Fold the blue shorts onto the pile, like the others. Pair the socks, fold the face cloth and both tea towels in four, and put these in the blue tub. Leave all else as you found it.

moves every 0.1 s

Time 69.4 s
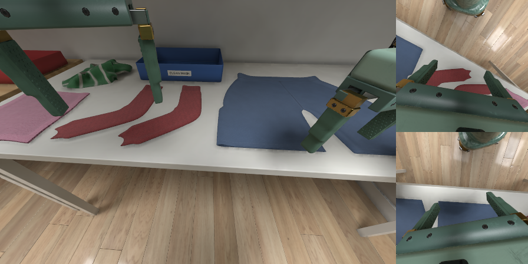C545 R557541286500600500403500476110e624514274 L472524287501600500403501476110e408491257 E486545

R500499499 L500499499
R500498499 L500498499
R500494499e500497500 L500494498e501493496
R500489498501500500500e500493499 L501489498501500500500e502486493
R501484497e500487498 L501483497e503481491
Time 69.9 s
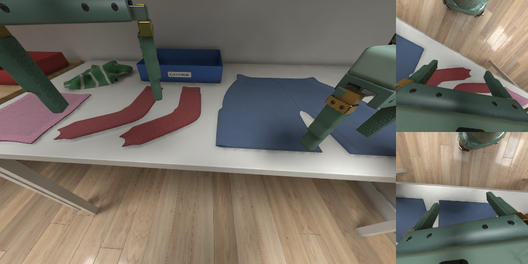C545 R557540287500600501403500476110e623515276 L471523288501600501403501477110e408491257 E486545

R501481498e500483496 L500480497e504478490
R500477499e499479495 L500477499e505476489
R500474499e498478495 L500474499e506474488
R500476499e499478495 L500476499e506476489
R500479499501500500500e500480495 L500479499e505479491
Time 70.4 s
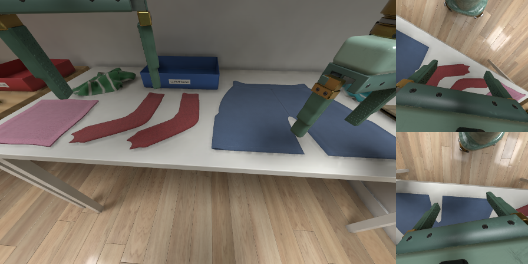C545 R556539293500600501403500476110e621515280 L470522294501600501403501476110e410489258 E486545

R500482500e500482495 L500482499e504481493
R500481499e500480494 L500481499e504479492
R501479499e500478494 L500479499e505478491
R501480499e500479494 L500479499e505479492
R500482500e500480495 L500482500e504480493
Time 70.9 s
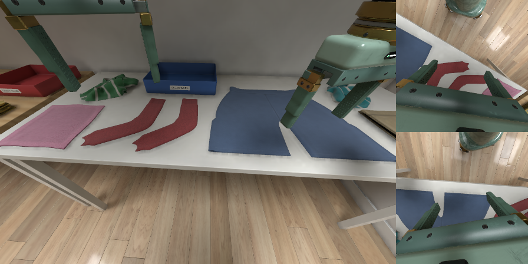C545 R554540299500600501403500476110e619516283 L468523300501600501403501476110e411489260 E486545

R500480500e499478494 L499480500e505478492
R500479499e499478494 L500479499501500500500e505479492
R500480499e499480495 L500481499e505481493
R500483500e499482495 L500483500e504482495
R500482500e500480495 L500481500e505480494
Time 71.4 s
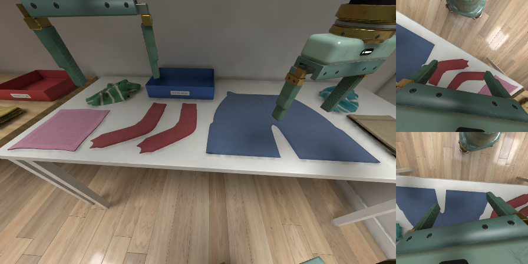C545 R553540305500600501403500476110e617515286 L467523306501600501403501477110e412489261 E486545

R500479499e499477494 L500479499e506478493
R500480499e499478495 L500480499e505480494
R500480500e499479495 L499481500e505480495
R500480500e499479495 L499481500e505480494
R500482500e499480495 L500482500e505481495
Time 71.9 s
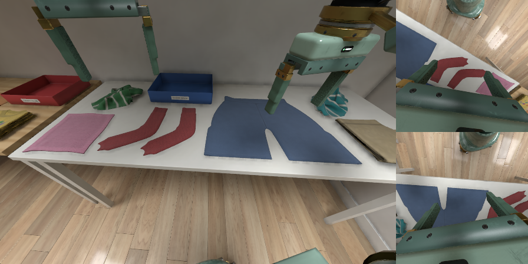C545 R551541311500600501403500476110e615514289 L465524312501600501403501476110e413489263 E486545

R500482500e499479495 L500481500500500500500e506480495
R500481500500500500500e499479495 L500481500e506480495
R500481499e499480496 L500482500e505481496
R500481500e499479496 L499481500e505481496
R500481501500500500500e499478496 L499481500500500500500e505480496
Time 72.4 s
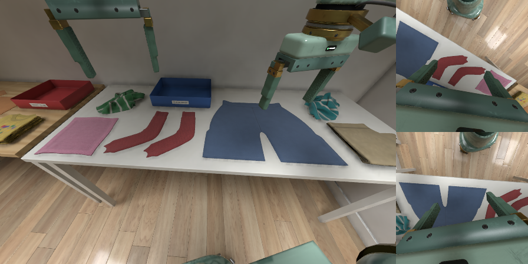C545 R550542316500600501403500476110e613514291 L464525317501600501403501477110e415489266 E486545

R500484500e499480496 L500485500e504481497
R500488500500500500500e500483497 L500489501e503485498
R500493500e500490498 L500493501e502491499
R500498501
R500499501500500500500 L500499500500500500500
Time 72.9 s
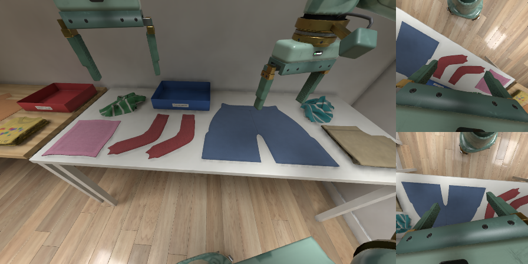C545 R549544319500600500403500476110e613514293 L463527320501600500403501476110e416489267 E486545

hold
hold
hold
E497500
E479500
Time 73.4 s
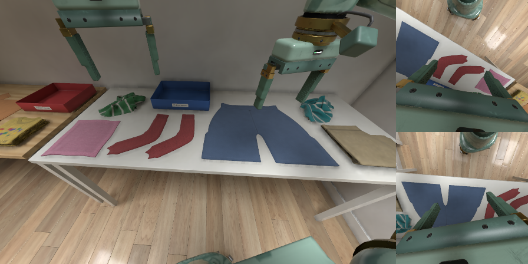C545 R548544320500600500403500475110e612513293 L463527320501600500403501476110e415489267 E486545

E449500
E419501
E401501
E403501
E425501
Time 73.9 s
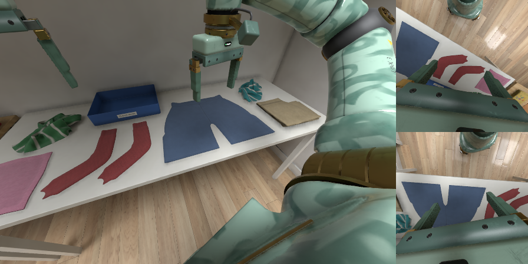C545 R506544332500600500423500437110e574513335 L428527296501600501422501437110e407489228 E461545

hold
hold
hold
hold
hold
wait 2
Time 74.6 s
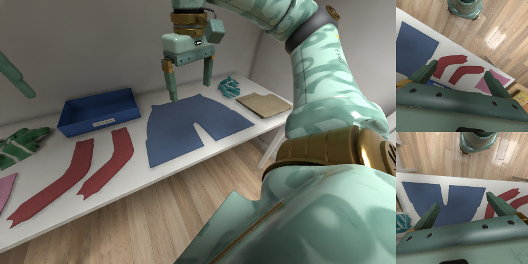C545 R495544332500600500430500429110e563513342 L421527288501600501429501429110e408489218 E455545

E506500
E526500
E557500
E590500
E618500
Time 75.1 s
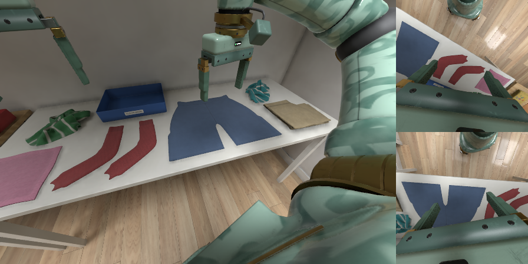C545 R522544330500600500414500450110e590513322 L439527306501600501413501450110e408489242 E470545

R500500499 E635500
E639500
E630500
E608500
E575500
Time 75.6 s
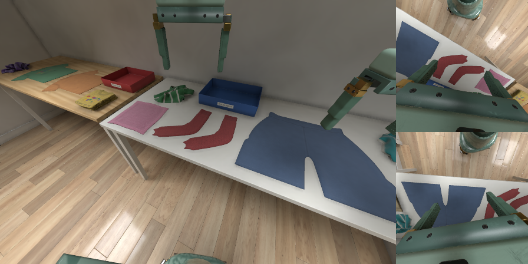C545 R581544293500600500401500516110e628513243 L502527327501600500401501516110e438489297 E509545

hold
hold
hold
hold
hold
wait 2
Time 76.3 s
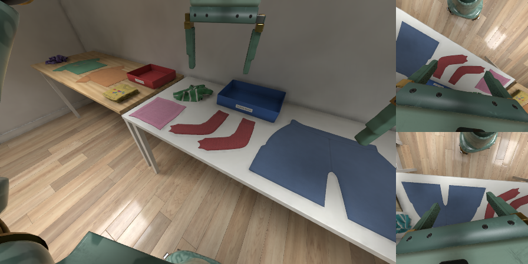C545 R586544285500600500403500525110e629513231 L511527327501600500403501526110e444489303 E515545

B500498501
B502492503
B504484506
B506475509
B507466512
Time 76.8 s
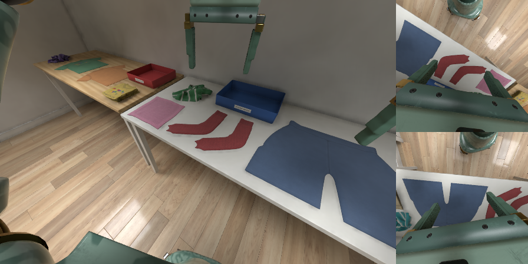C545 R586544285500600500403500525110e628513230 L511527327501600500403501526110e443489303 E515545

B509458515
B511452518
B512447519
B513443521
B514440522
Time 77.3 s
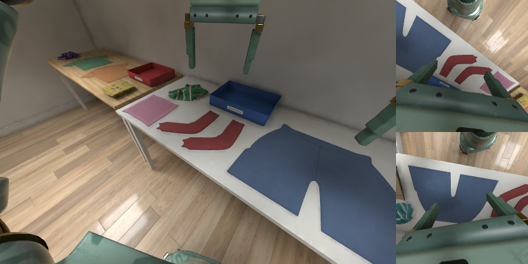C545 R586544285500600500403500525110e626513230 L511527327501600500403501526110e442489304 E515545

B514440522
B514440521
B514442521
B513445520
B511450518
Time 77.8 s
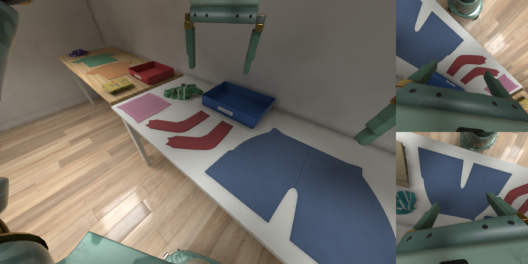C545 R586544285500600500403500525110e626513230 L511527327501600500403501526110e442489303 E515545

B510456516
B508463514
B506471511
B505479507
B503489504
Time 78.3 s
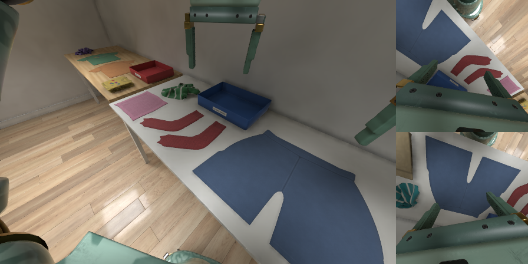C545 R586544285500600500403500525110e628513231 L511527327501600500403501526110e443489303 E515545

hold
hold
hold
hold
hold
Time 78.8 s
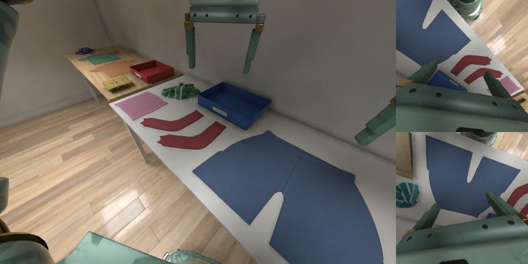C545 R586544285500600500403500525110e629513231 L511527327501600500403501526110e444489303 E515545

hold
hold
hold
hold
hold
R500503500e500503501 L500503500e500503501
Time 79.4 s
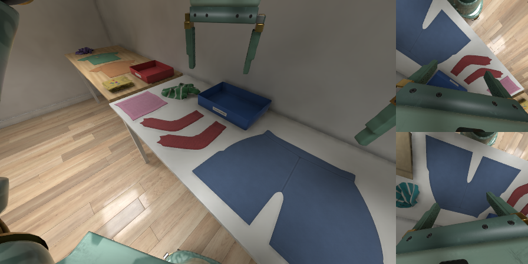C545 R586544285500600500403500525110e629513231 L511527327501600500403501526110e444489303 E515545

R500509500e501509502 L500509501e500509503
R500516501e502517503 L500516501e499516505
R500521501e503522504 L500522501499500500500e498520506
R500526501499500500500e504525505 L500526500e498523508
R499526500e504526505 L500526500e498524509
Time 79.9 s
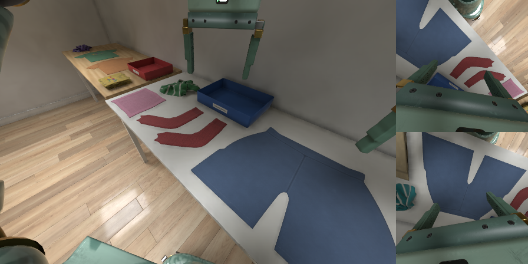C545 R585546281500600499403500525110e630513228 L511529323501600499403501526110e443488302 E515545

R499524500e504525504 L500524500e498523509
R500521500e504524504 L500521500e498521508
R500518499e503522504 L500518499e499519507
R500518499e503521504 L500518499e499519507
R499518499e503521504 L500519499e499519507
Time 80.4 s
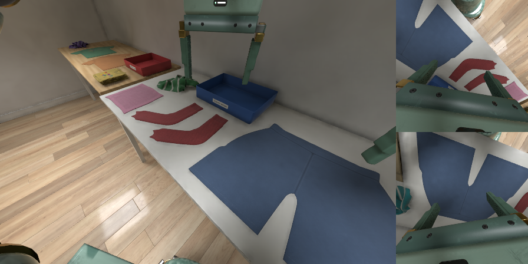C545 R584546276500600500403500525110e630515226 L509529318501600499403501526110e440488301 E515545

R499520499e503523504 L499520500e498520508
R500519500e503522504 L499518500e498520507
R500519499e504524505 L500519499e499521508
R499519499e504524505 L500520498e499521508
R499517499e503523505 L499516498e499520507
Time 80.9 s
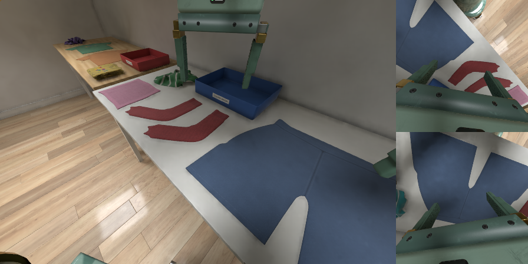C545 R582545270500600500403500525110e630515222 L507528312501600499403501526110e437488299 E515545

R499512498e503520505 L499511497e499516505
R499505498501500500500e502512502 L499504497501500500500e499508502
R499500498
hold
hold
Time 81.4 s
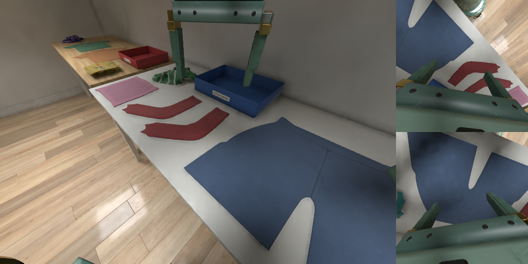C545 R581542267500600501403500525110e631516221 L507525309501600500403501526110e436488298 E515545

hold
hold
R500500499 E490500
E466500
E432500
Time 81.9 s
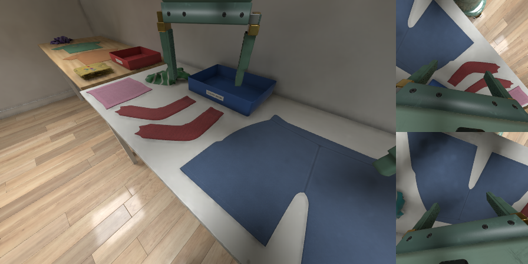C545 R578542273500600500402500518110e631516231 L500525309501600500402501518110e431488293 E511545

E400500
E380500
E378500
E392500
E422500
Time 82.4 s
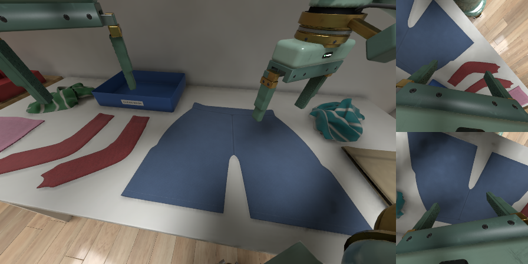C545 R540542310500600500409500459110e606516305 L455526295501600501409501459110e407488243 E476545

hold
hold
hold
hold
hold
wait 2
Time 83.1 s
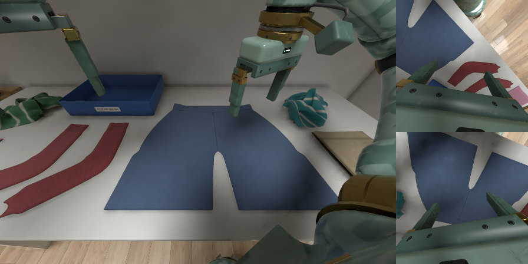C545 R531542313500600500414500450110e598516316 L448526290501600501413501450110e406488233 E470545

R496502505501501500495 L500505498500501500495
R491504512501503500491 L500510498500502500491
R487506516501503500500 L499513498500503500500
R486507517502503501495 L499514497500504500495
R485508518503504501500 L499516496500504500500
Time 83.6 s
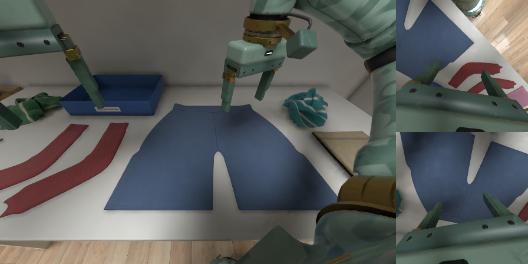C545 R526545320499600502411500453096e594516318 L448531289500600501411501454096e403490233 E470545

R484508520503505501495 L499517496500504500495
R482509523503505501500 L499519496500505500500
R481510524503505501496 L499520496500506500496
R480511525503505501500 L499521496500506500500
R479512527503505501495 L498522496500505500495
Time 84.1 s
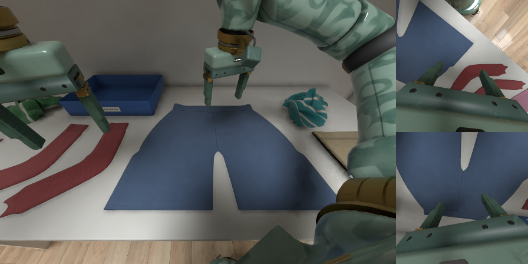C545 R516551333499600507407501462087e586517323 L447542288500600501407501463087e399496234 E470545

R478514528503506501500 L498523495499505500500
R478515529504506501496 L498524495499506500496
R477515529504506501500 L499524495500506500500
R477516529504506501495 L499525495500506500495
R477517530504506501500 L498525495500507500500
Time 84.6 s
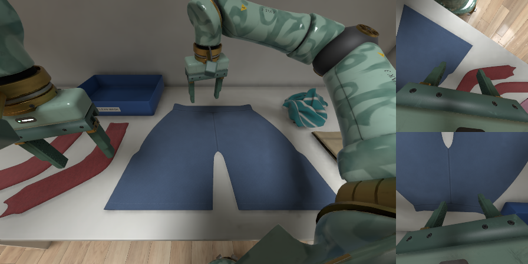C545 R503559349499599512404502473073e574520328 L446556286500600500404500473073e394503235 E470545

R477518530504506501495 L498524495500507499495
R477519529504506501500 L498524495500506500500
R477520529504506501496 L499524495500506500496
R478520529504506501500 L499523495500506500500
R478519527504506502495 L498522496500505500495
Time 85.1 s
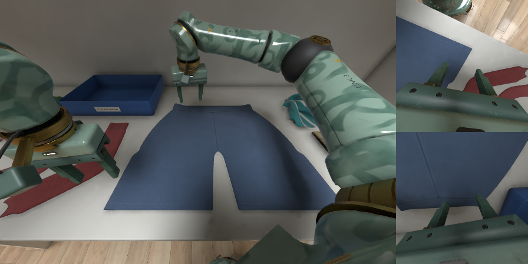C545 R490570365499598518401502485064e559525331 L445569283500600500401500485064e391510235 E470545

R479518526504505502500 L498521496500505500500
R481518525503505501495 L499521496500505500495
R482517524503505501500 L499519496500505500500
R483516522503504501496e474515499 L499517496500505500496
R484515519503504501500 L499516496500504500500
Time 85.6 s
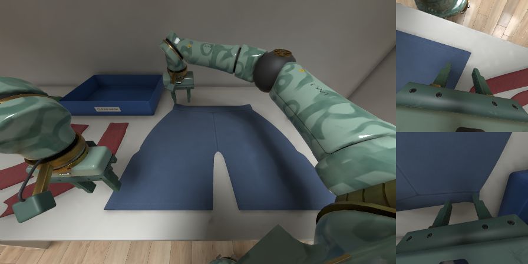C545 R479580378500597522400501495050e544532331 L444580281500600500400500495050e389516236 E470545

R485514518503504501495 L499515497500504500495
R487511516503503501500 L499512497500503500500
R490509513502502501500 L500510497500503500500
R494505508 L500506498
R498501502501501500500
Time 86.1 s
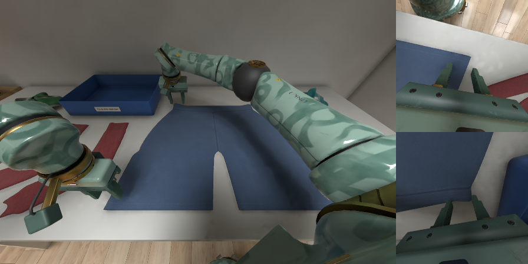C545 R473587386500597525400500500045e532536329 L444587280500600500400500500045e388519236 E470545

hold
hold
hold
hold
R500498500
hold
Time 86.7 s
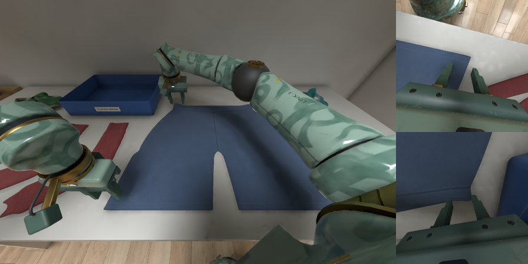C545 R473586386500597526400500500045e532536329 L444587280500600500400500500045e388519236 E470545

hold
hold
R500505500 L501506500
R499512500 L501513500
R498515500 L501516499
R498513500 L501515499
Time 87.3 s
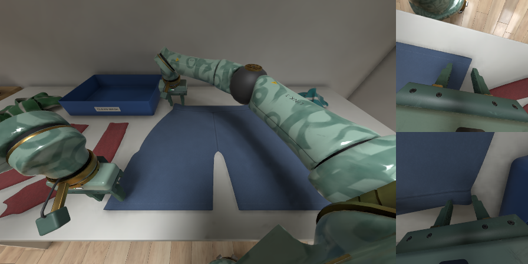C545 R473591386500597526400500500045e531538329 L444591280500600500400500500045e388522237 E470545

R500509500 L501510499
R501506500 L500506499
R500504500 L500504499
R500503499 L500503499
hold
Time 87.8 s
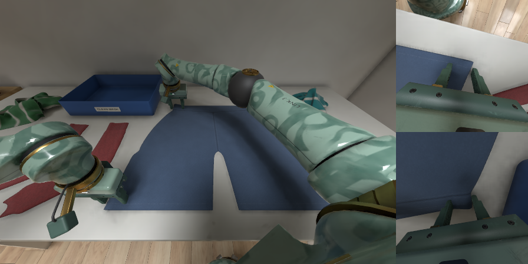C545 R472595386500597526400500500045e531540329 L444595280500600500400500500045e388524238 E470545

R501500500 L500501499
R500500500
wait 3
R500501500 L500502500
hold
R500501499 L500503499
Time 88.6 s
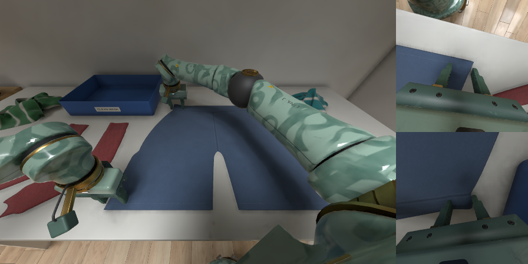C545 R472595387500597526400500500045e530540329 L444595281501600500400501500045e387524238 E470545

hold
hold
R502501500500500500494 L501502499500500501495
R503501500500500500490 L503502499500500501489
R503501500 L503502500
R503501500500500501492 L503502500499500500494
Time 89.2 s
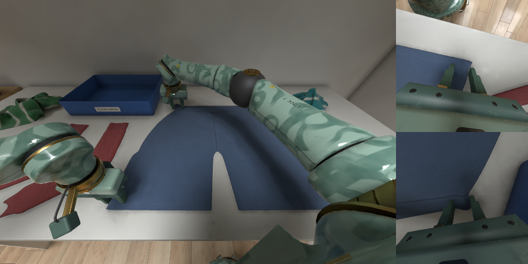C545 R473595387501597526400500500035e531540329 L445595281500600500400500500034e388524238 E470545

R504501500 L503502499
R504501500500500500495 L503502499500500501494
R504501500 L504502499
R503501500500500500494 L504502499500500500494
R504501500 L504502499
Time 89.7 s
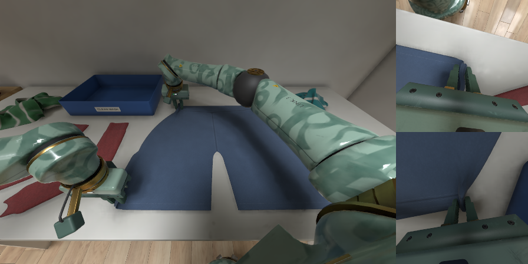C545 R475595386500596526400500500016e534540330 L446595281500600500400500500016e389524240 E470545

R504501500500500500495 L503502499499500500495
R504501500 L503502499
R504501501500500500496 L503502500500500500496
R504501501 L504502500
R504501500 L504502499
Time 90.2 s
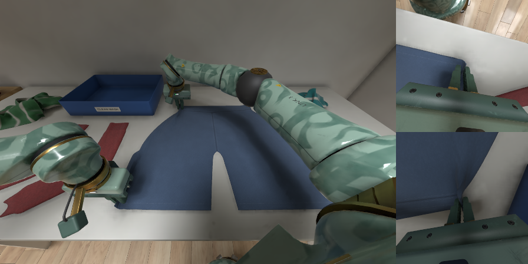C545 R476595387500596526400500500008e536540330 L448595281500600500400500500008e389524241 E470545

R504501500 L504501499
R504500500 L504501499
hold
hold
hold
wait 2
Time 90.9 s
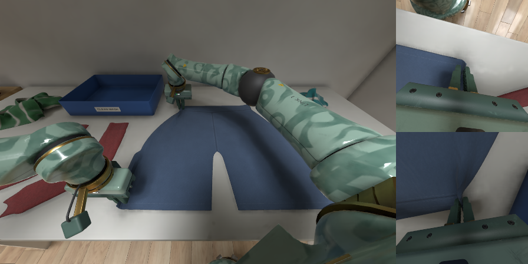C545 R478595386500597526400500500008e538540331 L449595280500600500400500500008e390524241 E470545

R502495500 L503492499
R503488500 L504482499
R503484500500500500500 L505476500
R502485499 L505475500500500500495
R503486499 L506477500
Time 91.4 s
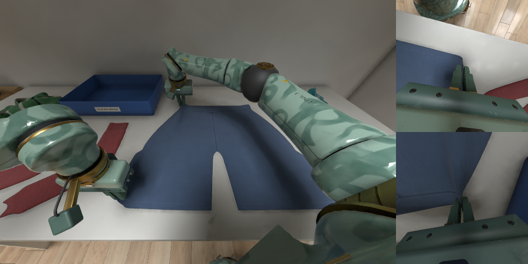C545 R479589386500597526400500500007e539537331 L451586280500600500400500500003e391519241 E470545

R504486499 L508477500
R505486499 L510477500
R506486499 L510477500
R506486499 L509477500
R505487499 L510477500
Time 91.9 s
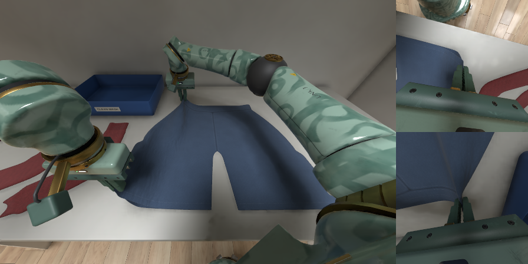C545 R481582386500597526400500500007e542533331 L456574280501600500400501500003e395512241 E470545

R506488499 L513479500
R508489499 L516480500
R509490499 L517481500
R509490498 L517481500
R508490498 L517481500
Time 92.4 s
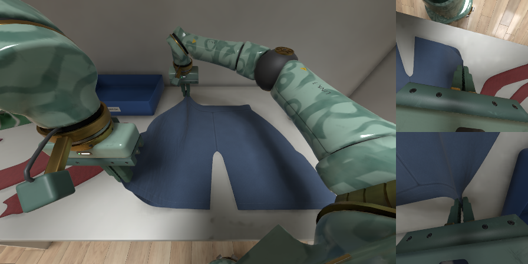C545 R485576386500597526400500500007e546529331 L464563281500600500400500500003e401505244 E470545

R508491499 L516482500
R505494499 L510489500
hold
hold
hold
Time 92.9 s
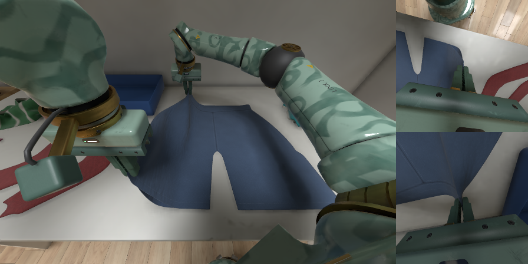C545 R487574385500597526400500500007e548528331 L468558281501600500400501500003e405503246 E470545

hold
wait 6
B499498500
B496493500
L501499499500500501500 B491486500
B486478500
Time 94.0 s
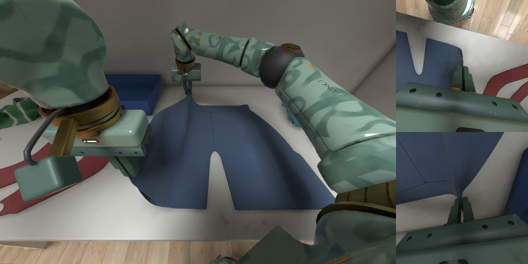C545 R488574385500597526400500500007e549528331 L468558281501600500400501500003e405503246 E470545

L503499499 B483470500
B479464500
B476460500
L501499499 B474457500
B474456500
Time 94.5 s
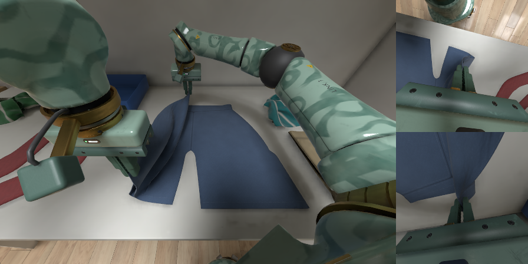C545 R487574385500597526400500500007e548528332 L469558281500600500400500500003e405502246 E470545

B474456500
B475458500
B477461500
B480466500
B484472500
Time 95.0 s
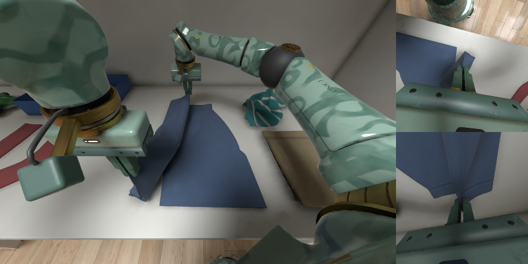C545 R487574385500597526400500500007e548528332 L468558281500600500400500500003e405502246 E470545

B488480500
B492488500
hold
hold
hold
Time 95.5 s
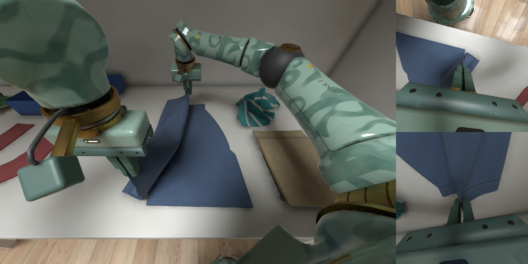C545 R487574385500597526400500500007e548528332 L468558281500600500400500500003e405502246 E470545

hold
hold
hold
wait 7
R500499499
R498499499 B499498500
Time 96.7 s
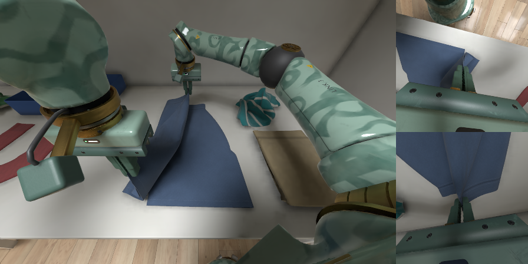C545 R487574385500597526400500500007e548528331 L469558281500600500400500500003e405502246 E470545

R496499500 B498496500
R494499500 B497495500
R492499500 B496493500
R490499499 B495491500
R489499499 B494490500
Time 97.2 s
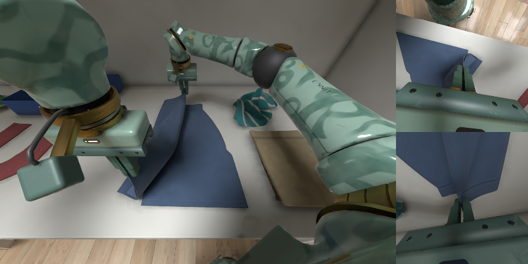C545 R483574385500597526400500500007e543528331 L469558281500600500400500500003e404502246 E470545

R488499500 B493489500
R486498500 B493488500
R486498500 B492487500
R485499500 B492487500
R485499500 B492487500
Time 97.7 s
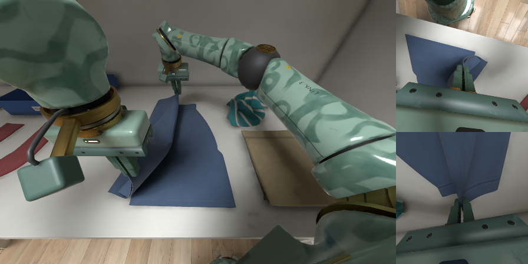C545 R475574385500597526400500500007e533528329 L468558281500600500400500500003e404502246 E470545

R484499500501500500500 B492487500
R485499500 B492487500
R486498500 B493487500
R487498500 B493488500
R488499500 B494489500
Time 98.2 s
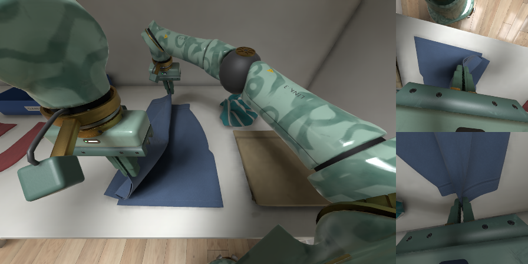C545 R467574385500597526400500500007e522528325 L468558281500600500400500500003e404502246 E470545

R490499499 B495491500
R491499500 B495492500
R493499500 B496494500
R495498499 B497496500
B498497500
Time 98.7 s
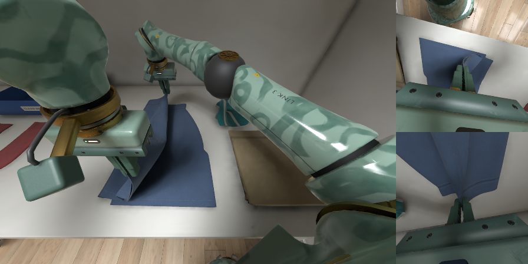C545 R463574385500597526400500500007e514529320 L468558281500600500400500500003e405502246 E470545

hold
R500499500
hold
hold
hold
hold
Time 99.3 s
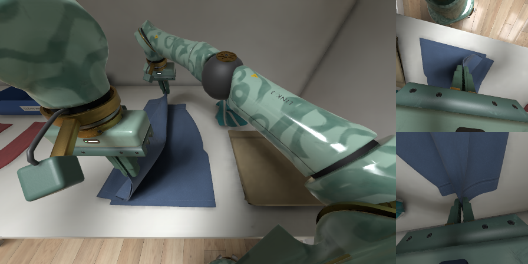C545 R462574385500597526400500500007e513529319 L468558281500600500400500500003e405502246 E470545

R505503500 L513508500
R510508501 L527516501
R513510502 L533519502
R512509502 L531519501
R509509501 L529521499
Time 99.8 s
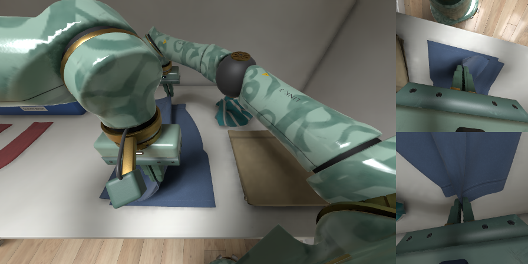C545 R467578386500596526400500500007e522530325 L481566281499600499400499500003e414506255 E470545

R508510500 L529523500
R508511500 L529525500
R508511500 L528525500
R507510500 L523523500
R505510501 L519522499
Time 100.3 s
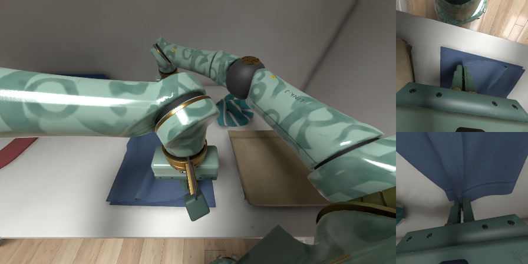C545 R471584387500596526400500500007e528533328 L496580282500600499400500500003e427514264 E470545

R505510501 L517522499
R505510500 L516520500
L510512500
R501501500
hold
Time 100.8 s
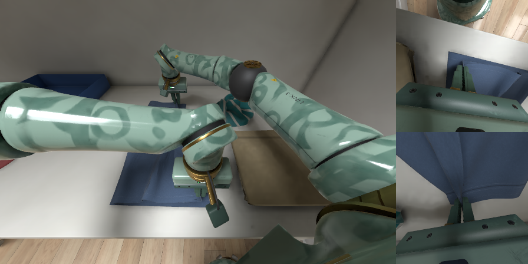C545 R473588388500596526400500500007e530536328 L502588282500600499400500500003e433519267 E470545

hold
R501499499
hold
hold
L501499499
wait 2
L500499499
hold
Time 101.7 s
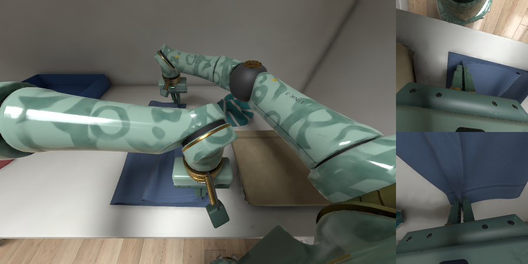C545 R473588387500596526400500500007e530536328 L502588282500600499400500500003e433519267 E470545

R501501499 L502501498497500500500
R502504497 L505506497490500500500
R504507496 L507509496485500500500
R504509496 L508510495484500500500
R504506497500500500505 L507507496488500500510
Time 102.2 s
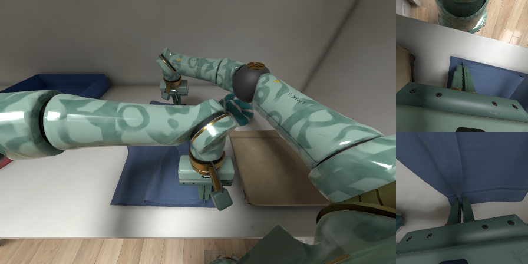C545 R474591386500596526400500500007e533537329 L505591280500598480400500500003e437524269 E470545

R505502498 L506503498495500500507
R506500499500500500511 L505500499499500500515
R506499499 L505500499
R506499499500500500512 L505500499500500500508
R506499499 L504499499
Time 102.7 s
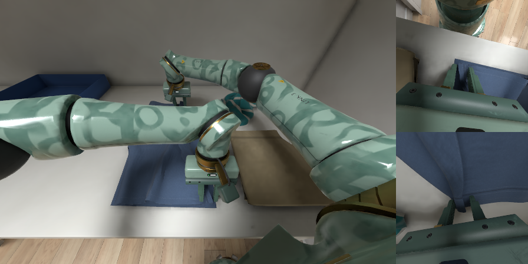C545 R477592386500596527400500500035e537537330 L508592280500597475400500500026e440525270 E470545

R509499499 L506499500
R515499499 L509500500
R519499499499500500500 L511500499
R520499499 L512499499
R519500499 L512499500
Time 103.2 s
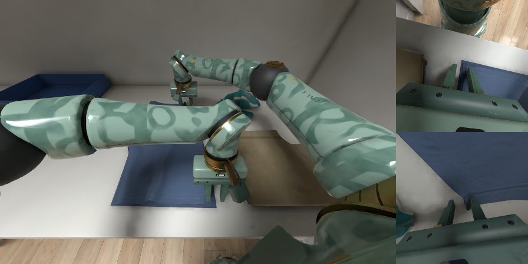C545 R485592386500597526400500500035e546537332 L512592280500597475400500500026e445526271 E470545

R520500499 L511499499
R518496498 L509496500
R513489496 L504490502501500500500
R509485494 L501485503
R508484494 L500483504
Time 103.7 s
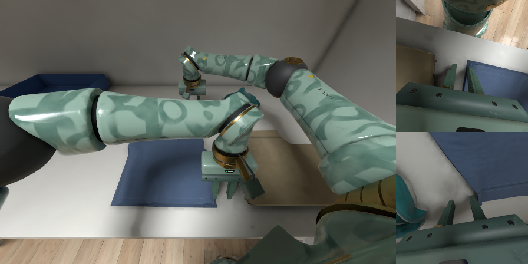C545 R493588385500596526400500500035e556535332 L516588281500597476400500500026e448524270 E470545

R507488495 L500487503
L500494501
R500498499
hold
hold
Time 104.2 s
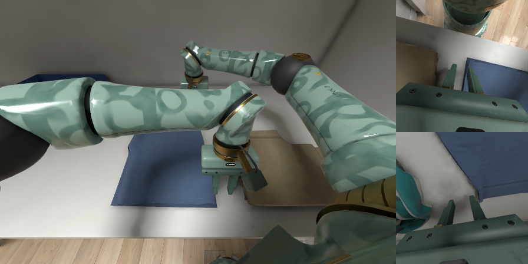C545 R495585384500597526400500500035e558533332 L516585282500597476400500500026e449522270 E470545

R498493495499503500503 L493493500500493500503
R495487491497507500505 L486487501500486500506
R493484489497508500500 L482485501501484500500
R493485488497508501503 L480485501501484500504
R493486487497508501500 L478486502500484500500
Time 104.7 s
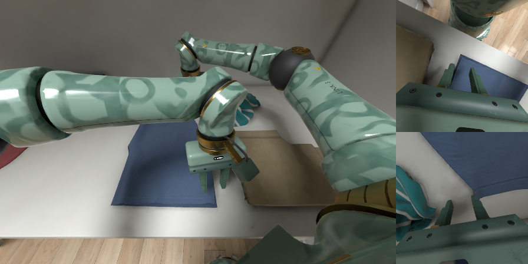C545 R492579379502598522401500511043e555529332 L509579283505597477402500478036e438519268 E470545

R491485486497508500500 L476486502500484500503
R490486485496508500500 L474486502500484501500
R490486484496508501505 L472486502500484501503e472498491
R490487483497508501500e493497499 L471487503501484501500
R489488482497508501503 L469488503501484500503
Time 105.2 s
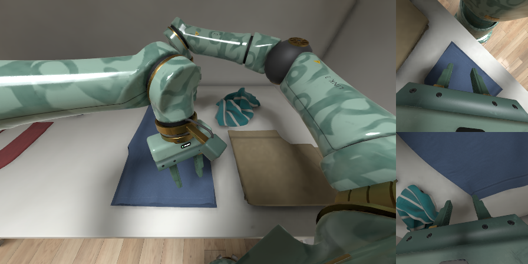C545 R487572371504599515403500526048e550525331 L494572284511598481414500449042e422517263 E470545

R488488482497508501500 L468488503500484500500
R487488481497508501500 L467489503500484501503
R487489480497508501500 L466490503500484501500
R487490480497508502505 L464490503500484501504
R487491480497508502500 L463491503500484501500
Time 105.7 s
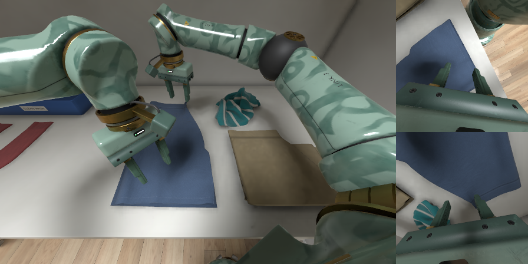C545 R480566360504600508409500541056e546522330 L475566286516598486434500425052e406515253 E470545

R487492480497508502503 L463492503500485501503
R486493479497508502500 L463493504500485501500
R486494479497508502500 L462494504500484501503
R487495479497508502500 L462495504501484501500
R486495479497508502505 L463496504501484501503
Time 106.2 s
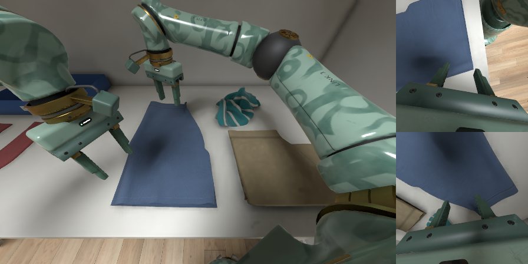C545 R473563349501600502416500555059e541522329 L454562289519598492459500409058e393514241 E470545

R486496480497508502500 L463497504500484501500
R487498480497508502500 L463497503500484501503
R487499480497508502500 L465498503500484501500
R487499481497508502505 L466499504500484501503
R487499482498507503500e492509500 L466500504500484501500
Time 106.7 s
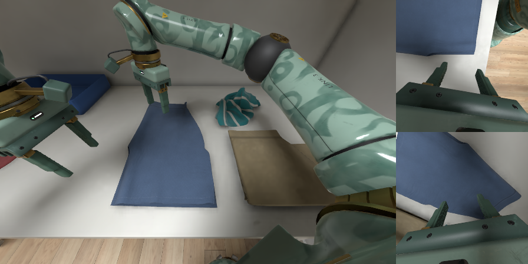C545 R465562339498600497426500567069e537523329 L434561291520598498489500401067e386515231 E470545

R488500483498507503503 L468500503500484501504
R489500484498508503500 L470499503500484501500
R489499484498508503500 L471499502500484501503
R490499485498508503500 L472500502500484501500
R490499486497508503505 L474500502500484501503
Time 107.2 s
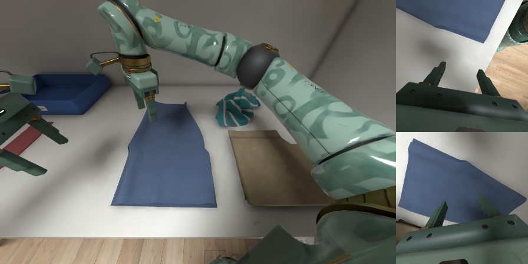C545 R459562330492599494436499577072e533528329 L417562293519598503520499402074e382517223 E470545

R491500487497508503500 L477500503500484502500
R492499488498508503503 L479499503500484502503
R493499489498508503500 L481499502500485501500
R494499490499507503500 L483499501500486501500
R496499494499504501500 L490500500500491500500
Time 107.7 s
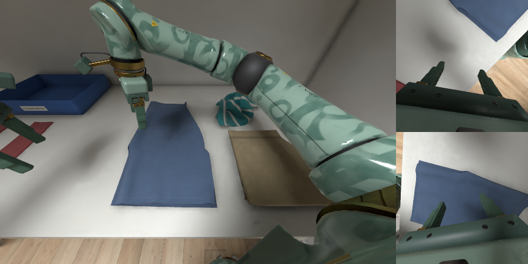C545 R455562324485599492449500586080e532531329 L405562294515598508548500412080e380518220 E470545

hold
R500500500500500500500 L501499500
L501499500500500501500
hold
hold
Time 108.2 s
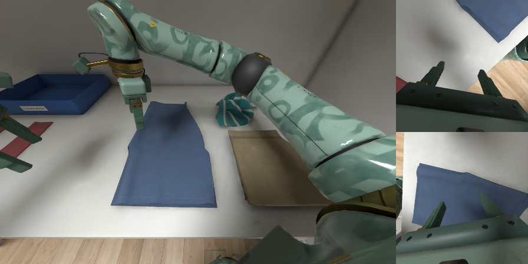C545 R454562323485599491450500586080e531531328 L404562294515599508550500414080e380518220 E470545

B500500499
B500503492
B501508480
B501514465
B502519452
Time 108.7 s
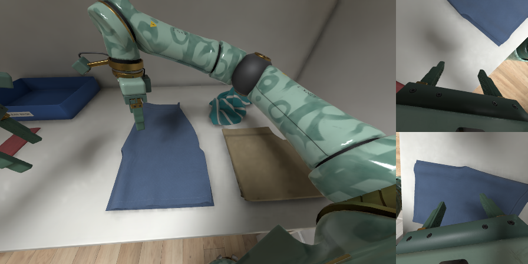C545 R454562323485599491450500586080e530531329 L405562294515599508550500413080e380518218 E470545

B503523442
B503525434
B503527430
B503528428
B504528429
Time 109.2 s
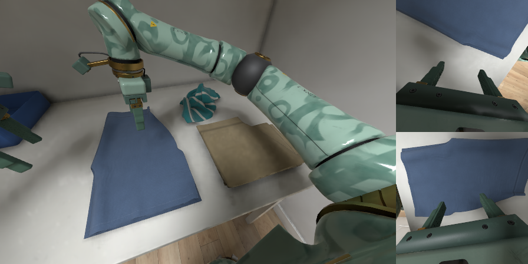C545 R454562324485599491450500586080e529531330 L405562294515599508550500413080e381518217 E470545

B503526434
B503522443
B502518452
B501513465
B501508479
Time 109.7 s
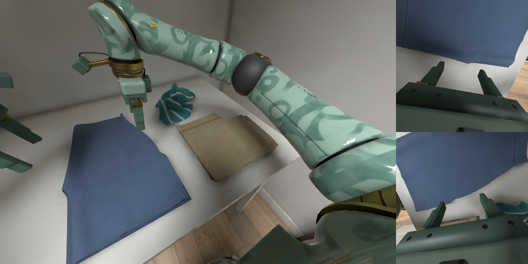C545 R454562323485598491450500586080e531531329 L405562294515599508550500413080e380518219 E470545

R501499499
hold
hold
hold
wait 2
E512500
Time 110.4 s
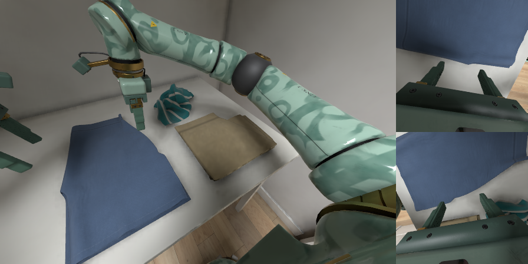C545 R454562323485599491450500586080e531531328 L405562294515599508550500413080e380518220 E470545

E538500
E570500
E593500
E597500
E580500
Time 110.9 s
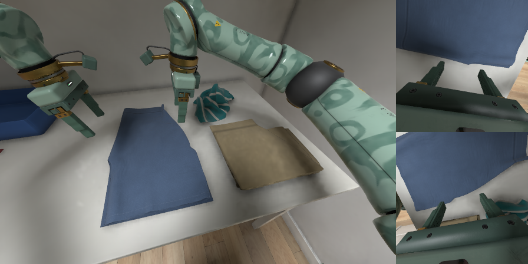C545 R490562333483599497483500598080e564531312 L433562323517599503517500401080e384518262 E490545

E549500
hold
hold
hold
hold
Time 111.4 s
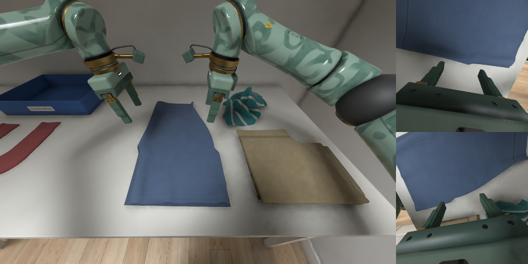C545 R507562334483599500500500600080e577531299 L450562333517599500500500400080e391518281 E500545

hold
hold
R499508499 L501507499
R498517498 L502516498
R498523498 L503524497
R497526497 L504527497
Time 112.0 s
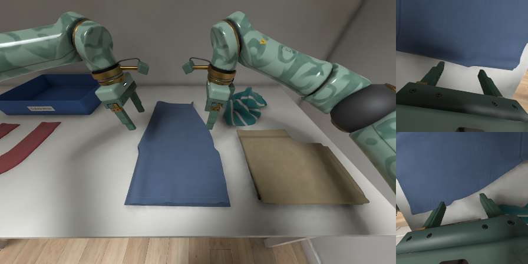C545 R507570333483599500500500600080e577536300 L451570333517599500500500400080e391521281 E500545

R496530496 L504530497
R496532497500499500500 L504532497
R497531498 L504531497
R497529497 L504528497
R497524497 L503524497
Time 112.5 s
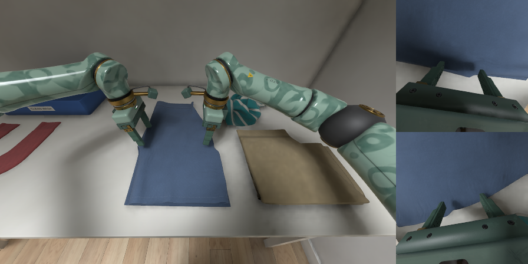C545 R505587332483599499499500600080e577546299 L453586332517599500500500400080e390530283 E500545

R498519498e499517498 L502520498
R499515498 L501515498
R500511499 L501511499
R500508499 L500507499
R500506499 L500506499
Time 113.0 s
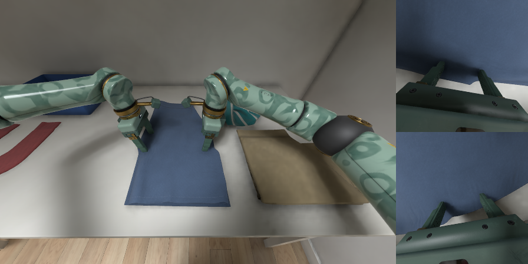C545 R504594332483599500499500600080e577552298 L454593331517599500500500400080e390534283 E500545

R500503499
hold
R500500500
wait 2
R500501499 L500501499
R500502499500500500493 L500502499500499500493
hold
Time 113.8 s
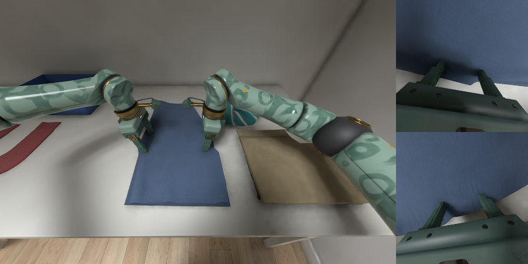C545 R504594332483599500499500600073e577553299 L454594331517599501501500400080e390534283 E500545

R500501500
hold
hold
R500501500501500500493 L500501500500500500493
hold
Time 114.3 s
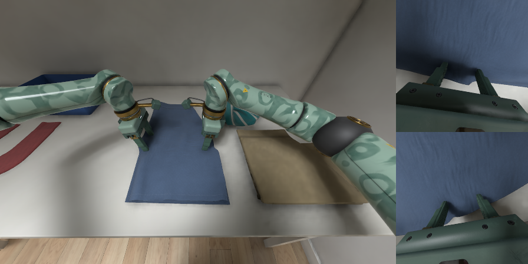C545 R504594332483599500499500600067e577553299 L454594331517599501501501400066e390534283 E500545

hold
R500501500500500500493 L500501499499500500493
hold
hold
R500501500500500500493 L500501499500500500493
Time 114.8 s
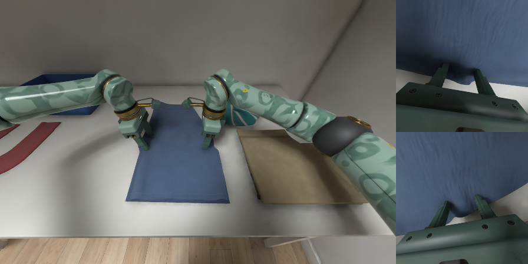C545 R504594332483599500499500600053e577553299 L454594331517599501501500400053e390534283 E500545

hold
hold
R500501500500500500493 L500501500499500500493
hold
hold
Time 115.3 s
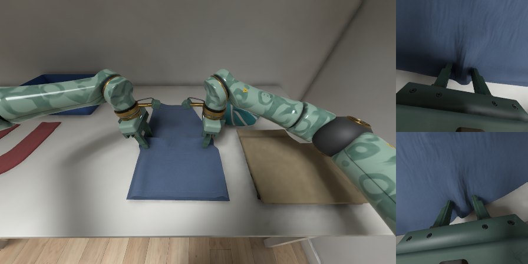C545 R504594332483599500499500600047e577553299 L454594331517599500501500400046e390534284 E500545

R500501500500500500493 L500501499500500500493
hold
hold
R500501500500500500493 L500501500500500500493
hold
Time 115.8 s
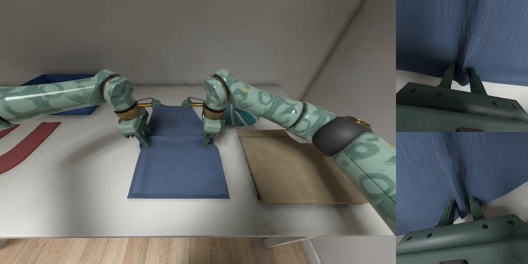C545 R504594332483599499499500600033e577553299 L454594331517599501501500400033e390534284 E500545

R500501500500500500493 L500501499500500500493
hold
hold
R500502499500500500493 L499502500499500500493
hold
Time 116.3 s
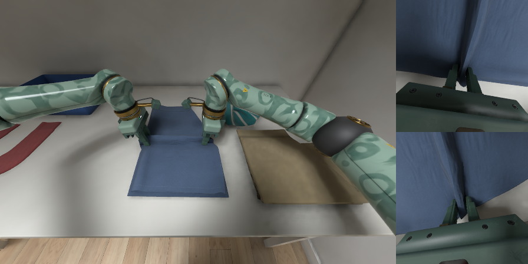C545 R504594332483599500499500600021e577553299 L454594332517598500501500400020e390534284 E500545

R500502500 L500502500500500500500
hold
R500502500500500500492 L499502499500500500492
hold
hold
L500502500
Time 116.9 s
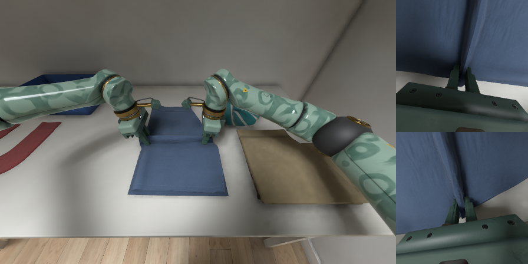C545 R504594332483598500499500600014e577553299 L454594331518598501501501400014e389534283 E500545

R500502500500500500494 L500502500499500500494
hold
hold
hold
R500502500500500500494 L500502499500500501494
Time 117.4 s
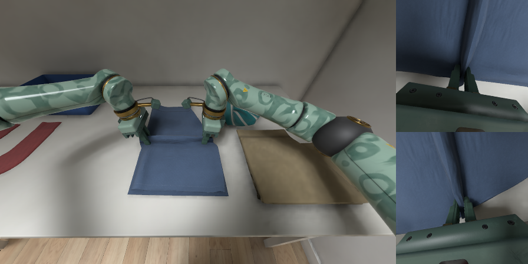C545 R504594332483598500499500600011e577553299 L454594332518598501501501400010e390534283 E500545

hold
L499503499499500500495
L499503500499500500495
hold
hold
hold
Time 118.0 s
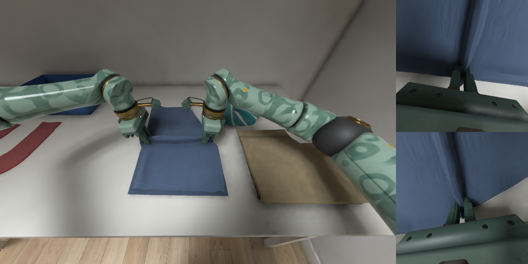C545 R504594332482598500499500600011e577553299 L454594332518598501501500400009e390534284 E500545

R501497500 L499497500
R501492500 L499492500
R500488500 L500489499
R500486500 L500487499
R500482499 L500483499
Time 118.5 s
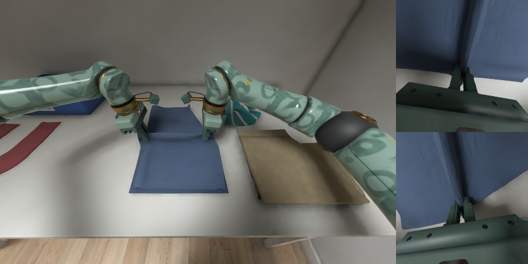C545 R504589332483598499499500600010e577550299 L454589331517598500501500400008e390532283 E500545

R500478500 L500479500
R500477500 L500477500
R500477499 L500476500
R500477499 L500476500
R500477500 L500477499
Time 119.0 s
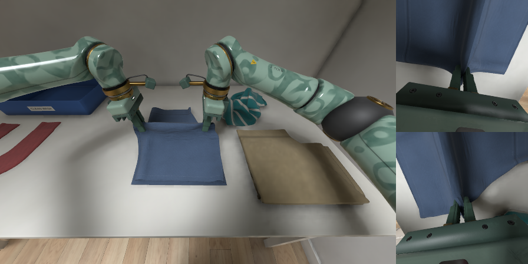C545 R504576332483598500499500600010e577542300 L454576331517598500501500400008e390526282 E500545

R500477500 L500477499
R501477500 L500477500
R501476500 L500477500
R500476499 L501477500
R500477499e496488500 L500477499
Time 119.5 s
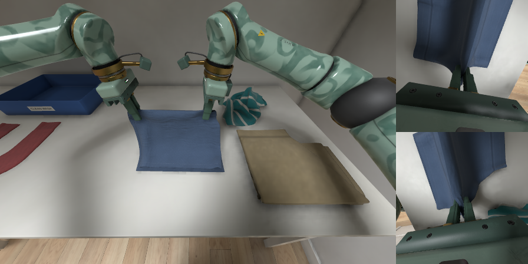C545 R504564332483598499499500600010e575533300 L454564331517598500501500400008e392520282 E500545

R500479499 L500478499
R500486500 L500486500
hold
hold
R500500499
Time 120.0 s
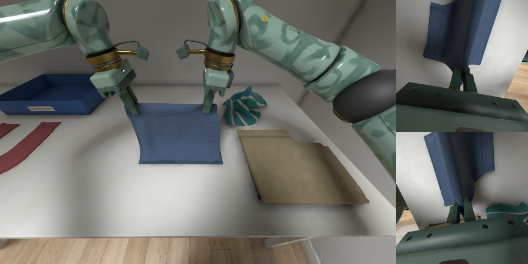C545 R504559332483598499499500600010e574530300 L454559331517598500501500400008e392517282 E500545

hold
hold
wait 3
R502486499 L501486499
R504473500 L503473499
R504468499 L504468499
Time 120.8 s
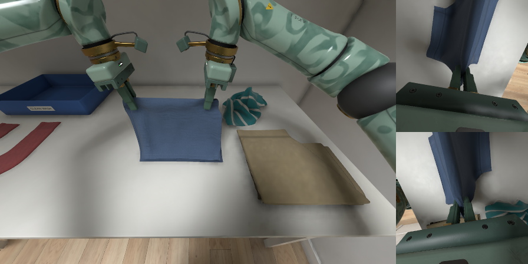C545 R505554332483598499499500600010e574526299 L454554331517598500501500400008e394514281 E500545

R504469499 L504469499
R504469499 L504469500
R505469500501500500500 L505470500501500500500
R509474500503501500500 L509474500503500500500
R513479500505501500500 L513478500505500500500
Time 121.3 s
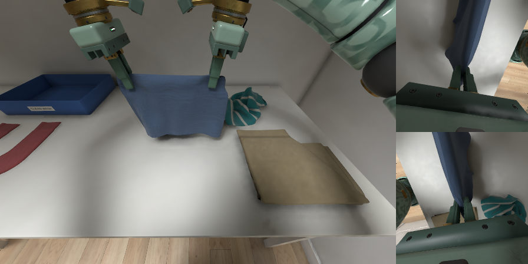C545 R508538332483598501499498600010e574514296 L457538332518598502501502400008e399505281 E500545

R515480501506500500500 L515480501506500500500
R516480501506500500500 L515480501507500500500
R515480501506500500500 L515480501507500500500
R516481501506500500500e512493493 L516481501506500500500
R522487500505500500500e518497494 L521487501505500500500
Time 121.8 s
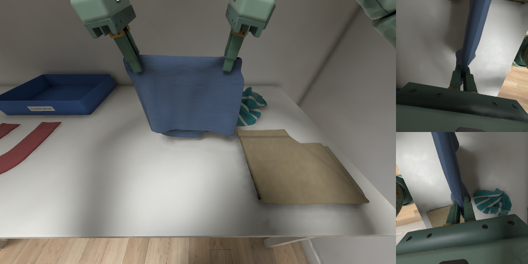C545 R516527333482598513499487599010e581509293 L466528332517598513501513401008e405500281 E500545

R528494500504500500500e524501493 L527494501504500500500
R531497500503500500500e525502492 L531497501503500500500
R531498500503500499500e524503491 L531497500503500500500
R530497499503500499500 L530497500504500500500
R527497499502500500500 L527497500504500500500
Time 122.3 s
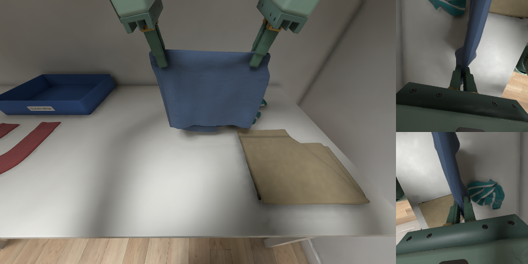C545 R532526333483597519499480598010e594510288 L482526333517597519501519402008e416497285 E500545

R517498499501500500500 L517497499
hold
L499499500
R499498500
hold
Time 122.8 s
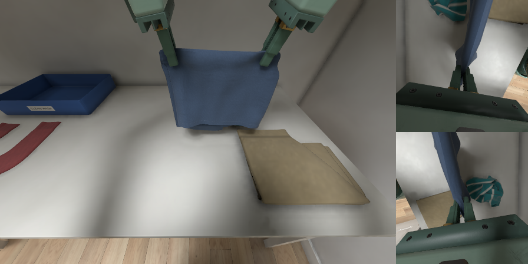C545 R537525334483596520499480598010e597510286 L486525333517596520501521402008e419497286 E500545

hold
hold
R500499498
hold
hold
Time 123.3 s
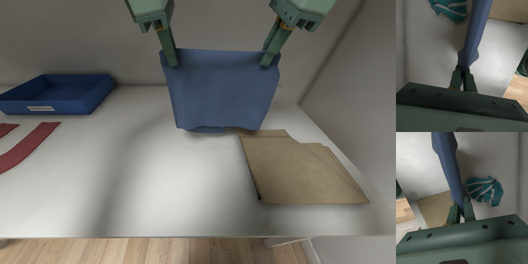C545 R537525333483596520499480598010e597510286 L486525333517596520501521402008e419497286 E500545

hold
B500499498
B497497487
B493494469
L502498497501500500500 B489490453
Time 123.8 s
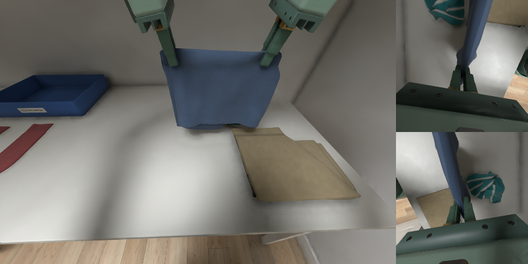C545 R537525333483597520499480598010e598510286 L486525333517596520501520402008e420497286 E500545

B487487443
B486487440
B487488443
B489490454
B493493470
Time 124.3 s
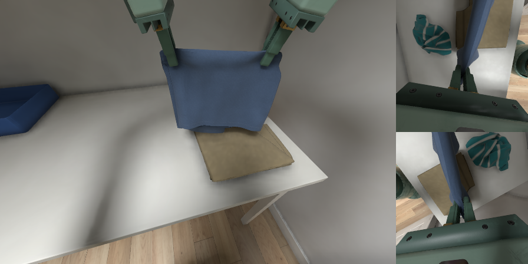C545 R537525333482596520499479598010e597510286 L486525333517596521501521402008e418497286 E500545

hold
hold
hold
hold
hold
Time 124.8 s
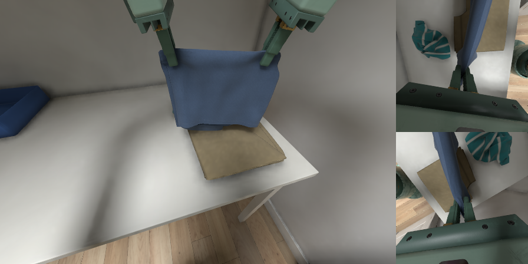C545 R537525333483596520499480598010e597510286 L486525333517596521501521402008e418497286 E500545

hold
hold
hold
R502499506501499500500 L502499503501499500500
R503499513502497500500 L504499508502497500500
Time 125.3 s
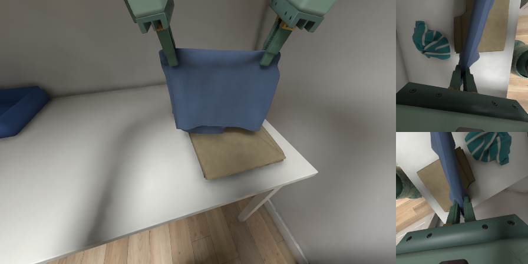C545 R537525335482596520499479598010e597510286 L486525334517596521502522402008e419497286 E500545

R504500518502496500500 L505500511502496501500
R505500521503495500500 L505500513503495501500
R505499524504494500500 L506499515504495500500
R505499527504494501500 L507499516504494500500
R506500528504494501500 L507500517504494501500
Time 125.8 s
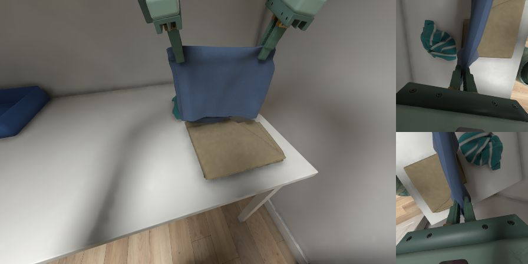C545 R539525347479595523489475596010e593510288 L490525342514595527511526404008e425497288 E500545

R507500528504494500500 L507500517504494501500
R506499528504494500500 L507499517504494500500
R505499527504494500500 L506499516504494500500
R505500525504494500500 L506500515503494501500
R506499523503495500500 L506499514503495501500
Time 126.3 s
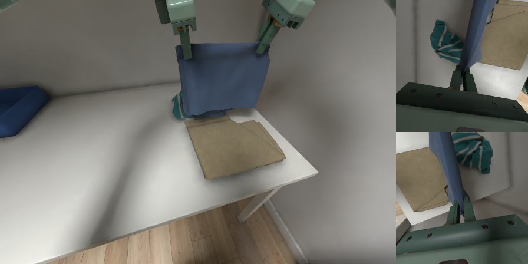C545 R542526363476594526478469592010e585509291 L493526351509594534522531407008e435498289 E500545

R505499519503496500500 L505499511503496500500
R503499515503497500500 L503498508503496500500
R502499508502498500500 L501498504
hold
hold
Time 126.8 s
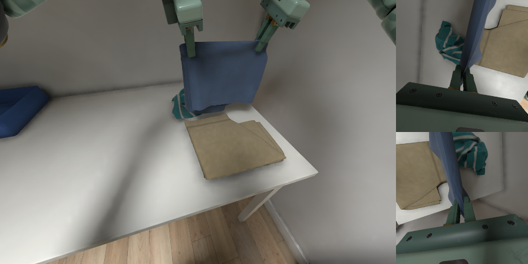C545 R544526370474593527473466590010e578509293 L495526355507593537526534410008e439498290 E500545

hold
hold
hold
hold
hold
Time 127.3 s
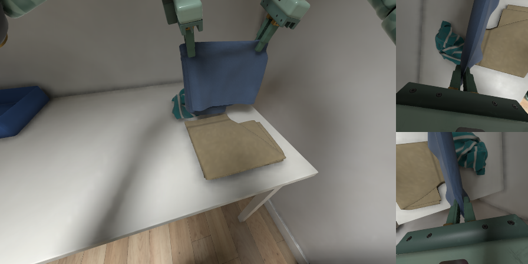C545 R544526370474593528473466590010e579509293 L495526355507593537526534410008e439498290 E500545

hold
hold
hold
hold
hold
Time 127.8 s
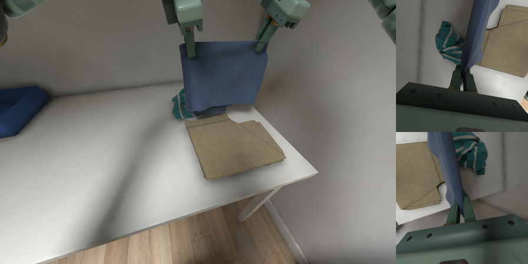C545 R544526370474593528473466590010e579509293 L495526355507593537526534410008e439498290 E500545

hold
hold
hold
hold
hold
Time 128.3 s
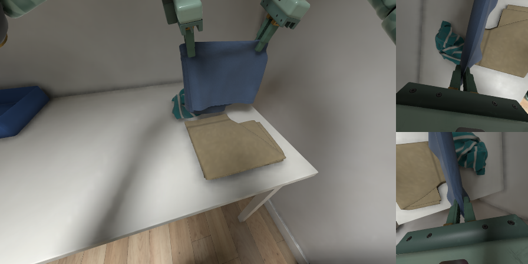C545 R544526370474593528473466590010e579509293 L495526355507593537526534410008e439498290 E500545

hold
hold
hold
hold
hold
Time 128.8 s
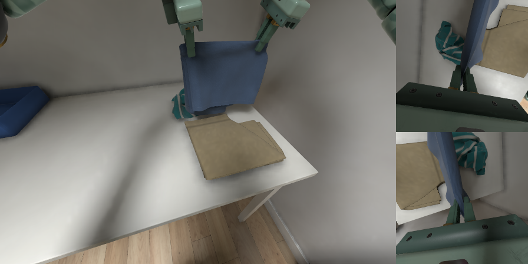C545 R544526370474593528473466590010e579509293 L495526355507593537526534410008e439498290 E500545

hold
hold
hold
E495500
E476500
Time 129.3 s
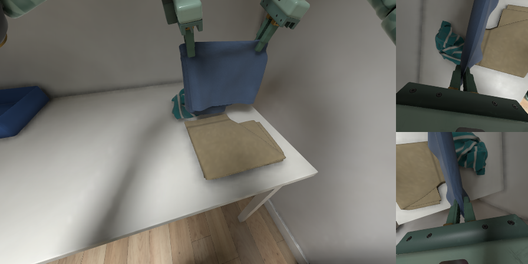C545 R543526370474593527473466590010e578509293 L495526355507593537527534410008e439498290 E500545

E445500
E411500
E384500
E368500
E367500
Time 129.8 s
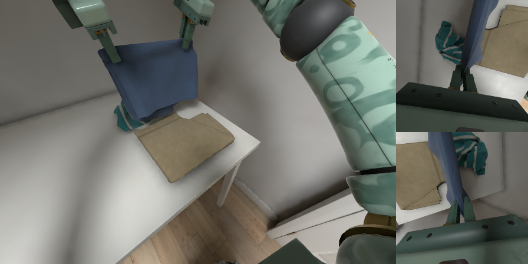C545 R475526374464593513435466568010e541509322 L438526339490593536565534432008e418498255 E473545

E380500
E406500
E442500
hold
R501498500
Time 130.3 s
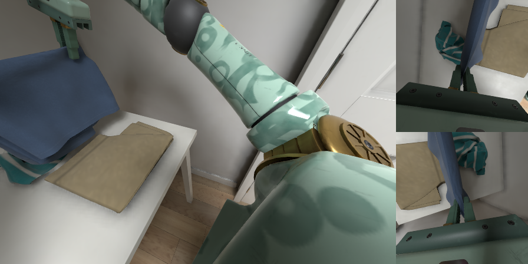C545 R411526347462593495411466531010e494509330 L394526299474593528589534469008e415498215 E446545

hold
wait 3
E501500
E515500
E544500
E578500
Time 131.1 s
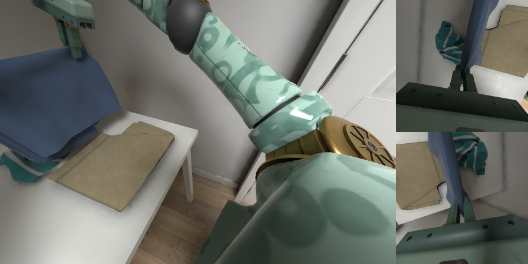C545 R417526351462593497413466535010e499509330 L398526304476593529587534464008e414498219 E449545

E607500
E622500
E620500
E601500
E567500
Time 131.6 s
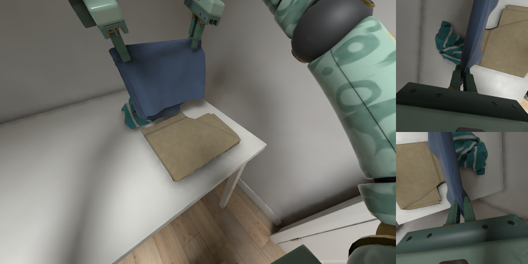C545 R500526376467593519448466578010e556509313 L458526348496593538552534421008e424498269 E483545

hold
hold
hold
hold
hold
hold
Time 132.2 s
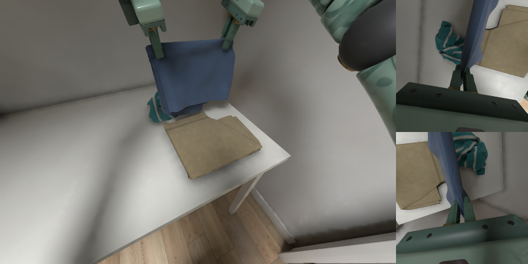C545 R518526375470593522458466584010e566509306 L473526353501593538542534416008e429498278 E490545

R496504505503500502500 L496504505504500502500
R492510510507500503500 L493510510507500504500
R491514512509500504500 L491513512508500504500
R492513511509499504500 L491513511508500504500
R494514506506499503500 L495514506506500503500
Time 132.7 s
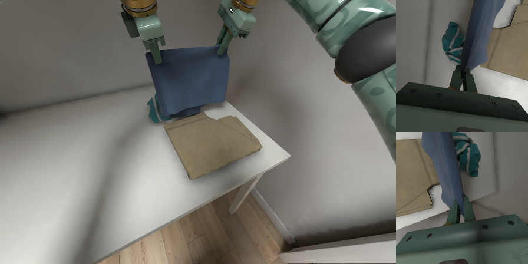C545 R515532380465588532460455580010e571515308 L470532358496588548540545420008e425501279 E490545

R497516502504500502500 L498517502504500502500
R499518501503500502500 L499519500503500501500
R501518499e511519502 L500518498
R505514489499500500500 L504514489499500499500
R510510479496500498500 L509509480497500498500
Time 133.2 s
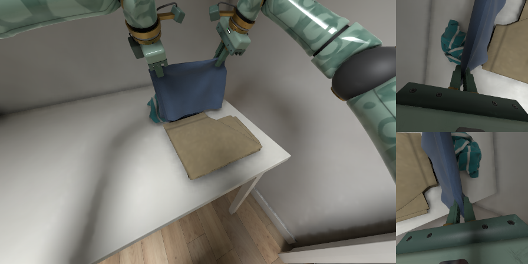C545 R515541379463586535461451578010e578524309 L470542357495586551539548422008e420505280 E490545

R512507474495500497500 L512507475495500498500
R512509474494500497500 L513508474495500498500
R513514472494500497500 L514514471494500497500
R515518468493500497500 L515518468494500497500
R516519466493500497500 L516519467494500497500
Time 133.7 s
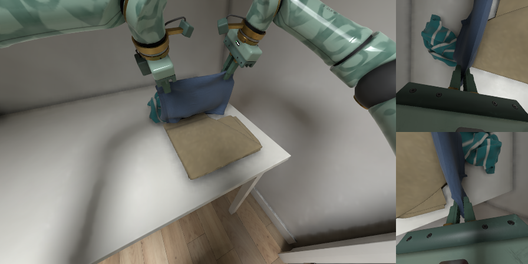C545 R522548365468591527459461583010e590528306 L477549342499591542541539418008e417506279 E490545

R516519466493499497500 L516518468493500497500
R514518470493499497500 L514517472493500497500
R512516474493500497500 L512516476494500497500
R511515476493500497500 L510515477494500497500
R511515477494500497500 L511514477494500497500
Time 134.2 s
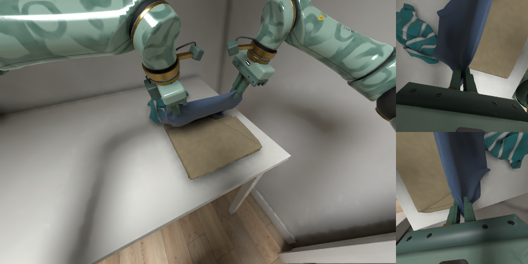C545 R530558350473595516457473586010e600531301 L484558328504595532543527414008e416511281 E490545

R511515477494500498500 L511514477494500497500
R510514477494500498500 L511515477495500497500
R510514479494500497500 L510515479495500497500e500515505
R509514480495500497500e508509495 L509514481495500498500
R509514481495500498500 L509514481494500498500
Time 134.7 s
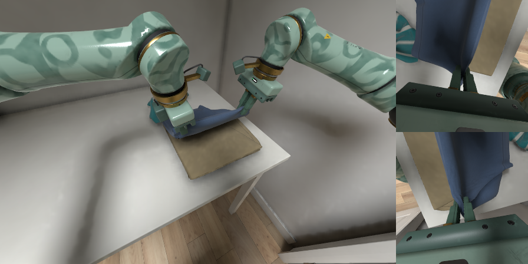C545 R535567339478597507456484588010e606535298 L490567317508597522544517412007e416517283 E490545

R509515481495500498500 L510514480494500497500
R509514481495500498500 L509514480495500497500
R508512482495499498500 L508513482495500497500
R505507488497500498500 L505508489
R502502495499500499500
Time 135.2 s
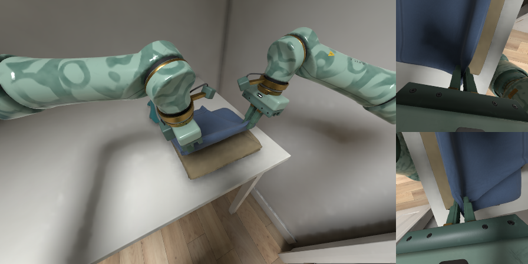C545 R539574331481598499456492589010e610538294 L494574308513598514545507411007e416523285 E490545

hold
R500499500
hold
hold
hold
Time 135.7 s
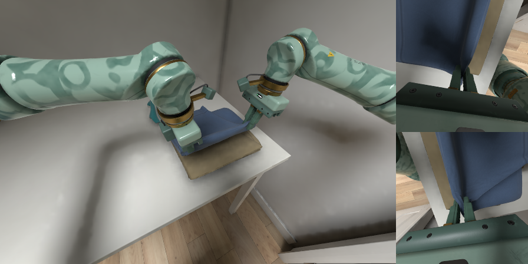C545 R540574331481598499455493589010e610538294 L494574308513598514545507411007e416523285 E490545

R503504493499500500500 L503504493499500499500
R505509487498500499500 L506509487498500499500
R506510485498500499500 L507511485498500499500
R506510486498500499500 L506510486498500499500
R505511488497500499500 L505510488497500499500
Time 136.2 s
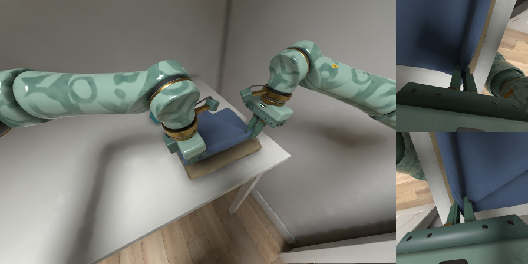C545 R542579325483598496456496589010e613540292 L497579302514598511545504411007e417527286 E490545

R504510491497500499500 L504510490497500499500
R504510492498500499500 L504511492498500499500
R504510492498500499500 L503510492498500498500
L502506494
hold
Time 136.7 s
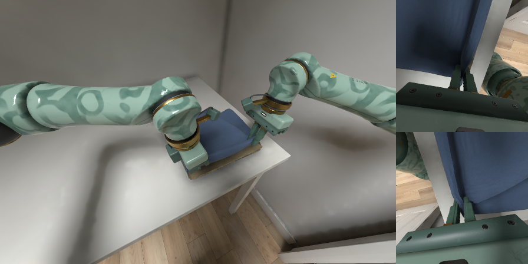C545 R544583322484598493455499590010e615542290 L499583299516598509545501411008e418531287 E490545

hold
R502501496498500499510 L502502496497501500510
R503501493497500498520 L503502493497500499522
R503501493497500498500 L504502492497500499500
R503499493497500499515 L503499493497500499515
R503499493497500499500 L503499493497500499500
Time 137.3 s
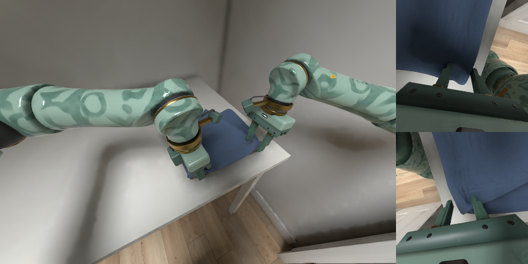C545 R545584319486598489455504589045e615542290 L500584296517598505545496411045e418532287 E490545

R503499493497500498500 L503499493497500498500
R504497491495500498500 L504497491495500497500
R505495488494500497500 L505495489494500497500
R506494487494500497500 L506494487494500497500
R506491489495500497500 L505491488494500497500
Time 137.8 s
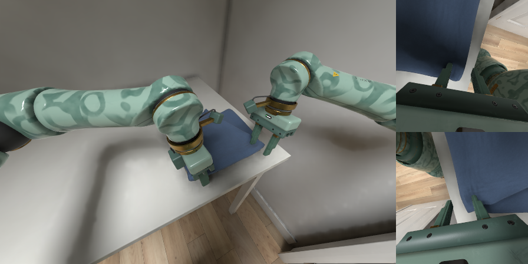C545 R548582314490598480456514589045e616541289 L502582291522597496544486411045e418534287 E490545

R503477495497500498500 L501477494
R498462502 L494462500
R493457509501500501500 L483457500502500501500
R490459513503500502500 L472460498503500502500
R488460514505500502500 L463465496504500503500
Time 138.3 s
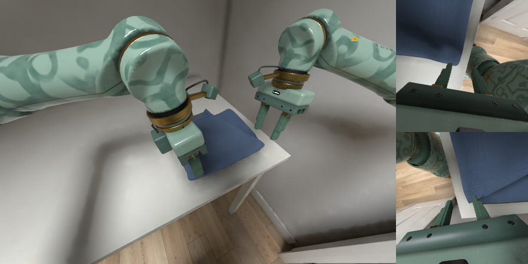C545 R546564316490597479456514589045e612532292 L496564290522597495544486411045e413524284 E490545

R486461514506500502500 L456470493506500503500
R485463511508500504500 L451478490508500504500
R484465508509500505500 L448486489509500505500
R484470507506500503500 L448493488
R485477505 L452498488
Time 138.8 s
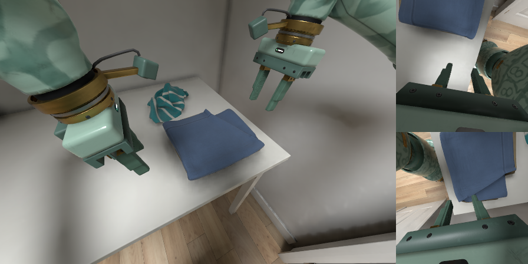C545 R538545322484598492455500589045e605522296 L469554285516598508545500411045e391516268 E490545

R491487503 L470501492
L490501497500500501500
hold
hold
hold
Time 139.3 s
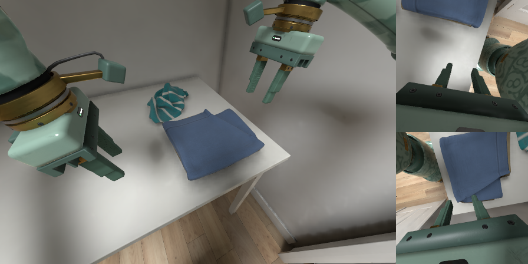C545 R536541322484598492455500589045e602519297 L462554283516598508545500411045e385517262 E490545

hold
B500502501
B501506505
L499499499 B502513510
B504521515
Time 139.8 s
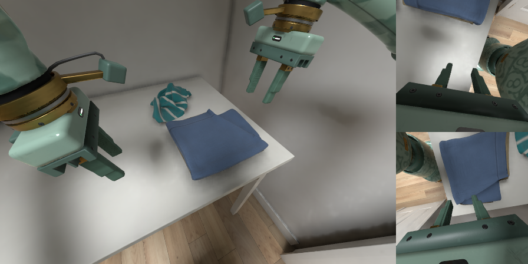C545 R536542322484598492455500589045e602519297 L462554283515599508545500411045e384517262 E490545

B505528520
B505535526
B506541530
B507547534
B507552538
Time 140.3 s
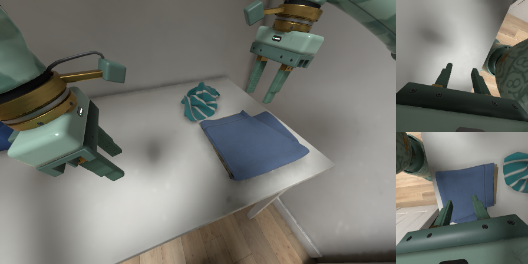C545 R536541322484598492455500589045e602519297 L462554283515598508545500411045e385517262 E490545

B507557542
B508561545
B508563547
B509566549
B509569551
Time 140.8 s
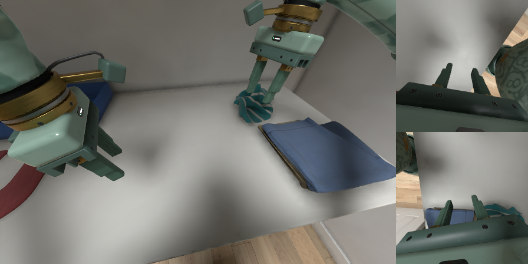C545 R536542322484598492455500589045e602519297 L462554283515598508545500411045e384517262 E490545

B509571552
B509571552
B509570552
B508569551
R499499499 B508567549
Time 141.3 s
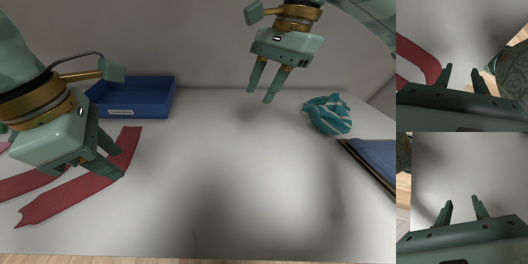C545 R536541322485598492455501589045e603519297 L462554283516598508545500411045e385517262 E490545

B509565548
B508561546
B508557542
B507553539
B507548535
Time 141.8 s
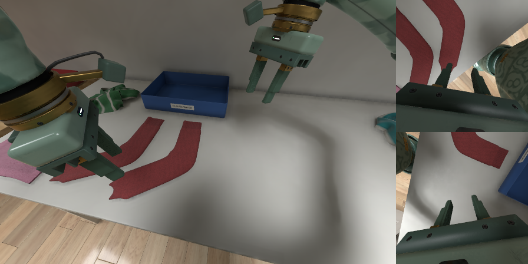C545 R536541322485598492455500589045e603519297 L462554283516598508545500411045e385517262 E490545

B506542531
B505536526
B504529522
B504522517
B503515511
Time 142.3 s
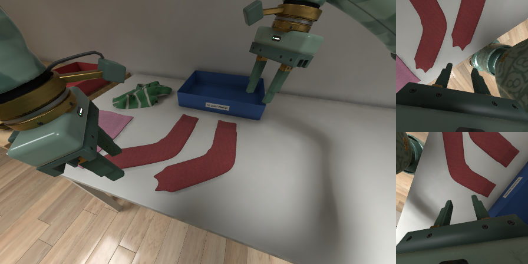C545 R536541322485598492455500589045e603519297 L462554283516598508545500411045e385517262 E490545

B501508506
hold
hold
hold
hold
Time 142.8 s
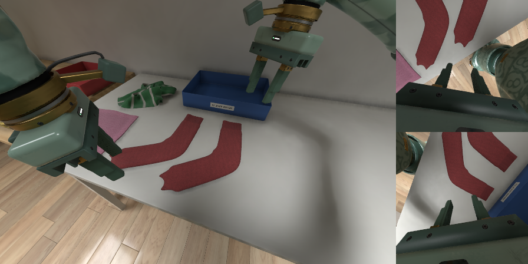C545 R536541322484598492455500589045e602519297 L462554283516598508545500411045e385517262 E490545

hold
hold
hold
E507500
E523500
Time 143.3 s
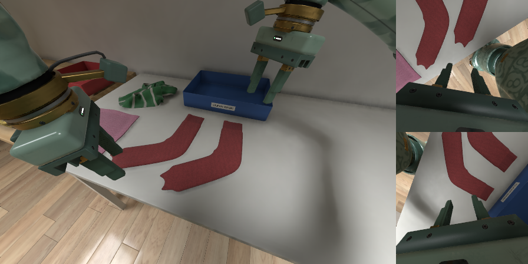C545 R537541322484598492457500590045e604519295 L463554283516598508543500410045e385517264 E491545

E539500
E541500
hold
hold
hold
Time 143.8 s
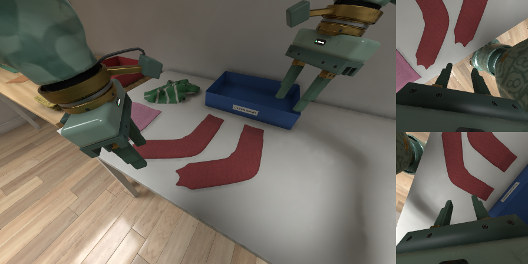C545 R551541315483598495471500596045e613519279 L472554288517598505529500404045e392517281 E500545

hold
hold
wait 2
R500506503500503500500 L503505500500501501500
R501513507500506500500 L507510502
R502518510500509500500 L511513503500501502500
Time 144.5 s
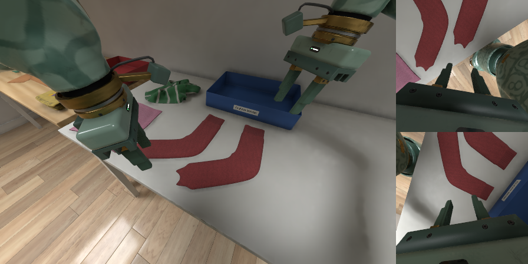C545 R551545317483598496477500597045e613521279 L474557289515599505528500404045e394518283 E500545

R502521511500510500500 L512515503500502502500
R502524512500511500500 L513517503499502502500
R501526513501512500503 L513519503499502502503
R501528515501513500500 L515521504500503503500
R502529516500514500500 L516521504500503503500
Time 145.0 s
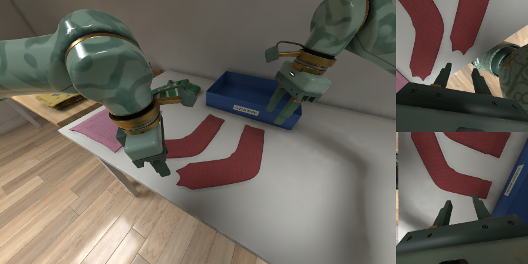C545 R552560325482598500500501600048e614530280 L482568291510599503523500403048e403521290 E500545

R503529516500514500500 L516522505500502503500
R502530516501514500500 L516523505500502503500
R502530516501514500500 L516522504499503503500
R503529516501514500500 L516521504499503503500
R502528515501513500500 L515521504500502502500
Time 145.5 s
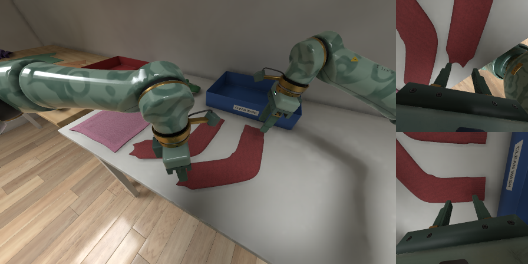C545 R553577334483598505527500596048e613540281 L491580294504600501519500402048e415525296 E500545

R502526514500512499500 L514520504500502502500
R502523513500512499500 L513517504500502502500
R502521512501510500500 L512515503500502502500
R502519510501509500500 L510513503500502502500
R501516508501507500500 L508512502
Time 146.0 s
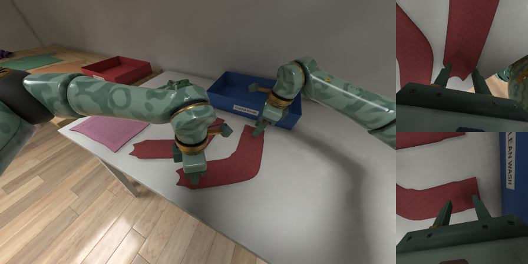C545 R554589341485599508546500589048e610547283 L497589297500600500515500401048e424529299 E500545

R500514504501504500500e498512500 L504513501
R500513500 L501514500
R500511499 L500512499
R500508500 L500508499
R500504499 L500504499
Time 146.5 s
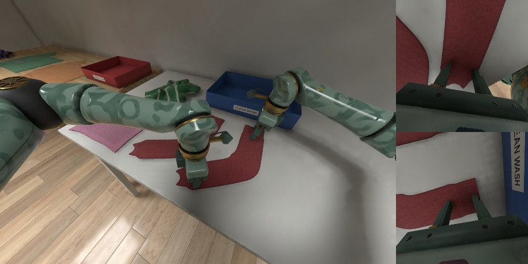C545 R555595342485598509548500588048e610551283 L498595297500600500515500401048e426533300 E500545

hold
R500503500500500500503 L500502499500500501503
R500502499500500500503
R500502499500500500503 L499502500500501500497
R500503500500500500497
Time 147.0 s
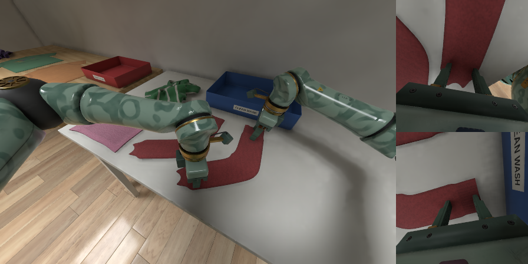C545 R555595342484598509548500588051e610551283 L498595297500600500514500401048e426533300 E500545

hold
hold
hold
R499502498500499499495 L500502500500499500496
R499502497500499499490 L500502500500499500490
R498502497500500500500
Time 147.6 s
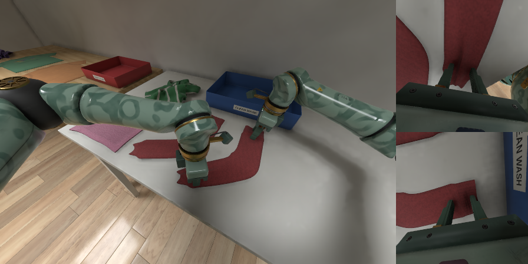C545 R554595342485598509547499588038e610551283 L498595297501600500515500401038e426533300 E500545

R498502497500500500493 L499502500500500501493
R498502497
R499502497499500500494 L500502500500500500493
R499502497
R498502497500500500493 L499502500500500500494
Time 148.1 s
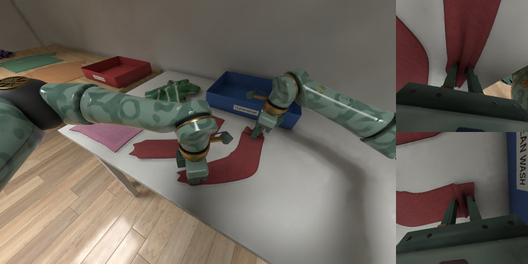C545 R554595341485599508548500588025e610551282 L498595297500600500515500401024e426533300 E500545

R498502496
R498502496500500500494 L499502499500500500493
R498502496
R499502497499500500496 L500502500499500501496
R499502497
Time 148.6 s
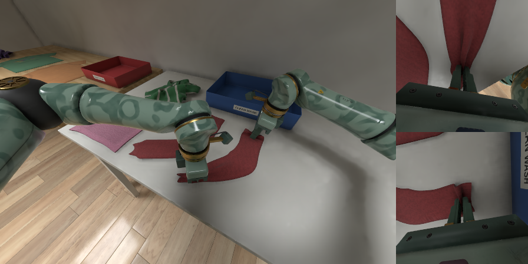C545 R553595339485598509548499588007e611552282 L498595297500600500515500401007e426533300 E500545

R499502497500500500495 L500502500500500500495
R498502496
R498502496
hold
hold
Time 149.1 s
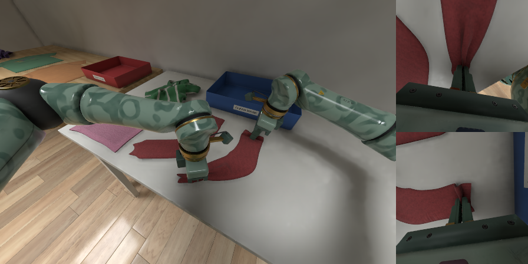C545 R552595338485598509548499588004e611552282 L498595297500600500515500401003e426533300 E500545

hold
R500491499 L499491500
R500480499 L499480500
R496471501 L496471502
R492467503 L491467504500501500500
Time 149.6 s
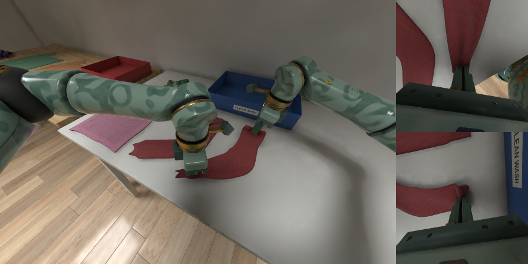C545 R551585338485598509548499588004e610548283 L497586297500600500515500401003e424528299 E500545

R486468507500501500500 L483468509
R480471510500502500500 L477471512500502501500
R475478511500502500500 L473479514
R472486512500503500500 L470487516500502500500
R470493514500503500500 L467494518500503500500
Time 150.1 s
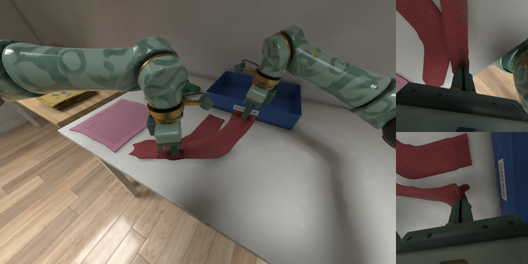C545 R538574344485599508551500586004e600540291 L483574305501600500511500401003e412520294 E500545

R469498514501502500500 L466498519
R470502514501502500500 L466501519500502501500
R471505513501503500500 L467505518500503501500
R472510512 L469511516500503500500
R476515511501502500500 L472515514
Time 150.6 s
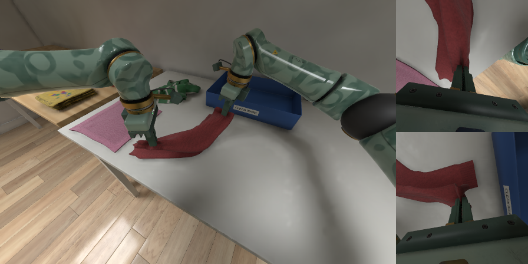C545 R522577351486599509555500584004e584539298 L465577315500600500506500400003e399521287 E500545

R479519510e478514506 L476519513500501500500
R482521508500502501500 L480521511500502500500
R485521507 L483521508
R487517505501501500500 L486517507501501501500
R493510502 L492510504
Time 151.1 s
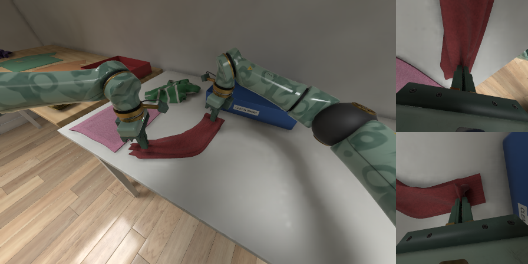C545 R513587355486599510557500582004e574546300 L455588321500600500504500400003e393526284 E500545

hold
hold
R500499499
hold
hold
hold
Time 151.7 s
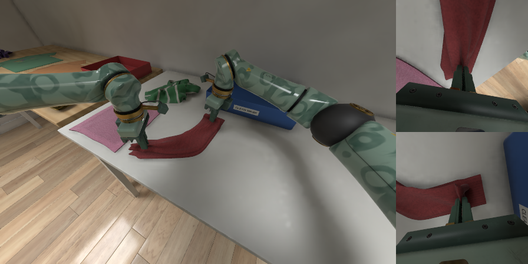C545 R513588355486598510557500582004e573546300 L455588321500600500504500400003e393527284 E500545

R499504500 L498504500
R498510501 L497510501
R497512501 L496512501
R498511501500500500510 L497511501500500500510
R500506501500501500508 L498506500500501500509
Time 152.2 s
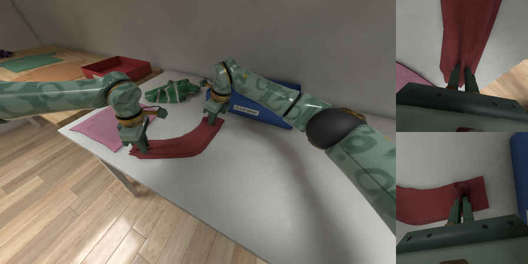C545 R512593356486599510557500582014e572549300 L454593322500600500504500400013e392529284 E500545

R502502503500501500518 L499502499500500500511
R503500504 L500500499
R504499504500500500511 L500500499500500500511
R504499504
R503500504500500500512 L500499500500500500512
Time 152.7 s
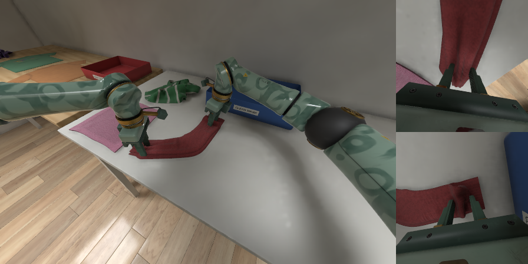C545 R514593358486599510558500582047e571548300 L453593321500600500504500400047e392530284 E500545

R503500504 L500499500
R503498504 L500498499
R502490503 L500491499
R501482501 L500482500
R500478499 L500478500
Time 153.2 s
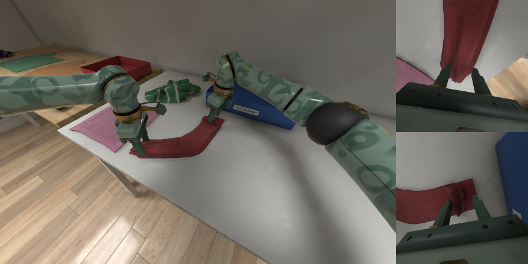C545 R515588360486599510558500582048e571546301 L453588322500600500504500400047e392528284 E500545

R500479499 L500479499
R500487499 L501487499
hold
R500499500 L500499500
hold
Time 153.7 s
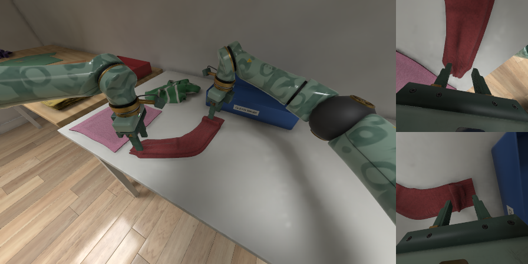C545 R515584360486599510558500582048e570542301 L453584321500600500504500400047e392525283 E500545

R499499498500500500503 L499498499
R497498494500502500500 L495494500
R494496489499504499503 L490489500500499499500
R491493485499505498500 L486485500
R489493482499505498500 L484482500500499499500
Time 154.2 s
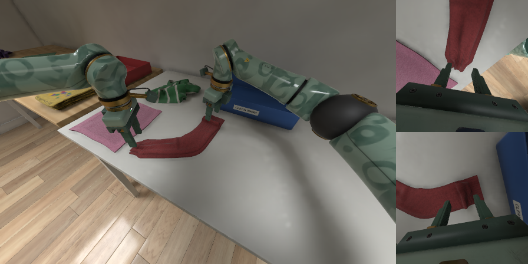C545 R512582355489599509562500578054e571541301 L449579322501600500505500400047e389523281 E500545

R488493480498507498500 L482479501500499498500
R487493479497508498505 L480477501500498498500
R485493477497508498500e493500500 L478476501
R484494475497508498503 L478475500500499499500
R485496475497508498500 L478474501500498498500
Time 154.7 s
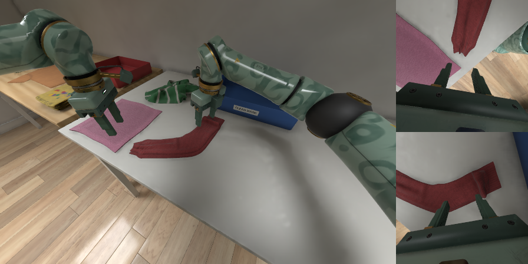C545 R504579343494600506573501568062e568541301 L437566323505600500507500400047e383519273 E500545

R485498476497508498503 L477475501500498498500
R485498477498508498500 L478476501500498499500
R486499478498507498500e492494501 L479477501500498499500
R487500479497507498500 L481478501
R489500481497506498505 L483481500500499499500
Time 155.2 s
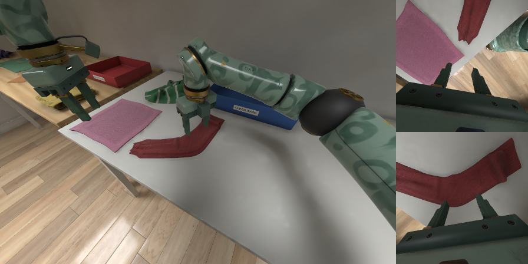C545 R497579331498600502582500557070e564539302 L426553323508600501510500401047e379514267 E500545

R491500484498505498500 L486484500
R492500487499504499500 L489487500500499499500
R495500492 L494492500
R499500498500501500500 L498497500
R501500500
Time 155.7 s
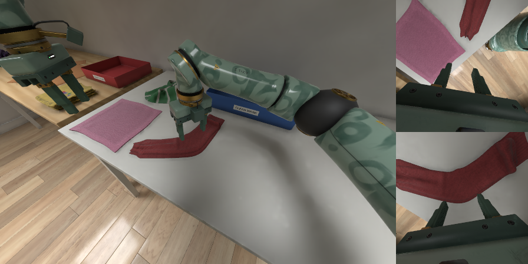C545 R494579326500600500585500552070e561539302 L421549324509600501511500401047e378513264 E500545

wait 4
R500500500
hold
hold
hold
R499511500
R497522501
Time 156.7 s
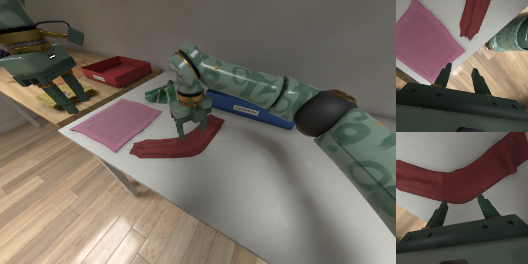C545 R494581327500600500585500552070e561541302 L422549324509600501511500401047e378513264 E500545

R496526502
R497525502
R498520501
R500514500500500500500
R500509499
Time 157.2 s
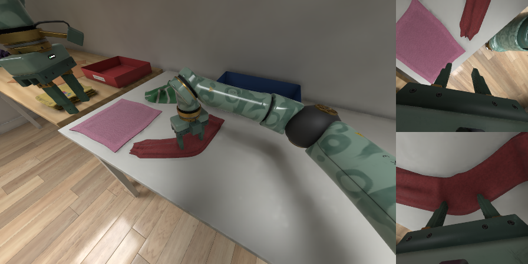C545 R492593328500600500585500552070e560548301 L422549324509600501511500401047e378513264 E500545

R500505499e501498500
hold
hold
hold
hold
R500502500
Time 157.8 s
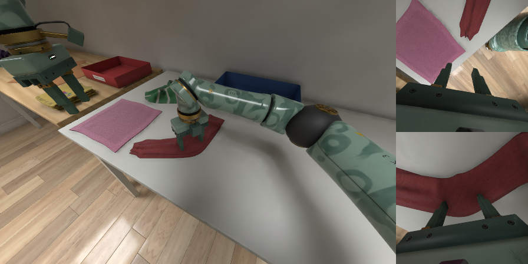C545 R492595328500600500585500552070e560548301 L422549324509600501511500401047e378513264 E500545

R500503500500500500493
hold
hold
hold
R501502500500500499492
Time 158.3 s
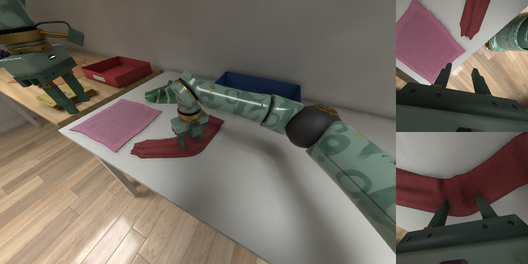C545 R492595328500600500585500552055e560548301 L422549324509600501511500401047e378513264 E500545

hold
hold
R501503499500500500493
hold
hold
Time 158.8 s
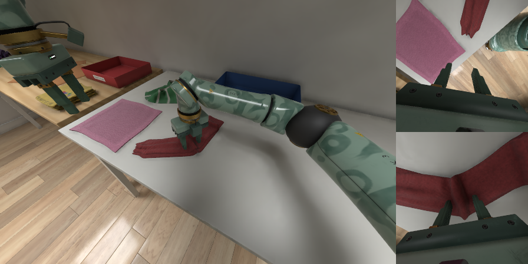C545 R492595328500600500585500552048e560548301 L422549324509600501511500401047e378513264 E500545

R500502500500500500493
hold
hold
hold
R501503500501500499493
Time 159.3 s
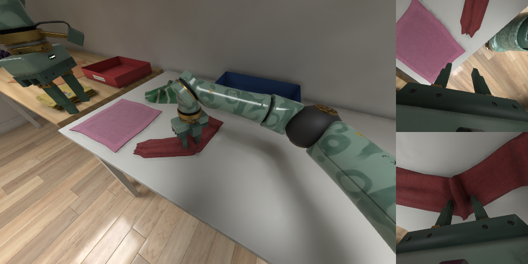C545 R492595328500600500585500552035e560548301 L422549324509600501511500401047e378513264 E500545

hold
hold
hold
R501503499500500500492
hold
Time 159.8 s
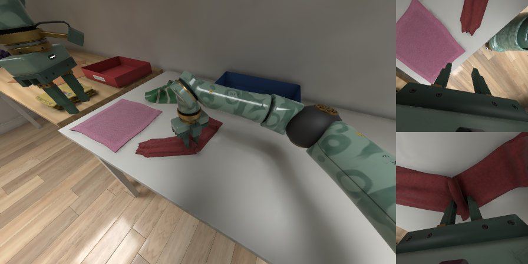C545 R492595328500600500585500552027e560548301 L422549324509600501511500401047e378513264 E500545

hold
hold
R500503500499500499493
hold
R501503500500500500500
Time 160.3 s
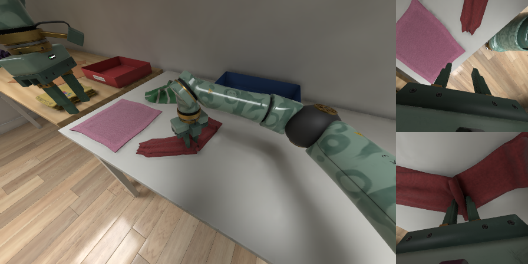C545 R492595328500600500585500552021e560547301 L422549324509600501511500401047e378513265 E500545

hold
R500502500500500500493
hold
hold
hold
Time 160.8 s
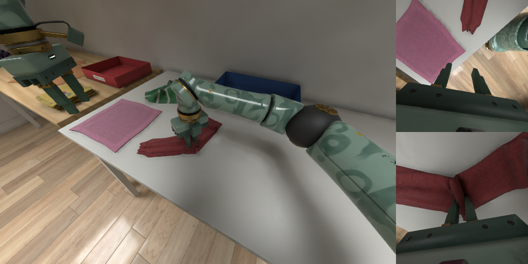C545 R492595328500600500585500552015e560548301 L422549324509600501511500401047e378513264 E500545

R501503499500500500494
hold
hold
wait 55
R500497500
R500491500
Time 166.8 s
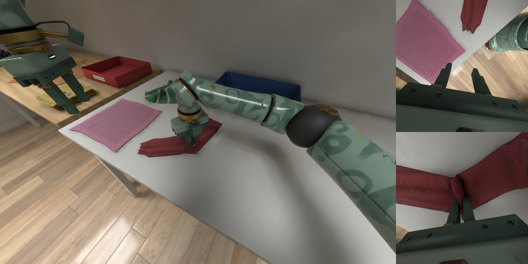C545 R492594328500600500585500552009e560547301 L422549324509600501511500401047e378513264 E500545

R500487500
R501483499
R501476499
R502469500
R502465500
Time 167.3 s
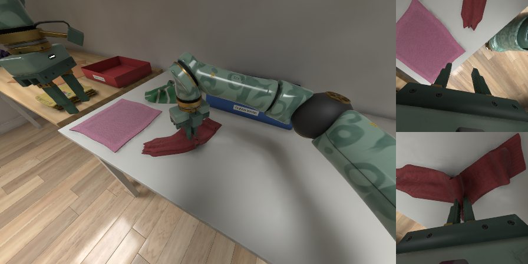C545 R493583328500600500585500552008e560540302 L422549324509600501511500401047e378513264 E500545

R502465500
R502466500
R502466500
R502465499
R503466499500500499500e495478497
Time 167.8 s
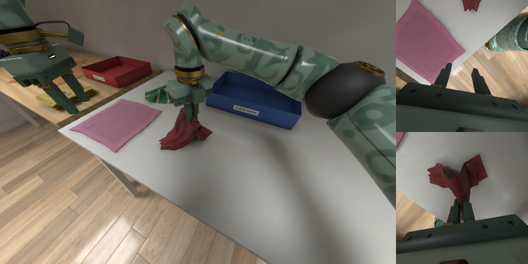C545 R494564328500600500585500553008e560526301 L422549324509600501511500401047e378513264 E500545

R505468499500501495500
R508470499500501490500
R509470498501501488500
R509470498501501488500
R509471498500501488500
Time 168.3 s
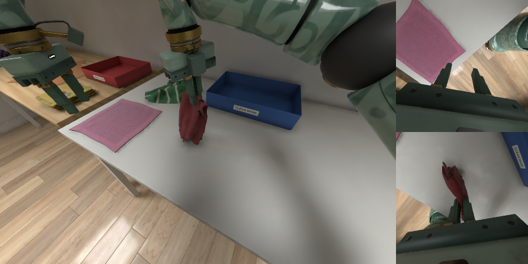C545 R498547327517599500585486551008e553509295 L422549324509600501511500401047e378513264 E500545

R509470498500501488500
R509470498500501488500
R509472498500501489500
R505482499
R502493500500500498500
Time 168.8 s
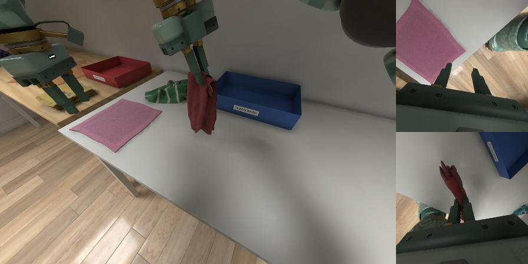C545 R502534327534594500581470550008e542496286 L422549324509600501511500401047e379513264 E500545

hold
hold
hold
L500499499
R500500499
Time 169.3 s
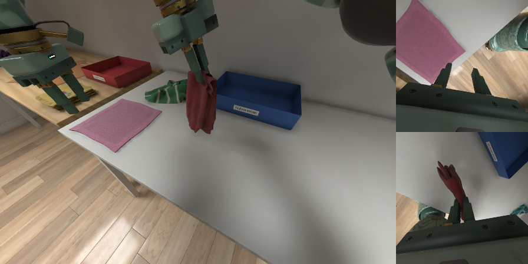C545 R502534327535594500581470550008e541495286 L422549324509600501511500401047e378513264 E500545

hold
hold
hold
hold
hold
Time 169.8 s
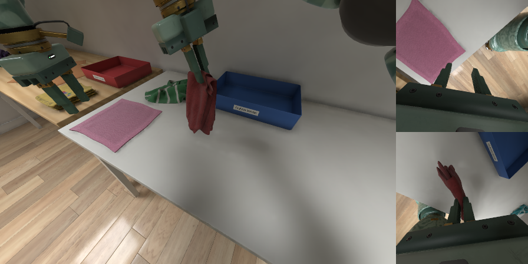C545 R502534327535594500581470550008e541496286 L422549324509600501511500401047e378513264 E500545

hold
hold
hold
hold
hold
hold
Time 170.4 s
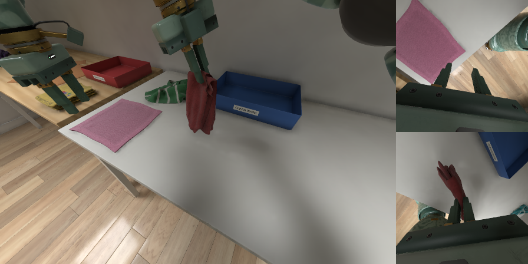C545 R502534327535594499581470550008e541496286 L422549324509600501511500401047e378513264 E500545

R509492502501500499500
R519485506502499499500
R524482508503499499500
R526482508503499498500
R529484510502498498500
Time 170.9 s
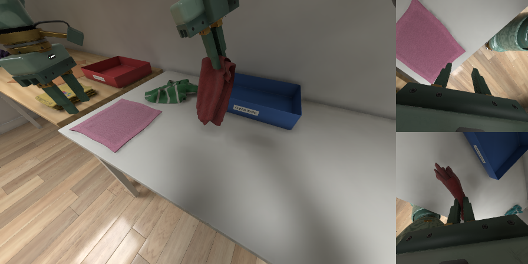C545 R513526331537593504579466550008e547491284 L422549324509600501511500401047e378513264 E500545

R531487511502498498500
R534493511503498498500
R536497512504498498500
R538499513504498498500
R539499513504498497500
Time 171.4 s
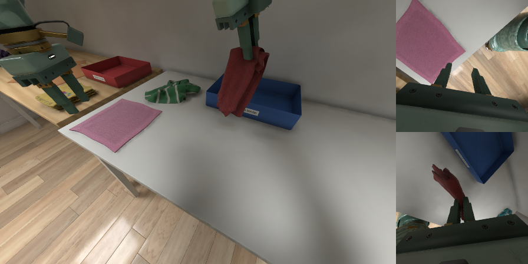C545 R532524338540591511576460551008e561488283 L422549324509600501511500401047e378513264 E500545

R541499514504498497500
R542499515504498497500
R544499515504498497500
R545499515504498497500
R545499515504498497500
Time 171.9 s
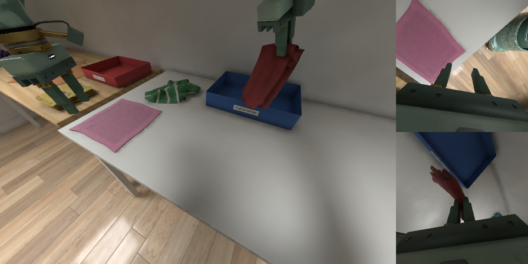C545 R556523347544588520572452551008e577489282 L422549324509600501511500401047e378513264 E500545

R545499516504498497500
R545499516504497497500
R546498516505497497500e526510497
R546498516505498497500
R545499516504498497500
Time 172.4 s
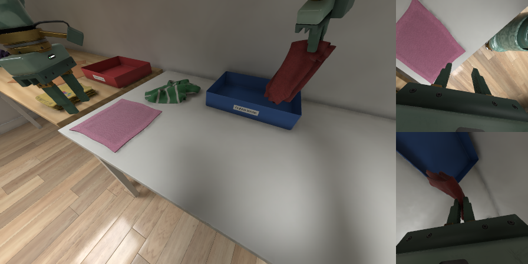C545 R581523357547583529567445550008e590494280 L421549324509600501511500401047e378513264 E500545

R543499515504497497500
R542499515504497497500
R542498514504498497500
R540498514504498497500
R537498513504498498500
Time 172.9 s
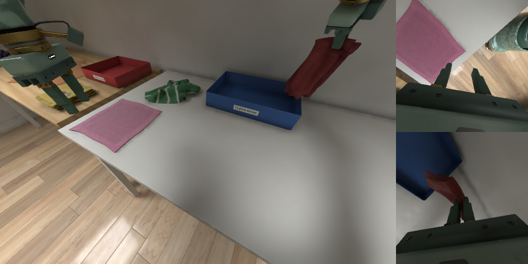C545 R604523366550579536562438548008e598499279 L422549324509600501511500401047e378513264 E500545

R536499512504498498500
R534499511504498498500
R531498511504498498500
R528498510503499498500
R526498509503499498500
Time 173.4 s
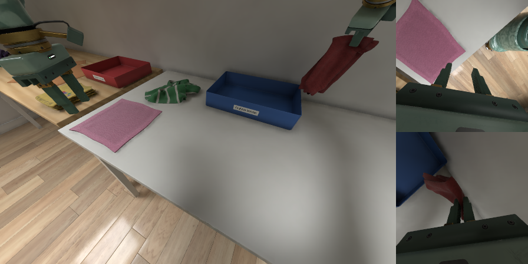C545 R622522372551575542559434546008e601504280 L421549324509600501511500401047e378513264 E500545

R523498508503498498500
R520498507503499498500
R512499503
hold
hold
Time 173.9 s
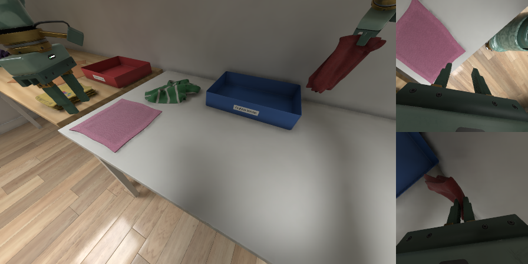C545 R629522375552573545557431545008e602506281 L422549324509600501511500401047e378513264 E500545

hold
R500499500
hold
B501501500
B502502500
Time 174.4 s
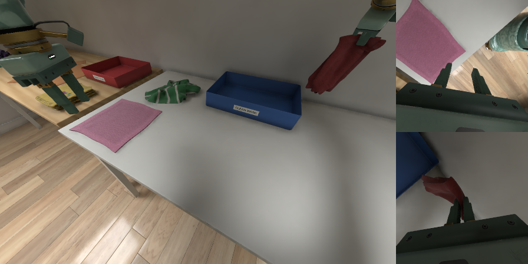C545 R629522375552573545557431545008e602506281 L421549324509600501511500401047e378513264 E500545

B502503500
B502504501
B503505501
B504506501
B505507500
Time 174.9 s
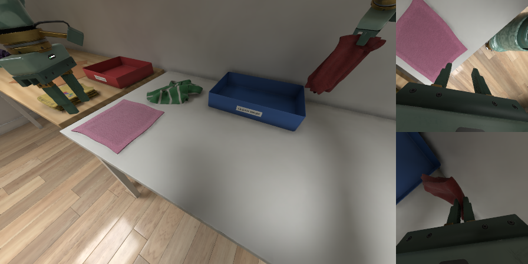C545 R629522375552573545557431545008e602506281 L422549324509600501511500401047e379513264 E500545

B505507500
B505508501
B505508501
B506508501
B506509501
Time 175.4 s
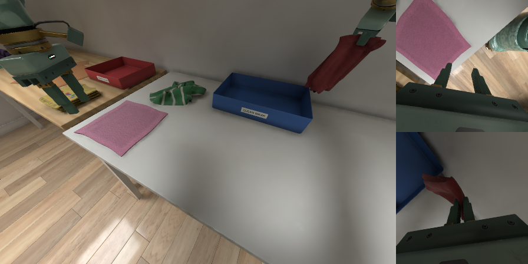C545 R629522375552573545557431545008e602506281 L422549324509600501511500401047e379513264 E500545

B506509501
B506508501
B506508501
B505508500
B505508500
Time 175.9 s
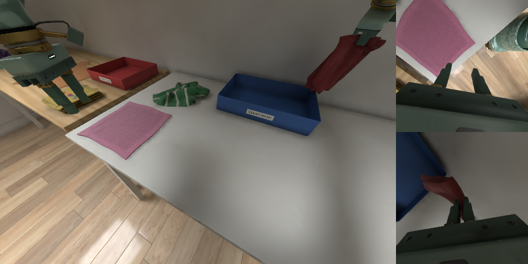C545 R629522375552573545557431545008e602506281 L422549324509600501511500401047e379513264 E500545

B505507501
R500499499 B504506501
B504506500
B503505500
B502504501
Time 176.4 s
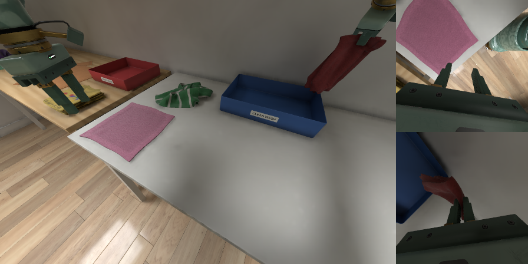C545 R629522375552573545557431545008e602506281 L422549324509600501511500401047e379513264 E500545

B502503501
hold
hold
B501501500
hold
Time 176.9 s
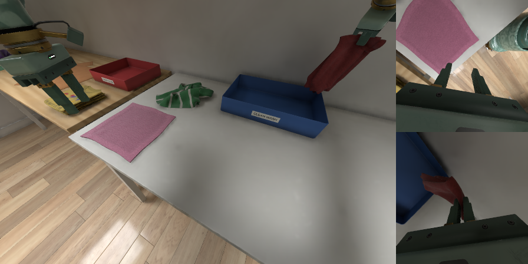C545 R629522375552573545557431545008e602506281 L421549324509600501511500401047e378513264 E500545

B501502500
B502503500
B503504500
B504505501
B504506501
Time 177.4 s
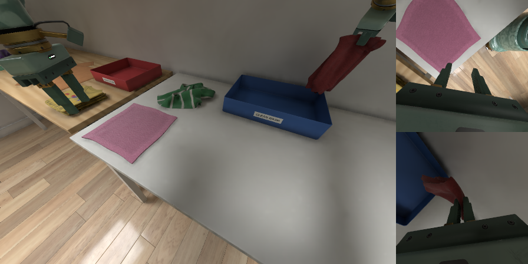C545 R629522375552573545557431545008e602506281 L421549324509600501511500401047e379513264 E500545

B504507500
B505507500
B505508501
B505508501
B506508501
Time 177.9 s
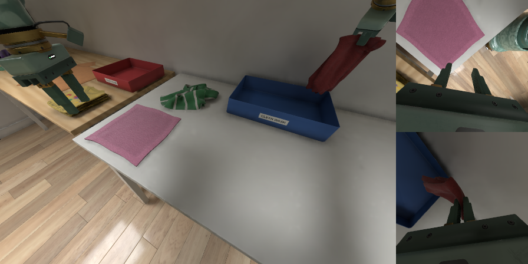C545 R629522375552573545557431545008e602506281 L422549324509600501511500401047e379513264 E500545

B506509501
B506509501
B506508501
B506508501
B505508500
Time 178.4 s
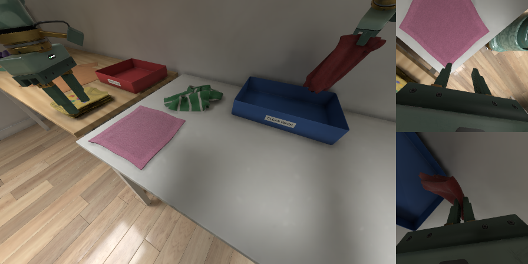C545 R629522375552573545557431545008e602506281 L421549324509600501511500401047e379513264 E500545

B505508500
B505507501
B504506501
B503505501
B503505500
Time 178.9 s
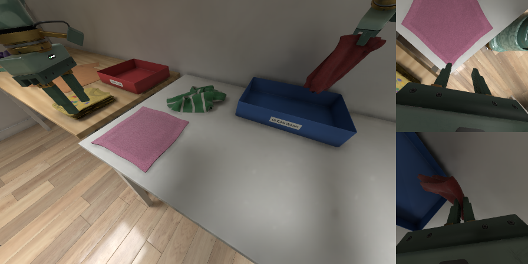C545 R629522375552573545557431545008e602506281 L421549324509600501511500401047e379513264 E500545

B503504500
B502503500
hold
hold
B502502500
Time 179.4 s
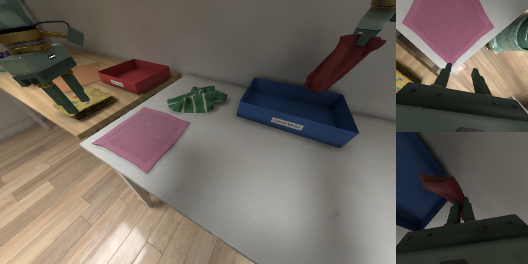C545 R629522375552573545557431545008e602506281 L421549324509600501511500401047e378513264 E500545

B504506501
B507510501
B510514502
B512518502
B514521502
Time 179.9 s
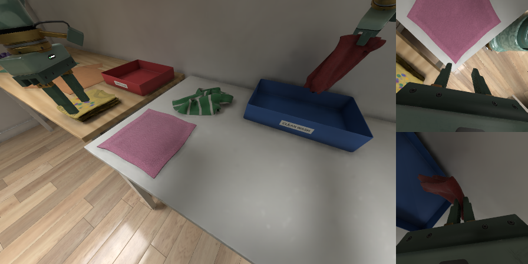C545 R629522375552573545557431545008e603506280 L421549324509600501511500401047e379513264 E500545

B516523502
B517525502
B517527502
B518527502
B518527503
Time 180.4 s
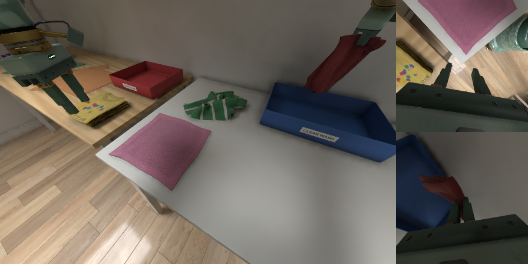C545 R629522375552573545557431545008e603506280 L422549324509600501511500401047e380513263 E500545

B518526503
B517525502
B515523502
B513520502
B511516502
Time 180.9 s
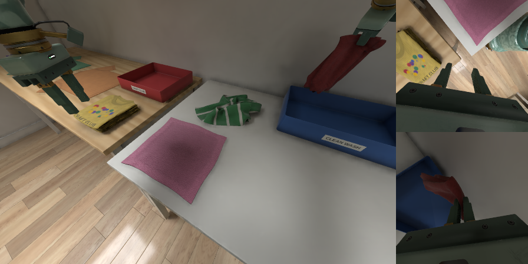C545 R629522375552573545557431545008e603506280 L422549324509600501511500401047e379513264 E500545

B509513501
B506509501
B503504500
hold
hold
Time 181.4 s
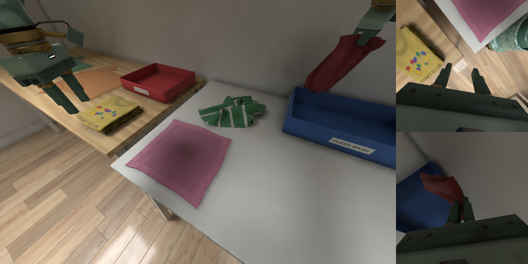C545 R629522375552573545557431545008e601506281 L421549324509600501511500401047e378513264 E500545

hold
hold
hold
hold
hold
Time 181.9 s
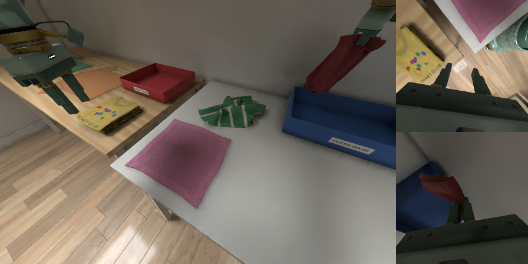C545 R629522375552573545557431545008e602506281 L421549324509600501511500401047e378513264 E500545

E488497
E462492
E432486
E414483
E417483
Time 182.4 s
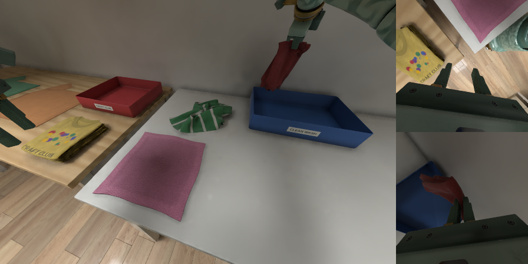C542 R583524404537573558542431559008e583507307 L398550297508600503538500408047e373514229 E484542

E442488
hold
hold
hold
hold
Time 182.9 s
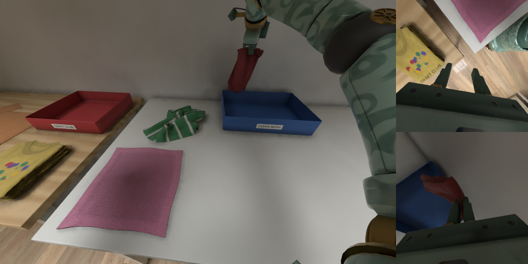C540 R556524415528573563533431565008e570508318 L389551281508600504552500415047e375515209 E475540

hold
hold
hold
hold
hold
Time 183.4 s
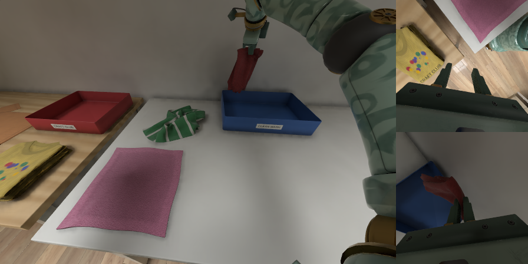C540 R555524415528573563533431565008e570508318 L389551281508600504552500415047e375515209 E475540

hold
hold
hold
hold
hold
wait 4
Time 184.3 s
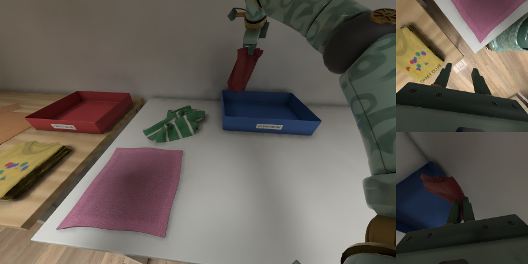C540 R555524415528573563533431565008e570508318 L389551281508600504552500415047e375515209 E475540

R501511507502500499500
R501522514503500499500
R501527517503500499500
R501526516503500499500
R501525511
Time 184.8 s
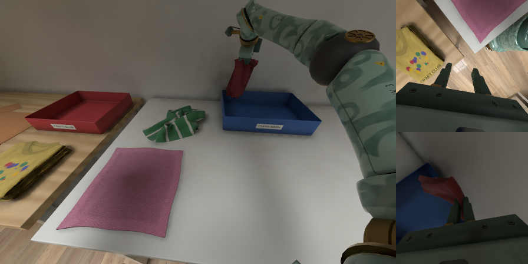C540 R556537422529569566532428562008e569514321 L389551281508600504552500415047e375515209 E475540

R501524507501500500500
R501524505501500500500
R500525502500500500500
R499526488495500503500
R498526473490500505500
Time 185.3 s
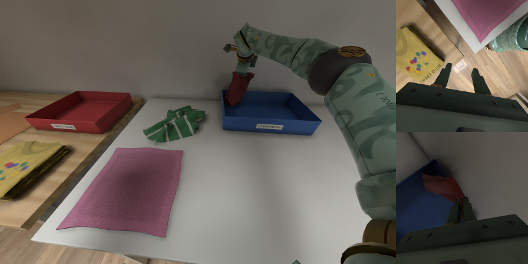C540 R556551420528573562534432565008e572520322 L389551281508600504552500415047e375515209 E475540

R497526466488501506500
R495527466488501507500
R496526470488502507500
R497523473488502506500
R497521475488503506500
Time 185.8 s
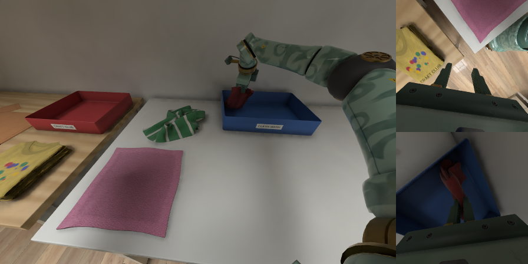C540 R554565405520587544542451576008e583522320 L389551281508600504552500415047e375515209 E475540

R497521475488503507500
R497522475488503507500
R498522476489503506500
R497522478489503506500
R498523479489504506500
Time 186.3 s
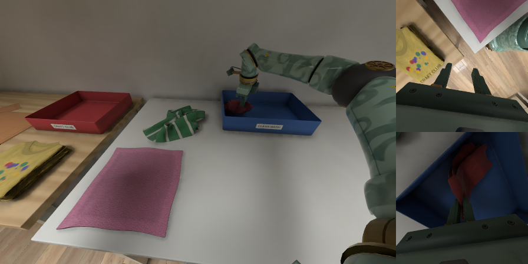C540 R552577392511596524552474582008e587526319 L389551281508600504552500415047e375515209 E475540

R498524479489504507500
R498524479489504507500
R498523480489504507500
R497521481490503506500
R499513488494502504500
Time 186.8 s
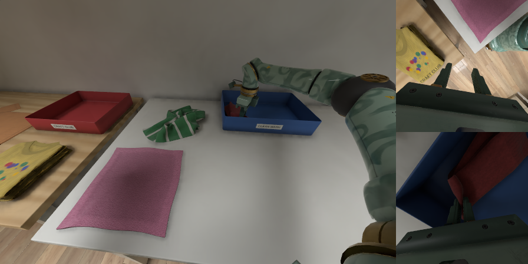C540 R551590382501600504559496581008e590532319 L389551281508600504552500415047e375515209 E475540

hold
R500499499
hold
R500499499500500500505
R499499498
R499499497499500500510
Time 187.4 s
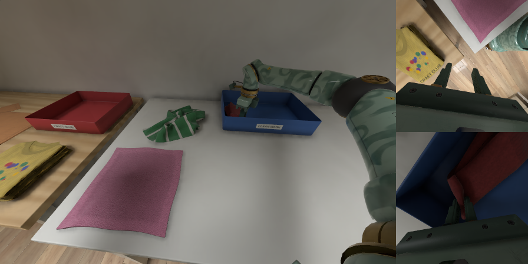C540 R551590381500600504559497581013e591533318 L389551281508600504552500415047e375515209 E475540

R499499497498500500500
R499500497498500500510
R499500496
R499499496499500500500
R499486497
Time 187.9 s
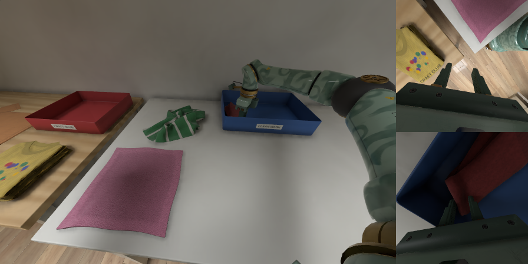C540 R550590380500600501559499581030e591532319 L389551281508600504552500415047e375515209 E475540

R499468497
R498462494
R496467491
R495471490
R495472489
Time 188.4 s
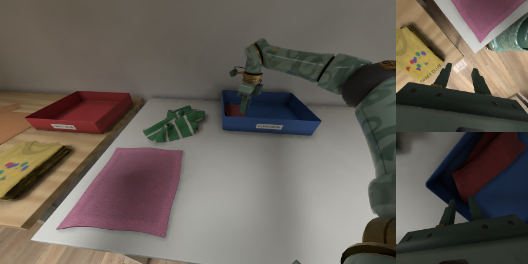C540 R548574376500600501559499581030e591525317 L389551281508600504552500415047e375515209 E475540

R497480492
R499492496
R500499499499500500500
hold
hold
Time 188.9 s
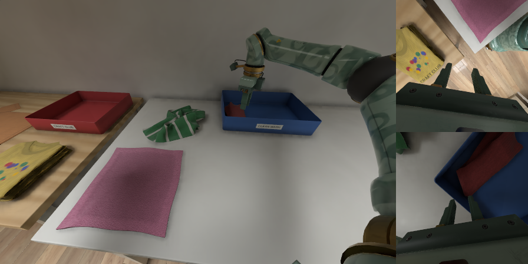C540 R547568374500600500559500581030e591522316 L389551281508600504552500415047e375515209 E475540

R496498495500499501500 L503502501500501500500
R489497489500498501503 L506505503500503500500
R484496485501497501500 L508508505500504499500
R481495482501496501504 L509510506500504499500
R479495480500495502500 L510511507501505499500
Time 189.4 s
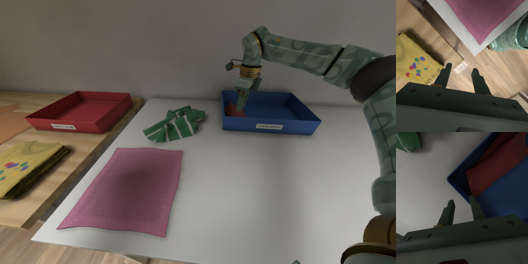C540 R541567368499600501555500583035e592522316 L392555283509600504548499412047e375516212 E475540

R477495478500495502500 L511512508501506499500
R475496476500494502500 L512513508500506499500
R473496474500494502503 L513514509500506499500
R472497473501494502500 L514514510501507499500
R471499471501494502500 L514515510501507499500
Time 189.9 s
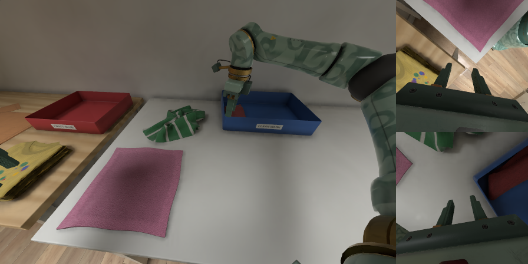C540 R527565355496600502546500589038e591522316 L399562288511599503537499407047e375519217 E475540

R469501470500493503500 L515516510501507499500
R468503470500493503503 L515517510501508499500
R468505469500493502500 L516517511500508499500
R468508468500493502500 L516517511500508499500
R468510469500492503500 L516517511501508499500
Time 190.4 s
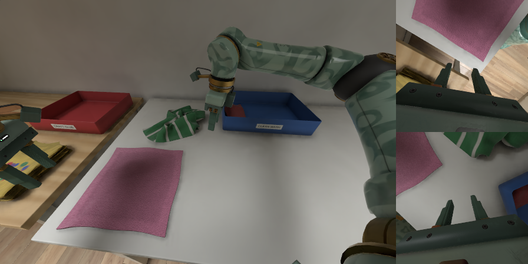C540 R510568338492600502534501594041e585523319 L407572295513599502522499403047e377523225 E475540

R468513469501492503503 L515517511501507499500
R469515469501493503500 L515516511501507499500
R469517470500493503500e479505507 L515516511501508498500
R471518472500494502500e476506507 L514515510500507498500
R472519473501494502503 L513515509500506499503
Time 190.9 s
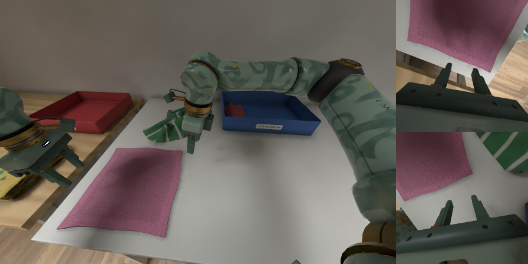C540 R493577321487599502521501598044e572526324 L415581301516599500508499400047e380527234 E475540

R473519475501494503500 L513514509501506500500
R475519476500494502500 L512512508501506499500
R478517478500495502500 L511511507501506499500
R480516479500495502503 L510511507501505499500
R482515482500496502500 L509509506500504500500
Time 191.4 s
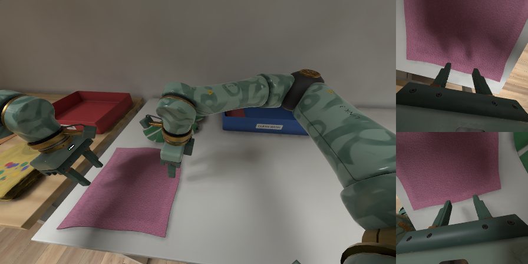C540 R480587309484599501510500599050e559532326 L422588306517599500497500400050e383531240 E475540

R484514484501497501500 L508508505500504500500
R490514489501497501500 L505512503
R496517495 L502516501
R500516499 L501516500
R501512500 L500512500
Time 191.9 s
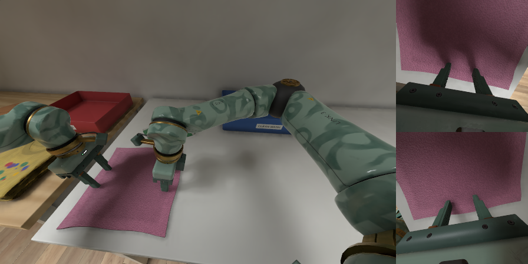C540 R475596304483598501506500600050e553538326 L424596308517599499494500400050e384535243 E475540

R501507500 L500506499500501500497
L500506499
hold
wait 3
R501503500 L500504499499500500503
R501502500500500499492 L500502499499500500495
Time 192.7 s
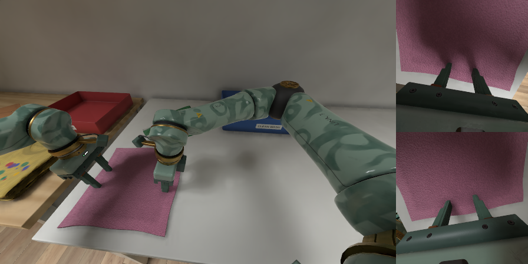C540 R475597304482598502506500600050e553538327 L424596308517599499493500400049e384535243 E475540

hold
R501501500 L500502499
hold
R500502500500500500493 L500502499500500500492
hold
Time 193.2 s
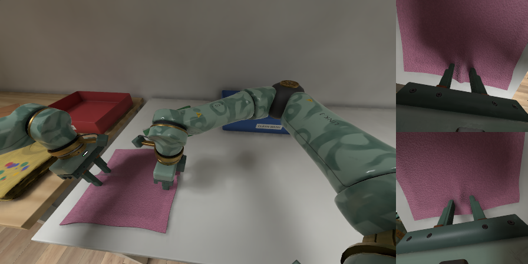C540 R475597304483598502506500600036e553538327 L424596308517599499493501400035e384535243 E475540

hold
R501502500500500500493 L500502499499500499493
hold
hold
hold
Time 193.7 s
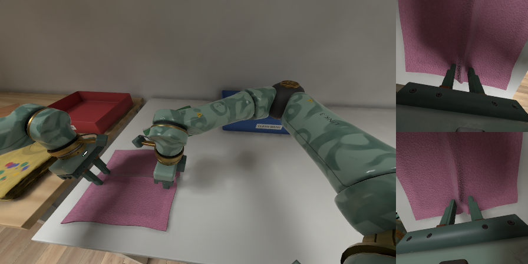C540 R475597304482598502506499600029e553538327 L424596308518598499493500400028e384535243 E475540

R500501500499501500492 L500502499500500500492
hold
R500502500500500500500
hold
R501501500500500500493 L500502500499500500493
hold
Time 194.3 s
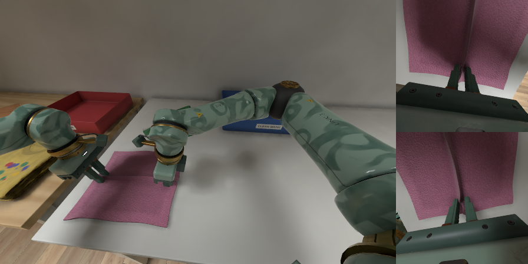C540 R475596304482598501507500600014e554538327 L424596308518598499493500400014e384535243 E475540

hold
hold
R500502500500500499494 L500502499500500500494
hold
hold
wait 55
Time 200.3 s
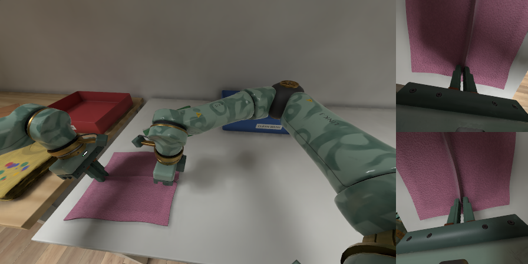C540 R475597304483598501506500600008e553538327 L424596308518598499493500400007e384535243 E475540

R501495500 L500496499
R501490500 L500491499
R500487500 L500487500500500500495
R500484500500500500495 L500484500
R501478501 L501479502
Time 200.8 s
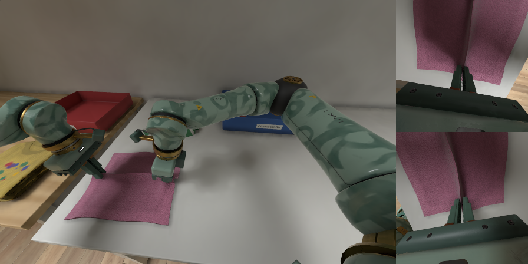C540 R475591304483598501506500600005e554535326 L424591308518598499493500400004e384532242 E475540

R502472504 L502473505
R503470505 L502469507500500501500
R503470505 L502469506
R503470505 L503470506
R503471506501500500500 L503471508501500500500
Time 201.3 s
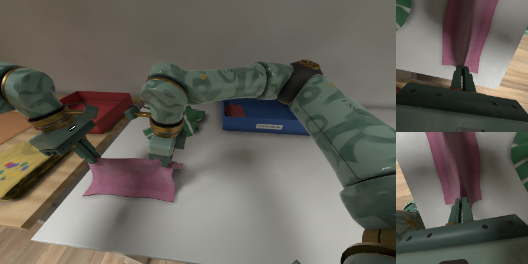C540 R476575307482598501506500600005e556526325 L425575311517598499493500400004e388524245 E475540

R504476514504501500500 L504477515504500500500
R506483522507502499500 L505483523507501499500
R507487526509502499500 L506487528509502499500
R507487526510502499500 L506487529510502500500
R507486526510502499500 L506486528510502500500
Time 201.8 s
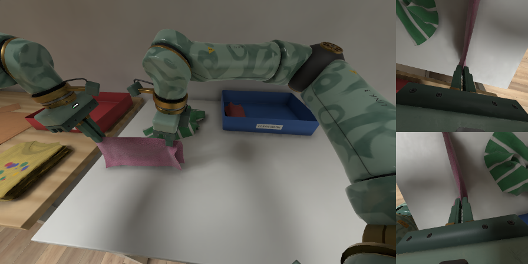C540 R479566318483598514509488599004e560518323 L428566323519598510491512401004e394520250 E475540

R506486524509502499500 L506486526510501499500
R504491514506501499500 L503492516
L501498505503500500500
R500500500
hold
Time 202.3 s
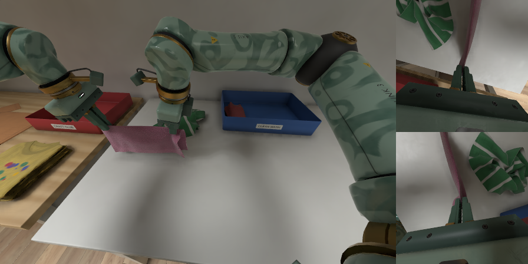C540 R480562325485596522510479597004e561515322 L430562331520596519490521403004e396520252 E475540

hold
hold
hold
hold
hold
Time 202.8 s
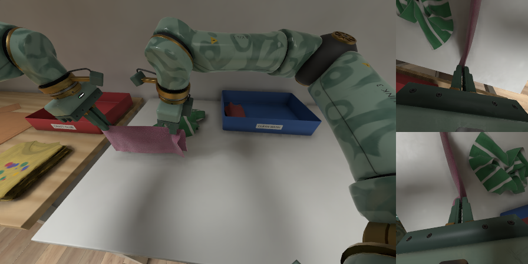C540 R480562325485596522510479597004e561515322 L430562330520596519490521403004e396520252 E475540

hold
hold
hold
hold
hold
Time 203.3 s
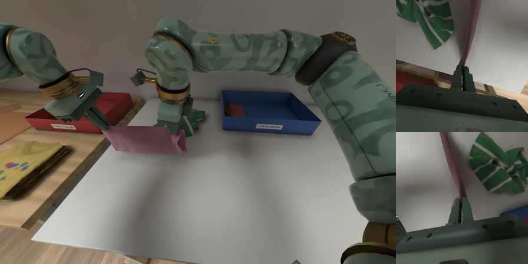C540 R480562325485596522510479597004e561515322 L430562330520596519490521403004e396520252 E475540

hold
hold
hold
hold
hold
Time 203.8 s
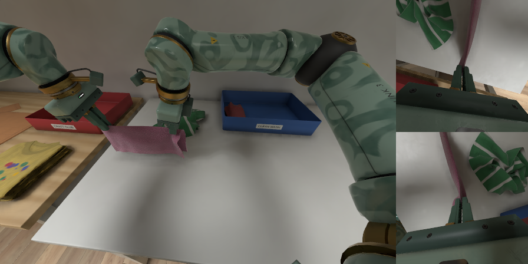C540 R480562325485596522510479597004e561515322 L430562330520596519490521403004e396520252 E475540

hold
hold
hold
hold
hold
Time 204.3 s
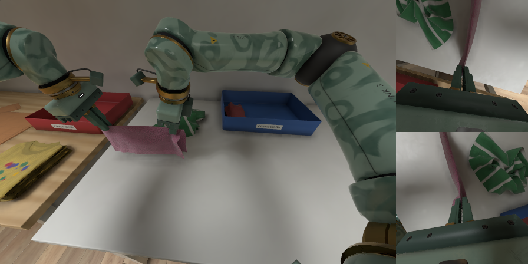C540 R480562325485596522510479597004e561515322 L430562330520596519490521403004e396520252 E475540

hold
hold
hold
hold
R501509501508500499500 L500510501508500500500
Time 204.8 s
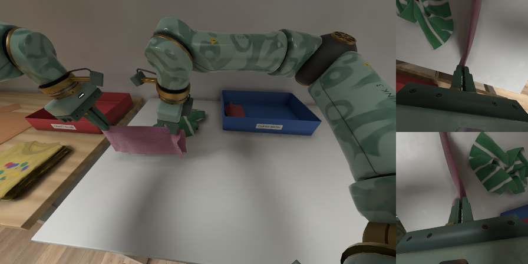C540 R480563325485596524510478597004e561515322 L430563331519596520490522403004e396520252 E475540

R501518501514500498500 L500519501514501499500
R499518493511500498500 L500518493512501498500
R499514485506500499500 L499513485506500498500
R499512480503500500500 L499511480503500499500
R498512479502500500500 L499513479502500500500
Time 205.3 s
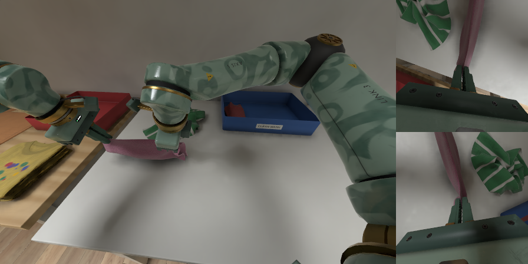C540 R480572319486592538510464593004e556516323 L429572325521592534490537408004e385529243 E475540

R498515479 L498516479
R498518478501500500500 L498518477
R498519477 L498519477
R498518477500500500500 L498518477
R498518477498500500500 L498518477498500500500
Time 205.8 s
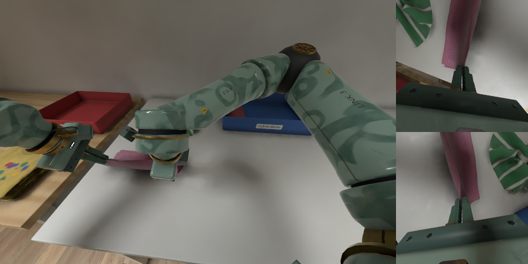C540 R479582307486591538510463592004e549519323 L428582313521592534490537408004e378534233 E475540

R498518478496500500500 L498518478496500500500
R498518479495500500500 L499518479496500500500
R498517480496500501500 L498517480496500500500
R499514482496500501500 L498513482496500500500
R499510485496500500500 L499509485496500501500
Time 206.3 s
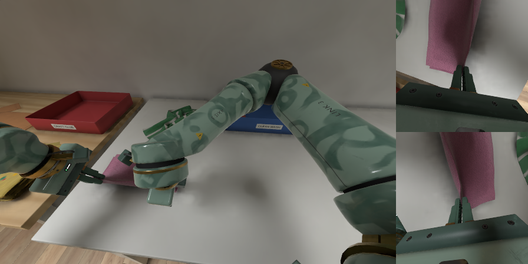C540 R477591297486594531510471595004e542527324 L427591302521594527490530405004e375537227 E475540

R499507487497500500500 L499508487496500501500
R499507488497500501511 L499507488496500500511
R499504489496500501500 L499504489496500500500
R499501491495500500515 L500501491496500501518
R499500491495500500500 L500499491495500501500
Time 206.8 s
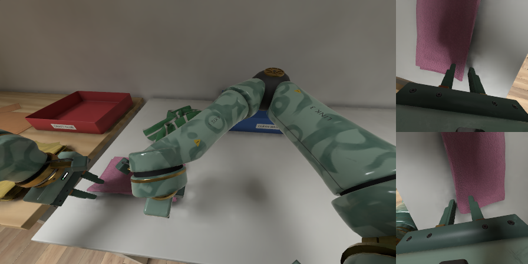C540 R477593291485596524511478597031e540531324 L426594297519596520490522403030e375538225 E475540

R499499490495500501500 L499499489495501500500
R499497487495500501500 L499497487495501500500
R499493485494500501500 L499492485494500501500
R499482488493500501500 L499481488493499501500
R499473493494500501500 L499473493493500501500
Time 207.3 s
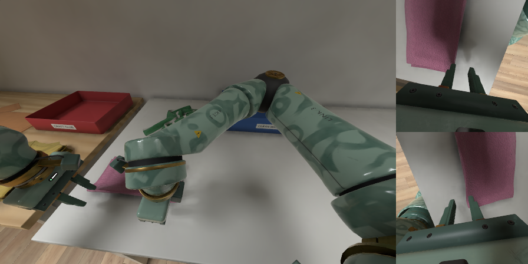C540 R476588285484598513511489599031e541532324 L425588290519598509490511401030e375534224 E475540

R500480497496500500500 L500480497
hold
L500499500
hold
hold
hold
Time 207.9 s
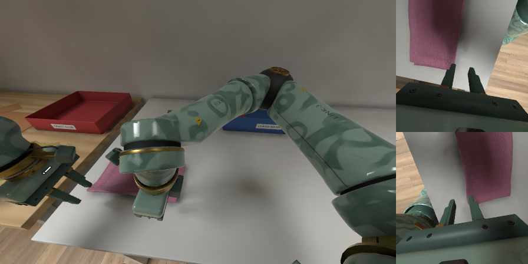C540 R476585284484598510511491599031e542530324 L425585290518598507489509401030e375531225 E475540

R498496502500507500503 L497496498499498500500
R496493504499514499504 L493492497499495500500
R495492506499517498500 L490489496499494500500
R495492507499517498503 L489487495499494500500
R494492508499517499500 L488485495499493500500
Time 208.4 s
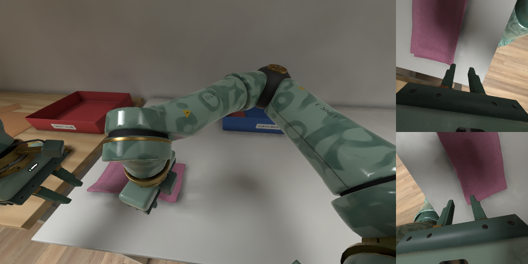C540 R474582287489599512534492594038e539528324 L421580288518598507497507400030e374529222 E475540

R493493508499517499500 L487484495499492500500
R492494509498517499500 L486483494498491500500
R491494509498517499505 L485482493498491500500
R492494510499518499500 L485482494498490500500
R491494510499517499500 L484481494499490500500
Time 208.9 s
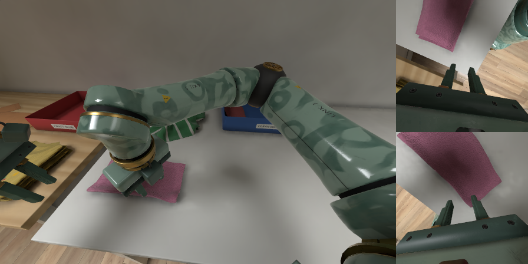C540 R470578292495599511563494578043e535527322 L413571285517598507514504401030e373526216 E475540

R490495511498517500500 L484481493499491500500
R490496511498517500505 L485482493498491500500
R491497511499517500500 L486483494498491500500
R490497511499517500500 L486484494498492500500
R490498510498517500500 L487485495499492500500
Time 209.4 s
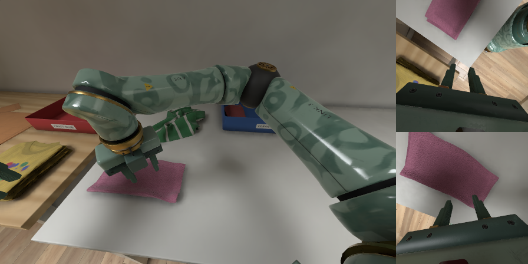C540 R464576298499600508584496554048e532527321 L405561282517598507531502405030e373523211 E475540

R491499510498517500505 L489486495499493500500
R491499510499516500500 L491488496499494500500
R491499509499516500500 L493491497499495500500
R492500508498517501500 L496495498
R492500508498517501505
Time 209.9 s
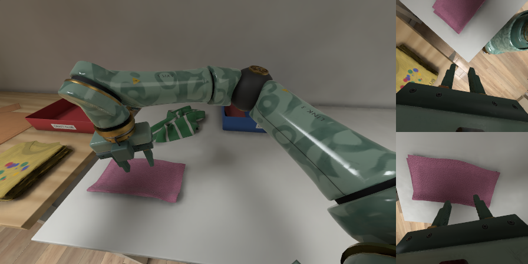C540 R459576304501600504597498524053e528529320 L400556280516598507540500409030e373521208 E475540

R493499507498517501500
R493499506499517501500
R494500505499517501500
R495500504499516501500 L500499499
R498499503499510501500
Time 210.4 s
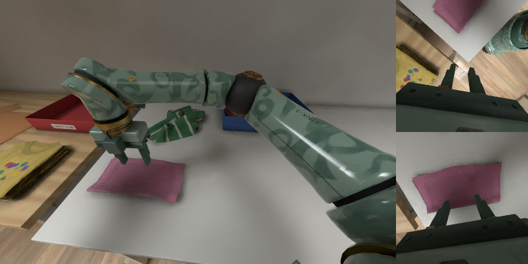C540 R455576307501600501600499492058e526531319 L400556280516598507540500408030e373521208 E475540

R500499501500503501503
hold
hold
R500499499
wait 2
R497521500500500500509
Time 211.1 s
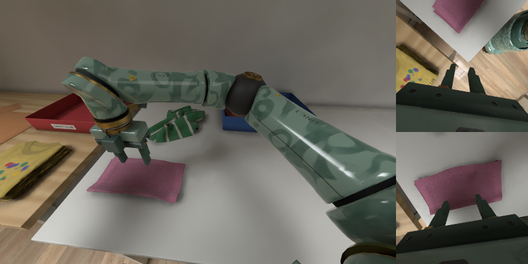C540 R455576307500600500599500489061e526531320 L400556280516598507540500408030e373521208 E475540

R495542501
R496542501e497531500
R499531500
R501518499 L501499499
R501509499
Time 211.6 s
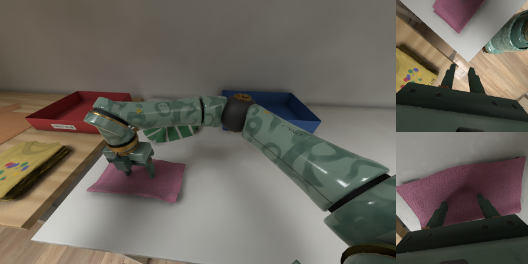C540 R453594308500600500599500489070e525544320 L400556280516598507540500408030e373521208 E475540

R500505500
R500505500
R500503499
hold
hold
hold
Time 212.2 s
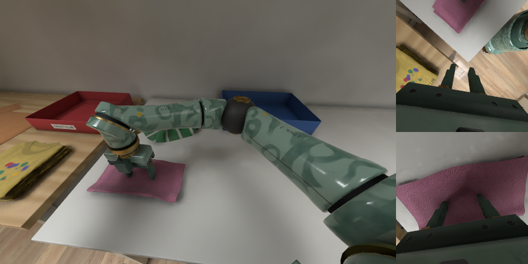C540 R453596308500600500599500489070e525545320 L400556280516598507540500408030e373521208 E475540

R501502500500499500492
hold
hold
hold
R500501499500500500492
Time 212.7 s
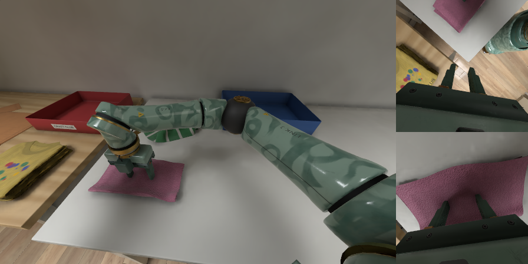C540 R453596308500600500599500489054e525545320 L400556280516598507540500408030e373521208 E475540

hold
R500501500500500500492
hold
hold
R501502500500500500492
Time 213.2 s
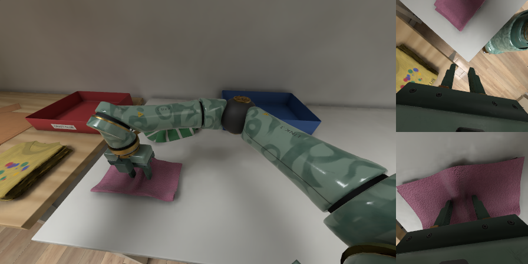C540 R453596308500600500599500489038e525545320 L400556280516598507540500408030e373521208 E475540

hold
hold
R501501499500500499492
hold
hold
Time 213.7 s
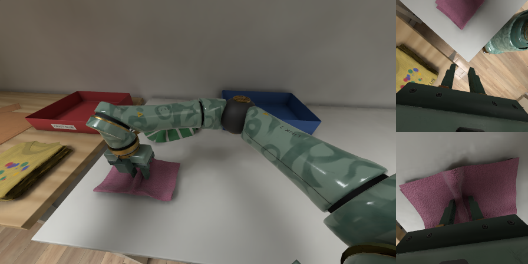C540 R453596308500600500599500489031e525545320 L400556280516598507540500408030e373521208 E475540

R500501500500500500492
hold
hold
R501502500500500500491
hold
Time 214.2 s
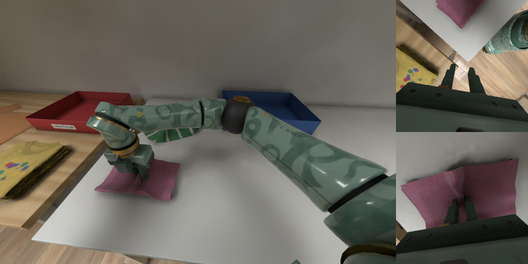C540 R453596308500600500599500489017e525545320 L400556280516598507540500408030e373521208 E475540

R501501499
R501501499500500500492
hold
hold
R501501500500500500493
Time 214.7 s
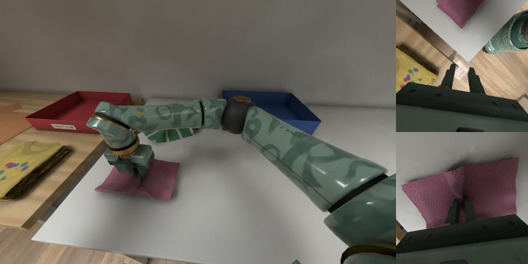C540 R453596308500600501599500489013e525545320 L400556280516598507540500408030e373521208 E475540

R501501500500500500493
R501501500499500500494
R501501500499500500494
R501501500500500500494
hold
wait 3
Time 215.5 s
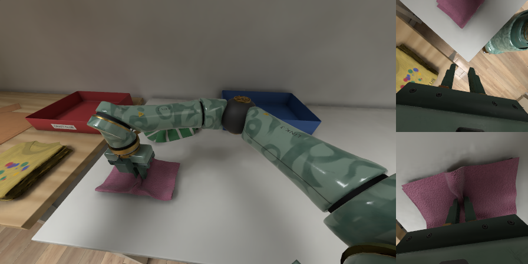C540 R453596308500600500599500489012e525545320 L400556280516598507540500408030e373521208 E475540

R500496500
R500491500
R501488499
R501486499
R502480501
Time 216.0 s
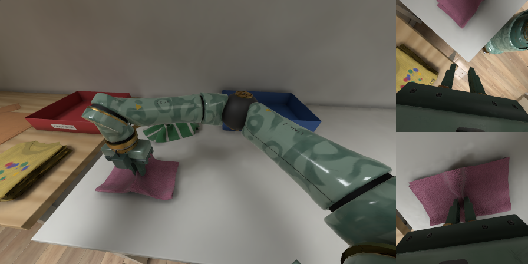C540 R453590308500600500599500489012e525542320 L400556280516598507540500408030e373521208 E475540

R504473502
R505469503
R505469503
R505469502
R507469503
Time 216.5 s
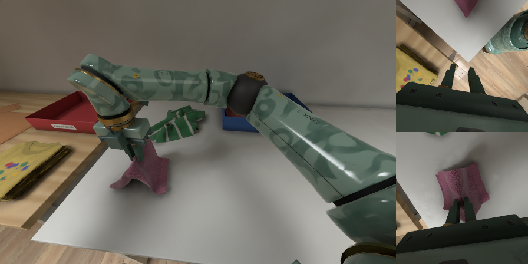C540 R456574309500600500599500490012e527531320 L400556280516598507540500408030e373521208 E475540

R514471506500496499500
R522473509500491499500
R526473509500489500500
R527473509500489500500
R527473510500488499500
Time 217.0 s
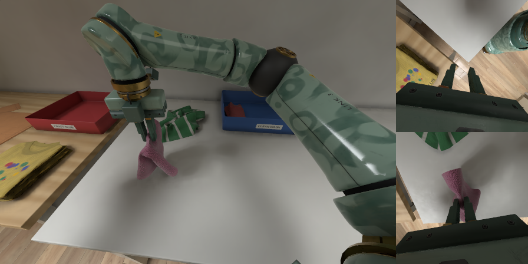C540 R468559315500600501600500507012e538521322 L400556280516598507540500408030e373521208 E475540

R524475509499489499500
R515485505499494500500
R505494502500498500500
R500499500
hold
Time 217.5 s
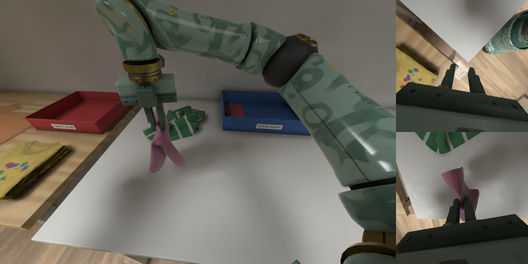C540 R473554317500600500599500515012e544516321 L400556280516598507540500408030e373521208 E475540

hold
hold
hold
hold
hold
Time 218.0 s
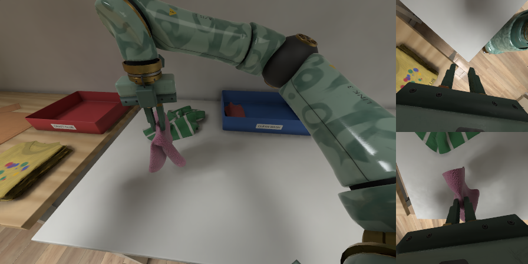C540 R473554317500600500599500515012e544516321 L400556280516598507540500408030e373521208 E475540

hold
hold
hold
hold
hold
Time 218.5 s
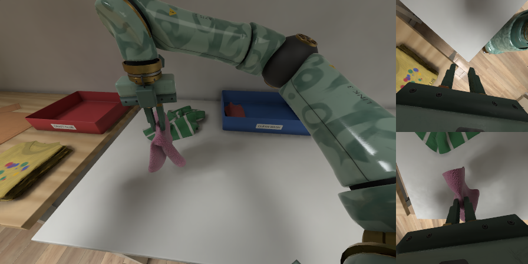C540 R473554317500600500599500515012e544516321 L400556280516598507540500408030e373521208 E475540

hold
hold
hold
hold
hold
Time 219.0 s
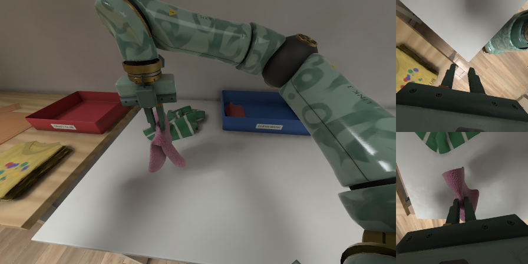C540 R473554317500600500599500515012e544516321 L400556280516598507540500408030e373521208 E475540

hold
hold
hold
hold
hold
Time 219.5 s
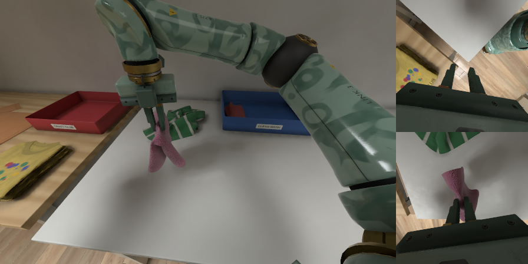C540 R473554317500600500599500515012e544516321 L400556280516598507540500408030e373521208 E475540

hold
hold
hold
hold
hold
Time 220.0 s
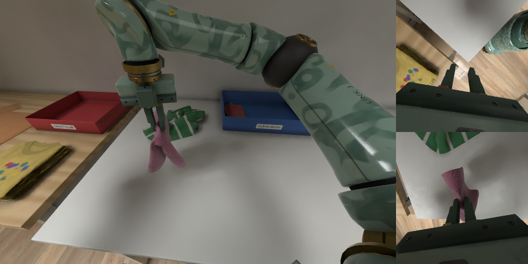C540 R473554317500600500599500515012e544516321 L400556280516598507540500408030e373521208 E475540

hold
R507498503500500499500
R515497506501501498500
R519497507501501498500
R519497509500501497500
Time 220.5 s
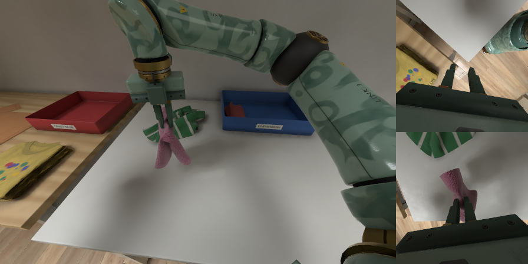C540 R479553320503600501599497514012e548515322 L400556280516598507540500408030e373521208 E475540

R520496509500501497500
R522496510501501497500
R525496511501502497500
R525495511500502496500
R526495511500501496500
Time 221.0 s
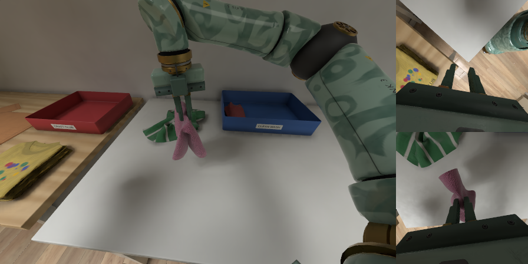C540 R492551326509600501599491512012e557512321 L400556280516598507540500408030e373521208 E475540

R528496512501501496500e517496498
R530495513501502496500
R530495514501502495500
R531495514501502495500
R532496515501502495500
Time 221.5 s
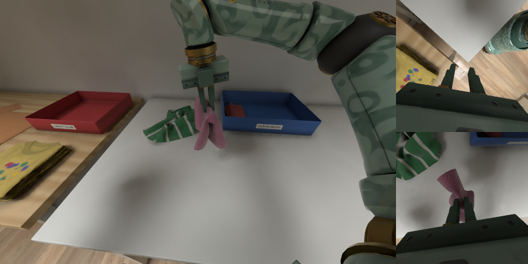C540 R508549334517599502598483508012e568509319 L400556280516598507540500408030e373521208 E475540

R533496516501502495500
R534495516501502495500
R535495515501502495500
R535496516501502495500
R536496516501502495500
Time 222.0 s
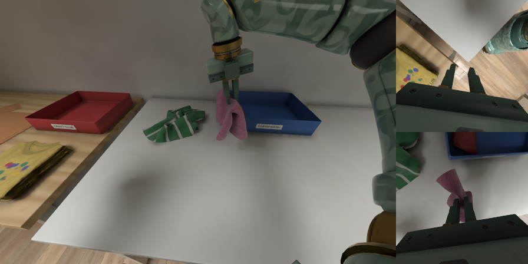C540 R527547343525597503597475504012e579505315 L400556280516598507540500408030e373521208 E475540

R536496517501502494500
R536497516501502494500
R537497517501503494500
R537497517501502495500
R536498516502502495500
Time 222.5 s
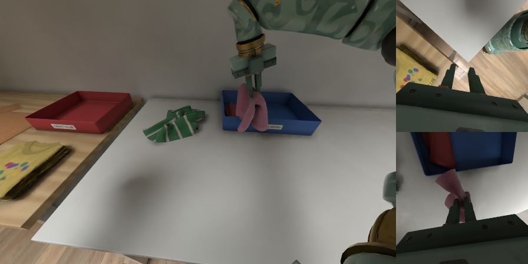C540 R547545353534594503594466500012e587503310 L400556280516598507540500408030e373521208 E475540

R536498516502502494500
R536498517501502494500
R536499517501502495500
R535499516501502495500
R535499515501502494500
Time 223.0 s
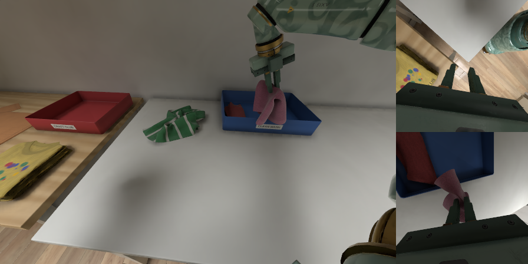C540 R567545362543590503590457495012e591502307 L400556280516598507540500408030e373521208 E475540

R534499516501502494500
R532500515501502495500
R532500515502502495500
R531500514502502495500
R530500513501501496500
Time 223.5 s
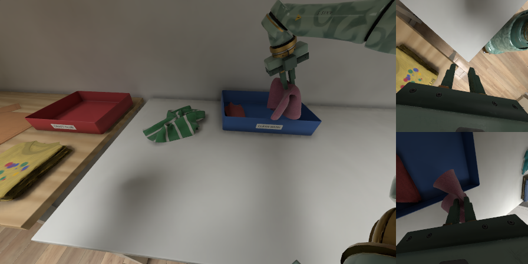C540 R584546371551586503586449491011e593504307 L400556280516598507540500408030e373521208 E475540

R529500513501501496500
R528501513501501496500
R526501512501502496500e500508505
R525500511501502496500e500509505
R524500510501501496500e501510505 Le501496499
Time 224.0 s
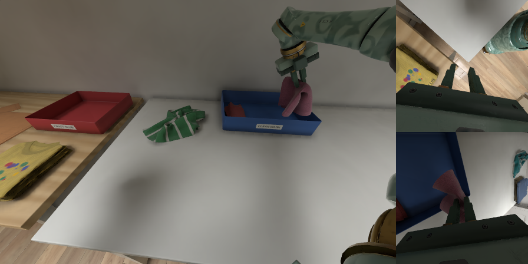C540 R599546378557582502582444488011e593507309 L400556280516598507540500408030e373521208 E475540

R522500510501501496500e500510505
R521500509501501496500
R519500508501501497500
R517500508501501497500
R516502507500501497500
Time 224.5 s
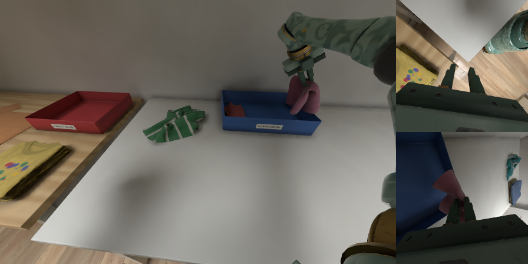C540 R610547383562579501578439485011e592511312 L400556280516598507540500408030e373520208 E475540

R512515505497501495500
R508530503495500493500
R503537502496500493500
R499535500498500495500
R497521499
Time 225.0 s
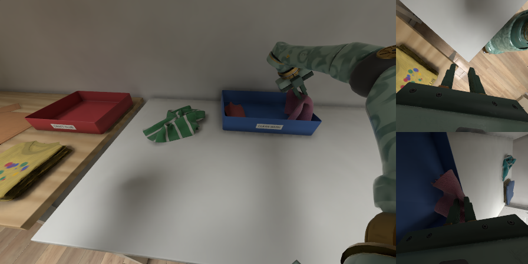C540 R612563385570572496571430489011e590519316 L400556280516598507540500408030e373520208 E475540

hold
hold
hold
hold
hold
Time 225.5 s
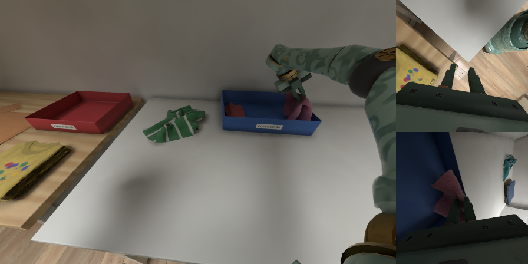C540 R612564385569572496571431489011e590520316 L400556280516598507540500408030e373520208 E475540

hold
hold
hold
R491512501
R481523502
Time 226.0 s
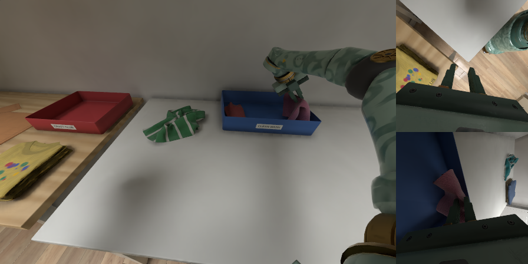C540 R609568385570572496571431489011e589521317 L400556280516598507540500408030e373520208 E475540

R473526503
R468523503
R466521503
R466520503501500502500
R466520504501500504500
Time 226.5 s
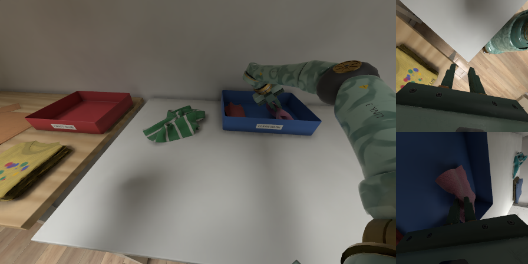C540 R591580387568573497572432489011e580526322 L400556280516598507540500408030e373520208 E475540

R467519504501500505500
R468518503501500506500
R471516503501499507500
R476513502501499507500
R481509502501500507500
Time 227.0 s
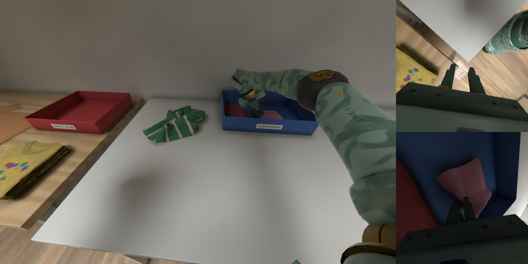C540 R575589389560580498579440488011e572532325 L400556280516598507540500408030e373520208 E475540

R490505501
R497501500
hold
hold
R500499499500500500511
hold
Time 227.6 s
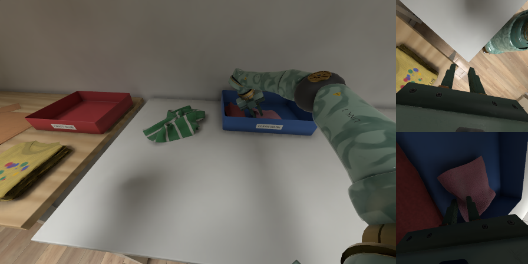C540 R573590389558582498581442488022e571532325 L400556280516598507540500408030e373520208 E475540

hold
hold
R500499500500500501513
R499499500
R495496500500499503500
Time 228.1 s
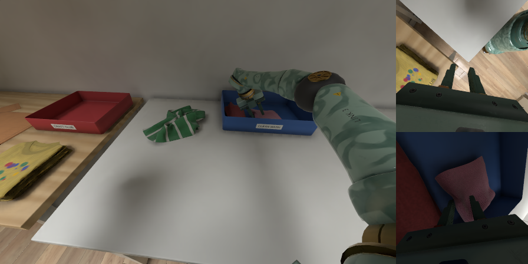C540 R573590389557582498582443488035e571532325 L400556280516598507540500408030e373520208 E475540

R487491501501499506500
R483484501501500509500
R485478500502500512500
R490473498502499515510
R497468494502499516500
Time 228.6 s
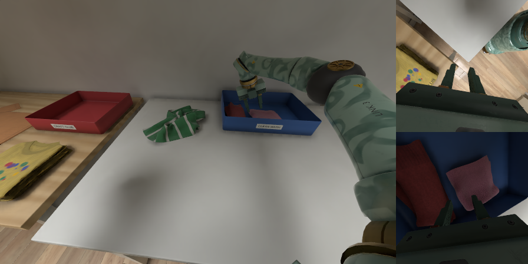C540 R566579389538593501592463488045e575527323 L400556280516598507540500408030e373520208 E475540

R502464490502499516515
R509465485501500516500
R515469482501500516520
R517476481501499515500
R515483482501499512500
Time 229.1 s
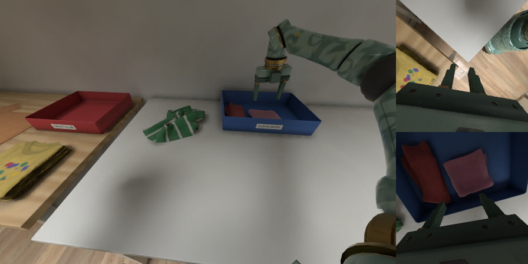C540 R572562381510599505599491489080e595520314 L400556280516598507540500408030e373520208 E475540

R508492490500500507500
hold
hold
hold
R506500505503500500506
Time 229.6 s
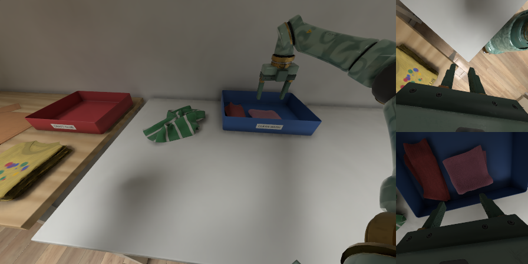C540 R574561380506600505599495489082e599521311 L400556280516598507540500408030e373520208 E475540

R511502513505500500512
R515504518507500500500
R516504522509499500506
R519504524510499501500
R520504525510500501506
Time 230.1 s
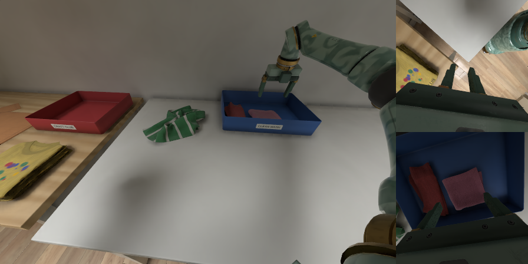C540 R582564391504598520599498489104e600524312 L400556280516598507540500408030e373520208 E475540

R520504524510500500500
R518504523510500500506
R516503519508500500500
R512502515506500500500
R507501509504500500500
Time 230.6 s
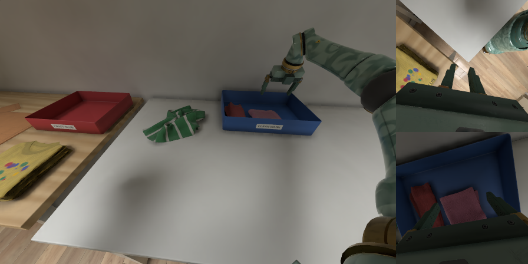C540 R590566402504594533599500489110e599527313 L400556280516598507540500408030e373520208 E475540

hold
R501499500501500500500
R500499499
hold
hold
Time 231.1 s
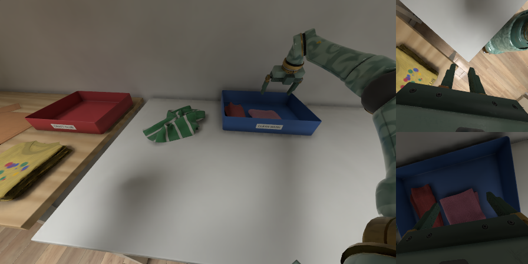C540 R591566402504594534599500489110e600527313 L400556280516598507540500408030e373520208 E475540

R492496498500500500497
R483494497500499500495
R477493496
R474492495500500500497
R471491495
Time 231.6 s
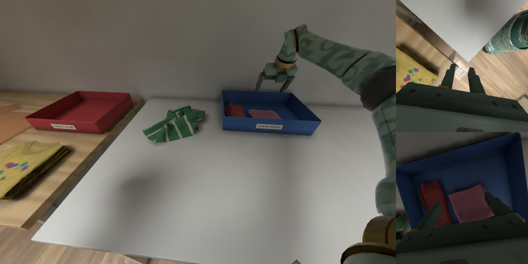C540 R580562400504594534599500489102e599526313 L400556280516598507540500408030e373520208 E475540

R469491495500499500497
R466490494
R464489493500499501497
R462490493
R460490493500499500500
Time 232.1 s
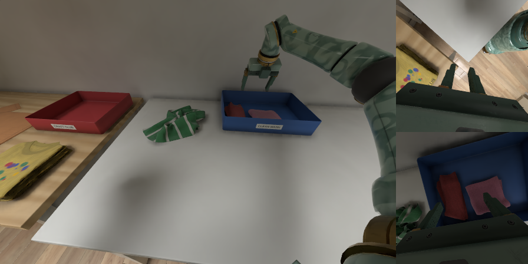C540 R560557397503594534600500491096e593523315 L400556280516598507540500408030e373520208 E475540

R460491493
R459491493500499500495
R460492493
R460493493500498500497
R462494494
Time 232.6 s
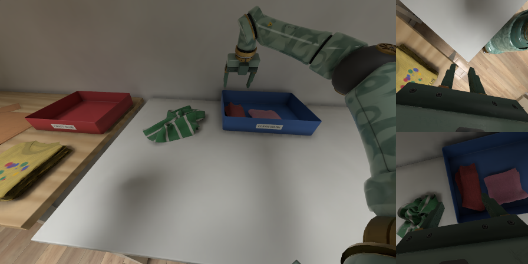C540 R538553393503594534600499493088e583519319 L400556280516598507540500408030e373520208 E475540

R463494494
R465495494500499501500
R468496494500499501495
R471496495
R473496495501499500497
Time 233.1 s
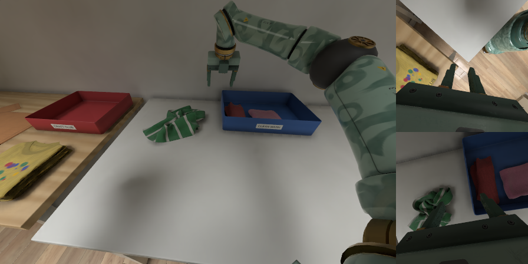C540 R520551390502594534600500494080e571517322 L400556280516598507540500408030e373520208 E475540

R477497495
R481497496
R490498498
R497499499
hold
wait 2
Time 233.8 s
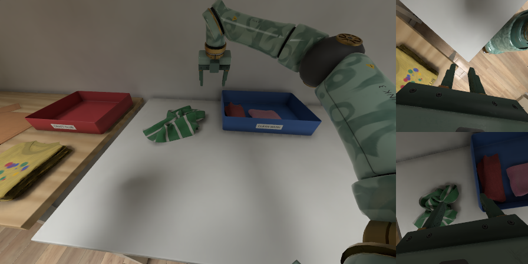C540 R513551389502594535600500495080e565516322 L400556280516598507540500408030e373520208 E475540

B502503499
B504508498
B507513497
B511518497
B514522495
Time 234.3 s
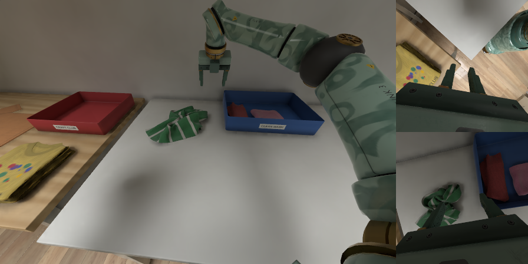C540 R513551389502594535600500495080e565516322 L400556280516598507540500408030e373520208 E475540

B515525494
B516528494
B517530494
B518531493
B518530493
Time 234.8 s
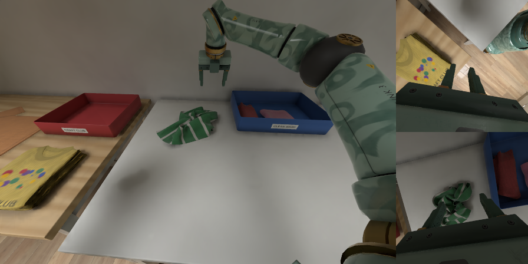C540 R513551389502594535600500495080e565516322 L400556280516598507540500408030e373520208 E475540

B518529493
B516527494
B514524495
B511519496
B508515497
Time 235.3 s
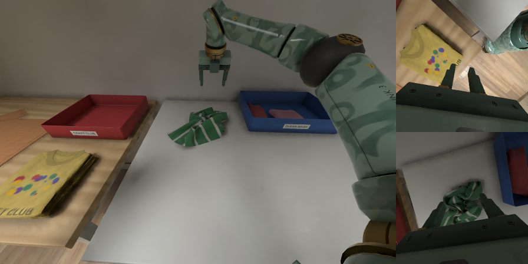C540 R513551389502594535600500495080e565516322 L400556280516598507540500408030e373520208 E475540

B506510498
hold
hold
hold
hold
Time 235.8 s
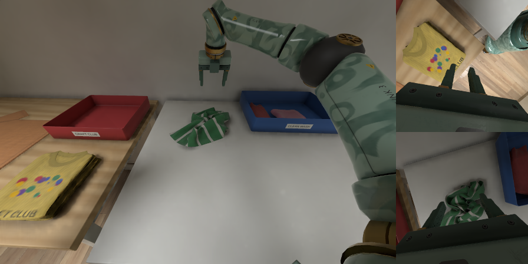C540 R513551389502594535600500495080e565516322 L400556280516598507540500408030e373520208 E475540

hold
hold
hold
hold
hold
B500500498
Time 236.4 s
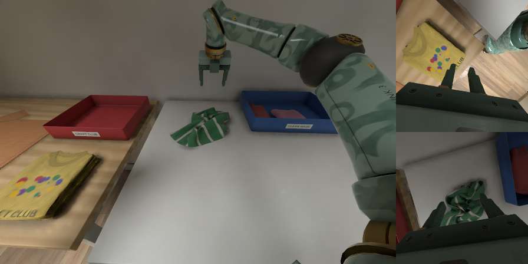C540 R513551389502594535600500495080e565516322 L400556280516598507540500408030e373520208 E475540

B500502488
B500504472
B500506457
B501507445
B501508437
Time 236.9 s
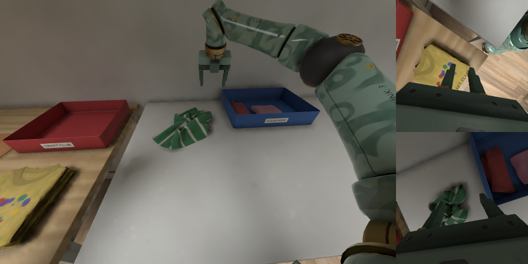C540 R513551389502594535600500495080e562516324 L400556280516598507540500408030e373520204 E475540

B501509433
B501509433
B501508436
B500507444
B500506455
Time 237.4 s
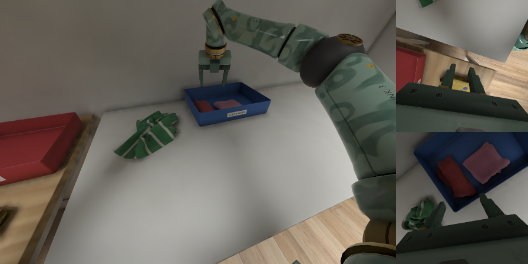C540 R513551389502594534600500495080e563516323 L400556280516598507540500408030e373520205 E475540

B500504470
B501502486
hold
hold
hold
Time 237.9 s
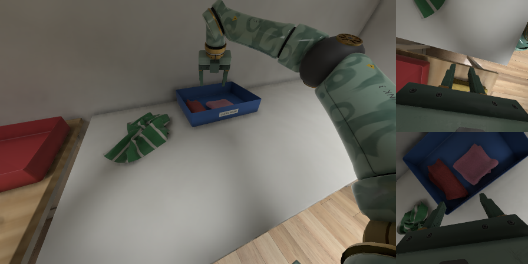C540 R513551389502594535600500495080e565516322 L400556280516598507540500408030e373520208 E475540

hold
hold
hold
R496502496499502501497 L501502504500503501500
R491504493498503501494 L502504508499507503500
R488506492498504501500 L503506511498508503500
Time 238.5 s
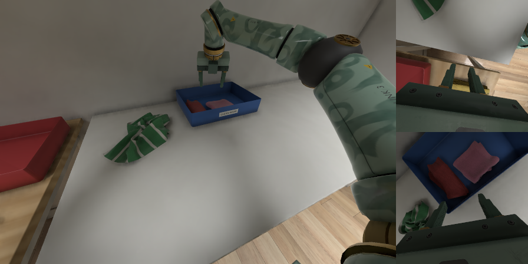C540 R511552388502594533600501493074e564516322 L400557282515599506536500407030e374519211 E475540

R487507491498504501497 L503507513499508503503
R485508489497504501500 L504507515499508503500
R483508488497504502497 L504507516499508503500
R482509488498504502500 L504509518500508503500
R482510487498503502497 L505510519500508503500
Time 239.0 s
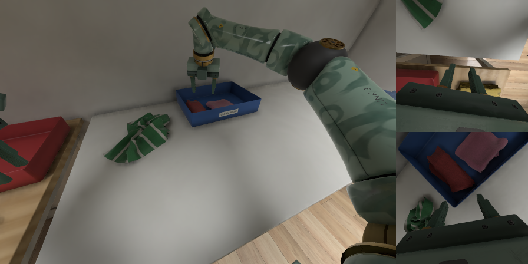C540 R503556382502596528599503484068e559518323 L402561291510600502521499402033e377518221 E475540

R480510486498503501500 L505510520500508503500
R479511486498504501496 L505510521500508504500
R478511486497504502500 L505510522500508504500
R478511485497504502500 L506511523500508503503
R478511485498504502500 L506511523500508503500
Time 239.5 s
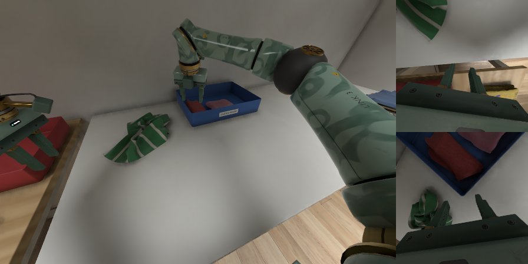C540 R491563374501597524597504477061e552521324 L405568303504600499506499400033e382518234 E475540

R477512485498504502494 L505511522501508503500
R477512485498503502500 L505510523501508503500
R478511485498503502497 L505510523501508504504
R479511485498504502500 L506510522501508504500
R479510485498504502497 L505510522501508503500
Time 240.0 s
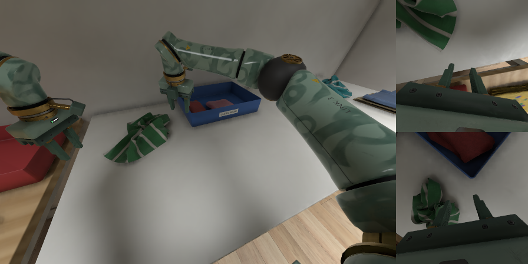C540 R479570366500598520595506470052e544524324 L408574316497600500490499400037e390520246 E475540

R479510486498504502500 L505510521501508503500
R480510487498504502497 L505509520501508503500
R482509488498504502500 L505508519501508503500
R483509489498504502497 L504508517501508504503
R484508489498504503500 L503507516502508504500
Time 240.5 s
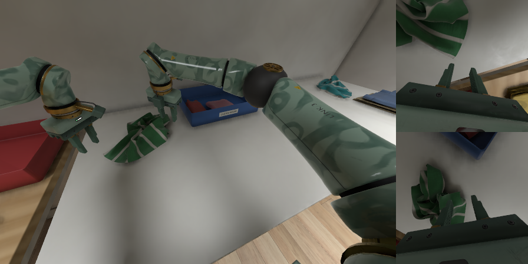C540 R468575359498599516592508462043e536528323 L411579327492600501475499403040e399522255 E475540

R486507490498503503497 L503506515502508503500
R488505491499503502500 L504505513501508503500
R490504493499504502500 L503504511501508503500
R494503495 L502502506
hold
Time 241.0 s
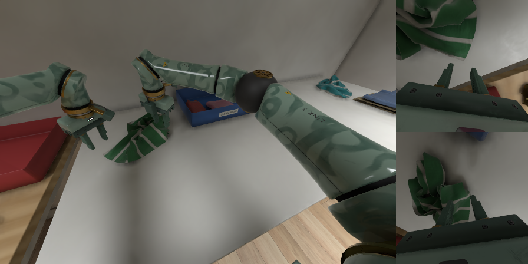C540 R462579355495599513589510456040e532531322 L412582333487599505463500407040e404524260 E475540

R500499499
hold
E502500
L500499499500501500500 E519500
E547500
E575500
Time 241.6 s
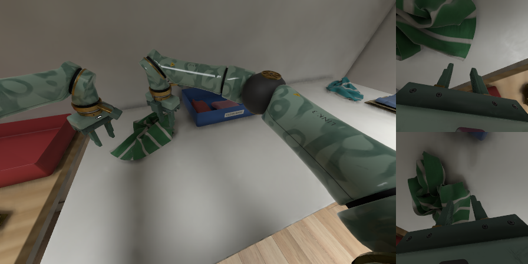C540 R471579358496599514586510450040e539531319 L420582339488599506455500411040e406524267 E479540

E587500
E578500
E550500
hold
hold
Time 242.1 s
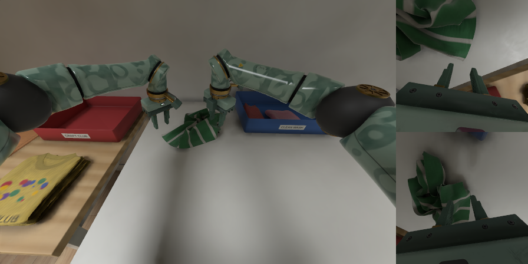C540 R518579359501599514564510424040e568531300 L463582360490599510427500431040e425524297 E499540

hold
hold
hold
hold
R502509502499497500504 L505508501501501500497
R504519504498494500508 L510516502501503500500
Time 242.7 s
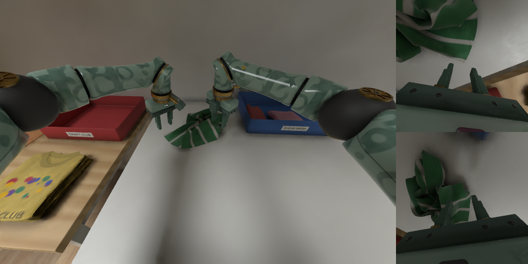C540 R520581360501599513565509425048e569532300 L466585361491599511426500433040e427525298 E500540

R505523506497493499500 L512520502500504500500
R504522505498494499500 L510519501500503500500
R502523502499496500500 L505520500
R500525500 L502520500
R500518500 L500514500
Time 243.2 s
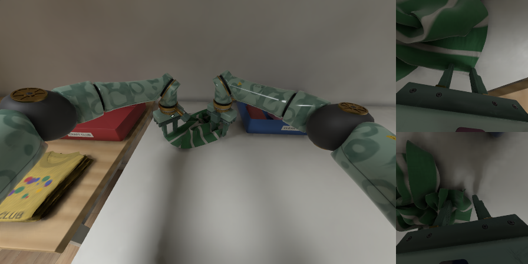C540 R521595362500600510571507430048e567539300 L469596362491599511424500436037e430532299 E500540

R500510499 L500507499
R500505499 L500503499
R500505499 L500504499500501500497
R500504500
hold
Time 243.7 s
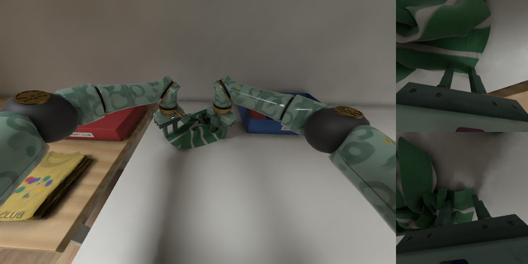C540 R521597362500599510571507430048e567541301 L469597362491599511423501436034e430533300 E500540

hold
R500503500 L500503499
R500502500500500500491 L500502499499500500495
hold
hold
hold
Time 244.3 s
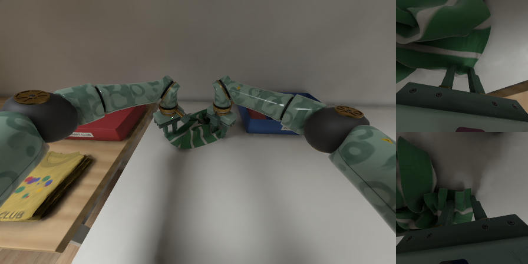C540 R521597362501599510571507430039e567541301 L469597362491599511423500436029e430533299 E500540

R500502500501500500492 L500502499500500500494
hold
hold
hold
R500502500500500500492 L499502500499500500494
hold
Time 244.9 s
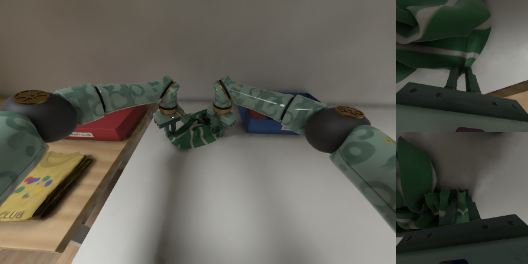C540 R521597362501599511571507430023e567541301 L469597362491599511423500436018e430533299 E500540

hold
hold
R500501500500500500492 L500502500500499500494
hold
hold
hold
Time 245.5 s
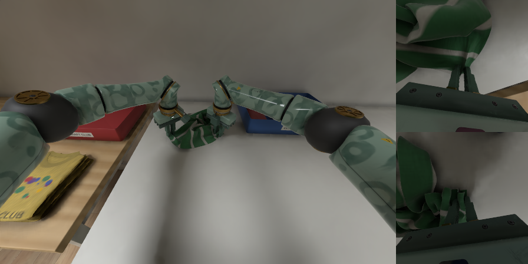C540 R521597362501599511571507430015e567541300 L469597362491599510423500436012e430533299 E500540

R500501500500500500494 L499501499500500500496
hold
L500501500
hold
R500501500500501500494 L500501500500500501495
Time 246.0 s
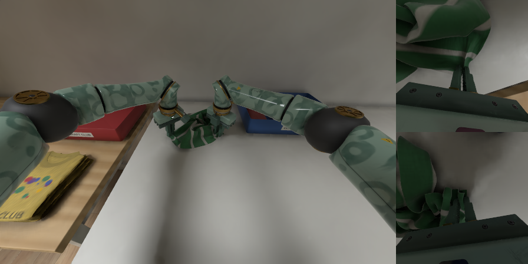C540 R521597362500599510571507430012e567541300 L469597362492599510423500436006e430533299 E500540

R500501500500501500494
R501502499500500500500 L500502500500500500500
hold
hold
R500502500
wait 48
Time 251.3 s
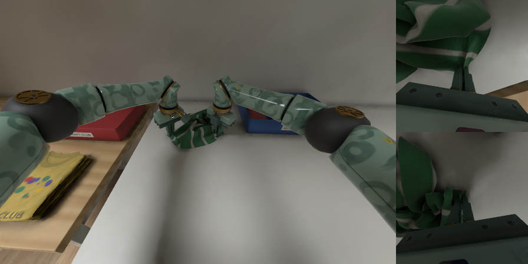C540 R521597362500599511571507430006e567541300 L469597362491599510423500436002e430533299 E500540

R500496500 L499495500
R500489500 L499489500
R500485499 L500485499
R500484498500501500500 L500484498
R502484495500505501500 L499485495500495498500
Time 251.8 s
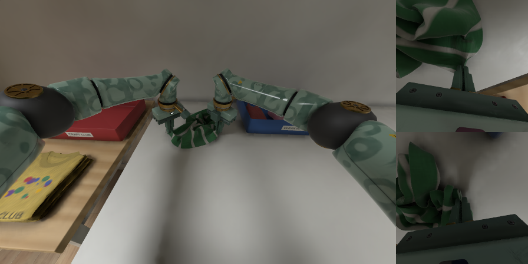C540 R521591362501599511570507429003e567538300 L469591362491599510423500436002e430530299 E500540

R503485490501509503500 L499485492500490496500
R503482487501512504500 L499482489501489495500
R504479485501512504500 L498479486501489495500
R504476483501512504500 L497476484501488495500
R505474482500512504500 L497474483500488495500
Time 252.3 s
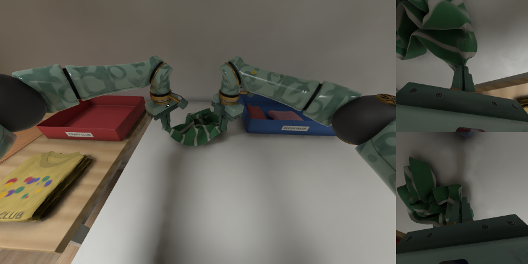C540 R523581355496599513553513416003e578534298 L468581355497599511438507422002e421524296 E500540

R506472480500511503500 L497472482501489495500
R507471479501511503500 L497471482501489495500
R507469479502512503500 L496470482501488495500
R507469479501512503500e517491492 L496469481501488495500
R506470479501512503500 L496470481502489495500
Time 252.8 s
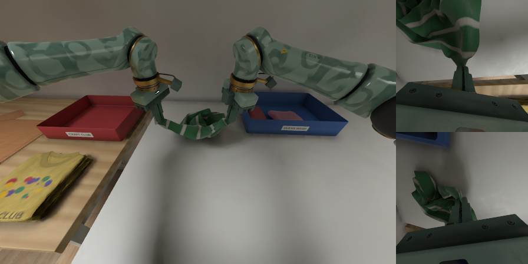C540 R527565344494598516533518407003e588528294 L466565346504599514458514410002e410516290 E500540

R506470479502512503500 L496470482502489495500
R506471480502512503500 L496471483502489496500
R506473481502511503500 L497473484502488496500
R506475483502511503500 L497476486503488496500
R505477485502512503500 L497478487503489496500
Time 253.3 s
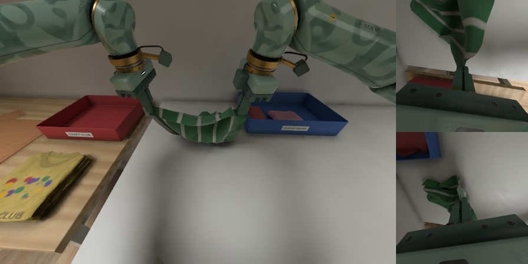C540 R530550334492597522510523403003e595521290 L464550337509598520480522404002e402511284 E500540

R504481488502512502500 L497481489503489496500
R503484490502511502500 L498484491503489497500
R502491494 L499491495502493498500
hold
R500500499500500500500
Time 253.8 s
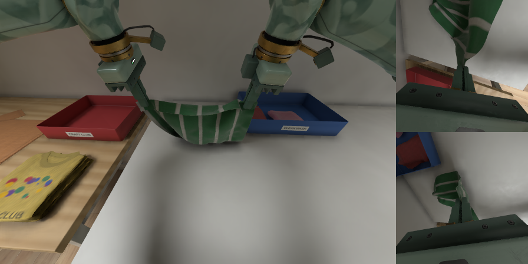C540 R532543330493596526495526403003e597518288 L463543333510596526495526404002e399509281 E500540

hold
L500499499
hold
R500499500
R500495499e500495498 L500495499e501498500
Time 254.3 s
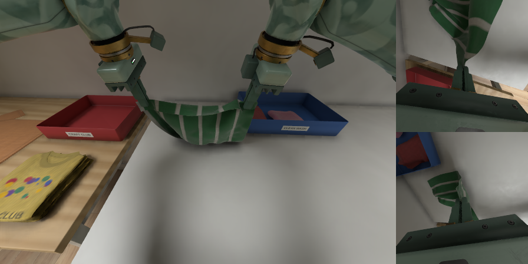C540 R532543329493596526495526404003e597518288 L463543333510596525495526404002e399509281 E500540

R500488498e499488495 L500488498e502491497
R500481497501500500500e499481493 L500481497e502482494
R500477497e498476491 L500477497501500500500e503476492
R500474498e497473491 L499473498e504473491
R500472499e496473491 L499472499e505474492
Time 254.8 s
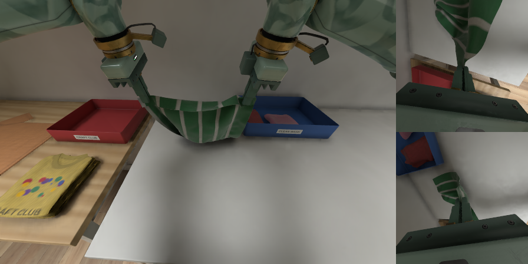C540 R532542334493596527495527404003e596517289 L463542338510596526495527404002e400508283 E500540

R500475500e497475492 L500476500e505476493
R500479500e497477493 L500479500e505478494
R500481499501500500500e498480493 L500481499e504481495
R501482499e498482494 L500482499e503482495
R501481500e497480494 L500481500e504480495
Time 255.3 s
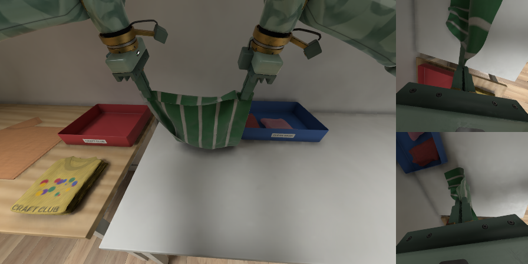C540 R532541339493596527495527404003e594516290 L463541343510596526495527404002e403507285 E500540

R500480500e497478494 L500480500e504478495
R500479500e496477494 L500479499e505478495
R500480499e496478494 L500480500e504479495
R500480500e496478494 L500480500e505479496
R500480500e496478495 L500480500e505479495
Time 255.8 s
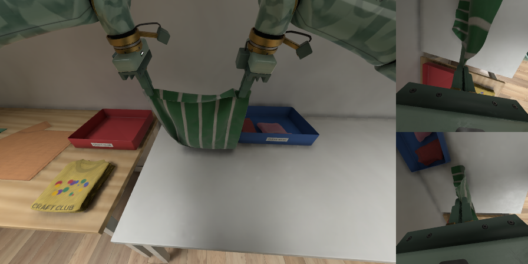C540 R532542345493596527495527404003e592515293 L463542349510596526495527404002e405507287 E500540

R500483500e497482496 L500483500e504481496
R500484500500500500500e497482496 L499484500e504482497
R500487500e497483496 L499487500500500500500e503484497
R500493500499500500500e498489498 L500493500e503489499
R500498501e499495499 L500498501
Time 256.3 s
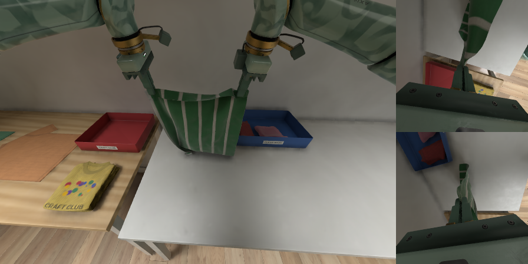C540 R532544349493596526495526404003e591515294 L463544353510596526495526404002e407507289 E500540

hold
hold
hold
hold
R500492493502501500500 L500491493501500500500
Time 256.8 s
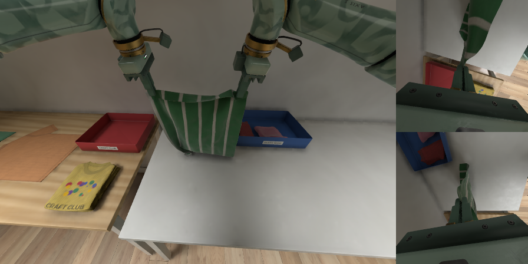C540 R532545350493596526495526403003e591516294 L463545354510596526495526404002e407508290 E500540

R500484488503501500500 L499484488502500500500
R500478484504500500500 L498478484504499500500
R500476481505500500500 L498476481505500500500
R500473479505500500500 L498473480505500500500
R500470478505500500500 L498470479505500500500
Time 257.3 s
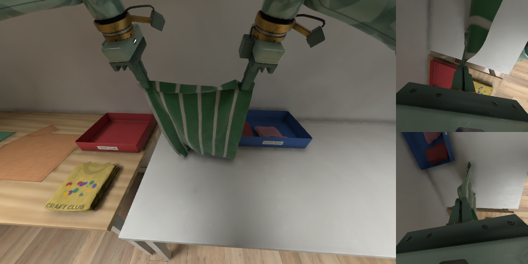C540 R532534341493594534495534406003e595510290 L462534345510594533495534406002e402502283 E500540

R500469477506500499500 L498469477505500499500
R500469476506500499500 L498468476506500499500
R499469477506500500500 L497468476506500500500
R500469477505500500500 L498470477506500500500
R500472479505500500500 L499472480505500500500
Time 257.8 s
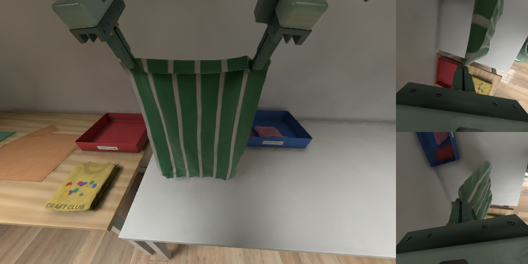C540 R532517329494589544495544410003e597500283 L461517333511589543495544410002e397495274 E500540

R500475481505500500500 L498474482504500500500
R500478484504500500500 L498478484504500500500
R500482487503500499500 L499483487503499500500
R500490493 L499490493502499500500
hold
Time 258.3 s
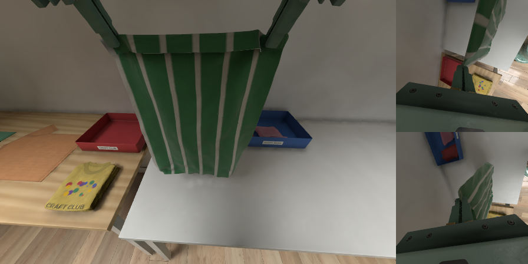C540 R532507321494586550495550414003e597494278 L460507325511586549496550413002e396491269 E500540

hold
hold
hold
hold
hold
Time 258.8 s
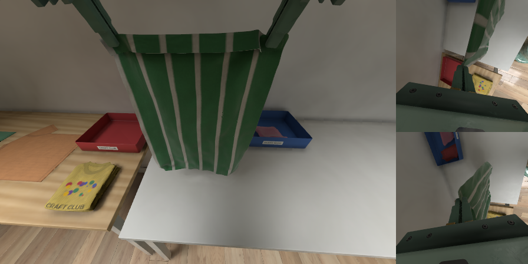C540 R532507321494586550495550414003e597494278 L460507325511586549496550413002e396491268 E500540

hold
hold
hold
hold
hold
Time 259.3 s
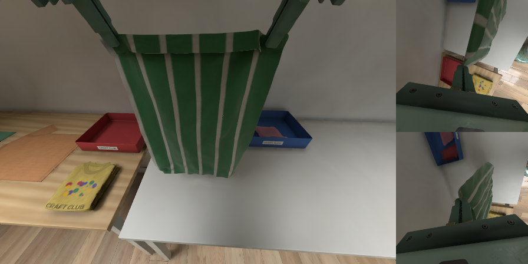C540 R532507321494586550495550414003e597494278 L460507325511586549496550413002e396491268 E500540

hold
hold
hold
hold
hold
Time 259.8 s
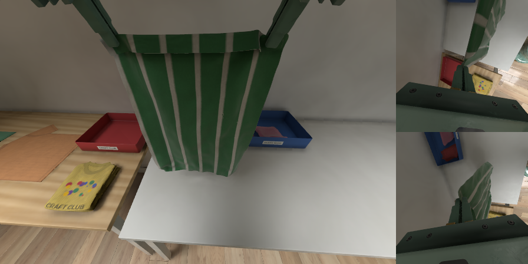C540 R532507321494586550495550414003e597494278 L460507325511586549496550413002e396491268 E500540

hold
hold
hold
hold
hold
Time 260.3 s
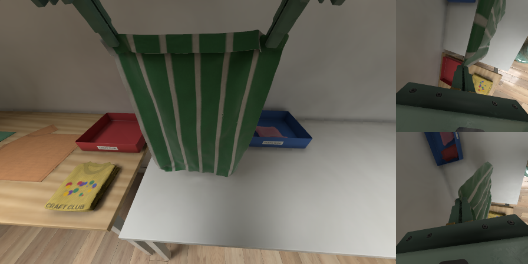C540 R532507321494586550495550414003e597494278 L460507325511586549496550413002e396491268 E500540

hold
hold
hold
hold
hold
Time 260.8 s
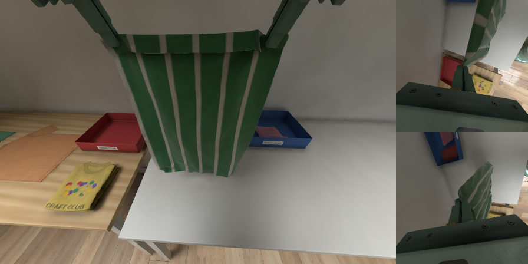C540 R532507321494586550495550414003e597494278 L460507325511586549496550413002e396491268 E500540

hold
hold
hold
hold
R499503484499500501500 L500503484499500500500
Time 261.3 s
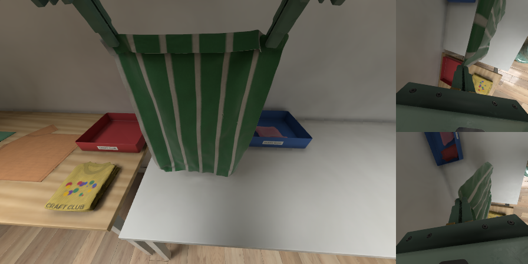C540 R532507321494586550495550414003e597494278 L460507325511586549496550413002e396491268 E500540

R498507469498500501500 L499507469497500500500
R498508463497500500500 L498507463497500500500
R497508464496500500500 L498508464496500500500
R497513467495500500500 L498514467495500500500
R498518470494500500500 L498519469494500500500
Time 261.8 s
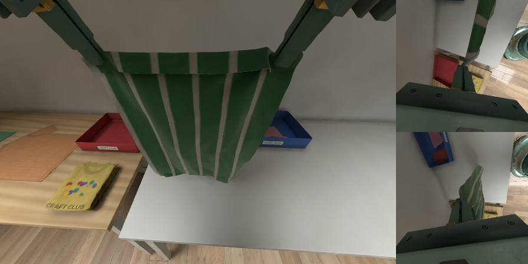C540 R531512304494589545495545411003e600495276 L459512308511589544496545411002e390493264 E500540

R498520470493500501500 L499520470493500500500
R498522472494500501500 L499521472494500500500
R499531485496500500500 L500530485496501500500
R500538499 L500538499
R501533511 L500533511499500500500
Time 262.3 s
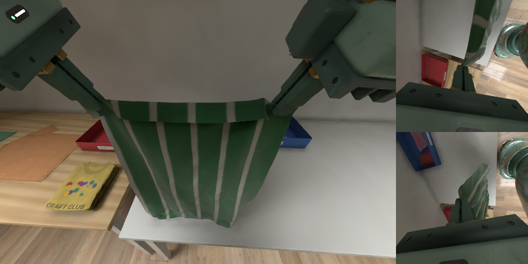C540 R530528294494592539494538408003e602503282 L459528298511592537495538407002e385499265 E500540

R501523517 L501522517
R501517518 L502517518
R501516519 L501516519
R502517522 L501517522
R502518525 L501518526
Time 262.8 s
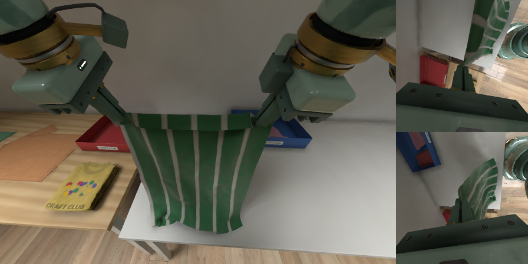C540 R531539305493592538494538407003e604511285 L459539309511593536495537407002e385505270 E500540

R502518526 L502518526
R502518526 L502518525
R502518525 L501518525
R502519525 L501519526
R502521527 L501521527
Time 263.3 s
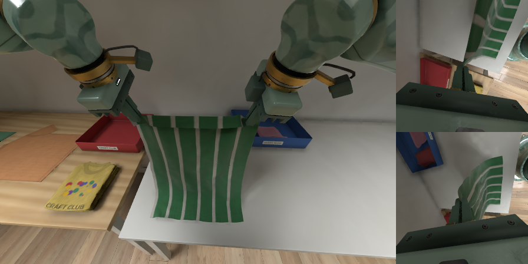C540 R532549319493592538494537407003e604519288 L460549323511593536495537407002e388510277 E500540

R502523529 L501523528
R502524529 L502524529
R502523529 L502524529
R502524529 L501523529
R502523529 L501523529
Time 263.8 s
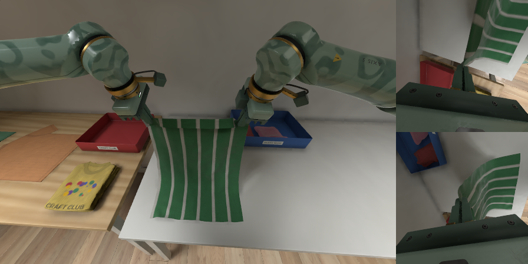C540 R533563336493592538494537407003e603528291 L461562340511593536495537407002e392517284 E500540

R502521528 L501521528501500500500
R501519526 L502519526
R501518525 L502518525
R502517525 L501518526
R502517526 L501518526
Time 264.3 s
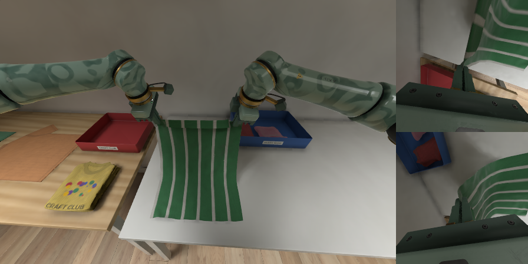C540 R534574351493592538494537407003e600535294 L462574355511593536495537407002e398524291 E500540

R501518526 L501517526
R502519529501500499500 L502518529
R502519529 L502519529
R501512518 L501512519
R500503506
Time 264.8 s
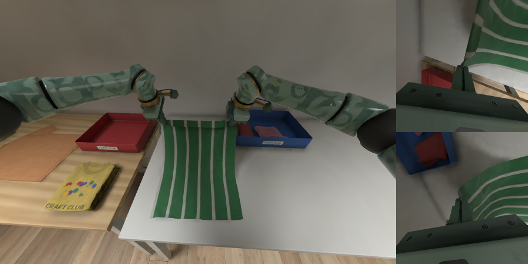C540 R534584365494592538494537407003e594540297 L462584369511593536495537407002e406530296 E500540

hold
hold
L500500500500500501500
L500500500
L500499499500500500500
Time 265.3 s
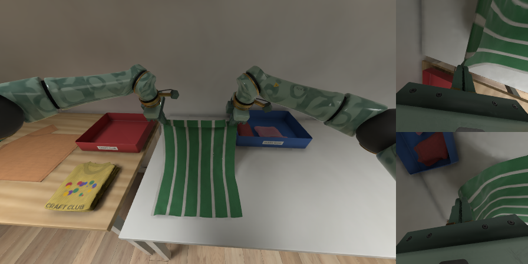C540 R534584365494592538494538408003e593541298 L463584369510592537495537407002e407530297 E500540

hold
hold
hold
hold
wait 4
R500505493 L500505491
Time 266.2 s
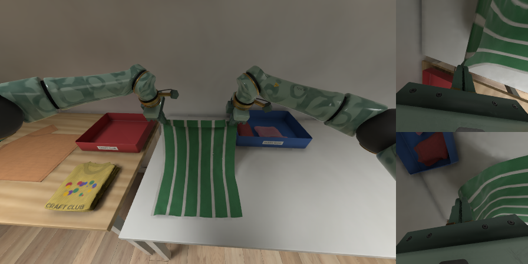C540 R534584365494592538494538408003e593541298 L463584369510592537495537407002e406530297 E500540

R499511487 L499511483
R499514484 L499513480
R499513484 L499513479
R500513478 L500513475
R501513471 L500513471
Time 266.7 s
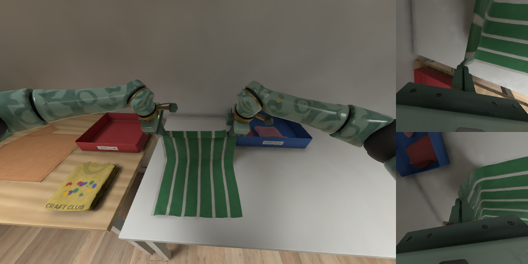C540 R534591355494592539494538408003e598545295 L462591357510592537495538408002e400532293 E500540

R500512468 L501512468
R500512467499499501500 L501512467
R500514467 L501515466499500500500e488501492
R500517466499500500500 L501517466498500500500
R500518465498500500500 L501517466
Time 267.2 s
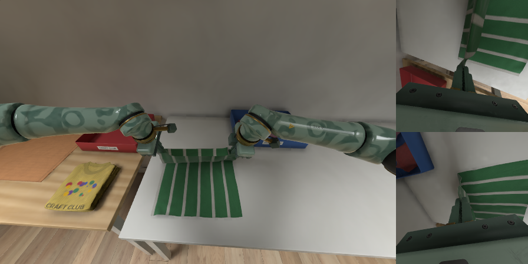C540 R534600337493592538495537407003e605549290 L463600339510593536495537407002e393534289 E500540

R500519465 L500518465498500500500
R500520467498500500500 L500521467498500500500
R500522470497500500500 L500523470497500500500
R500524471497500500500 L500523471
R500524471497500500500e504510495 L500523471497501500500
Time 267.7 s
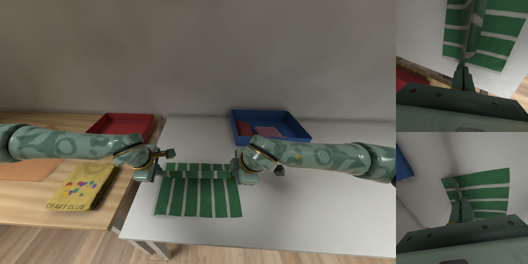C540 R534612320493594534494534406003e609556286 L463612322510594533495533406002e389540287 E500540

R500523473497500500500 L500523473497501500500
R500523477 L500523477497500500500
R500524479498500500500 L501524479
R500523480497500500500 L501523480498500500500
R500520484497500500500 L500520483497500500500
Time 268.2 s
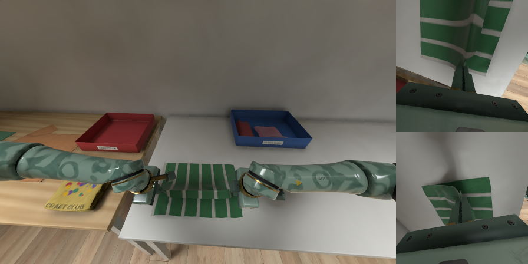C540 R534625308493595530494529405003e610563284 L463625310510595528495529404002e389548286 E500540

R500517487498499500500 L500517487497500500500
R500515489498500501500 L499515489498500500500
R499513490498500501500 L499513490498500500500
R499508494498500500500 L499508494
R500502498
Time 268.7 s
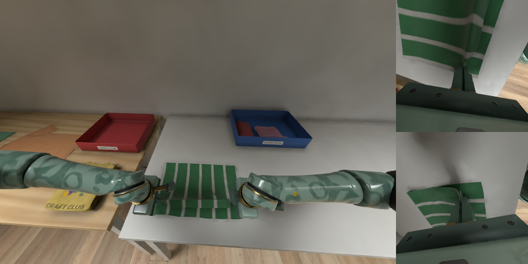C540 R534632304493596526494526404003e610568282 L462632306510596525495526404002e390553286 E500540

hold
hold
hold
R500506497496500500500 L500506498495500500500
R501513495491500501500 L500512497490500501500
R501513497489500501500 L500513499489500501500
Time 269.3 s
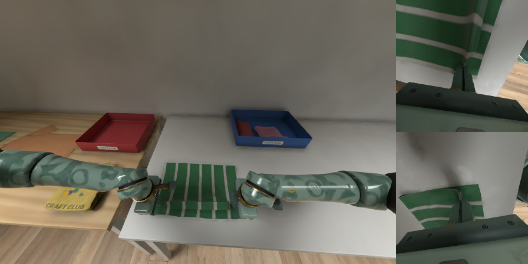C540 R535635303492598518494517402003e610569281 L462635305509598516495517402002e390554286 E500540

R501510500489500501500 L501510500489500500500
R499505500493500500500 L500505500493500500500
hold
L500499499
hold
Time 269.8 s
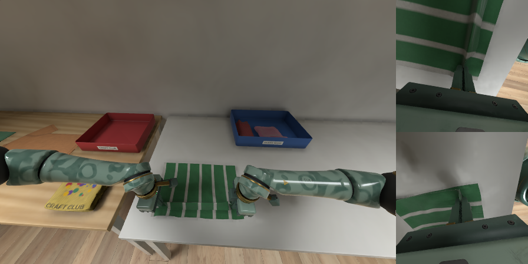C540 R534637303492599509494509401003e609570282 L463637305509599508495508401002e392555287 E500540

hold
hold
R501500500
R501501500
hold
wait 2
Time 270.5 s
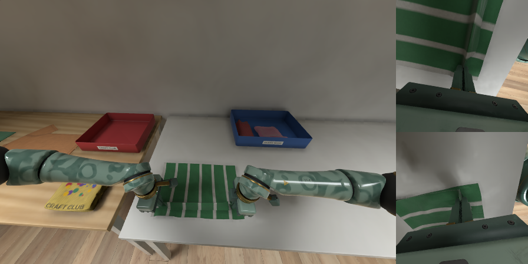C540 R535637303492599509494509401003e609570281 L463637305509599508495509401002e392555287 E500540

R500500496499500500512e500497501 L500500496499500500513
R500500493498500500527 L499500493498500500528
R499499491498500500500 L499500491498500500500
R500499490498500500515 L499500491498500501515
R500499491498500500500 L499499491498500501500
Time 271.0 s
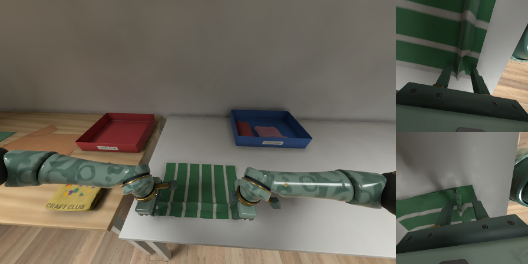C540 R534638299492599506494506400045e609569281 L462638302509600505495506400045e392555287 E500540

R500499492498500500505 L500498491497500500505
R499496493498500501500 L500496493
R499490495497500501500 L500491495498500500500
R500480497497500500500 L500480497497500500500
R500470499498500500500 L500469499
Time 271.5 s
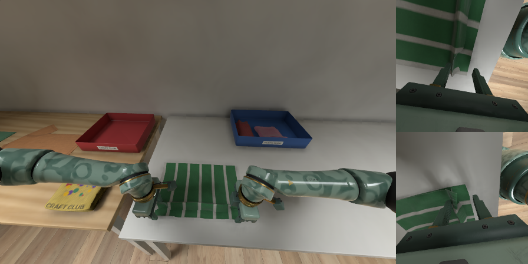C540 R534633296491600502494501400050e610568281 L462633299509600500495501400050e390553287 E500540

R500462503 L500461503499500500500
R500456507 L500457507e499472501
R500455511 L501455512
R500458514 L501458514
R500474510 L501474509
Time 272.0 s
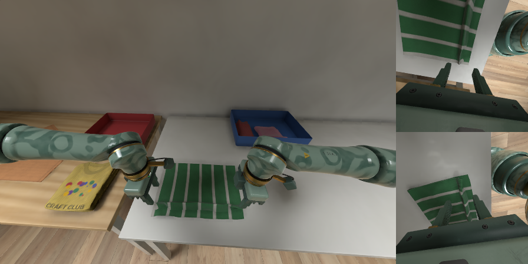C540 R534610301491600501494501400050e611556285 L462610303509600500494500400050e389539286 E500540

hold
R500499500
hold
hold
hold
L500500500
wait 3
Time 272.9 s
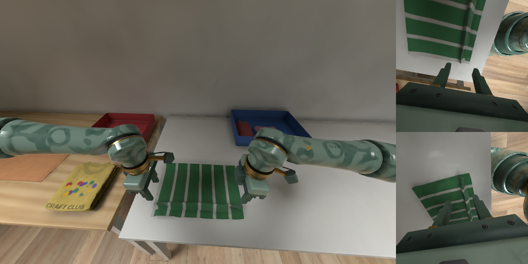C540 R534608301491600501494500400050e611555285 L462608304509600499494500400050e389538287 E500540

R500497505500496501500 L505497502500496499500
R500494511500493502500 L509494506500492499500
R500492515500491502500 L512492508500491498500
R500491516500491502503 L513491509500491498503
R499490517500491502500e497489504 L514490509500491498500
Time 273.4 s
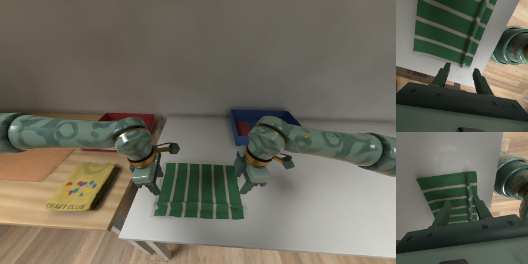C540 R534604308488599499508500400053e610552286 L468604308511599500509499400053e392537289 E500540

R499489519500491502500 L516489511501491498500
R499488521500491502500 L517489512501491498500
R499488523500491502500 L518488512501491498500
R500487524500492502500 L519487512501491498500
R500487524500492502500 L520486514501491498500
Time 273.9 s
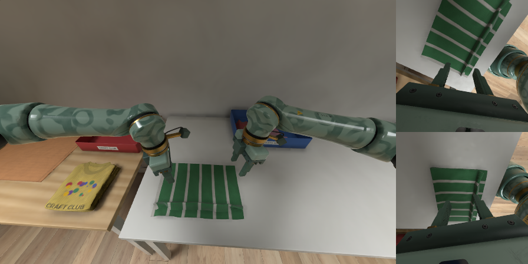C540 R534598321484599496525500403053e608547289 L478598314515599504526500403053e399536294 E500540

R500486526500491502500 L521486515501491498500
R500486527500491502503 L521485515501491497503
R499485527500491502500 L521485514501491497500
R499485526499491501500 L521485514501491498500
R500485526499492501500 L522485515502492498500
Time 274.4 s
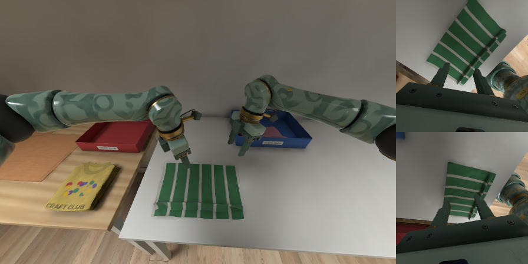C540 R533590336482598491542500409056e601542294 L490590322518598508542499409056e409534298 E500540

R500485527500492502500 L522485515502492498500
R500486526500491502500 L521486514501491498500
R500486525500491502500 L519486514501491498500
R499486524499491502500 L518487514502491498500
R500487522499491501503 L518487513502491498503
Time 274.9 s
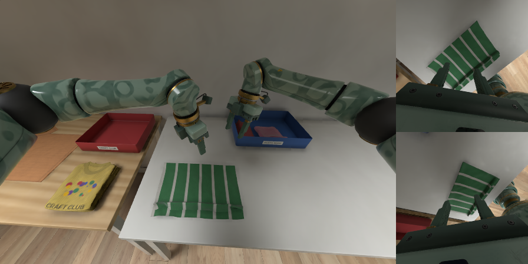C540 R533582350480597486557500418056e590535299 L501582330519597513557499418056e420531302 E500540

R500488521500491501500 L518488512502491498500
R500489520500492501500 L516489511502491498500
R500489518499492501500 L514489510502491498500
R500490516499491501500 L513490509502491499500
R501491514499491501500 L512491508502491499500
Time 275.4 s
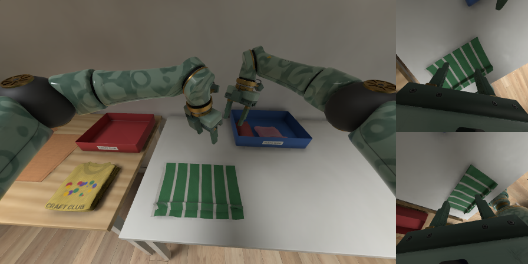C540 R533577360480596480570500428059e574530303 L509577336519596519570500429059e429528303 E500540

R501493512499492501500 L509493506502492498500
R500495507500495501500 L505495504
hold
hold
hold
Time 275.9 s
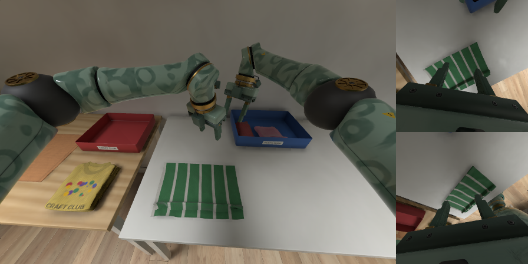C540 R533575362480596479574500433059e563530304 L511575338520596521574500433059e431527303 E500540

L500500499500499500500
B499496505
B496490514
B493482525
B491475534
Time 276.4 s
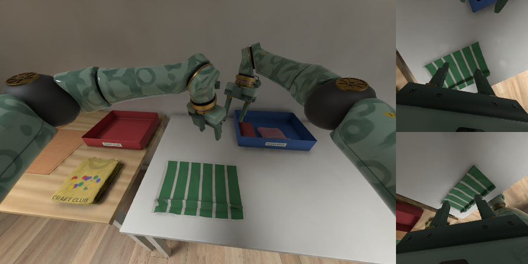C540 R533575362480596479574500433059e564530304 L511575338520596521575499433059e432527305 E500540

B489469542
B487464550
B485460557
B484456561
B484453565
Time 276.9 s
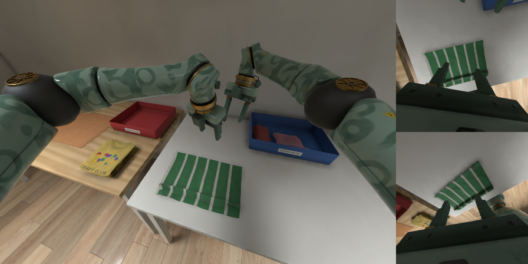C540 R533575362480596479574500433059e564530304 L511575338520596521574499433059e432527306 E500540

B484451567
B483451567
B483452565
B484454562
B486458558
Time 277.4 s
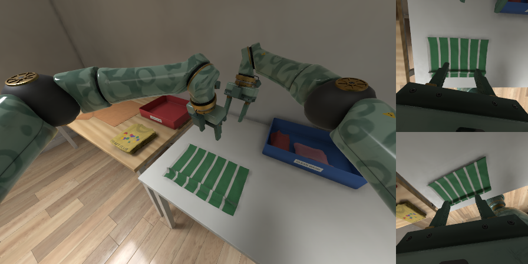C540 R533575362480596479574500433059e563530304 L511575338520596521574499433059e431527306 E500540

B487462553
B488467546
B490473538
B492480528
B495487518
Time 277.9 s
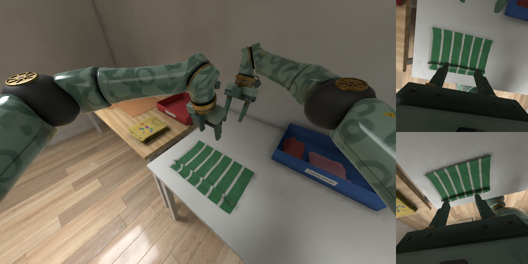C540 R533575362480596479574500433059e563530304 L511575338520596521574500433059e431527304 E500540

B498494508
hold
hold
hold
hold
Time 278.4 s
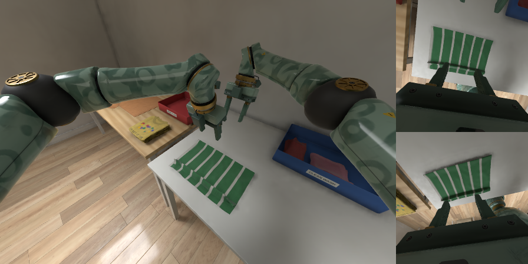C540 R533575362480596479574500433059e564530304 L511575338520596521574499433059e432527303 E500540

hold
hold
R500501499 L500501499
R500505500e502504501 L500505500e500503501
R500511500e505510503 L500511500e499508503
R500517500e510514504 L500517500e498513505
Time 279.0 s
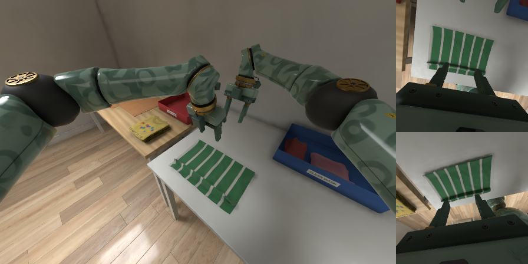C540 R533576362480596479574500433059e565530304 L511576337520596521574500433059e431527303 E500540

R500522501e511517505 L500522500499500500500e498517505
R500520500499500500500e510517505 L500519500e499516505
R499520500e512518505 L500519500e498518506
R499522499e514520505 L500521500e498521507
R500521500e514520505 L500521500e498521507
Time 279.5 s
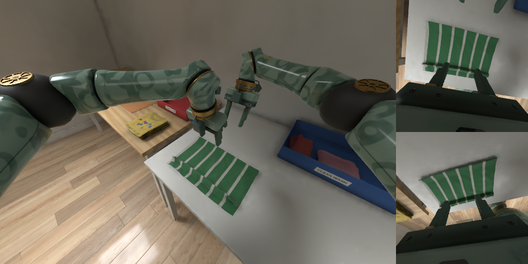C540 R533578357480595478574500433059e571529302 L511578333520596520574499433059e431527302 E500540

R500521500e513521505 L500521500e498521507
R500521499e513521505 L500522499e498521508
R500521499e513521505 L500521499e498520508
R499522499e512522506 L500521499e498521508
R500520499e511522506 L500521499e498521508
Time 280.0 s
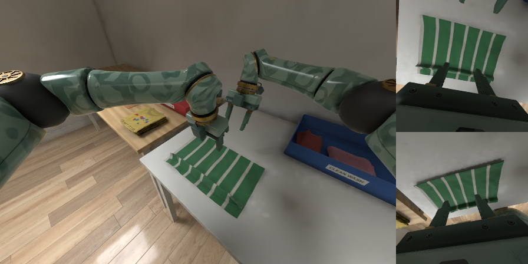C540 R533578351480595478574500433059e578529300 L511577327520596520575499433059e430526300 E500540

R500519499e510520505 L500519499e498520508
R500517499e510519505 L500517499e498519508
R500518499e510520506 L500519499e498519508
R500520499e511521506 L500520499e498520509
R499519499500500501500e511521506 L500519499e498520509
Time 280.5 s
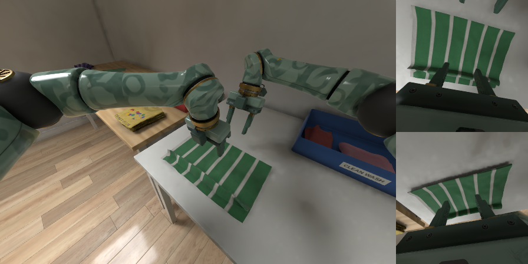C540 R533577345480596478574500433059e584528296 L511576321520596520574499433059e429525298 E500540

R500514498e510519505 L500514499e498517508
R500508498e508513504 L500509498501500500500e499511506
R500502498501500500500 L500502498
hold
hold
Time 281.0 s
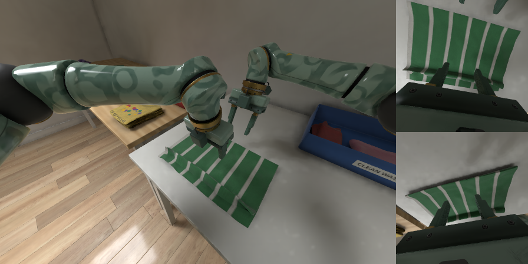C540 R533573340480596479574501433059e588526294 L511573316520596522574500433059e428522297 E500540

hold
hold
R493520498499499499506 L498520499500500500506
R488537495 L496538498
R491535497 L496535500
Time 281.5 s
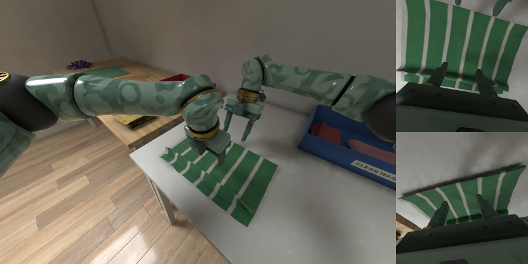C540 R530582340481596478574499433065e587530295 L510582316519596521575500433065e427527298 E500540

R497523499 L499523500
R500517499 L500517498
R500517499 L500517498
R500513499 L500513500
R500508499 L500508500
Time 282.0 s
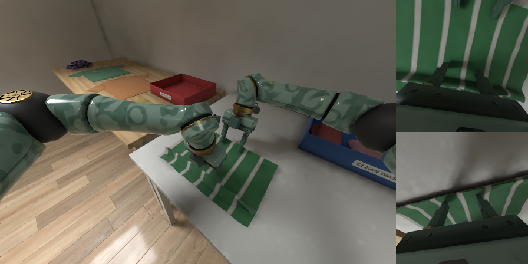C540 R530592339481596478574499433065e587536295 L510592316519596521575500433065e427533298 E500540

R500505499 L500505499
R500505499 L500505499
hold
hold
L500502500
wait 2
R500502500 L500503500
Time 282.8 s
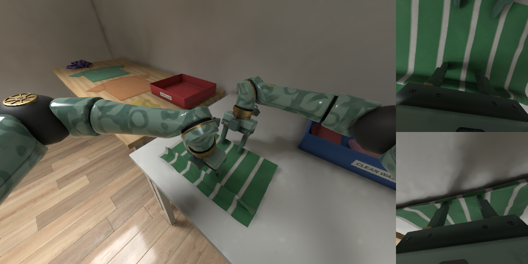C540 R530594340481596478574500433065e587537296 L510594316520596521575500433065e427534299 E500540

R500502500500500500490 L500504500500500500490
R500502499500500500490
hold
hold
R500502500499500500493 L500505500500500500492
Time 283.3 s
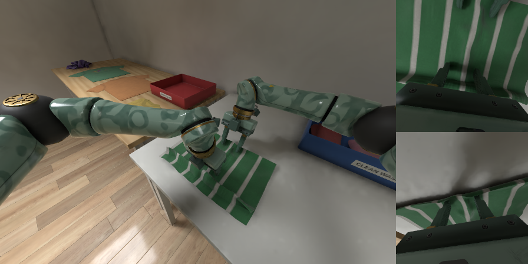C540 R530594340480596479574500433055e587538296 L510594316520596522574500433056e427535299 E500540

hold
hold
R500502500500500499492 L500504499500500501492
hold
hold
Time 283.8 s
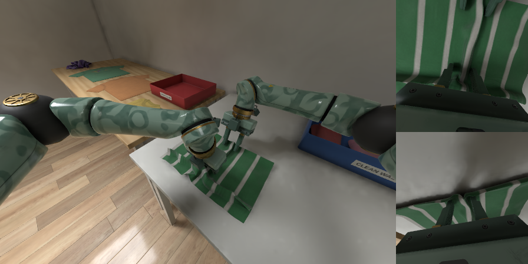C540 R529594340481596478574500433040e587538296 L510594316520595522574500433040e427534299 E500540

R500502499500500500492 L499505500499500500492
hold
hold
R500502500499500500491 L499504500500500501491
hold
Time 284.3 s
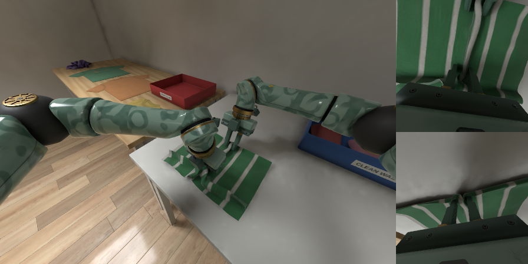C540 R529594340480596478574500433024e587538296 L510594316520595522574500433024e427535299 E500540

hold
hold
R501502500500500500492 L500504500499500500492
hold
hold
hold
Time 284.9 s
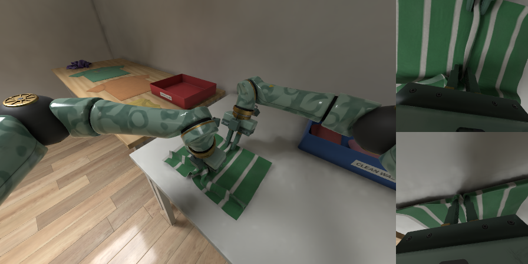C540 R530594340480596478574500433016e587538296 L510594316520596521574499433016e427535299 E500540

R500502500500500499493 L499504500500500501492
hold
hold
hold
R500502500500500500495 L500504500500500500495
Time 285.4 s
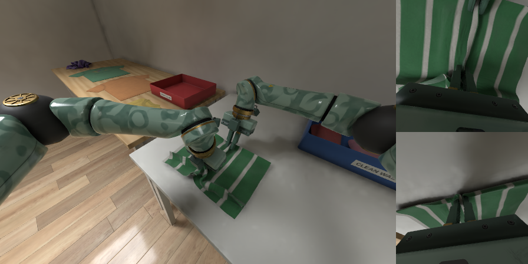C540 R530594340481596478574500433010e587537296 L510594316520596522574500433007e427534299 E500540

R500502500500500500495
hold
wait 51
R500497500 L499498499
R500491500 L499492499
R500486500 L500486500
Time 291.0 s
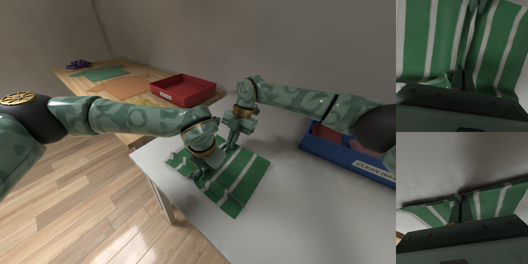C540 R529592339481596478574500433004e587536295 L510592316520596522574500433003e427533298 E500540

R500483499500500500500 L500483499
R500478500 L500478499
R500472500 L500472500
R500469500 L500468500
R500469500 L500468499
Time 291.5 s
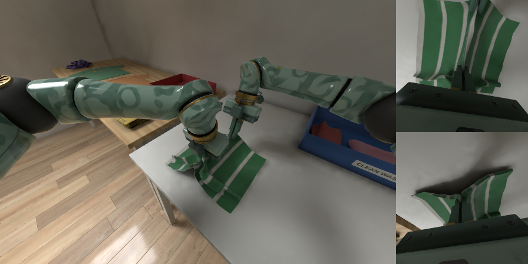C540 R529579339481596478574500433004e586529295 L510579316520596522574500433003e427526297 E500540

R500469500 L500469500500499500500
R500468499 L500469500
R500468499 L500468499
R500469500 L500468499
R501468501 L501468501
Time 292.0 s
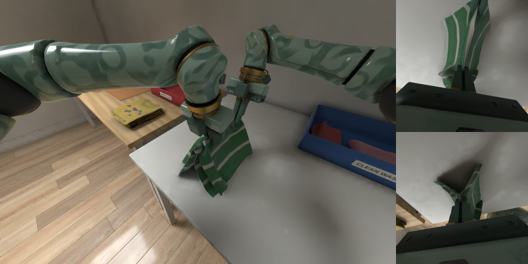C540 R529562339481596478575500433004e583519294 L510562316520596522574500433003e427516295 E500540

R502466501 L501467502
R502465502 L502465502
R502468502 L502468501
R501481501 L501481501
R501494500
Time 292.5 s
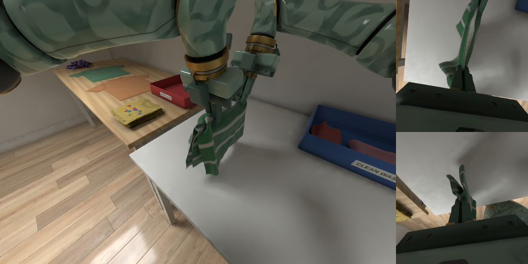C540 R530546340481596478575500433004e578510292 L511546317520596522574500433003e430507292 E500540

hold
L500499499
hold
hold
hold
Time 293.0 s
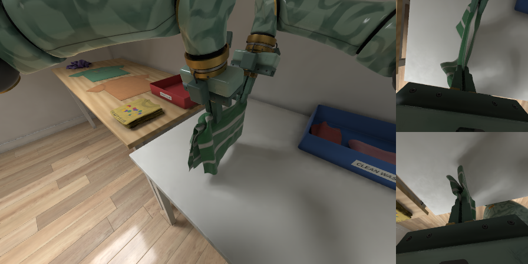C540 R530546340481596478575500433004e578510292 L511546317520596522574500433003e430507292 E500540

hold
R500499499
hold
hold
hold
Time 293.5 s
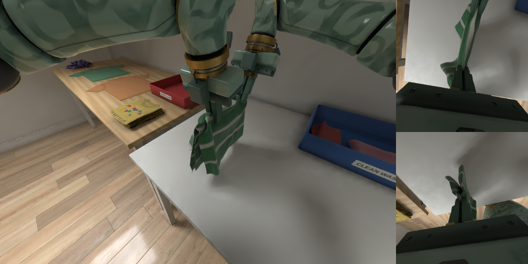C540 R530546340481596478575499433004e578510292 L511546317520596522574500433003e430507291 E500540

hold
hold
hold
hold
hold
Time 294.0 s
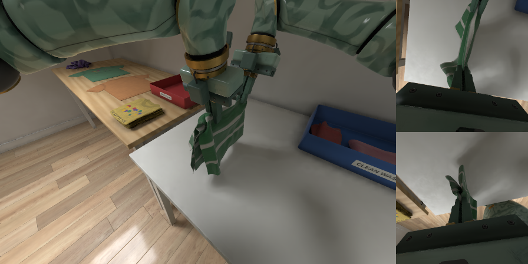C540 R530546340481596478575499433004e578510292 L511546317520596522574500433003e430507291 E500540

hold
hold
hold
hold
hold
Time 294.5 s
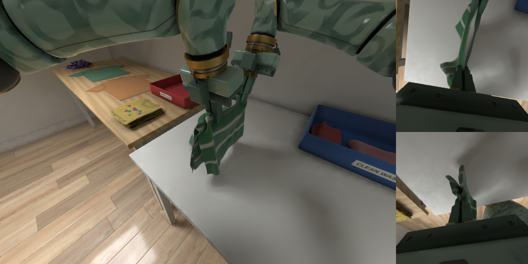C540 R530546340481596478575499433004e578510292 L511546317520596522574500433003e430507291 E500540

hold
hold
hold
hold
hold
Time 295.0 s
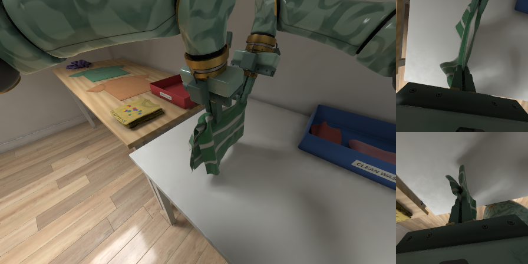C540 R530546340481596478575499433004e578510292 L511546317520596522574500433003e430507291 E500540

R496498498502506501500 L494499503501505501500
R492497497503511502500 L488498507503510502500
R491497497504512502500 L485496508504512502500
R490497497504512502500 L485496508504512501500
R490497496504512502500 L486497509503512501500
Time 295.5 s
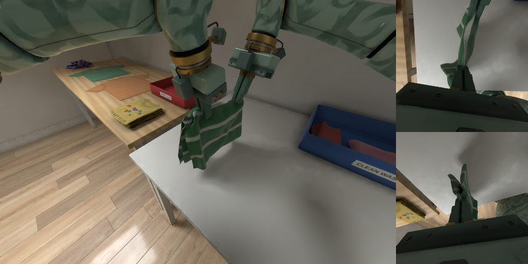C540 R526545339475596488560506420004e583511291 L504545321522595523560506420003e424507291 E500540

R491497496504512502500 L486497509503512502500
R491497497503512502500 L486497509504512502500
R491496497503512502500 L486497508504512502500
R491496497504512501500 L486497508503512502500
R492497497504511501500 L486496508503512502500
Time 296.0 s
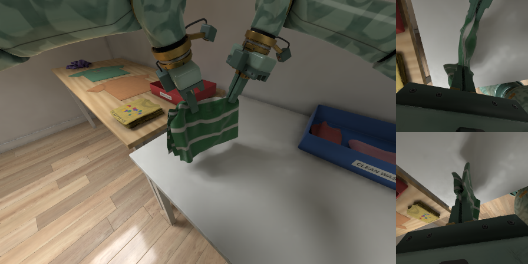C540 R521543338471596501540513409004e588513290 L497543326524594524540513409003e418507289 E500540

R492497496503511502500 L486496508504512501500
R491496496503512502500 L486497508504512501500
R491497497504512502500 L486497508503512502500
R492497497504512502500 L486497508503512502500
R492497497503512502500 L487497508504512502500
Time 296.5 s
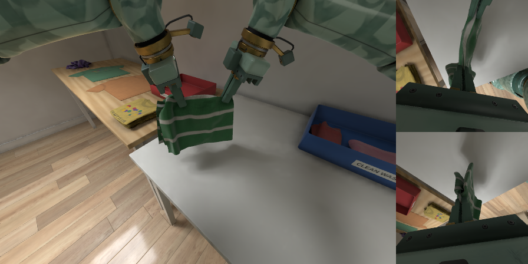C540 R517542336469594514518520404004e590514289 L489542331527593524518520404003e411508287 E500540

R492496497503512502500 L486497508504512502500
R492496497504512502500 L486496508504512502500
R493496497504511501500 L487496508503511501500
R495497497502507501500 L492498504502506501500
L497499501
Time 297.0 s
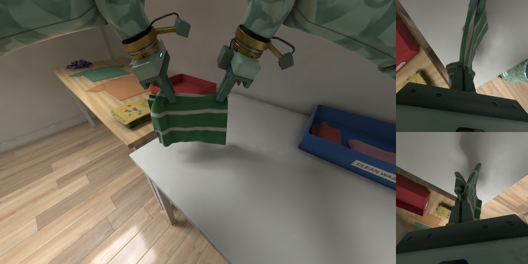C540 R513541335470592524500525403004e590514289 L483541335529592525501526403003e407509286 E500540

R501500499500500500500
L500499499500500500500
hold
B500499496
B499497487
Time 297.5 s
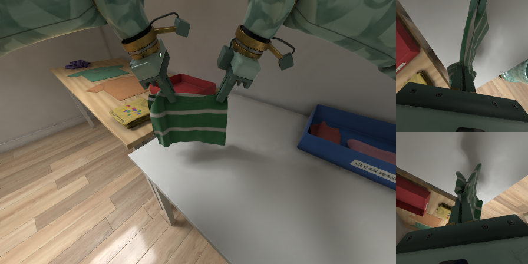C540 R513541335470592524500525403004e590514290 L483541335529592525501526403003e407509285 E500540

B499494475
B498492463
B497489453
B497487444
B496486436
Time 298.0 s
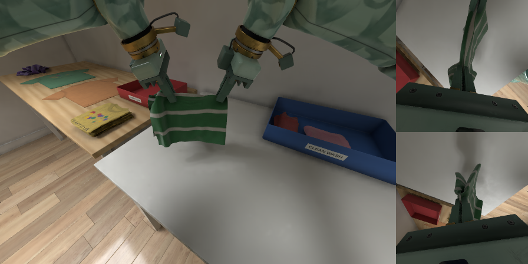C540 R513541335470592524500525403004e587514292 L483541335529592525501526403003e404509283 E500540

B495484430
B495483426
B496483424
B496483423
B495483426
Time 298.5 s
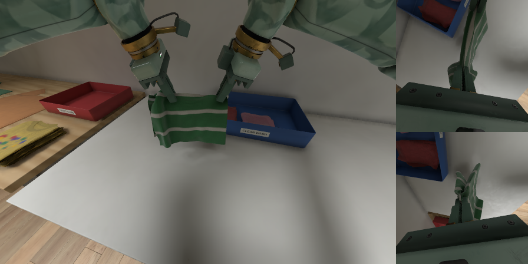C540 R513541335470592524500525403004e586514292 L483541335529592525501526403003e403509283 E500540

B495484429
B496485434
B497486441
B497488450
B498491460
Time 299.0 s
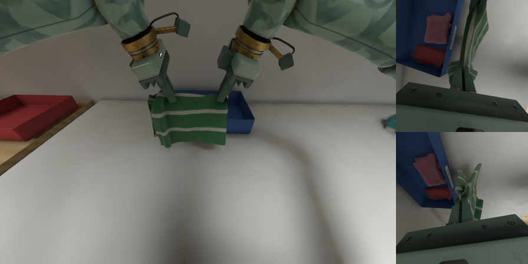C540 R513541335470592524500525403004e588514291 L483541335529592525501526403003e405509284 E500540

B498494471
B499496483
hold
hold
hold
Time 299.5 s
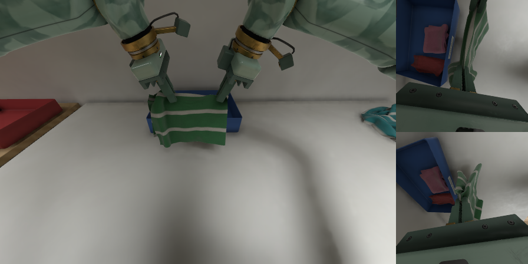C540 R513541335470592524500525403004e591514289 L483541335529592525501526403003e407509285 E500540

hold
hold
hold
hold
hold
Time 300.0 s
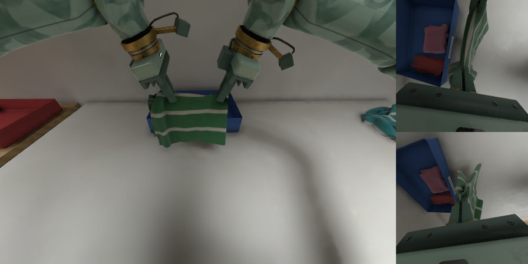C540 R513541335470592524500525403004e590514289 L483541335529592525501526403003e407509286 E500540

R500499499
hold
hold
hold
hold
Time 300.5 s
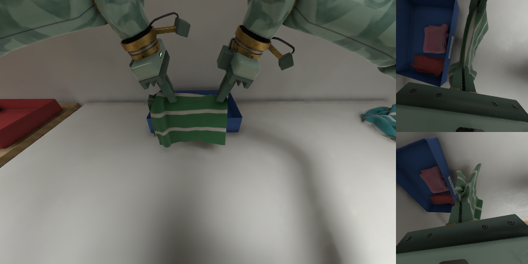C540 R513541335470592524500525403004e590514289 L483541335529592525501526403003e407509286 E500540

hold
hold
hold
hold
hold
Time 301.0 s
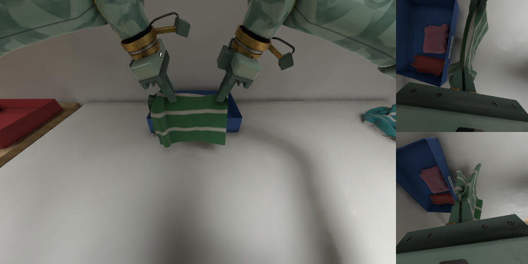C540 R513541335470592524500525403004e590514289 L483541335529592525501526403003e407509286 E500540

hold
hold
hold
hold
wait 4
R500513512505499500500 L499513511505500500500
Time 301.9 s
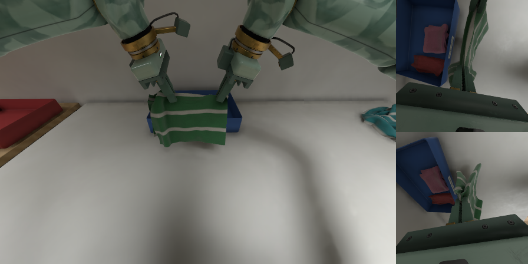C540 R513541335470592524500525403004e590514289 L483541335529592525501526403003e407509286 E500540

R500527524510499500500 L499527523510499500500
R499533530512499500500 L498533528511499500500
R499531526512499499500 L498531524511499501500
R500526507510499499500 L499526507510500501500
R501521489507500500500 L500521489508500500500
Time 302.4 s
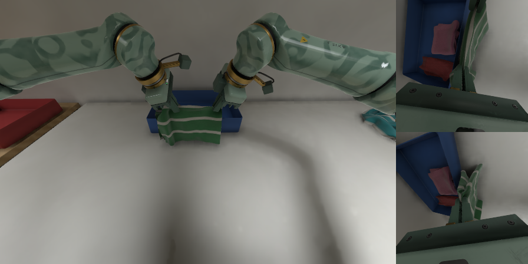C540 R513556346470586540502543410004e593524291 L483556346528587542502543410003e404518288 E500540

R501518481506500501500 L500518480507500500500
R500518479505500500500 L500518479505500500500
R500521476 L500521476
R501523472500500500500 L500523472499500500500
R501523470498500500500 L501523470498501500500
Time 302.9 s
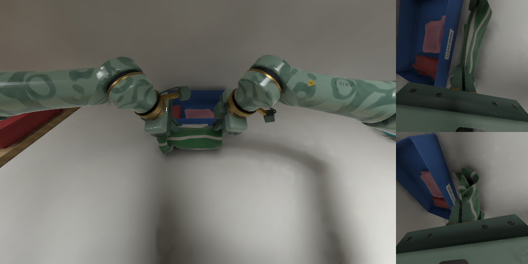C540 R513568335470583546502549413004e599531289 L483568334528583548502549413003e398524286 E500540

R501523470497500500500 L501522470497500500500
R500522471495500500500 L500521471495500500500
R500520472493500500500e504506498 L500521472494500500500
R501520473493500499500 L501520472493500500500
R501519472493500499500 L501519472492500500500
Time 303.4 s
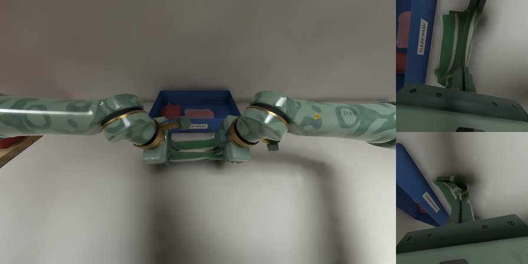C540 R514580319470587539502541409004e602536288 L483580319528587540503541409003e396529286 E500540

R500517473492500500500 L500517473492500500500
R500515475492500500500 L500515474492501500500
R500514475492500500500 L501514475492501500500
R501514475491500500500 L501514475492500500500
R501511477490500500500 L500511477491500500500
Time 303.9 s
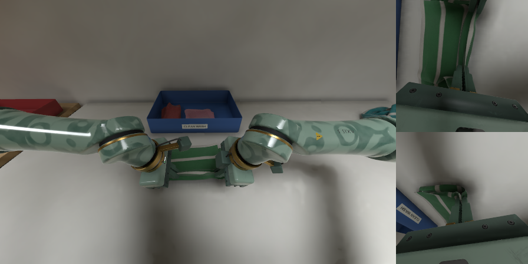C540 R514589306470592525502527404004e603542288 L483589305529592527502527404003e395534286 E500540

R500507480490500500500 L500507480490500500511
R500504488 L500503485492500500500
R500501495498499500500 L500501489495500500516
R500500499 L500500490496500500500
L500499490496500500500
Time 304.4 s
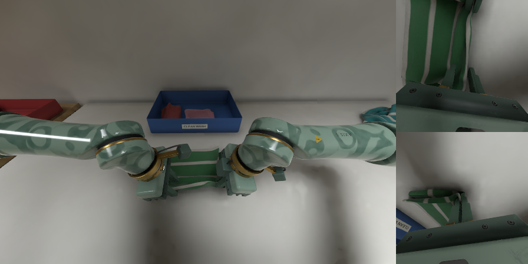C540 R514591300470594516503518402004e603543288 L483592297529595515502515401030e395536286 E500540

L501496488494500500500
L500491486494500500505
L496480489494500500500
L489468496495500500510
L479464506495500500500
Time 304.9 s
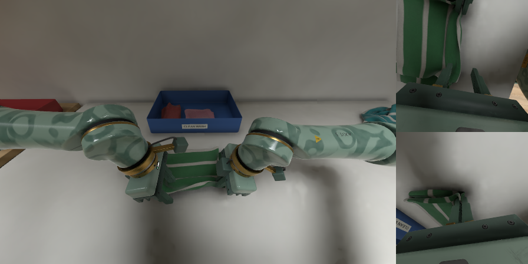C540 R514591300470594516503518402004e603543287 L481583292529596505503504400045e393532284 E500540

L471467515495500500505
L471478522
L476490524
L486497516
hold
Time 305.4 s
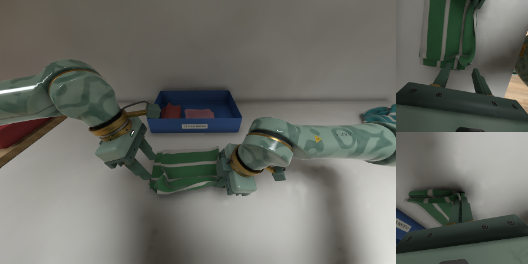C540 R514591300470594516503518402004e603543287 L468573302530596500502500400050e385528276 E500540

hold
hold
L499499501500493502503
L498499502500486503504
L498499503500483504500e502492501
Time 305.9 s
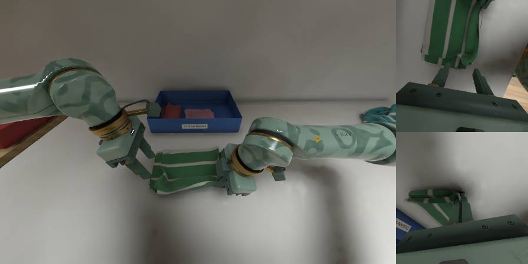C540 R514591300470594516503518402004e603543288 L468573302527596503513500401054e385528276 E500540

Re499496501 L497499503500483504500
L497499503499483504500
L497499502499483503503
L497499503499483503500
L497499503499483504500
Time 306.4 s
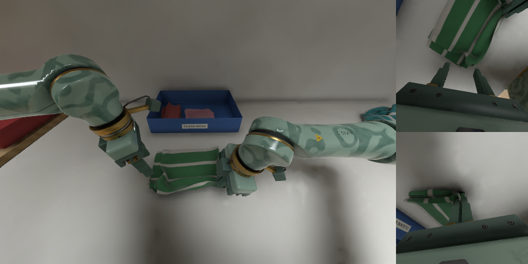C540 R514591300470594516503518402004e603542288 L466572304518598509544500410057e387524278 E500540

L496499503498483504500
L496499503498483503503
L496499503498483503500
L496500502498483503500
L497500503498483503500
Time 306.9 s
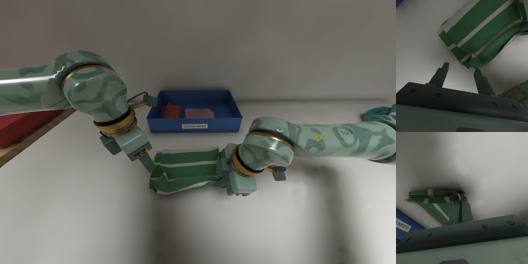C540 R514591300470594516503518402004e603542287 L464572306509599509571500430060e390522279 E500540

L496499503498484503504
L496499503497484502500
L496500503497483502500
L496501502497483502500
L496500503497483502503
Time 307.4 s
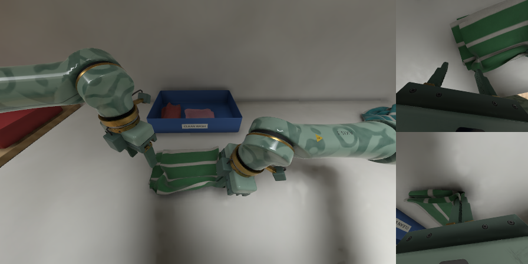C540 R514591300470594516503518402004e603542287 L462572307503600505590500456064e392522281 E500540

L496500503497483501500
L496501503497483501500
L496501503496483501500
L497501503496483501503
L497502502497484501500
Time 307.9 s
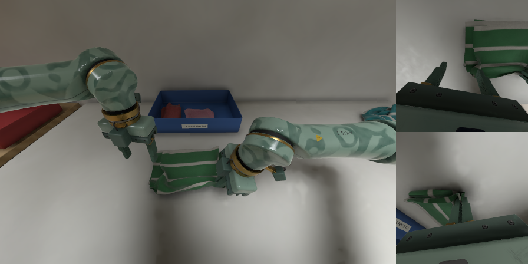C540 R514591300470594516503518402004e603542287 L460573309500600498599500488070e393523282 E500540

L497502503497484501500
L497502503497483500500
L497503503497483500504
L497503503496483500500
L497503503496483499500
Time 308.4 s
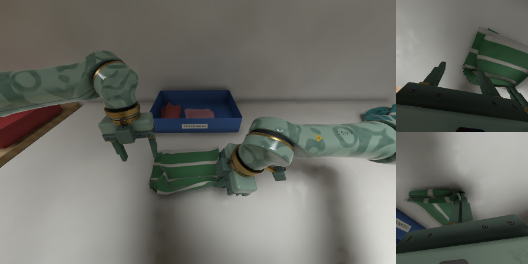C540 R514591300470594516503518402004e603542287 L458575312501600492598500520074e393525283 E500540

L497503502497483499500
L497503503497483499503
L498504503497483499500
L498505503497483498500
L498504503497484498500
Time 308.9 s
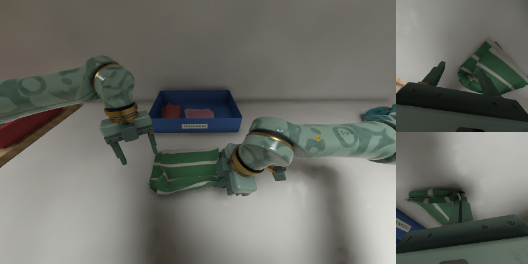C540 R514591300470594516503518402004e603542287 L457577313508599487586500551077e391530282 E500540

L498504503497484498503
L498504503498483498500
L498504503498483498500
L499504503498483497500
L499504503498483497504e494506495
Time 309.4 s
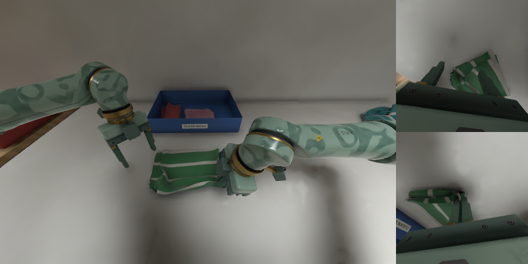C540 R514591300470594516503518402004e603542287 L456580315517598486566500575080e388535281 E500540

L499504503498483497500
L499504503498483497500
L499504503498483497500
L499504503499483497503
L499503502499484497500
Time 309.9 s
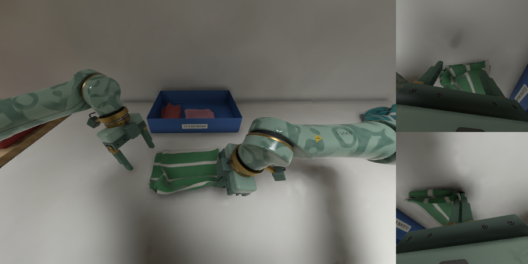C540 R514591300470594516503518402004e603542287 L455582318527596489538500593087e385539278 E500540

L500503503499484496500
L500503503499483496500
L499502503499483496503
L499502503500483496500
L500502502500484497500
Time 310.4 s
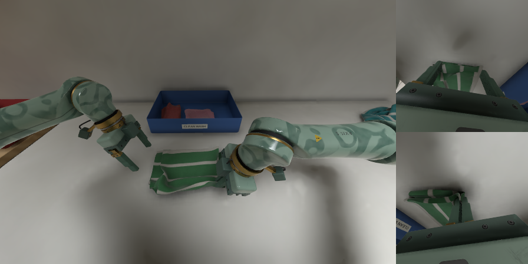C540 R514591300470594516503518402004e603542288 L455584320536593498506500600090e381544274 E500540

L500501501500491498500
hold
hold
L500499500500500500500
L500499500500501501497
L502498499500507502500
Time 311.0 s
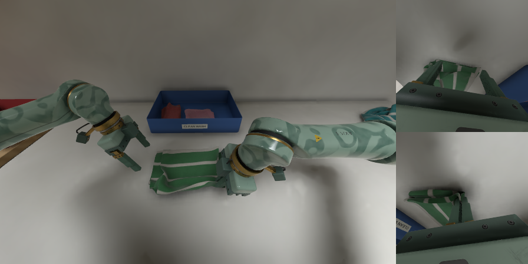C540 R514591300470594516503518402004e603542288 L455584320537593500499500600090e380545273 E500540

L503498499501513503500
L503497500501515504497
L503497501500515504494
L504496501500516504500
L505496501501516504496
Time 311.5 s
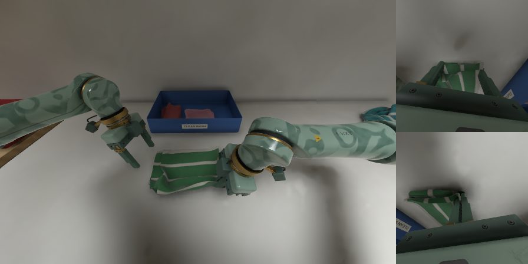C540 R514591300470594516503518402004e603542288 L457583320530595492526500597081e386541278 E500540

L505496501502515504500
L506496502502515503497
L506497502501516503500
L506497502502516503497
L507498502502516503500
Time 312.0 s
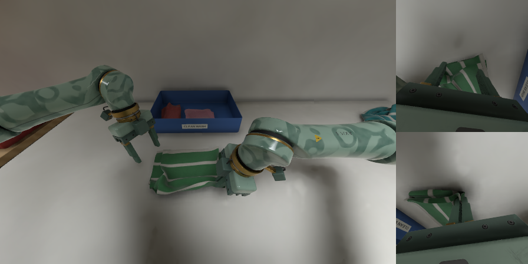C540 R514591300470594516503518402004e603542287 L460582322520597487554500584071e392537284 E500540

L507498502502515503497
L507499503503515503500
L507499503503516503496
L507500503503516503500
L507500504503515503497
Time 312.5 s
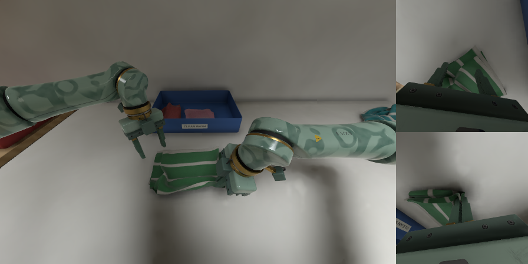C540 R514591300470594516503518402004e603542288 L464581323511599487576500565064e399532288 E500540

L507502503503515502500
L506502503503516502497
L506502503504516502500
L506502503504515501497
L506503503504515501500
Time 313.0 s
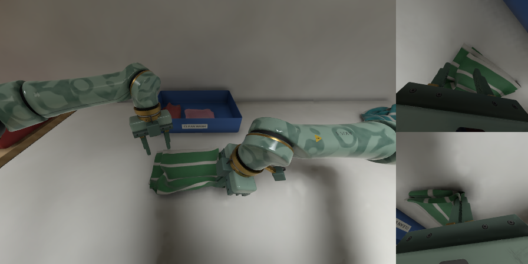C540 R514591300470594516503518402004e603542288 L467583325504600491592500539055e404530291 E500540

L506503503504516501497
L506503502503516501500
L505503502503515501496
L504502503504515500500
L503501502504515500500
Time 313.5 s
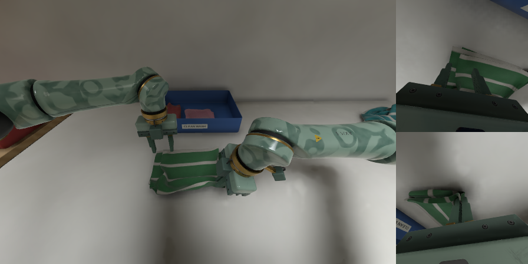C540 R514591300470594516503518402004e603542287 L470585327500600498599500510048e407529292 E500540

L502500500502509500500
L501500500501503500500
hold
hold
L501512500
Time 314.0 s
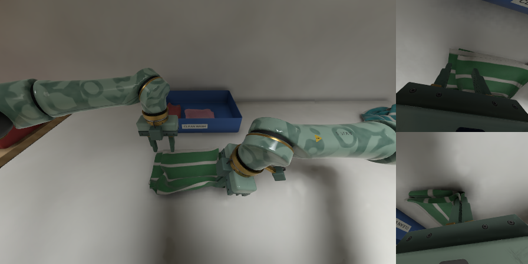C540 R514591300470594516503518402004e603542287 L471585328500600500600500502048e408529292 E500540

L502522501
L501519501
L500510499
L500506499
L500505499
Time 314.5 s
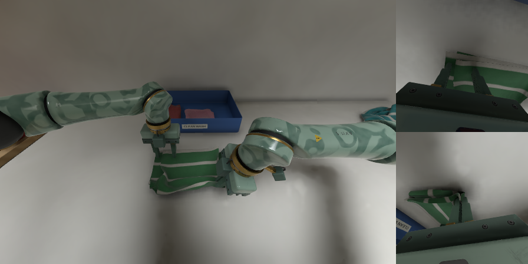C540 R514591300470594516503518402004e603542288 L471593328500600500600500502048e408533293 E500540

L500503500
hold
hold
hold
L501500499500500500493
L503500499500500500490
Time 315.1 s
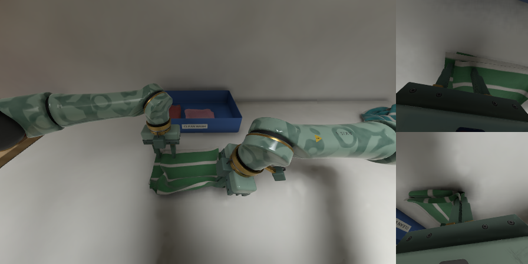C540 R514591300470594516503518402004e603542288 L472594328500600500600500502037e408534293 E500540

L504500500500500500490
L504500500500500500490
L503500500
L503500499500500500492
L504500499
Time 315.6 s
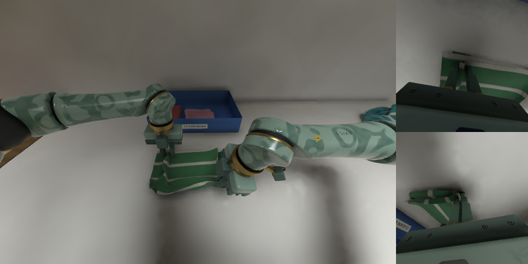C540 R514591300470594516503518402004e603542288 L474594328500600500600500502020e410534294 E500540

L504500500500500500494
L504500500
L503500500500500500494
L503500499
L503500499500500500494
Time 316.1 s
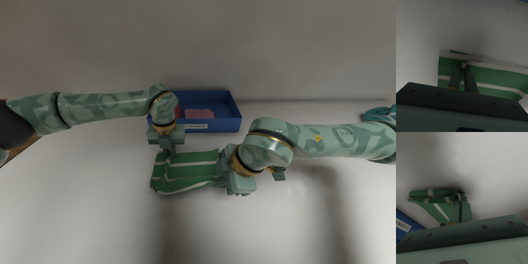C540 R514591300470594516503518402004e603542288 L476594328500600500600500502010e411534294 E500540

L504500500500500500494
L503501500
L502501500
hold
hold
hold
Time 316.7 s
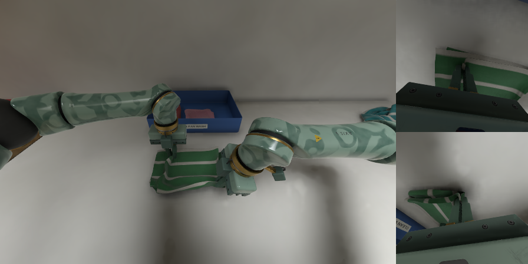C540 R514591300470594516503518402004e603542288 L477594328500600500600500502007e412534295 E500540

L500495499
L500490500
L500487500
L500486499
L501483496
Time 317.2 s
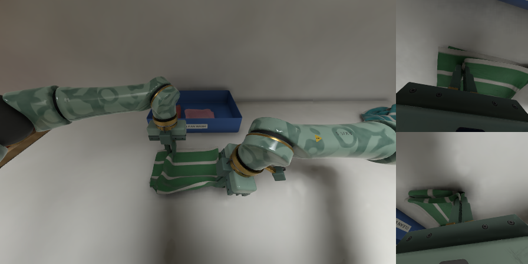C540 R514591300470594516503518402004e603542287 L477589328500600500600500502007e412531294 E500540

L502478494
L502477492
L502477492
L502477492
L502478493
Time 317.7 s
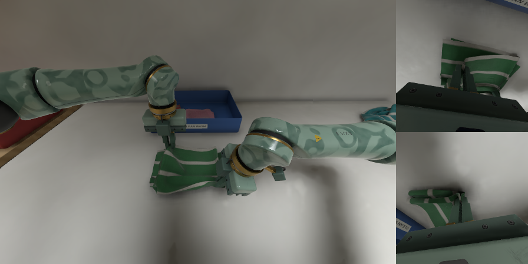C540 R514591300470594516503518402004e603542287 L478577324500600500600500502007e412524293 E500540

L501486495
hold
hold
hold
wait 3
R500500496499500500511
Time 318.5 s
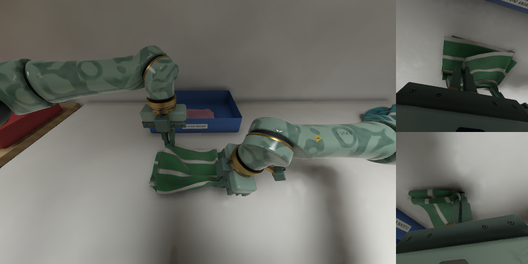C540 R514591300470594516503518402004e603542287 L478574323500600500600500502007e412522293 E500540

R500500493498500500527
R500500491496500500500
R501499489495500500497
R501496487495500499500
R502491486494500499508 L500498499501500501500
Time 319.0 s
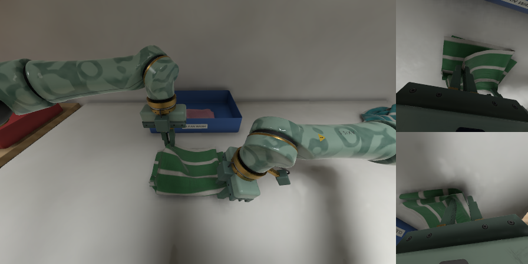C540 R514590294471595508503510400028e603542287 L478574323500600500600500502007e412522293 E500540

R509479491494500500500 L500491497502504502500
R517470496495500500500 L501483496503508503500
R517477498497496499500 L501476494503510503500
R514491498499491499503 L500473493503511503500
R514497498499489498500 L500470492503511503500
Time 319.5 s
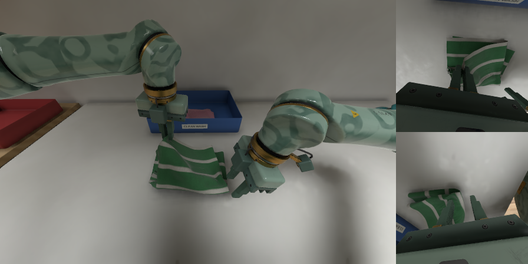C540 R522581292472596500512503401039e609537283 L478563320495600506599506486007e414514291 E500540

R516496497499488498500 L501466491503510502500
R517495497500488498500 L501463491504510502500
R519496497500489498503 L501462491504510503500
R521495497500489498500 L502461490504510503500
R522495497500489498500 L502460489504510502500
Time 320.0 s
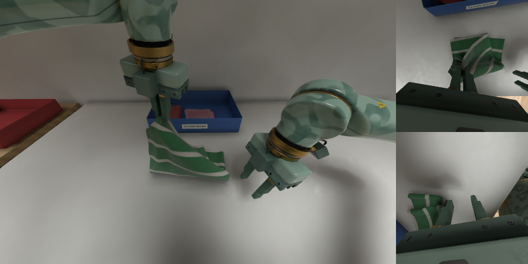C540 R533578291476597494533502406042e615535277 L479542315493599515594512468007e415501284 E500540

R523495497500489498500 L501459489504510502500
R523494497500489498504 L501459490504510502500
R523494497501489498500 L502460490504510501500
R522495497501489498500 L502461490504510501500
R521495497500489498500 L502463491504510502500
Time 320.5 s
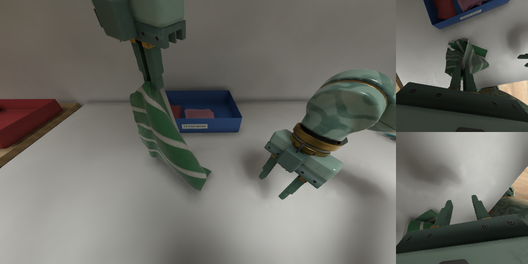C540 R545576290481598490553502415046e622533269 L480520310494597524586517451007e417488275 E500540

R520495497500489498503 L502466491504510501500
R518495498501488497500 L502468492504510501500
R516496498501488497500 L501471493505510501500
R515496498501489498500 L501475494505510501500e500493491
R512497499501490498500 L501480496504509500500e499498497
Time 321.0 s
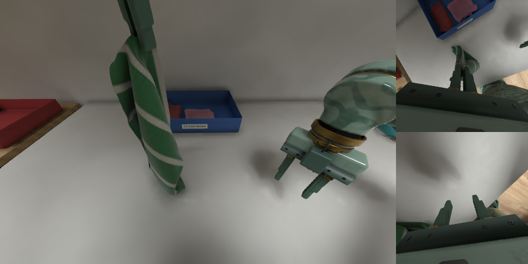C540 R555574289487598488570500428049e626531264 L481505306498594533574523437007e418481268 E500540

R507498500500494499500 L501489498502506500500e499500499
L500496499
R500500499
hold
hold
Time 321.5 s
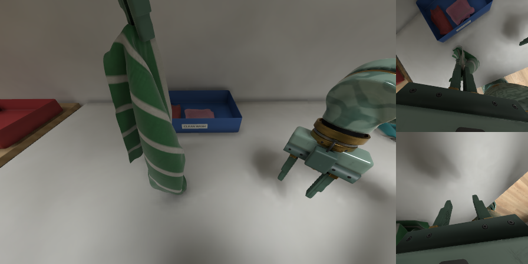C540 R556573289488598487572500431049e626530263 L481503306499594534572524435007e418480267 E500540

hold
hold
R499499499
hold
hold
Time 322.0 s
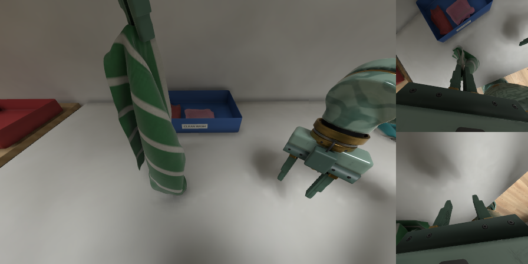C540 R555573289488598487572500431049e626530263 L481503306499594534572524435007e418480267 E500540

hold
R500499499 L500499499
R500495499501500500500e500496499 L500494498501500500500e500495497
R500488499e499493498 L500488497e501488493
R500482498e498489498 L500482496e501481490
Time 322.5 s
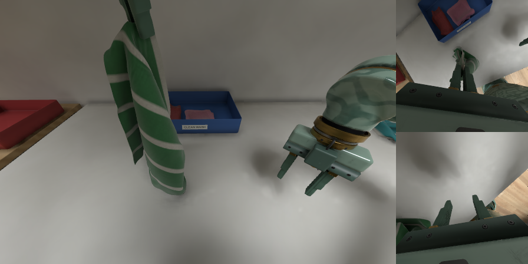C540 R555572290488598488572500431049e626532264 L481502307499594535572525435007e418481267 E500540

R500478498e497485497 L500478497e502477489
R500474499e497481496 L500474498e504475489
R500474499e497480496 L499473499501500500500e504475489
R500477500501500500500e497481496 L500477499e503478491
R500480500e497481496 L500480500e503480493
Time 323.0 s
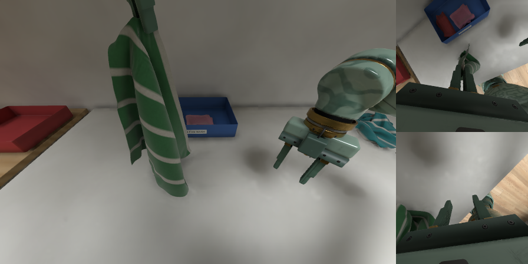C540 R555571297488599488572501431049e624534268 L481501313499594535572525436007e420480268 E500540

R500480500e497481496 L500480500e503480493
R500481499e497482496 L500480499e503480493
R500480499e497482497 L499480499e503480493
R500481500e497482497 L499481500e503481494
R500482500e497482497 L500482500e503482495
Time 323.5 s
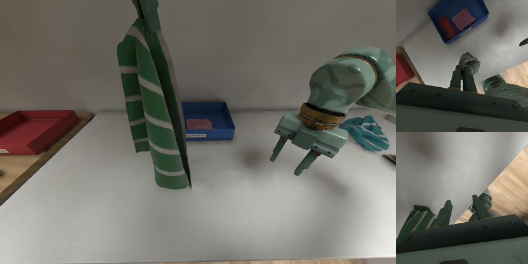C540 R555572302487599488572501431049e623535272 L481501318499594535572525436007e422480269 E500540

R500482499e497482497 L500482500e503481495
R500482499500500499500e497482497 L500482500e503481495
R500482500e497482497 L500482500e503481495
R500482500e498483497 L500482500e503481496
R500481500e498482496 L499481500e503480496
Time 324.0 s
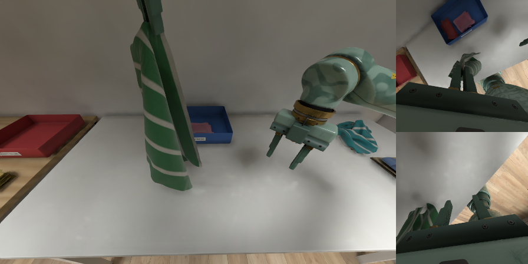C540 R555573307488599488572500431049e622536275 L481502323499594535572525436007e423480271 E500540

R500482500e498481497 L499481500500500500500e503480496
R500484500499500500500e498483497 L500485501e502482497
R500490500e498489498 L500491501e501486499
L500496501499500500500e501494500
L500499501e501499500
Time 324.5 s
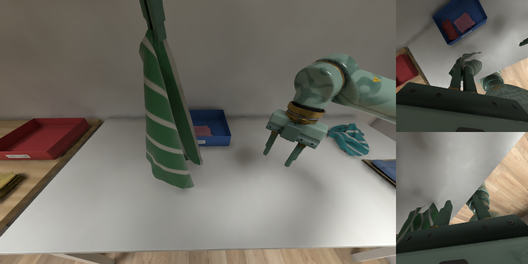C540 R555575310488598487572500431049e620536277 L481505328499594534572524435007e424480274 E500540

hold
R500498500
hold
hold
hold
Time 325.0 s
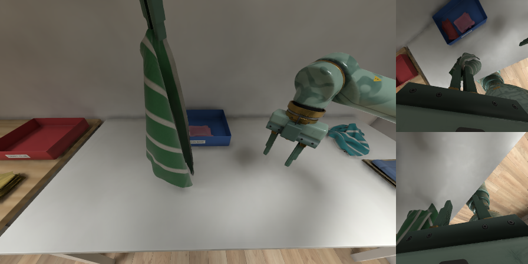C540 R555575310488598487572500431049e620536277 L481505327499594534572524435007e424480273 E500540

hold
hold
hold
hold
hold
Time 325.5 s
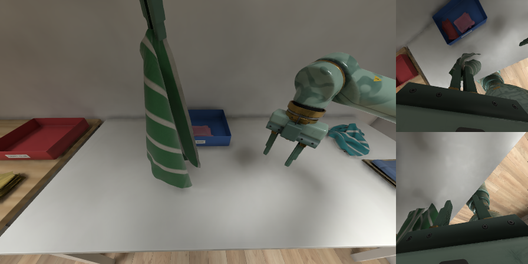C540 R555575310488598487572500431049e620536277 L481505327499594534572524435007e424480273 E500540

hold
hold
hold
hold
hold
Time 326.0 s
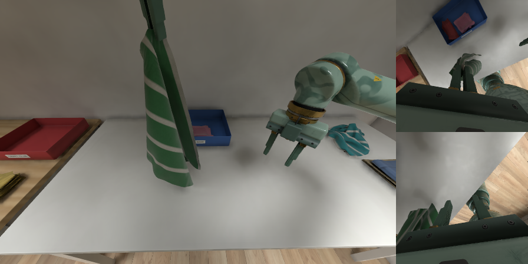C540 R555575310488598487572500431049e620536277 L481505327499594534572524435007e424480273 E500540

hold
hold
hold
hold
hold
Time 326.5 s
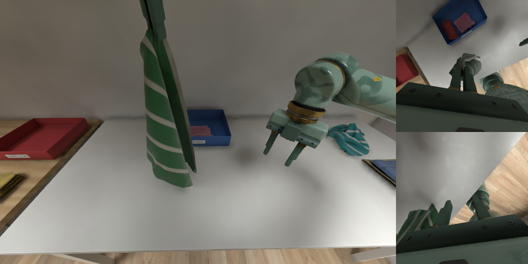C540 R555575310488598487572500431049e620536277 L481505327499594534572524435007e424480273 E500540

hold
hold
hold
hold
hold
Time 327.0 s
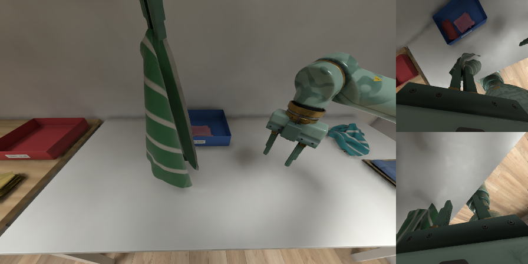C540 R555575310488598487572500431049e620536277 L481505327499594534572524435007e424480273 E500540

hold
hold
hold
hold
R498502501503493497500
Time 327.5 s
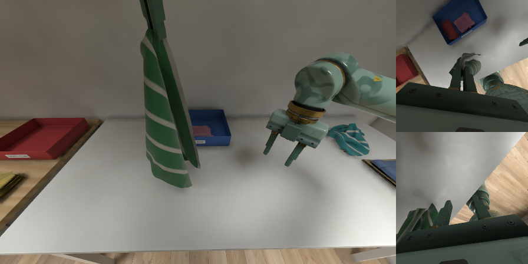C540 R555575311489599488573500432049e620536277 L481505327499594534572524435007e424480273 E500540

R496503502507486495503
R493504502508484494500
R493504503508484494500
R492505504509484495500
R491506504509485496500
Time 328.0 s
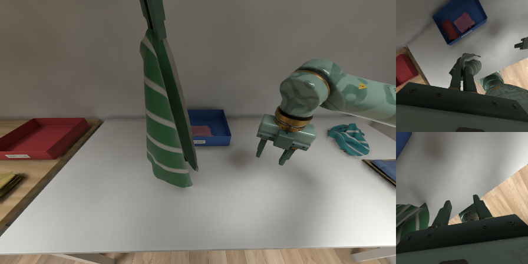C540 R551578313501600502590500457052e617534281 L481505327499594534572524435007e424480273 E500540

R490506504509485496500
R488505504509484497500
R487505504510484498500
R487507505510485498500
R486507505510485498500
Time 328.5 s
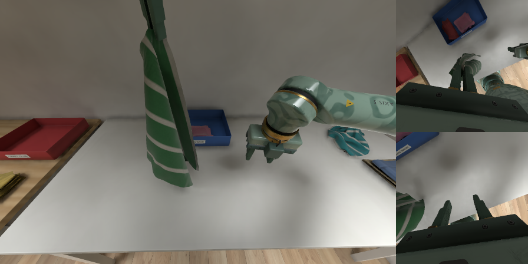C540 R545582315503598521599500485052e613533284 L481505327499594534572524435007e424480273 E500540

R485507505510484499500
R484507504510484500500
R484507504510484500500
R483507504510484501500
R482508505510485502500
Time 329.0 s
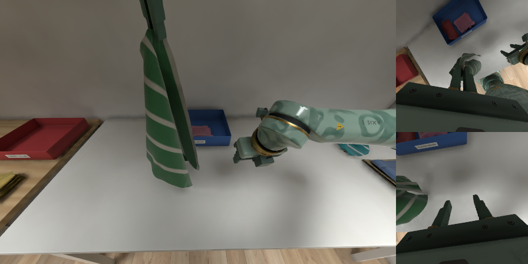C540 R536586318494592539599500515052e611536286 L481505327499594534572524435007e424480273 E500540

R483508505509485502500
R483507504509484502500
R482507503510484503500
R482506503510484504500
R483506503509485505500
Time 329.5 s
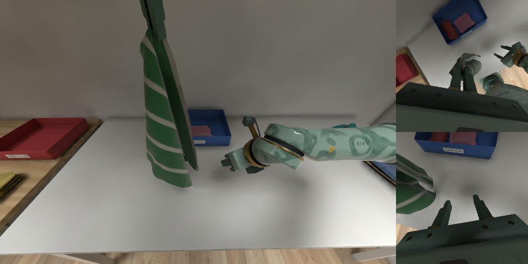C540 R526590321476583551590499544052e611542286 L481505327499594534572524435007e424480273 E500540

R483507503508485505503
R483506502508484506500
R483506502508484506500
R484505501508484507500
R485505501508484507500
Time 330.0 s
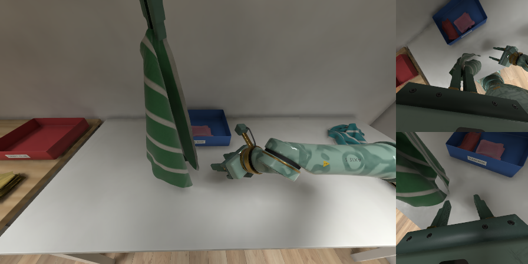C540 R517594322452571551573500569055e614551283 L481505327499594534572524435007e424480273 E500540

R486504501507485508500
R486503500507485508500e505508492
R487503500506484508500
R488503499505484509500
R489502498505484509500
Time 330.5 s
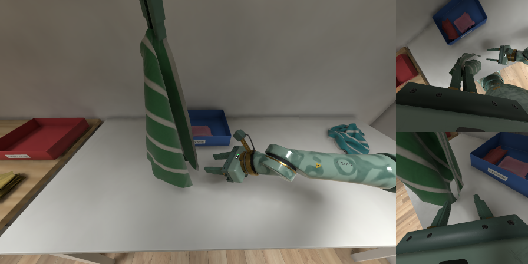C540 R509596322428556541549500587055e618556278 L481505327499594534572524435007e424480273 E500540

R491501498505486509500
R495500500503492506500
R498499500501497502500
hold
hold
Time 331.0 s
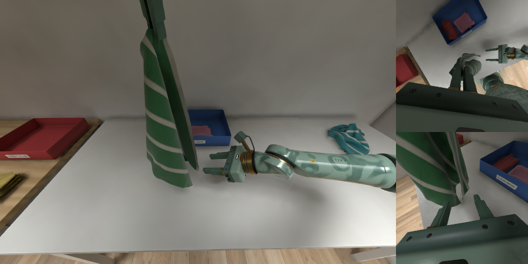C540 R507596322420550535540500592055e618555278 L481505327499594534572524435007e424480273 E500540

R495502501500500500497
R489505502
R487506503500500500497
R488506503500500500493
R488506503
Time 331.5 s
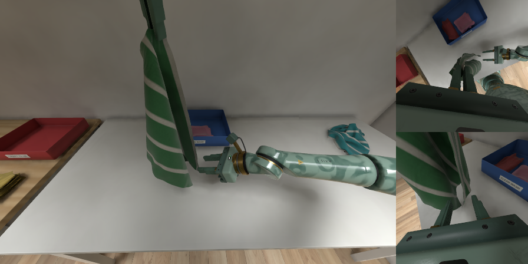C540 R502599324420550534540500592045e614559281 L481505327499594534572524435007e424480273 E500540

R488506503500500500497
R487506502
R487506503500500500496e489506508
R488505503e489505508
R489505503e490506506
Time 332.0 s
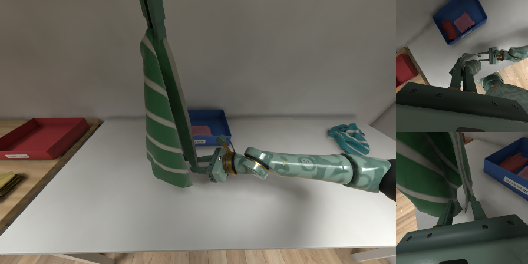C540 R495602325420550534539500592038e608563285 L481505327499594534572524435007e424480273 E500540

R493503501e493505503
Re498503500
hold
R500499500501500500488
hold
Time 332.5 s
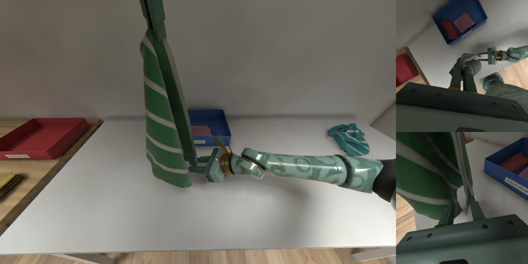C540 R493603326420550534540500592025e606564286 L481505327499594534572524435007e424480273 E500540

hold
hold
R500500499500500500487
hold
hold
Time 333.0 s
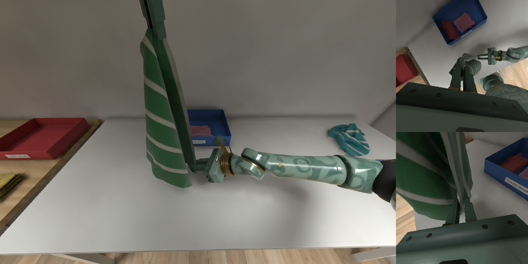C540 R493603326420550534539500592013e606565286 L481505327499594534572524435007e424480273 E500540

R500499500500500500494
R500499500500500500494
R500500500500500500495
R500500499
hold
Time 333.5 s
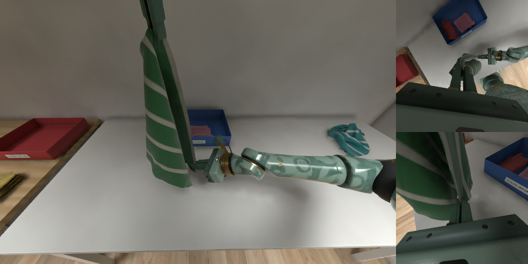C540 R493603326420550534539500592002e606565286 L481505327499594534572524435007e424480273 E500540

hold
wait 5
R506496502500500498500 L498500501500502501500
R513494503500500496500 L495500502500503501500
R517493504501499495500e509477500 L494501503501503501500
R518494504501499495500e509476499 L494501503501504501500
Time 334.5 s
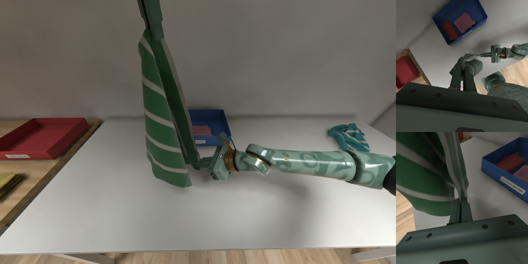C540 R498601327423553534539497592002e609559286 L480505329499594535570525433007e423481273 E500540

R519493504501499495500 L494501504500505501500
R520493505501499494500 L493502504500505501500
R521492506501499493500 L493504505501505502500
R522491506501498493500 L492504505501505502500
R524490507501498493500 L491504505500505502500
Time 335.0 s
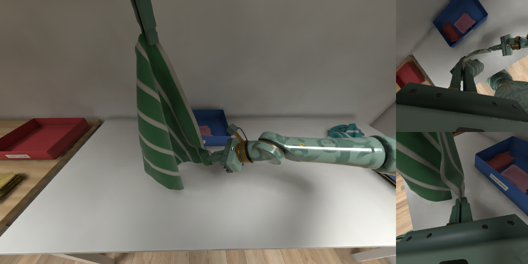C540 R510597330428561534536491593002e614546284 L476507331500593535563528427007e420482274 E500540

R524489507501498492500 L491505505500505502500
R524488507501499492500 L491507506501506501500
R524487508501499492500 L490507506501507501500
R523485508501498491500 L490507506500507502500
R523484508501498491500 L490508507500506502500
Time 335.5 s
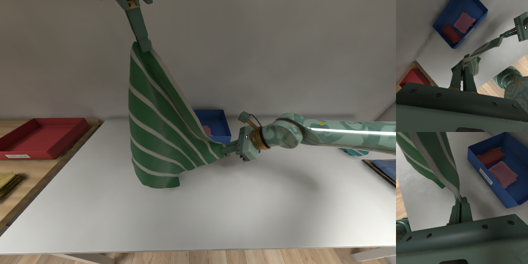C540 R523590334437570533531484594002e618536279 L471511335502593536553530420007e415485275 E500540

R523483509502498491500e503482494 L490510507501506502500
R522482509502498490500 L490511507501507502500
R520480509501498490500 L489511506500507502500
R519480509501498491500 L489511506500507502500
R517479508502498491500 L489512507501507502500
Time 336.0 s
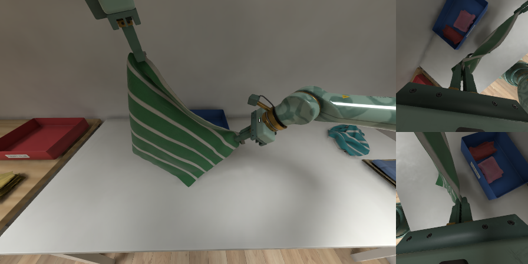C540 R535580339449580532524477594002e619527276 L465517339503593537541532415007e409489277 E500540

R516478509502498490500 L490513507501507502500
R514478509502498490500 L489513507501507502500
R512478509502498491500 L489513507501507502500
R510477509501498491500 L490513507500507502500
R509477509501498491500 L490514506500507502500
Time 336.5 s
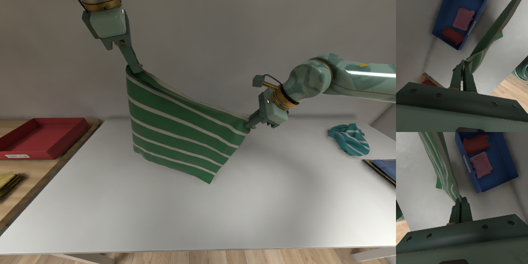C540 R542568344462586533516471594002e616519277 L459524344504593537528535411007e404494278 E500540

R507477509502499491500 L490514506501507502500
R504478508502499491500 L490514506501507502500
R503478507502498492500 L491514506500506501500
R502479507501498492500 L492513506500506501500
R501480507501499492500e484480503 L492513505500505502500
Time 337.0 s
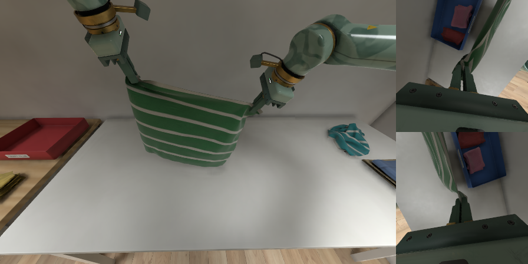C540 R544556349475590535507466594002e610510279 L454532347506592537516536408007e399499279 E500540

R500481507501499493500 L492512504501505502500
R499481507502498493500 L492511504501505501500
R498483506502498494500 L492511504501505501500
R497485505501499494500 L493511504500504501500
R497486505501499495500 L494510504500504501500
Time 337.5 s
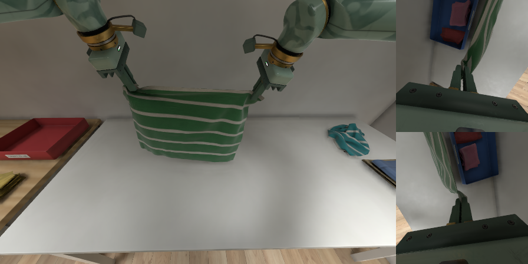C540 R543547352486592536501464593002e602501280 L450539350508592538507537407007e395503279 E500540

R498487504501499495500 L495509503500504501500
R499488503501499496500 L496508502501503501500
R500492502 L497504501
hold
hold
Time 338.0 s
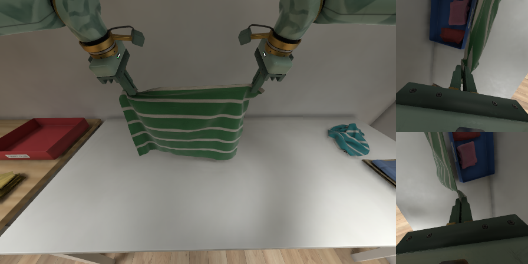C540 R543542354490592537498463593002e598498281 L448542352508592538502538408006e394505279 E500540

hold
hold
hold
hold
hold
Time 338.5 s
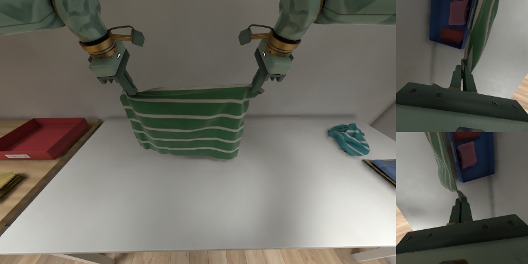C540 R543542354490592537498463593002e598499281 L448542352508592538502538408006e394505279 E500540

hold
hold
hold
hold
hold
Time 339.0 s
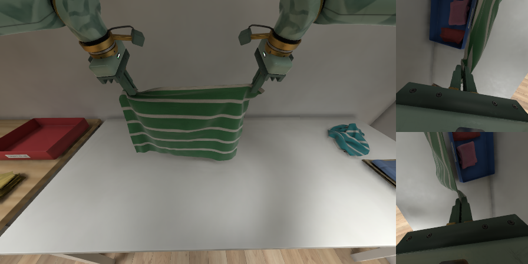C540 R543542354490592537498463593002e598499281 L448542352508592538502538408007e394505279 E500540

hold
hold
hold
hold
hold
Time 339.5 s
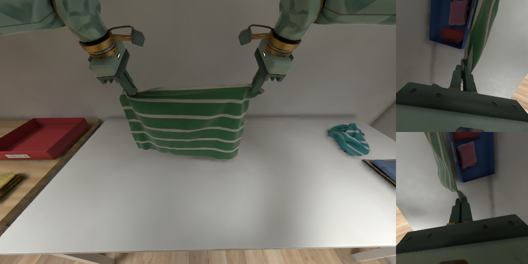C540 R543542354490592537498463593002e598499281 L448542352508592538502538408006e394505279 E500540

hold
hold
hold
hold
hold
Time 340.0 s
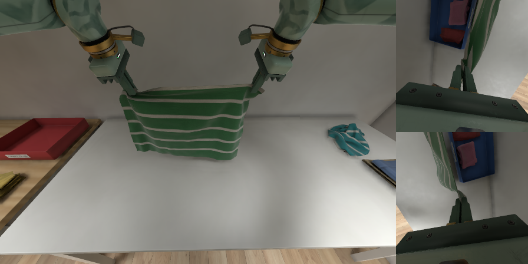C540 R543542354490592537498463593002e598499281 L448542352508592538502538408007e394505279 E500540

hold
hold
hold
hold
hold
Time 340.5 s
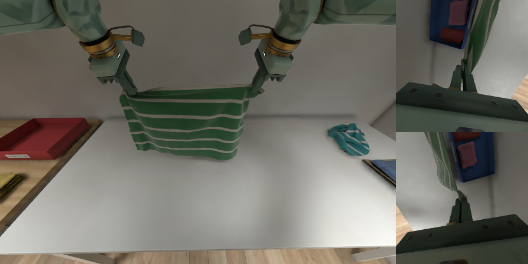C540 R543542354490592537498463593002e598499281 L448542352508592538502538408006e394505279 E500540

hold
hold
hold
R500503514501500499500 L499502514501501501500
R500507529502500499500 L499506529
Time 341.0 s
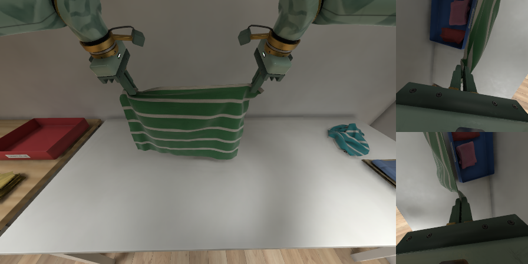C540 R543543357490592537497462593002e596499283 L448542354508592539502539408007e395506281 E500540

R500509536503500500500 L499509536502500501500
R500509534503500500500 L499509534503500500500
R500510525 L499511526503500500500
R500513519502500500500 L499514519
R500516517502500500500 L500516517502500501500
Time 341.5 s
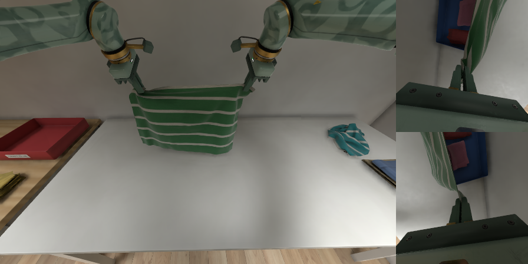C540 R542549372490591540498460591002e589505290 L447549370508591541502541409007e403510288 E500540

R500517515502500500500 L500517515
R500518508 L500521507501500500500
R500520499 L499525499
R500520494 L499527495
R501521493 L500527494
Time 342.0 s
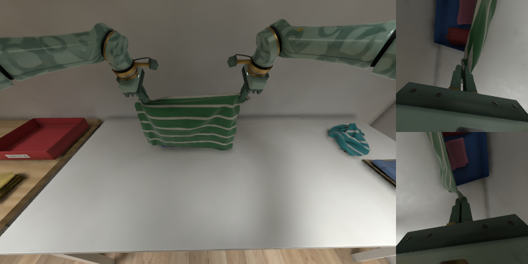C540 R542560376490590542498458591002e589510293 L447562373508590542502542409006e402517291 E500540

R501520489 L500524489
R500519484 L501520484
R500517480 L500518481
R501518479 L500518480
R500519477 L501519478
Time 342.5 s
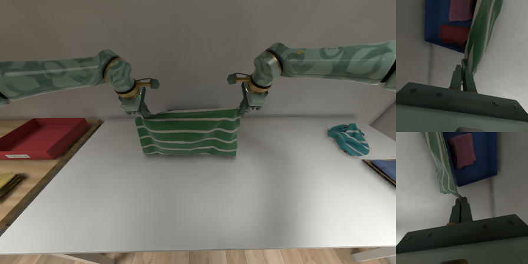C540 R542571368491590542498458591002e596513291 L448574366508590543502543410006e395521288 E500540

R500520474 L501520475
R501520472e514500491 L500520474
R500520472 L500520474
R500519473 L501519474
R501520473 L501520474
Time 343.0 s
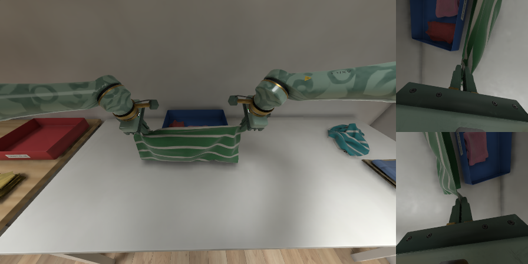C540 R543582353491590542498457590002e604515287 L448585352507590543502543410006e388525283 E500540

R501522471 L501522472
R500523469499499501500 L500523471
R500523469 L500523471500501500500
R500524469 L501524470
R500524469 L501524470e493507494
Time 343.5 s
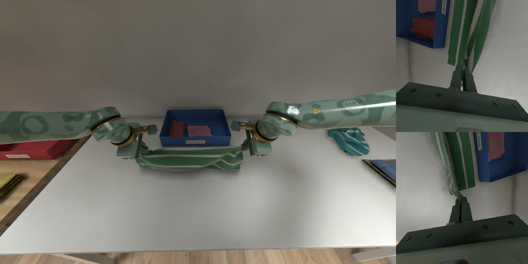C540 R543595337490590542498458591002e610519284 L448598337508590543501543410006e382531279 E500540

R500524469 L500524471499500500500
R501523472 L501522474
R500522474499500500500 L501522475498500500500
R500522476498500500500 L500522477
R501522476498500500500 L500523477498500500500
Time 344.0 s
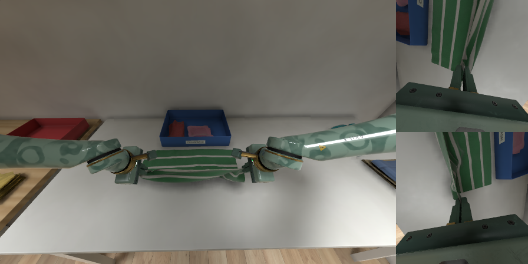C540 R543608322490591541498459591002e612526284 L448611323508591541502541409006e380537277 E500540

R501522475498500500500e499510503 L501522477498500500500
R500522475498500500500e498511504 L501522476498500500500
R500524477497500499500e500518504 L500521477497500500500
R501525477496500500500e503526500 L500519478496500500500
R501526476495500500500e503525500 L500519478495500500500
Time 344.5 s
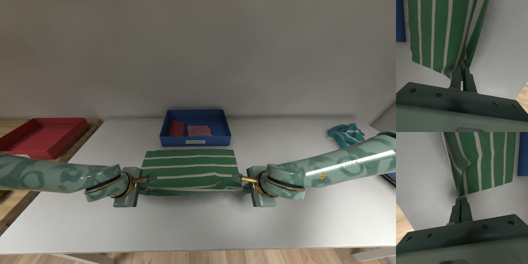C540 R544622309490593536498464593002e613535285 L449623310508593537502537407006e379544277 E500540

R501525478495500500500 L501519479495500500500
R500521483496499500500 L500517483496500500500
R500514488496499500500 L500513488496500500500
R500512489496500500500 L500511490496500500500
R500512490496500500500e500511499 L500511491496501500500
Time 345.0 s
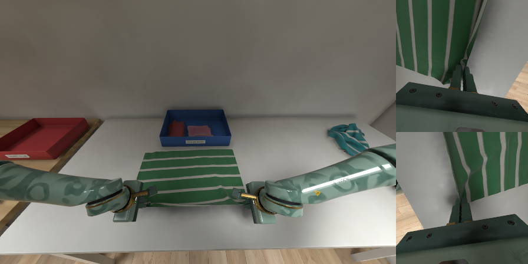C540 R544632301490595528498471596002e612543286 L449632302508595529502529404006e380548277 E500540

R501512491496500500500e503515496 L500512491496501500500
R501510491496500500500e503513496 L500511491497500500500
R500506494e500506499 L500507495498499500500
L500502498
hold
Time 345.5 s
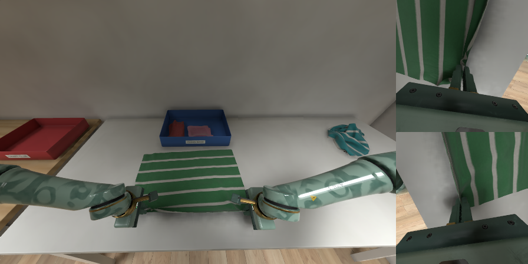C540 R544637298490597524497476597002e613548285 L449637299508597525502525403006e380551277 E500540

hold
hold
hold
R500500499500500500515 L500499499500500500514
R500498497 L500498497
R500496496500500500527 L500496495500500500520
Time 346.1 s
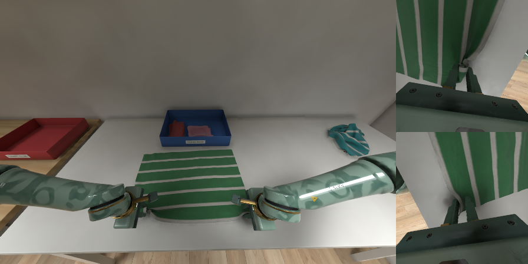C540 R544636297490597523497476597031e613548285 L449636298508597525502524403034e380551277 E500540

R500496495 L500496494
R500496494500500500517 L500496494500500500520
R500495495 L500496494
R500493496 L500493495
R500483497 L500483497
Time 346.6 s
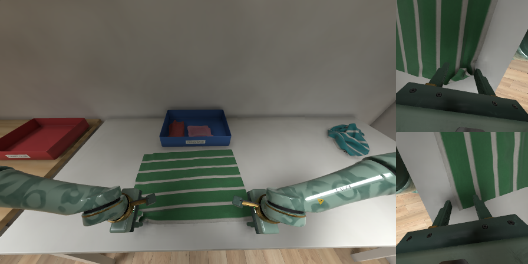C540 R544633294490597523497476597051e614547284 L449633295508597524502524403060e379550276 E500540

R500472499 L500472499e496481498
R500467499 L500467500
R500468501 L502468501
R501476508499498500500 L507476502499498500500
R503485515499495499500 L513485503499495499500
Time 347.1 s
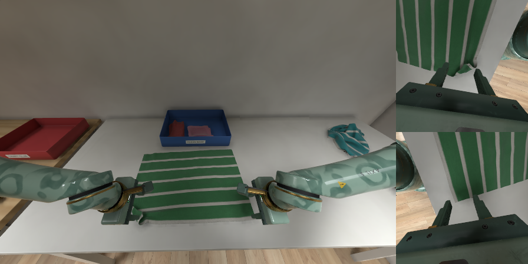C540 R544618297490597523495477597051e617537281 L451617296508597524504524403060e378541276 E500540

R505488521498493499500 L519488504498493499500
R506487524498492499500 L522487505498491499497
R507485527498491499500 L524485505498490499500
R507483529497490498500 L527483505497490499500
R508482531497489498500e496483501 L529482506497489499500
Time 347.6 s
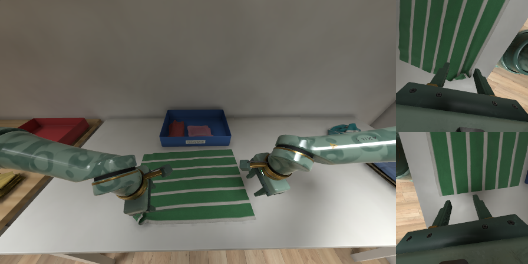C540 R548609311489598516478482596051e618530279 L464609298506598521522519404057e389538287 E500540

R508481534497488499500 L531481507497489499500
R509480536497488499500 L532480508497488498500
R509479536497487498500 L533479508498487498497
R509478537498487498500 L534478507497487498500
R510478537497487498500 L535478507497487498500
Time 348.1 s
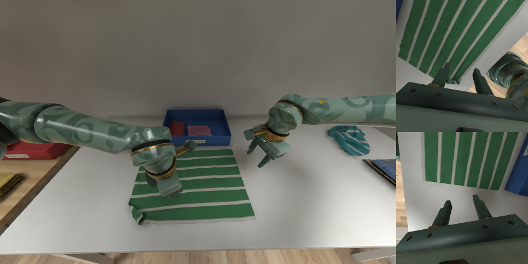C540 R552597331489599507455488589051e613522282 L483597302505599516545512412054e407534297 E500540

R510479537497487498500 L535479507497488498500
R510479537497487498500 L534479507497488498500
R510479536497487498500 L532479507497488498500
R509480534498488498500 L531480507498488499497
R509481532498489498500 L530482507498489499497
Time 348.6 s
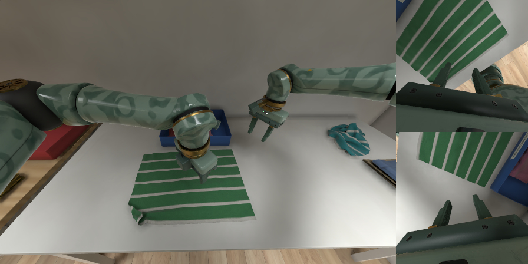C540 R557586350491600499435495576051e602519289 L501586306504599511564506424051e425530302 E500540

R509483530498489498500 L529483506498490498500
R507484527498490498500 L525484505498490498500
R507485525498491498500 L522485505498491498500
R506487522499492498500 L520487504498493499500
R505489518499494499500 L517490503499494499500
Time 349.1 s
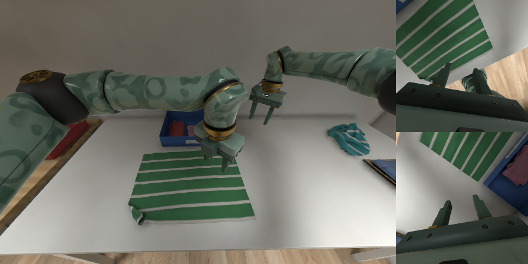C540 R560578364494600493423500564051e586519297 L514578309505600507576501435051e438526303 E500540

R503493510500497499500 L510494501
hold
hold
hold
hold
L500500500500499500500
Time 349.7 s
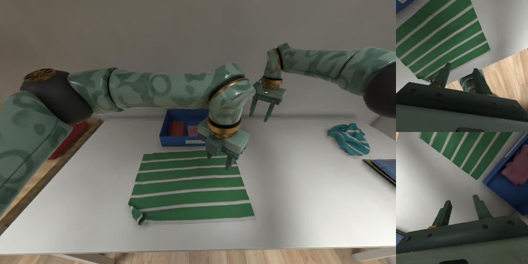C540 R561577366495600493422500563051e582520299 L515577309505600507577500437051e440526303 E500540

B500499503
L499499499500500500500 B498495511
B496490522
R501499499 B495485534
L501499499 B494480545
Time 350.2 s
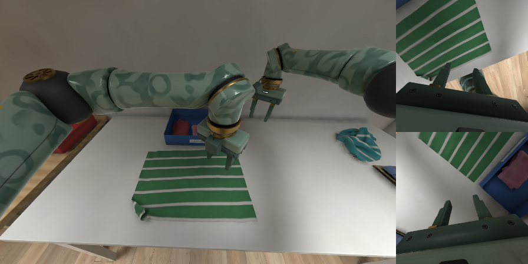C540 R561577366495600493422500563051e582520299 L515577309505600507578500437051e440526303 E500540

B492475554
B491471562
B491469568
B490467573
B490466576
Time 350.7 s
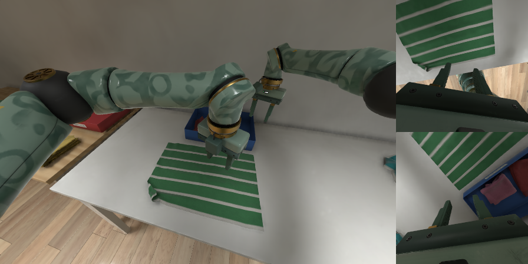C540 R561577366495600493422500563051e582520299 L515577309505600507578500437051e440526303 E500540

B490465577
B490466575
B490467572
B491470567
B492473560
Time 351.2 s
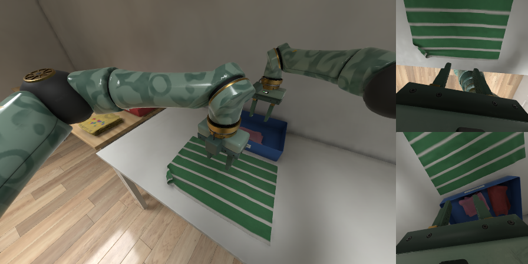C540 R561577366495600493422500563051e582520299 L515577309505600507578500437051e440526303 E500540

B493476553
B494481543
B495486532
B496491520
B498496509
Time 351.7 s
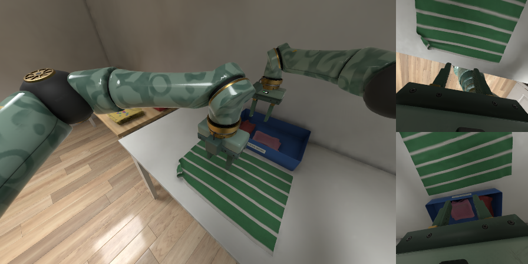C540 R561577366495600493422500563051e582520299 L515577309505600507578500437051e440526303 E500540

hold
hold
hold
R500504499 L500503499
R500511500e504511502 L500510500e500504502
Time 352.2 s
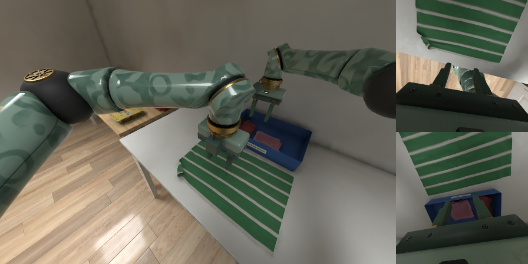C540 R561578366495600493422500563051e582520299 L515578309505600507578500437051e440526303 E500540

R500519501e507520504 L500518501e499510505
R500525501499500500500e509524505 L500524501499500500500e500517506
R500526501e509523504 L500526501e500518506
R499521499e508519503 L500521499e499516506
R499519498e509519503 L500519498e500516506
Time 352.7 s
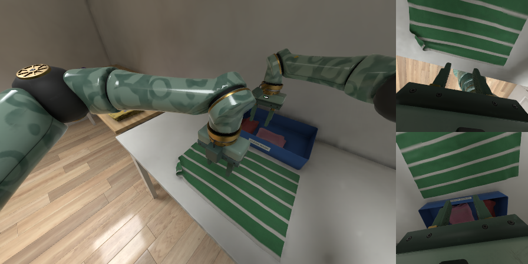C540 R561580362495600492422501563051e587521297 L515580305505600506578500437051e440524302 E500540

R500516499e508517503 L499516499e500515506
R500517500e507516503 L500516500e500515506
R500517499e508517503 L500517500e500515507
R500519499e509520504 L500520499e501517507
R500519499e509520504 L500520499e501518507
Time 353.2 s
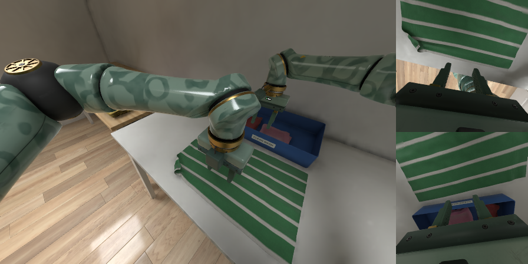C540 R561580357495600492422501563051e591520294 L515579300505600506578500437051e440522300 E500540

R500516499e509517503 L500516499e501515506
R499512498e509517503 L500513498e501512506
R499507498e508514502 L500509498e501508504
L500502499501500500500
R500498498501500500500
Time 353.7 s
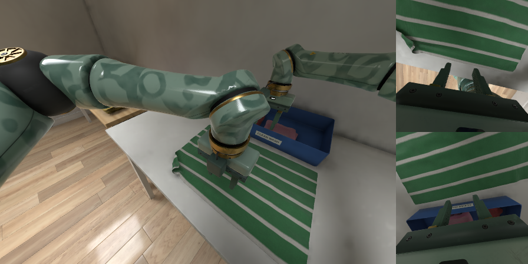C540 R561576351495600493422501563051e595518289 L515576295505600507578500437051e440518298 E500540

hold
hold
R500501501
E496500
E478500
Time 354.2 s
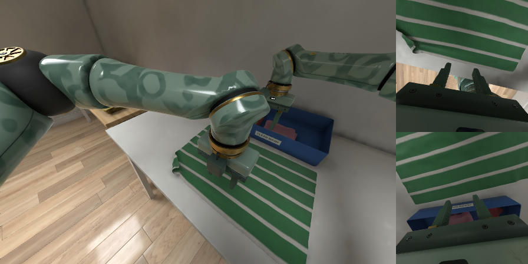C540 R561576352495600493422500563051e596519290 L515576295505600507578501437051e440518298 E500540

E455500
E440500
E447500
hold
hold
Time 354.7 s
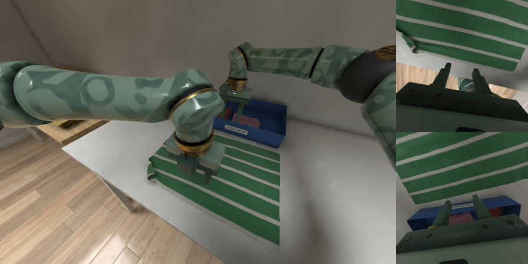C540 R529576363497600492409500542051e578519311 L499576297503600508591501458051e425518282 E486540

hold
hold
hold
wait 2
R499515500500500500497 L499515499500500500497
R498530501 L499531499
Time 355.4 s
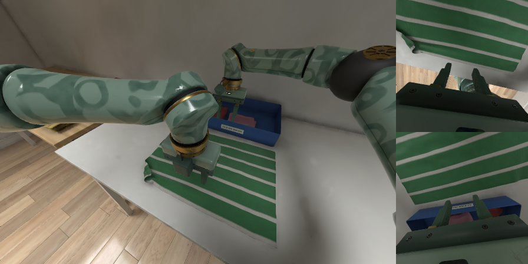C540 R527579364497600492409500541048e576520313 L497579297503600508591501459048e424519281 E485540

R497536502499499500500 L499537499499499499500
R497535501 L499535499
R497535500500499501500 L498534499
R497533501 L499533499
R498526501 L500527499
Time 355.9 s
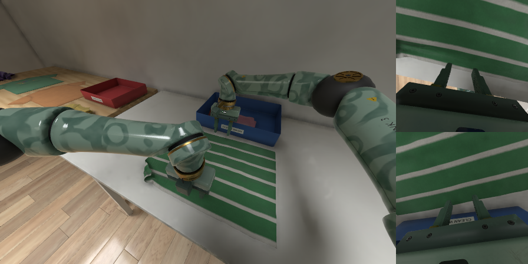C540 R525599364496600491408500539048e574531316 L497599297504600507592500460048e424532283 E485540

R500519500 L500519499
R501515499 L500515499
R500514499 L500514499
R500510500 L500510499
R500505500 L500505499
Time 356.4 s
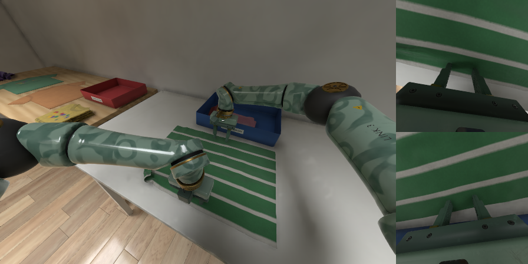C540 R525608365496600491408500539048e574536316 L497607297504600507592500460048e424537284 E485540

R500502499 L500503499
R500502499 L500503500
R500502499500500500497 L500502500500500500497
R500502499500500500496
hold
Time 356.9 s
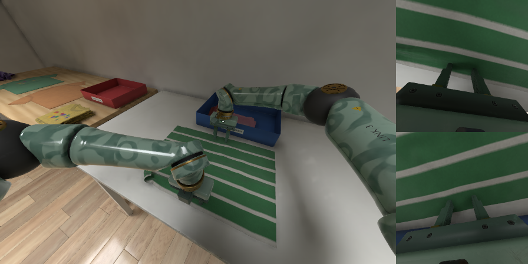C540 R525608365496600492408500540044e574536317 L497608297504600508592500460045e424538284 E485540

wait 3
R500503499 L500503500
R500504499500500499503 L500504500
hold
hold
R501504500499500500500
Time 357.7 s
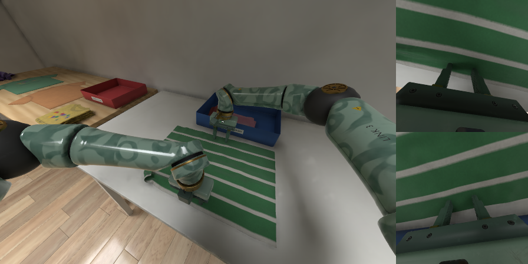C540 R525608365496600493408500540046e574536317 L497608297504600508592500460045e424538284 E485540

hold
hold
hold
R500503499499500500492 L500503500500500500494
hold
hold
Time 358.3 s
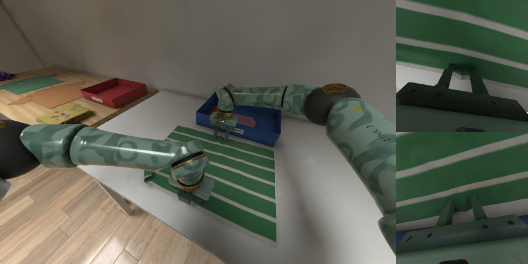C540 R525608365496600492408499540039e574536317 L497608297504600508592499460039e424538284 E485540

hold
R501503500500500499494 L500503500500500500493
hold
hold
R501503500499500500493 L499503500500500500493
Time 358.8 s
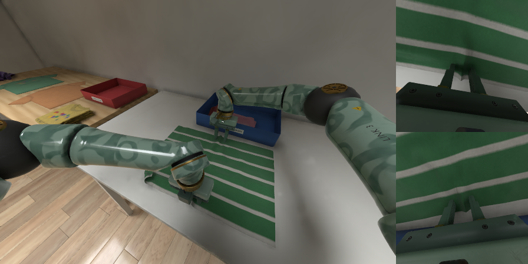C540 R525608365496600492408500539033e574536317 L497608297504600508592499460032e424538284 E485540

hold
hold
hold
R501503499500500499493 L500503500500500500494
hold
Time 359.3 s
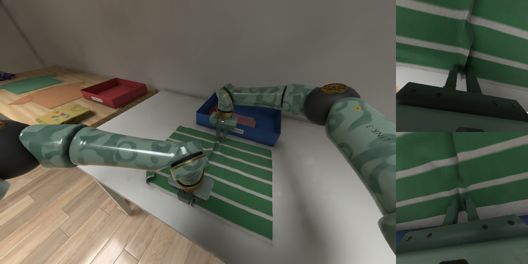C540 R525608365496600492408500539019e574536317 L497608297504600508592499460020e424538284 E485540

hold
R501503499499500500500
R501503499499500500494 L500503500500500500493
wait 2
R500503500
R500503500500500500495 L500503500500500500495
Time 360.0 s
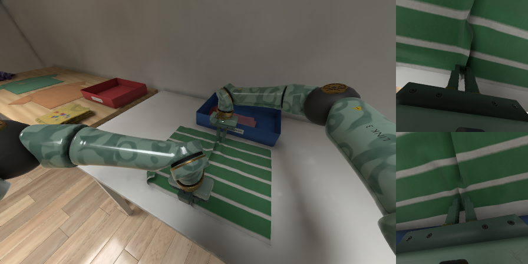C540 R525608365496600492408500539013e574536317 L497608297504600508592499460013e424538284 E485540

hold
hold
hold
R501503499499500500495 L500503500500500500495
hold
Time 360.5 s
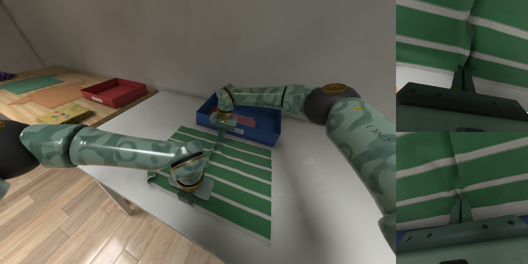C540 R525608365496600492408499539003e574536317 L497608297504600508592499460002e424538284 E485540

hold
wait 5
R501494499 L500494500
R501486499 L500486500500499500500
R500479500 L500480499
R500477499500499500500 L500477499
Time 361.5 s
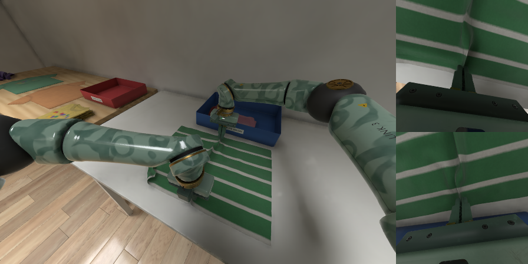C540 R525603364496600492408500539003e575533316 L497603297504600508592499461002e424534283 E485540

R500471500 L500471500
R500464500 L500464500
R500460499 L500460500500499501500
R500460499 L500460500
R500460500 L500460500
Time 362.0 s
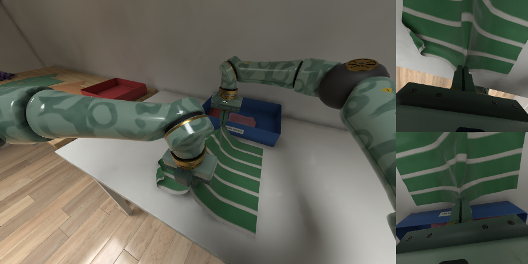C540 R525584365496600492408500538003e575523314 L497584297503600508592500462002e423522281 E485540

R500461500 L500461500
R500460500 L500461500
R500461500500501500500 L499461501
R499464502500503501500 L493464505500503501500
R498468504501505502500 L487468510501505502500
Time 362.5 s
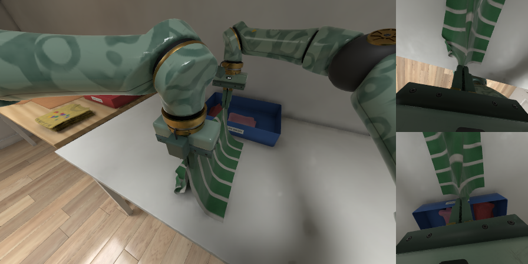C540 R525563365495600492408499540003e571513312 L495563298503600508592501460002e423510277 E485540

R498470505502506502500 L484470512501506503500
R498470505502506502500 L484470512501506503500
R498470505501506503500 L484470512502506503500
R497472505501507503500 L483472513502506503500
R496482506503508503500 L481482517503507503500
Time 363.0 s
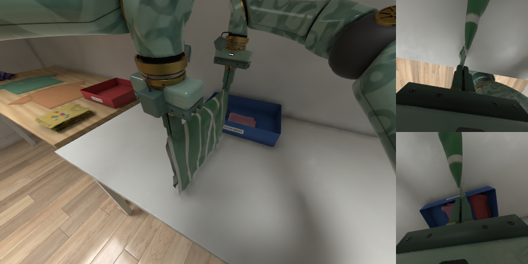C540 R523547368490599495414494550003e566507310 L486547304499599510586506450002e421499270 E485540

R495492507504509503500 L478492522504509504500
R495497508504509504500 L477497525504510504500
R495498508504510504500 L477498526504510504500
R495498507504510504500 L477498524504510504500
R496497507504510504500 L477497524504510504500
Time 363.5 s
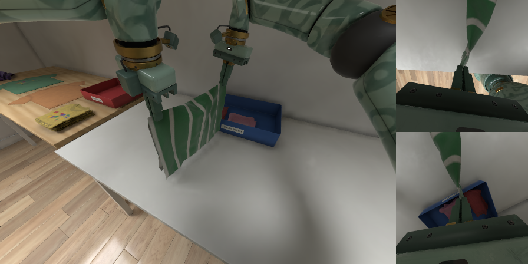C540 R521544372483598504425484564003e567507310 L474544318495598518575516435002e417498268 E485540

R495497507504510504500 L477497524504509504500
R495498507505509504500 L477498524504509505500
R495497508505509504500 L477498524504510505500
R496497508504510505500 L478497524504510504500
R496497507504510505500 L478497525504510504500
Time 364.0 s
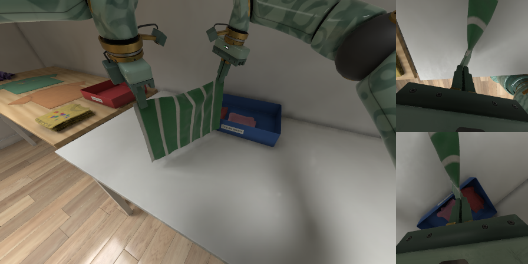C540 R518543377477596515440474575003e570508310 L461543332491596526560526424002e414498267 E485540

R496498506504509504500 L479498523504509504500
R497498504502506502500 L487498513
hold
hold
L501499499500501500500
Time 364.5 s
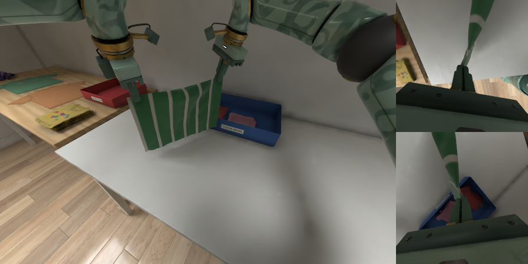C540 R517542379475595521448469580003e571509310 L455542338490595530553531421002e414499267 E485540

hold
hold
hold
hold
hold
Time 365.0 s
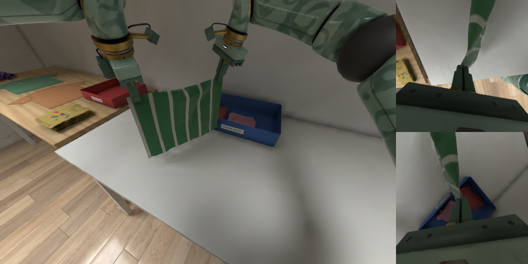C540 R517542379475595520448469580003e571509310 L456542338490595530552530420002e413499267 E485540

hold
hold
hold
hold
hold
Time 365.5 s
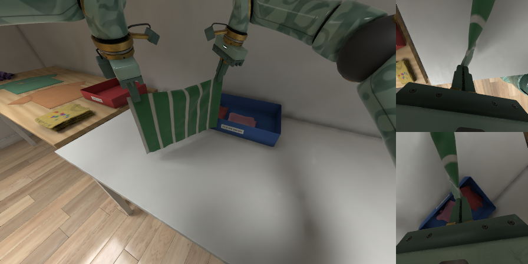C540 R517542379475595520448469580003e571509310 L456542338490595530552530420002e413499267 E485540

hold
hold
hold
hold
hold
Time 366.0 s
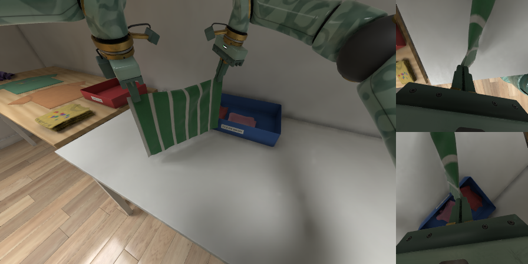C540 R517542379475595520448469580003e571509310 L456542338490595530552530420002e413499267 E485540

hold
hold
hold
hold
hold
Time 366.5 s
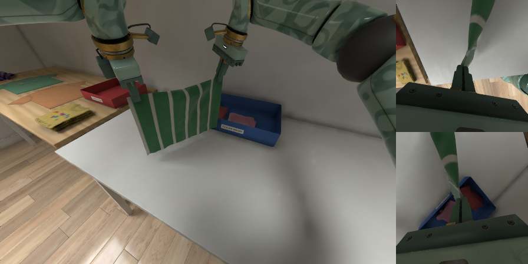C540 R517542379475595520448469580003e571509310 L456542338490595530552530420002e413499267 E485540

hold
hold
hold
hold
hold
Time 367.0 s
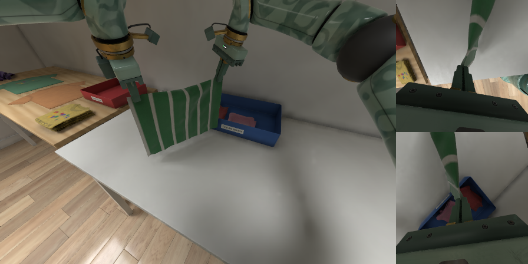C540 R517542379475595520448469580003e571509310 L456542338490595530552530420002e413499267 E485540

hold
hold
hold
hold
R502506497502500501500 L502506497502500501500
R504512494504500502500 L503512494504500502500
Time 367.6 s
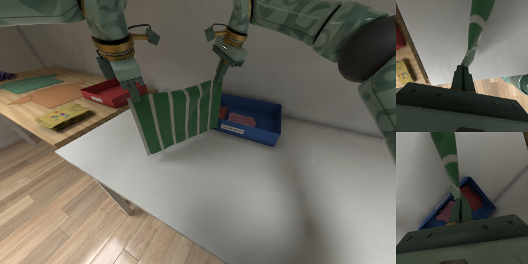C540 R517544378475594522448468579003e573509310 L456544338490595531552532421002e413500267 E485540

R505514493504500503500 L504514492504500503500
R505514492503500503500 L504514492503500502500
R506516490503500502500 L506516489503500502500
R508517487502500502500 L508517487
R509517485502500502500 L509517485502500501500
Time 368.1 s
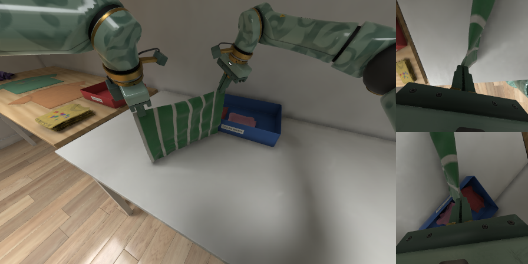C540 R521552374471592528450461577003e587515308 L459552333486592537551539423002e410502267 E485540

R509517484 L510517485
R509518483 L510518484501500501500
R511518483500499500500 L511518482
R512518482 L511518482
R511518481 L512518482
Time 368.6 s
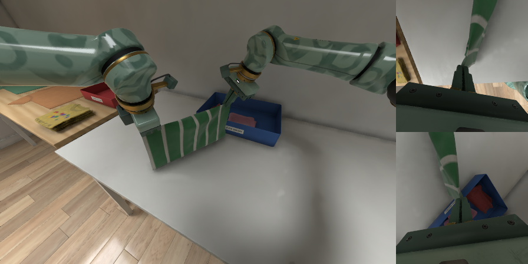C540 R526563365470591529450459576003e599520304 L464563324485591538550541424002e409505269 E485540

R511518481 L512518482
R511518482 L511518481
R512520482 L512520481
R512522480 L512521481
R512522480e518509487 L513522481
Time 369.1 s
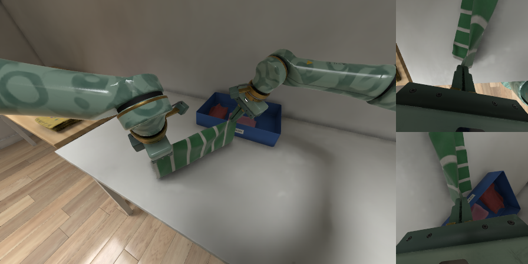C540 R533574355470591529450459576003e609526298 L471574314484591538550541424002e412508272 E485540

R512522480e515508488 L513522480
R512521480e516511487 L512522480
R512521480e515512487 L512522480
R511521481499500500500e514509487 L512520482499501499500
R511520482498500500500 L511520483
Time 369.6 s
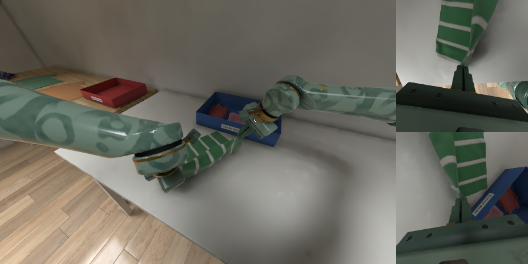C540 R539586345470591529450459576003e618531291 L478586304485591538550540423002e417514276 E485540

R510520483 L510520483499500499500
R510520484499500499500 L510520483498500499500
R510519483499500499500 L510519483
R510519483498500499500 L510519484499500499500
R509517485497500498500 L509517486498500498500
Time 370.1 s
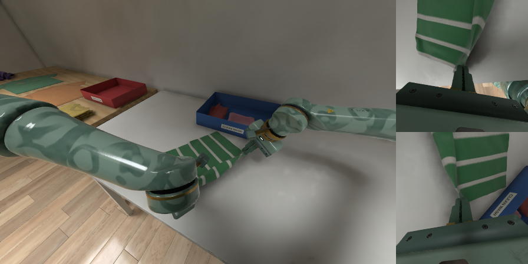C540 R545597336472592526449462577003e623536285 L483597295487592536551537423002e423520281 E485540

R508514488496500498500 L508514487496500498500
R507513488496500498500 L508513488496500497500
R508513488496500497500 L508513488496500497500
R508512488496500497500 L507513488496500497500
R507511489497500498500 L507512489497500498500
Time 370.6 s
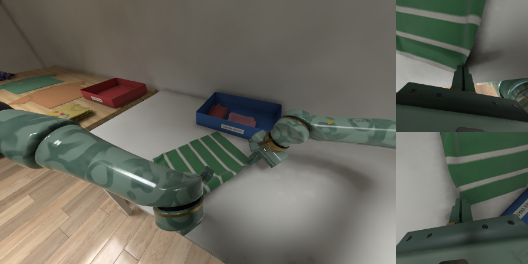C540 R549605329476595519447471580003e624538283 L488605289491595529553529420002e425528283 E485540

R504507493498500499500 L504507493498500499500
hold
hold
hold
R501498498500500500511 L501498498500500500511
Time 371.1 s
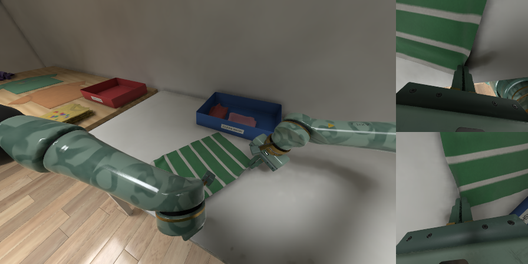C540 R551607328477596518447473580003e625539282 L489607287492596527553527420002e426530283 E485540

R502497496500500500524 L502497496500500500524
R502496495 L503496495
R502496496500500500514 L503496496500500500514
R503496496 L503497496
R502494496 L502495496
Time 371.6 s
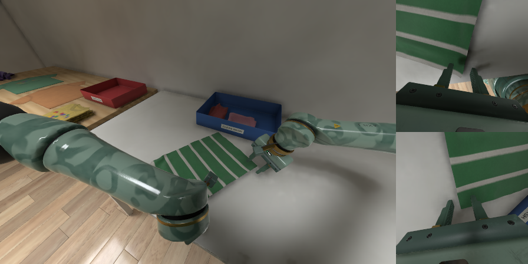C540 R552605326477596518447473580041e626539280 L490605285492596527553527420040e427529284 E485540

R501483498 L501483498e498493498
R500471499 L500470499
R500465500 L500465499
R499467499 L500467500
R496478498499502500500 L497478503500502500500
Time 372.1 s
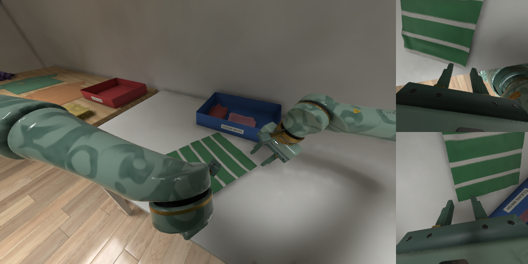C540 R552591325477596518447472580041e627537278 L490591284492596527553527420040e425521281 E485540

R492490497499504500500 L493490505499504499500
R488495497499504500500 L492495506498505499500
R486495495498505501500 L491495506499505499500
R486494494498506501500 L490494507499505498500
R485493494498506501500e491490512 L489493508498506498500
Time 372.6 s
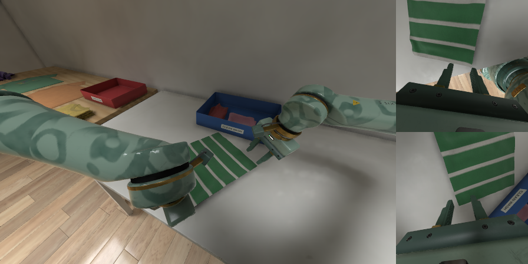C540 R546587323478596517455475586041e624534283 L486587288497597525546524415040e416519278 E485540

R483492494497506501500 L488493509497507499500
R482492493497507501500 L487493509497508499500
R482491492497508501500 L487492510498508498500
R481491492497508501503 L486491510498508498503
R479491492497508501500 L485491510498508498500
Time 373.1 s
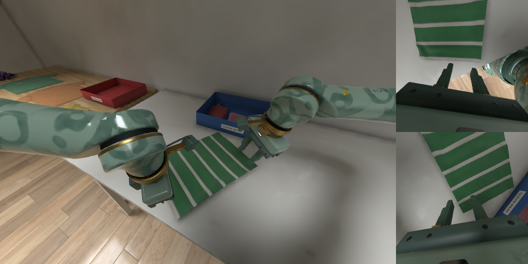C540 R536582319479597515468479592044e618528290 L479582293503598521533518408043e406519273 E485540

R479491492497508502500 L485491511497508498500
R478490492497508502500 L484491511497509498500
R478490492497508501500 L484491511497509497500
R478490492497509501500 L483490511497509497500
R478490492496509502500 L483490511497510498500
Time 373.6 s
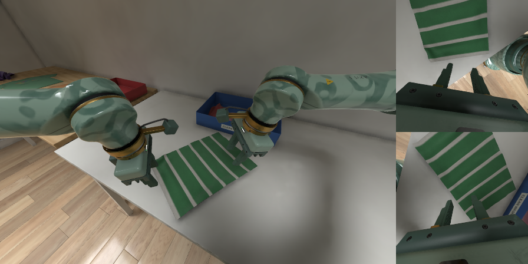C540 R524577314479597512484484597044e608524298 L470577299511598514518512402043e396519266 E485540

R478490492496509502500 L484490512498510498500
R478491491497509501500 L484491512498509498500
R478491491497508501500 L484491511497509498500
R478490492497508502500e481490510 L484491510497509498500
R479491493497508502500 L485491511498508498500
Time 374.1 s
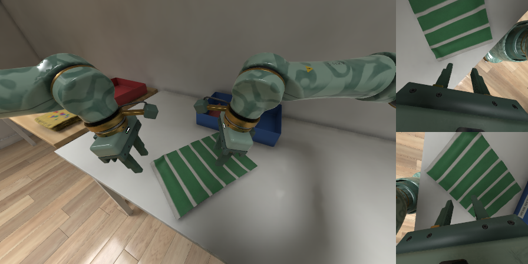C540 R512572310478597510501490600044e597519305 L461572306517598506500506400043e391519262 E485540

R480491492497508501500 L485491510498508499500
R481491493497508501500 L486491509498508499500
R482492493497507502500 L487491509498507498500
R484493493498506502500 L488493508498507498500
R484493494498506501503 L488493508498507499503
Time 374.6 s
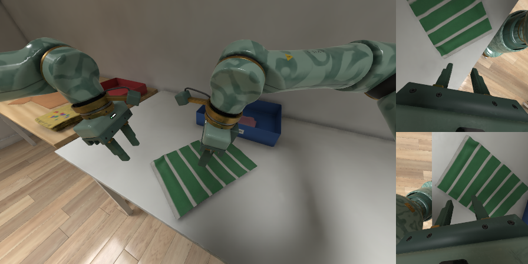C540 R501568306477597507515496599044e587516309 L453568311521598499486503401043e390518261 E485540

R485493495498506501500 L489493507498506499500
R487493495498505501500 L490494506498505499500
R489494495498505501500 L491495506499505499500
R490496496499504501500 L493495505499504499500
R494498497499502500500 L496497502
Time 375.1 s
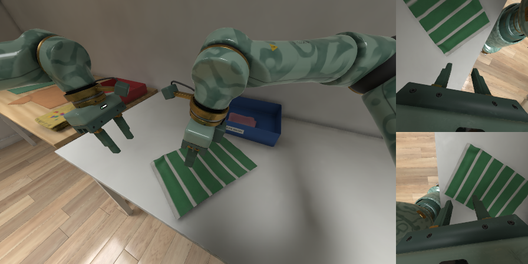C540 R494565304476597506525500597047e580515310 L448565315523597494476500403046e391517261 E485540

L499499500500501500500
hold
hold
hold
hold
B500501498
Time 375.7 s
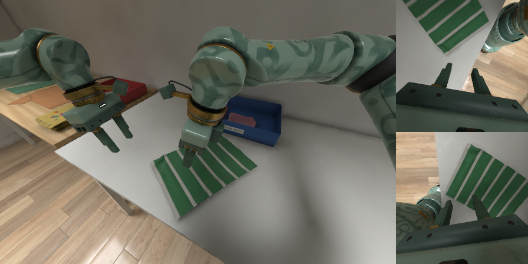C540 R494565303477597506525500597047e579514311 L448565315523597494475500403046e391517261 E485540

B502505490
B505511478
B508518465
B510523455
B512527446
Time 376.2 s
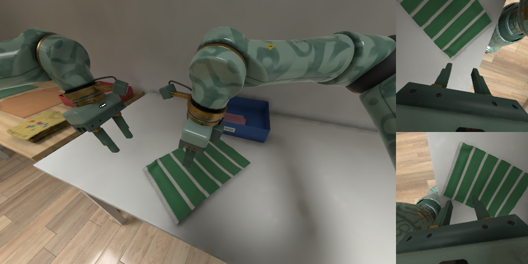C540 R494565303477597506525500597047e578514312 L448565315523597494475500403046e391517259 E485540

B514531438
R500499500 B516534431
B517536427
B517537425
B518538424
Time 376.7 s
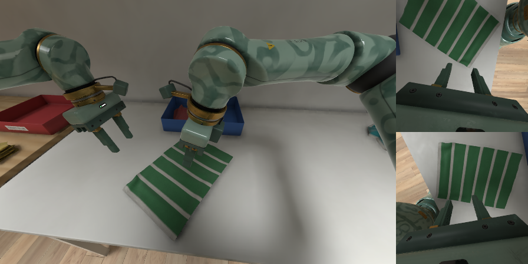C540 R494565303476597506525500597047e578514313 L448565315523597494475500403046e391517258 E485540

B518537425
B517535428
B515533433
B514530439
B512526447
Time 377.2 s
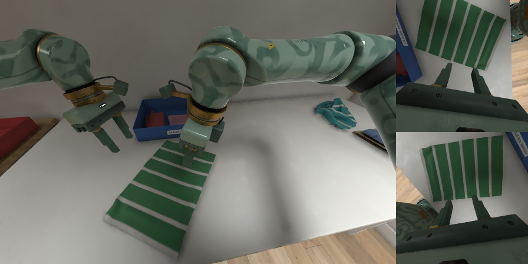C540 R494565304477597506525500597047e578514312 L448565315523597494475500403046e391517259 E485540

B509522457
B507516469
B504510480
B502504491
hold
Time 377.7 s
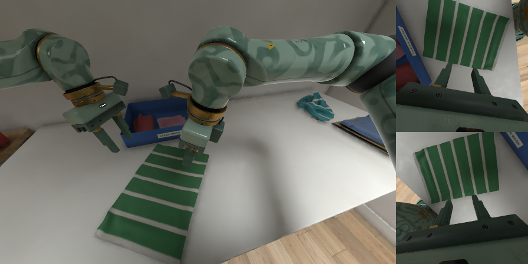C540 R494565303477597506525500597047e579514311 L448565315523597494475500403046e391517261 E485540

hold
hold
hold
R500505500e499510504 L500505500e499508503
R500514501e498523509 L500514501e496520506
R500522501499500500500e497532512 L500522501499500500500e494529508
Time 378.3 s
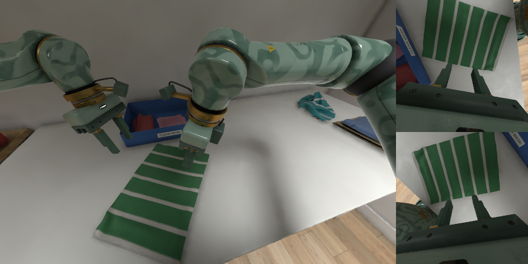C540 R494565302477597506525500597047e579516311 L448565314523597494475500403046e390518261 E485540

R499523501e497532512 L500523501e493529507
R500520499e496528511 L501520499e493526506
R501515497e496525510 L501515497e493524505
R501507498501500500500e497516507 Le496515503
R500500498e498504502 L500499499501500500500
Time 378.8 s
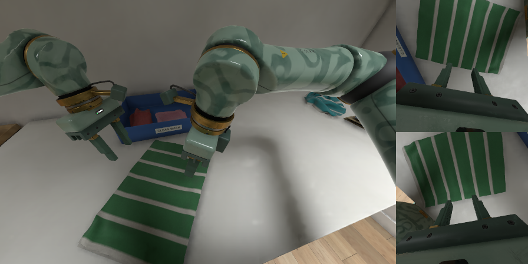C540 R496564296476597505525501597047e579520311 L450564308523597493475499403046e389521258 E485540

Re500499500
hold
hold
hold
E512500
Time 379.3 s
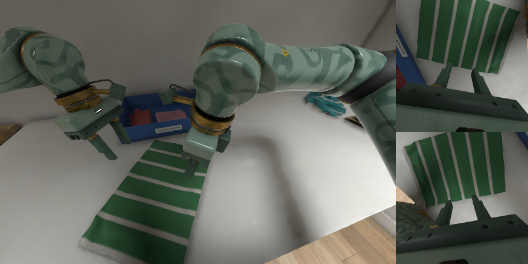C540 R496564296476597506525500597047e579520311 L449564308523597494475500403046e388521258 E485540

E534500
E555500
E559500
E543500
hold
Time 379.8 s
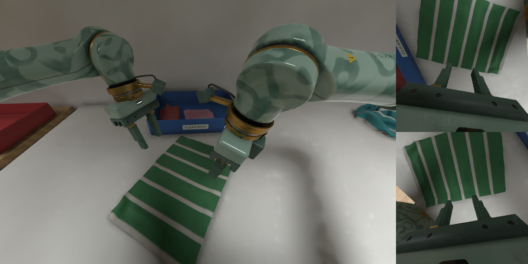C540 R512564296478597511547500589047e596520291 L469564318521597489453500412046e398521283 E498540

hold
hold
hold
hold
hold
R499514498 L500514497
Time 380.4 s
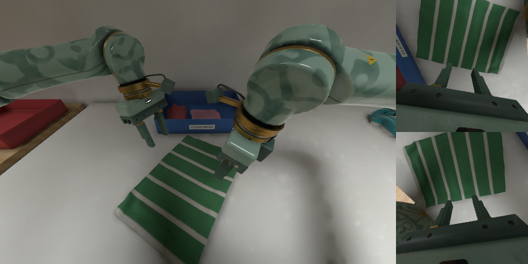C540 R514565295479597512549500587047e598520288 L472565319521597488451500413046e400521287 E500540

R499528496500501500500 L500528495500501500500
R498534495 L500534496
R498533494 L500533496500501500500
R498532494500501500500 L500532495
R498531495 L500531495
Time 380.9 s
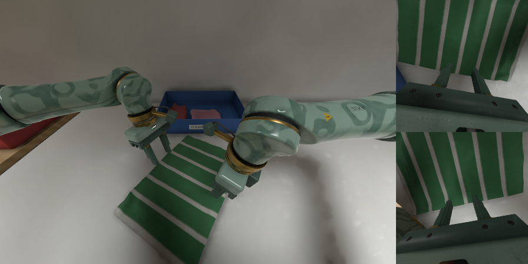C540 R512583293479597512551500586047e597530290 L472583317521597488449500414046e398531287 E500540

R499526497 L500525497
R500518499 L500518499
R501514499 L500515499500501500500
R500513499 L500514499
R500510499 L500510499
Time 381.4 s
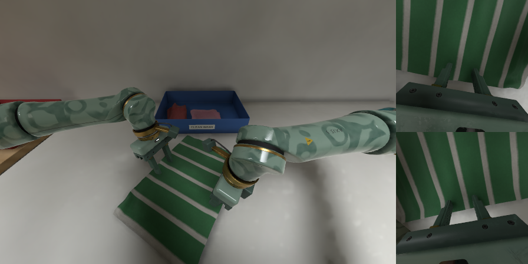C540 R512593292479597512551501586047e596536291 L472593316520597487449499414046e398537288 E500540

R500506499500500500497 L500505499
R500504499 L500503499
R500503499 L500504500500500500497
R500502500 L500504500500500500496
hold
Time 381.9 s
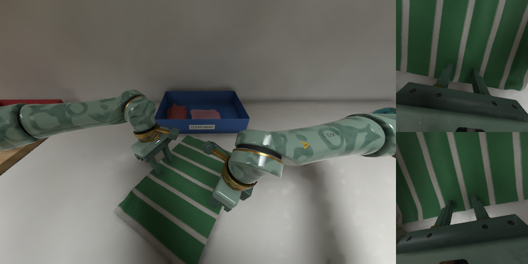C540 R512595293479597512551500586044e596538292 L472594317521597488449500414043e397538288 E500540

L500503499499500500503
hold
R500501500500500500503
hold
hold
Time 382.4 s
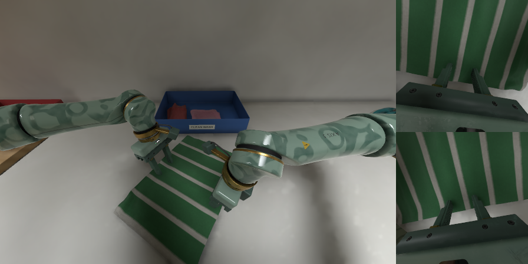C540 R512595293479597512551500586046e596538292 L472594316521597488449500414045e397538288 E500540

R500502500500500500497
hold
hold
hold
R501503499500500500496 L500503499500500500493
hold
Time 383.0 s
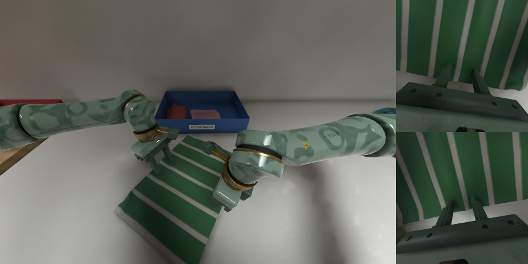C540 R512595293479597513551500586040e597538292 L472594316521597488449500414039e397538288 E500540

hold
R500503500
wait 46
R500503500500500499493 L500503499499500500494
hold
hold
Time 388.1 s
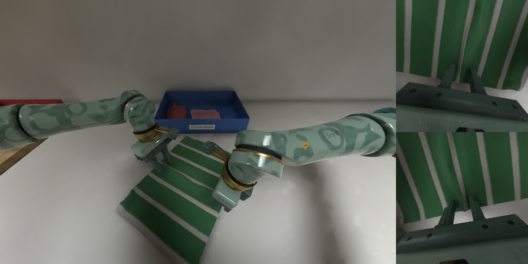C540 R512595293479597513551500586033e596538292 L472594316521597488449500414033e397538288 E500540

hold
R501503500499500500493 L500503499500500501493
hold
hold
R500503500500500500493 L500503500499500500493
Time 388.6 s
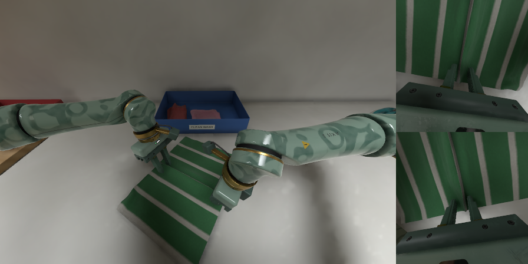C540 R512595293479597512551500586026e596538292 L472594316521597488449500414026e397537288 E500540

hold
hold
R500503499500500499493 L499503500500500500493
hold
L500503499
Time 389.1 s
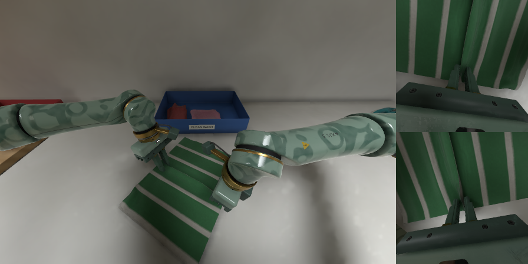C540 R512595293479597513551500586013e596537292 L472594316521597488449500414014e397538288 E500540

hold
R501503500500500500495 L500503500500500500494
hold
hold
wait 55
R500494499 L500495500
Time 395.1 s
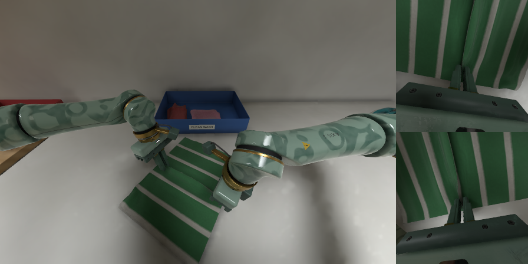C540 R512595293479597513551500586007e596538292 L472594316521597488449500414007e397538288 E500540

R500485499 L499487500
R500480500500500500495 L500481500500500500495
R500477500 L500478499
R501470500 L500471499
R500462500 L500462500
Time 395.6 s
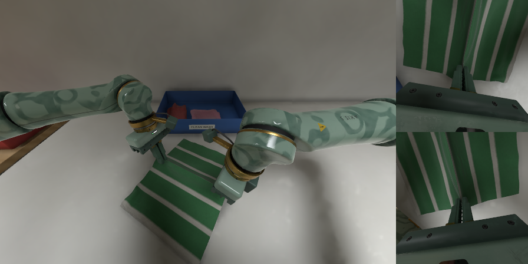C540 R513583292479597512551500586004e597531291 L472583316521597488449500414003e397532287 E500540

R500459500 L500458500
R500459500 L500458500
R500459500 L500459500
R500460501 L500460501500499500500
R501466505501498499500 L500466501501497500500
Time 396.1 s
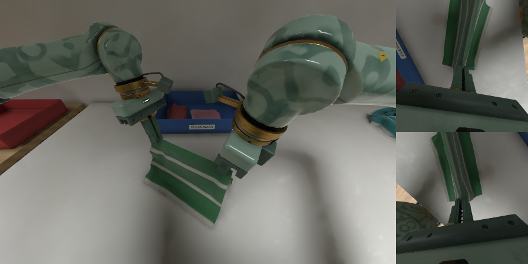C540 R513561292479597512551500586004e596518288 L472561316521597488449500414003e399520286 E500540

R503474510502495499500 L500474503502495499500
R504477513503494499500 L500478504503494499500
R505477513503494499500 L500477504503494499500
R505477512503494498500 L500477503503494499500
R504479513503494498500 L500478504503494498500
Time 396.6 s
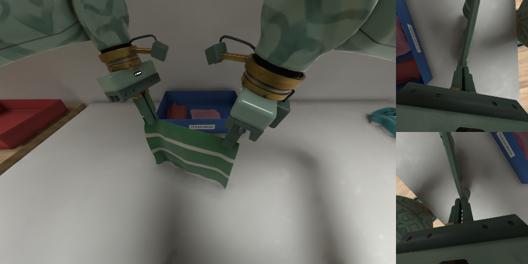C540 R515547299480597515541495591004e596510285 L472547318524597495459505409003e400513283 E500540

R503483519504494498500 L500483508504493498500
R503488524506493499500 L500487512505492499500
R503490526506492499500 L500490514506492499500
R503490526506492499500 L500490514507493499500
R502490526507492499500 L499490514506493499500
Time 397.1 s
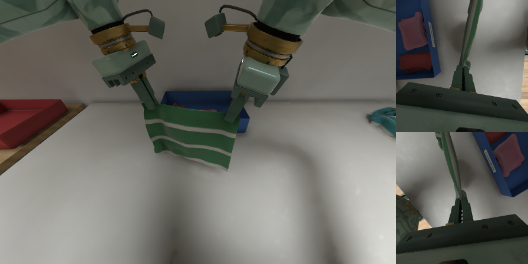C540 R516540312480596520528486595004e595507283 L472540324526596507472515405003e400511282 E500540

R502490526507493499500 L499490513506492499500
R502489526506493499500 L500490513506492499500
R502489526506492499500 L500489514506492499500
R502490526506492499500 L500489514506492499500
R502490526507492499500 L499490514507492499500
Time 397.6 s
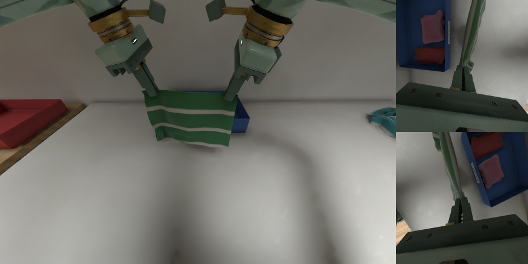C540 R517534326478594528513475596004e593505284 L472534332526594521487525404003e401508282 E500540

R502489525507492498500 L499490513507492499500
R502489525506493498500 L499489513506492499500
R503489526506493499500 L499489513506493499500
R503490524506493499500 L499490513506493499500
R501494514504496499500 L499493507
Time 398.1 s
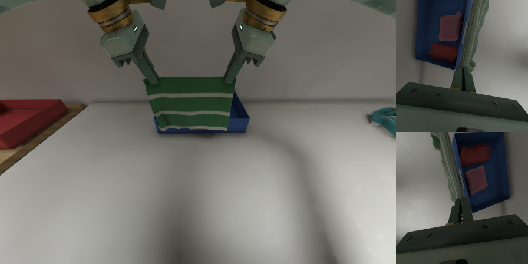C540 R518529340475591535499464593004e589504285 L471529340524590535501536407003e403507282 E500540

L499497502501498500500
R501499500501500500500
hold
hold
hold
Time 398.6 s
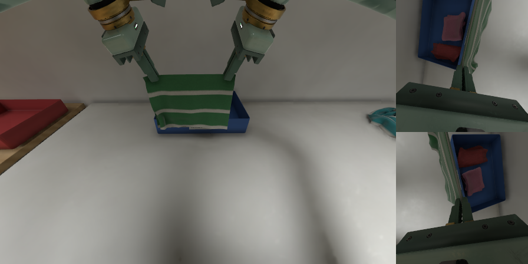C540 R518528342475590536498462593004e589504285 L471528341524590537502537407003e403506282 E500540

hold
R501500498
hold
hold
hold
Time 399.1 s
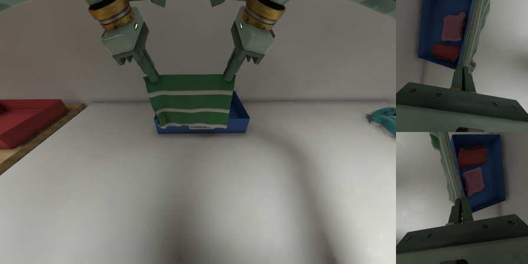C540 R518528342475590536498462593004e589504285 L471528341524590537502537407003e403506282 E500540

hold
hold
hold
hold
hold
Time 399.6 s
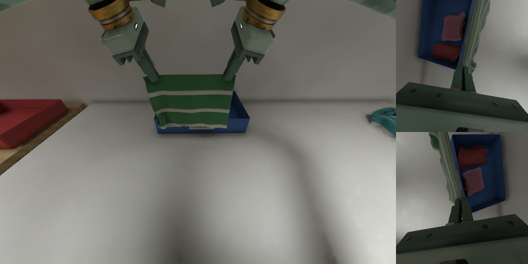C540 R518528342475590536498462593004e589504285 L471528341524590537502537407003e403506282 E500540

hold
hold
hold
hold
hold
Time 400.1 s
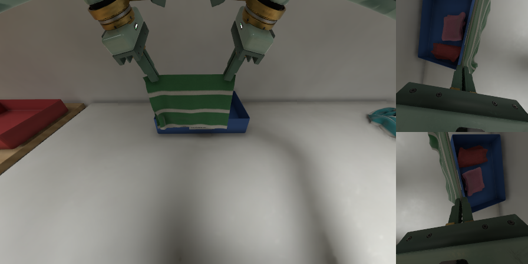C540 R518528342475590536498462593004e589504285 L471528341524590537502537407003e403506282 E500540

hold
hold
hold
hold
hold
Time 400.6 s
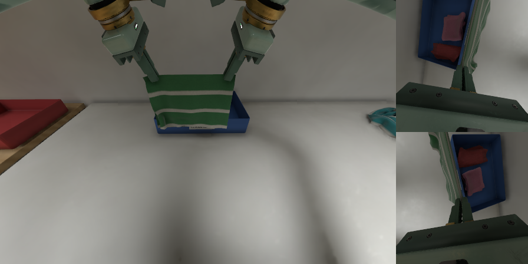C540 R518528342475590536498462593004e589504285 L471528341524590537502537407003e403506282 E500540

hold
hold
hold
hold
hold
hold
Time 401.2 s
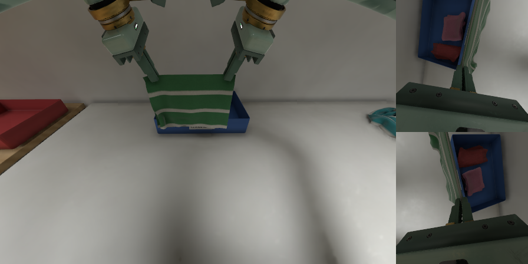C540 R518528342475590536498462593004e589504285 L471528341524590537502537407003e403506282 E500540

R501498512502500500500 L499499512503500500500
R501497525504500500500 L499497525505500500500
R501498531505500500500 L499498531505500501500
R501497531506501500500 L499498532506500501500
R501496531506501500500 L499496531506500501500
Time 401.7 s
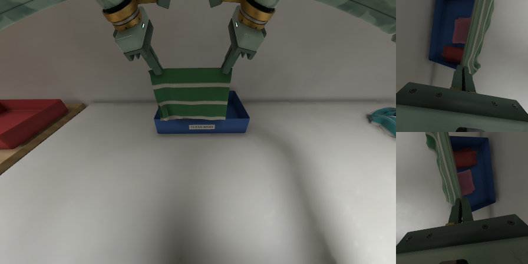C540 R518527356474587543498455590004e584505288 L471527355524587544502544410003e408507285 E500540

R501496531506500500500 L499496531506500500500
R501497532507500500500 L499498533507500500500
R501498534508501500500 L498499534508499501500
R501499535508501500500 L498498535508499501500
R501498535508501500500 L498498535508500501500
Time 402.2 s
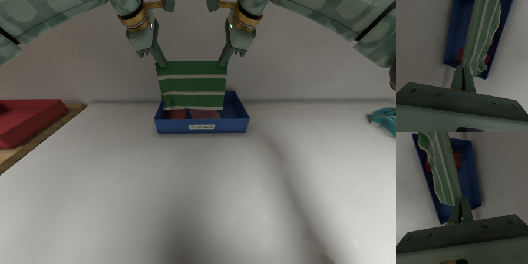C540 R518526375474581553498445584004e575508292 L471526374523581554502555416003e417509290 E500540

R501498535508501499500 L498499535508500501500
R500499534508501499500 L497499535508500500500
R500502530509500500500 L497503531509500500500
R501507527511500500500 L498507526511500501500
R501509525512501500500 L498509525512499501500
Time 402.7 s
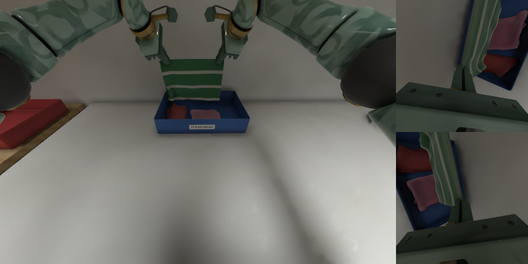C540 R517529392474572565497432574004e564513295 L471529390523571566501568426003e426514294 E500540

R501509524511501501500 L498509524512500500500
R501509524511500501500 L498510524511500500500
R500510524511500500500 L498511524511500501500
R501515522510501500500 L498515523510500501500
R500520521509501500500 L498520521509500500500
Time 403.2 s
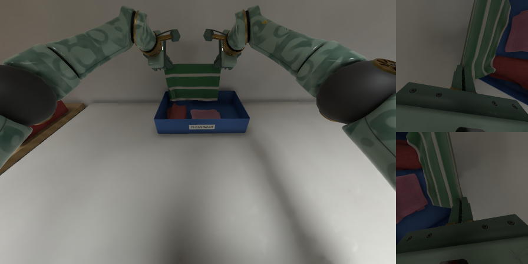C540 R517536405474558577498420560004e561521298 L470536404523558578501580440003e428522297 E500540

R500523521508500501500 L498523520508499500500
R500522519507500501500 L498523519507499500500
R501518511 L499520512
R501514504502501500500 L499516504502500501500
R501513500 L499512499
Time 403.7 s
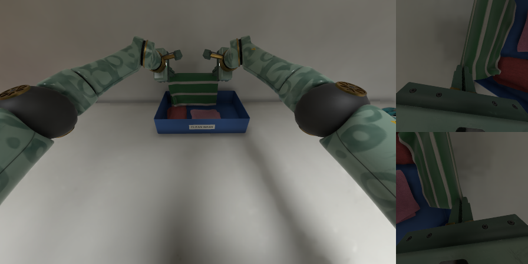C540 R517547412474552582498415553004e556530299 L470547410522551583501585447003e431531299 E500540

R500513498 L499513498499500500500
R501513493496500501500 L499513493496500500500
R501512486492500501500 L499512486493500500500
R501510482491501500500 L499510483491500500500
R501511481490501500500 L499511482490499500500
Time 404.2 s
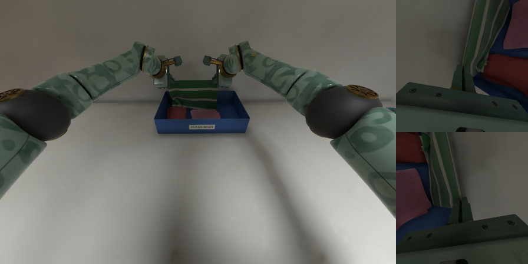C540 R517553406474560576498421561004e562531300 L470553405523560577501579438003e427532298 E500540

R502515480489500500500 L499515480489499500500
R502517478488500500500 L499517477489500500500
R501518476488501500500 L499518476488500500500
R501518476488501500500 L499518476488500500500
R502517478488500500500 L499516479488500500500
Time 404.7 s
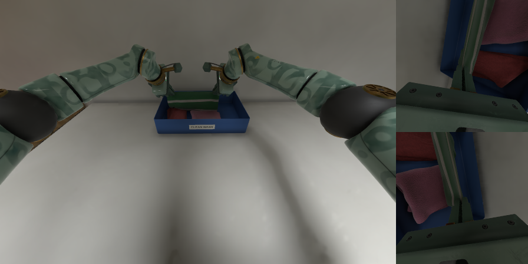C540 R517563395474574562498435576004e569531299 L471563393523574563502565424003e421532297 E500540

R502515481488500500500 L499515481488500500500
R501515482488501500500 L499515482488500500500
R501515482488501500500 L498515482489499500500
R501514481488501500500 L499514482489499500500
R502514482489501500500 L499514482488500500500
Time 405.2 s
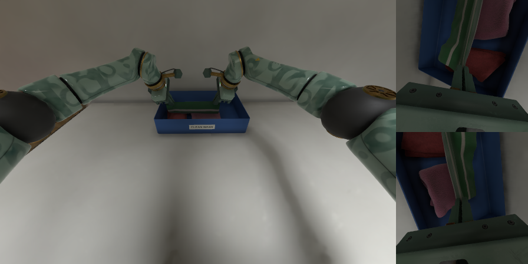C540 R517571386475585545498453588004e569531299 L471571384524585547502547412003e420532297 E500540

R502515482488500500500 L499515482487500500500
R502517482486500499500 L499517483486500500500
R501518482485501499500 L498517483486500501500
R502517482486501499500 L499517483486500501500
R502515486488501499500 L499514486488499500500
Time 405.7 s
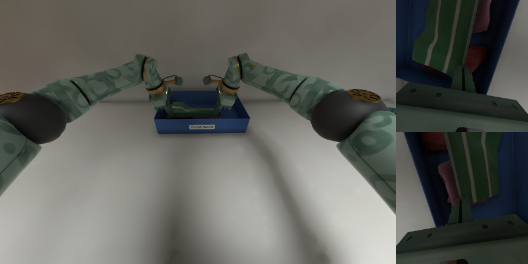C540 R518580377475594524497475597004e566533300 L471580376524594524502524403003e424533298 E500540

R502512490490501500500 L499512489490500500500
R502511491491501499500 L498512491491500501500
R502510491492501499500 L498510492492500501500
R502506494495501499500 L498506495
hold
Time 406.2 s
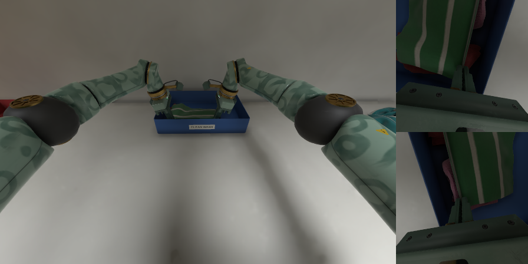C540 R517585374475596512497487599004e559535300 L471585373524596513502513401003e429535299 E500540

R502500498499500500500
R502500499
L499499499
hold
R502499499500501499510 L498499499499500500510
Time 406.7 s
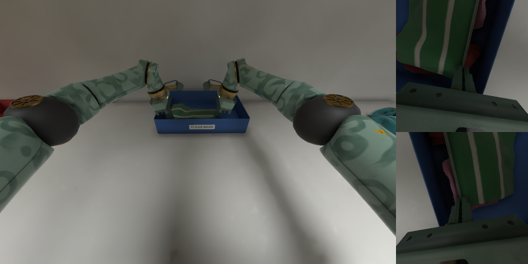C540 R518585374475596511497488599004e558535300 L471585373524596513502512401008e429535299 E500540

R502498499500501499506 L498498499499500500507
R500497499500500500505 L500498499500500500505
L501497500
R499498500499500500517 L501497500500500500510
R499497500 L500497500
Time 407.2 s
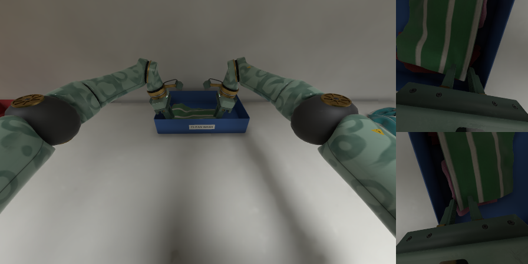C540 R518584374475596511497488599028e557535300 L471584373524596512502512401028e430535299 E500540

R499495499 L499495500
R500484499 L500484499
R501473500 L501473499
R500468499 L500469499
R500468499501501500504 L500468500501500500504
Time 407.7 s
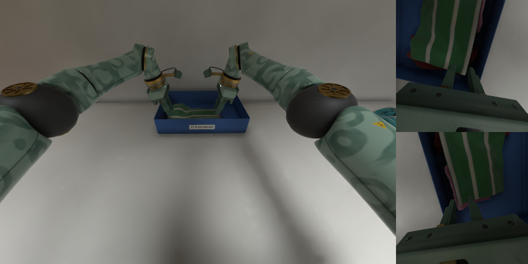C540 R518573374475596511497488599028e552530299 L471573373524596512502512401028e432530299 E500540

R502470503505500500500 L505469503505500501500
R505471506509500500504 L510470506509500501508
R507470507511500500500 L511471507511500500500
R506470507512500500504 L511470508512500500504
R505470507512500501500 L511470508512500500500
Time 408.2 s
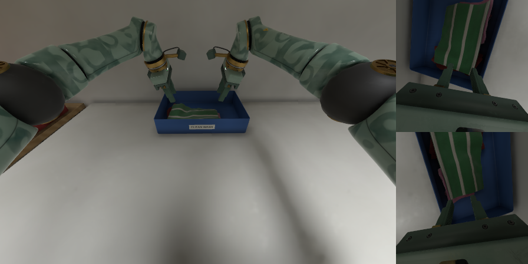C540 R521557378476593528498470595040e563521298 L476557377523593529502530405040e432522297 E500540

R506472506511500501500 L511472506511500500500
R504482504507500500500 L506482504507500500500
L502494501
L500500500
hold
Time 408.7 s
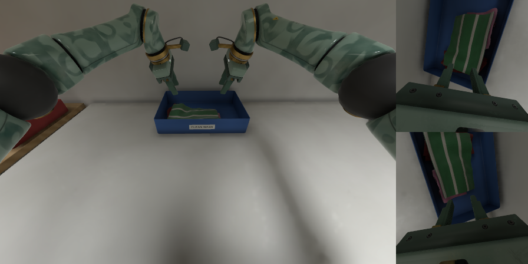C540 R522551379475590536498462593040e568518297 L478551378523590537502537407040e431519296 E500540

hold
hold
R501499499
hold
hold
hold
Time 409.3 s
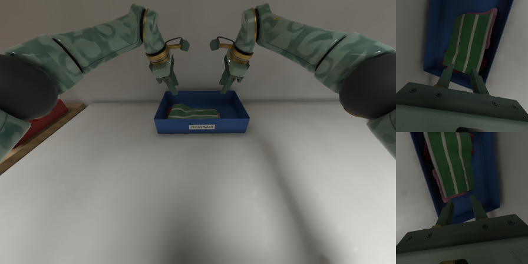C540 R522551379475590536498462593040e568518297 L478551378523590537502537407040e431519296 E500540

R503498494499500500500 L496499490499500500500
R507498490497500499503 L492499480497500501500
R509497487496501498500 L489497474496500501500
R509497485496501497500 L488497471496500501503
R511496483495501497500 L486498467495500502500
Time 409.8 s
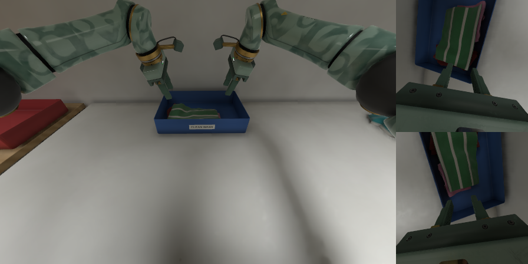C540 R526550374479593531498468595043e573516295 L473550366521592532502532405043e420517293 E500540

R511496482495501497500 L485498464494500502500
R513496480494501496500 L484497461493500502500
R513496479494501496503 L482497458493500502500
R514496479494501496500 L481497456493500502500
R515495478493501496500 L482497455493500503503
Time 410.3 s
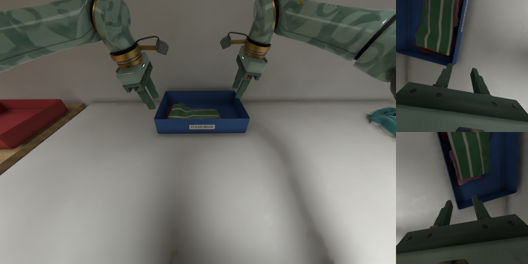C540 R534548363486597521498478598046e579512292 L464549345517596522500522402043e404514286 E500540

R515495478493501496500 L482496455492500503500
R515495478493501496500 L481496455492500503500
R514496478493501496500 L481497456493500502500
R513496479494501496503 L482497457493500502500
R513496480494501496500 L484496460493500502500
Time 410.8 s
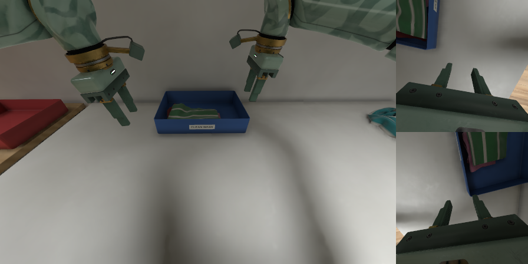C540 R541546352494599510498490600049e585507288 L454548321513599510500510401046e390512275 E500540

R513495481494502497500 L485496462493500502503
R511496483495501497500 L486497465494500502500
R510496485495501497500 L487497469495500502500
R509497487496501497500 L489497473495500502500
R507497489497501498500 L491498478496500502500
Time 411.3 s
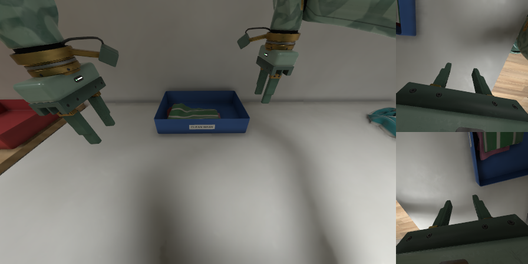C540 R547544344500600501500499600049e589504285 L447547305509600501500501400049e383511267 E500540

R504499493498500499500 L495498487
R501499497 L499499495499500500500
hold
hold
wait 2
B500498500
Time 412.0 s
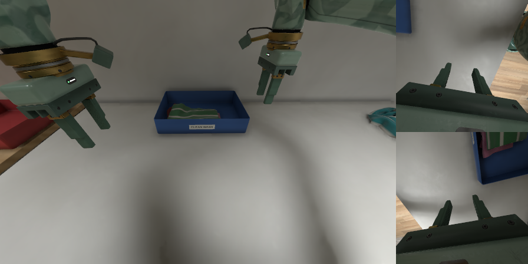C540 R548544342500600500500500600049e589503284 L446547302509600500500500400049e381512266 E500540

B500494500
B500487500
B501480500
B501473501
R501500500 B501467501
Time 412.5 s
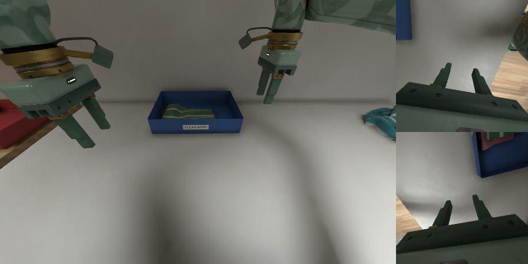C540 R548544342500600500500500600049e590503284 L446547303509600500500500400049e382512266 E500540

B500461501
B500455500
B501450501
B502445501
B501441501
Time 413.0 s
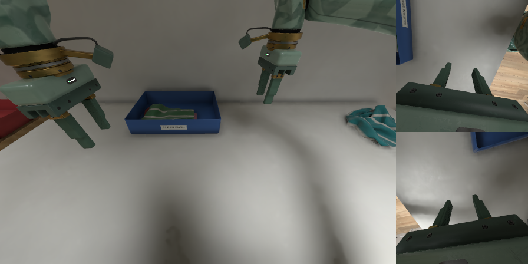C540 R548544343500600500500500600049e590503284 L446547303509600500500500400049e382512266 E500540

B501437501
B501434501
B501432502
B501430502
B502429501
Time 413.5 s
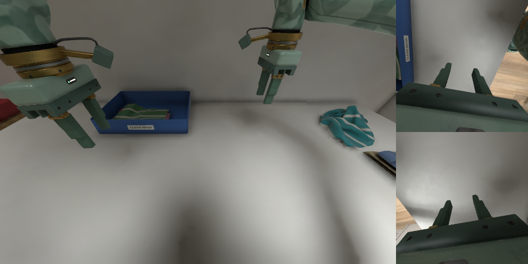C540 R548544343500600500500500600049e589503284 L446547303509600500500500400049e382512266 E500540

B502429501
L500499500 B501429501
B501430501
B501431502
B502434502
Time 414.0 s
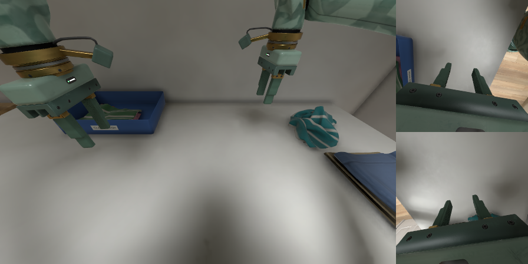C540 R548544343500600500500500600049e589503285 L446547303509600500500500400049e381512266 E500540

B502437501
B501441501
B500445501
B501450501
B501454501
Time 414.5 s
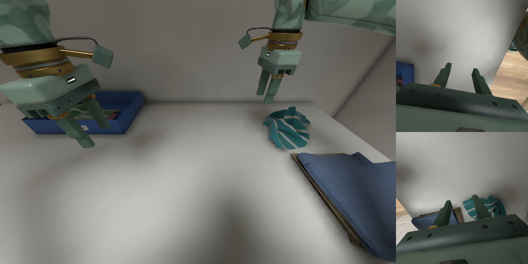C540 R548544343500600500500500600049e589503285 L446547303509600500500500400049e381512266 E500540

B501460501
B501466500
B500473500
B500480500
B500486500
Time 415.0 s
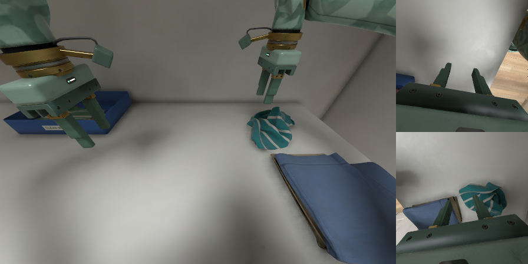C540 R548544343500600500500500600049e589503285 L446547303509600500500500400049e381512266 E500540

B500493500
hold
hold
E497500
E479495
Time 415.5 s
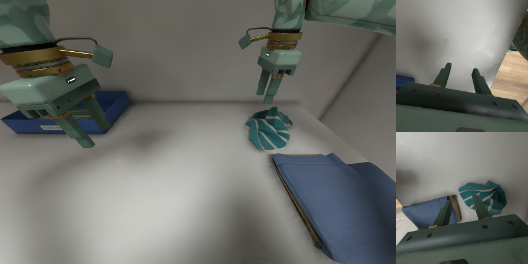C540 R548544343500600500500500600049e589503285 L446547302509600500500500400049e382512265 E500540

E452488
E430482
E427482
E446487
hold
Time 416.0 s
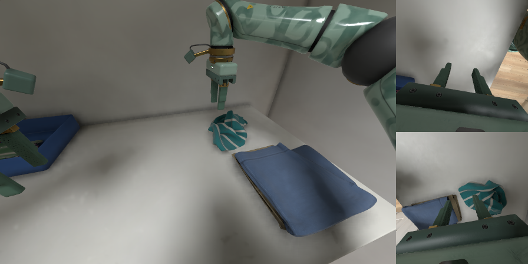C536 R511546351500600500470500595049e568505308 L426548282509600503530500405049e376513227 E482536

hold
hold
hold
hold
hold
R501502500500507500500
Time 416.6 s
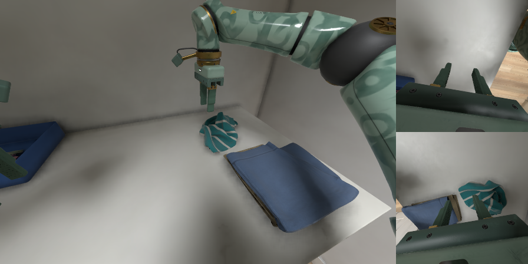C535 R506546351500600500467500594049e565505311 L423549279508600503534500406049e376513222 E480535

R502506500500514500500
R502508500500517500500
R503509500500517500500
R503510500501517500500
R503511501501517500503
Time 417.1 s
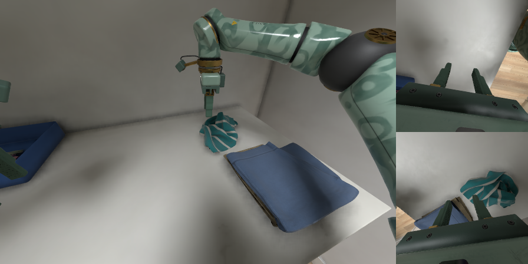C535 R507551352500600500499500600050e567508312 L423549279508600503534500406049e376513222 E480535

R503512501500517500500
R503513501500517501500
R504513501500517501500
R504514500500517500500
R504514500500517500500
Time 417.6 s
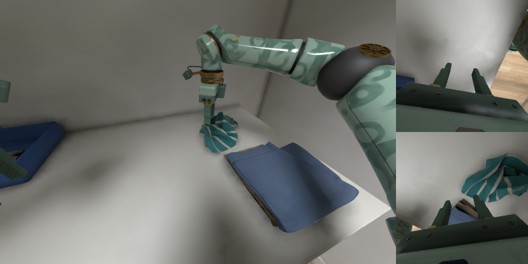C535 R509559353500600500531500595052e570513314 L423549279508600503534500406049e376513222 E480535

R504515501500516500500
R504515501500516500500
R503515501500517500500
R503514501501517500500
R504514500500517500500
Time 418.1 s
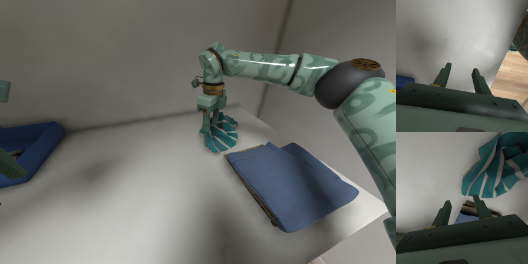C535 R511567354500600500560500580052e572519316 L423549279508600503534500406049e376513222 E480535

R504513501500517500500
R504513501500517500500
R503512500500516500500
R503512500501516500500
R503510501501517500500
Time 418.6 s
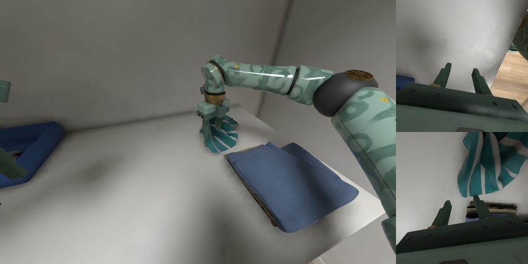C535 R512575354500600500582500557052e574523317 L423549279508600503534500406049e376513222 E480535

R502509501500517500503
R502508500500517500500
R502508500500516500500
R502513500500509500500
R501519499
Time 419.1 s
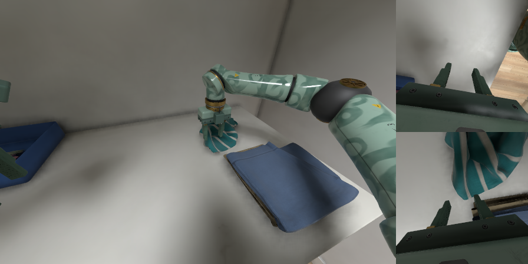C535 R513581355500600500594500535055e575528317 L423549279508600503534500406049e376513222 E480535

R500522499
R500520499
R500512499
hold
hold
hold
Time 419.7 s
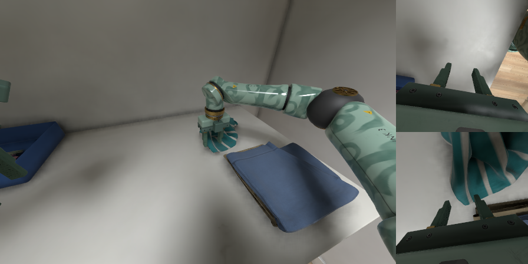C535 R513588355500600500594500535055e576532318 L423549279508600503534500406049e376513222 E480535

R501505500
R501510500500500500497
R501512500
R501511500
R502511499
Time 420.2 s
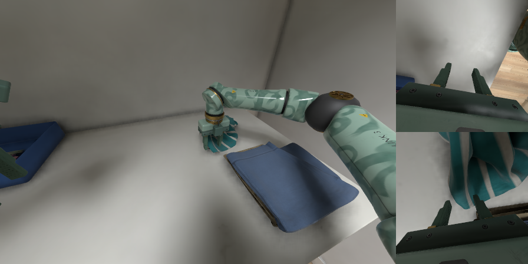C535 R513593355500600499594500535052e576535318 L423549279508600503534500406049e376513222 E480535

R502511499
hold
R500502500
hold
R500499499500500500490
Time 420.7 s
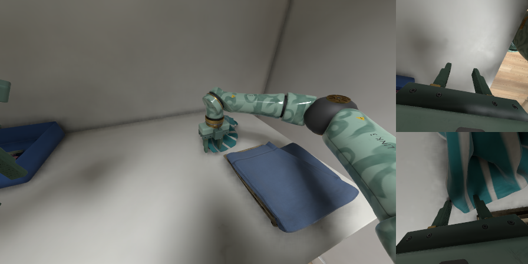C535 R514597355500600499594500535052e576537318 L423549279508600503534500406049e376513222 E480535

hold
hold
hold
R500499500500500500489
hold
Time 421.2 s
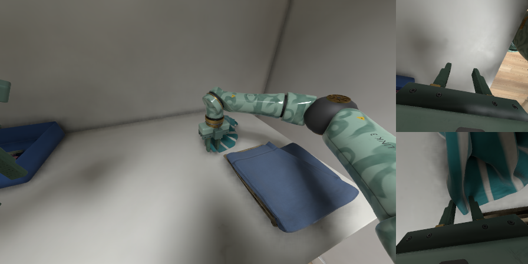C535 R514596355500600499594500535031e576536318 L423549279508600503534500406049e376513222 E480535

hold
hold
R501500499501500500490
hold
hold
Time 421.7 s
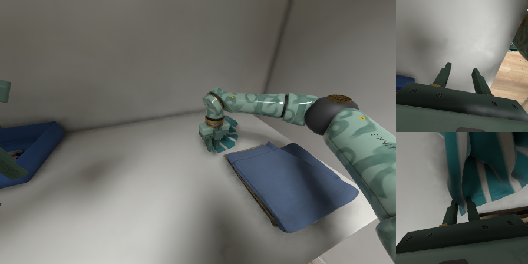C535 R514596355500600500594499535021e577536318 L423549279508600503534500406049e376513222 E480535

R500499500
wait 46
R500499499500500500490
hold
hold
R500500500500500500497
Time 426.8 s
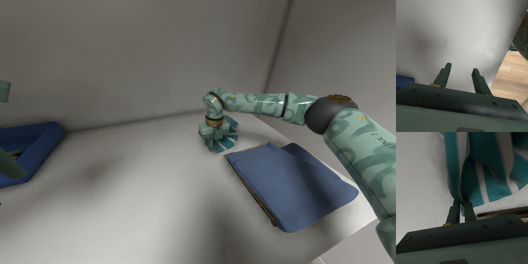C535 R514596355501600500594499535006e577536318 L423549279508600503534500406049e376513222 E480535

hold
R500499499500500501504
R500499499
hold
hold
R501499499500500499495
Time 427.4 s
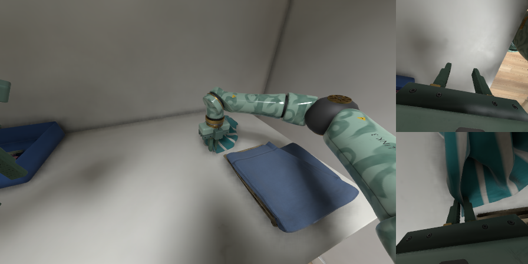C535 R514596355500600500594500535010e577537318 L423549279508600503534500406049e376513222 E480535

R501499499500500500495
R500499500500500500500
R500500500
hold
hold
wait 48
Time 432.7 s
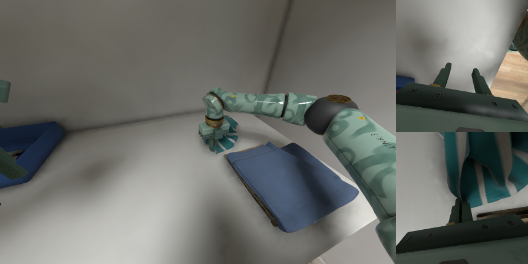C535 R514596355500600500594500535003e577536318 L423549279508600503534500406049e376513222 E480535

R499487501
R497474502
R496469502
R496469503
R494468504501497500500
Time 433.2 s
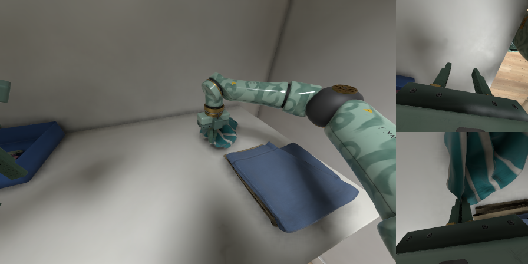C535 R512584356500600500594500535003e574530318 L423549279508600503534500406049e376513222 E480535

R492466504502493501500
R491465504503492501500
R491465505503492500500
R490465505503491500500
R490466504503491501500
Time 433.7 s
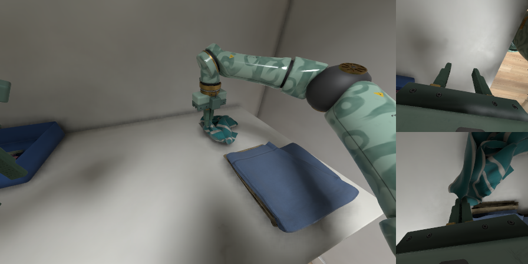C535 R507566359499600505587499549003e569519316 L423549279508600503534500406049e376513222 E480535

R491466504503492501500
R491466504503492500500
R490470500503489500500
R489475495504487499500
R489476493504486499500
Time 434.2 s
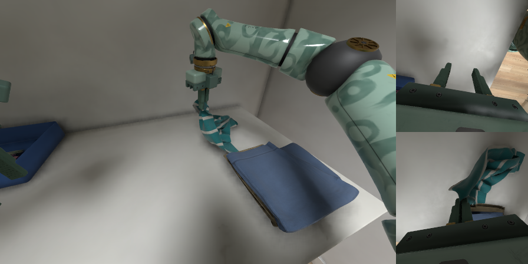C535 R502549359497599510576496565003e562510314 L423549279508600503534500406049e376513222 E480535

R489476492504486499500
R489477492504486499500
R489477492504487499500
R489477492504487499500
R488476492504486499500
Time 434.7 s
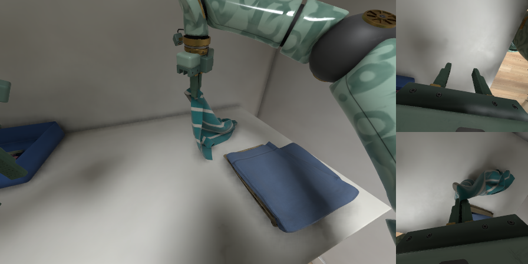C535 R496537355496598517557489582003e558503310 L423549279508600503534500406049e376513222 E480535

R489476493504486499500
R489477493504486499500
R489477492503486499500
R489477491503486499500
R491480487504487499500
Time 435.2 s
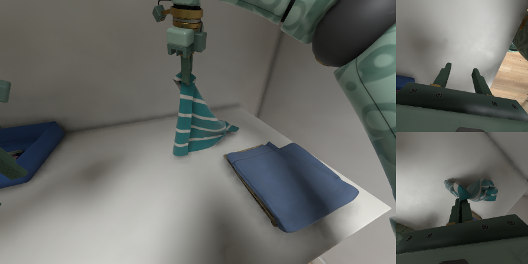C535 R489524351492597522532482593003e553496305 L423549279508600503534500406049e376513222 E480535

R494484481505486499500
R496486479505486499500
R496486478504486499500
R495486478503486499500
R495485479504486499500
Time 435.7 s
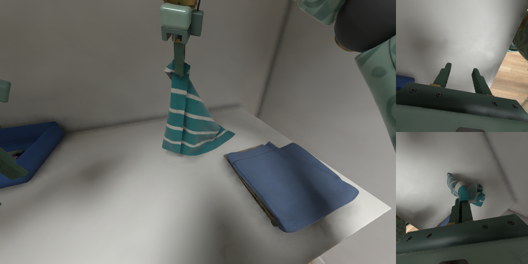C535 R486516340488595528506473596003e556491302 L423549279508600503534500406049e376513222 E480535

R496486479504486499500
R495486478504486499500
R495486478504486498500
R495486478504486498500
R495486478504485499500
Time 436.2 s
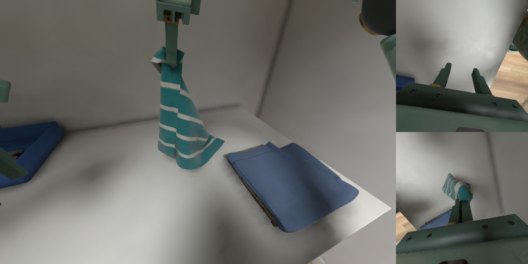C535 R484509328482593531480465592003e559487298 L423549279508600503534500406049e376513222 E480535

R496486480504486499500
R497491488502492499500
R499497495
hold
hold
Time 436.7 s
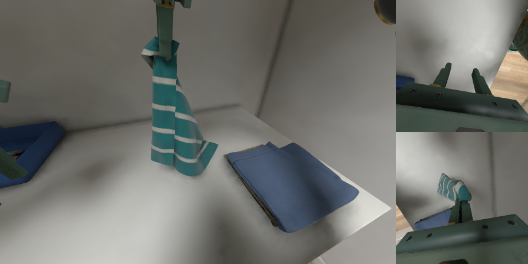C535 R482505323479592532468463587003e559485296 L423549279508600503534500406049e376513222 E480535

hold
hold
R500499499 L500499499
R501494499e500497499 L501495499e500497500
R501488498e501489496 L501488498e502492499
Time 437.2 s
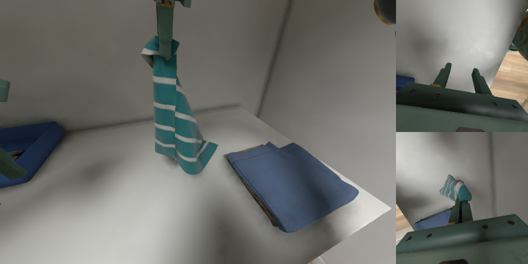C535 R482505323479592532468463587003e559485295 L423548279509600503534500406049e376513222 E480535

R501482496501500501500e501482492 L501482498e503486497
R501477496e500479490 L501477498501500500500e504482497
R501473499e497477488 L501474499e505479497
R501475500e497478490 L500476499e505478496
R501479499e498480492 L500480499e504480496
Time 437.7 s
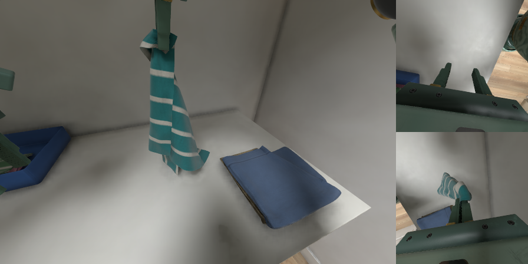C535 R481503327479592533468462587003e557484295 L422546284509600504534501406049e376514226 E480535

R500480499e498480492 L500480499e504480497
R500481499e499481493 L500481499e504480497
R500481500e499481493 L500480499e504480497
R501480500e498480493 L500480500e505479497
R501480499e498481494 L500481500e504479497
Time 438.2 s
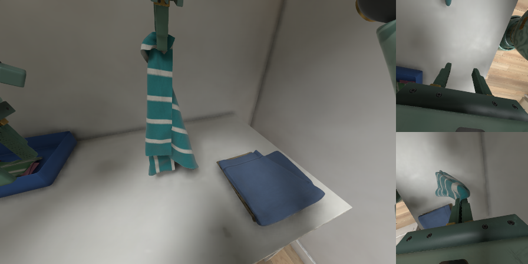C535 R479503333479592533468462587003e554484297 L420547289509600503534500406049e377514229 E480535

R500481500e498481494 L500481500e504480497
R500480500e497480494 L500481500e504480498
R500479500e497480493 L500480500e505478497
R500481500e497481494 L500481499e504479497
R500481500e497481494 L500481499e504480498
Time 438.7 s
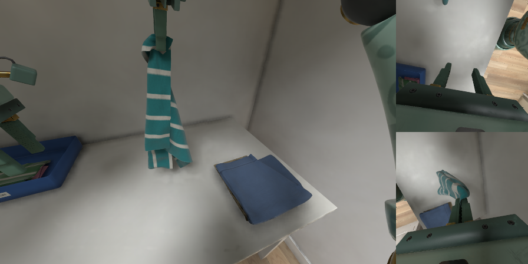C535 R477504338479592532468462587003e550485298 L418548294509600503534500406049e377514233 E480535

R500482501e497482495 L500481500e504480499
R500482501e497482495 L500482501e504481499
R500485501500500500500e498483497 L500486501e503483499
R500492500e500487499 L500491500499500500500e502487499
R500497501e500494500 L500497500
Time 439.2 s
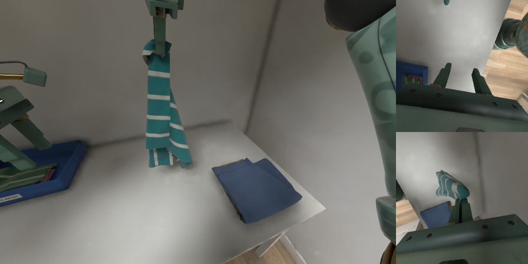C535 R475506343479592532468462587003e548486300 L416550299509600503534500406049e377514236 E480535

hold
hold
R500498498500500500500
hold
E501500
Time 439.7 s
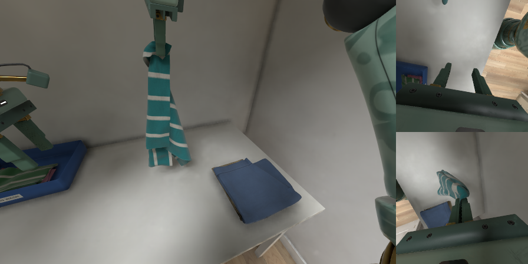C535 R475507343479592532468462587003e548486300 L416550299509600503534499406049e378514236 E480535

R501499500 E514500
E540500
E565500
E575500
E562500
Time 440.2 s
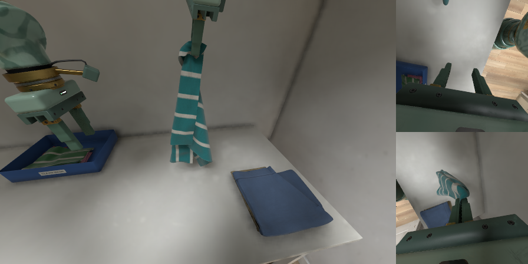C535 R501507346486592536488462592003e563486288 L434550316509600501512499401049e382514263 E493535

hold
hold
hold
hold
hold
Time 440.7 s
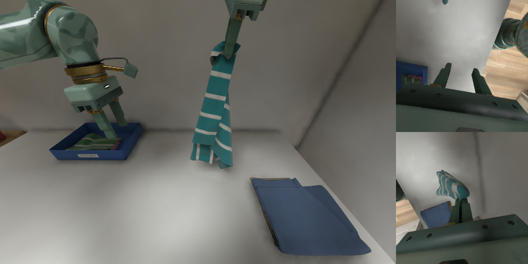C535 R516507345491592537500462593003e570486279 L446550323509600499500499400049e388514278 E500535

hold
hold
hold
hold
hold
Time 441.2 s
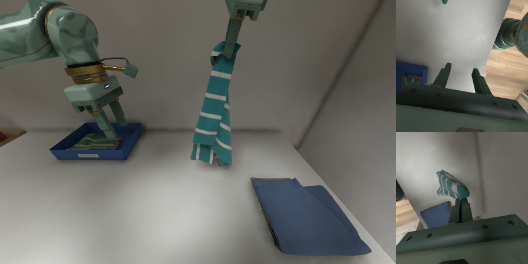C535 R516507344491592537500462593003e570486279 L446550323509600499500499400049e388514278 E500535

hold
hold
hold
hold
hold
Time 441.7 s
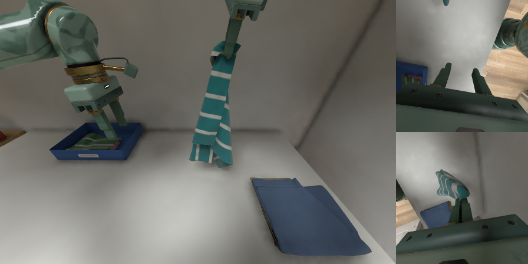C535 R516507344491592537500462593003e570486279 L446550323509600499500499400049e388514278 E500535

hold
hold
hold
hold
hold
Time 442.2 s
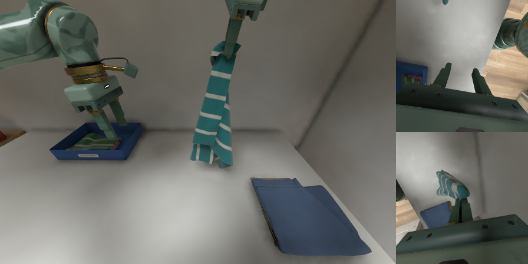C535 R516507344491592537500462593003e570486279 L446550323509600499500499400049e388514278 E500535

hold
hold
hold
hold
R500499499500507502500 L501500500501500499500
R500499499500514505500 L501501500
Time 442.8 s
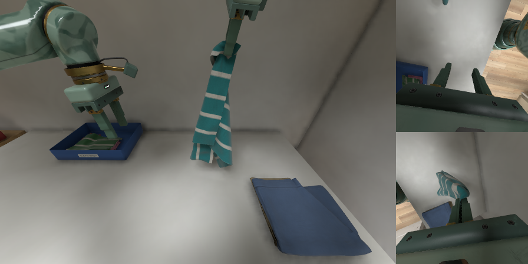C535 R516507344492592538508463592003e570486279 L446550323510600500500500400049e388515277 E500535

R501499499500516506500 L501502499501499498500
R501499499500516506500 L502503500501499497500
R501498499500516506500 L502503500501500497500
R501498499500516506500 L502503500501499498500
R501498499500517506500 L502503500502499497500
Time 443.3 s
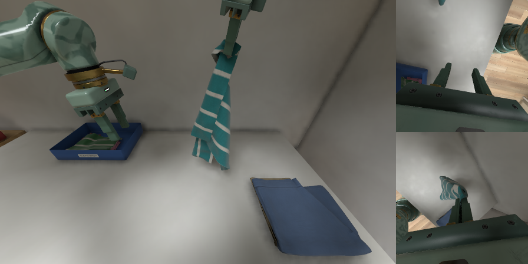C535 R517506344493592540540466585003e570486279 L447552324514599502501502400049e386517277 E500535

R501499499500517506500 L502503500502499497500
R501499498500516506500 L501503501501499497500
R501499499500516507500 L502504501501499496500
R501498499500516507500 L503504500502499496500
R501499499500516506500 L502504500502499496500
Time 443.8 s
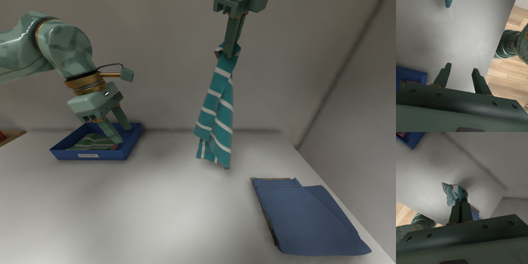C535 R517506344495591541568473568003e571486278 L448554324521598506503505400049e384521276 E500535

R501499498500516506500 L502504500502499496500
R501499498500516506500 L502504500501499496500
R501498499500517506500 L503504501501499496500
R501498499500517506500 L503505501502499496500
R501499499500516506500 L502505500502499496500
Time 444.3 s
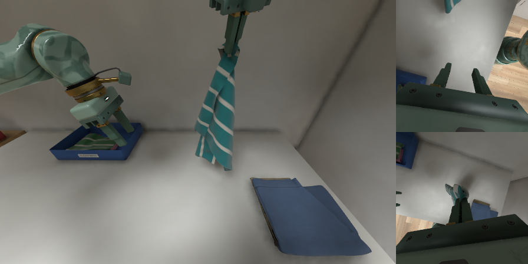C535 R518505344498591542589483543003e570485278 L449557325528596509506508400049e381525275 E500535

R501499498500516506500 L502504500502499495500
R501499498499516507500 L503505501502499495500
R500498499499516507500 L503505501502499496500
R501499499500516506500 L503505501502499496500
R501499499500516506500 L503504501502499495500
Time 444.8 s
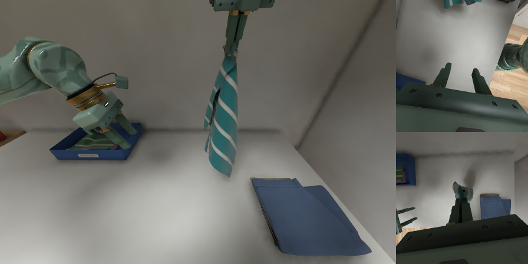C535 R518505343499591541599495514003e569485278 L451560326536592513509511401049e379529273 E500535

R501498498500517507500 L503504500502499495500
R501499498500517507500 L502504500502499496500
R501499499500516506500 L502505500502499496500
R501499499499516506500 L503505501502499495500
R501499499499516507500 L502505501502499495500
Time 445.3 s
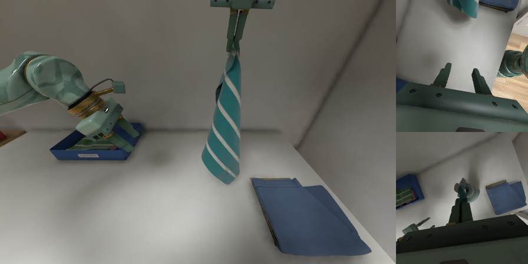C535 R519505343501592540598507482003e569485278 L452563327543588517512513402049e376533271 E500535

R501499499500516507500 L502504501502499496500
R501499498500516507500 L503503500501499496500
R501499498500516507500 L502503500501499496500
R500499498500516507500 L501504500502499497500
R500499499500516506500 L502504501502499497500
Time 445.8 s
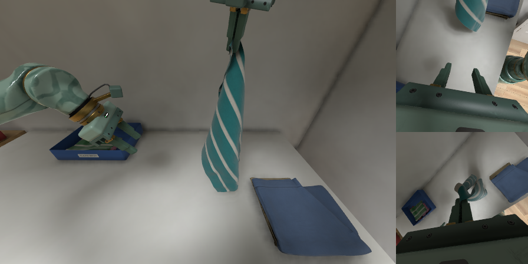C535 R519505343500592539586520453003e569486278 L453565327549585521515516402049e374536268 E500535

R501499499499516506500 L502503501501499496500
R501499499499516507500 L502503500501499496500
R501498499500516507500 L502503500501499497500
R501498498500516507500 L502503500501500498500
R501499498500516507500 L502502500502500498500
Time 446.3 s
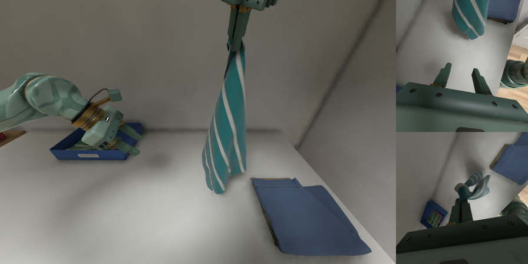C535 R519504342500593538564529429003e568486279 L454567328554581523516517403049e373539267 E500535

R501500499500516507500 L501502500501499497500
R500499499500516507500 L501502500501499497500
R500499498500514507500 L501502500
R500499498500509504500
hold
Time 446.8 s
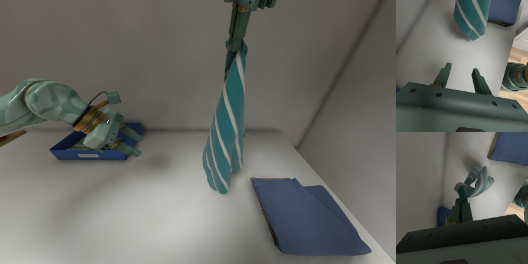C535 R519504342500593538543534416003e569486279 L454568328556579525518517403049e372540266 E500535

hold
hold
hold
B500502500
B500507500
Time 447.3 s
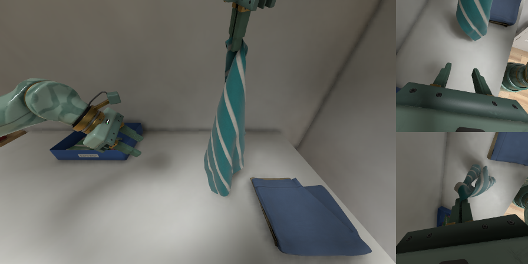C535 R519504342500593538543534416003e569486279 L454568328556579525518517403049e372540266 E500535

B500512500
L498500499500500499500 B499517500
B499521500
B499526500
B499530500
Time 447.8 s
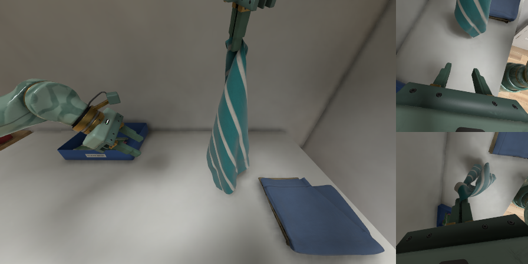C535 R519504342500593538543534416003e570486279 L454568328556579525518517403049e373540266 E500535

B499533500
B499536501
L500499500 B499540501
B499544500
B499547500
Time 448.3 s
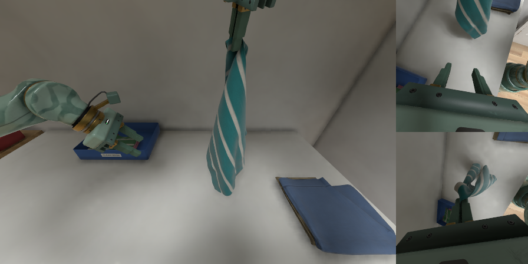C535 R519504342500593538543534416003e571486279 L454568328556579525518517403049e374540266 E500535

B498549501
B498551501
B498553500
B498554500
B498556500
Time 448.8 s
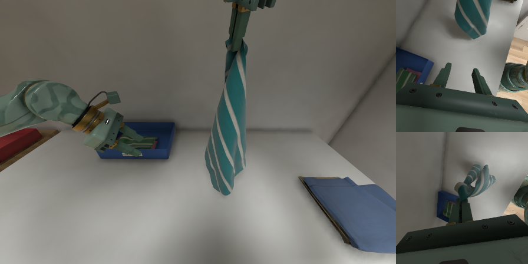C535 R519504342500593538543534416003e572486279 L454568328556579525518517403049e375540266 E500535

B499557501
B499557501
B498556500
B498556500
B498556501
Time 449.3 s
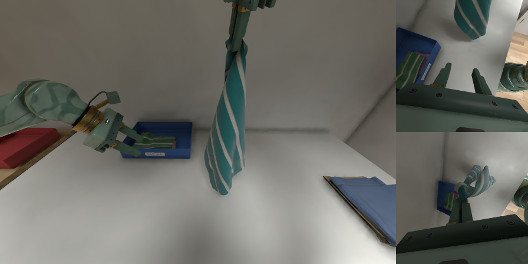C535 R519504342500593538543534416003e572486279 L454568328556579525518517403049e375540266 E500535

B498555501
B498553500
B499551500
B499548500
B499546501
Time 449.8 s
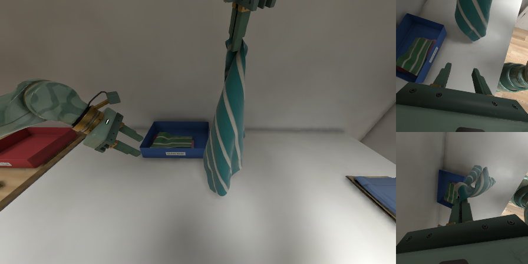C535 R519504342500593538543534416003e571486279 L454568328556579525518517403049e375540266 E500535

B498544501
B498541500
B499537500
B499533500
B499529500
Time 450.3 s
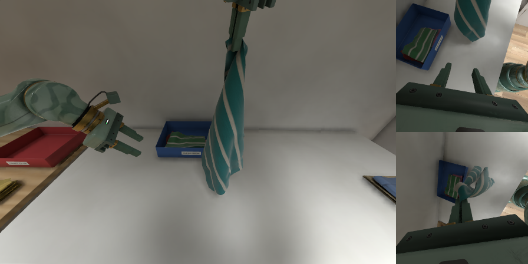C535 R519504342500593537543534416003e571486279 L454568328556579525518517403049e374540266 E500535

B500525500
R501499499 B500521501
B499516500
B499512500
B500507500
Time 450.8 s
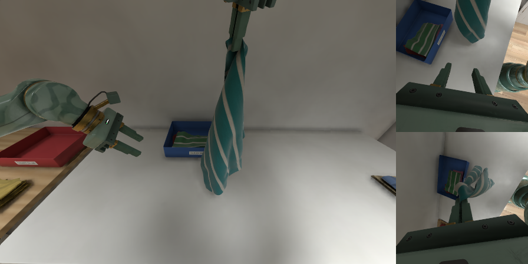C535 R519504342500593538543534416003e569486279 L454568328556579525518517403049e373540266 E500535

hold
hold
hold
hold
hold
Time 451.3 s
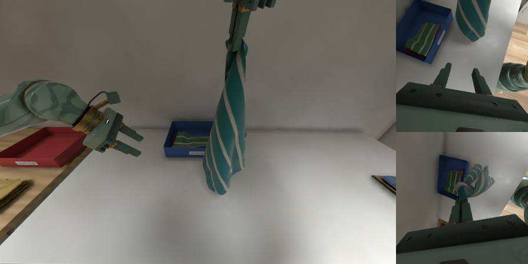C535 R519504342500593538543534416003e569486279 L454568328556579525518517403049e372540266 E500535

hold
hold
hold
hold
hold
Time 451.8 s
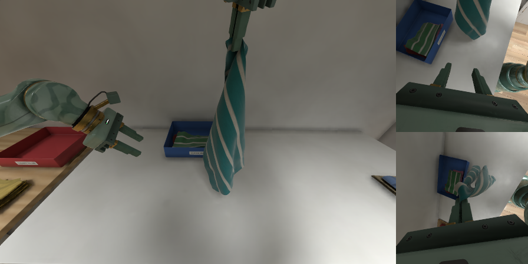C535 R519504342500593538543534416003e569486279 L454568328556579525518517403049e372540266 E500535

hold
hold
hold
hold
hold
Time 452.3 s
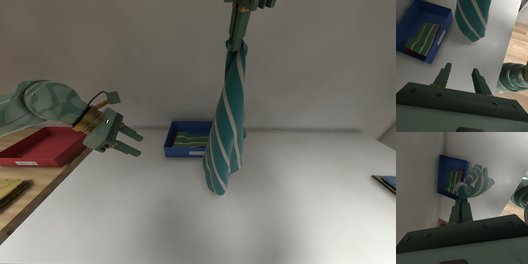C535 R519504342500593538543534416003e569486279 L454568328556579525518517403049e372540266 E500535

hold
hold
hold
hold
hold
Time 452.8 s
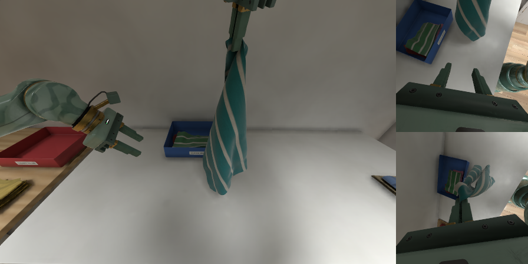C535 R519504342500593538543534416003e569486279 L454568328556579525518517403049e372540266 E500535

hold
hold
hold
hold
hold
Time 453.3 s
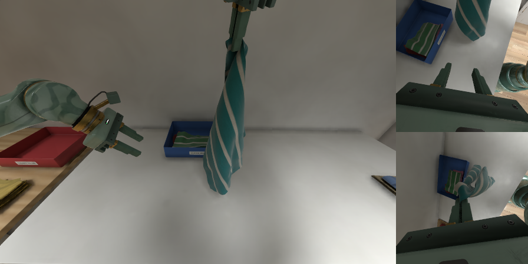C535 R519504342500593538543534416003e569486279 L454568328556579525518517403049e372540266 E500535

hold
hold
hold
hold
hold
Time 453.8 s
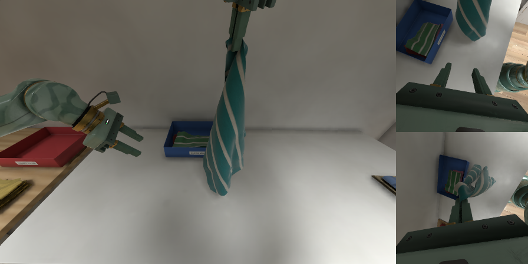C535 R519504342500593538543534416003e569486279 L454568328556579525518517403049e372540266 E500535

hold
hold
hold
hold
hold
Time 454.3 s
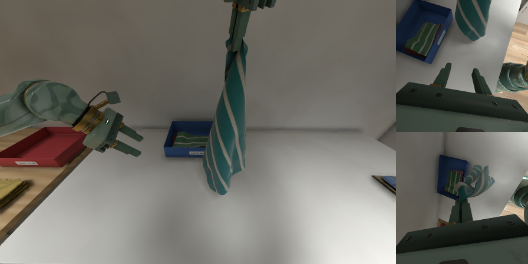C535 R519504342500593538543534416003e569486279 L454568328556579525518517403049e372540266 E500535

hold
hold
L504500503500501497500
L508500506499502494500
L510500508499503493500
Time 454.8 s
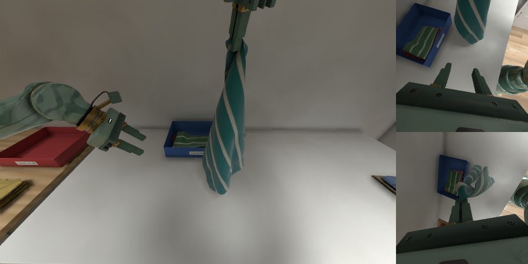C535 R519504342500593538543534416003e569486279 L456568330561576523517515403049e373541267 E500535

L511500510499504492500
L513501511498504490500
L514501512498504489500
L515500513499504488500
L516500514499505487500
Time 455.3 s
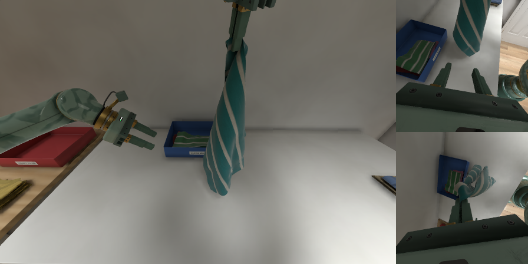C535 R519504342500593538543534416003e569486279 L464568337577562515511509401049e376547272 E500535

L517500514498505487500
L517500514498505487500
L517500515498505487500
L516501515498505487500
L516500514498505487500
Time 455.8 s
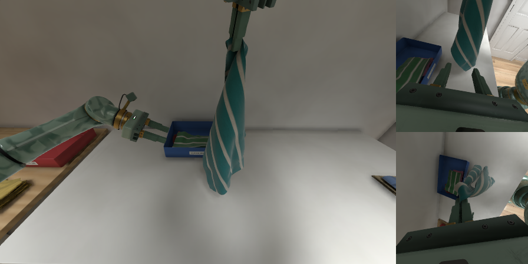C535 R519504342500593538543534416003e569486279 L473569345591542504502503400049e385555281 E500535

L516499513498505487500
L515499513499504488500
L513500513499504489500
L512500511498504490500
L511499510498503491500
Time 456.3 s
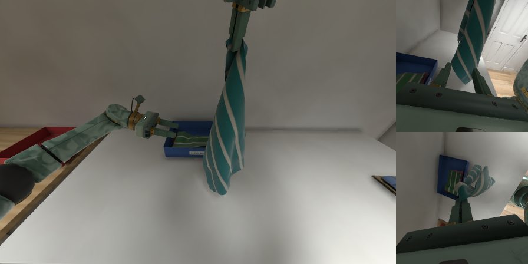C535 R519504342500593538543534416003e569486279 L480568352598521494494500400049e397562288 E500535

L509499508499503493500
L507500506500502494500
L505499503500501496500
hold
L500499500
hold
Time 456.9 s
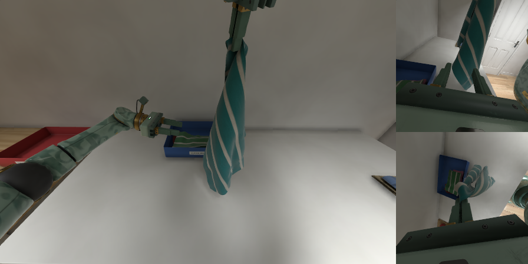C535 R519504342500593538543534416003e569486279 L483568355599514491491500400049e403565292 E500535

hold
R500499497500495498500 L501499498
R500499494500491496500 L501498496
R500499493500489495500 L501498495500499499500
R500500493500488495500 L501498495
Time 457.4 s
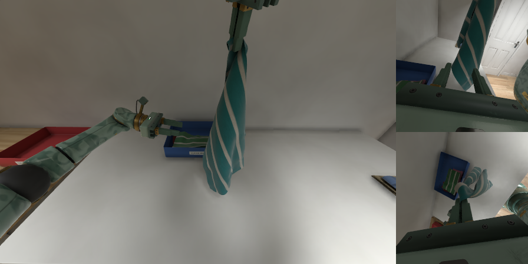C535 R519504340500593538556531423003e570485278 L483568354599513492492500400049e402565291 E500535

R500500494500488495500 L501498495499499499500
R500499494500489496500 L501498495499499498500
R500499493499489496500 L502497494500499498500
R500499493499488495500 L502497493
R500499493500488495500 L502497493500499499500
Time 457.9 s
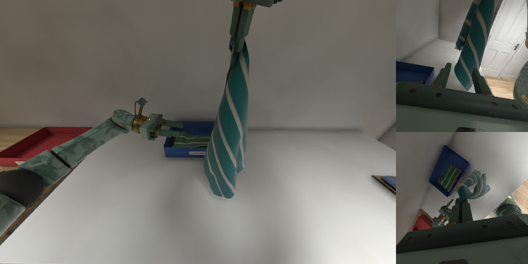C535 R519504337500593537574525438003e572485277 L484567351599511494494500400049e399567289 E500535

R500499493500488495500 L502497493500499498500
R500499494500488495500 L502497493500499498500
R500500494500488495500 L502498494
R500500493500489495500 L501498495500499499500
R500499493500489495500 L501498495500499499500
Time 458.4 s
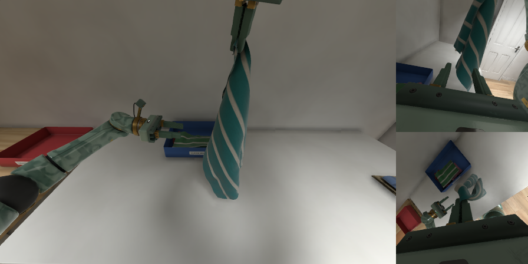C535 R519504334501593538588517456003e573484275 L485566348600508496496500400049e397569286 E500535

R500499494500488496500 L501498495500499499500
R500499494500489496500 L501498496
R500500496500493497500 L501499498500500499500
hold
hold
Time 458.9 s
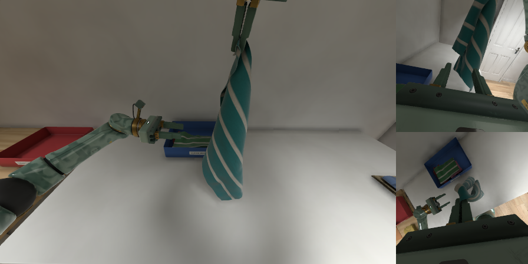C535 R519504332500593538594513468003e575483274 L485565347600507497497500400049e396570285 E500535

hold
hold
hold
hold
hold
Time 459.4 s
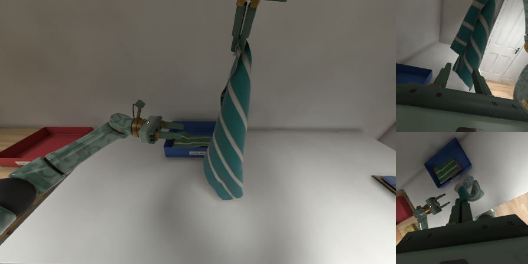C535 R519504332500593538594513468003e575483274 L485565347600507496496500400049e396570285 E500535

hold
L506499498500499500500
L511498498500497501500
L515496498500496501500
L518495497500495500500
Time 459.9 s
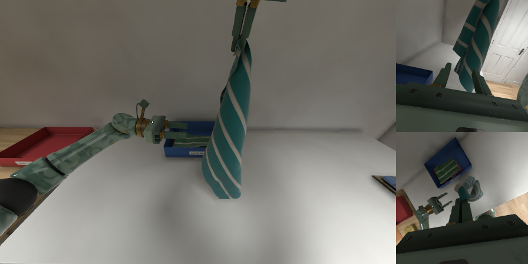C535 R519504332500593538594513468003e575483274 L490564346600508501501500400049e396570285 E500535

L520496497500494500500
L521496497500494501500
L520496497500495501500e502496503
L519496497501495500500e502495504
L516497498501495500500e502497503
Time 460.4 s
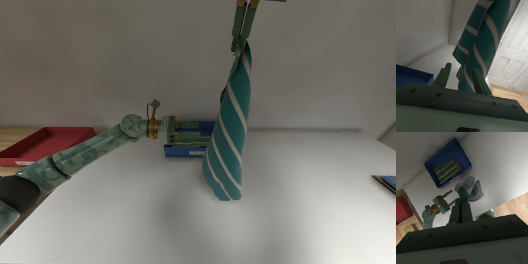C535 R519504332500593538594513468003e575483274 L502563345599508511511500401049e397569287 E500535

L512497498500496500500
L507498499
hold
hold
hold
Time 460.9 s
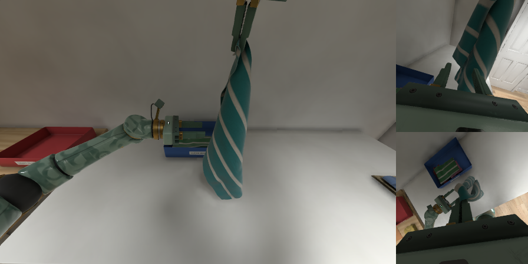C535 R519504332500593538594513468003e575483274 L504562345599508514514500401049e398569287 E500535

hold
hold
hold
L508501499500500500497
L517502500
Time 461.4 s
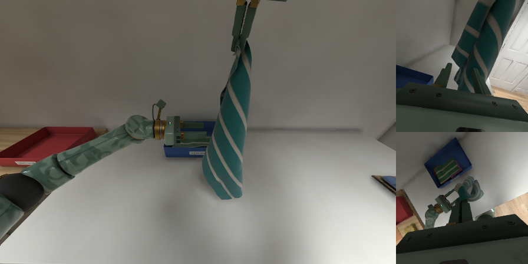C535 R519504332500593538594513468003e575483274 L507563345599508514514500401046e399569288 E500535

L522502501
L521502501500500501497
L520502501
R500499499 L519502501
L517502500
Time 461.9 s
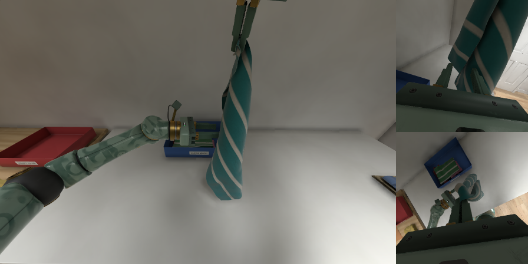C535 R519504332500593538594513468003e575483274 L518564346599509514514500401043e407569292 E500535

L513501501
L511500501
L510500501
L511500501
L510500501501500500497
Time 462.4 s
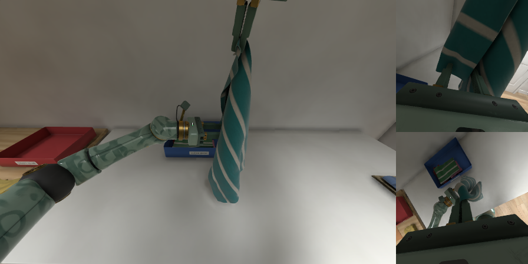C535 R519504332500593538594513468003e575483274 L524564347599509514514500401043e412569295 E500535

L507500500
hold
hold
hold
hold
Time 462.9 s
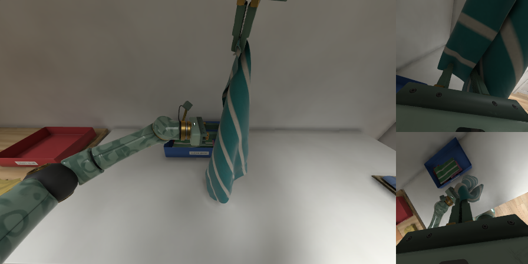C535 R519504332500593538594513468003e575483274 L525565347599509514514500401040e414569295 E500535

L500500499500500500503
hold
hold
L500499499500500500497
hold
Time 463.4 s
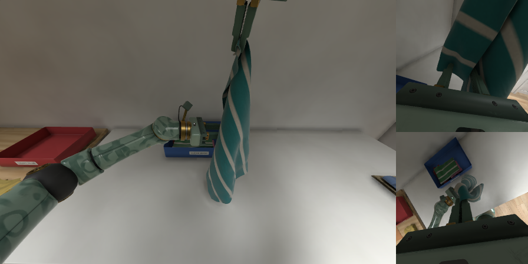C535 R519504332500593538594513468003e575483274 L525565347599509514514500401040e414569295 E500535

hold
hold
hold
hold
L500500500500500500503
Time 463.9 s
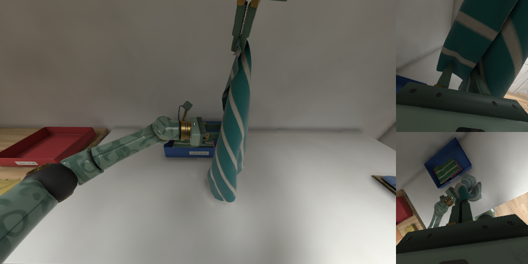C535 R519504332500593538594513468003e575483274 L525565347599509514514500401041e414569295 E500535

hold
hold
L500499499500500500497
hold
hold
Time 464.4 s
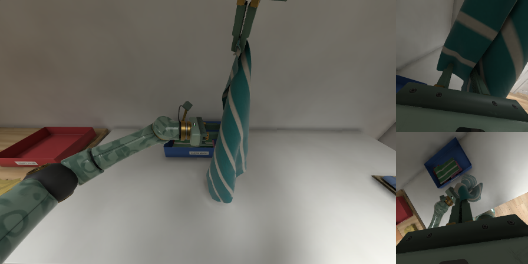C535 R519504332500593538594513468003e575483274 L525565347599509514514500401040e414569295 E500535

hold
hold
hold
L500499499500500500503
hold
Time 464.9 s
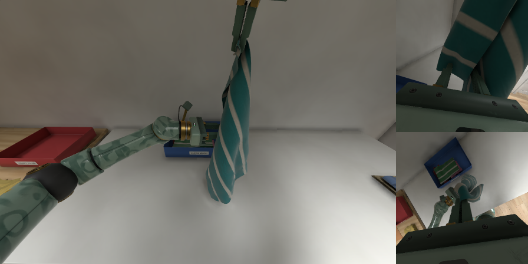C535 R519504332500593538594513468003e575483274 L525565347599509514514500401043e414569295 E500535

hold
L500500500500500500497
hold
hold
hold
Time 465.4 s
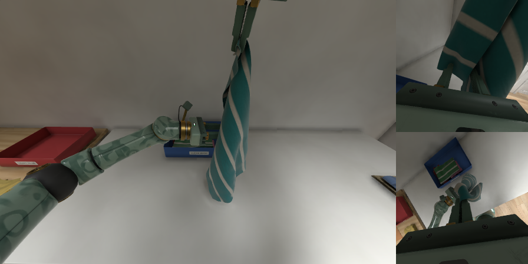C535 R519504332500593538594513468003e575483274 L525565347599509514514500401040e414569295 E500535

hold
hold
L500499499500500500503
hold
L500499499500500500497
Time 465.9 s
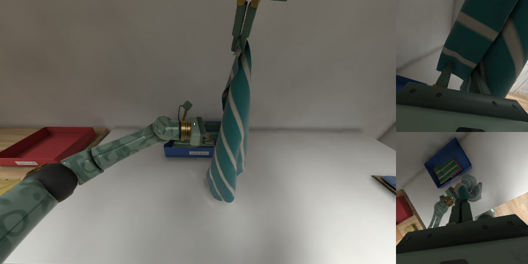C535 R519504332500593538594513468003e575483274 L525565347599509514514500401043e414569295 E500535

hold
L500500500
hold
hold
hold
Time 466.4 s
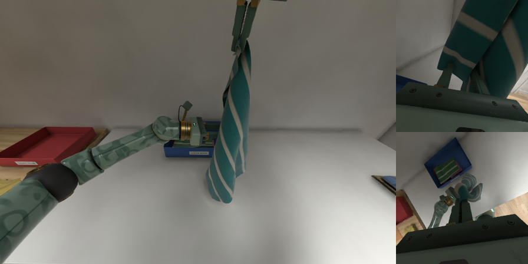C535 R519504332500593538594513468003e575483274 L525565347599509514514500401040e414569295 E500535

L500499499500500500503
hold
L500499499500500500497
hold
hold
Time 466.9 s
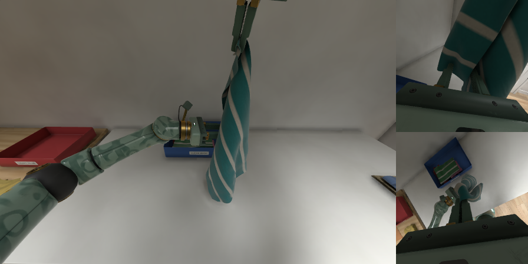C535 R519504332500593538594513468003e575483274 L525565347599509514514500401040e414569295 E500535

hold
hold
hold
L500500500500500500503
hold
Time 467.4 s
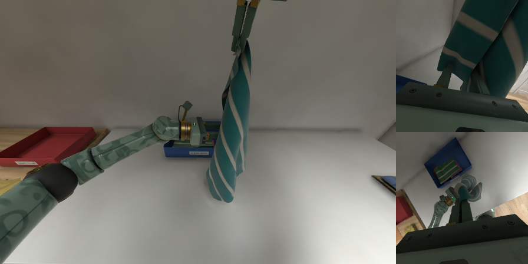C535 R519504332500593538594513468003e575483274 L525565347599509514514500401043e414569295 E500535

hold
L500499499500500500497
hold
hold
hold
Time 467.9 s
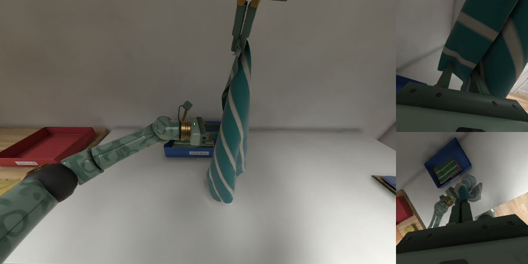C535 R519504332500593538594513468003e575483274 L525565347599509514514500401040e414569295 E500535

hold
hold
L500500499500500500503
hold
L500500499500500500492
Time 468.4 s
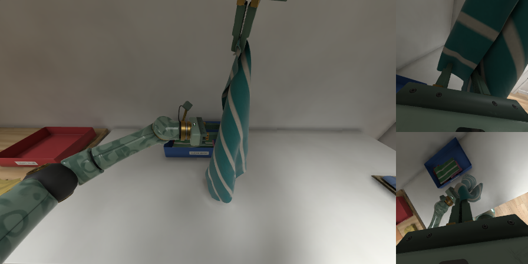C535 R519504332500593538594513468003e575483274 L525565347599509514514500401043e414569295 E500535

L501499499
L501499499500500500490
L502499498
L502500498500500500493
L502500498
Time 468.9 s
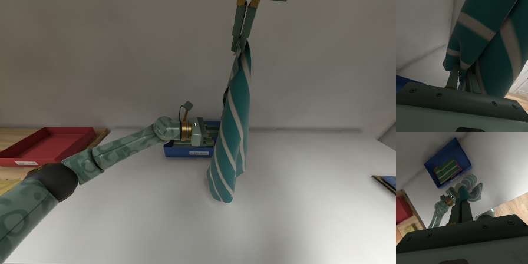C535 R519504332500593538594513468003e575483274 L526565346599509514514500401016e414569295 E500535

L502500498501500500492
hold
L501499499500500500494
L502499498500500500494
L502499498500500500495
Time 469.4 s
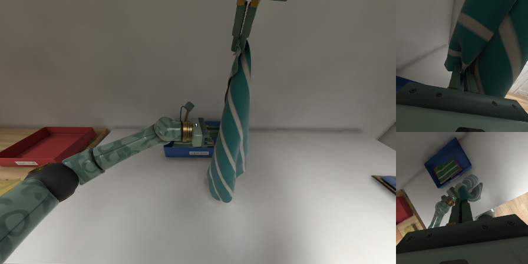C535 R519504332500593538594513468003e575483274 L527565345599509514514500401009e414569295 E500535

L501500499500500500495
L500500499500500500495
hold
hold
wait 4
R502499499499502501500 L495498499500500502500
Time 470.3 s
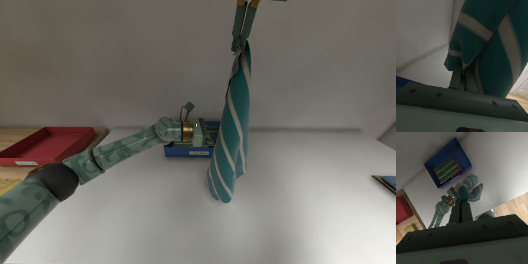C535 R519504332500593538594513468003e575483274 L527565345599509514514500401008e414569295 E500535

R503499499499504503500 L489498499501499505500
R504500499499505504500 L486498500501499507500
R505500499499505504500 L485498500501499508500
R505500500499506504500 L484498499501499508500
R505500500498507504500 L482497499501500509500
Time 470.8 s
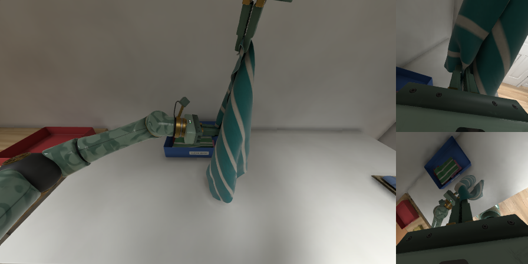C535 R522504332497593536589518459003e577484275 L519564345597521516515504401008e407560295 E500535

R506500499498507505500 L481496499501500510500
R507500499499507505500 L480495499501499510500
R507499500499508506500 L480494498501499511500
R507499499498508506500 L479492498502499512500
R507500499498509506500 L478490498502499512500
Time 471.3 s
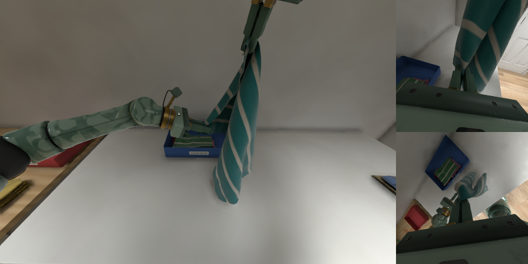C535 R525504332492594533580525446003e581486275 L509561345590539518515510402008e400546293 E500535

R507500499498509506500 L478489498501499513500e491468494
R508500500498509506500 L479487497501499513500e494467494
R509500500497509507500 L479485497502499513500
R508500499497510507500 L479483496502499514500
R508500499498510507500 L479481496502499514500
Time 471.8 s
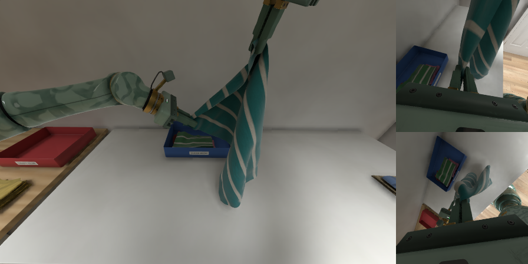C535 R530505332486594530565532431003e586488275 L497554343578559522514517402008e395529289 E500535

R508500499498510507500 L481479496502499514500
R509500500498510507500 L483478495502499514500
R509500500498510507500 L484476495502499514500
R508499499498510507500 L485475495502498514500
R508499499498510507500 L487474495502498514500
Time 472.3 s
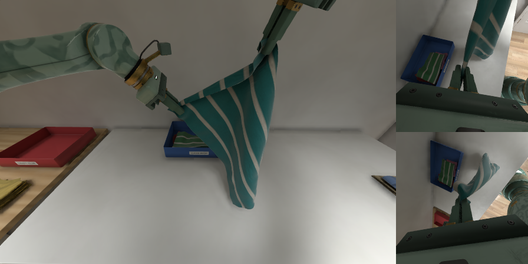C535 R534505333479593530546536419003e592491275 L487542341559576526511524404008e397514285 E500535

R508500500498509506500 L489473494501499513500
R508500500498509506500 L490473495501499513500
R508500499498509507500 L491473495502499513500
R507500499498509506500 L493473494502499512500
R507500499498508506500 L495473494502498512500
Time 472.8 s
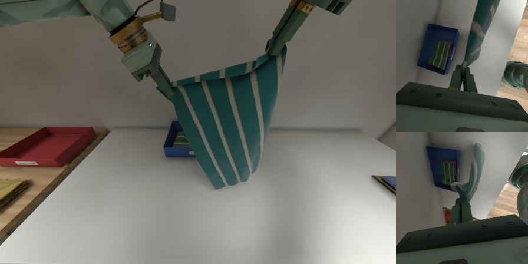C535 R538505333473591530527537411003e598495275 L482528338539587529507529405008e404499280 E500535

R506500499498508506500 L496474494502498511500
R507500500498508505500 L498475495501499511500
R507500500498507505500 L499475495501499510500
R506499500498507505500 L499477495502499509500
R505499499499506504500 L500479495502499509500
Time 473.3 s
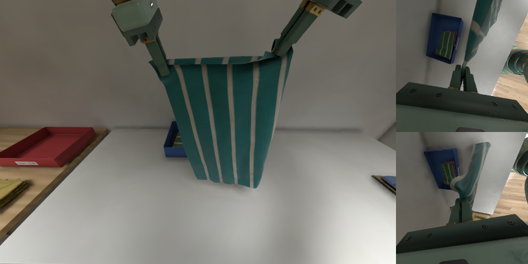C535 R542505333468590531510535407003e602498274 L481514335520592532503533405008e415487275 E500535

R504499499499505503500 L500480496501499508500
R505500499499505503500 L500481496501500507500
R504500500499505503500 L499484497501500506500
R502500500 L499490498
hold
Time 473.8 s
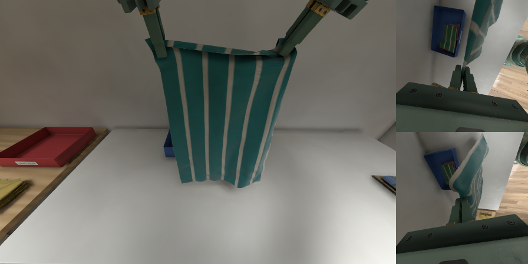C535 R544505333466588532500534406003e604499274 L481506333509594534500534406008e424481272 E500535

hold
hold
hold
R501499499
B500499500
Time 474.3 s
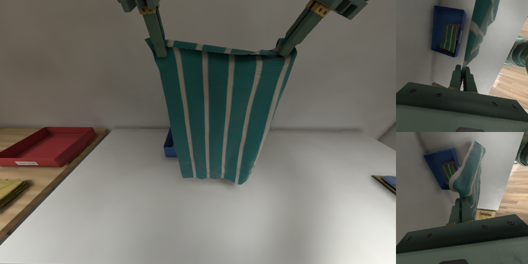C535 R544505333466588532500534406003e604499274 L481506333509594534500534406008e424481272 E500535

B500495500
B500488500
B500481500
B501475500
B501468499
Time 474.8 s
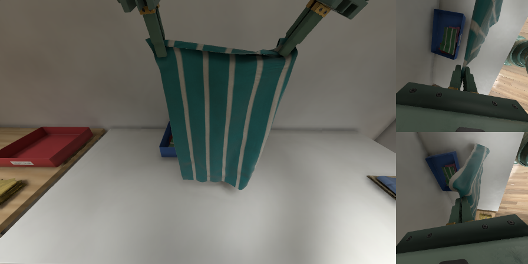C535 R544505333466588532500534406003e605499274 L481506333510594534500534406008e424481272 E500535

B500462499
B500458500
B501454500
B501449499
B501446499
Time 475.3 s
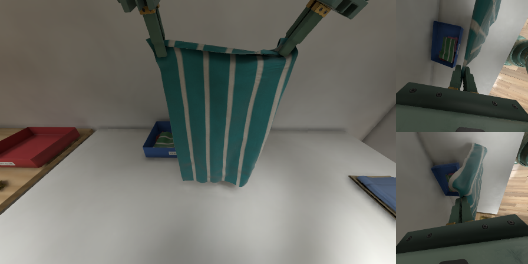C535 R544505333466588532500534406003e605499274 L481506333510594534500534406008e425481272 E500535

B501445500
B501444500
B501444499
B501445499
B501446499
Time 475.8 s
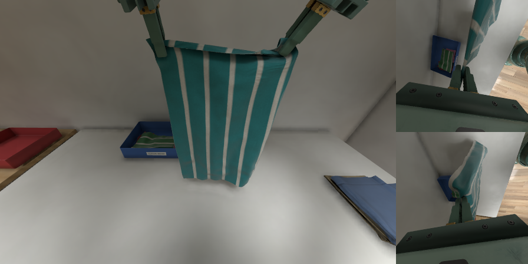C535 R544505333466588532500534406003e604499273 L481506333509594534500534406008e424481272 E500535

B501448500
B501451500
B500456499
B500460499
B501466500
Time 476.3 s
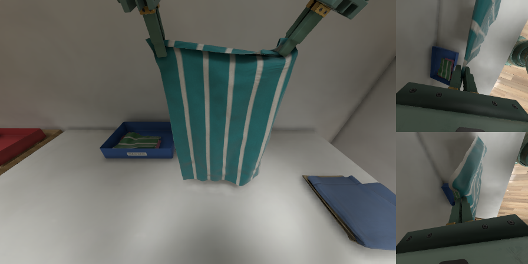C535 R544505333466588532500534406003e604499274 L481506333509594534500534406008e424481272 E500535

B501472500
B500478499
B500484500
B500491500
hold
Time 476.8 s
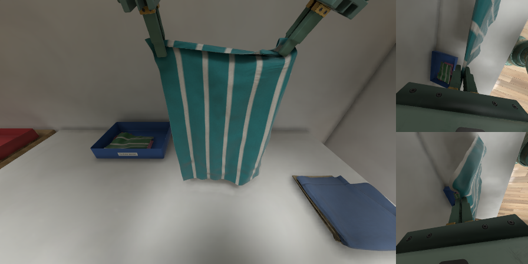C535 R544505333466588532500534406003e604499274 L481506333509594534500534406008e423481272 E500535

hold
hold
hold
hold
hold
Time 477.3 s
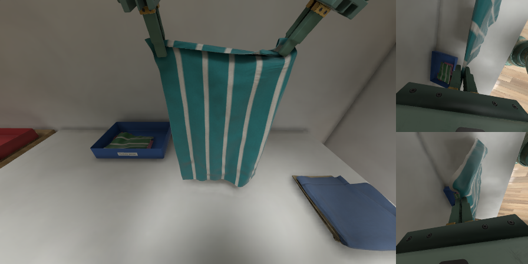C535 R544505333466588532500534406003e604499274 L481506333509594534500534406008e424481272 E500535

hold
hold
R500496498 L500496498
R500488498e499493500 L500488498e500493500
R500480498e498485500 L500481497e500486500
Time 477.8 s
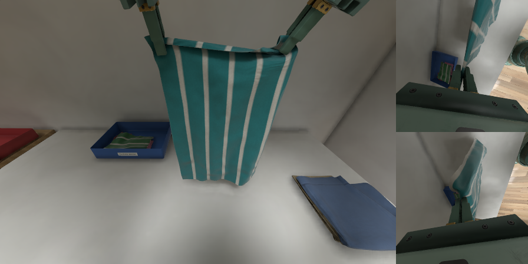C535 R544504333466588532500534406003e604499274 L481505333509594534500534406008e424482272 E500535

R500478498e498481499 L500478498e501482500
R500482499e499484499 L499481499e501484500
R501488501e499489500 L500488502e501489501
R501497502e499497502 Le500497502
R500500502
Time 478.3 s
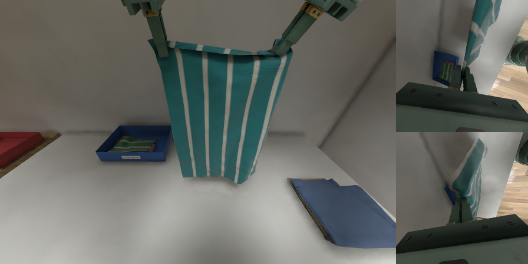C535 R544506337466588532500534406003e603501278 L481506337510594534500534406008e425484276 E500535

L499500500
hold
hold
hold
hold
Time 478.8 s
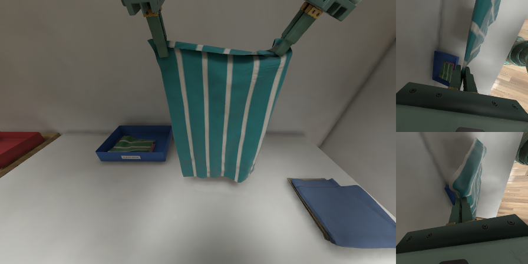C535 R544505337466588532500534406003e603501278 L481506337510594534500534406008e425484276 E500535

hold
hold
hold
hold
hold
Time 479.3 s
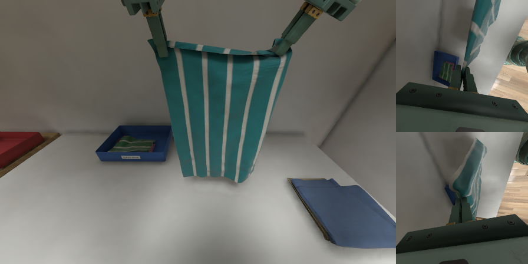C535 R544505337466588532500534406003e603501278 L481506337510594534500534406008e425484276 E500535

hold
hold
hold
hold
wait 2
R496502512503501501500 L494501513503500500500
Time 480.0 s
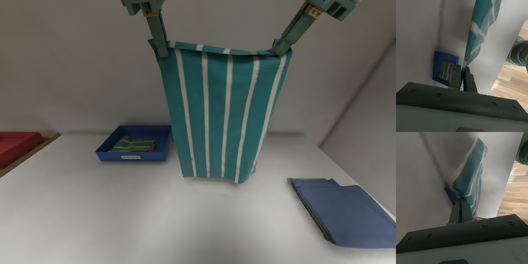C535 R544505337466588532500534406003e603501278 L481506337510594534500534406008e425484276 E500535

R491504526506503502500 L489503526506500500500
R488505533506504503500 L486505532506500500500
R488504533506504503500 L486505532506499500500
R489504532507504503500 L487504531507499500500
R490503531508504502500 L488504531507500501500
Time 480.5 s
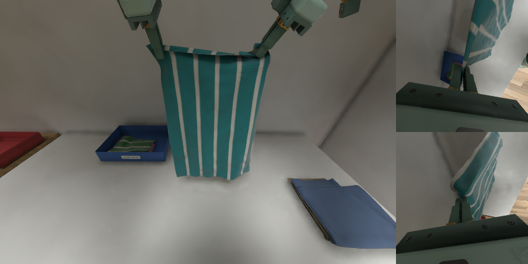C535 R538508353464582543492544410003e597505284 L475508353509589544500544410008e424488280 E500535

R489504532508504502500 L487504531507500501500
R489504532507504503500 L487504531507500500500
R489504532507504503500 L486504532507499500500
R490504532508503502500 L487504532508499500500
R495506533508502502500 L492506533508500500500
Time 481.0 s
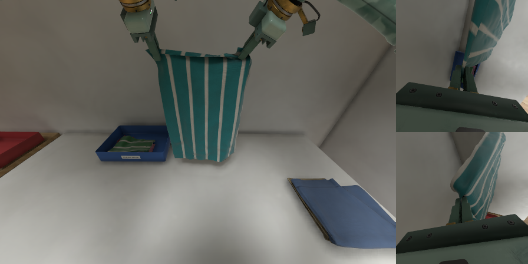C535 R532511371463574556485554417003e589509291 L468511370509583555500555416008e425494286 E500535

R499508535508501501500 L497508535508500500500
R502509536509501500500 L499509536509500501500
R502509535509501499500 L500509535509500501500
R501509535509500499500 L499509535509500500500
R501509535509500500500 L499509535509500500500
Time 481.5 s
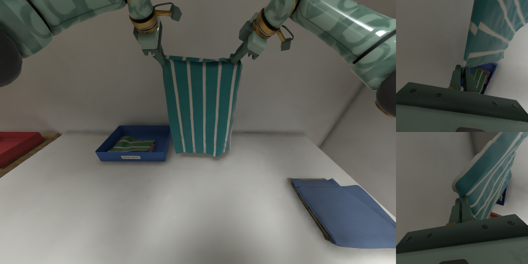C535 R531516390462565566484566426003e581515297 L468516390508574566500566425008e432502293 E500535

R501509535509501500500 L500508536509500500500
R502508534509501499500 L500508535509500500500
R502509527508501499500 L499509526508499500500
R501510518506501500500 L499509518507499500500
R501509514505500500500 L499509515506500500500
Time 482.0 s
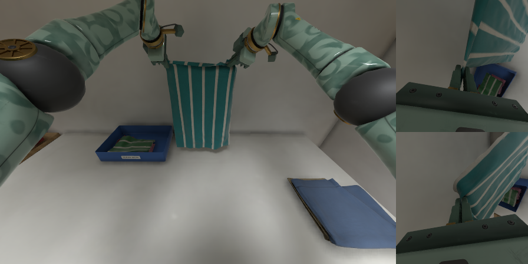C535 R531522406463555574483575436003e571520301 L467522406508565576500576435008e445512298 E500535

R502510514505500500500 L499510514505500500500
R501511515505501500500 L500511513504500500500e520515503
R502510515505501499500 L500507508
R501505509 L499502502
hold
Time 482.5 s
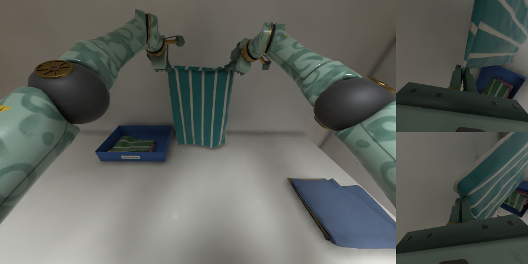C535 R531527413462550578483579441003e565523302 L467527411509560579500580440008e451517299 E500535

hold
hold
R503501500 L500500500e494500501
R502507499 L499507500e475498501
R501514498 L498514499e465499502
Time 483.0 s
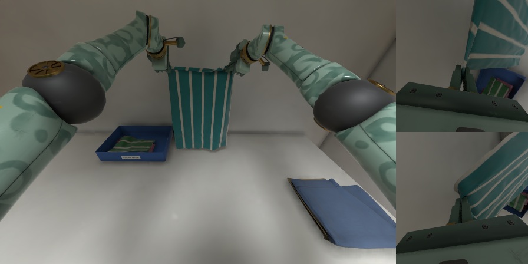C535 R531529413463550578483580442003e566525303 L467529411508560579500580440008e447518300 E500535

R500517498 L499519497e469502501
R501520497 L499520496
R502520490498500501500 L499520490498500500500
R502521482497500500500 L500521481496500499500
R501521477496500500500 L499522476495500499500
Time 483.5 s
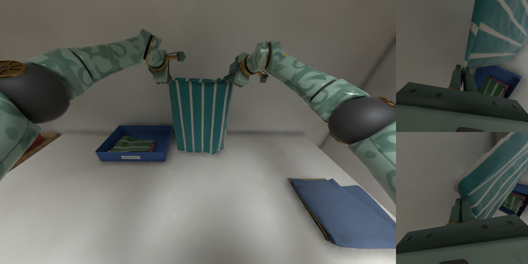C535 R531539409463551577483578440003e578532302 L468539407508562578500578438008e431518300 E500535

R501523476495500500500 L498522475495500500500
R501525473494500500500 L499524473494500500500
R501525470494500500500 L499525469494500500500
R501525467494500500500 L499525466494500500500
R501525466494500500500 L499524466494500499500
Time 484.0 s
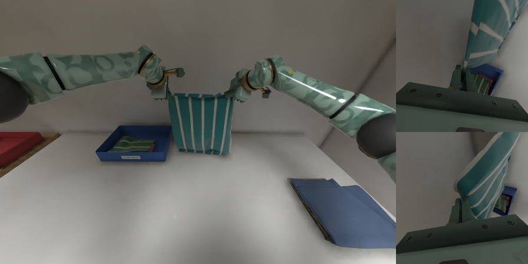C535 R531552394463558572483572433003e593538298 L467552392508569572500572431008e417516297 E500535

R501525467494500500500 L499525467494499499500
R501526468494500500500 L499526467494499500500
R501527468494500499500 L500525468494500500500
R501526469494499497500 L500525468494500500500
R501526469494499497500 L499526468494500500500
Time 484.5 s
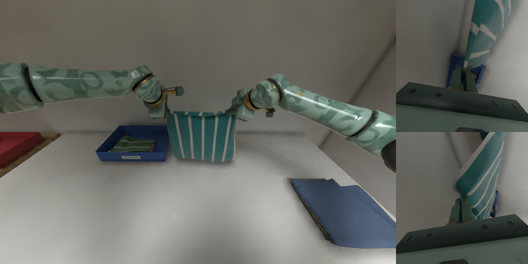C535 R531566378463566566484566426003e603543292 L468565375508575565500565424008e407517293 E500535

R501525469495499497500 L499526469495500500500
R501526469495499497500e511503492 L499526469495500500500
R501526469495500497500e511502492 L500526468494500500500
R501525469494500497500 L500525469494499500500e492504497
R501526469494499497500 L500525469495499500500e492504497
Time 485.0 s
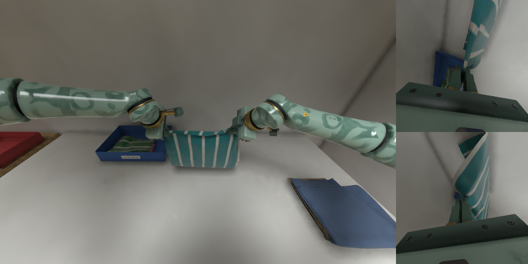C535 R531580361466573559489560420003e610546287 L468579359508581558500558419008e402519291 E500535

R502526470495499497500 L499526469495500500500e493506498
R502528470495499497500 L499527470495500500500e495506499
R501528470495499497500 L499527471495500500500
R501528470495499497500 L500528470495500500500
R501528471495499497500 L500527470496500500500
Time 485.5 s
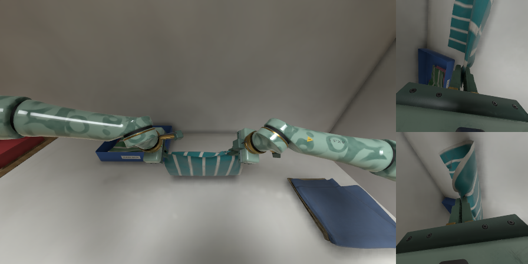C535 R532595346469579552493553416003e614550284 L468594344508586551500551414008e399524291 E500535

R501528471495499497500 L499527470496500500500
R501528470496499497500 L499527471496500500500
R502528470496499497500 L500527471495499500500
R502528470495499497500 L500528470495499500500
R502530471494498497500e501508497 L500529470495500500500
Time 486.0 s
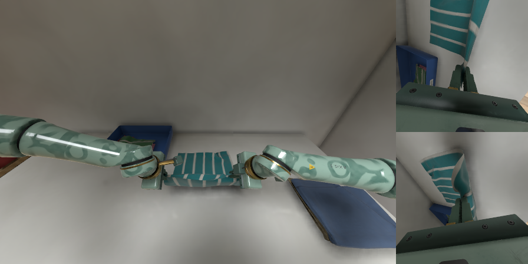C535 R532610331471584545498547412003e616556281 L468609328508589544500545410008e398531292 E500535

R501530471495498496500e500508498 L499530471495500500500
R501530471495498496500e500512497 L499530471495500500500
R502531470494499496500e500513497 L499530470495500500500
R502531470494499497500e499512497 L500530471495500500500
R501529473495499498500e499512497 L500529474495500500500
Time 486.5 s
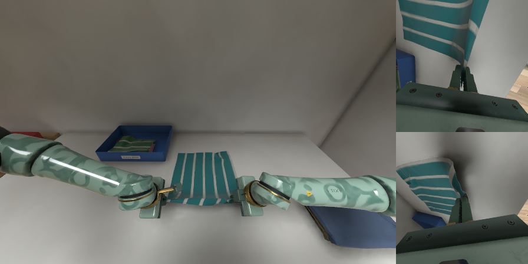C535 R532627315475590536503538408003e616562279 L468626313508593536500536407008e399541294 E500535

R501529476494499499500 L499528476494500500500
R501529477494500499500 L499528477494500500500
R501528478494500499500 L499528478494500500500
R502522483495500499500 L499522482495500500500
R502516488495501499500 L499516488496500500500
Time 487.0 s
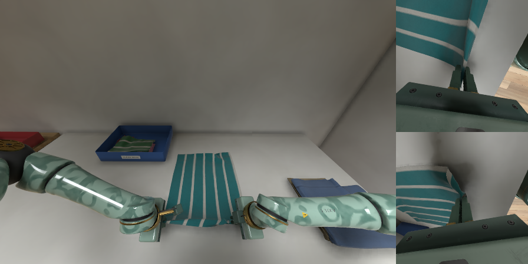C535 R532641304475593527504529404003e615570277 L468640302509596527500527404008e401552294 E500535

R501513490496501500500 L499513491496500500500e503507500
R501513490496500500500 L499512490496499500500e503506500
R502513491496500499500 L499512490496499500500
R501512491496500499500 L499512491496500500500
R501507494 L499507495
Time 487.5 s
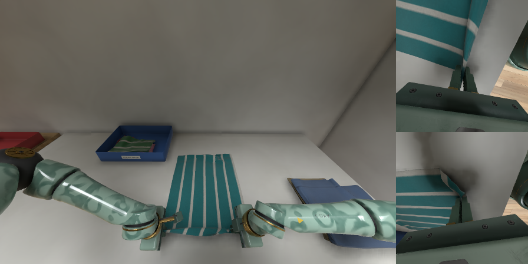C535 R532648300475595520504522403003e614573276 L468648297509598520500520402008e402556294 E500535

hold
hold
hold
R501499497499500499515 L499498497500500500510
R501497496499500499534 L499496494500500500525
R501496495500500500500 L500496493
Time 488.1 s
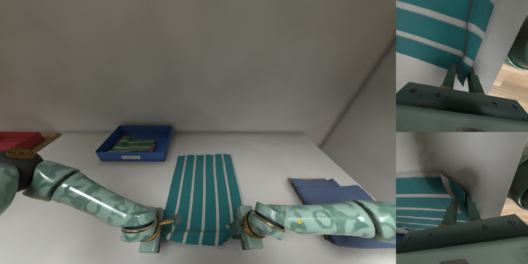C535 R533648298476595519504521402037e614573275 L468647296509598519500519402033e401556294 E500535

R500496495500500500518 L501496493500500500517
R500496495e501497502 L500496494
R500493495e501495502 L500493495
R500483497e503491502 L500483496
R500472499e505486503 L500471499
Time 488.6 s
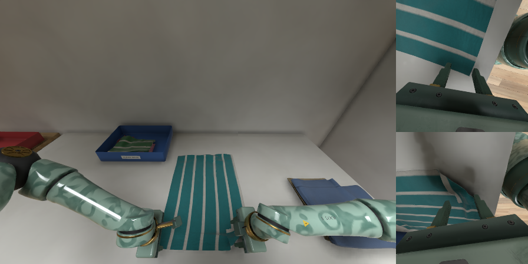C535 R533644296476595519504521402055e615571276 L468643293509598519500519402050e401554294 E500535

R500467500e505483504 L500467500
R500467501e504482504 L500468501
R501473507 L501473507499500500500
R503479514499501499497 L502479514498500500500
R504480520497501498500 L502480520497500500500
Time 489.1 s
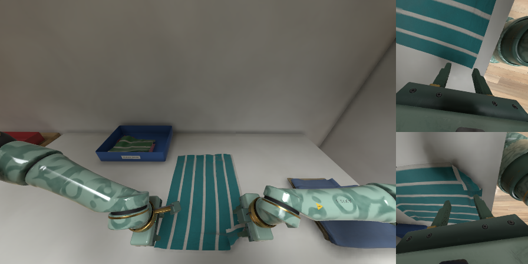C535 R533628299477595519504520402052e617562278 L468627296509598518500518402050e398542293 E500535

R505477523497501498500 L502477524497500501500
R506474526497501498500 L502474527497500501500
R507471528497501497500 L503471528497500500497
R507469530497501497500 L503469530497499500500
R506467532497501497497 L502468532497499500500
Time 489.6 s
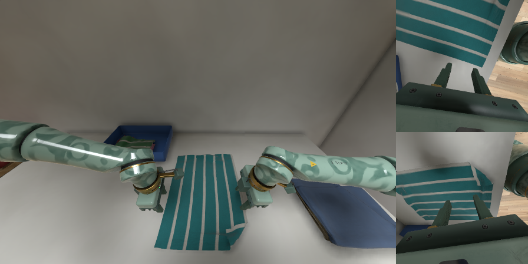C535 R537613314481597513503514401052e615552282 L469612311508599512500512401047e398532292 E500535

R507466533496501497497 L503466534497500500500
R508466533496501497500 L503465534496500500500
R508466533497501497500e487475512 L503466533496500500500
R507466532497501497500 L503467533497500500500
R507468530497501497500 L503468531497500500500
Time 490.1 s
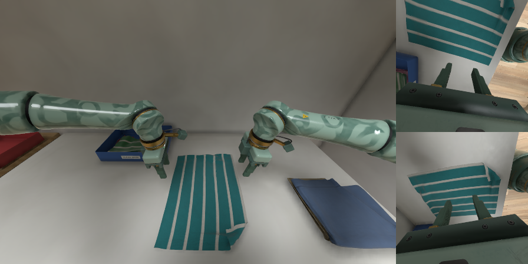C535 R540594331486599506502506400049e609540288 L471593329509599505500505400047e403523293 E500535

R507470529497501497497 L502470529497500500500
R507473526498501498497 L502472527498500500500
R506475524498501498500 L502475524498500501500
R505478520498501498500 L502479520498500501500
R504483516499501498500 L501483516
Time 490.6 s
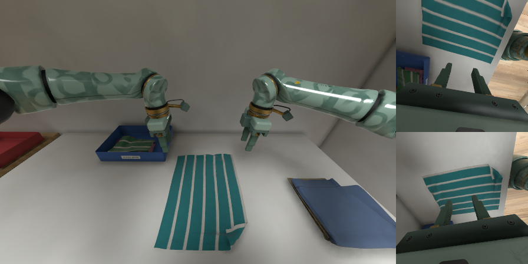C535 R544580345490600500501500400046e600530293 L472579343509600499500499400047e413518296 E500535

R502490509 L500489509500500500500
L500496502
hold
L500500500500500500500
L500500500
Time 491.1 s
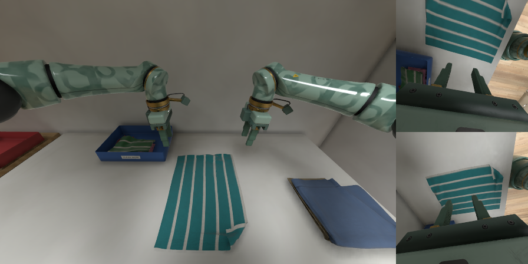C535 R544577348491600500500500400046e598529294 L473576345509600498500498400047e415517296 E500535

hold
hold
hold
R500501500 L500501499
R500507500e500507502 L500507500e499506501
R500514500e501515503 L500514500e498515503
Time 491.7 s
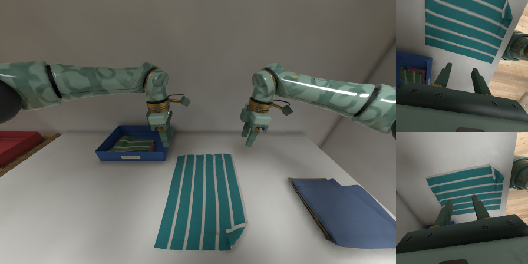C535 R544578347491600500500500400046e598528294 L473577345509600498500498400047e415516296 E500535

R500521500499500500500e502522505 L499521501e496523505
R500524501e503526505 L500525501e495526506
R500525500e504525505 L500526500499500500500e496525506
R500523499e504524505 L500523499e496524506
R500523499e504525505 L500522499e495524506
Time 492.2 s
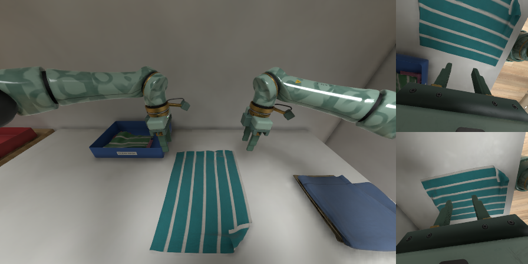C535 R544580343491600499500499400046e600530292 L473579341509600497500497400047e413518295 E500535

R499519500e503522505 L500519500e495521505
R499518499e503521505 L500519500e496520505
R500518499e504521505 L500519499e496521505
R501520499e504523505 L500519499e495522506
R500519500e504522505 L500518499e495521505
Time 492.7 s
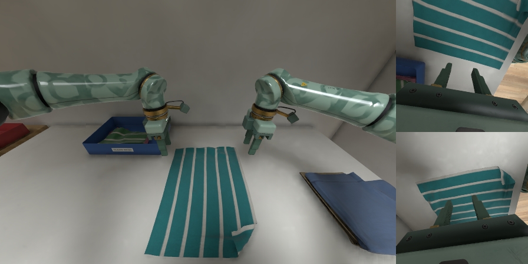C535 R544580338491600499500499400046e602531289 L472579336509600498500497400047e410519293 E500535

R499518499e504522505 L500518499e495521506
R500518499e504523505 L500518498e495522506
R500515499e504520504 L500515499e495519505
R500510498e504517504 L501510498501500500500e496516504
Re503510503 Le498510502
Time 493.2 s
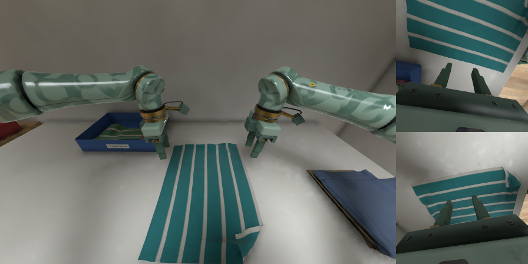C535 R544577333491600500500500400046e605532287 L473576330509600498500498400047e408519291 E500535

L500499499
R500498499501500500500
R500500498
hold
R500503500 L500503500
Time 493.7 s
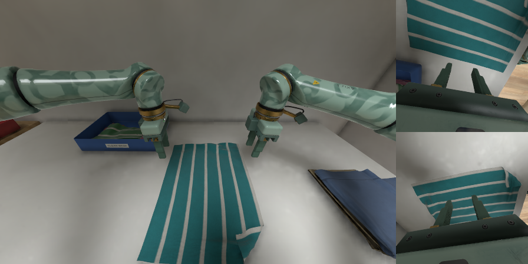C535 R544576332491600500500501400046e605532287 L473575330509600498500498400047e408519290 E500535

R500513497 L499514499
R500527494499501500500 L499528499500501500500
R501534494 L499535500501502500500
R501535494500501500500 L499536500
R500534493500502500500 L498536499500501500500
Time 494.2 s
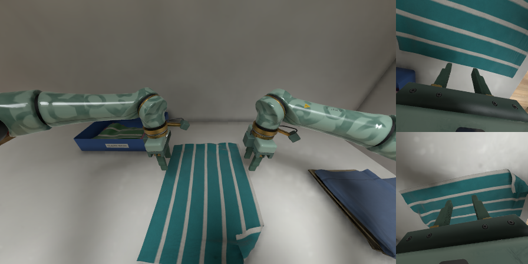C535 R544592330491600500499500400046e607540286 L472592330508600499498499400047e407526292 E500535

R500534493 L498536498500502499500
R500534494500501500500 L498535499501502499500
R500533494500501500500 L499534499501501500500
R500527495500501500500 L499528499
R501520498 L500520500
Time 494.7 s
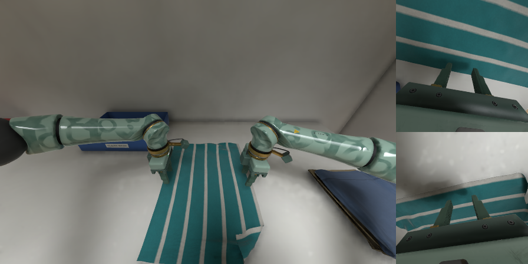C535 R544609327491600500496499400046e608550285 L471609330509600499496500400047e406537294 E500535

R500516499 L500515500
R500514499 L500514499
R500511499 L500511499
R500506500 L500507499
R500504500 L500504499
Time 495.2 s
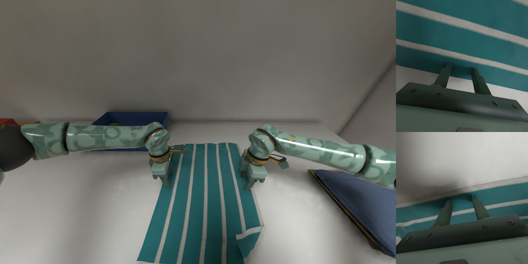C535 R544615328491600500496499400046e608553285 L472615330509600500496500400047e407541294 E500535

R500504499 L500504499500501500497
hold
hold
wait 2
R500504500
R500504500499500500493 L499504500500500500495
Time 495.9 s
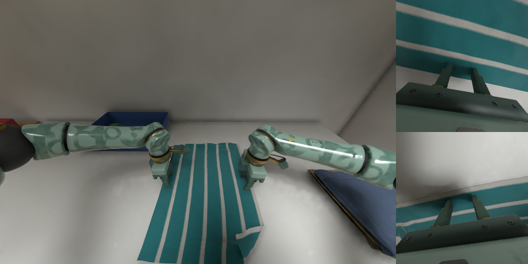C535 R544615328492600500496500400046e608554285 L472615331509600500496500400044e407541295 E500535

hold
hold
hold
R500504499500500500493 L500503500499500500492
hold
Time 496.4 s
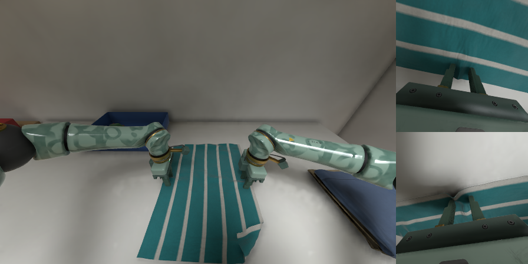C535 R544615328492600501496500400032e608554285 L472615331509600499496500400032e407541295 E500535

R500504499499500500493 L500503500500500500494
hold
R500503499500500500494 L500503499500500500493
hold
R501503499499500501493 L499503500499500500493
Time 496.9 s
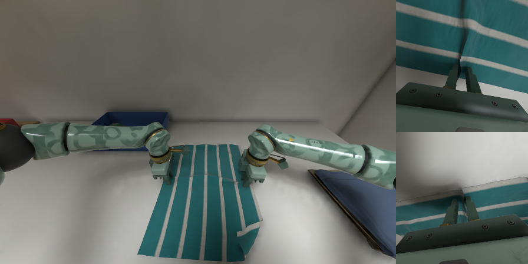C535 R544615328492600500496500400013e608554285 L472615331509600500496500400013e407541295 E500535

hold
hold
hold
R500503500500500499495 L500503499500500500495
hold
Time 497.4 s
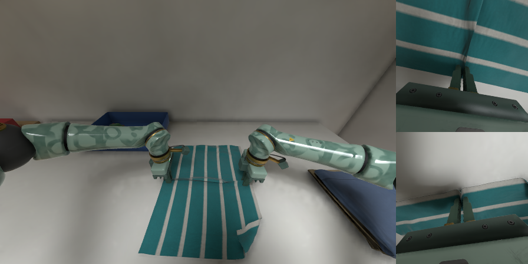C535 R544615328492600500496500400008e608554285 L472615331509600500496500400007e407541295 E500535

hold
hold
L500503499500500500495
hold
hold
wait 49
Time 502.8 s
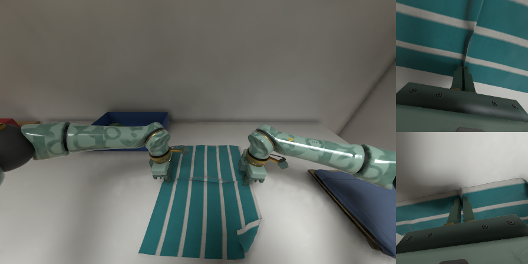C535 R544615328492600500496500400008e608554285 L472615331508600500496501400002e407541295 E500535

R501494499 L500494500
R501486499 L499486500
R500480500500500501495 L499480500
R500478499 L500479499
R500474497 L500475498
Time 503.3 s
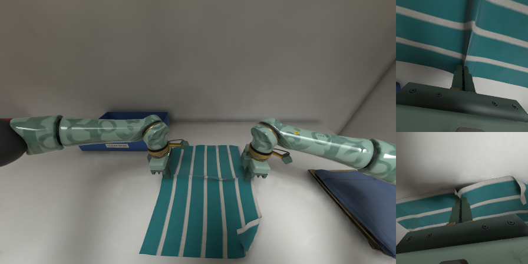C535 R545608327491600500496500400002e609550285 L471608331509600500496500400002e406537294 E500535

R500470496 L500470496
R500468495 L500467495
R500468495 L500468495
R500468496 L500469496499499500500
R499469496 L500469496
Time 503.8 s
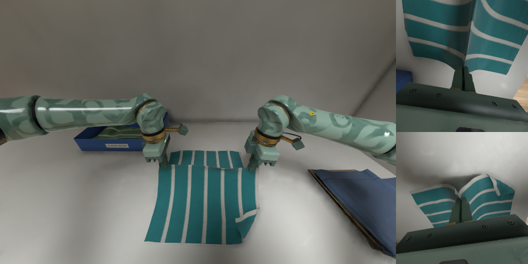C535 R545591325491600500497500400002e610541284 L471591328509600500496500400002e405527292 E500535

R499469495 L500468495
R500468495 L500468495
R500468495500501500500 L501468495
R500468496 L500468496
R500467501502499500500 L500467498502499500500
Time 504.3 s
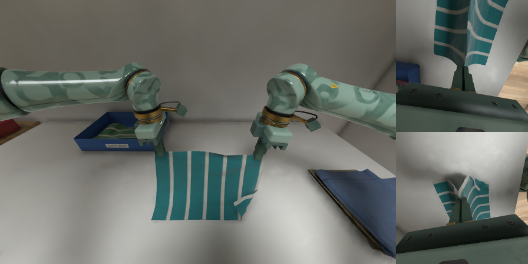C535 R545573323491600500496500400002e609532283 L471573326509600499496500400002e404518289 E500535

R500466505503498500500 L500467501504498500500
R500466507504498499500 L500466502505498500500
R500466508505498499500 L500466502505498500500
R500466508505498500500 L500466502504498500500
R499468509505497500500 L500468501504497500500
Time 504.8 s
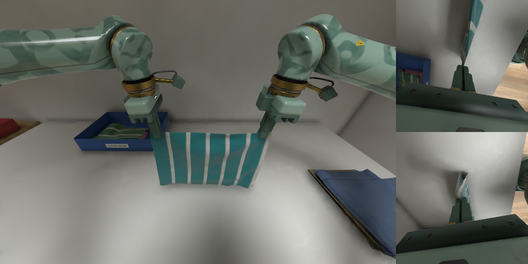C535 R545555326491599507500507400002e607522283 L471555327509599508500508400002e405508285 E500535

R495480516505493501500 L500480501505493501500
R491493524505490501500 L499493501506490502500
R489500528505489502500 L499499501506489502500
R488500528506488502500 L499499500505488502500
R488499527506488502500 L499499499505488502500
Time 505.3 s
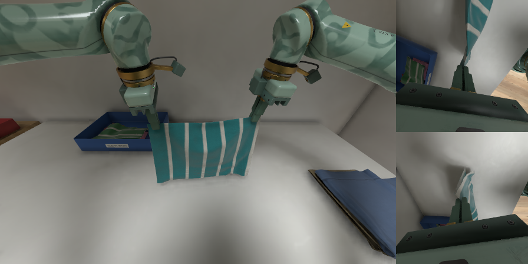C535 R540549339487598514517516403002e600519286 L471549327503598518517517403002e406504282 E500535

R488499527506488502500 L499499499506489502500
R488499527506488502500 L499499499506489502500
R488499527506488502500 L499498500505488502500
R489499528506489502500 L499498499505488502500
R489499527506489502500 L498499499505488502500
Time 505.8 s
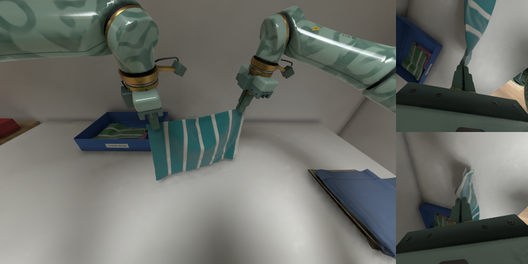C535 R533549354479596520537526411002e591520292 L470549327495596528537528411002e407502282 E500535

R488499527506488502500 L498499499505488502500
R487499527506488502500 L498498499505489502500
R488499527506488503500 L499498499506489502500
R488499527506488503500 L499499499505488502500
R488498527506489502500 L498499499505488502500
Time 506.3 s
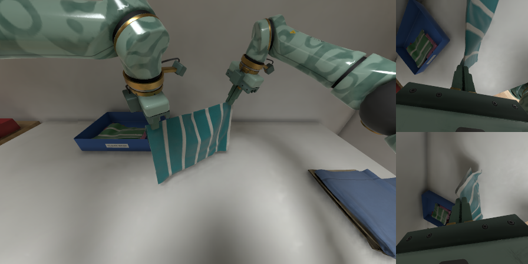C535 R527549369470592523555537425002e578521297 L470549327484592535555537425002e411499281 E500535

R489498525506490501500 L498498499505489502500
R492499515504493501500 L499498498503494502500
R497499505 L500499499501498501500
hold
hold
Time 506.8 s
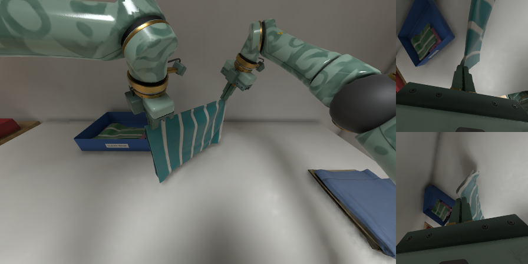C535 R523548376466591525561542433002e568521298 L469548327478590537561542433002e413497281 E500535

hold
hold
hold
hold
hold
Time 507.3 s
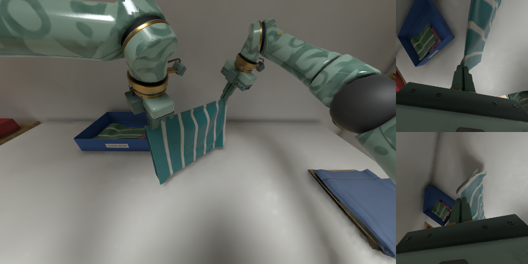C535 R523548376466591525561542433002e568521298 L469548327478590537561542433002e413497281 E500535

hold
hold
hold
hold
hold
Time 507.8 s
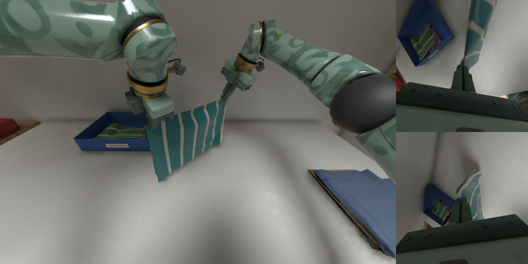C535 R523548376466591525561542433002e568521298 L469548327478590537561542433002e413497281 E500535

hold
hold
hold
hold
hold
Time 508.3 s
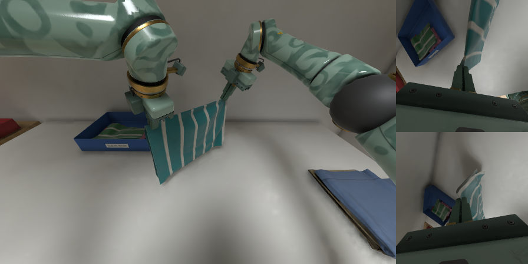C535 R523548376466591525561542433002e568521298 L469548327478590537561542433002e413497281 E500535

hold
hold
hold
hold
hold
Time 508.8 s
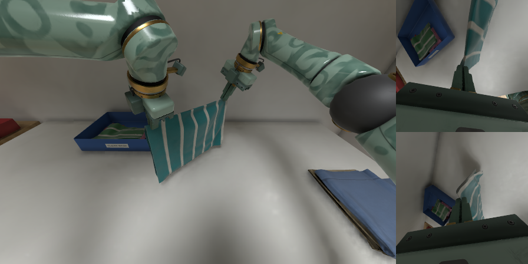C535 R523548376466591525561542433002e568521298 L469548327478590537561542433002e413497281 E500535

hold
hold
hold
R502506497 L502506497
R504513495 L504512494
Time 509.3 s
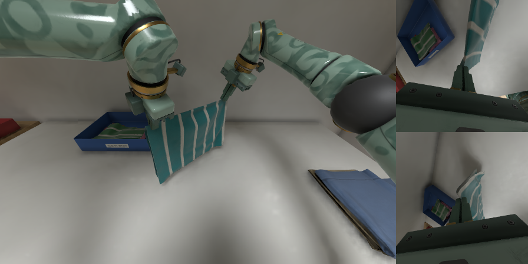C535 R523549376466591525561542433002e570522298 L469549326478590537561542433002e413498282 E500535

R506515494 L505515494
R506515494 L506515494
R507516491 L507516491
R509517488 L510517487
R511517486 L512516486
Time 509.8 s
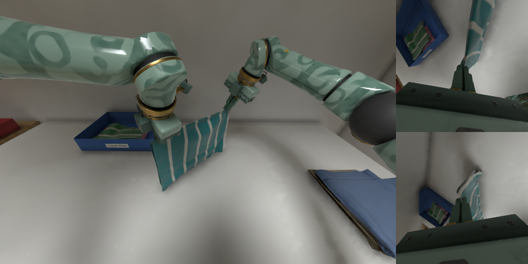C535 R527559371466591525561542433002e582528297 L473558322478590537561542433002e415501285 E500535

R512517485 L512517486
R513519484 L513518485
R514520484 L514519484499500499500
R515520483499499500500 L515520483
R514519482 L515520483
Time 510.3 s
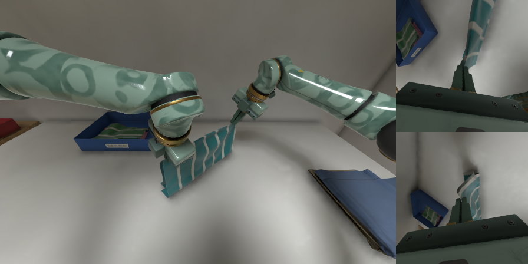C535 R535569363466591525561542433002e596536293 L481569314479591536561541433002e421506290 E500535

R514519482499500499500 L515520483
R515520483499500499500 L515520482500500499500
R515521483 L514520482
R515522482 L515521483
R515522482 L515522483
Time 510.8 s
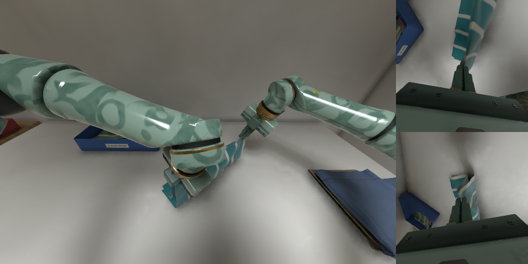C535 R543581354467591524562540433002e608542286 L489581305479591536562541433002e431512294 E500535

R515522482 L515522483
R515522482 L515522483
R514521482 L515522482
R514521483499500500500 L514521483499501499500
R513520485498500499500 L513520485
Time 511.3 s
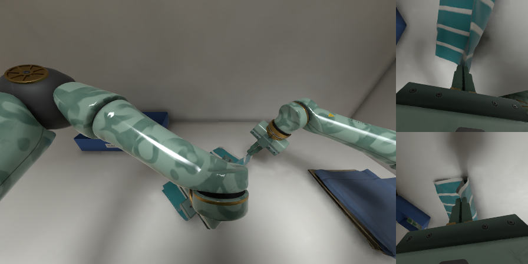C535 R551593345467591524562540432002e617548277 L497593296480591536562540432002e443519298 E500535

R512519485 L512520486499500499500
R513520485499500499500 L512520485499500499500
R513520485499499499500 L513519485499500498500
R512519485498499499500 L513519485498500498500
R511517487497500498500 L511517487498500498500
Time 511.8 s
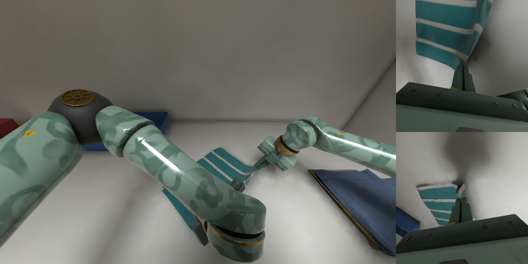C535 R558604337469593521563537431002e623552270 L504604288482592533562537431002e453528299 E500535

R510514489497500497500 L509514489497500497500
R509513489497500497500 L509513490496500497500
R508513489497500497500 L509513490497500497500
R509513489497500496500 L509513489497500497500
R509511490497500497500 L508512489497500497500
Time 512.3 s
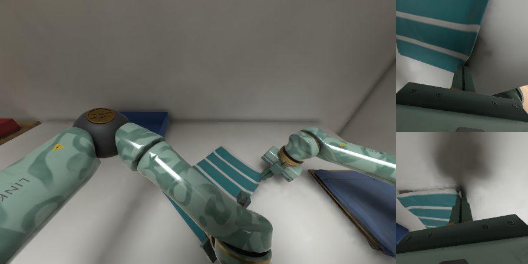C535 R564612332474595516564529429002e624553267 L509612282486595528564530429002e456536299 E500535

R505506494498500498500 L505507494498500498500
hold
R499500499
hold
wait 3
R499500500
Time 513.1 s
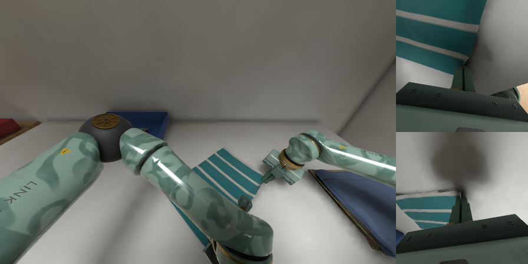C535 R565614330476596514565527429002e625554266 L511614281488596526565528429002e457538299 E500535

L500500499
hold
hold
hold
R501498498500500500511 L501498498500500500511
R503497497500500500524 L502497497500500500524
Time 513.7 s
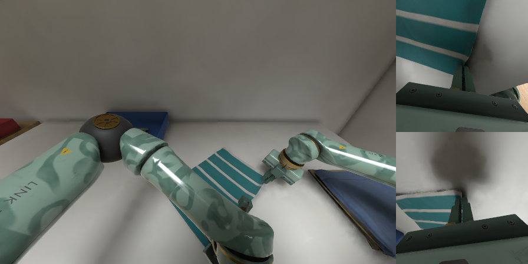C535 R565614330476596514565527429014e625554266 L511614281488596526565528429013e457538299 E500535

R503496497 L503496496
R503496496500500500514 L503496496500500499514
R503496496 L503496496
R503494497 L503494497500500500500
R502483498 L502483498
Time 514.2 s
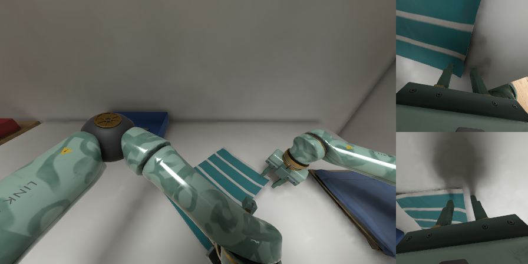C535 R567612328476596514565527429040e626553264 L513612279488596526565527429040e459537299 E500535

R500470499e502486499 L501471499
R499464500e501483501 L500466499
R499467499500499500500 L500467501500501500500
R498479498500494498500 L500478506500506499500
R496489496500489497500 L500489511499512498500
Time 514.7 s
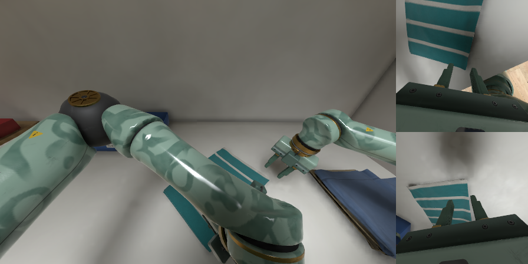C535 R566597328476596514568527432040e627546265 L513596280490596527562527426040e456527298 E500535

R493493495500486496500 L499493514498514498500
R492492494500485496500 L498492515499515497500
R492491493501486496500 L498492517499515497500
R491491493501486496500 L498492518498515497500
R491491493501486496500 L499491520498514498500
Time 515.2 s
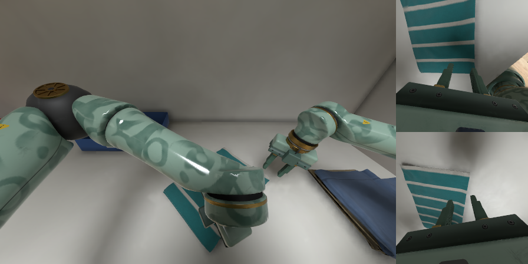C535 R562592325481598509585522453040e625543268 L512592289502597525540522411040e444525299 E500535

R490491493501486497500 L498491522498514498500
R489490492502486497500 L498491522498515498500
R489490491502486497503 L497491523498515498503
R488491491502486497500 L497491524498515498500
R488491491502486497500 L497491525498514498500
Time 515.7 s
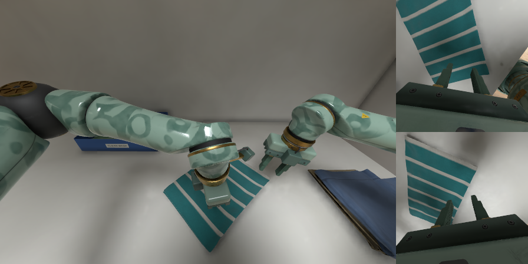C535 R557588320485598508596517478043e622540271 L511587302512597519514517402043e433524299 E500535

R488492492502486497500 L497492526498514498500
R488492491503486497500 L497492526497515498500
R487493491503486497500 L496493525497515499500
R487494491503486498500 L496495525498515499500
R487496491503486498500 L496496525498515499500
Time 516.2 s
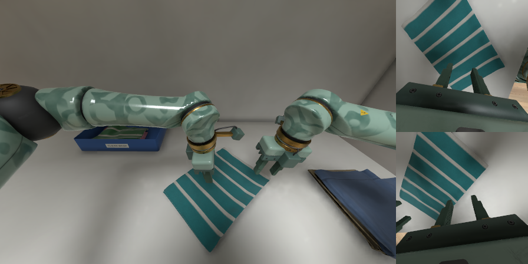C535 R550584315488599510599512506043e620536274 L509584316519598509486512402043e427526299 E500535

R488496492503486498500 L496496525497515499500
R488496492503486498500 L496497524497515499500
R488497492503486498500 L496498523498514499500
R489498492503486499500 L496498522498514500500
R489499493504486499503 L497498521497515500500
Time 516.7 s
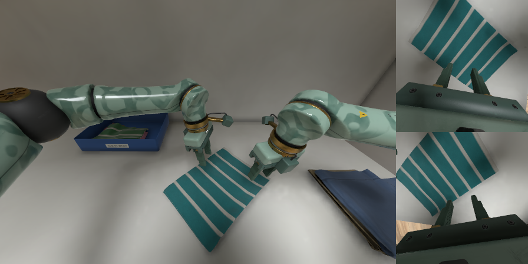C535 R543582311489599513594507533043e617535277 L507582329522598498460507409043e430527299 E500535

R490499493504486499500 L497499519497515500500
R490499493504486499500 L496500518498515500500
R491499494504486499500e499495501 L496500516498515500500
R492499495504485500500 L497500515497515501503
R492499495503485500500 L497499513497515501500
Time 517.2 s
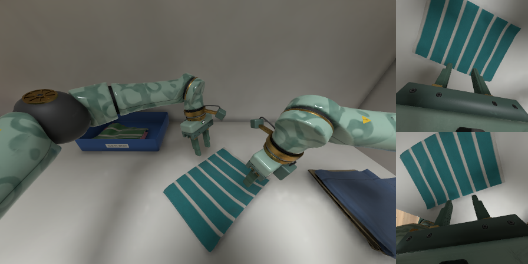C535 R538582308486598517582501557046e616533278 L505582339519597486436502423046e439528300 E500535

R494500496503487500500 L498499511498514501500
R496500497502492500500 L498499506499509501500
hold
hold
hold
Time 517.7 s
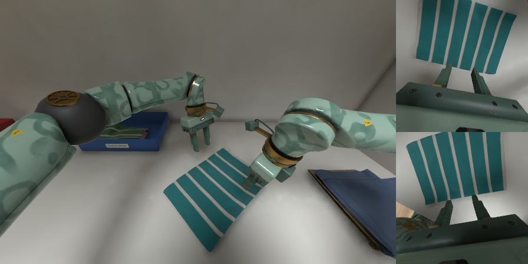C535 R536582307484597518574499568046e615533278 L504582342516597481426499433046e446528300 E500535

R499515500500501500500 L500516500
R498532500 L501532500500501500500
R498538501500501500500 L501538501
R499537500 L500537501501501500500
R498536499501501500500 L500537499
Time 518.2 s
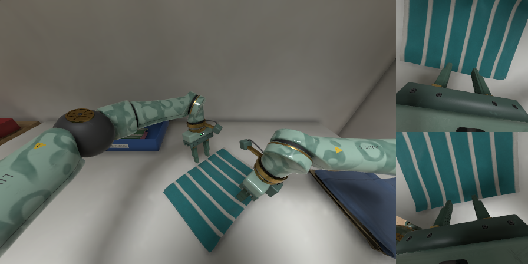C535 R535600307485597518575499566046e615541280 L505600343516597482425500434046e446537301 E500535

R498535500 L500535499500501500500
R499527500500501500500 L500527500
R500519499 L500519499
R500515498 L500514499
R500513499 L500513499
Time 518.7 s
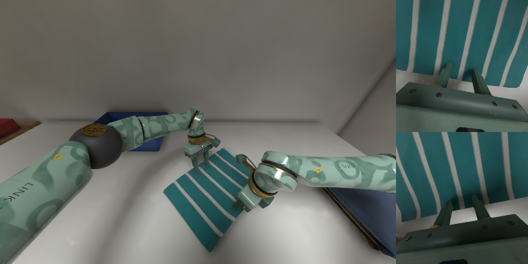C535 R535613308485597518576499565046e614549281 L505612343516597481425499434046e447545301 E500535

R500509500 L500510500
R500505500 L500505500
R500504499 L500502500
R500503499 L500503499
hold
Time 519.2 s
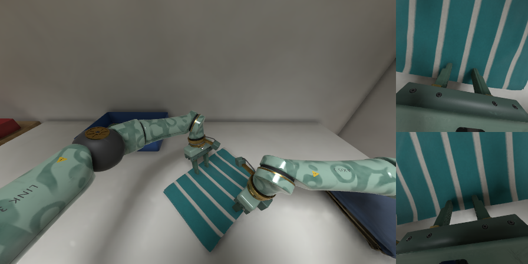C535 R535615308485597519576499565046e613551281 L505615343516597482425500434046e448547301 E500535

L500503500
hold
R500502500500500500500
R500503500
R500504500 L499504499
R500505500500500500492 L499505499500500500491
hold
R500505500500500499492
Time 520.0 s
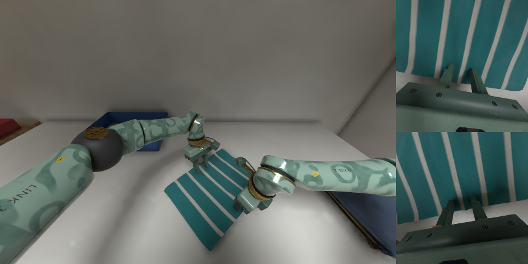C535 R535615308484597519576500565038e614551281 L505615343516597482425501434037e447547302 E500535

L500504500
R501505500500500500492 L500504500499500501492
hold
hold
hold
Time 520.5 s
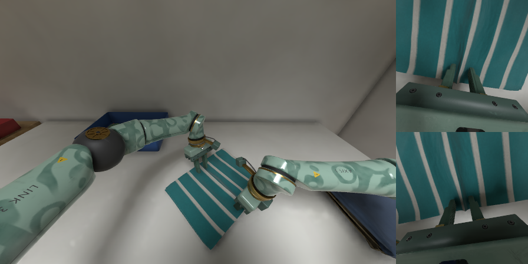C535 R535615308483597519576500566031e614551280 L505615343516597482425500434030e448547301 E500535

R500505500500500499491 L499504499500500500492
hold
R501504500499500499493 L500504500499500500492
hold
R501504501500500500492 L500504500500500500494
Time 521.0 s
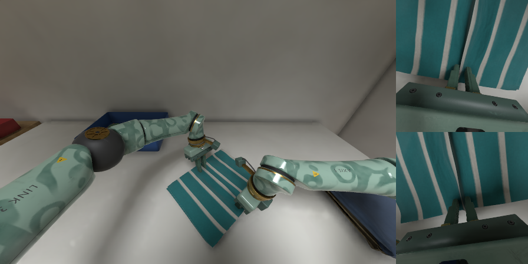C535 R535615308484597519575500566016e614551281 L505615343516597482425500434015e448547301 E500535

hold
L499504500500500501495
L500504500499500501495
L500504500
hold
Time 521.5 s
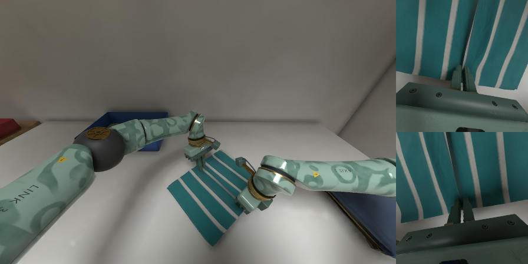C535 R535615308484597519575500566007e614551280 L505615343516597481425499434006e448547301 E500535

hold
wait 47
R500495500 L500496500
R501487500 L500488500
R500481500500500500495 L500482500
R500477499e499483501 L499478499
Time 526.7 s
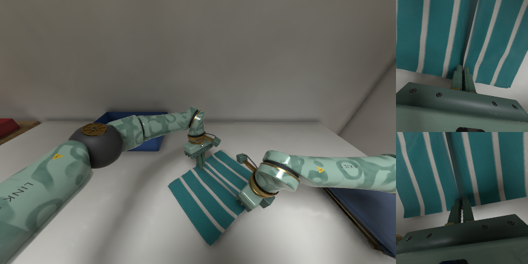C535 R535610308484597519575500566004e614548280 L505610343515597481424499434003e447544301 E500535

R500470500e501480500 L499470499
R500462500 L500462500
R500459500 L500458500
R500459500 L500458499
R500459500 L500459499
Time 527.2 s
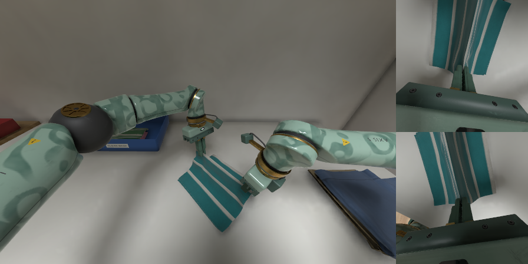C535 R535590308484597519575500566004e615537279 L505590343516597481424500435003e446533301 E500535

R500460500 L500460500500499500500
R500465504501497499500 L497465500501497499500
R500471507502494498500 L494471499502494498500
R500473509502493497500 L492473499502492498500
R501473509502493497500 L492473500502492498500
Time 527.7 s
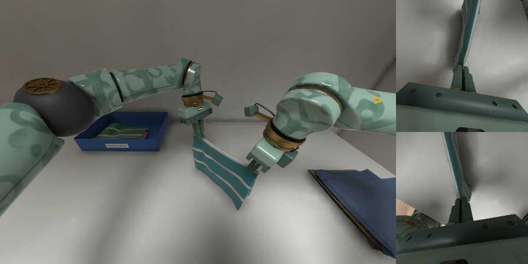C535 R535572310485597520570497571004e613527279 L503572343519597485430503429003e442522299 E500535

R501473508502493498500 L492474500502493497500
R501475509503492498500 L492475499502493497500
R497478513504491498500 L490478499503491498500
R494481515505490498500 L488481499504489498500
R493483517505489498500 L487482500505489498500
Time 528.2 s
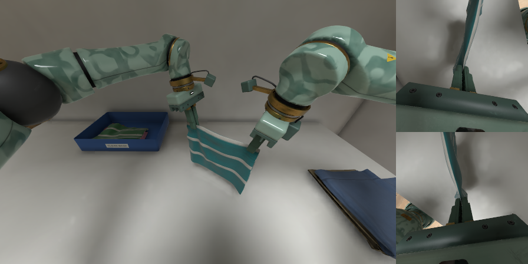C535 R534559316485596523558490581004e610520280 L497559343525597494443510419003e431516296 E500535

R492483517505488498500 L486483500505489499500
R492483517505489498500 L487483499505489499500
R493482517506489499500 L487483499505489498500
R493482516506489499500 L486482500505489498500
R493482516505489498500 L487482500505489498500
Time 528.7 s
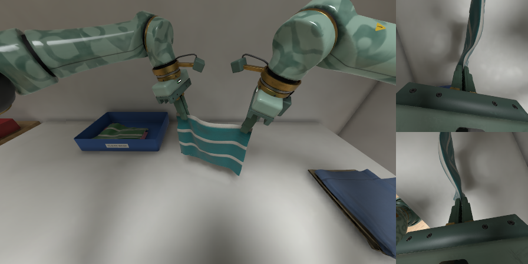C535 R530549326482594528538480590004e605515282 L490549343528596509462520410003e420511292 E500535

R492482517505489498500 L487482499505489498500
R492483517506489498500 L486482499504489498500
R492483516506489498500 L486483500504489499500
R493482516505489498500 L486483500505489499500
R493482516505489499500 L486482499505489498500
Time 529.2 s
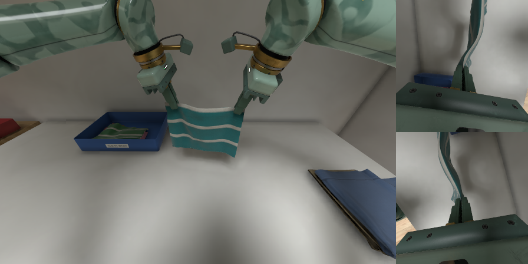C535 R526540335480592533518470594004e598510284 L482540343527593524482529406003e412507287 E500535

R492483516505489499500 L486482499505489498500
R492482516505489498500 L486482500505489499500
R493483515505490498500 L487483500505490499500
R496490509504494499500 L492489499503494499500
hold
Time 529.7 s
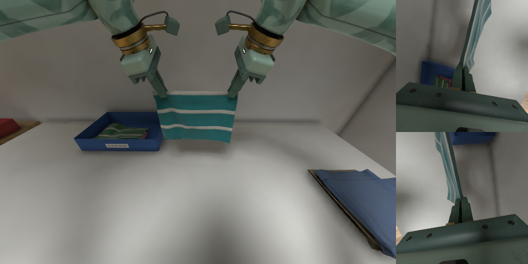C535 R522532343476590536500462593004e593507285 L476532343524590536500537407003e406504282 E500535

hold
hold
R500499499
hold
hold
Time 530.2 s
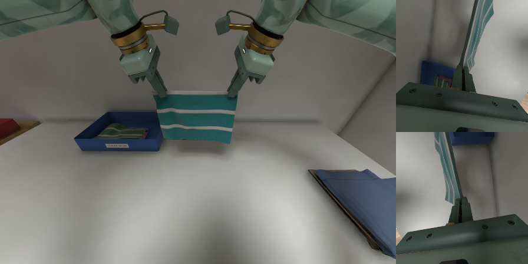C535 R522532343475590537500462592004e593507285 L476532343524590536500537407003e406504282 E500535

hold
B500503500
B500510500
B500518500
B500526500
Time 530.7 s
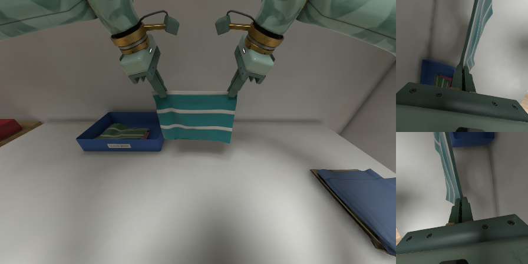C535 R522532343475590537500462592004e592507285 L476532343524590536500537407003e406503282 E500535

B500534500
B501540500
B501546501
B500552501
B500557500
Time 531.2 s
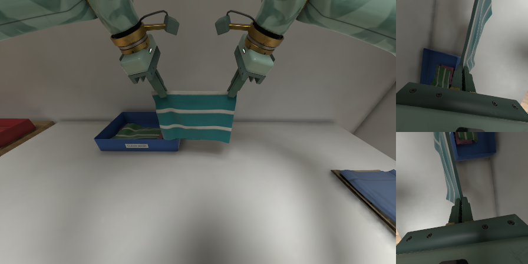C535 R522532343475590537500462593004e592507285 L476532343524590536500537407003e406503282 E500535

B501560500
B501562501
B501563501
B500564500
B500563500
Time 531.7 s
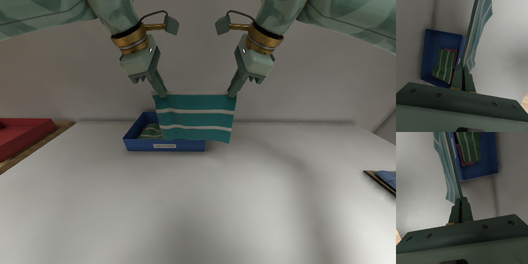C535 R522532343475590537500462593004e593507285 L476532343524590536500537407003e406503282 E500535

B501561500
B501558501
B500554501
B500549500
B500544500
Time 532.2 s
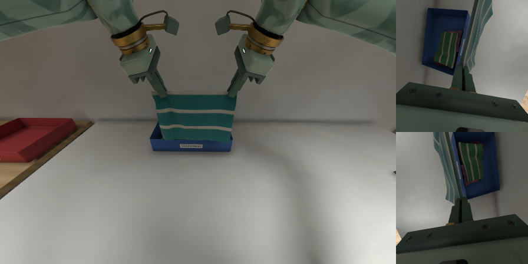C535 R522532343476590537500462593004e593507285 L476532343524590536500537407003e407504282 E500535

B500537500
B501530501
B501522501
B500514500
hold
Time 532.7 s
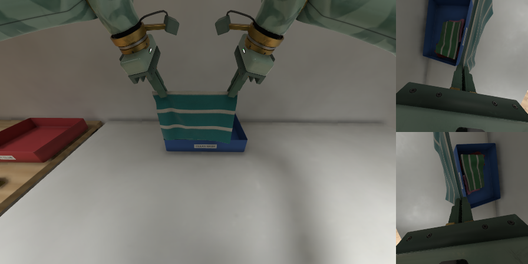C535 R522532343476590537500462593004e593507285 L476532343525590536500537407003e407504282 E500535

hold
hold
hold
hold
hold
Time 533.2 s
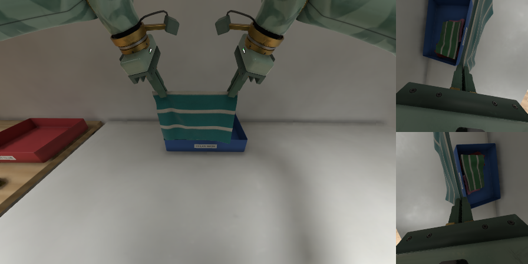C535 R522532343475590537500462593004e593507285 L476532343524590536500537407003e406504282 E500535

hold
hold
R500503500 L500503500
R500511501e501509503 L500511501e499512505
R500520501499500500500e502518506 L500520502499500500500e497523509
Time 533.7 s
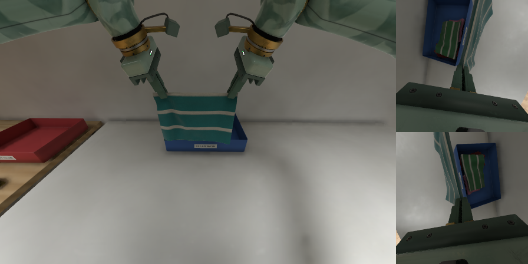C535 R522533343475590537500462592004e593508286 L476532343524590536500537407003e406504283 E500535

R500526502e504523507 L500526502e496527510
R500524501e505523507 L500525501e495525508
R500520498e504521507 L500520498e495524508
R500515497e503517505 L500515497e496519506
R500514498e503517505 L500514498e497518506
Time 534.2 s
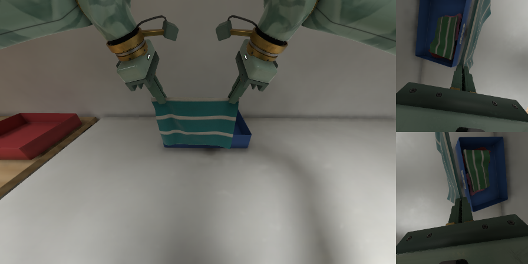C535 R522534337475590536500463593004e595508283 L476534337524590535500536407003e404506281 E500535

R500511498e503515505 L500510498e498518505
R500503497501500500500e501507502 L500503497501500500500e498511503
L500498497e499502500
R500497497
R500500499
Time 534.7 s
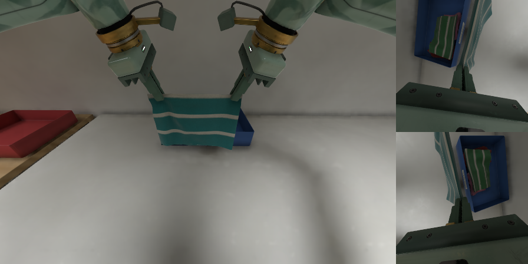C535 R522531333475590537500462592004e596506281 L476530333524590536500537407003e403505280 E500535

hold
hold
hold
hold
hold
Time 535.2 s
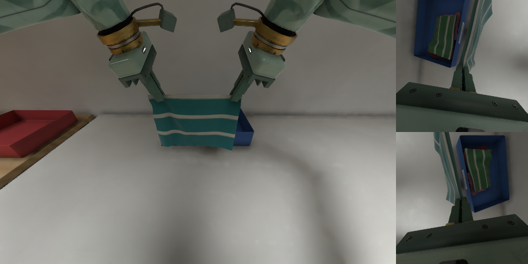C535 R522531333475590537500462592004e596506281 L476531333524590536500537407003e403505279 E500535

hold
hold
hold
hold
hold
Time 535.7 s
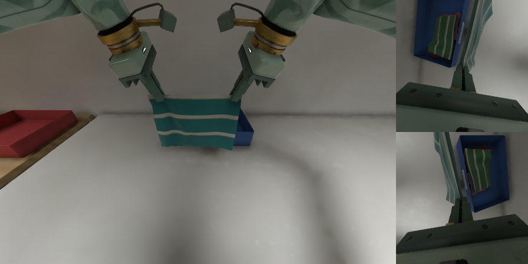C535 R522531333475590537500462593004e596506281 L476531333524590536500537407003e403505279 E500535

hold
hold
hold
hold
hold
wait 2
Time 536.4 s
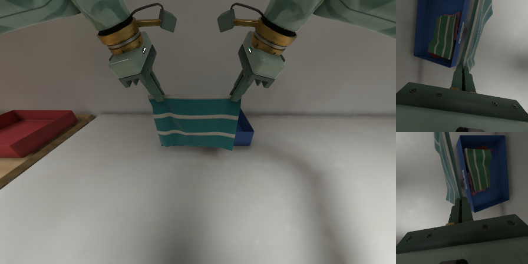C535 R522531333475590537500462593004e596506281 L476531333524590536500537407003e403505279 E500535

R501497517502500500500 L500498516502500500500
R501495534504500500500 L500496534505500500500
R501496541505500500500 L500496541506500500500
R501495541506500499500 L499495541506500500500
R502493540507500499500 L499494540506500501500
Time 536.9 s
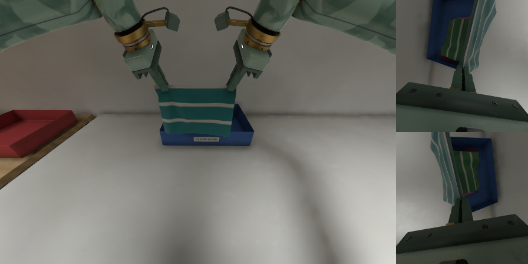C535 R522529352476587543500456590004e589507285 L476529352524587543500544410003e409506283 E500535

R502494540507500500500 L499494540506500501500
R502497540507500500500 L500496540507500500500
R501498538507500499500 L499498538508499500500
R501498537508500499500 L498499537508499500500
R502498537508500500500 L499498537508500500500
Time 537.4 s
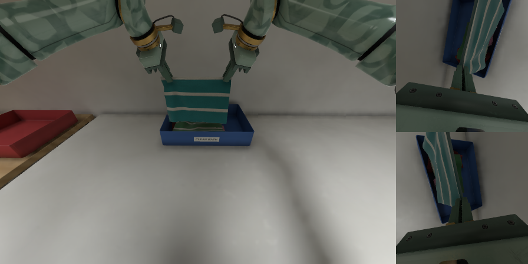C535 R522528373475581552499446584004e578509290 L476528373524581553500555416003e421509289 E500535

R502498538508501500500 L500498538508500500500
R502499537509501500500 L499498537508500500500
R501502532510500499500 L499502532510499500500
R501506528511500499500 L499506527511499501500
R501508526512500500500 L499508525511500501500
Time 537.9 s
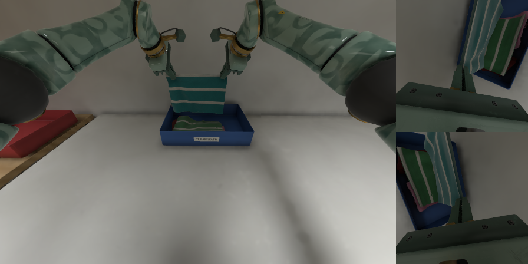C535 R522530391475572565499433574004e567514294 L476530391524572565500567426003e432514293 E500535

R501508525512500500500 L499508526512500500500
R502508525512500500500 L499508526512500500500
R501509525511501500500 L499509525511500500500
R501513524510501500500 L499513523510500500500
R501518522509500500500 L499518522509499500500
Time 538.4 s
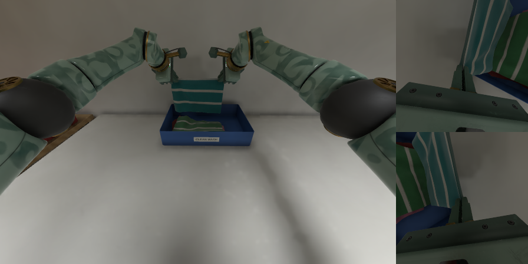C535 R522537404475558578500420560004e563523297 L476537404524558577500580440003e435522296 E500535

R501520521508500500500 L499521521508499500500
R501520520507500500500 L500520520507500500500
R501517513505500500500 L499517512505500500500
R501514504 L499514504
R500512500 L499511500
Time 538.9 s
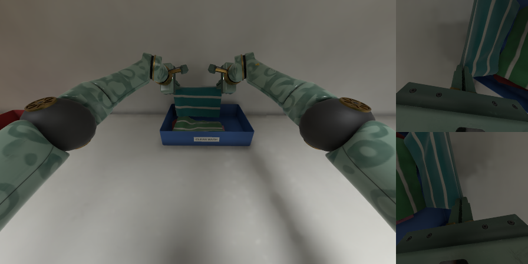C535 R522547411475552582499415553004e559531298 L476547411524552582500585447003e440530298 E500535

R501512498 L499511498
R501512493496501500500 L499512493496500500500
R501511486492500500500 L500512487492500500500
R501510483491500500500 L499510483491500500500
R501511482491500500500 L499510481491500500500
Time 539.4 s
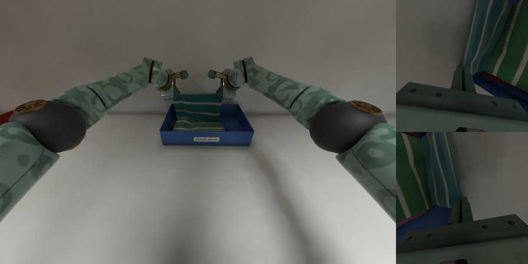C535 R522554406475560576500421562004e564532299 L476554406525560576500578438003e435532298 E500535

R501514480490500500500 L498514480490499500500
R501516477488500500500 L499517477489499500500
R501517475488500500500 L500517476488500500500
R500517476488501500500 L499517476488500501500
R501516479488501499500 L499516478488500501500
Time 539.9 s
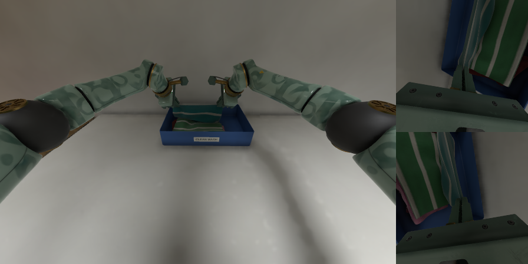C535 R522563395476574562500436577004e572532298 L476563394524574563500564423003e427531297 E500535

R501515481488500500500 L499514481488500500500
R501514482489500500500 L499514482488500500500
R501514483489500500500 L499514483489500500500
R501514482489500500500 L499514483489500500500
R500514482489500499500 L499514482489500500500
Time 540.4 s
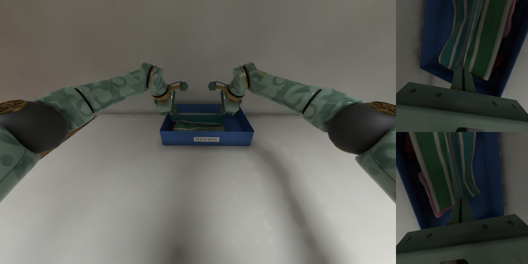C535 R522571385475585546500452588004e573532298 L476571385525585546500547412003e427531297 E500535

R501515483488500499500 L499515482488500500500
R501516483487500500500 L499516483487500501500
R501517483487501500500 L499517483487499501500
R501516483487501500500 L499516483487499500500
R501513486490500500500 L499513486490500500500
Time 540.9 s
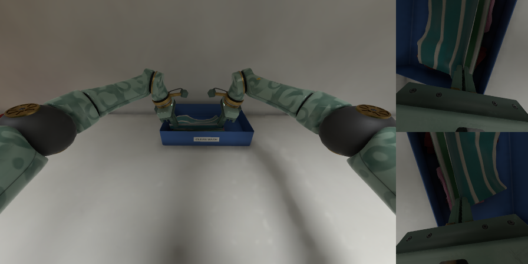C535 R522580377475593526500474596004e570534298 L476580377525594525500526403003e429533298 E500535

R501511489492500499500 L499511490493500501500
R501511491493500499500 L499511491494500501500
R501510492494500500500 L499510491494500500500
R501505495 L499505494
R501501497
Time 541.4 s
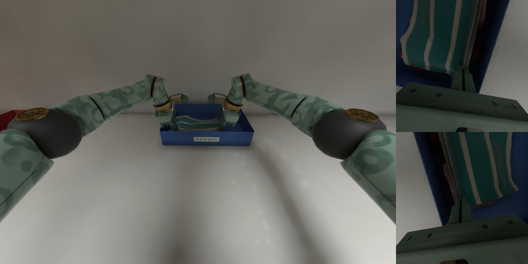C535 R522585373475595517500483598004e568536299 L476585373525595517500518402003e431535298 E500535

hold
hold
hold
R501498499500500499510 L499499500499500501506
R501498499500500499515 L499498500500500501515
R501498500 L499497499500500500500
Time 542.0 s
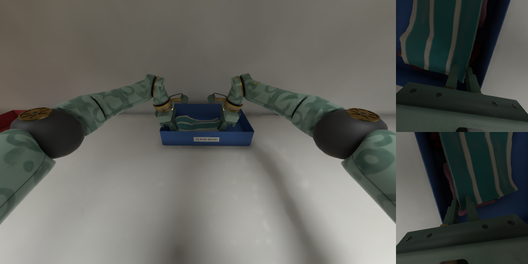C535 R522585373476596517500483598019e568536299 L476585373524596517500517401018e431535298 E500535

R499497500500500500510 L500497499500500500510
R499497499 L501497499
R500495499 L501495499
R500484499 L500484499
R499473499 L500473500
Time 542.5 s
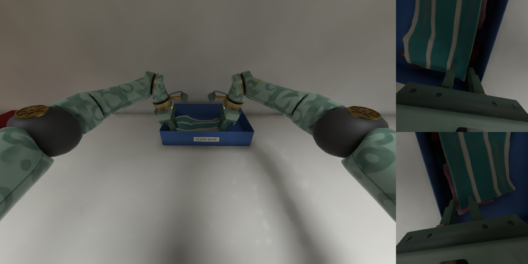C535 R522582373476596517500483598029e567534298 L475582373524596517500517401028e432533298 E500535

R500467499 L500467499
R501467499500500500505 L500467499501500500505
R501469500503500500500 L500470500503500500500
R500472501506500500506 L500472501506500500506
R502472501508500500500 L500472501508500500500
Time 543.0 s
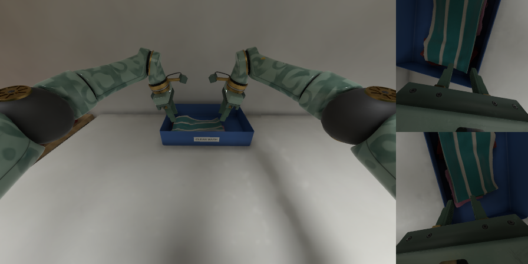C535 R523565374476595521499478598039e567525297 L476565373524595521500522402039e432525297 E500535

R502471501508500500505 L499471501508500500505
R501471501508500500500 L499471501508500500500
R502472501508500500506 L499471501508500500506
R502472501508500500500 L500472501508500499500
R502473500508500500500 L500474501508500499500
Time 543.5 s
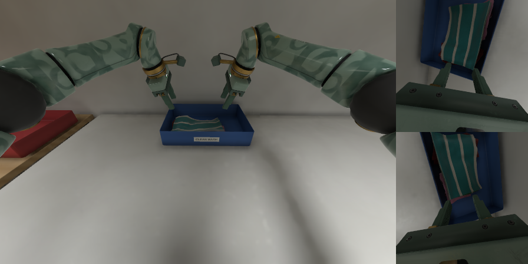C535 R524550375476590535500464593050e573518294 L475550374524590535500536407050e426518294 E500535

R500483500 L499483500
hold
R500500500
hold
R501498497500500500506 L500498498500500500506
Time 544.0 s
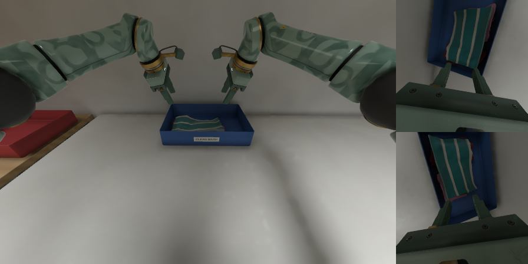C535 R524546375476589539499460592050e574516294 L475546374524589539500540408050e425516293 E500535

R504497491499500500500 L496498492499500501500
R509497485497500499506 L491498484497500501506
R512497479496500499500 L488496478496500501500
R513497475496501499506 L486496475496499502505
R515496472495501498500 L485496472495499502500
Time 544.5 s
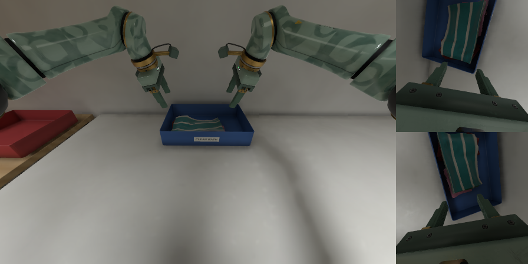C535 R529545366478591535500464593069e583514291 L470544366522591535500536407067e417513290 E500535

R517495470494500498506 L484495470494500502507
R518495467493500498500e523497489 L482495468493500502500
R519495465492501498506e522495487 L481495466493500503505
R519495464492501497500e521493485 L480494464492500503500
R520494462493500497506 L479494462492499502507
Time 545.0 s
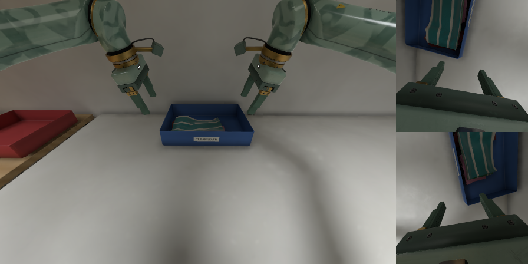C535 R539542349482595524499475597081e595511284 L460542349518595524499525403079e404509283 E500535

R521494463492500498500 L479494462492499502500
R521493463492501498506 L479493463492500503505
R520494463492501497500 L480493464493500503500
R519494464492500497506 L481494465493499503507
R518494466493500498500 L481495466492499502500
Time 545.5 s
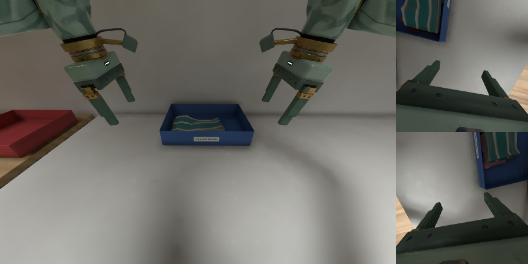C535 R550539329487598512499488599098e607508274 L449539329513598512500512401098e393506273 E500535

R517495469494500498506 L482495468493500502505
R515495471494500498500 L484495471494500502500
R514495474494500498506 L486495474494499502507
R512496478495501498500 L488496478495500502500
R510497482496501499500 L490496482496500502500
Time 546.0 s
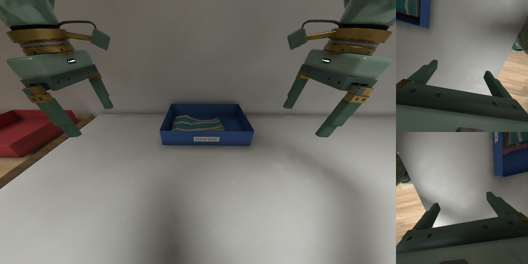C535 R559536314490600502500498600110e614506266 L440536314509600502500502400110e386505265 E500535

R506498489498500499500 L494497489
R502499496
hold
L500500500
E498500
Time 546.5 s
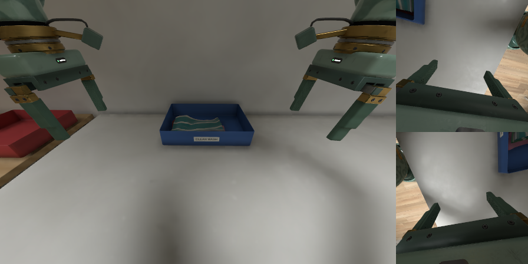C535 R560536311491600500500500600110e615506264 L439536311508600500500500400110e385505263 E500535

E483498
E456496
E423494
E392491
E370490
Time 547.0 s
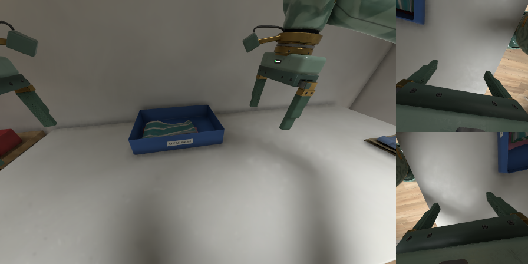C534 R535536325492600498472500596110e600507294 L418536291508600502528500404110e380505230 E484534

E359489
E362489
E377490
E404492
E440495
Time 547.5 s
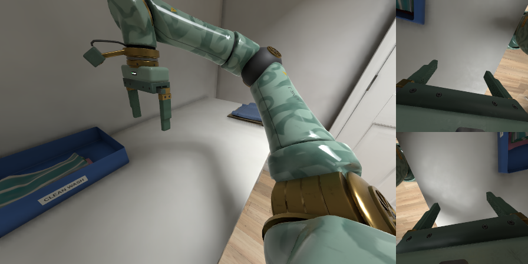C531 R464538324495600493417500556110e533508343 L396538223505600507583500444110e406506152 E444531

hold
hold
hold
hold
hold
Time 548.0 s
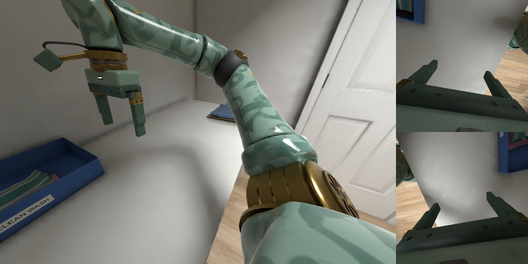C530 R454538319496600492412500547110e521508345 L397538212504600507588500453110e414507142 E438530

hold
hold
hold
hold
hold
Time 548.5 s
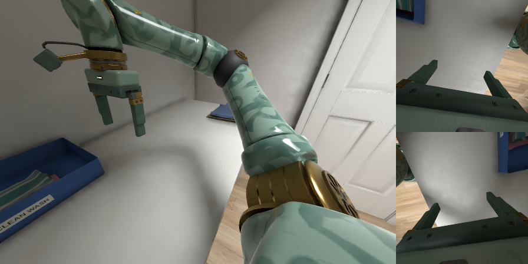C530 R454538319496600492412500547110e521508345 L397538212504600507588500453110e414507142 E438530

done
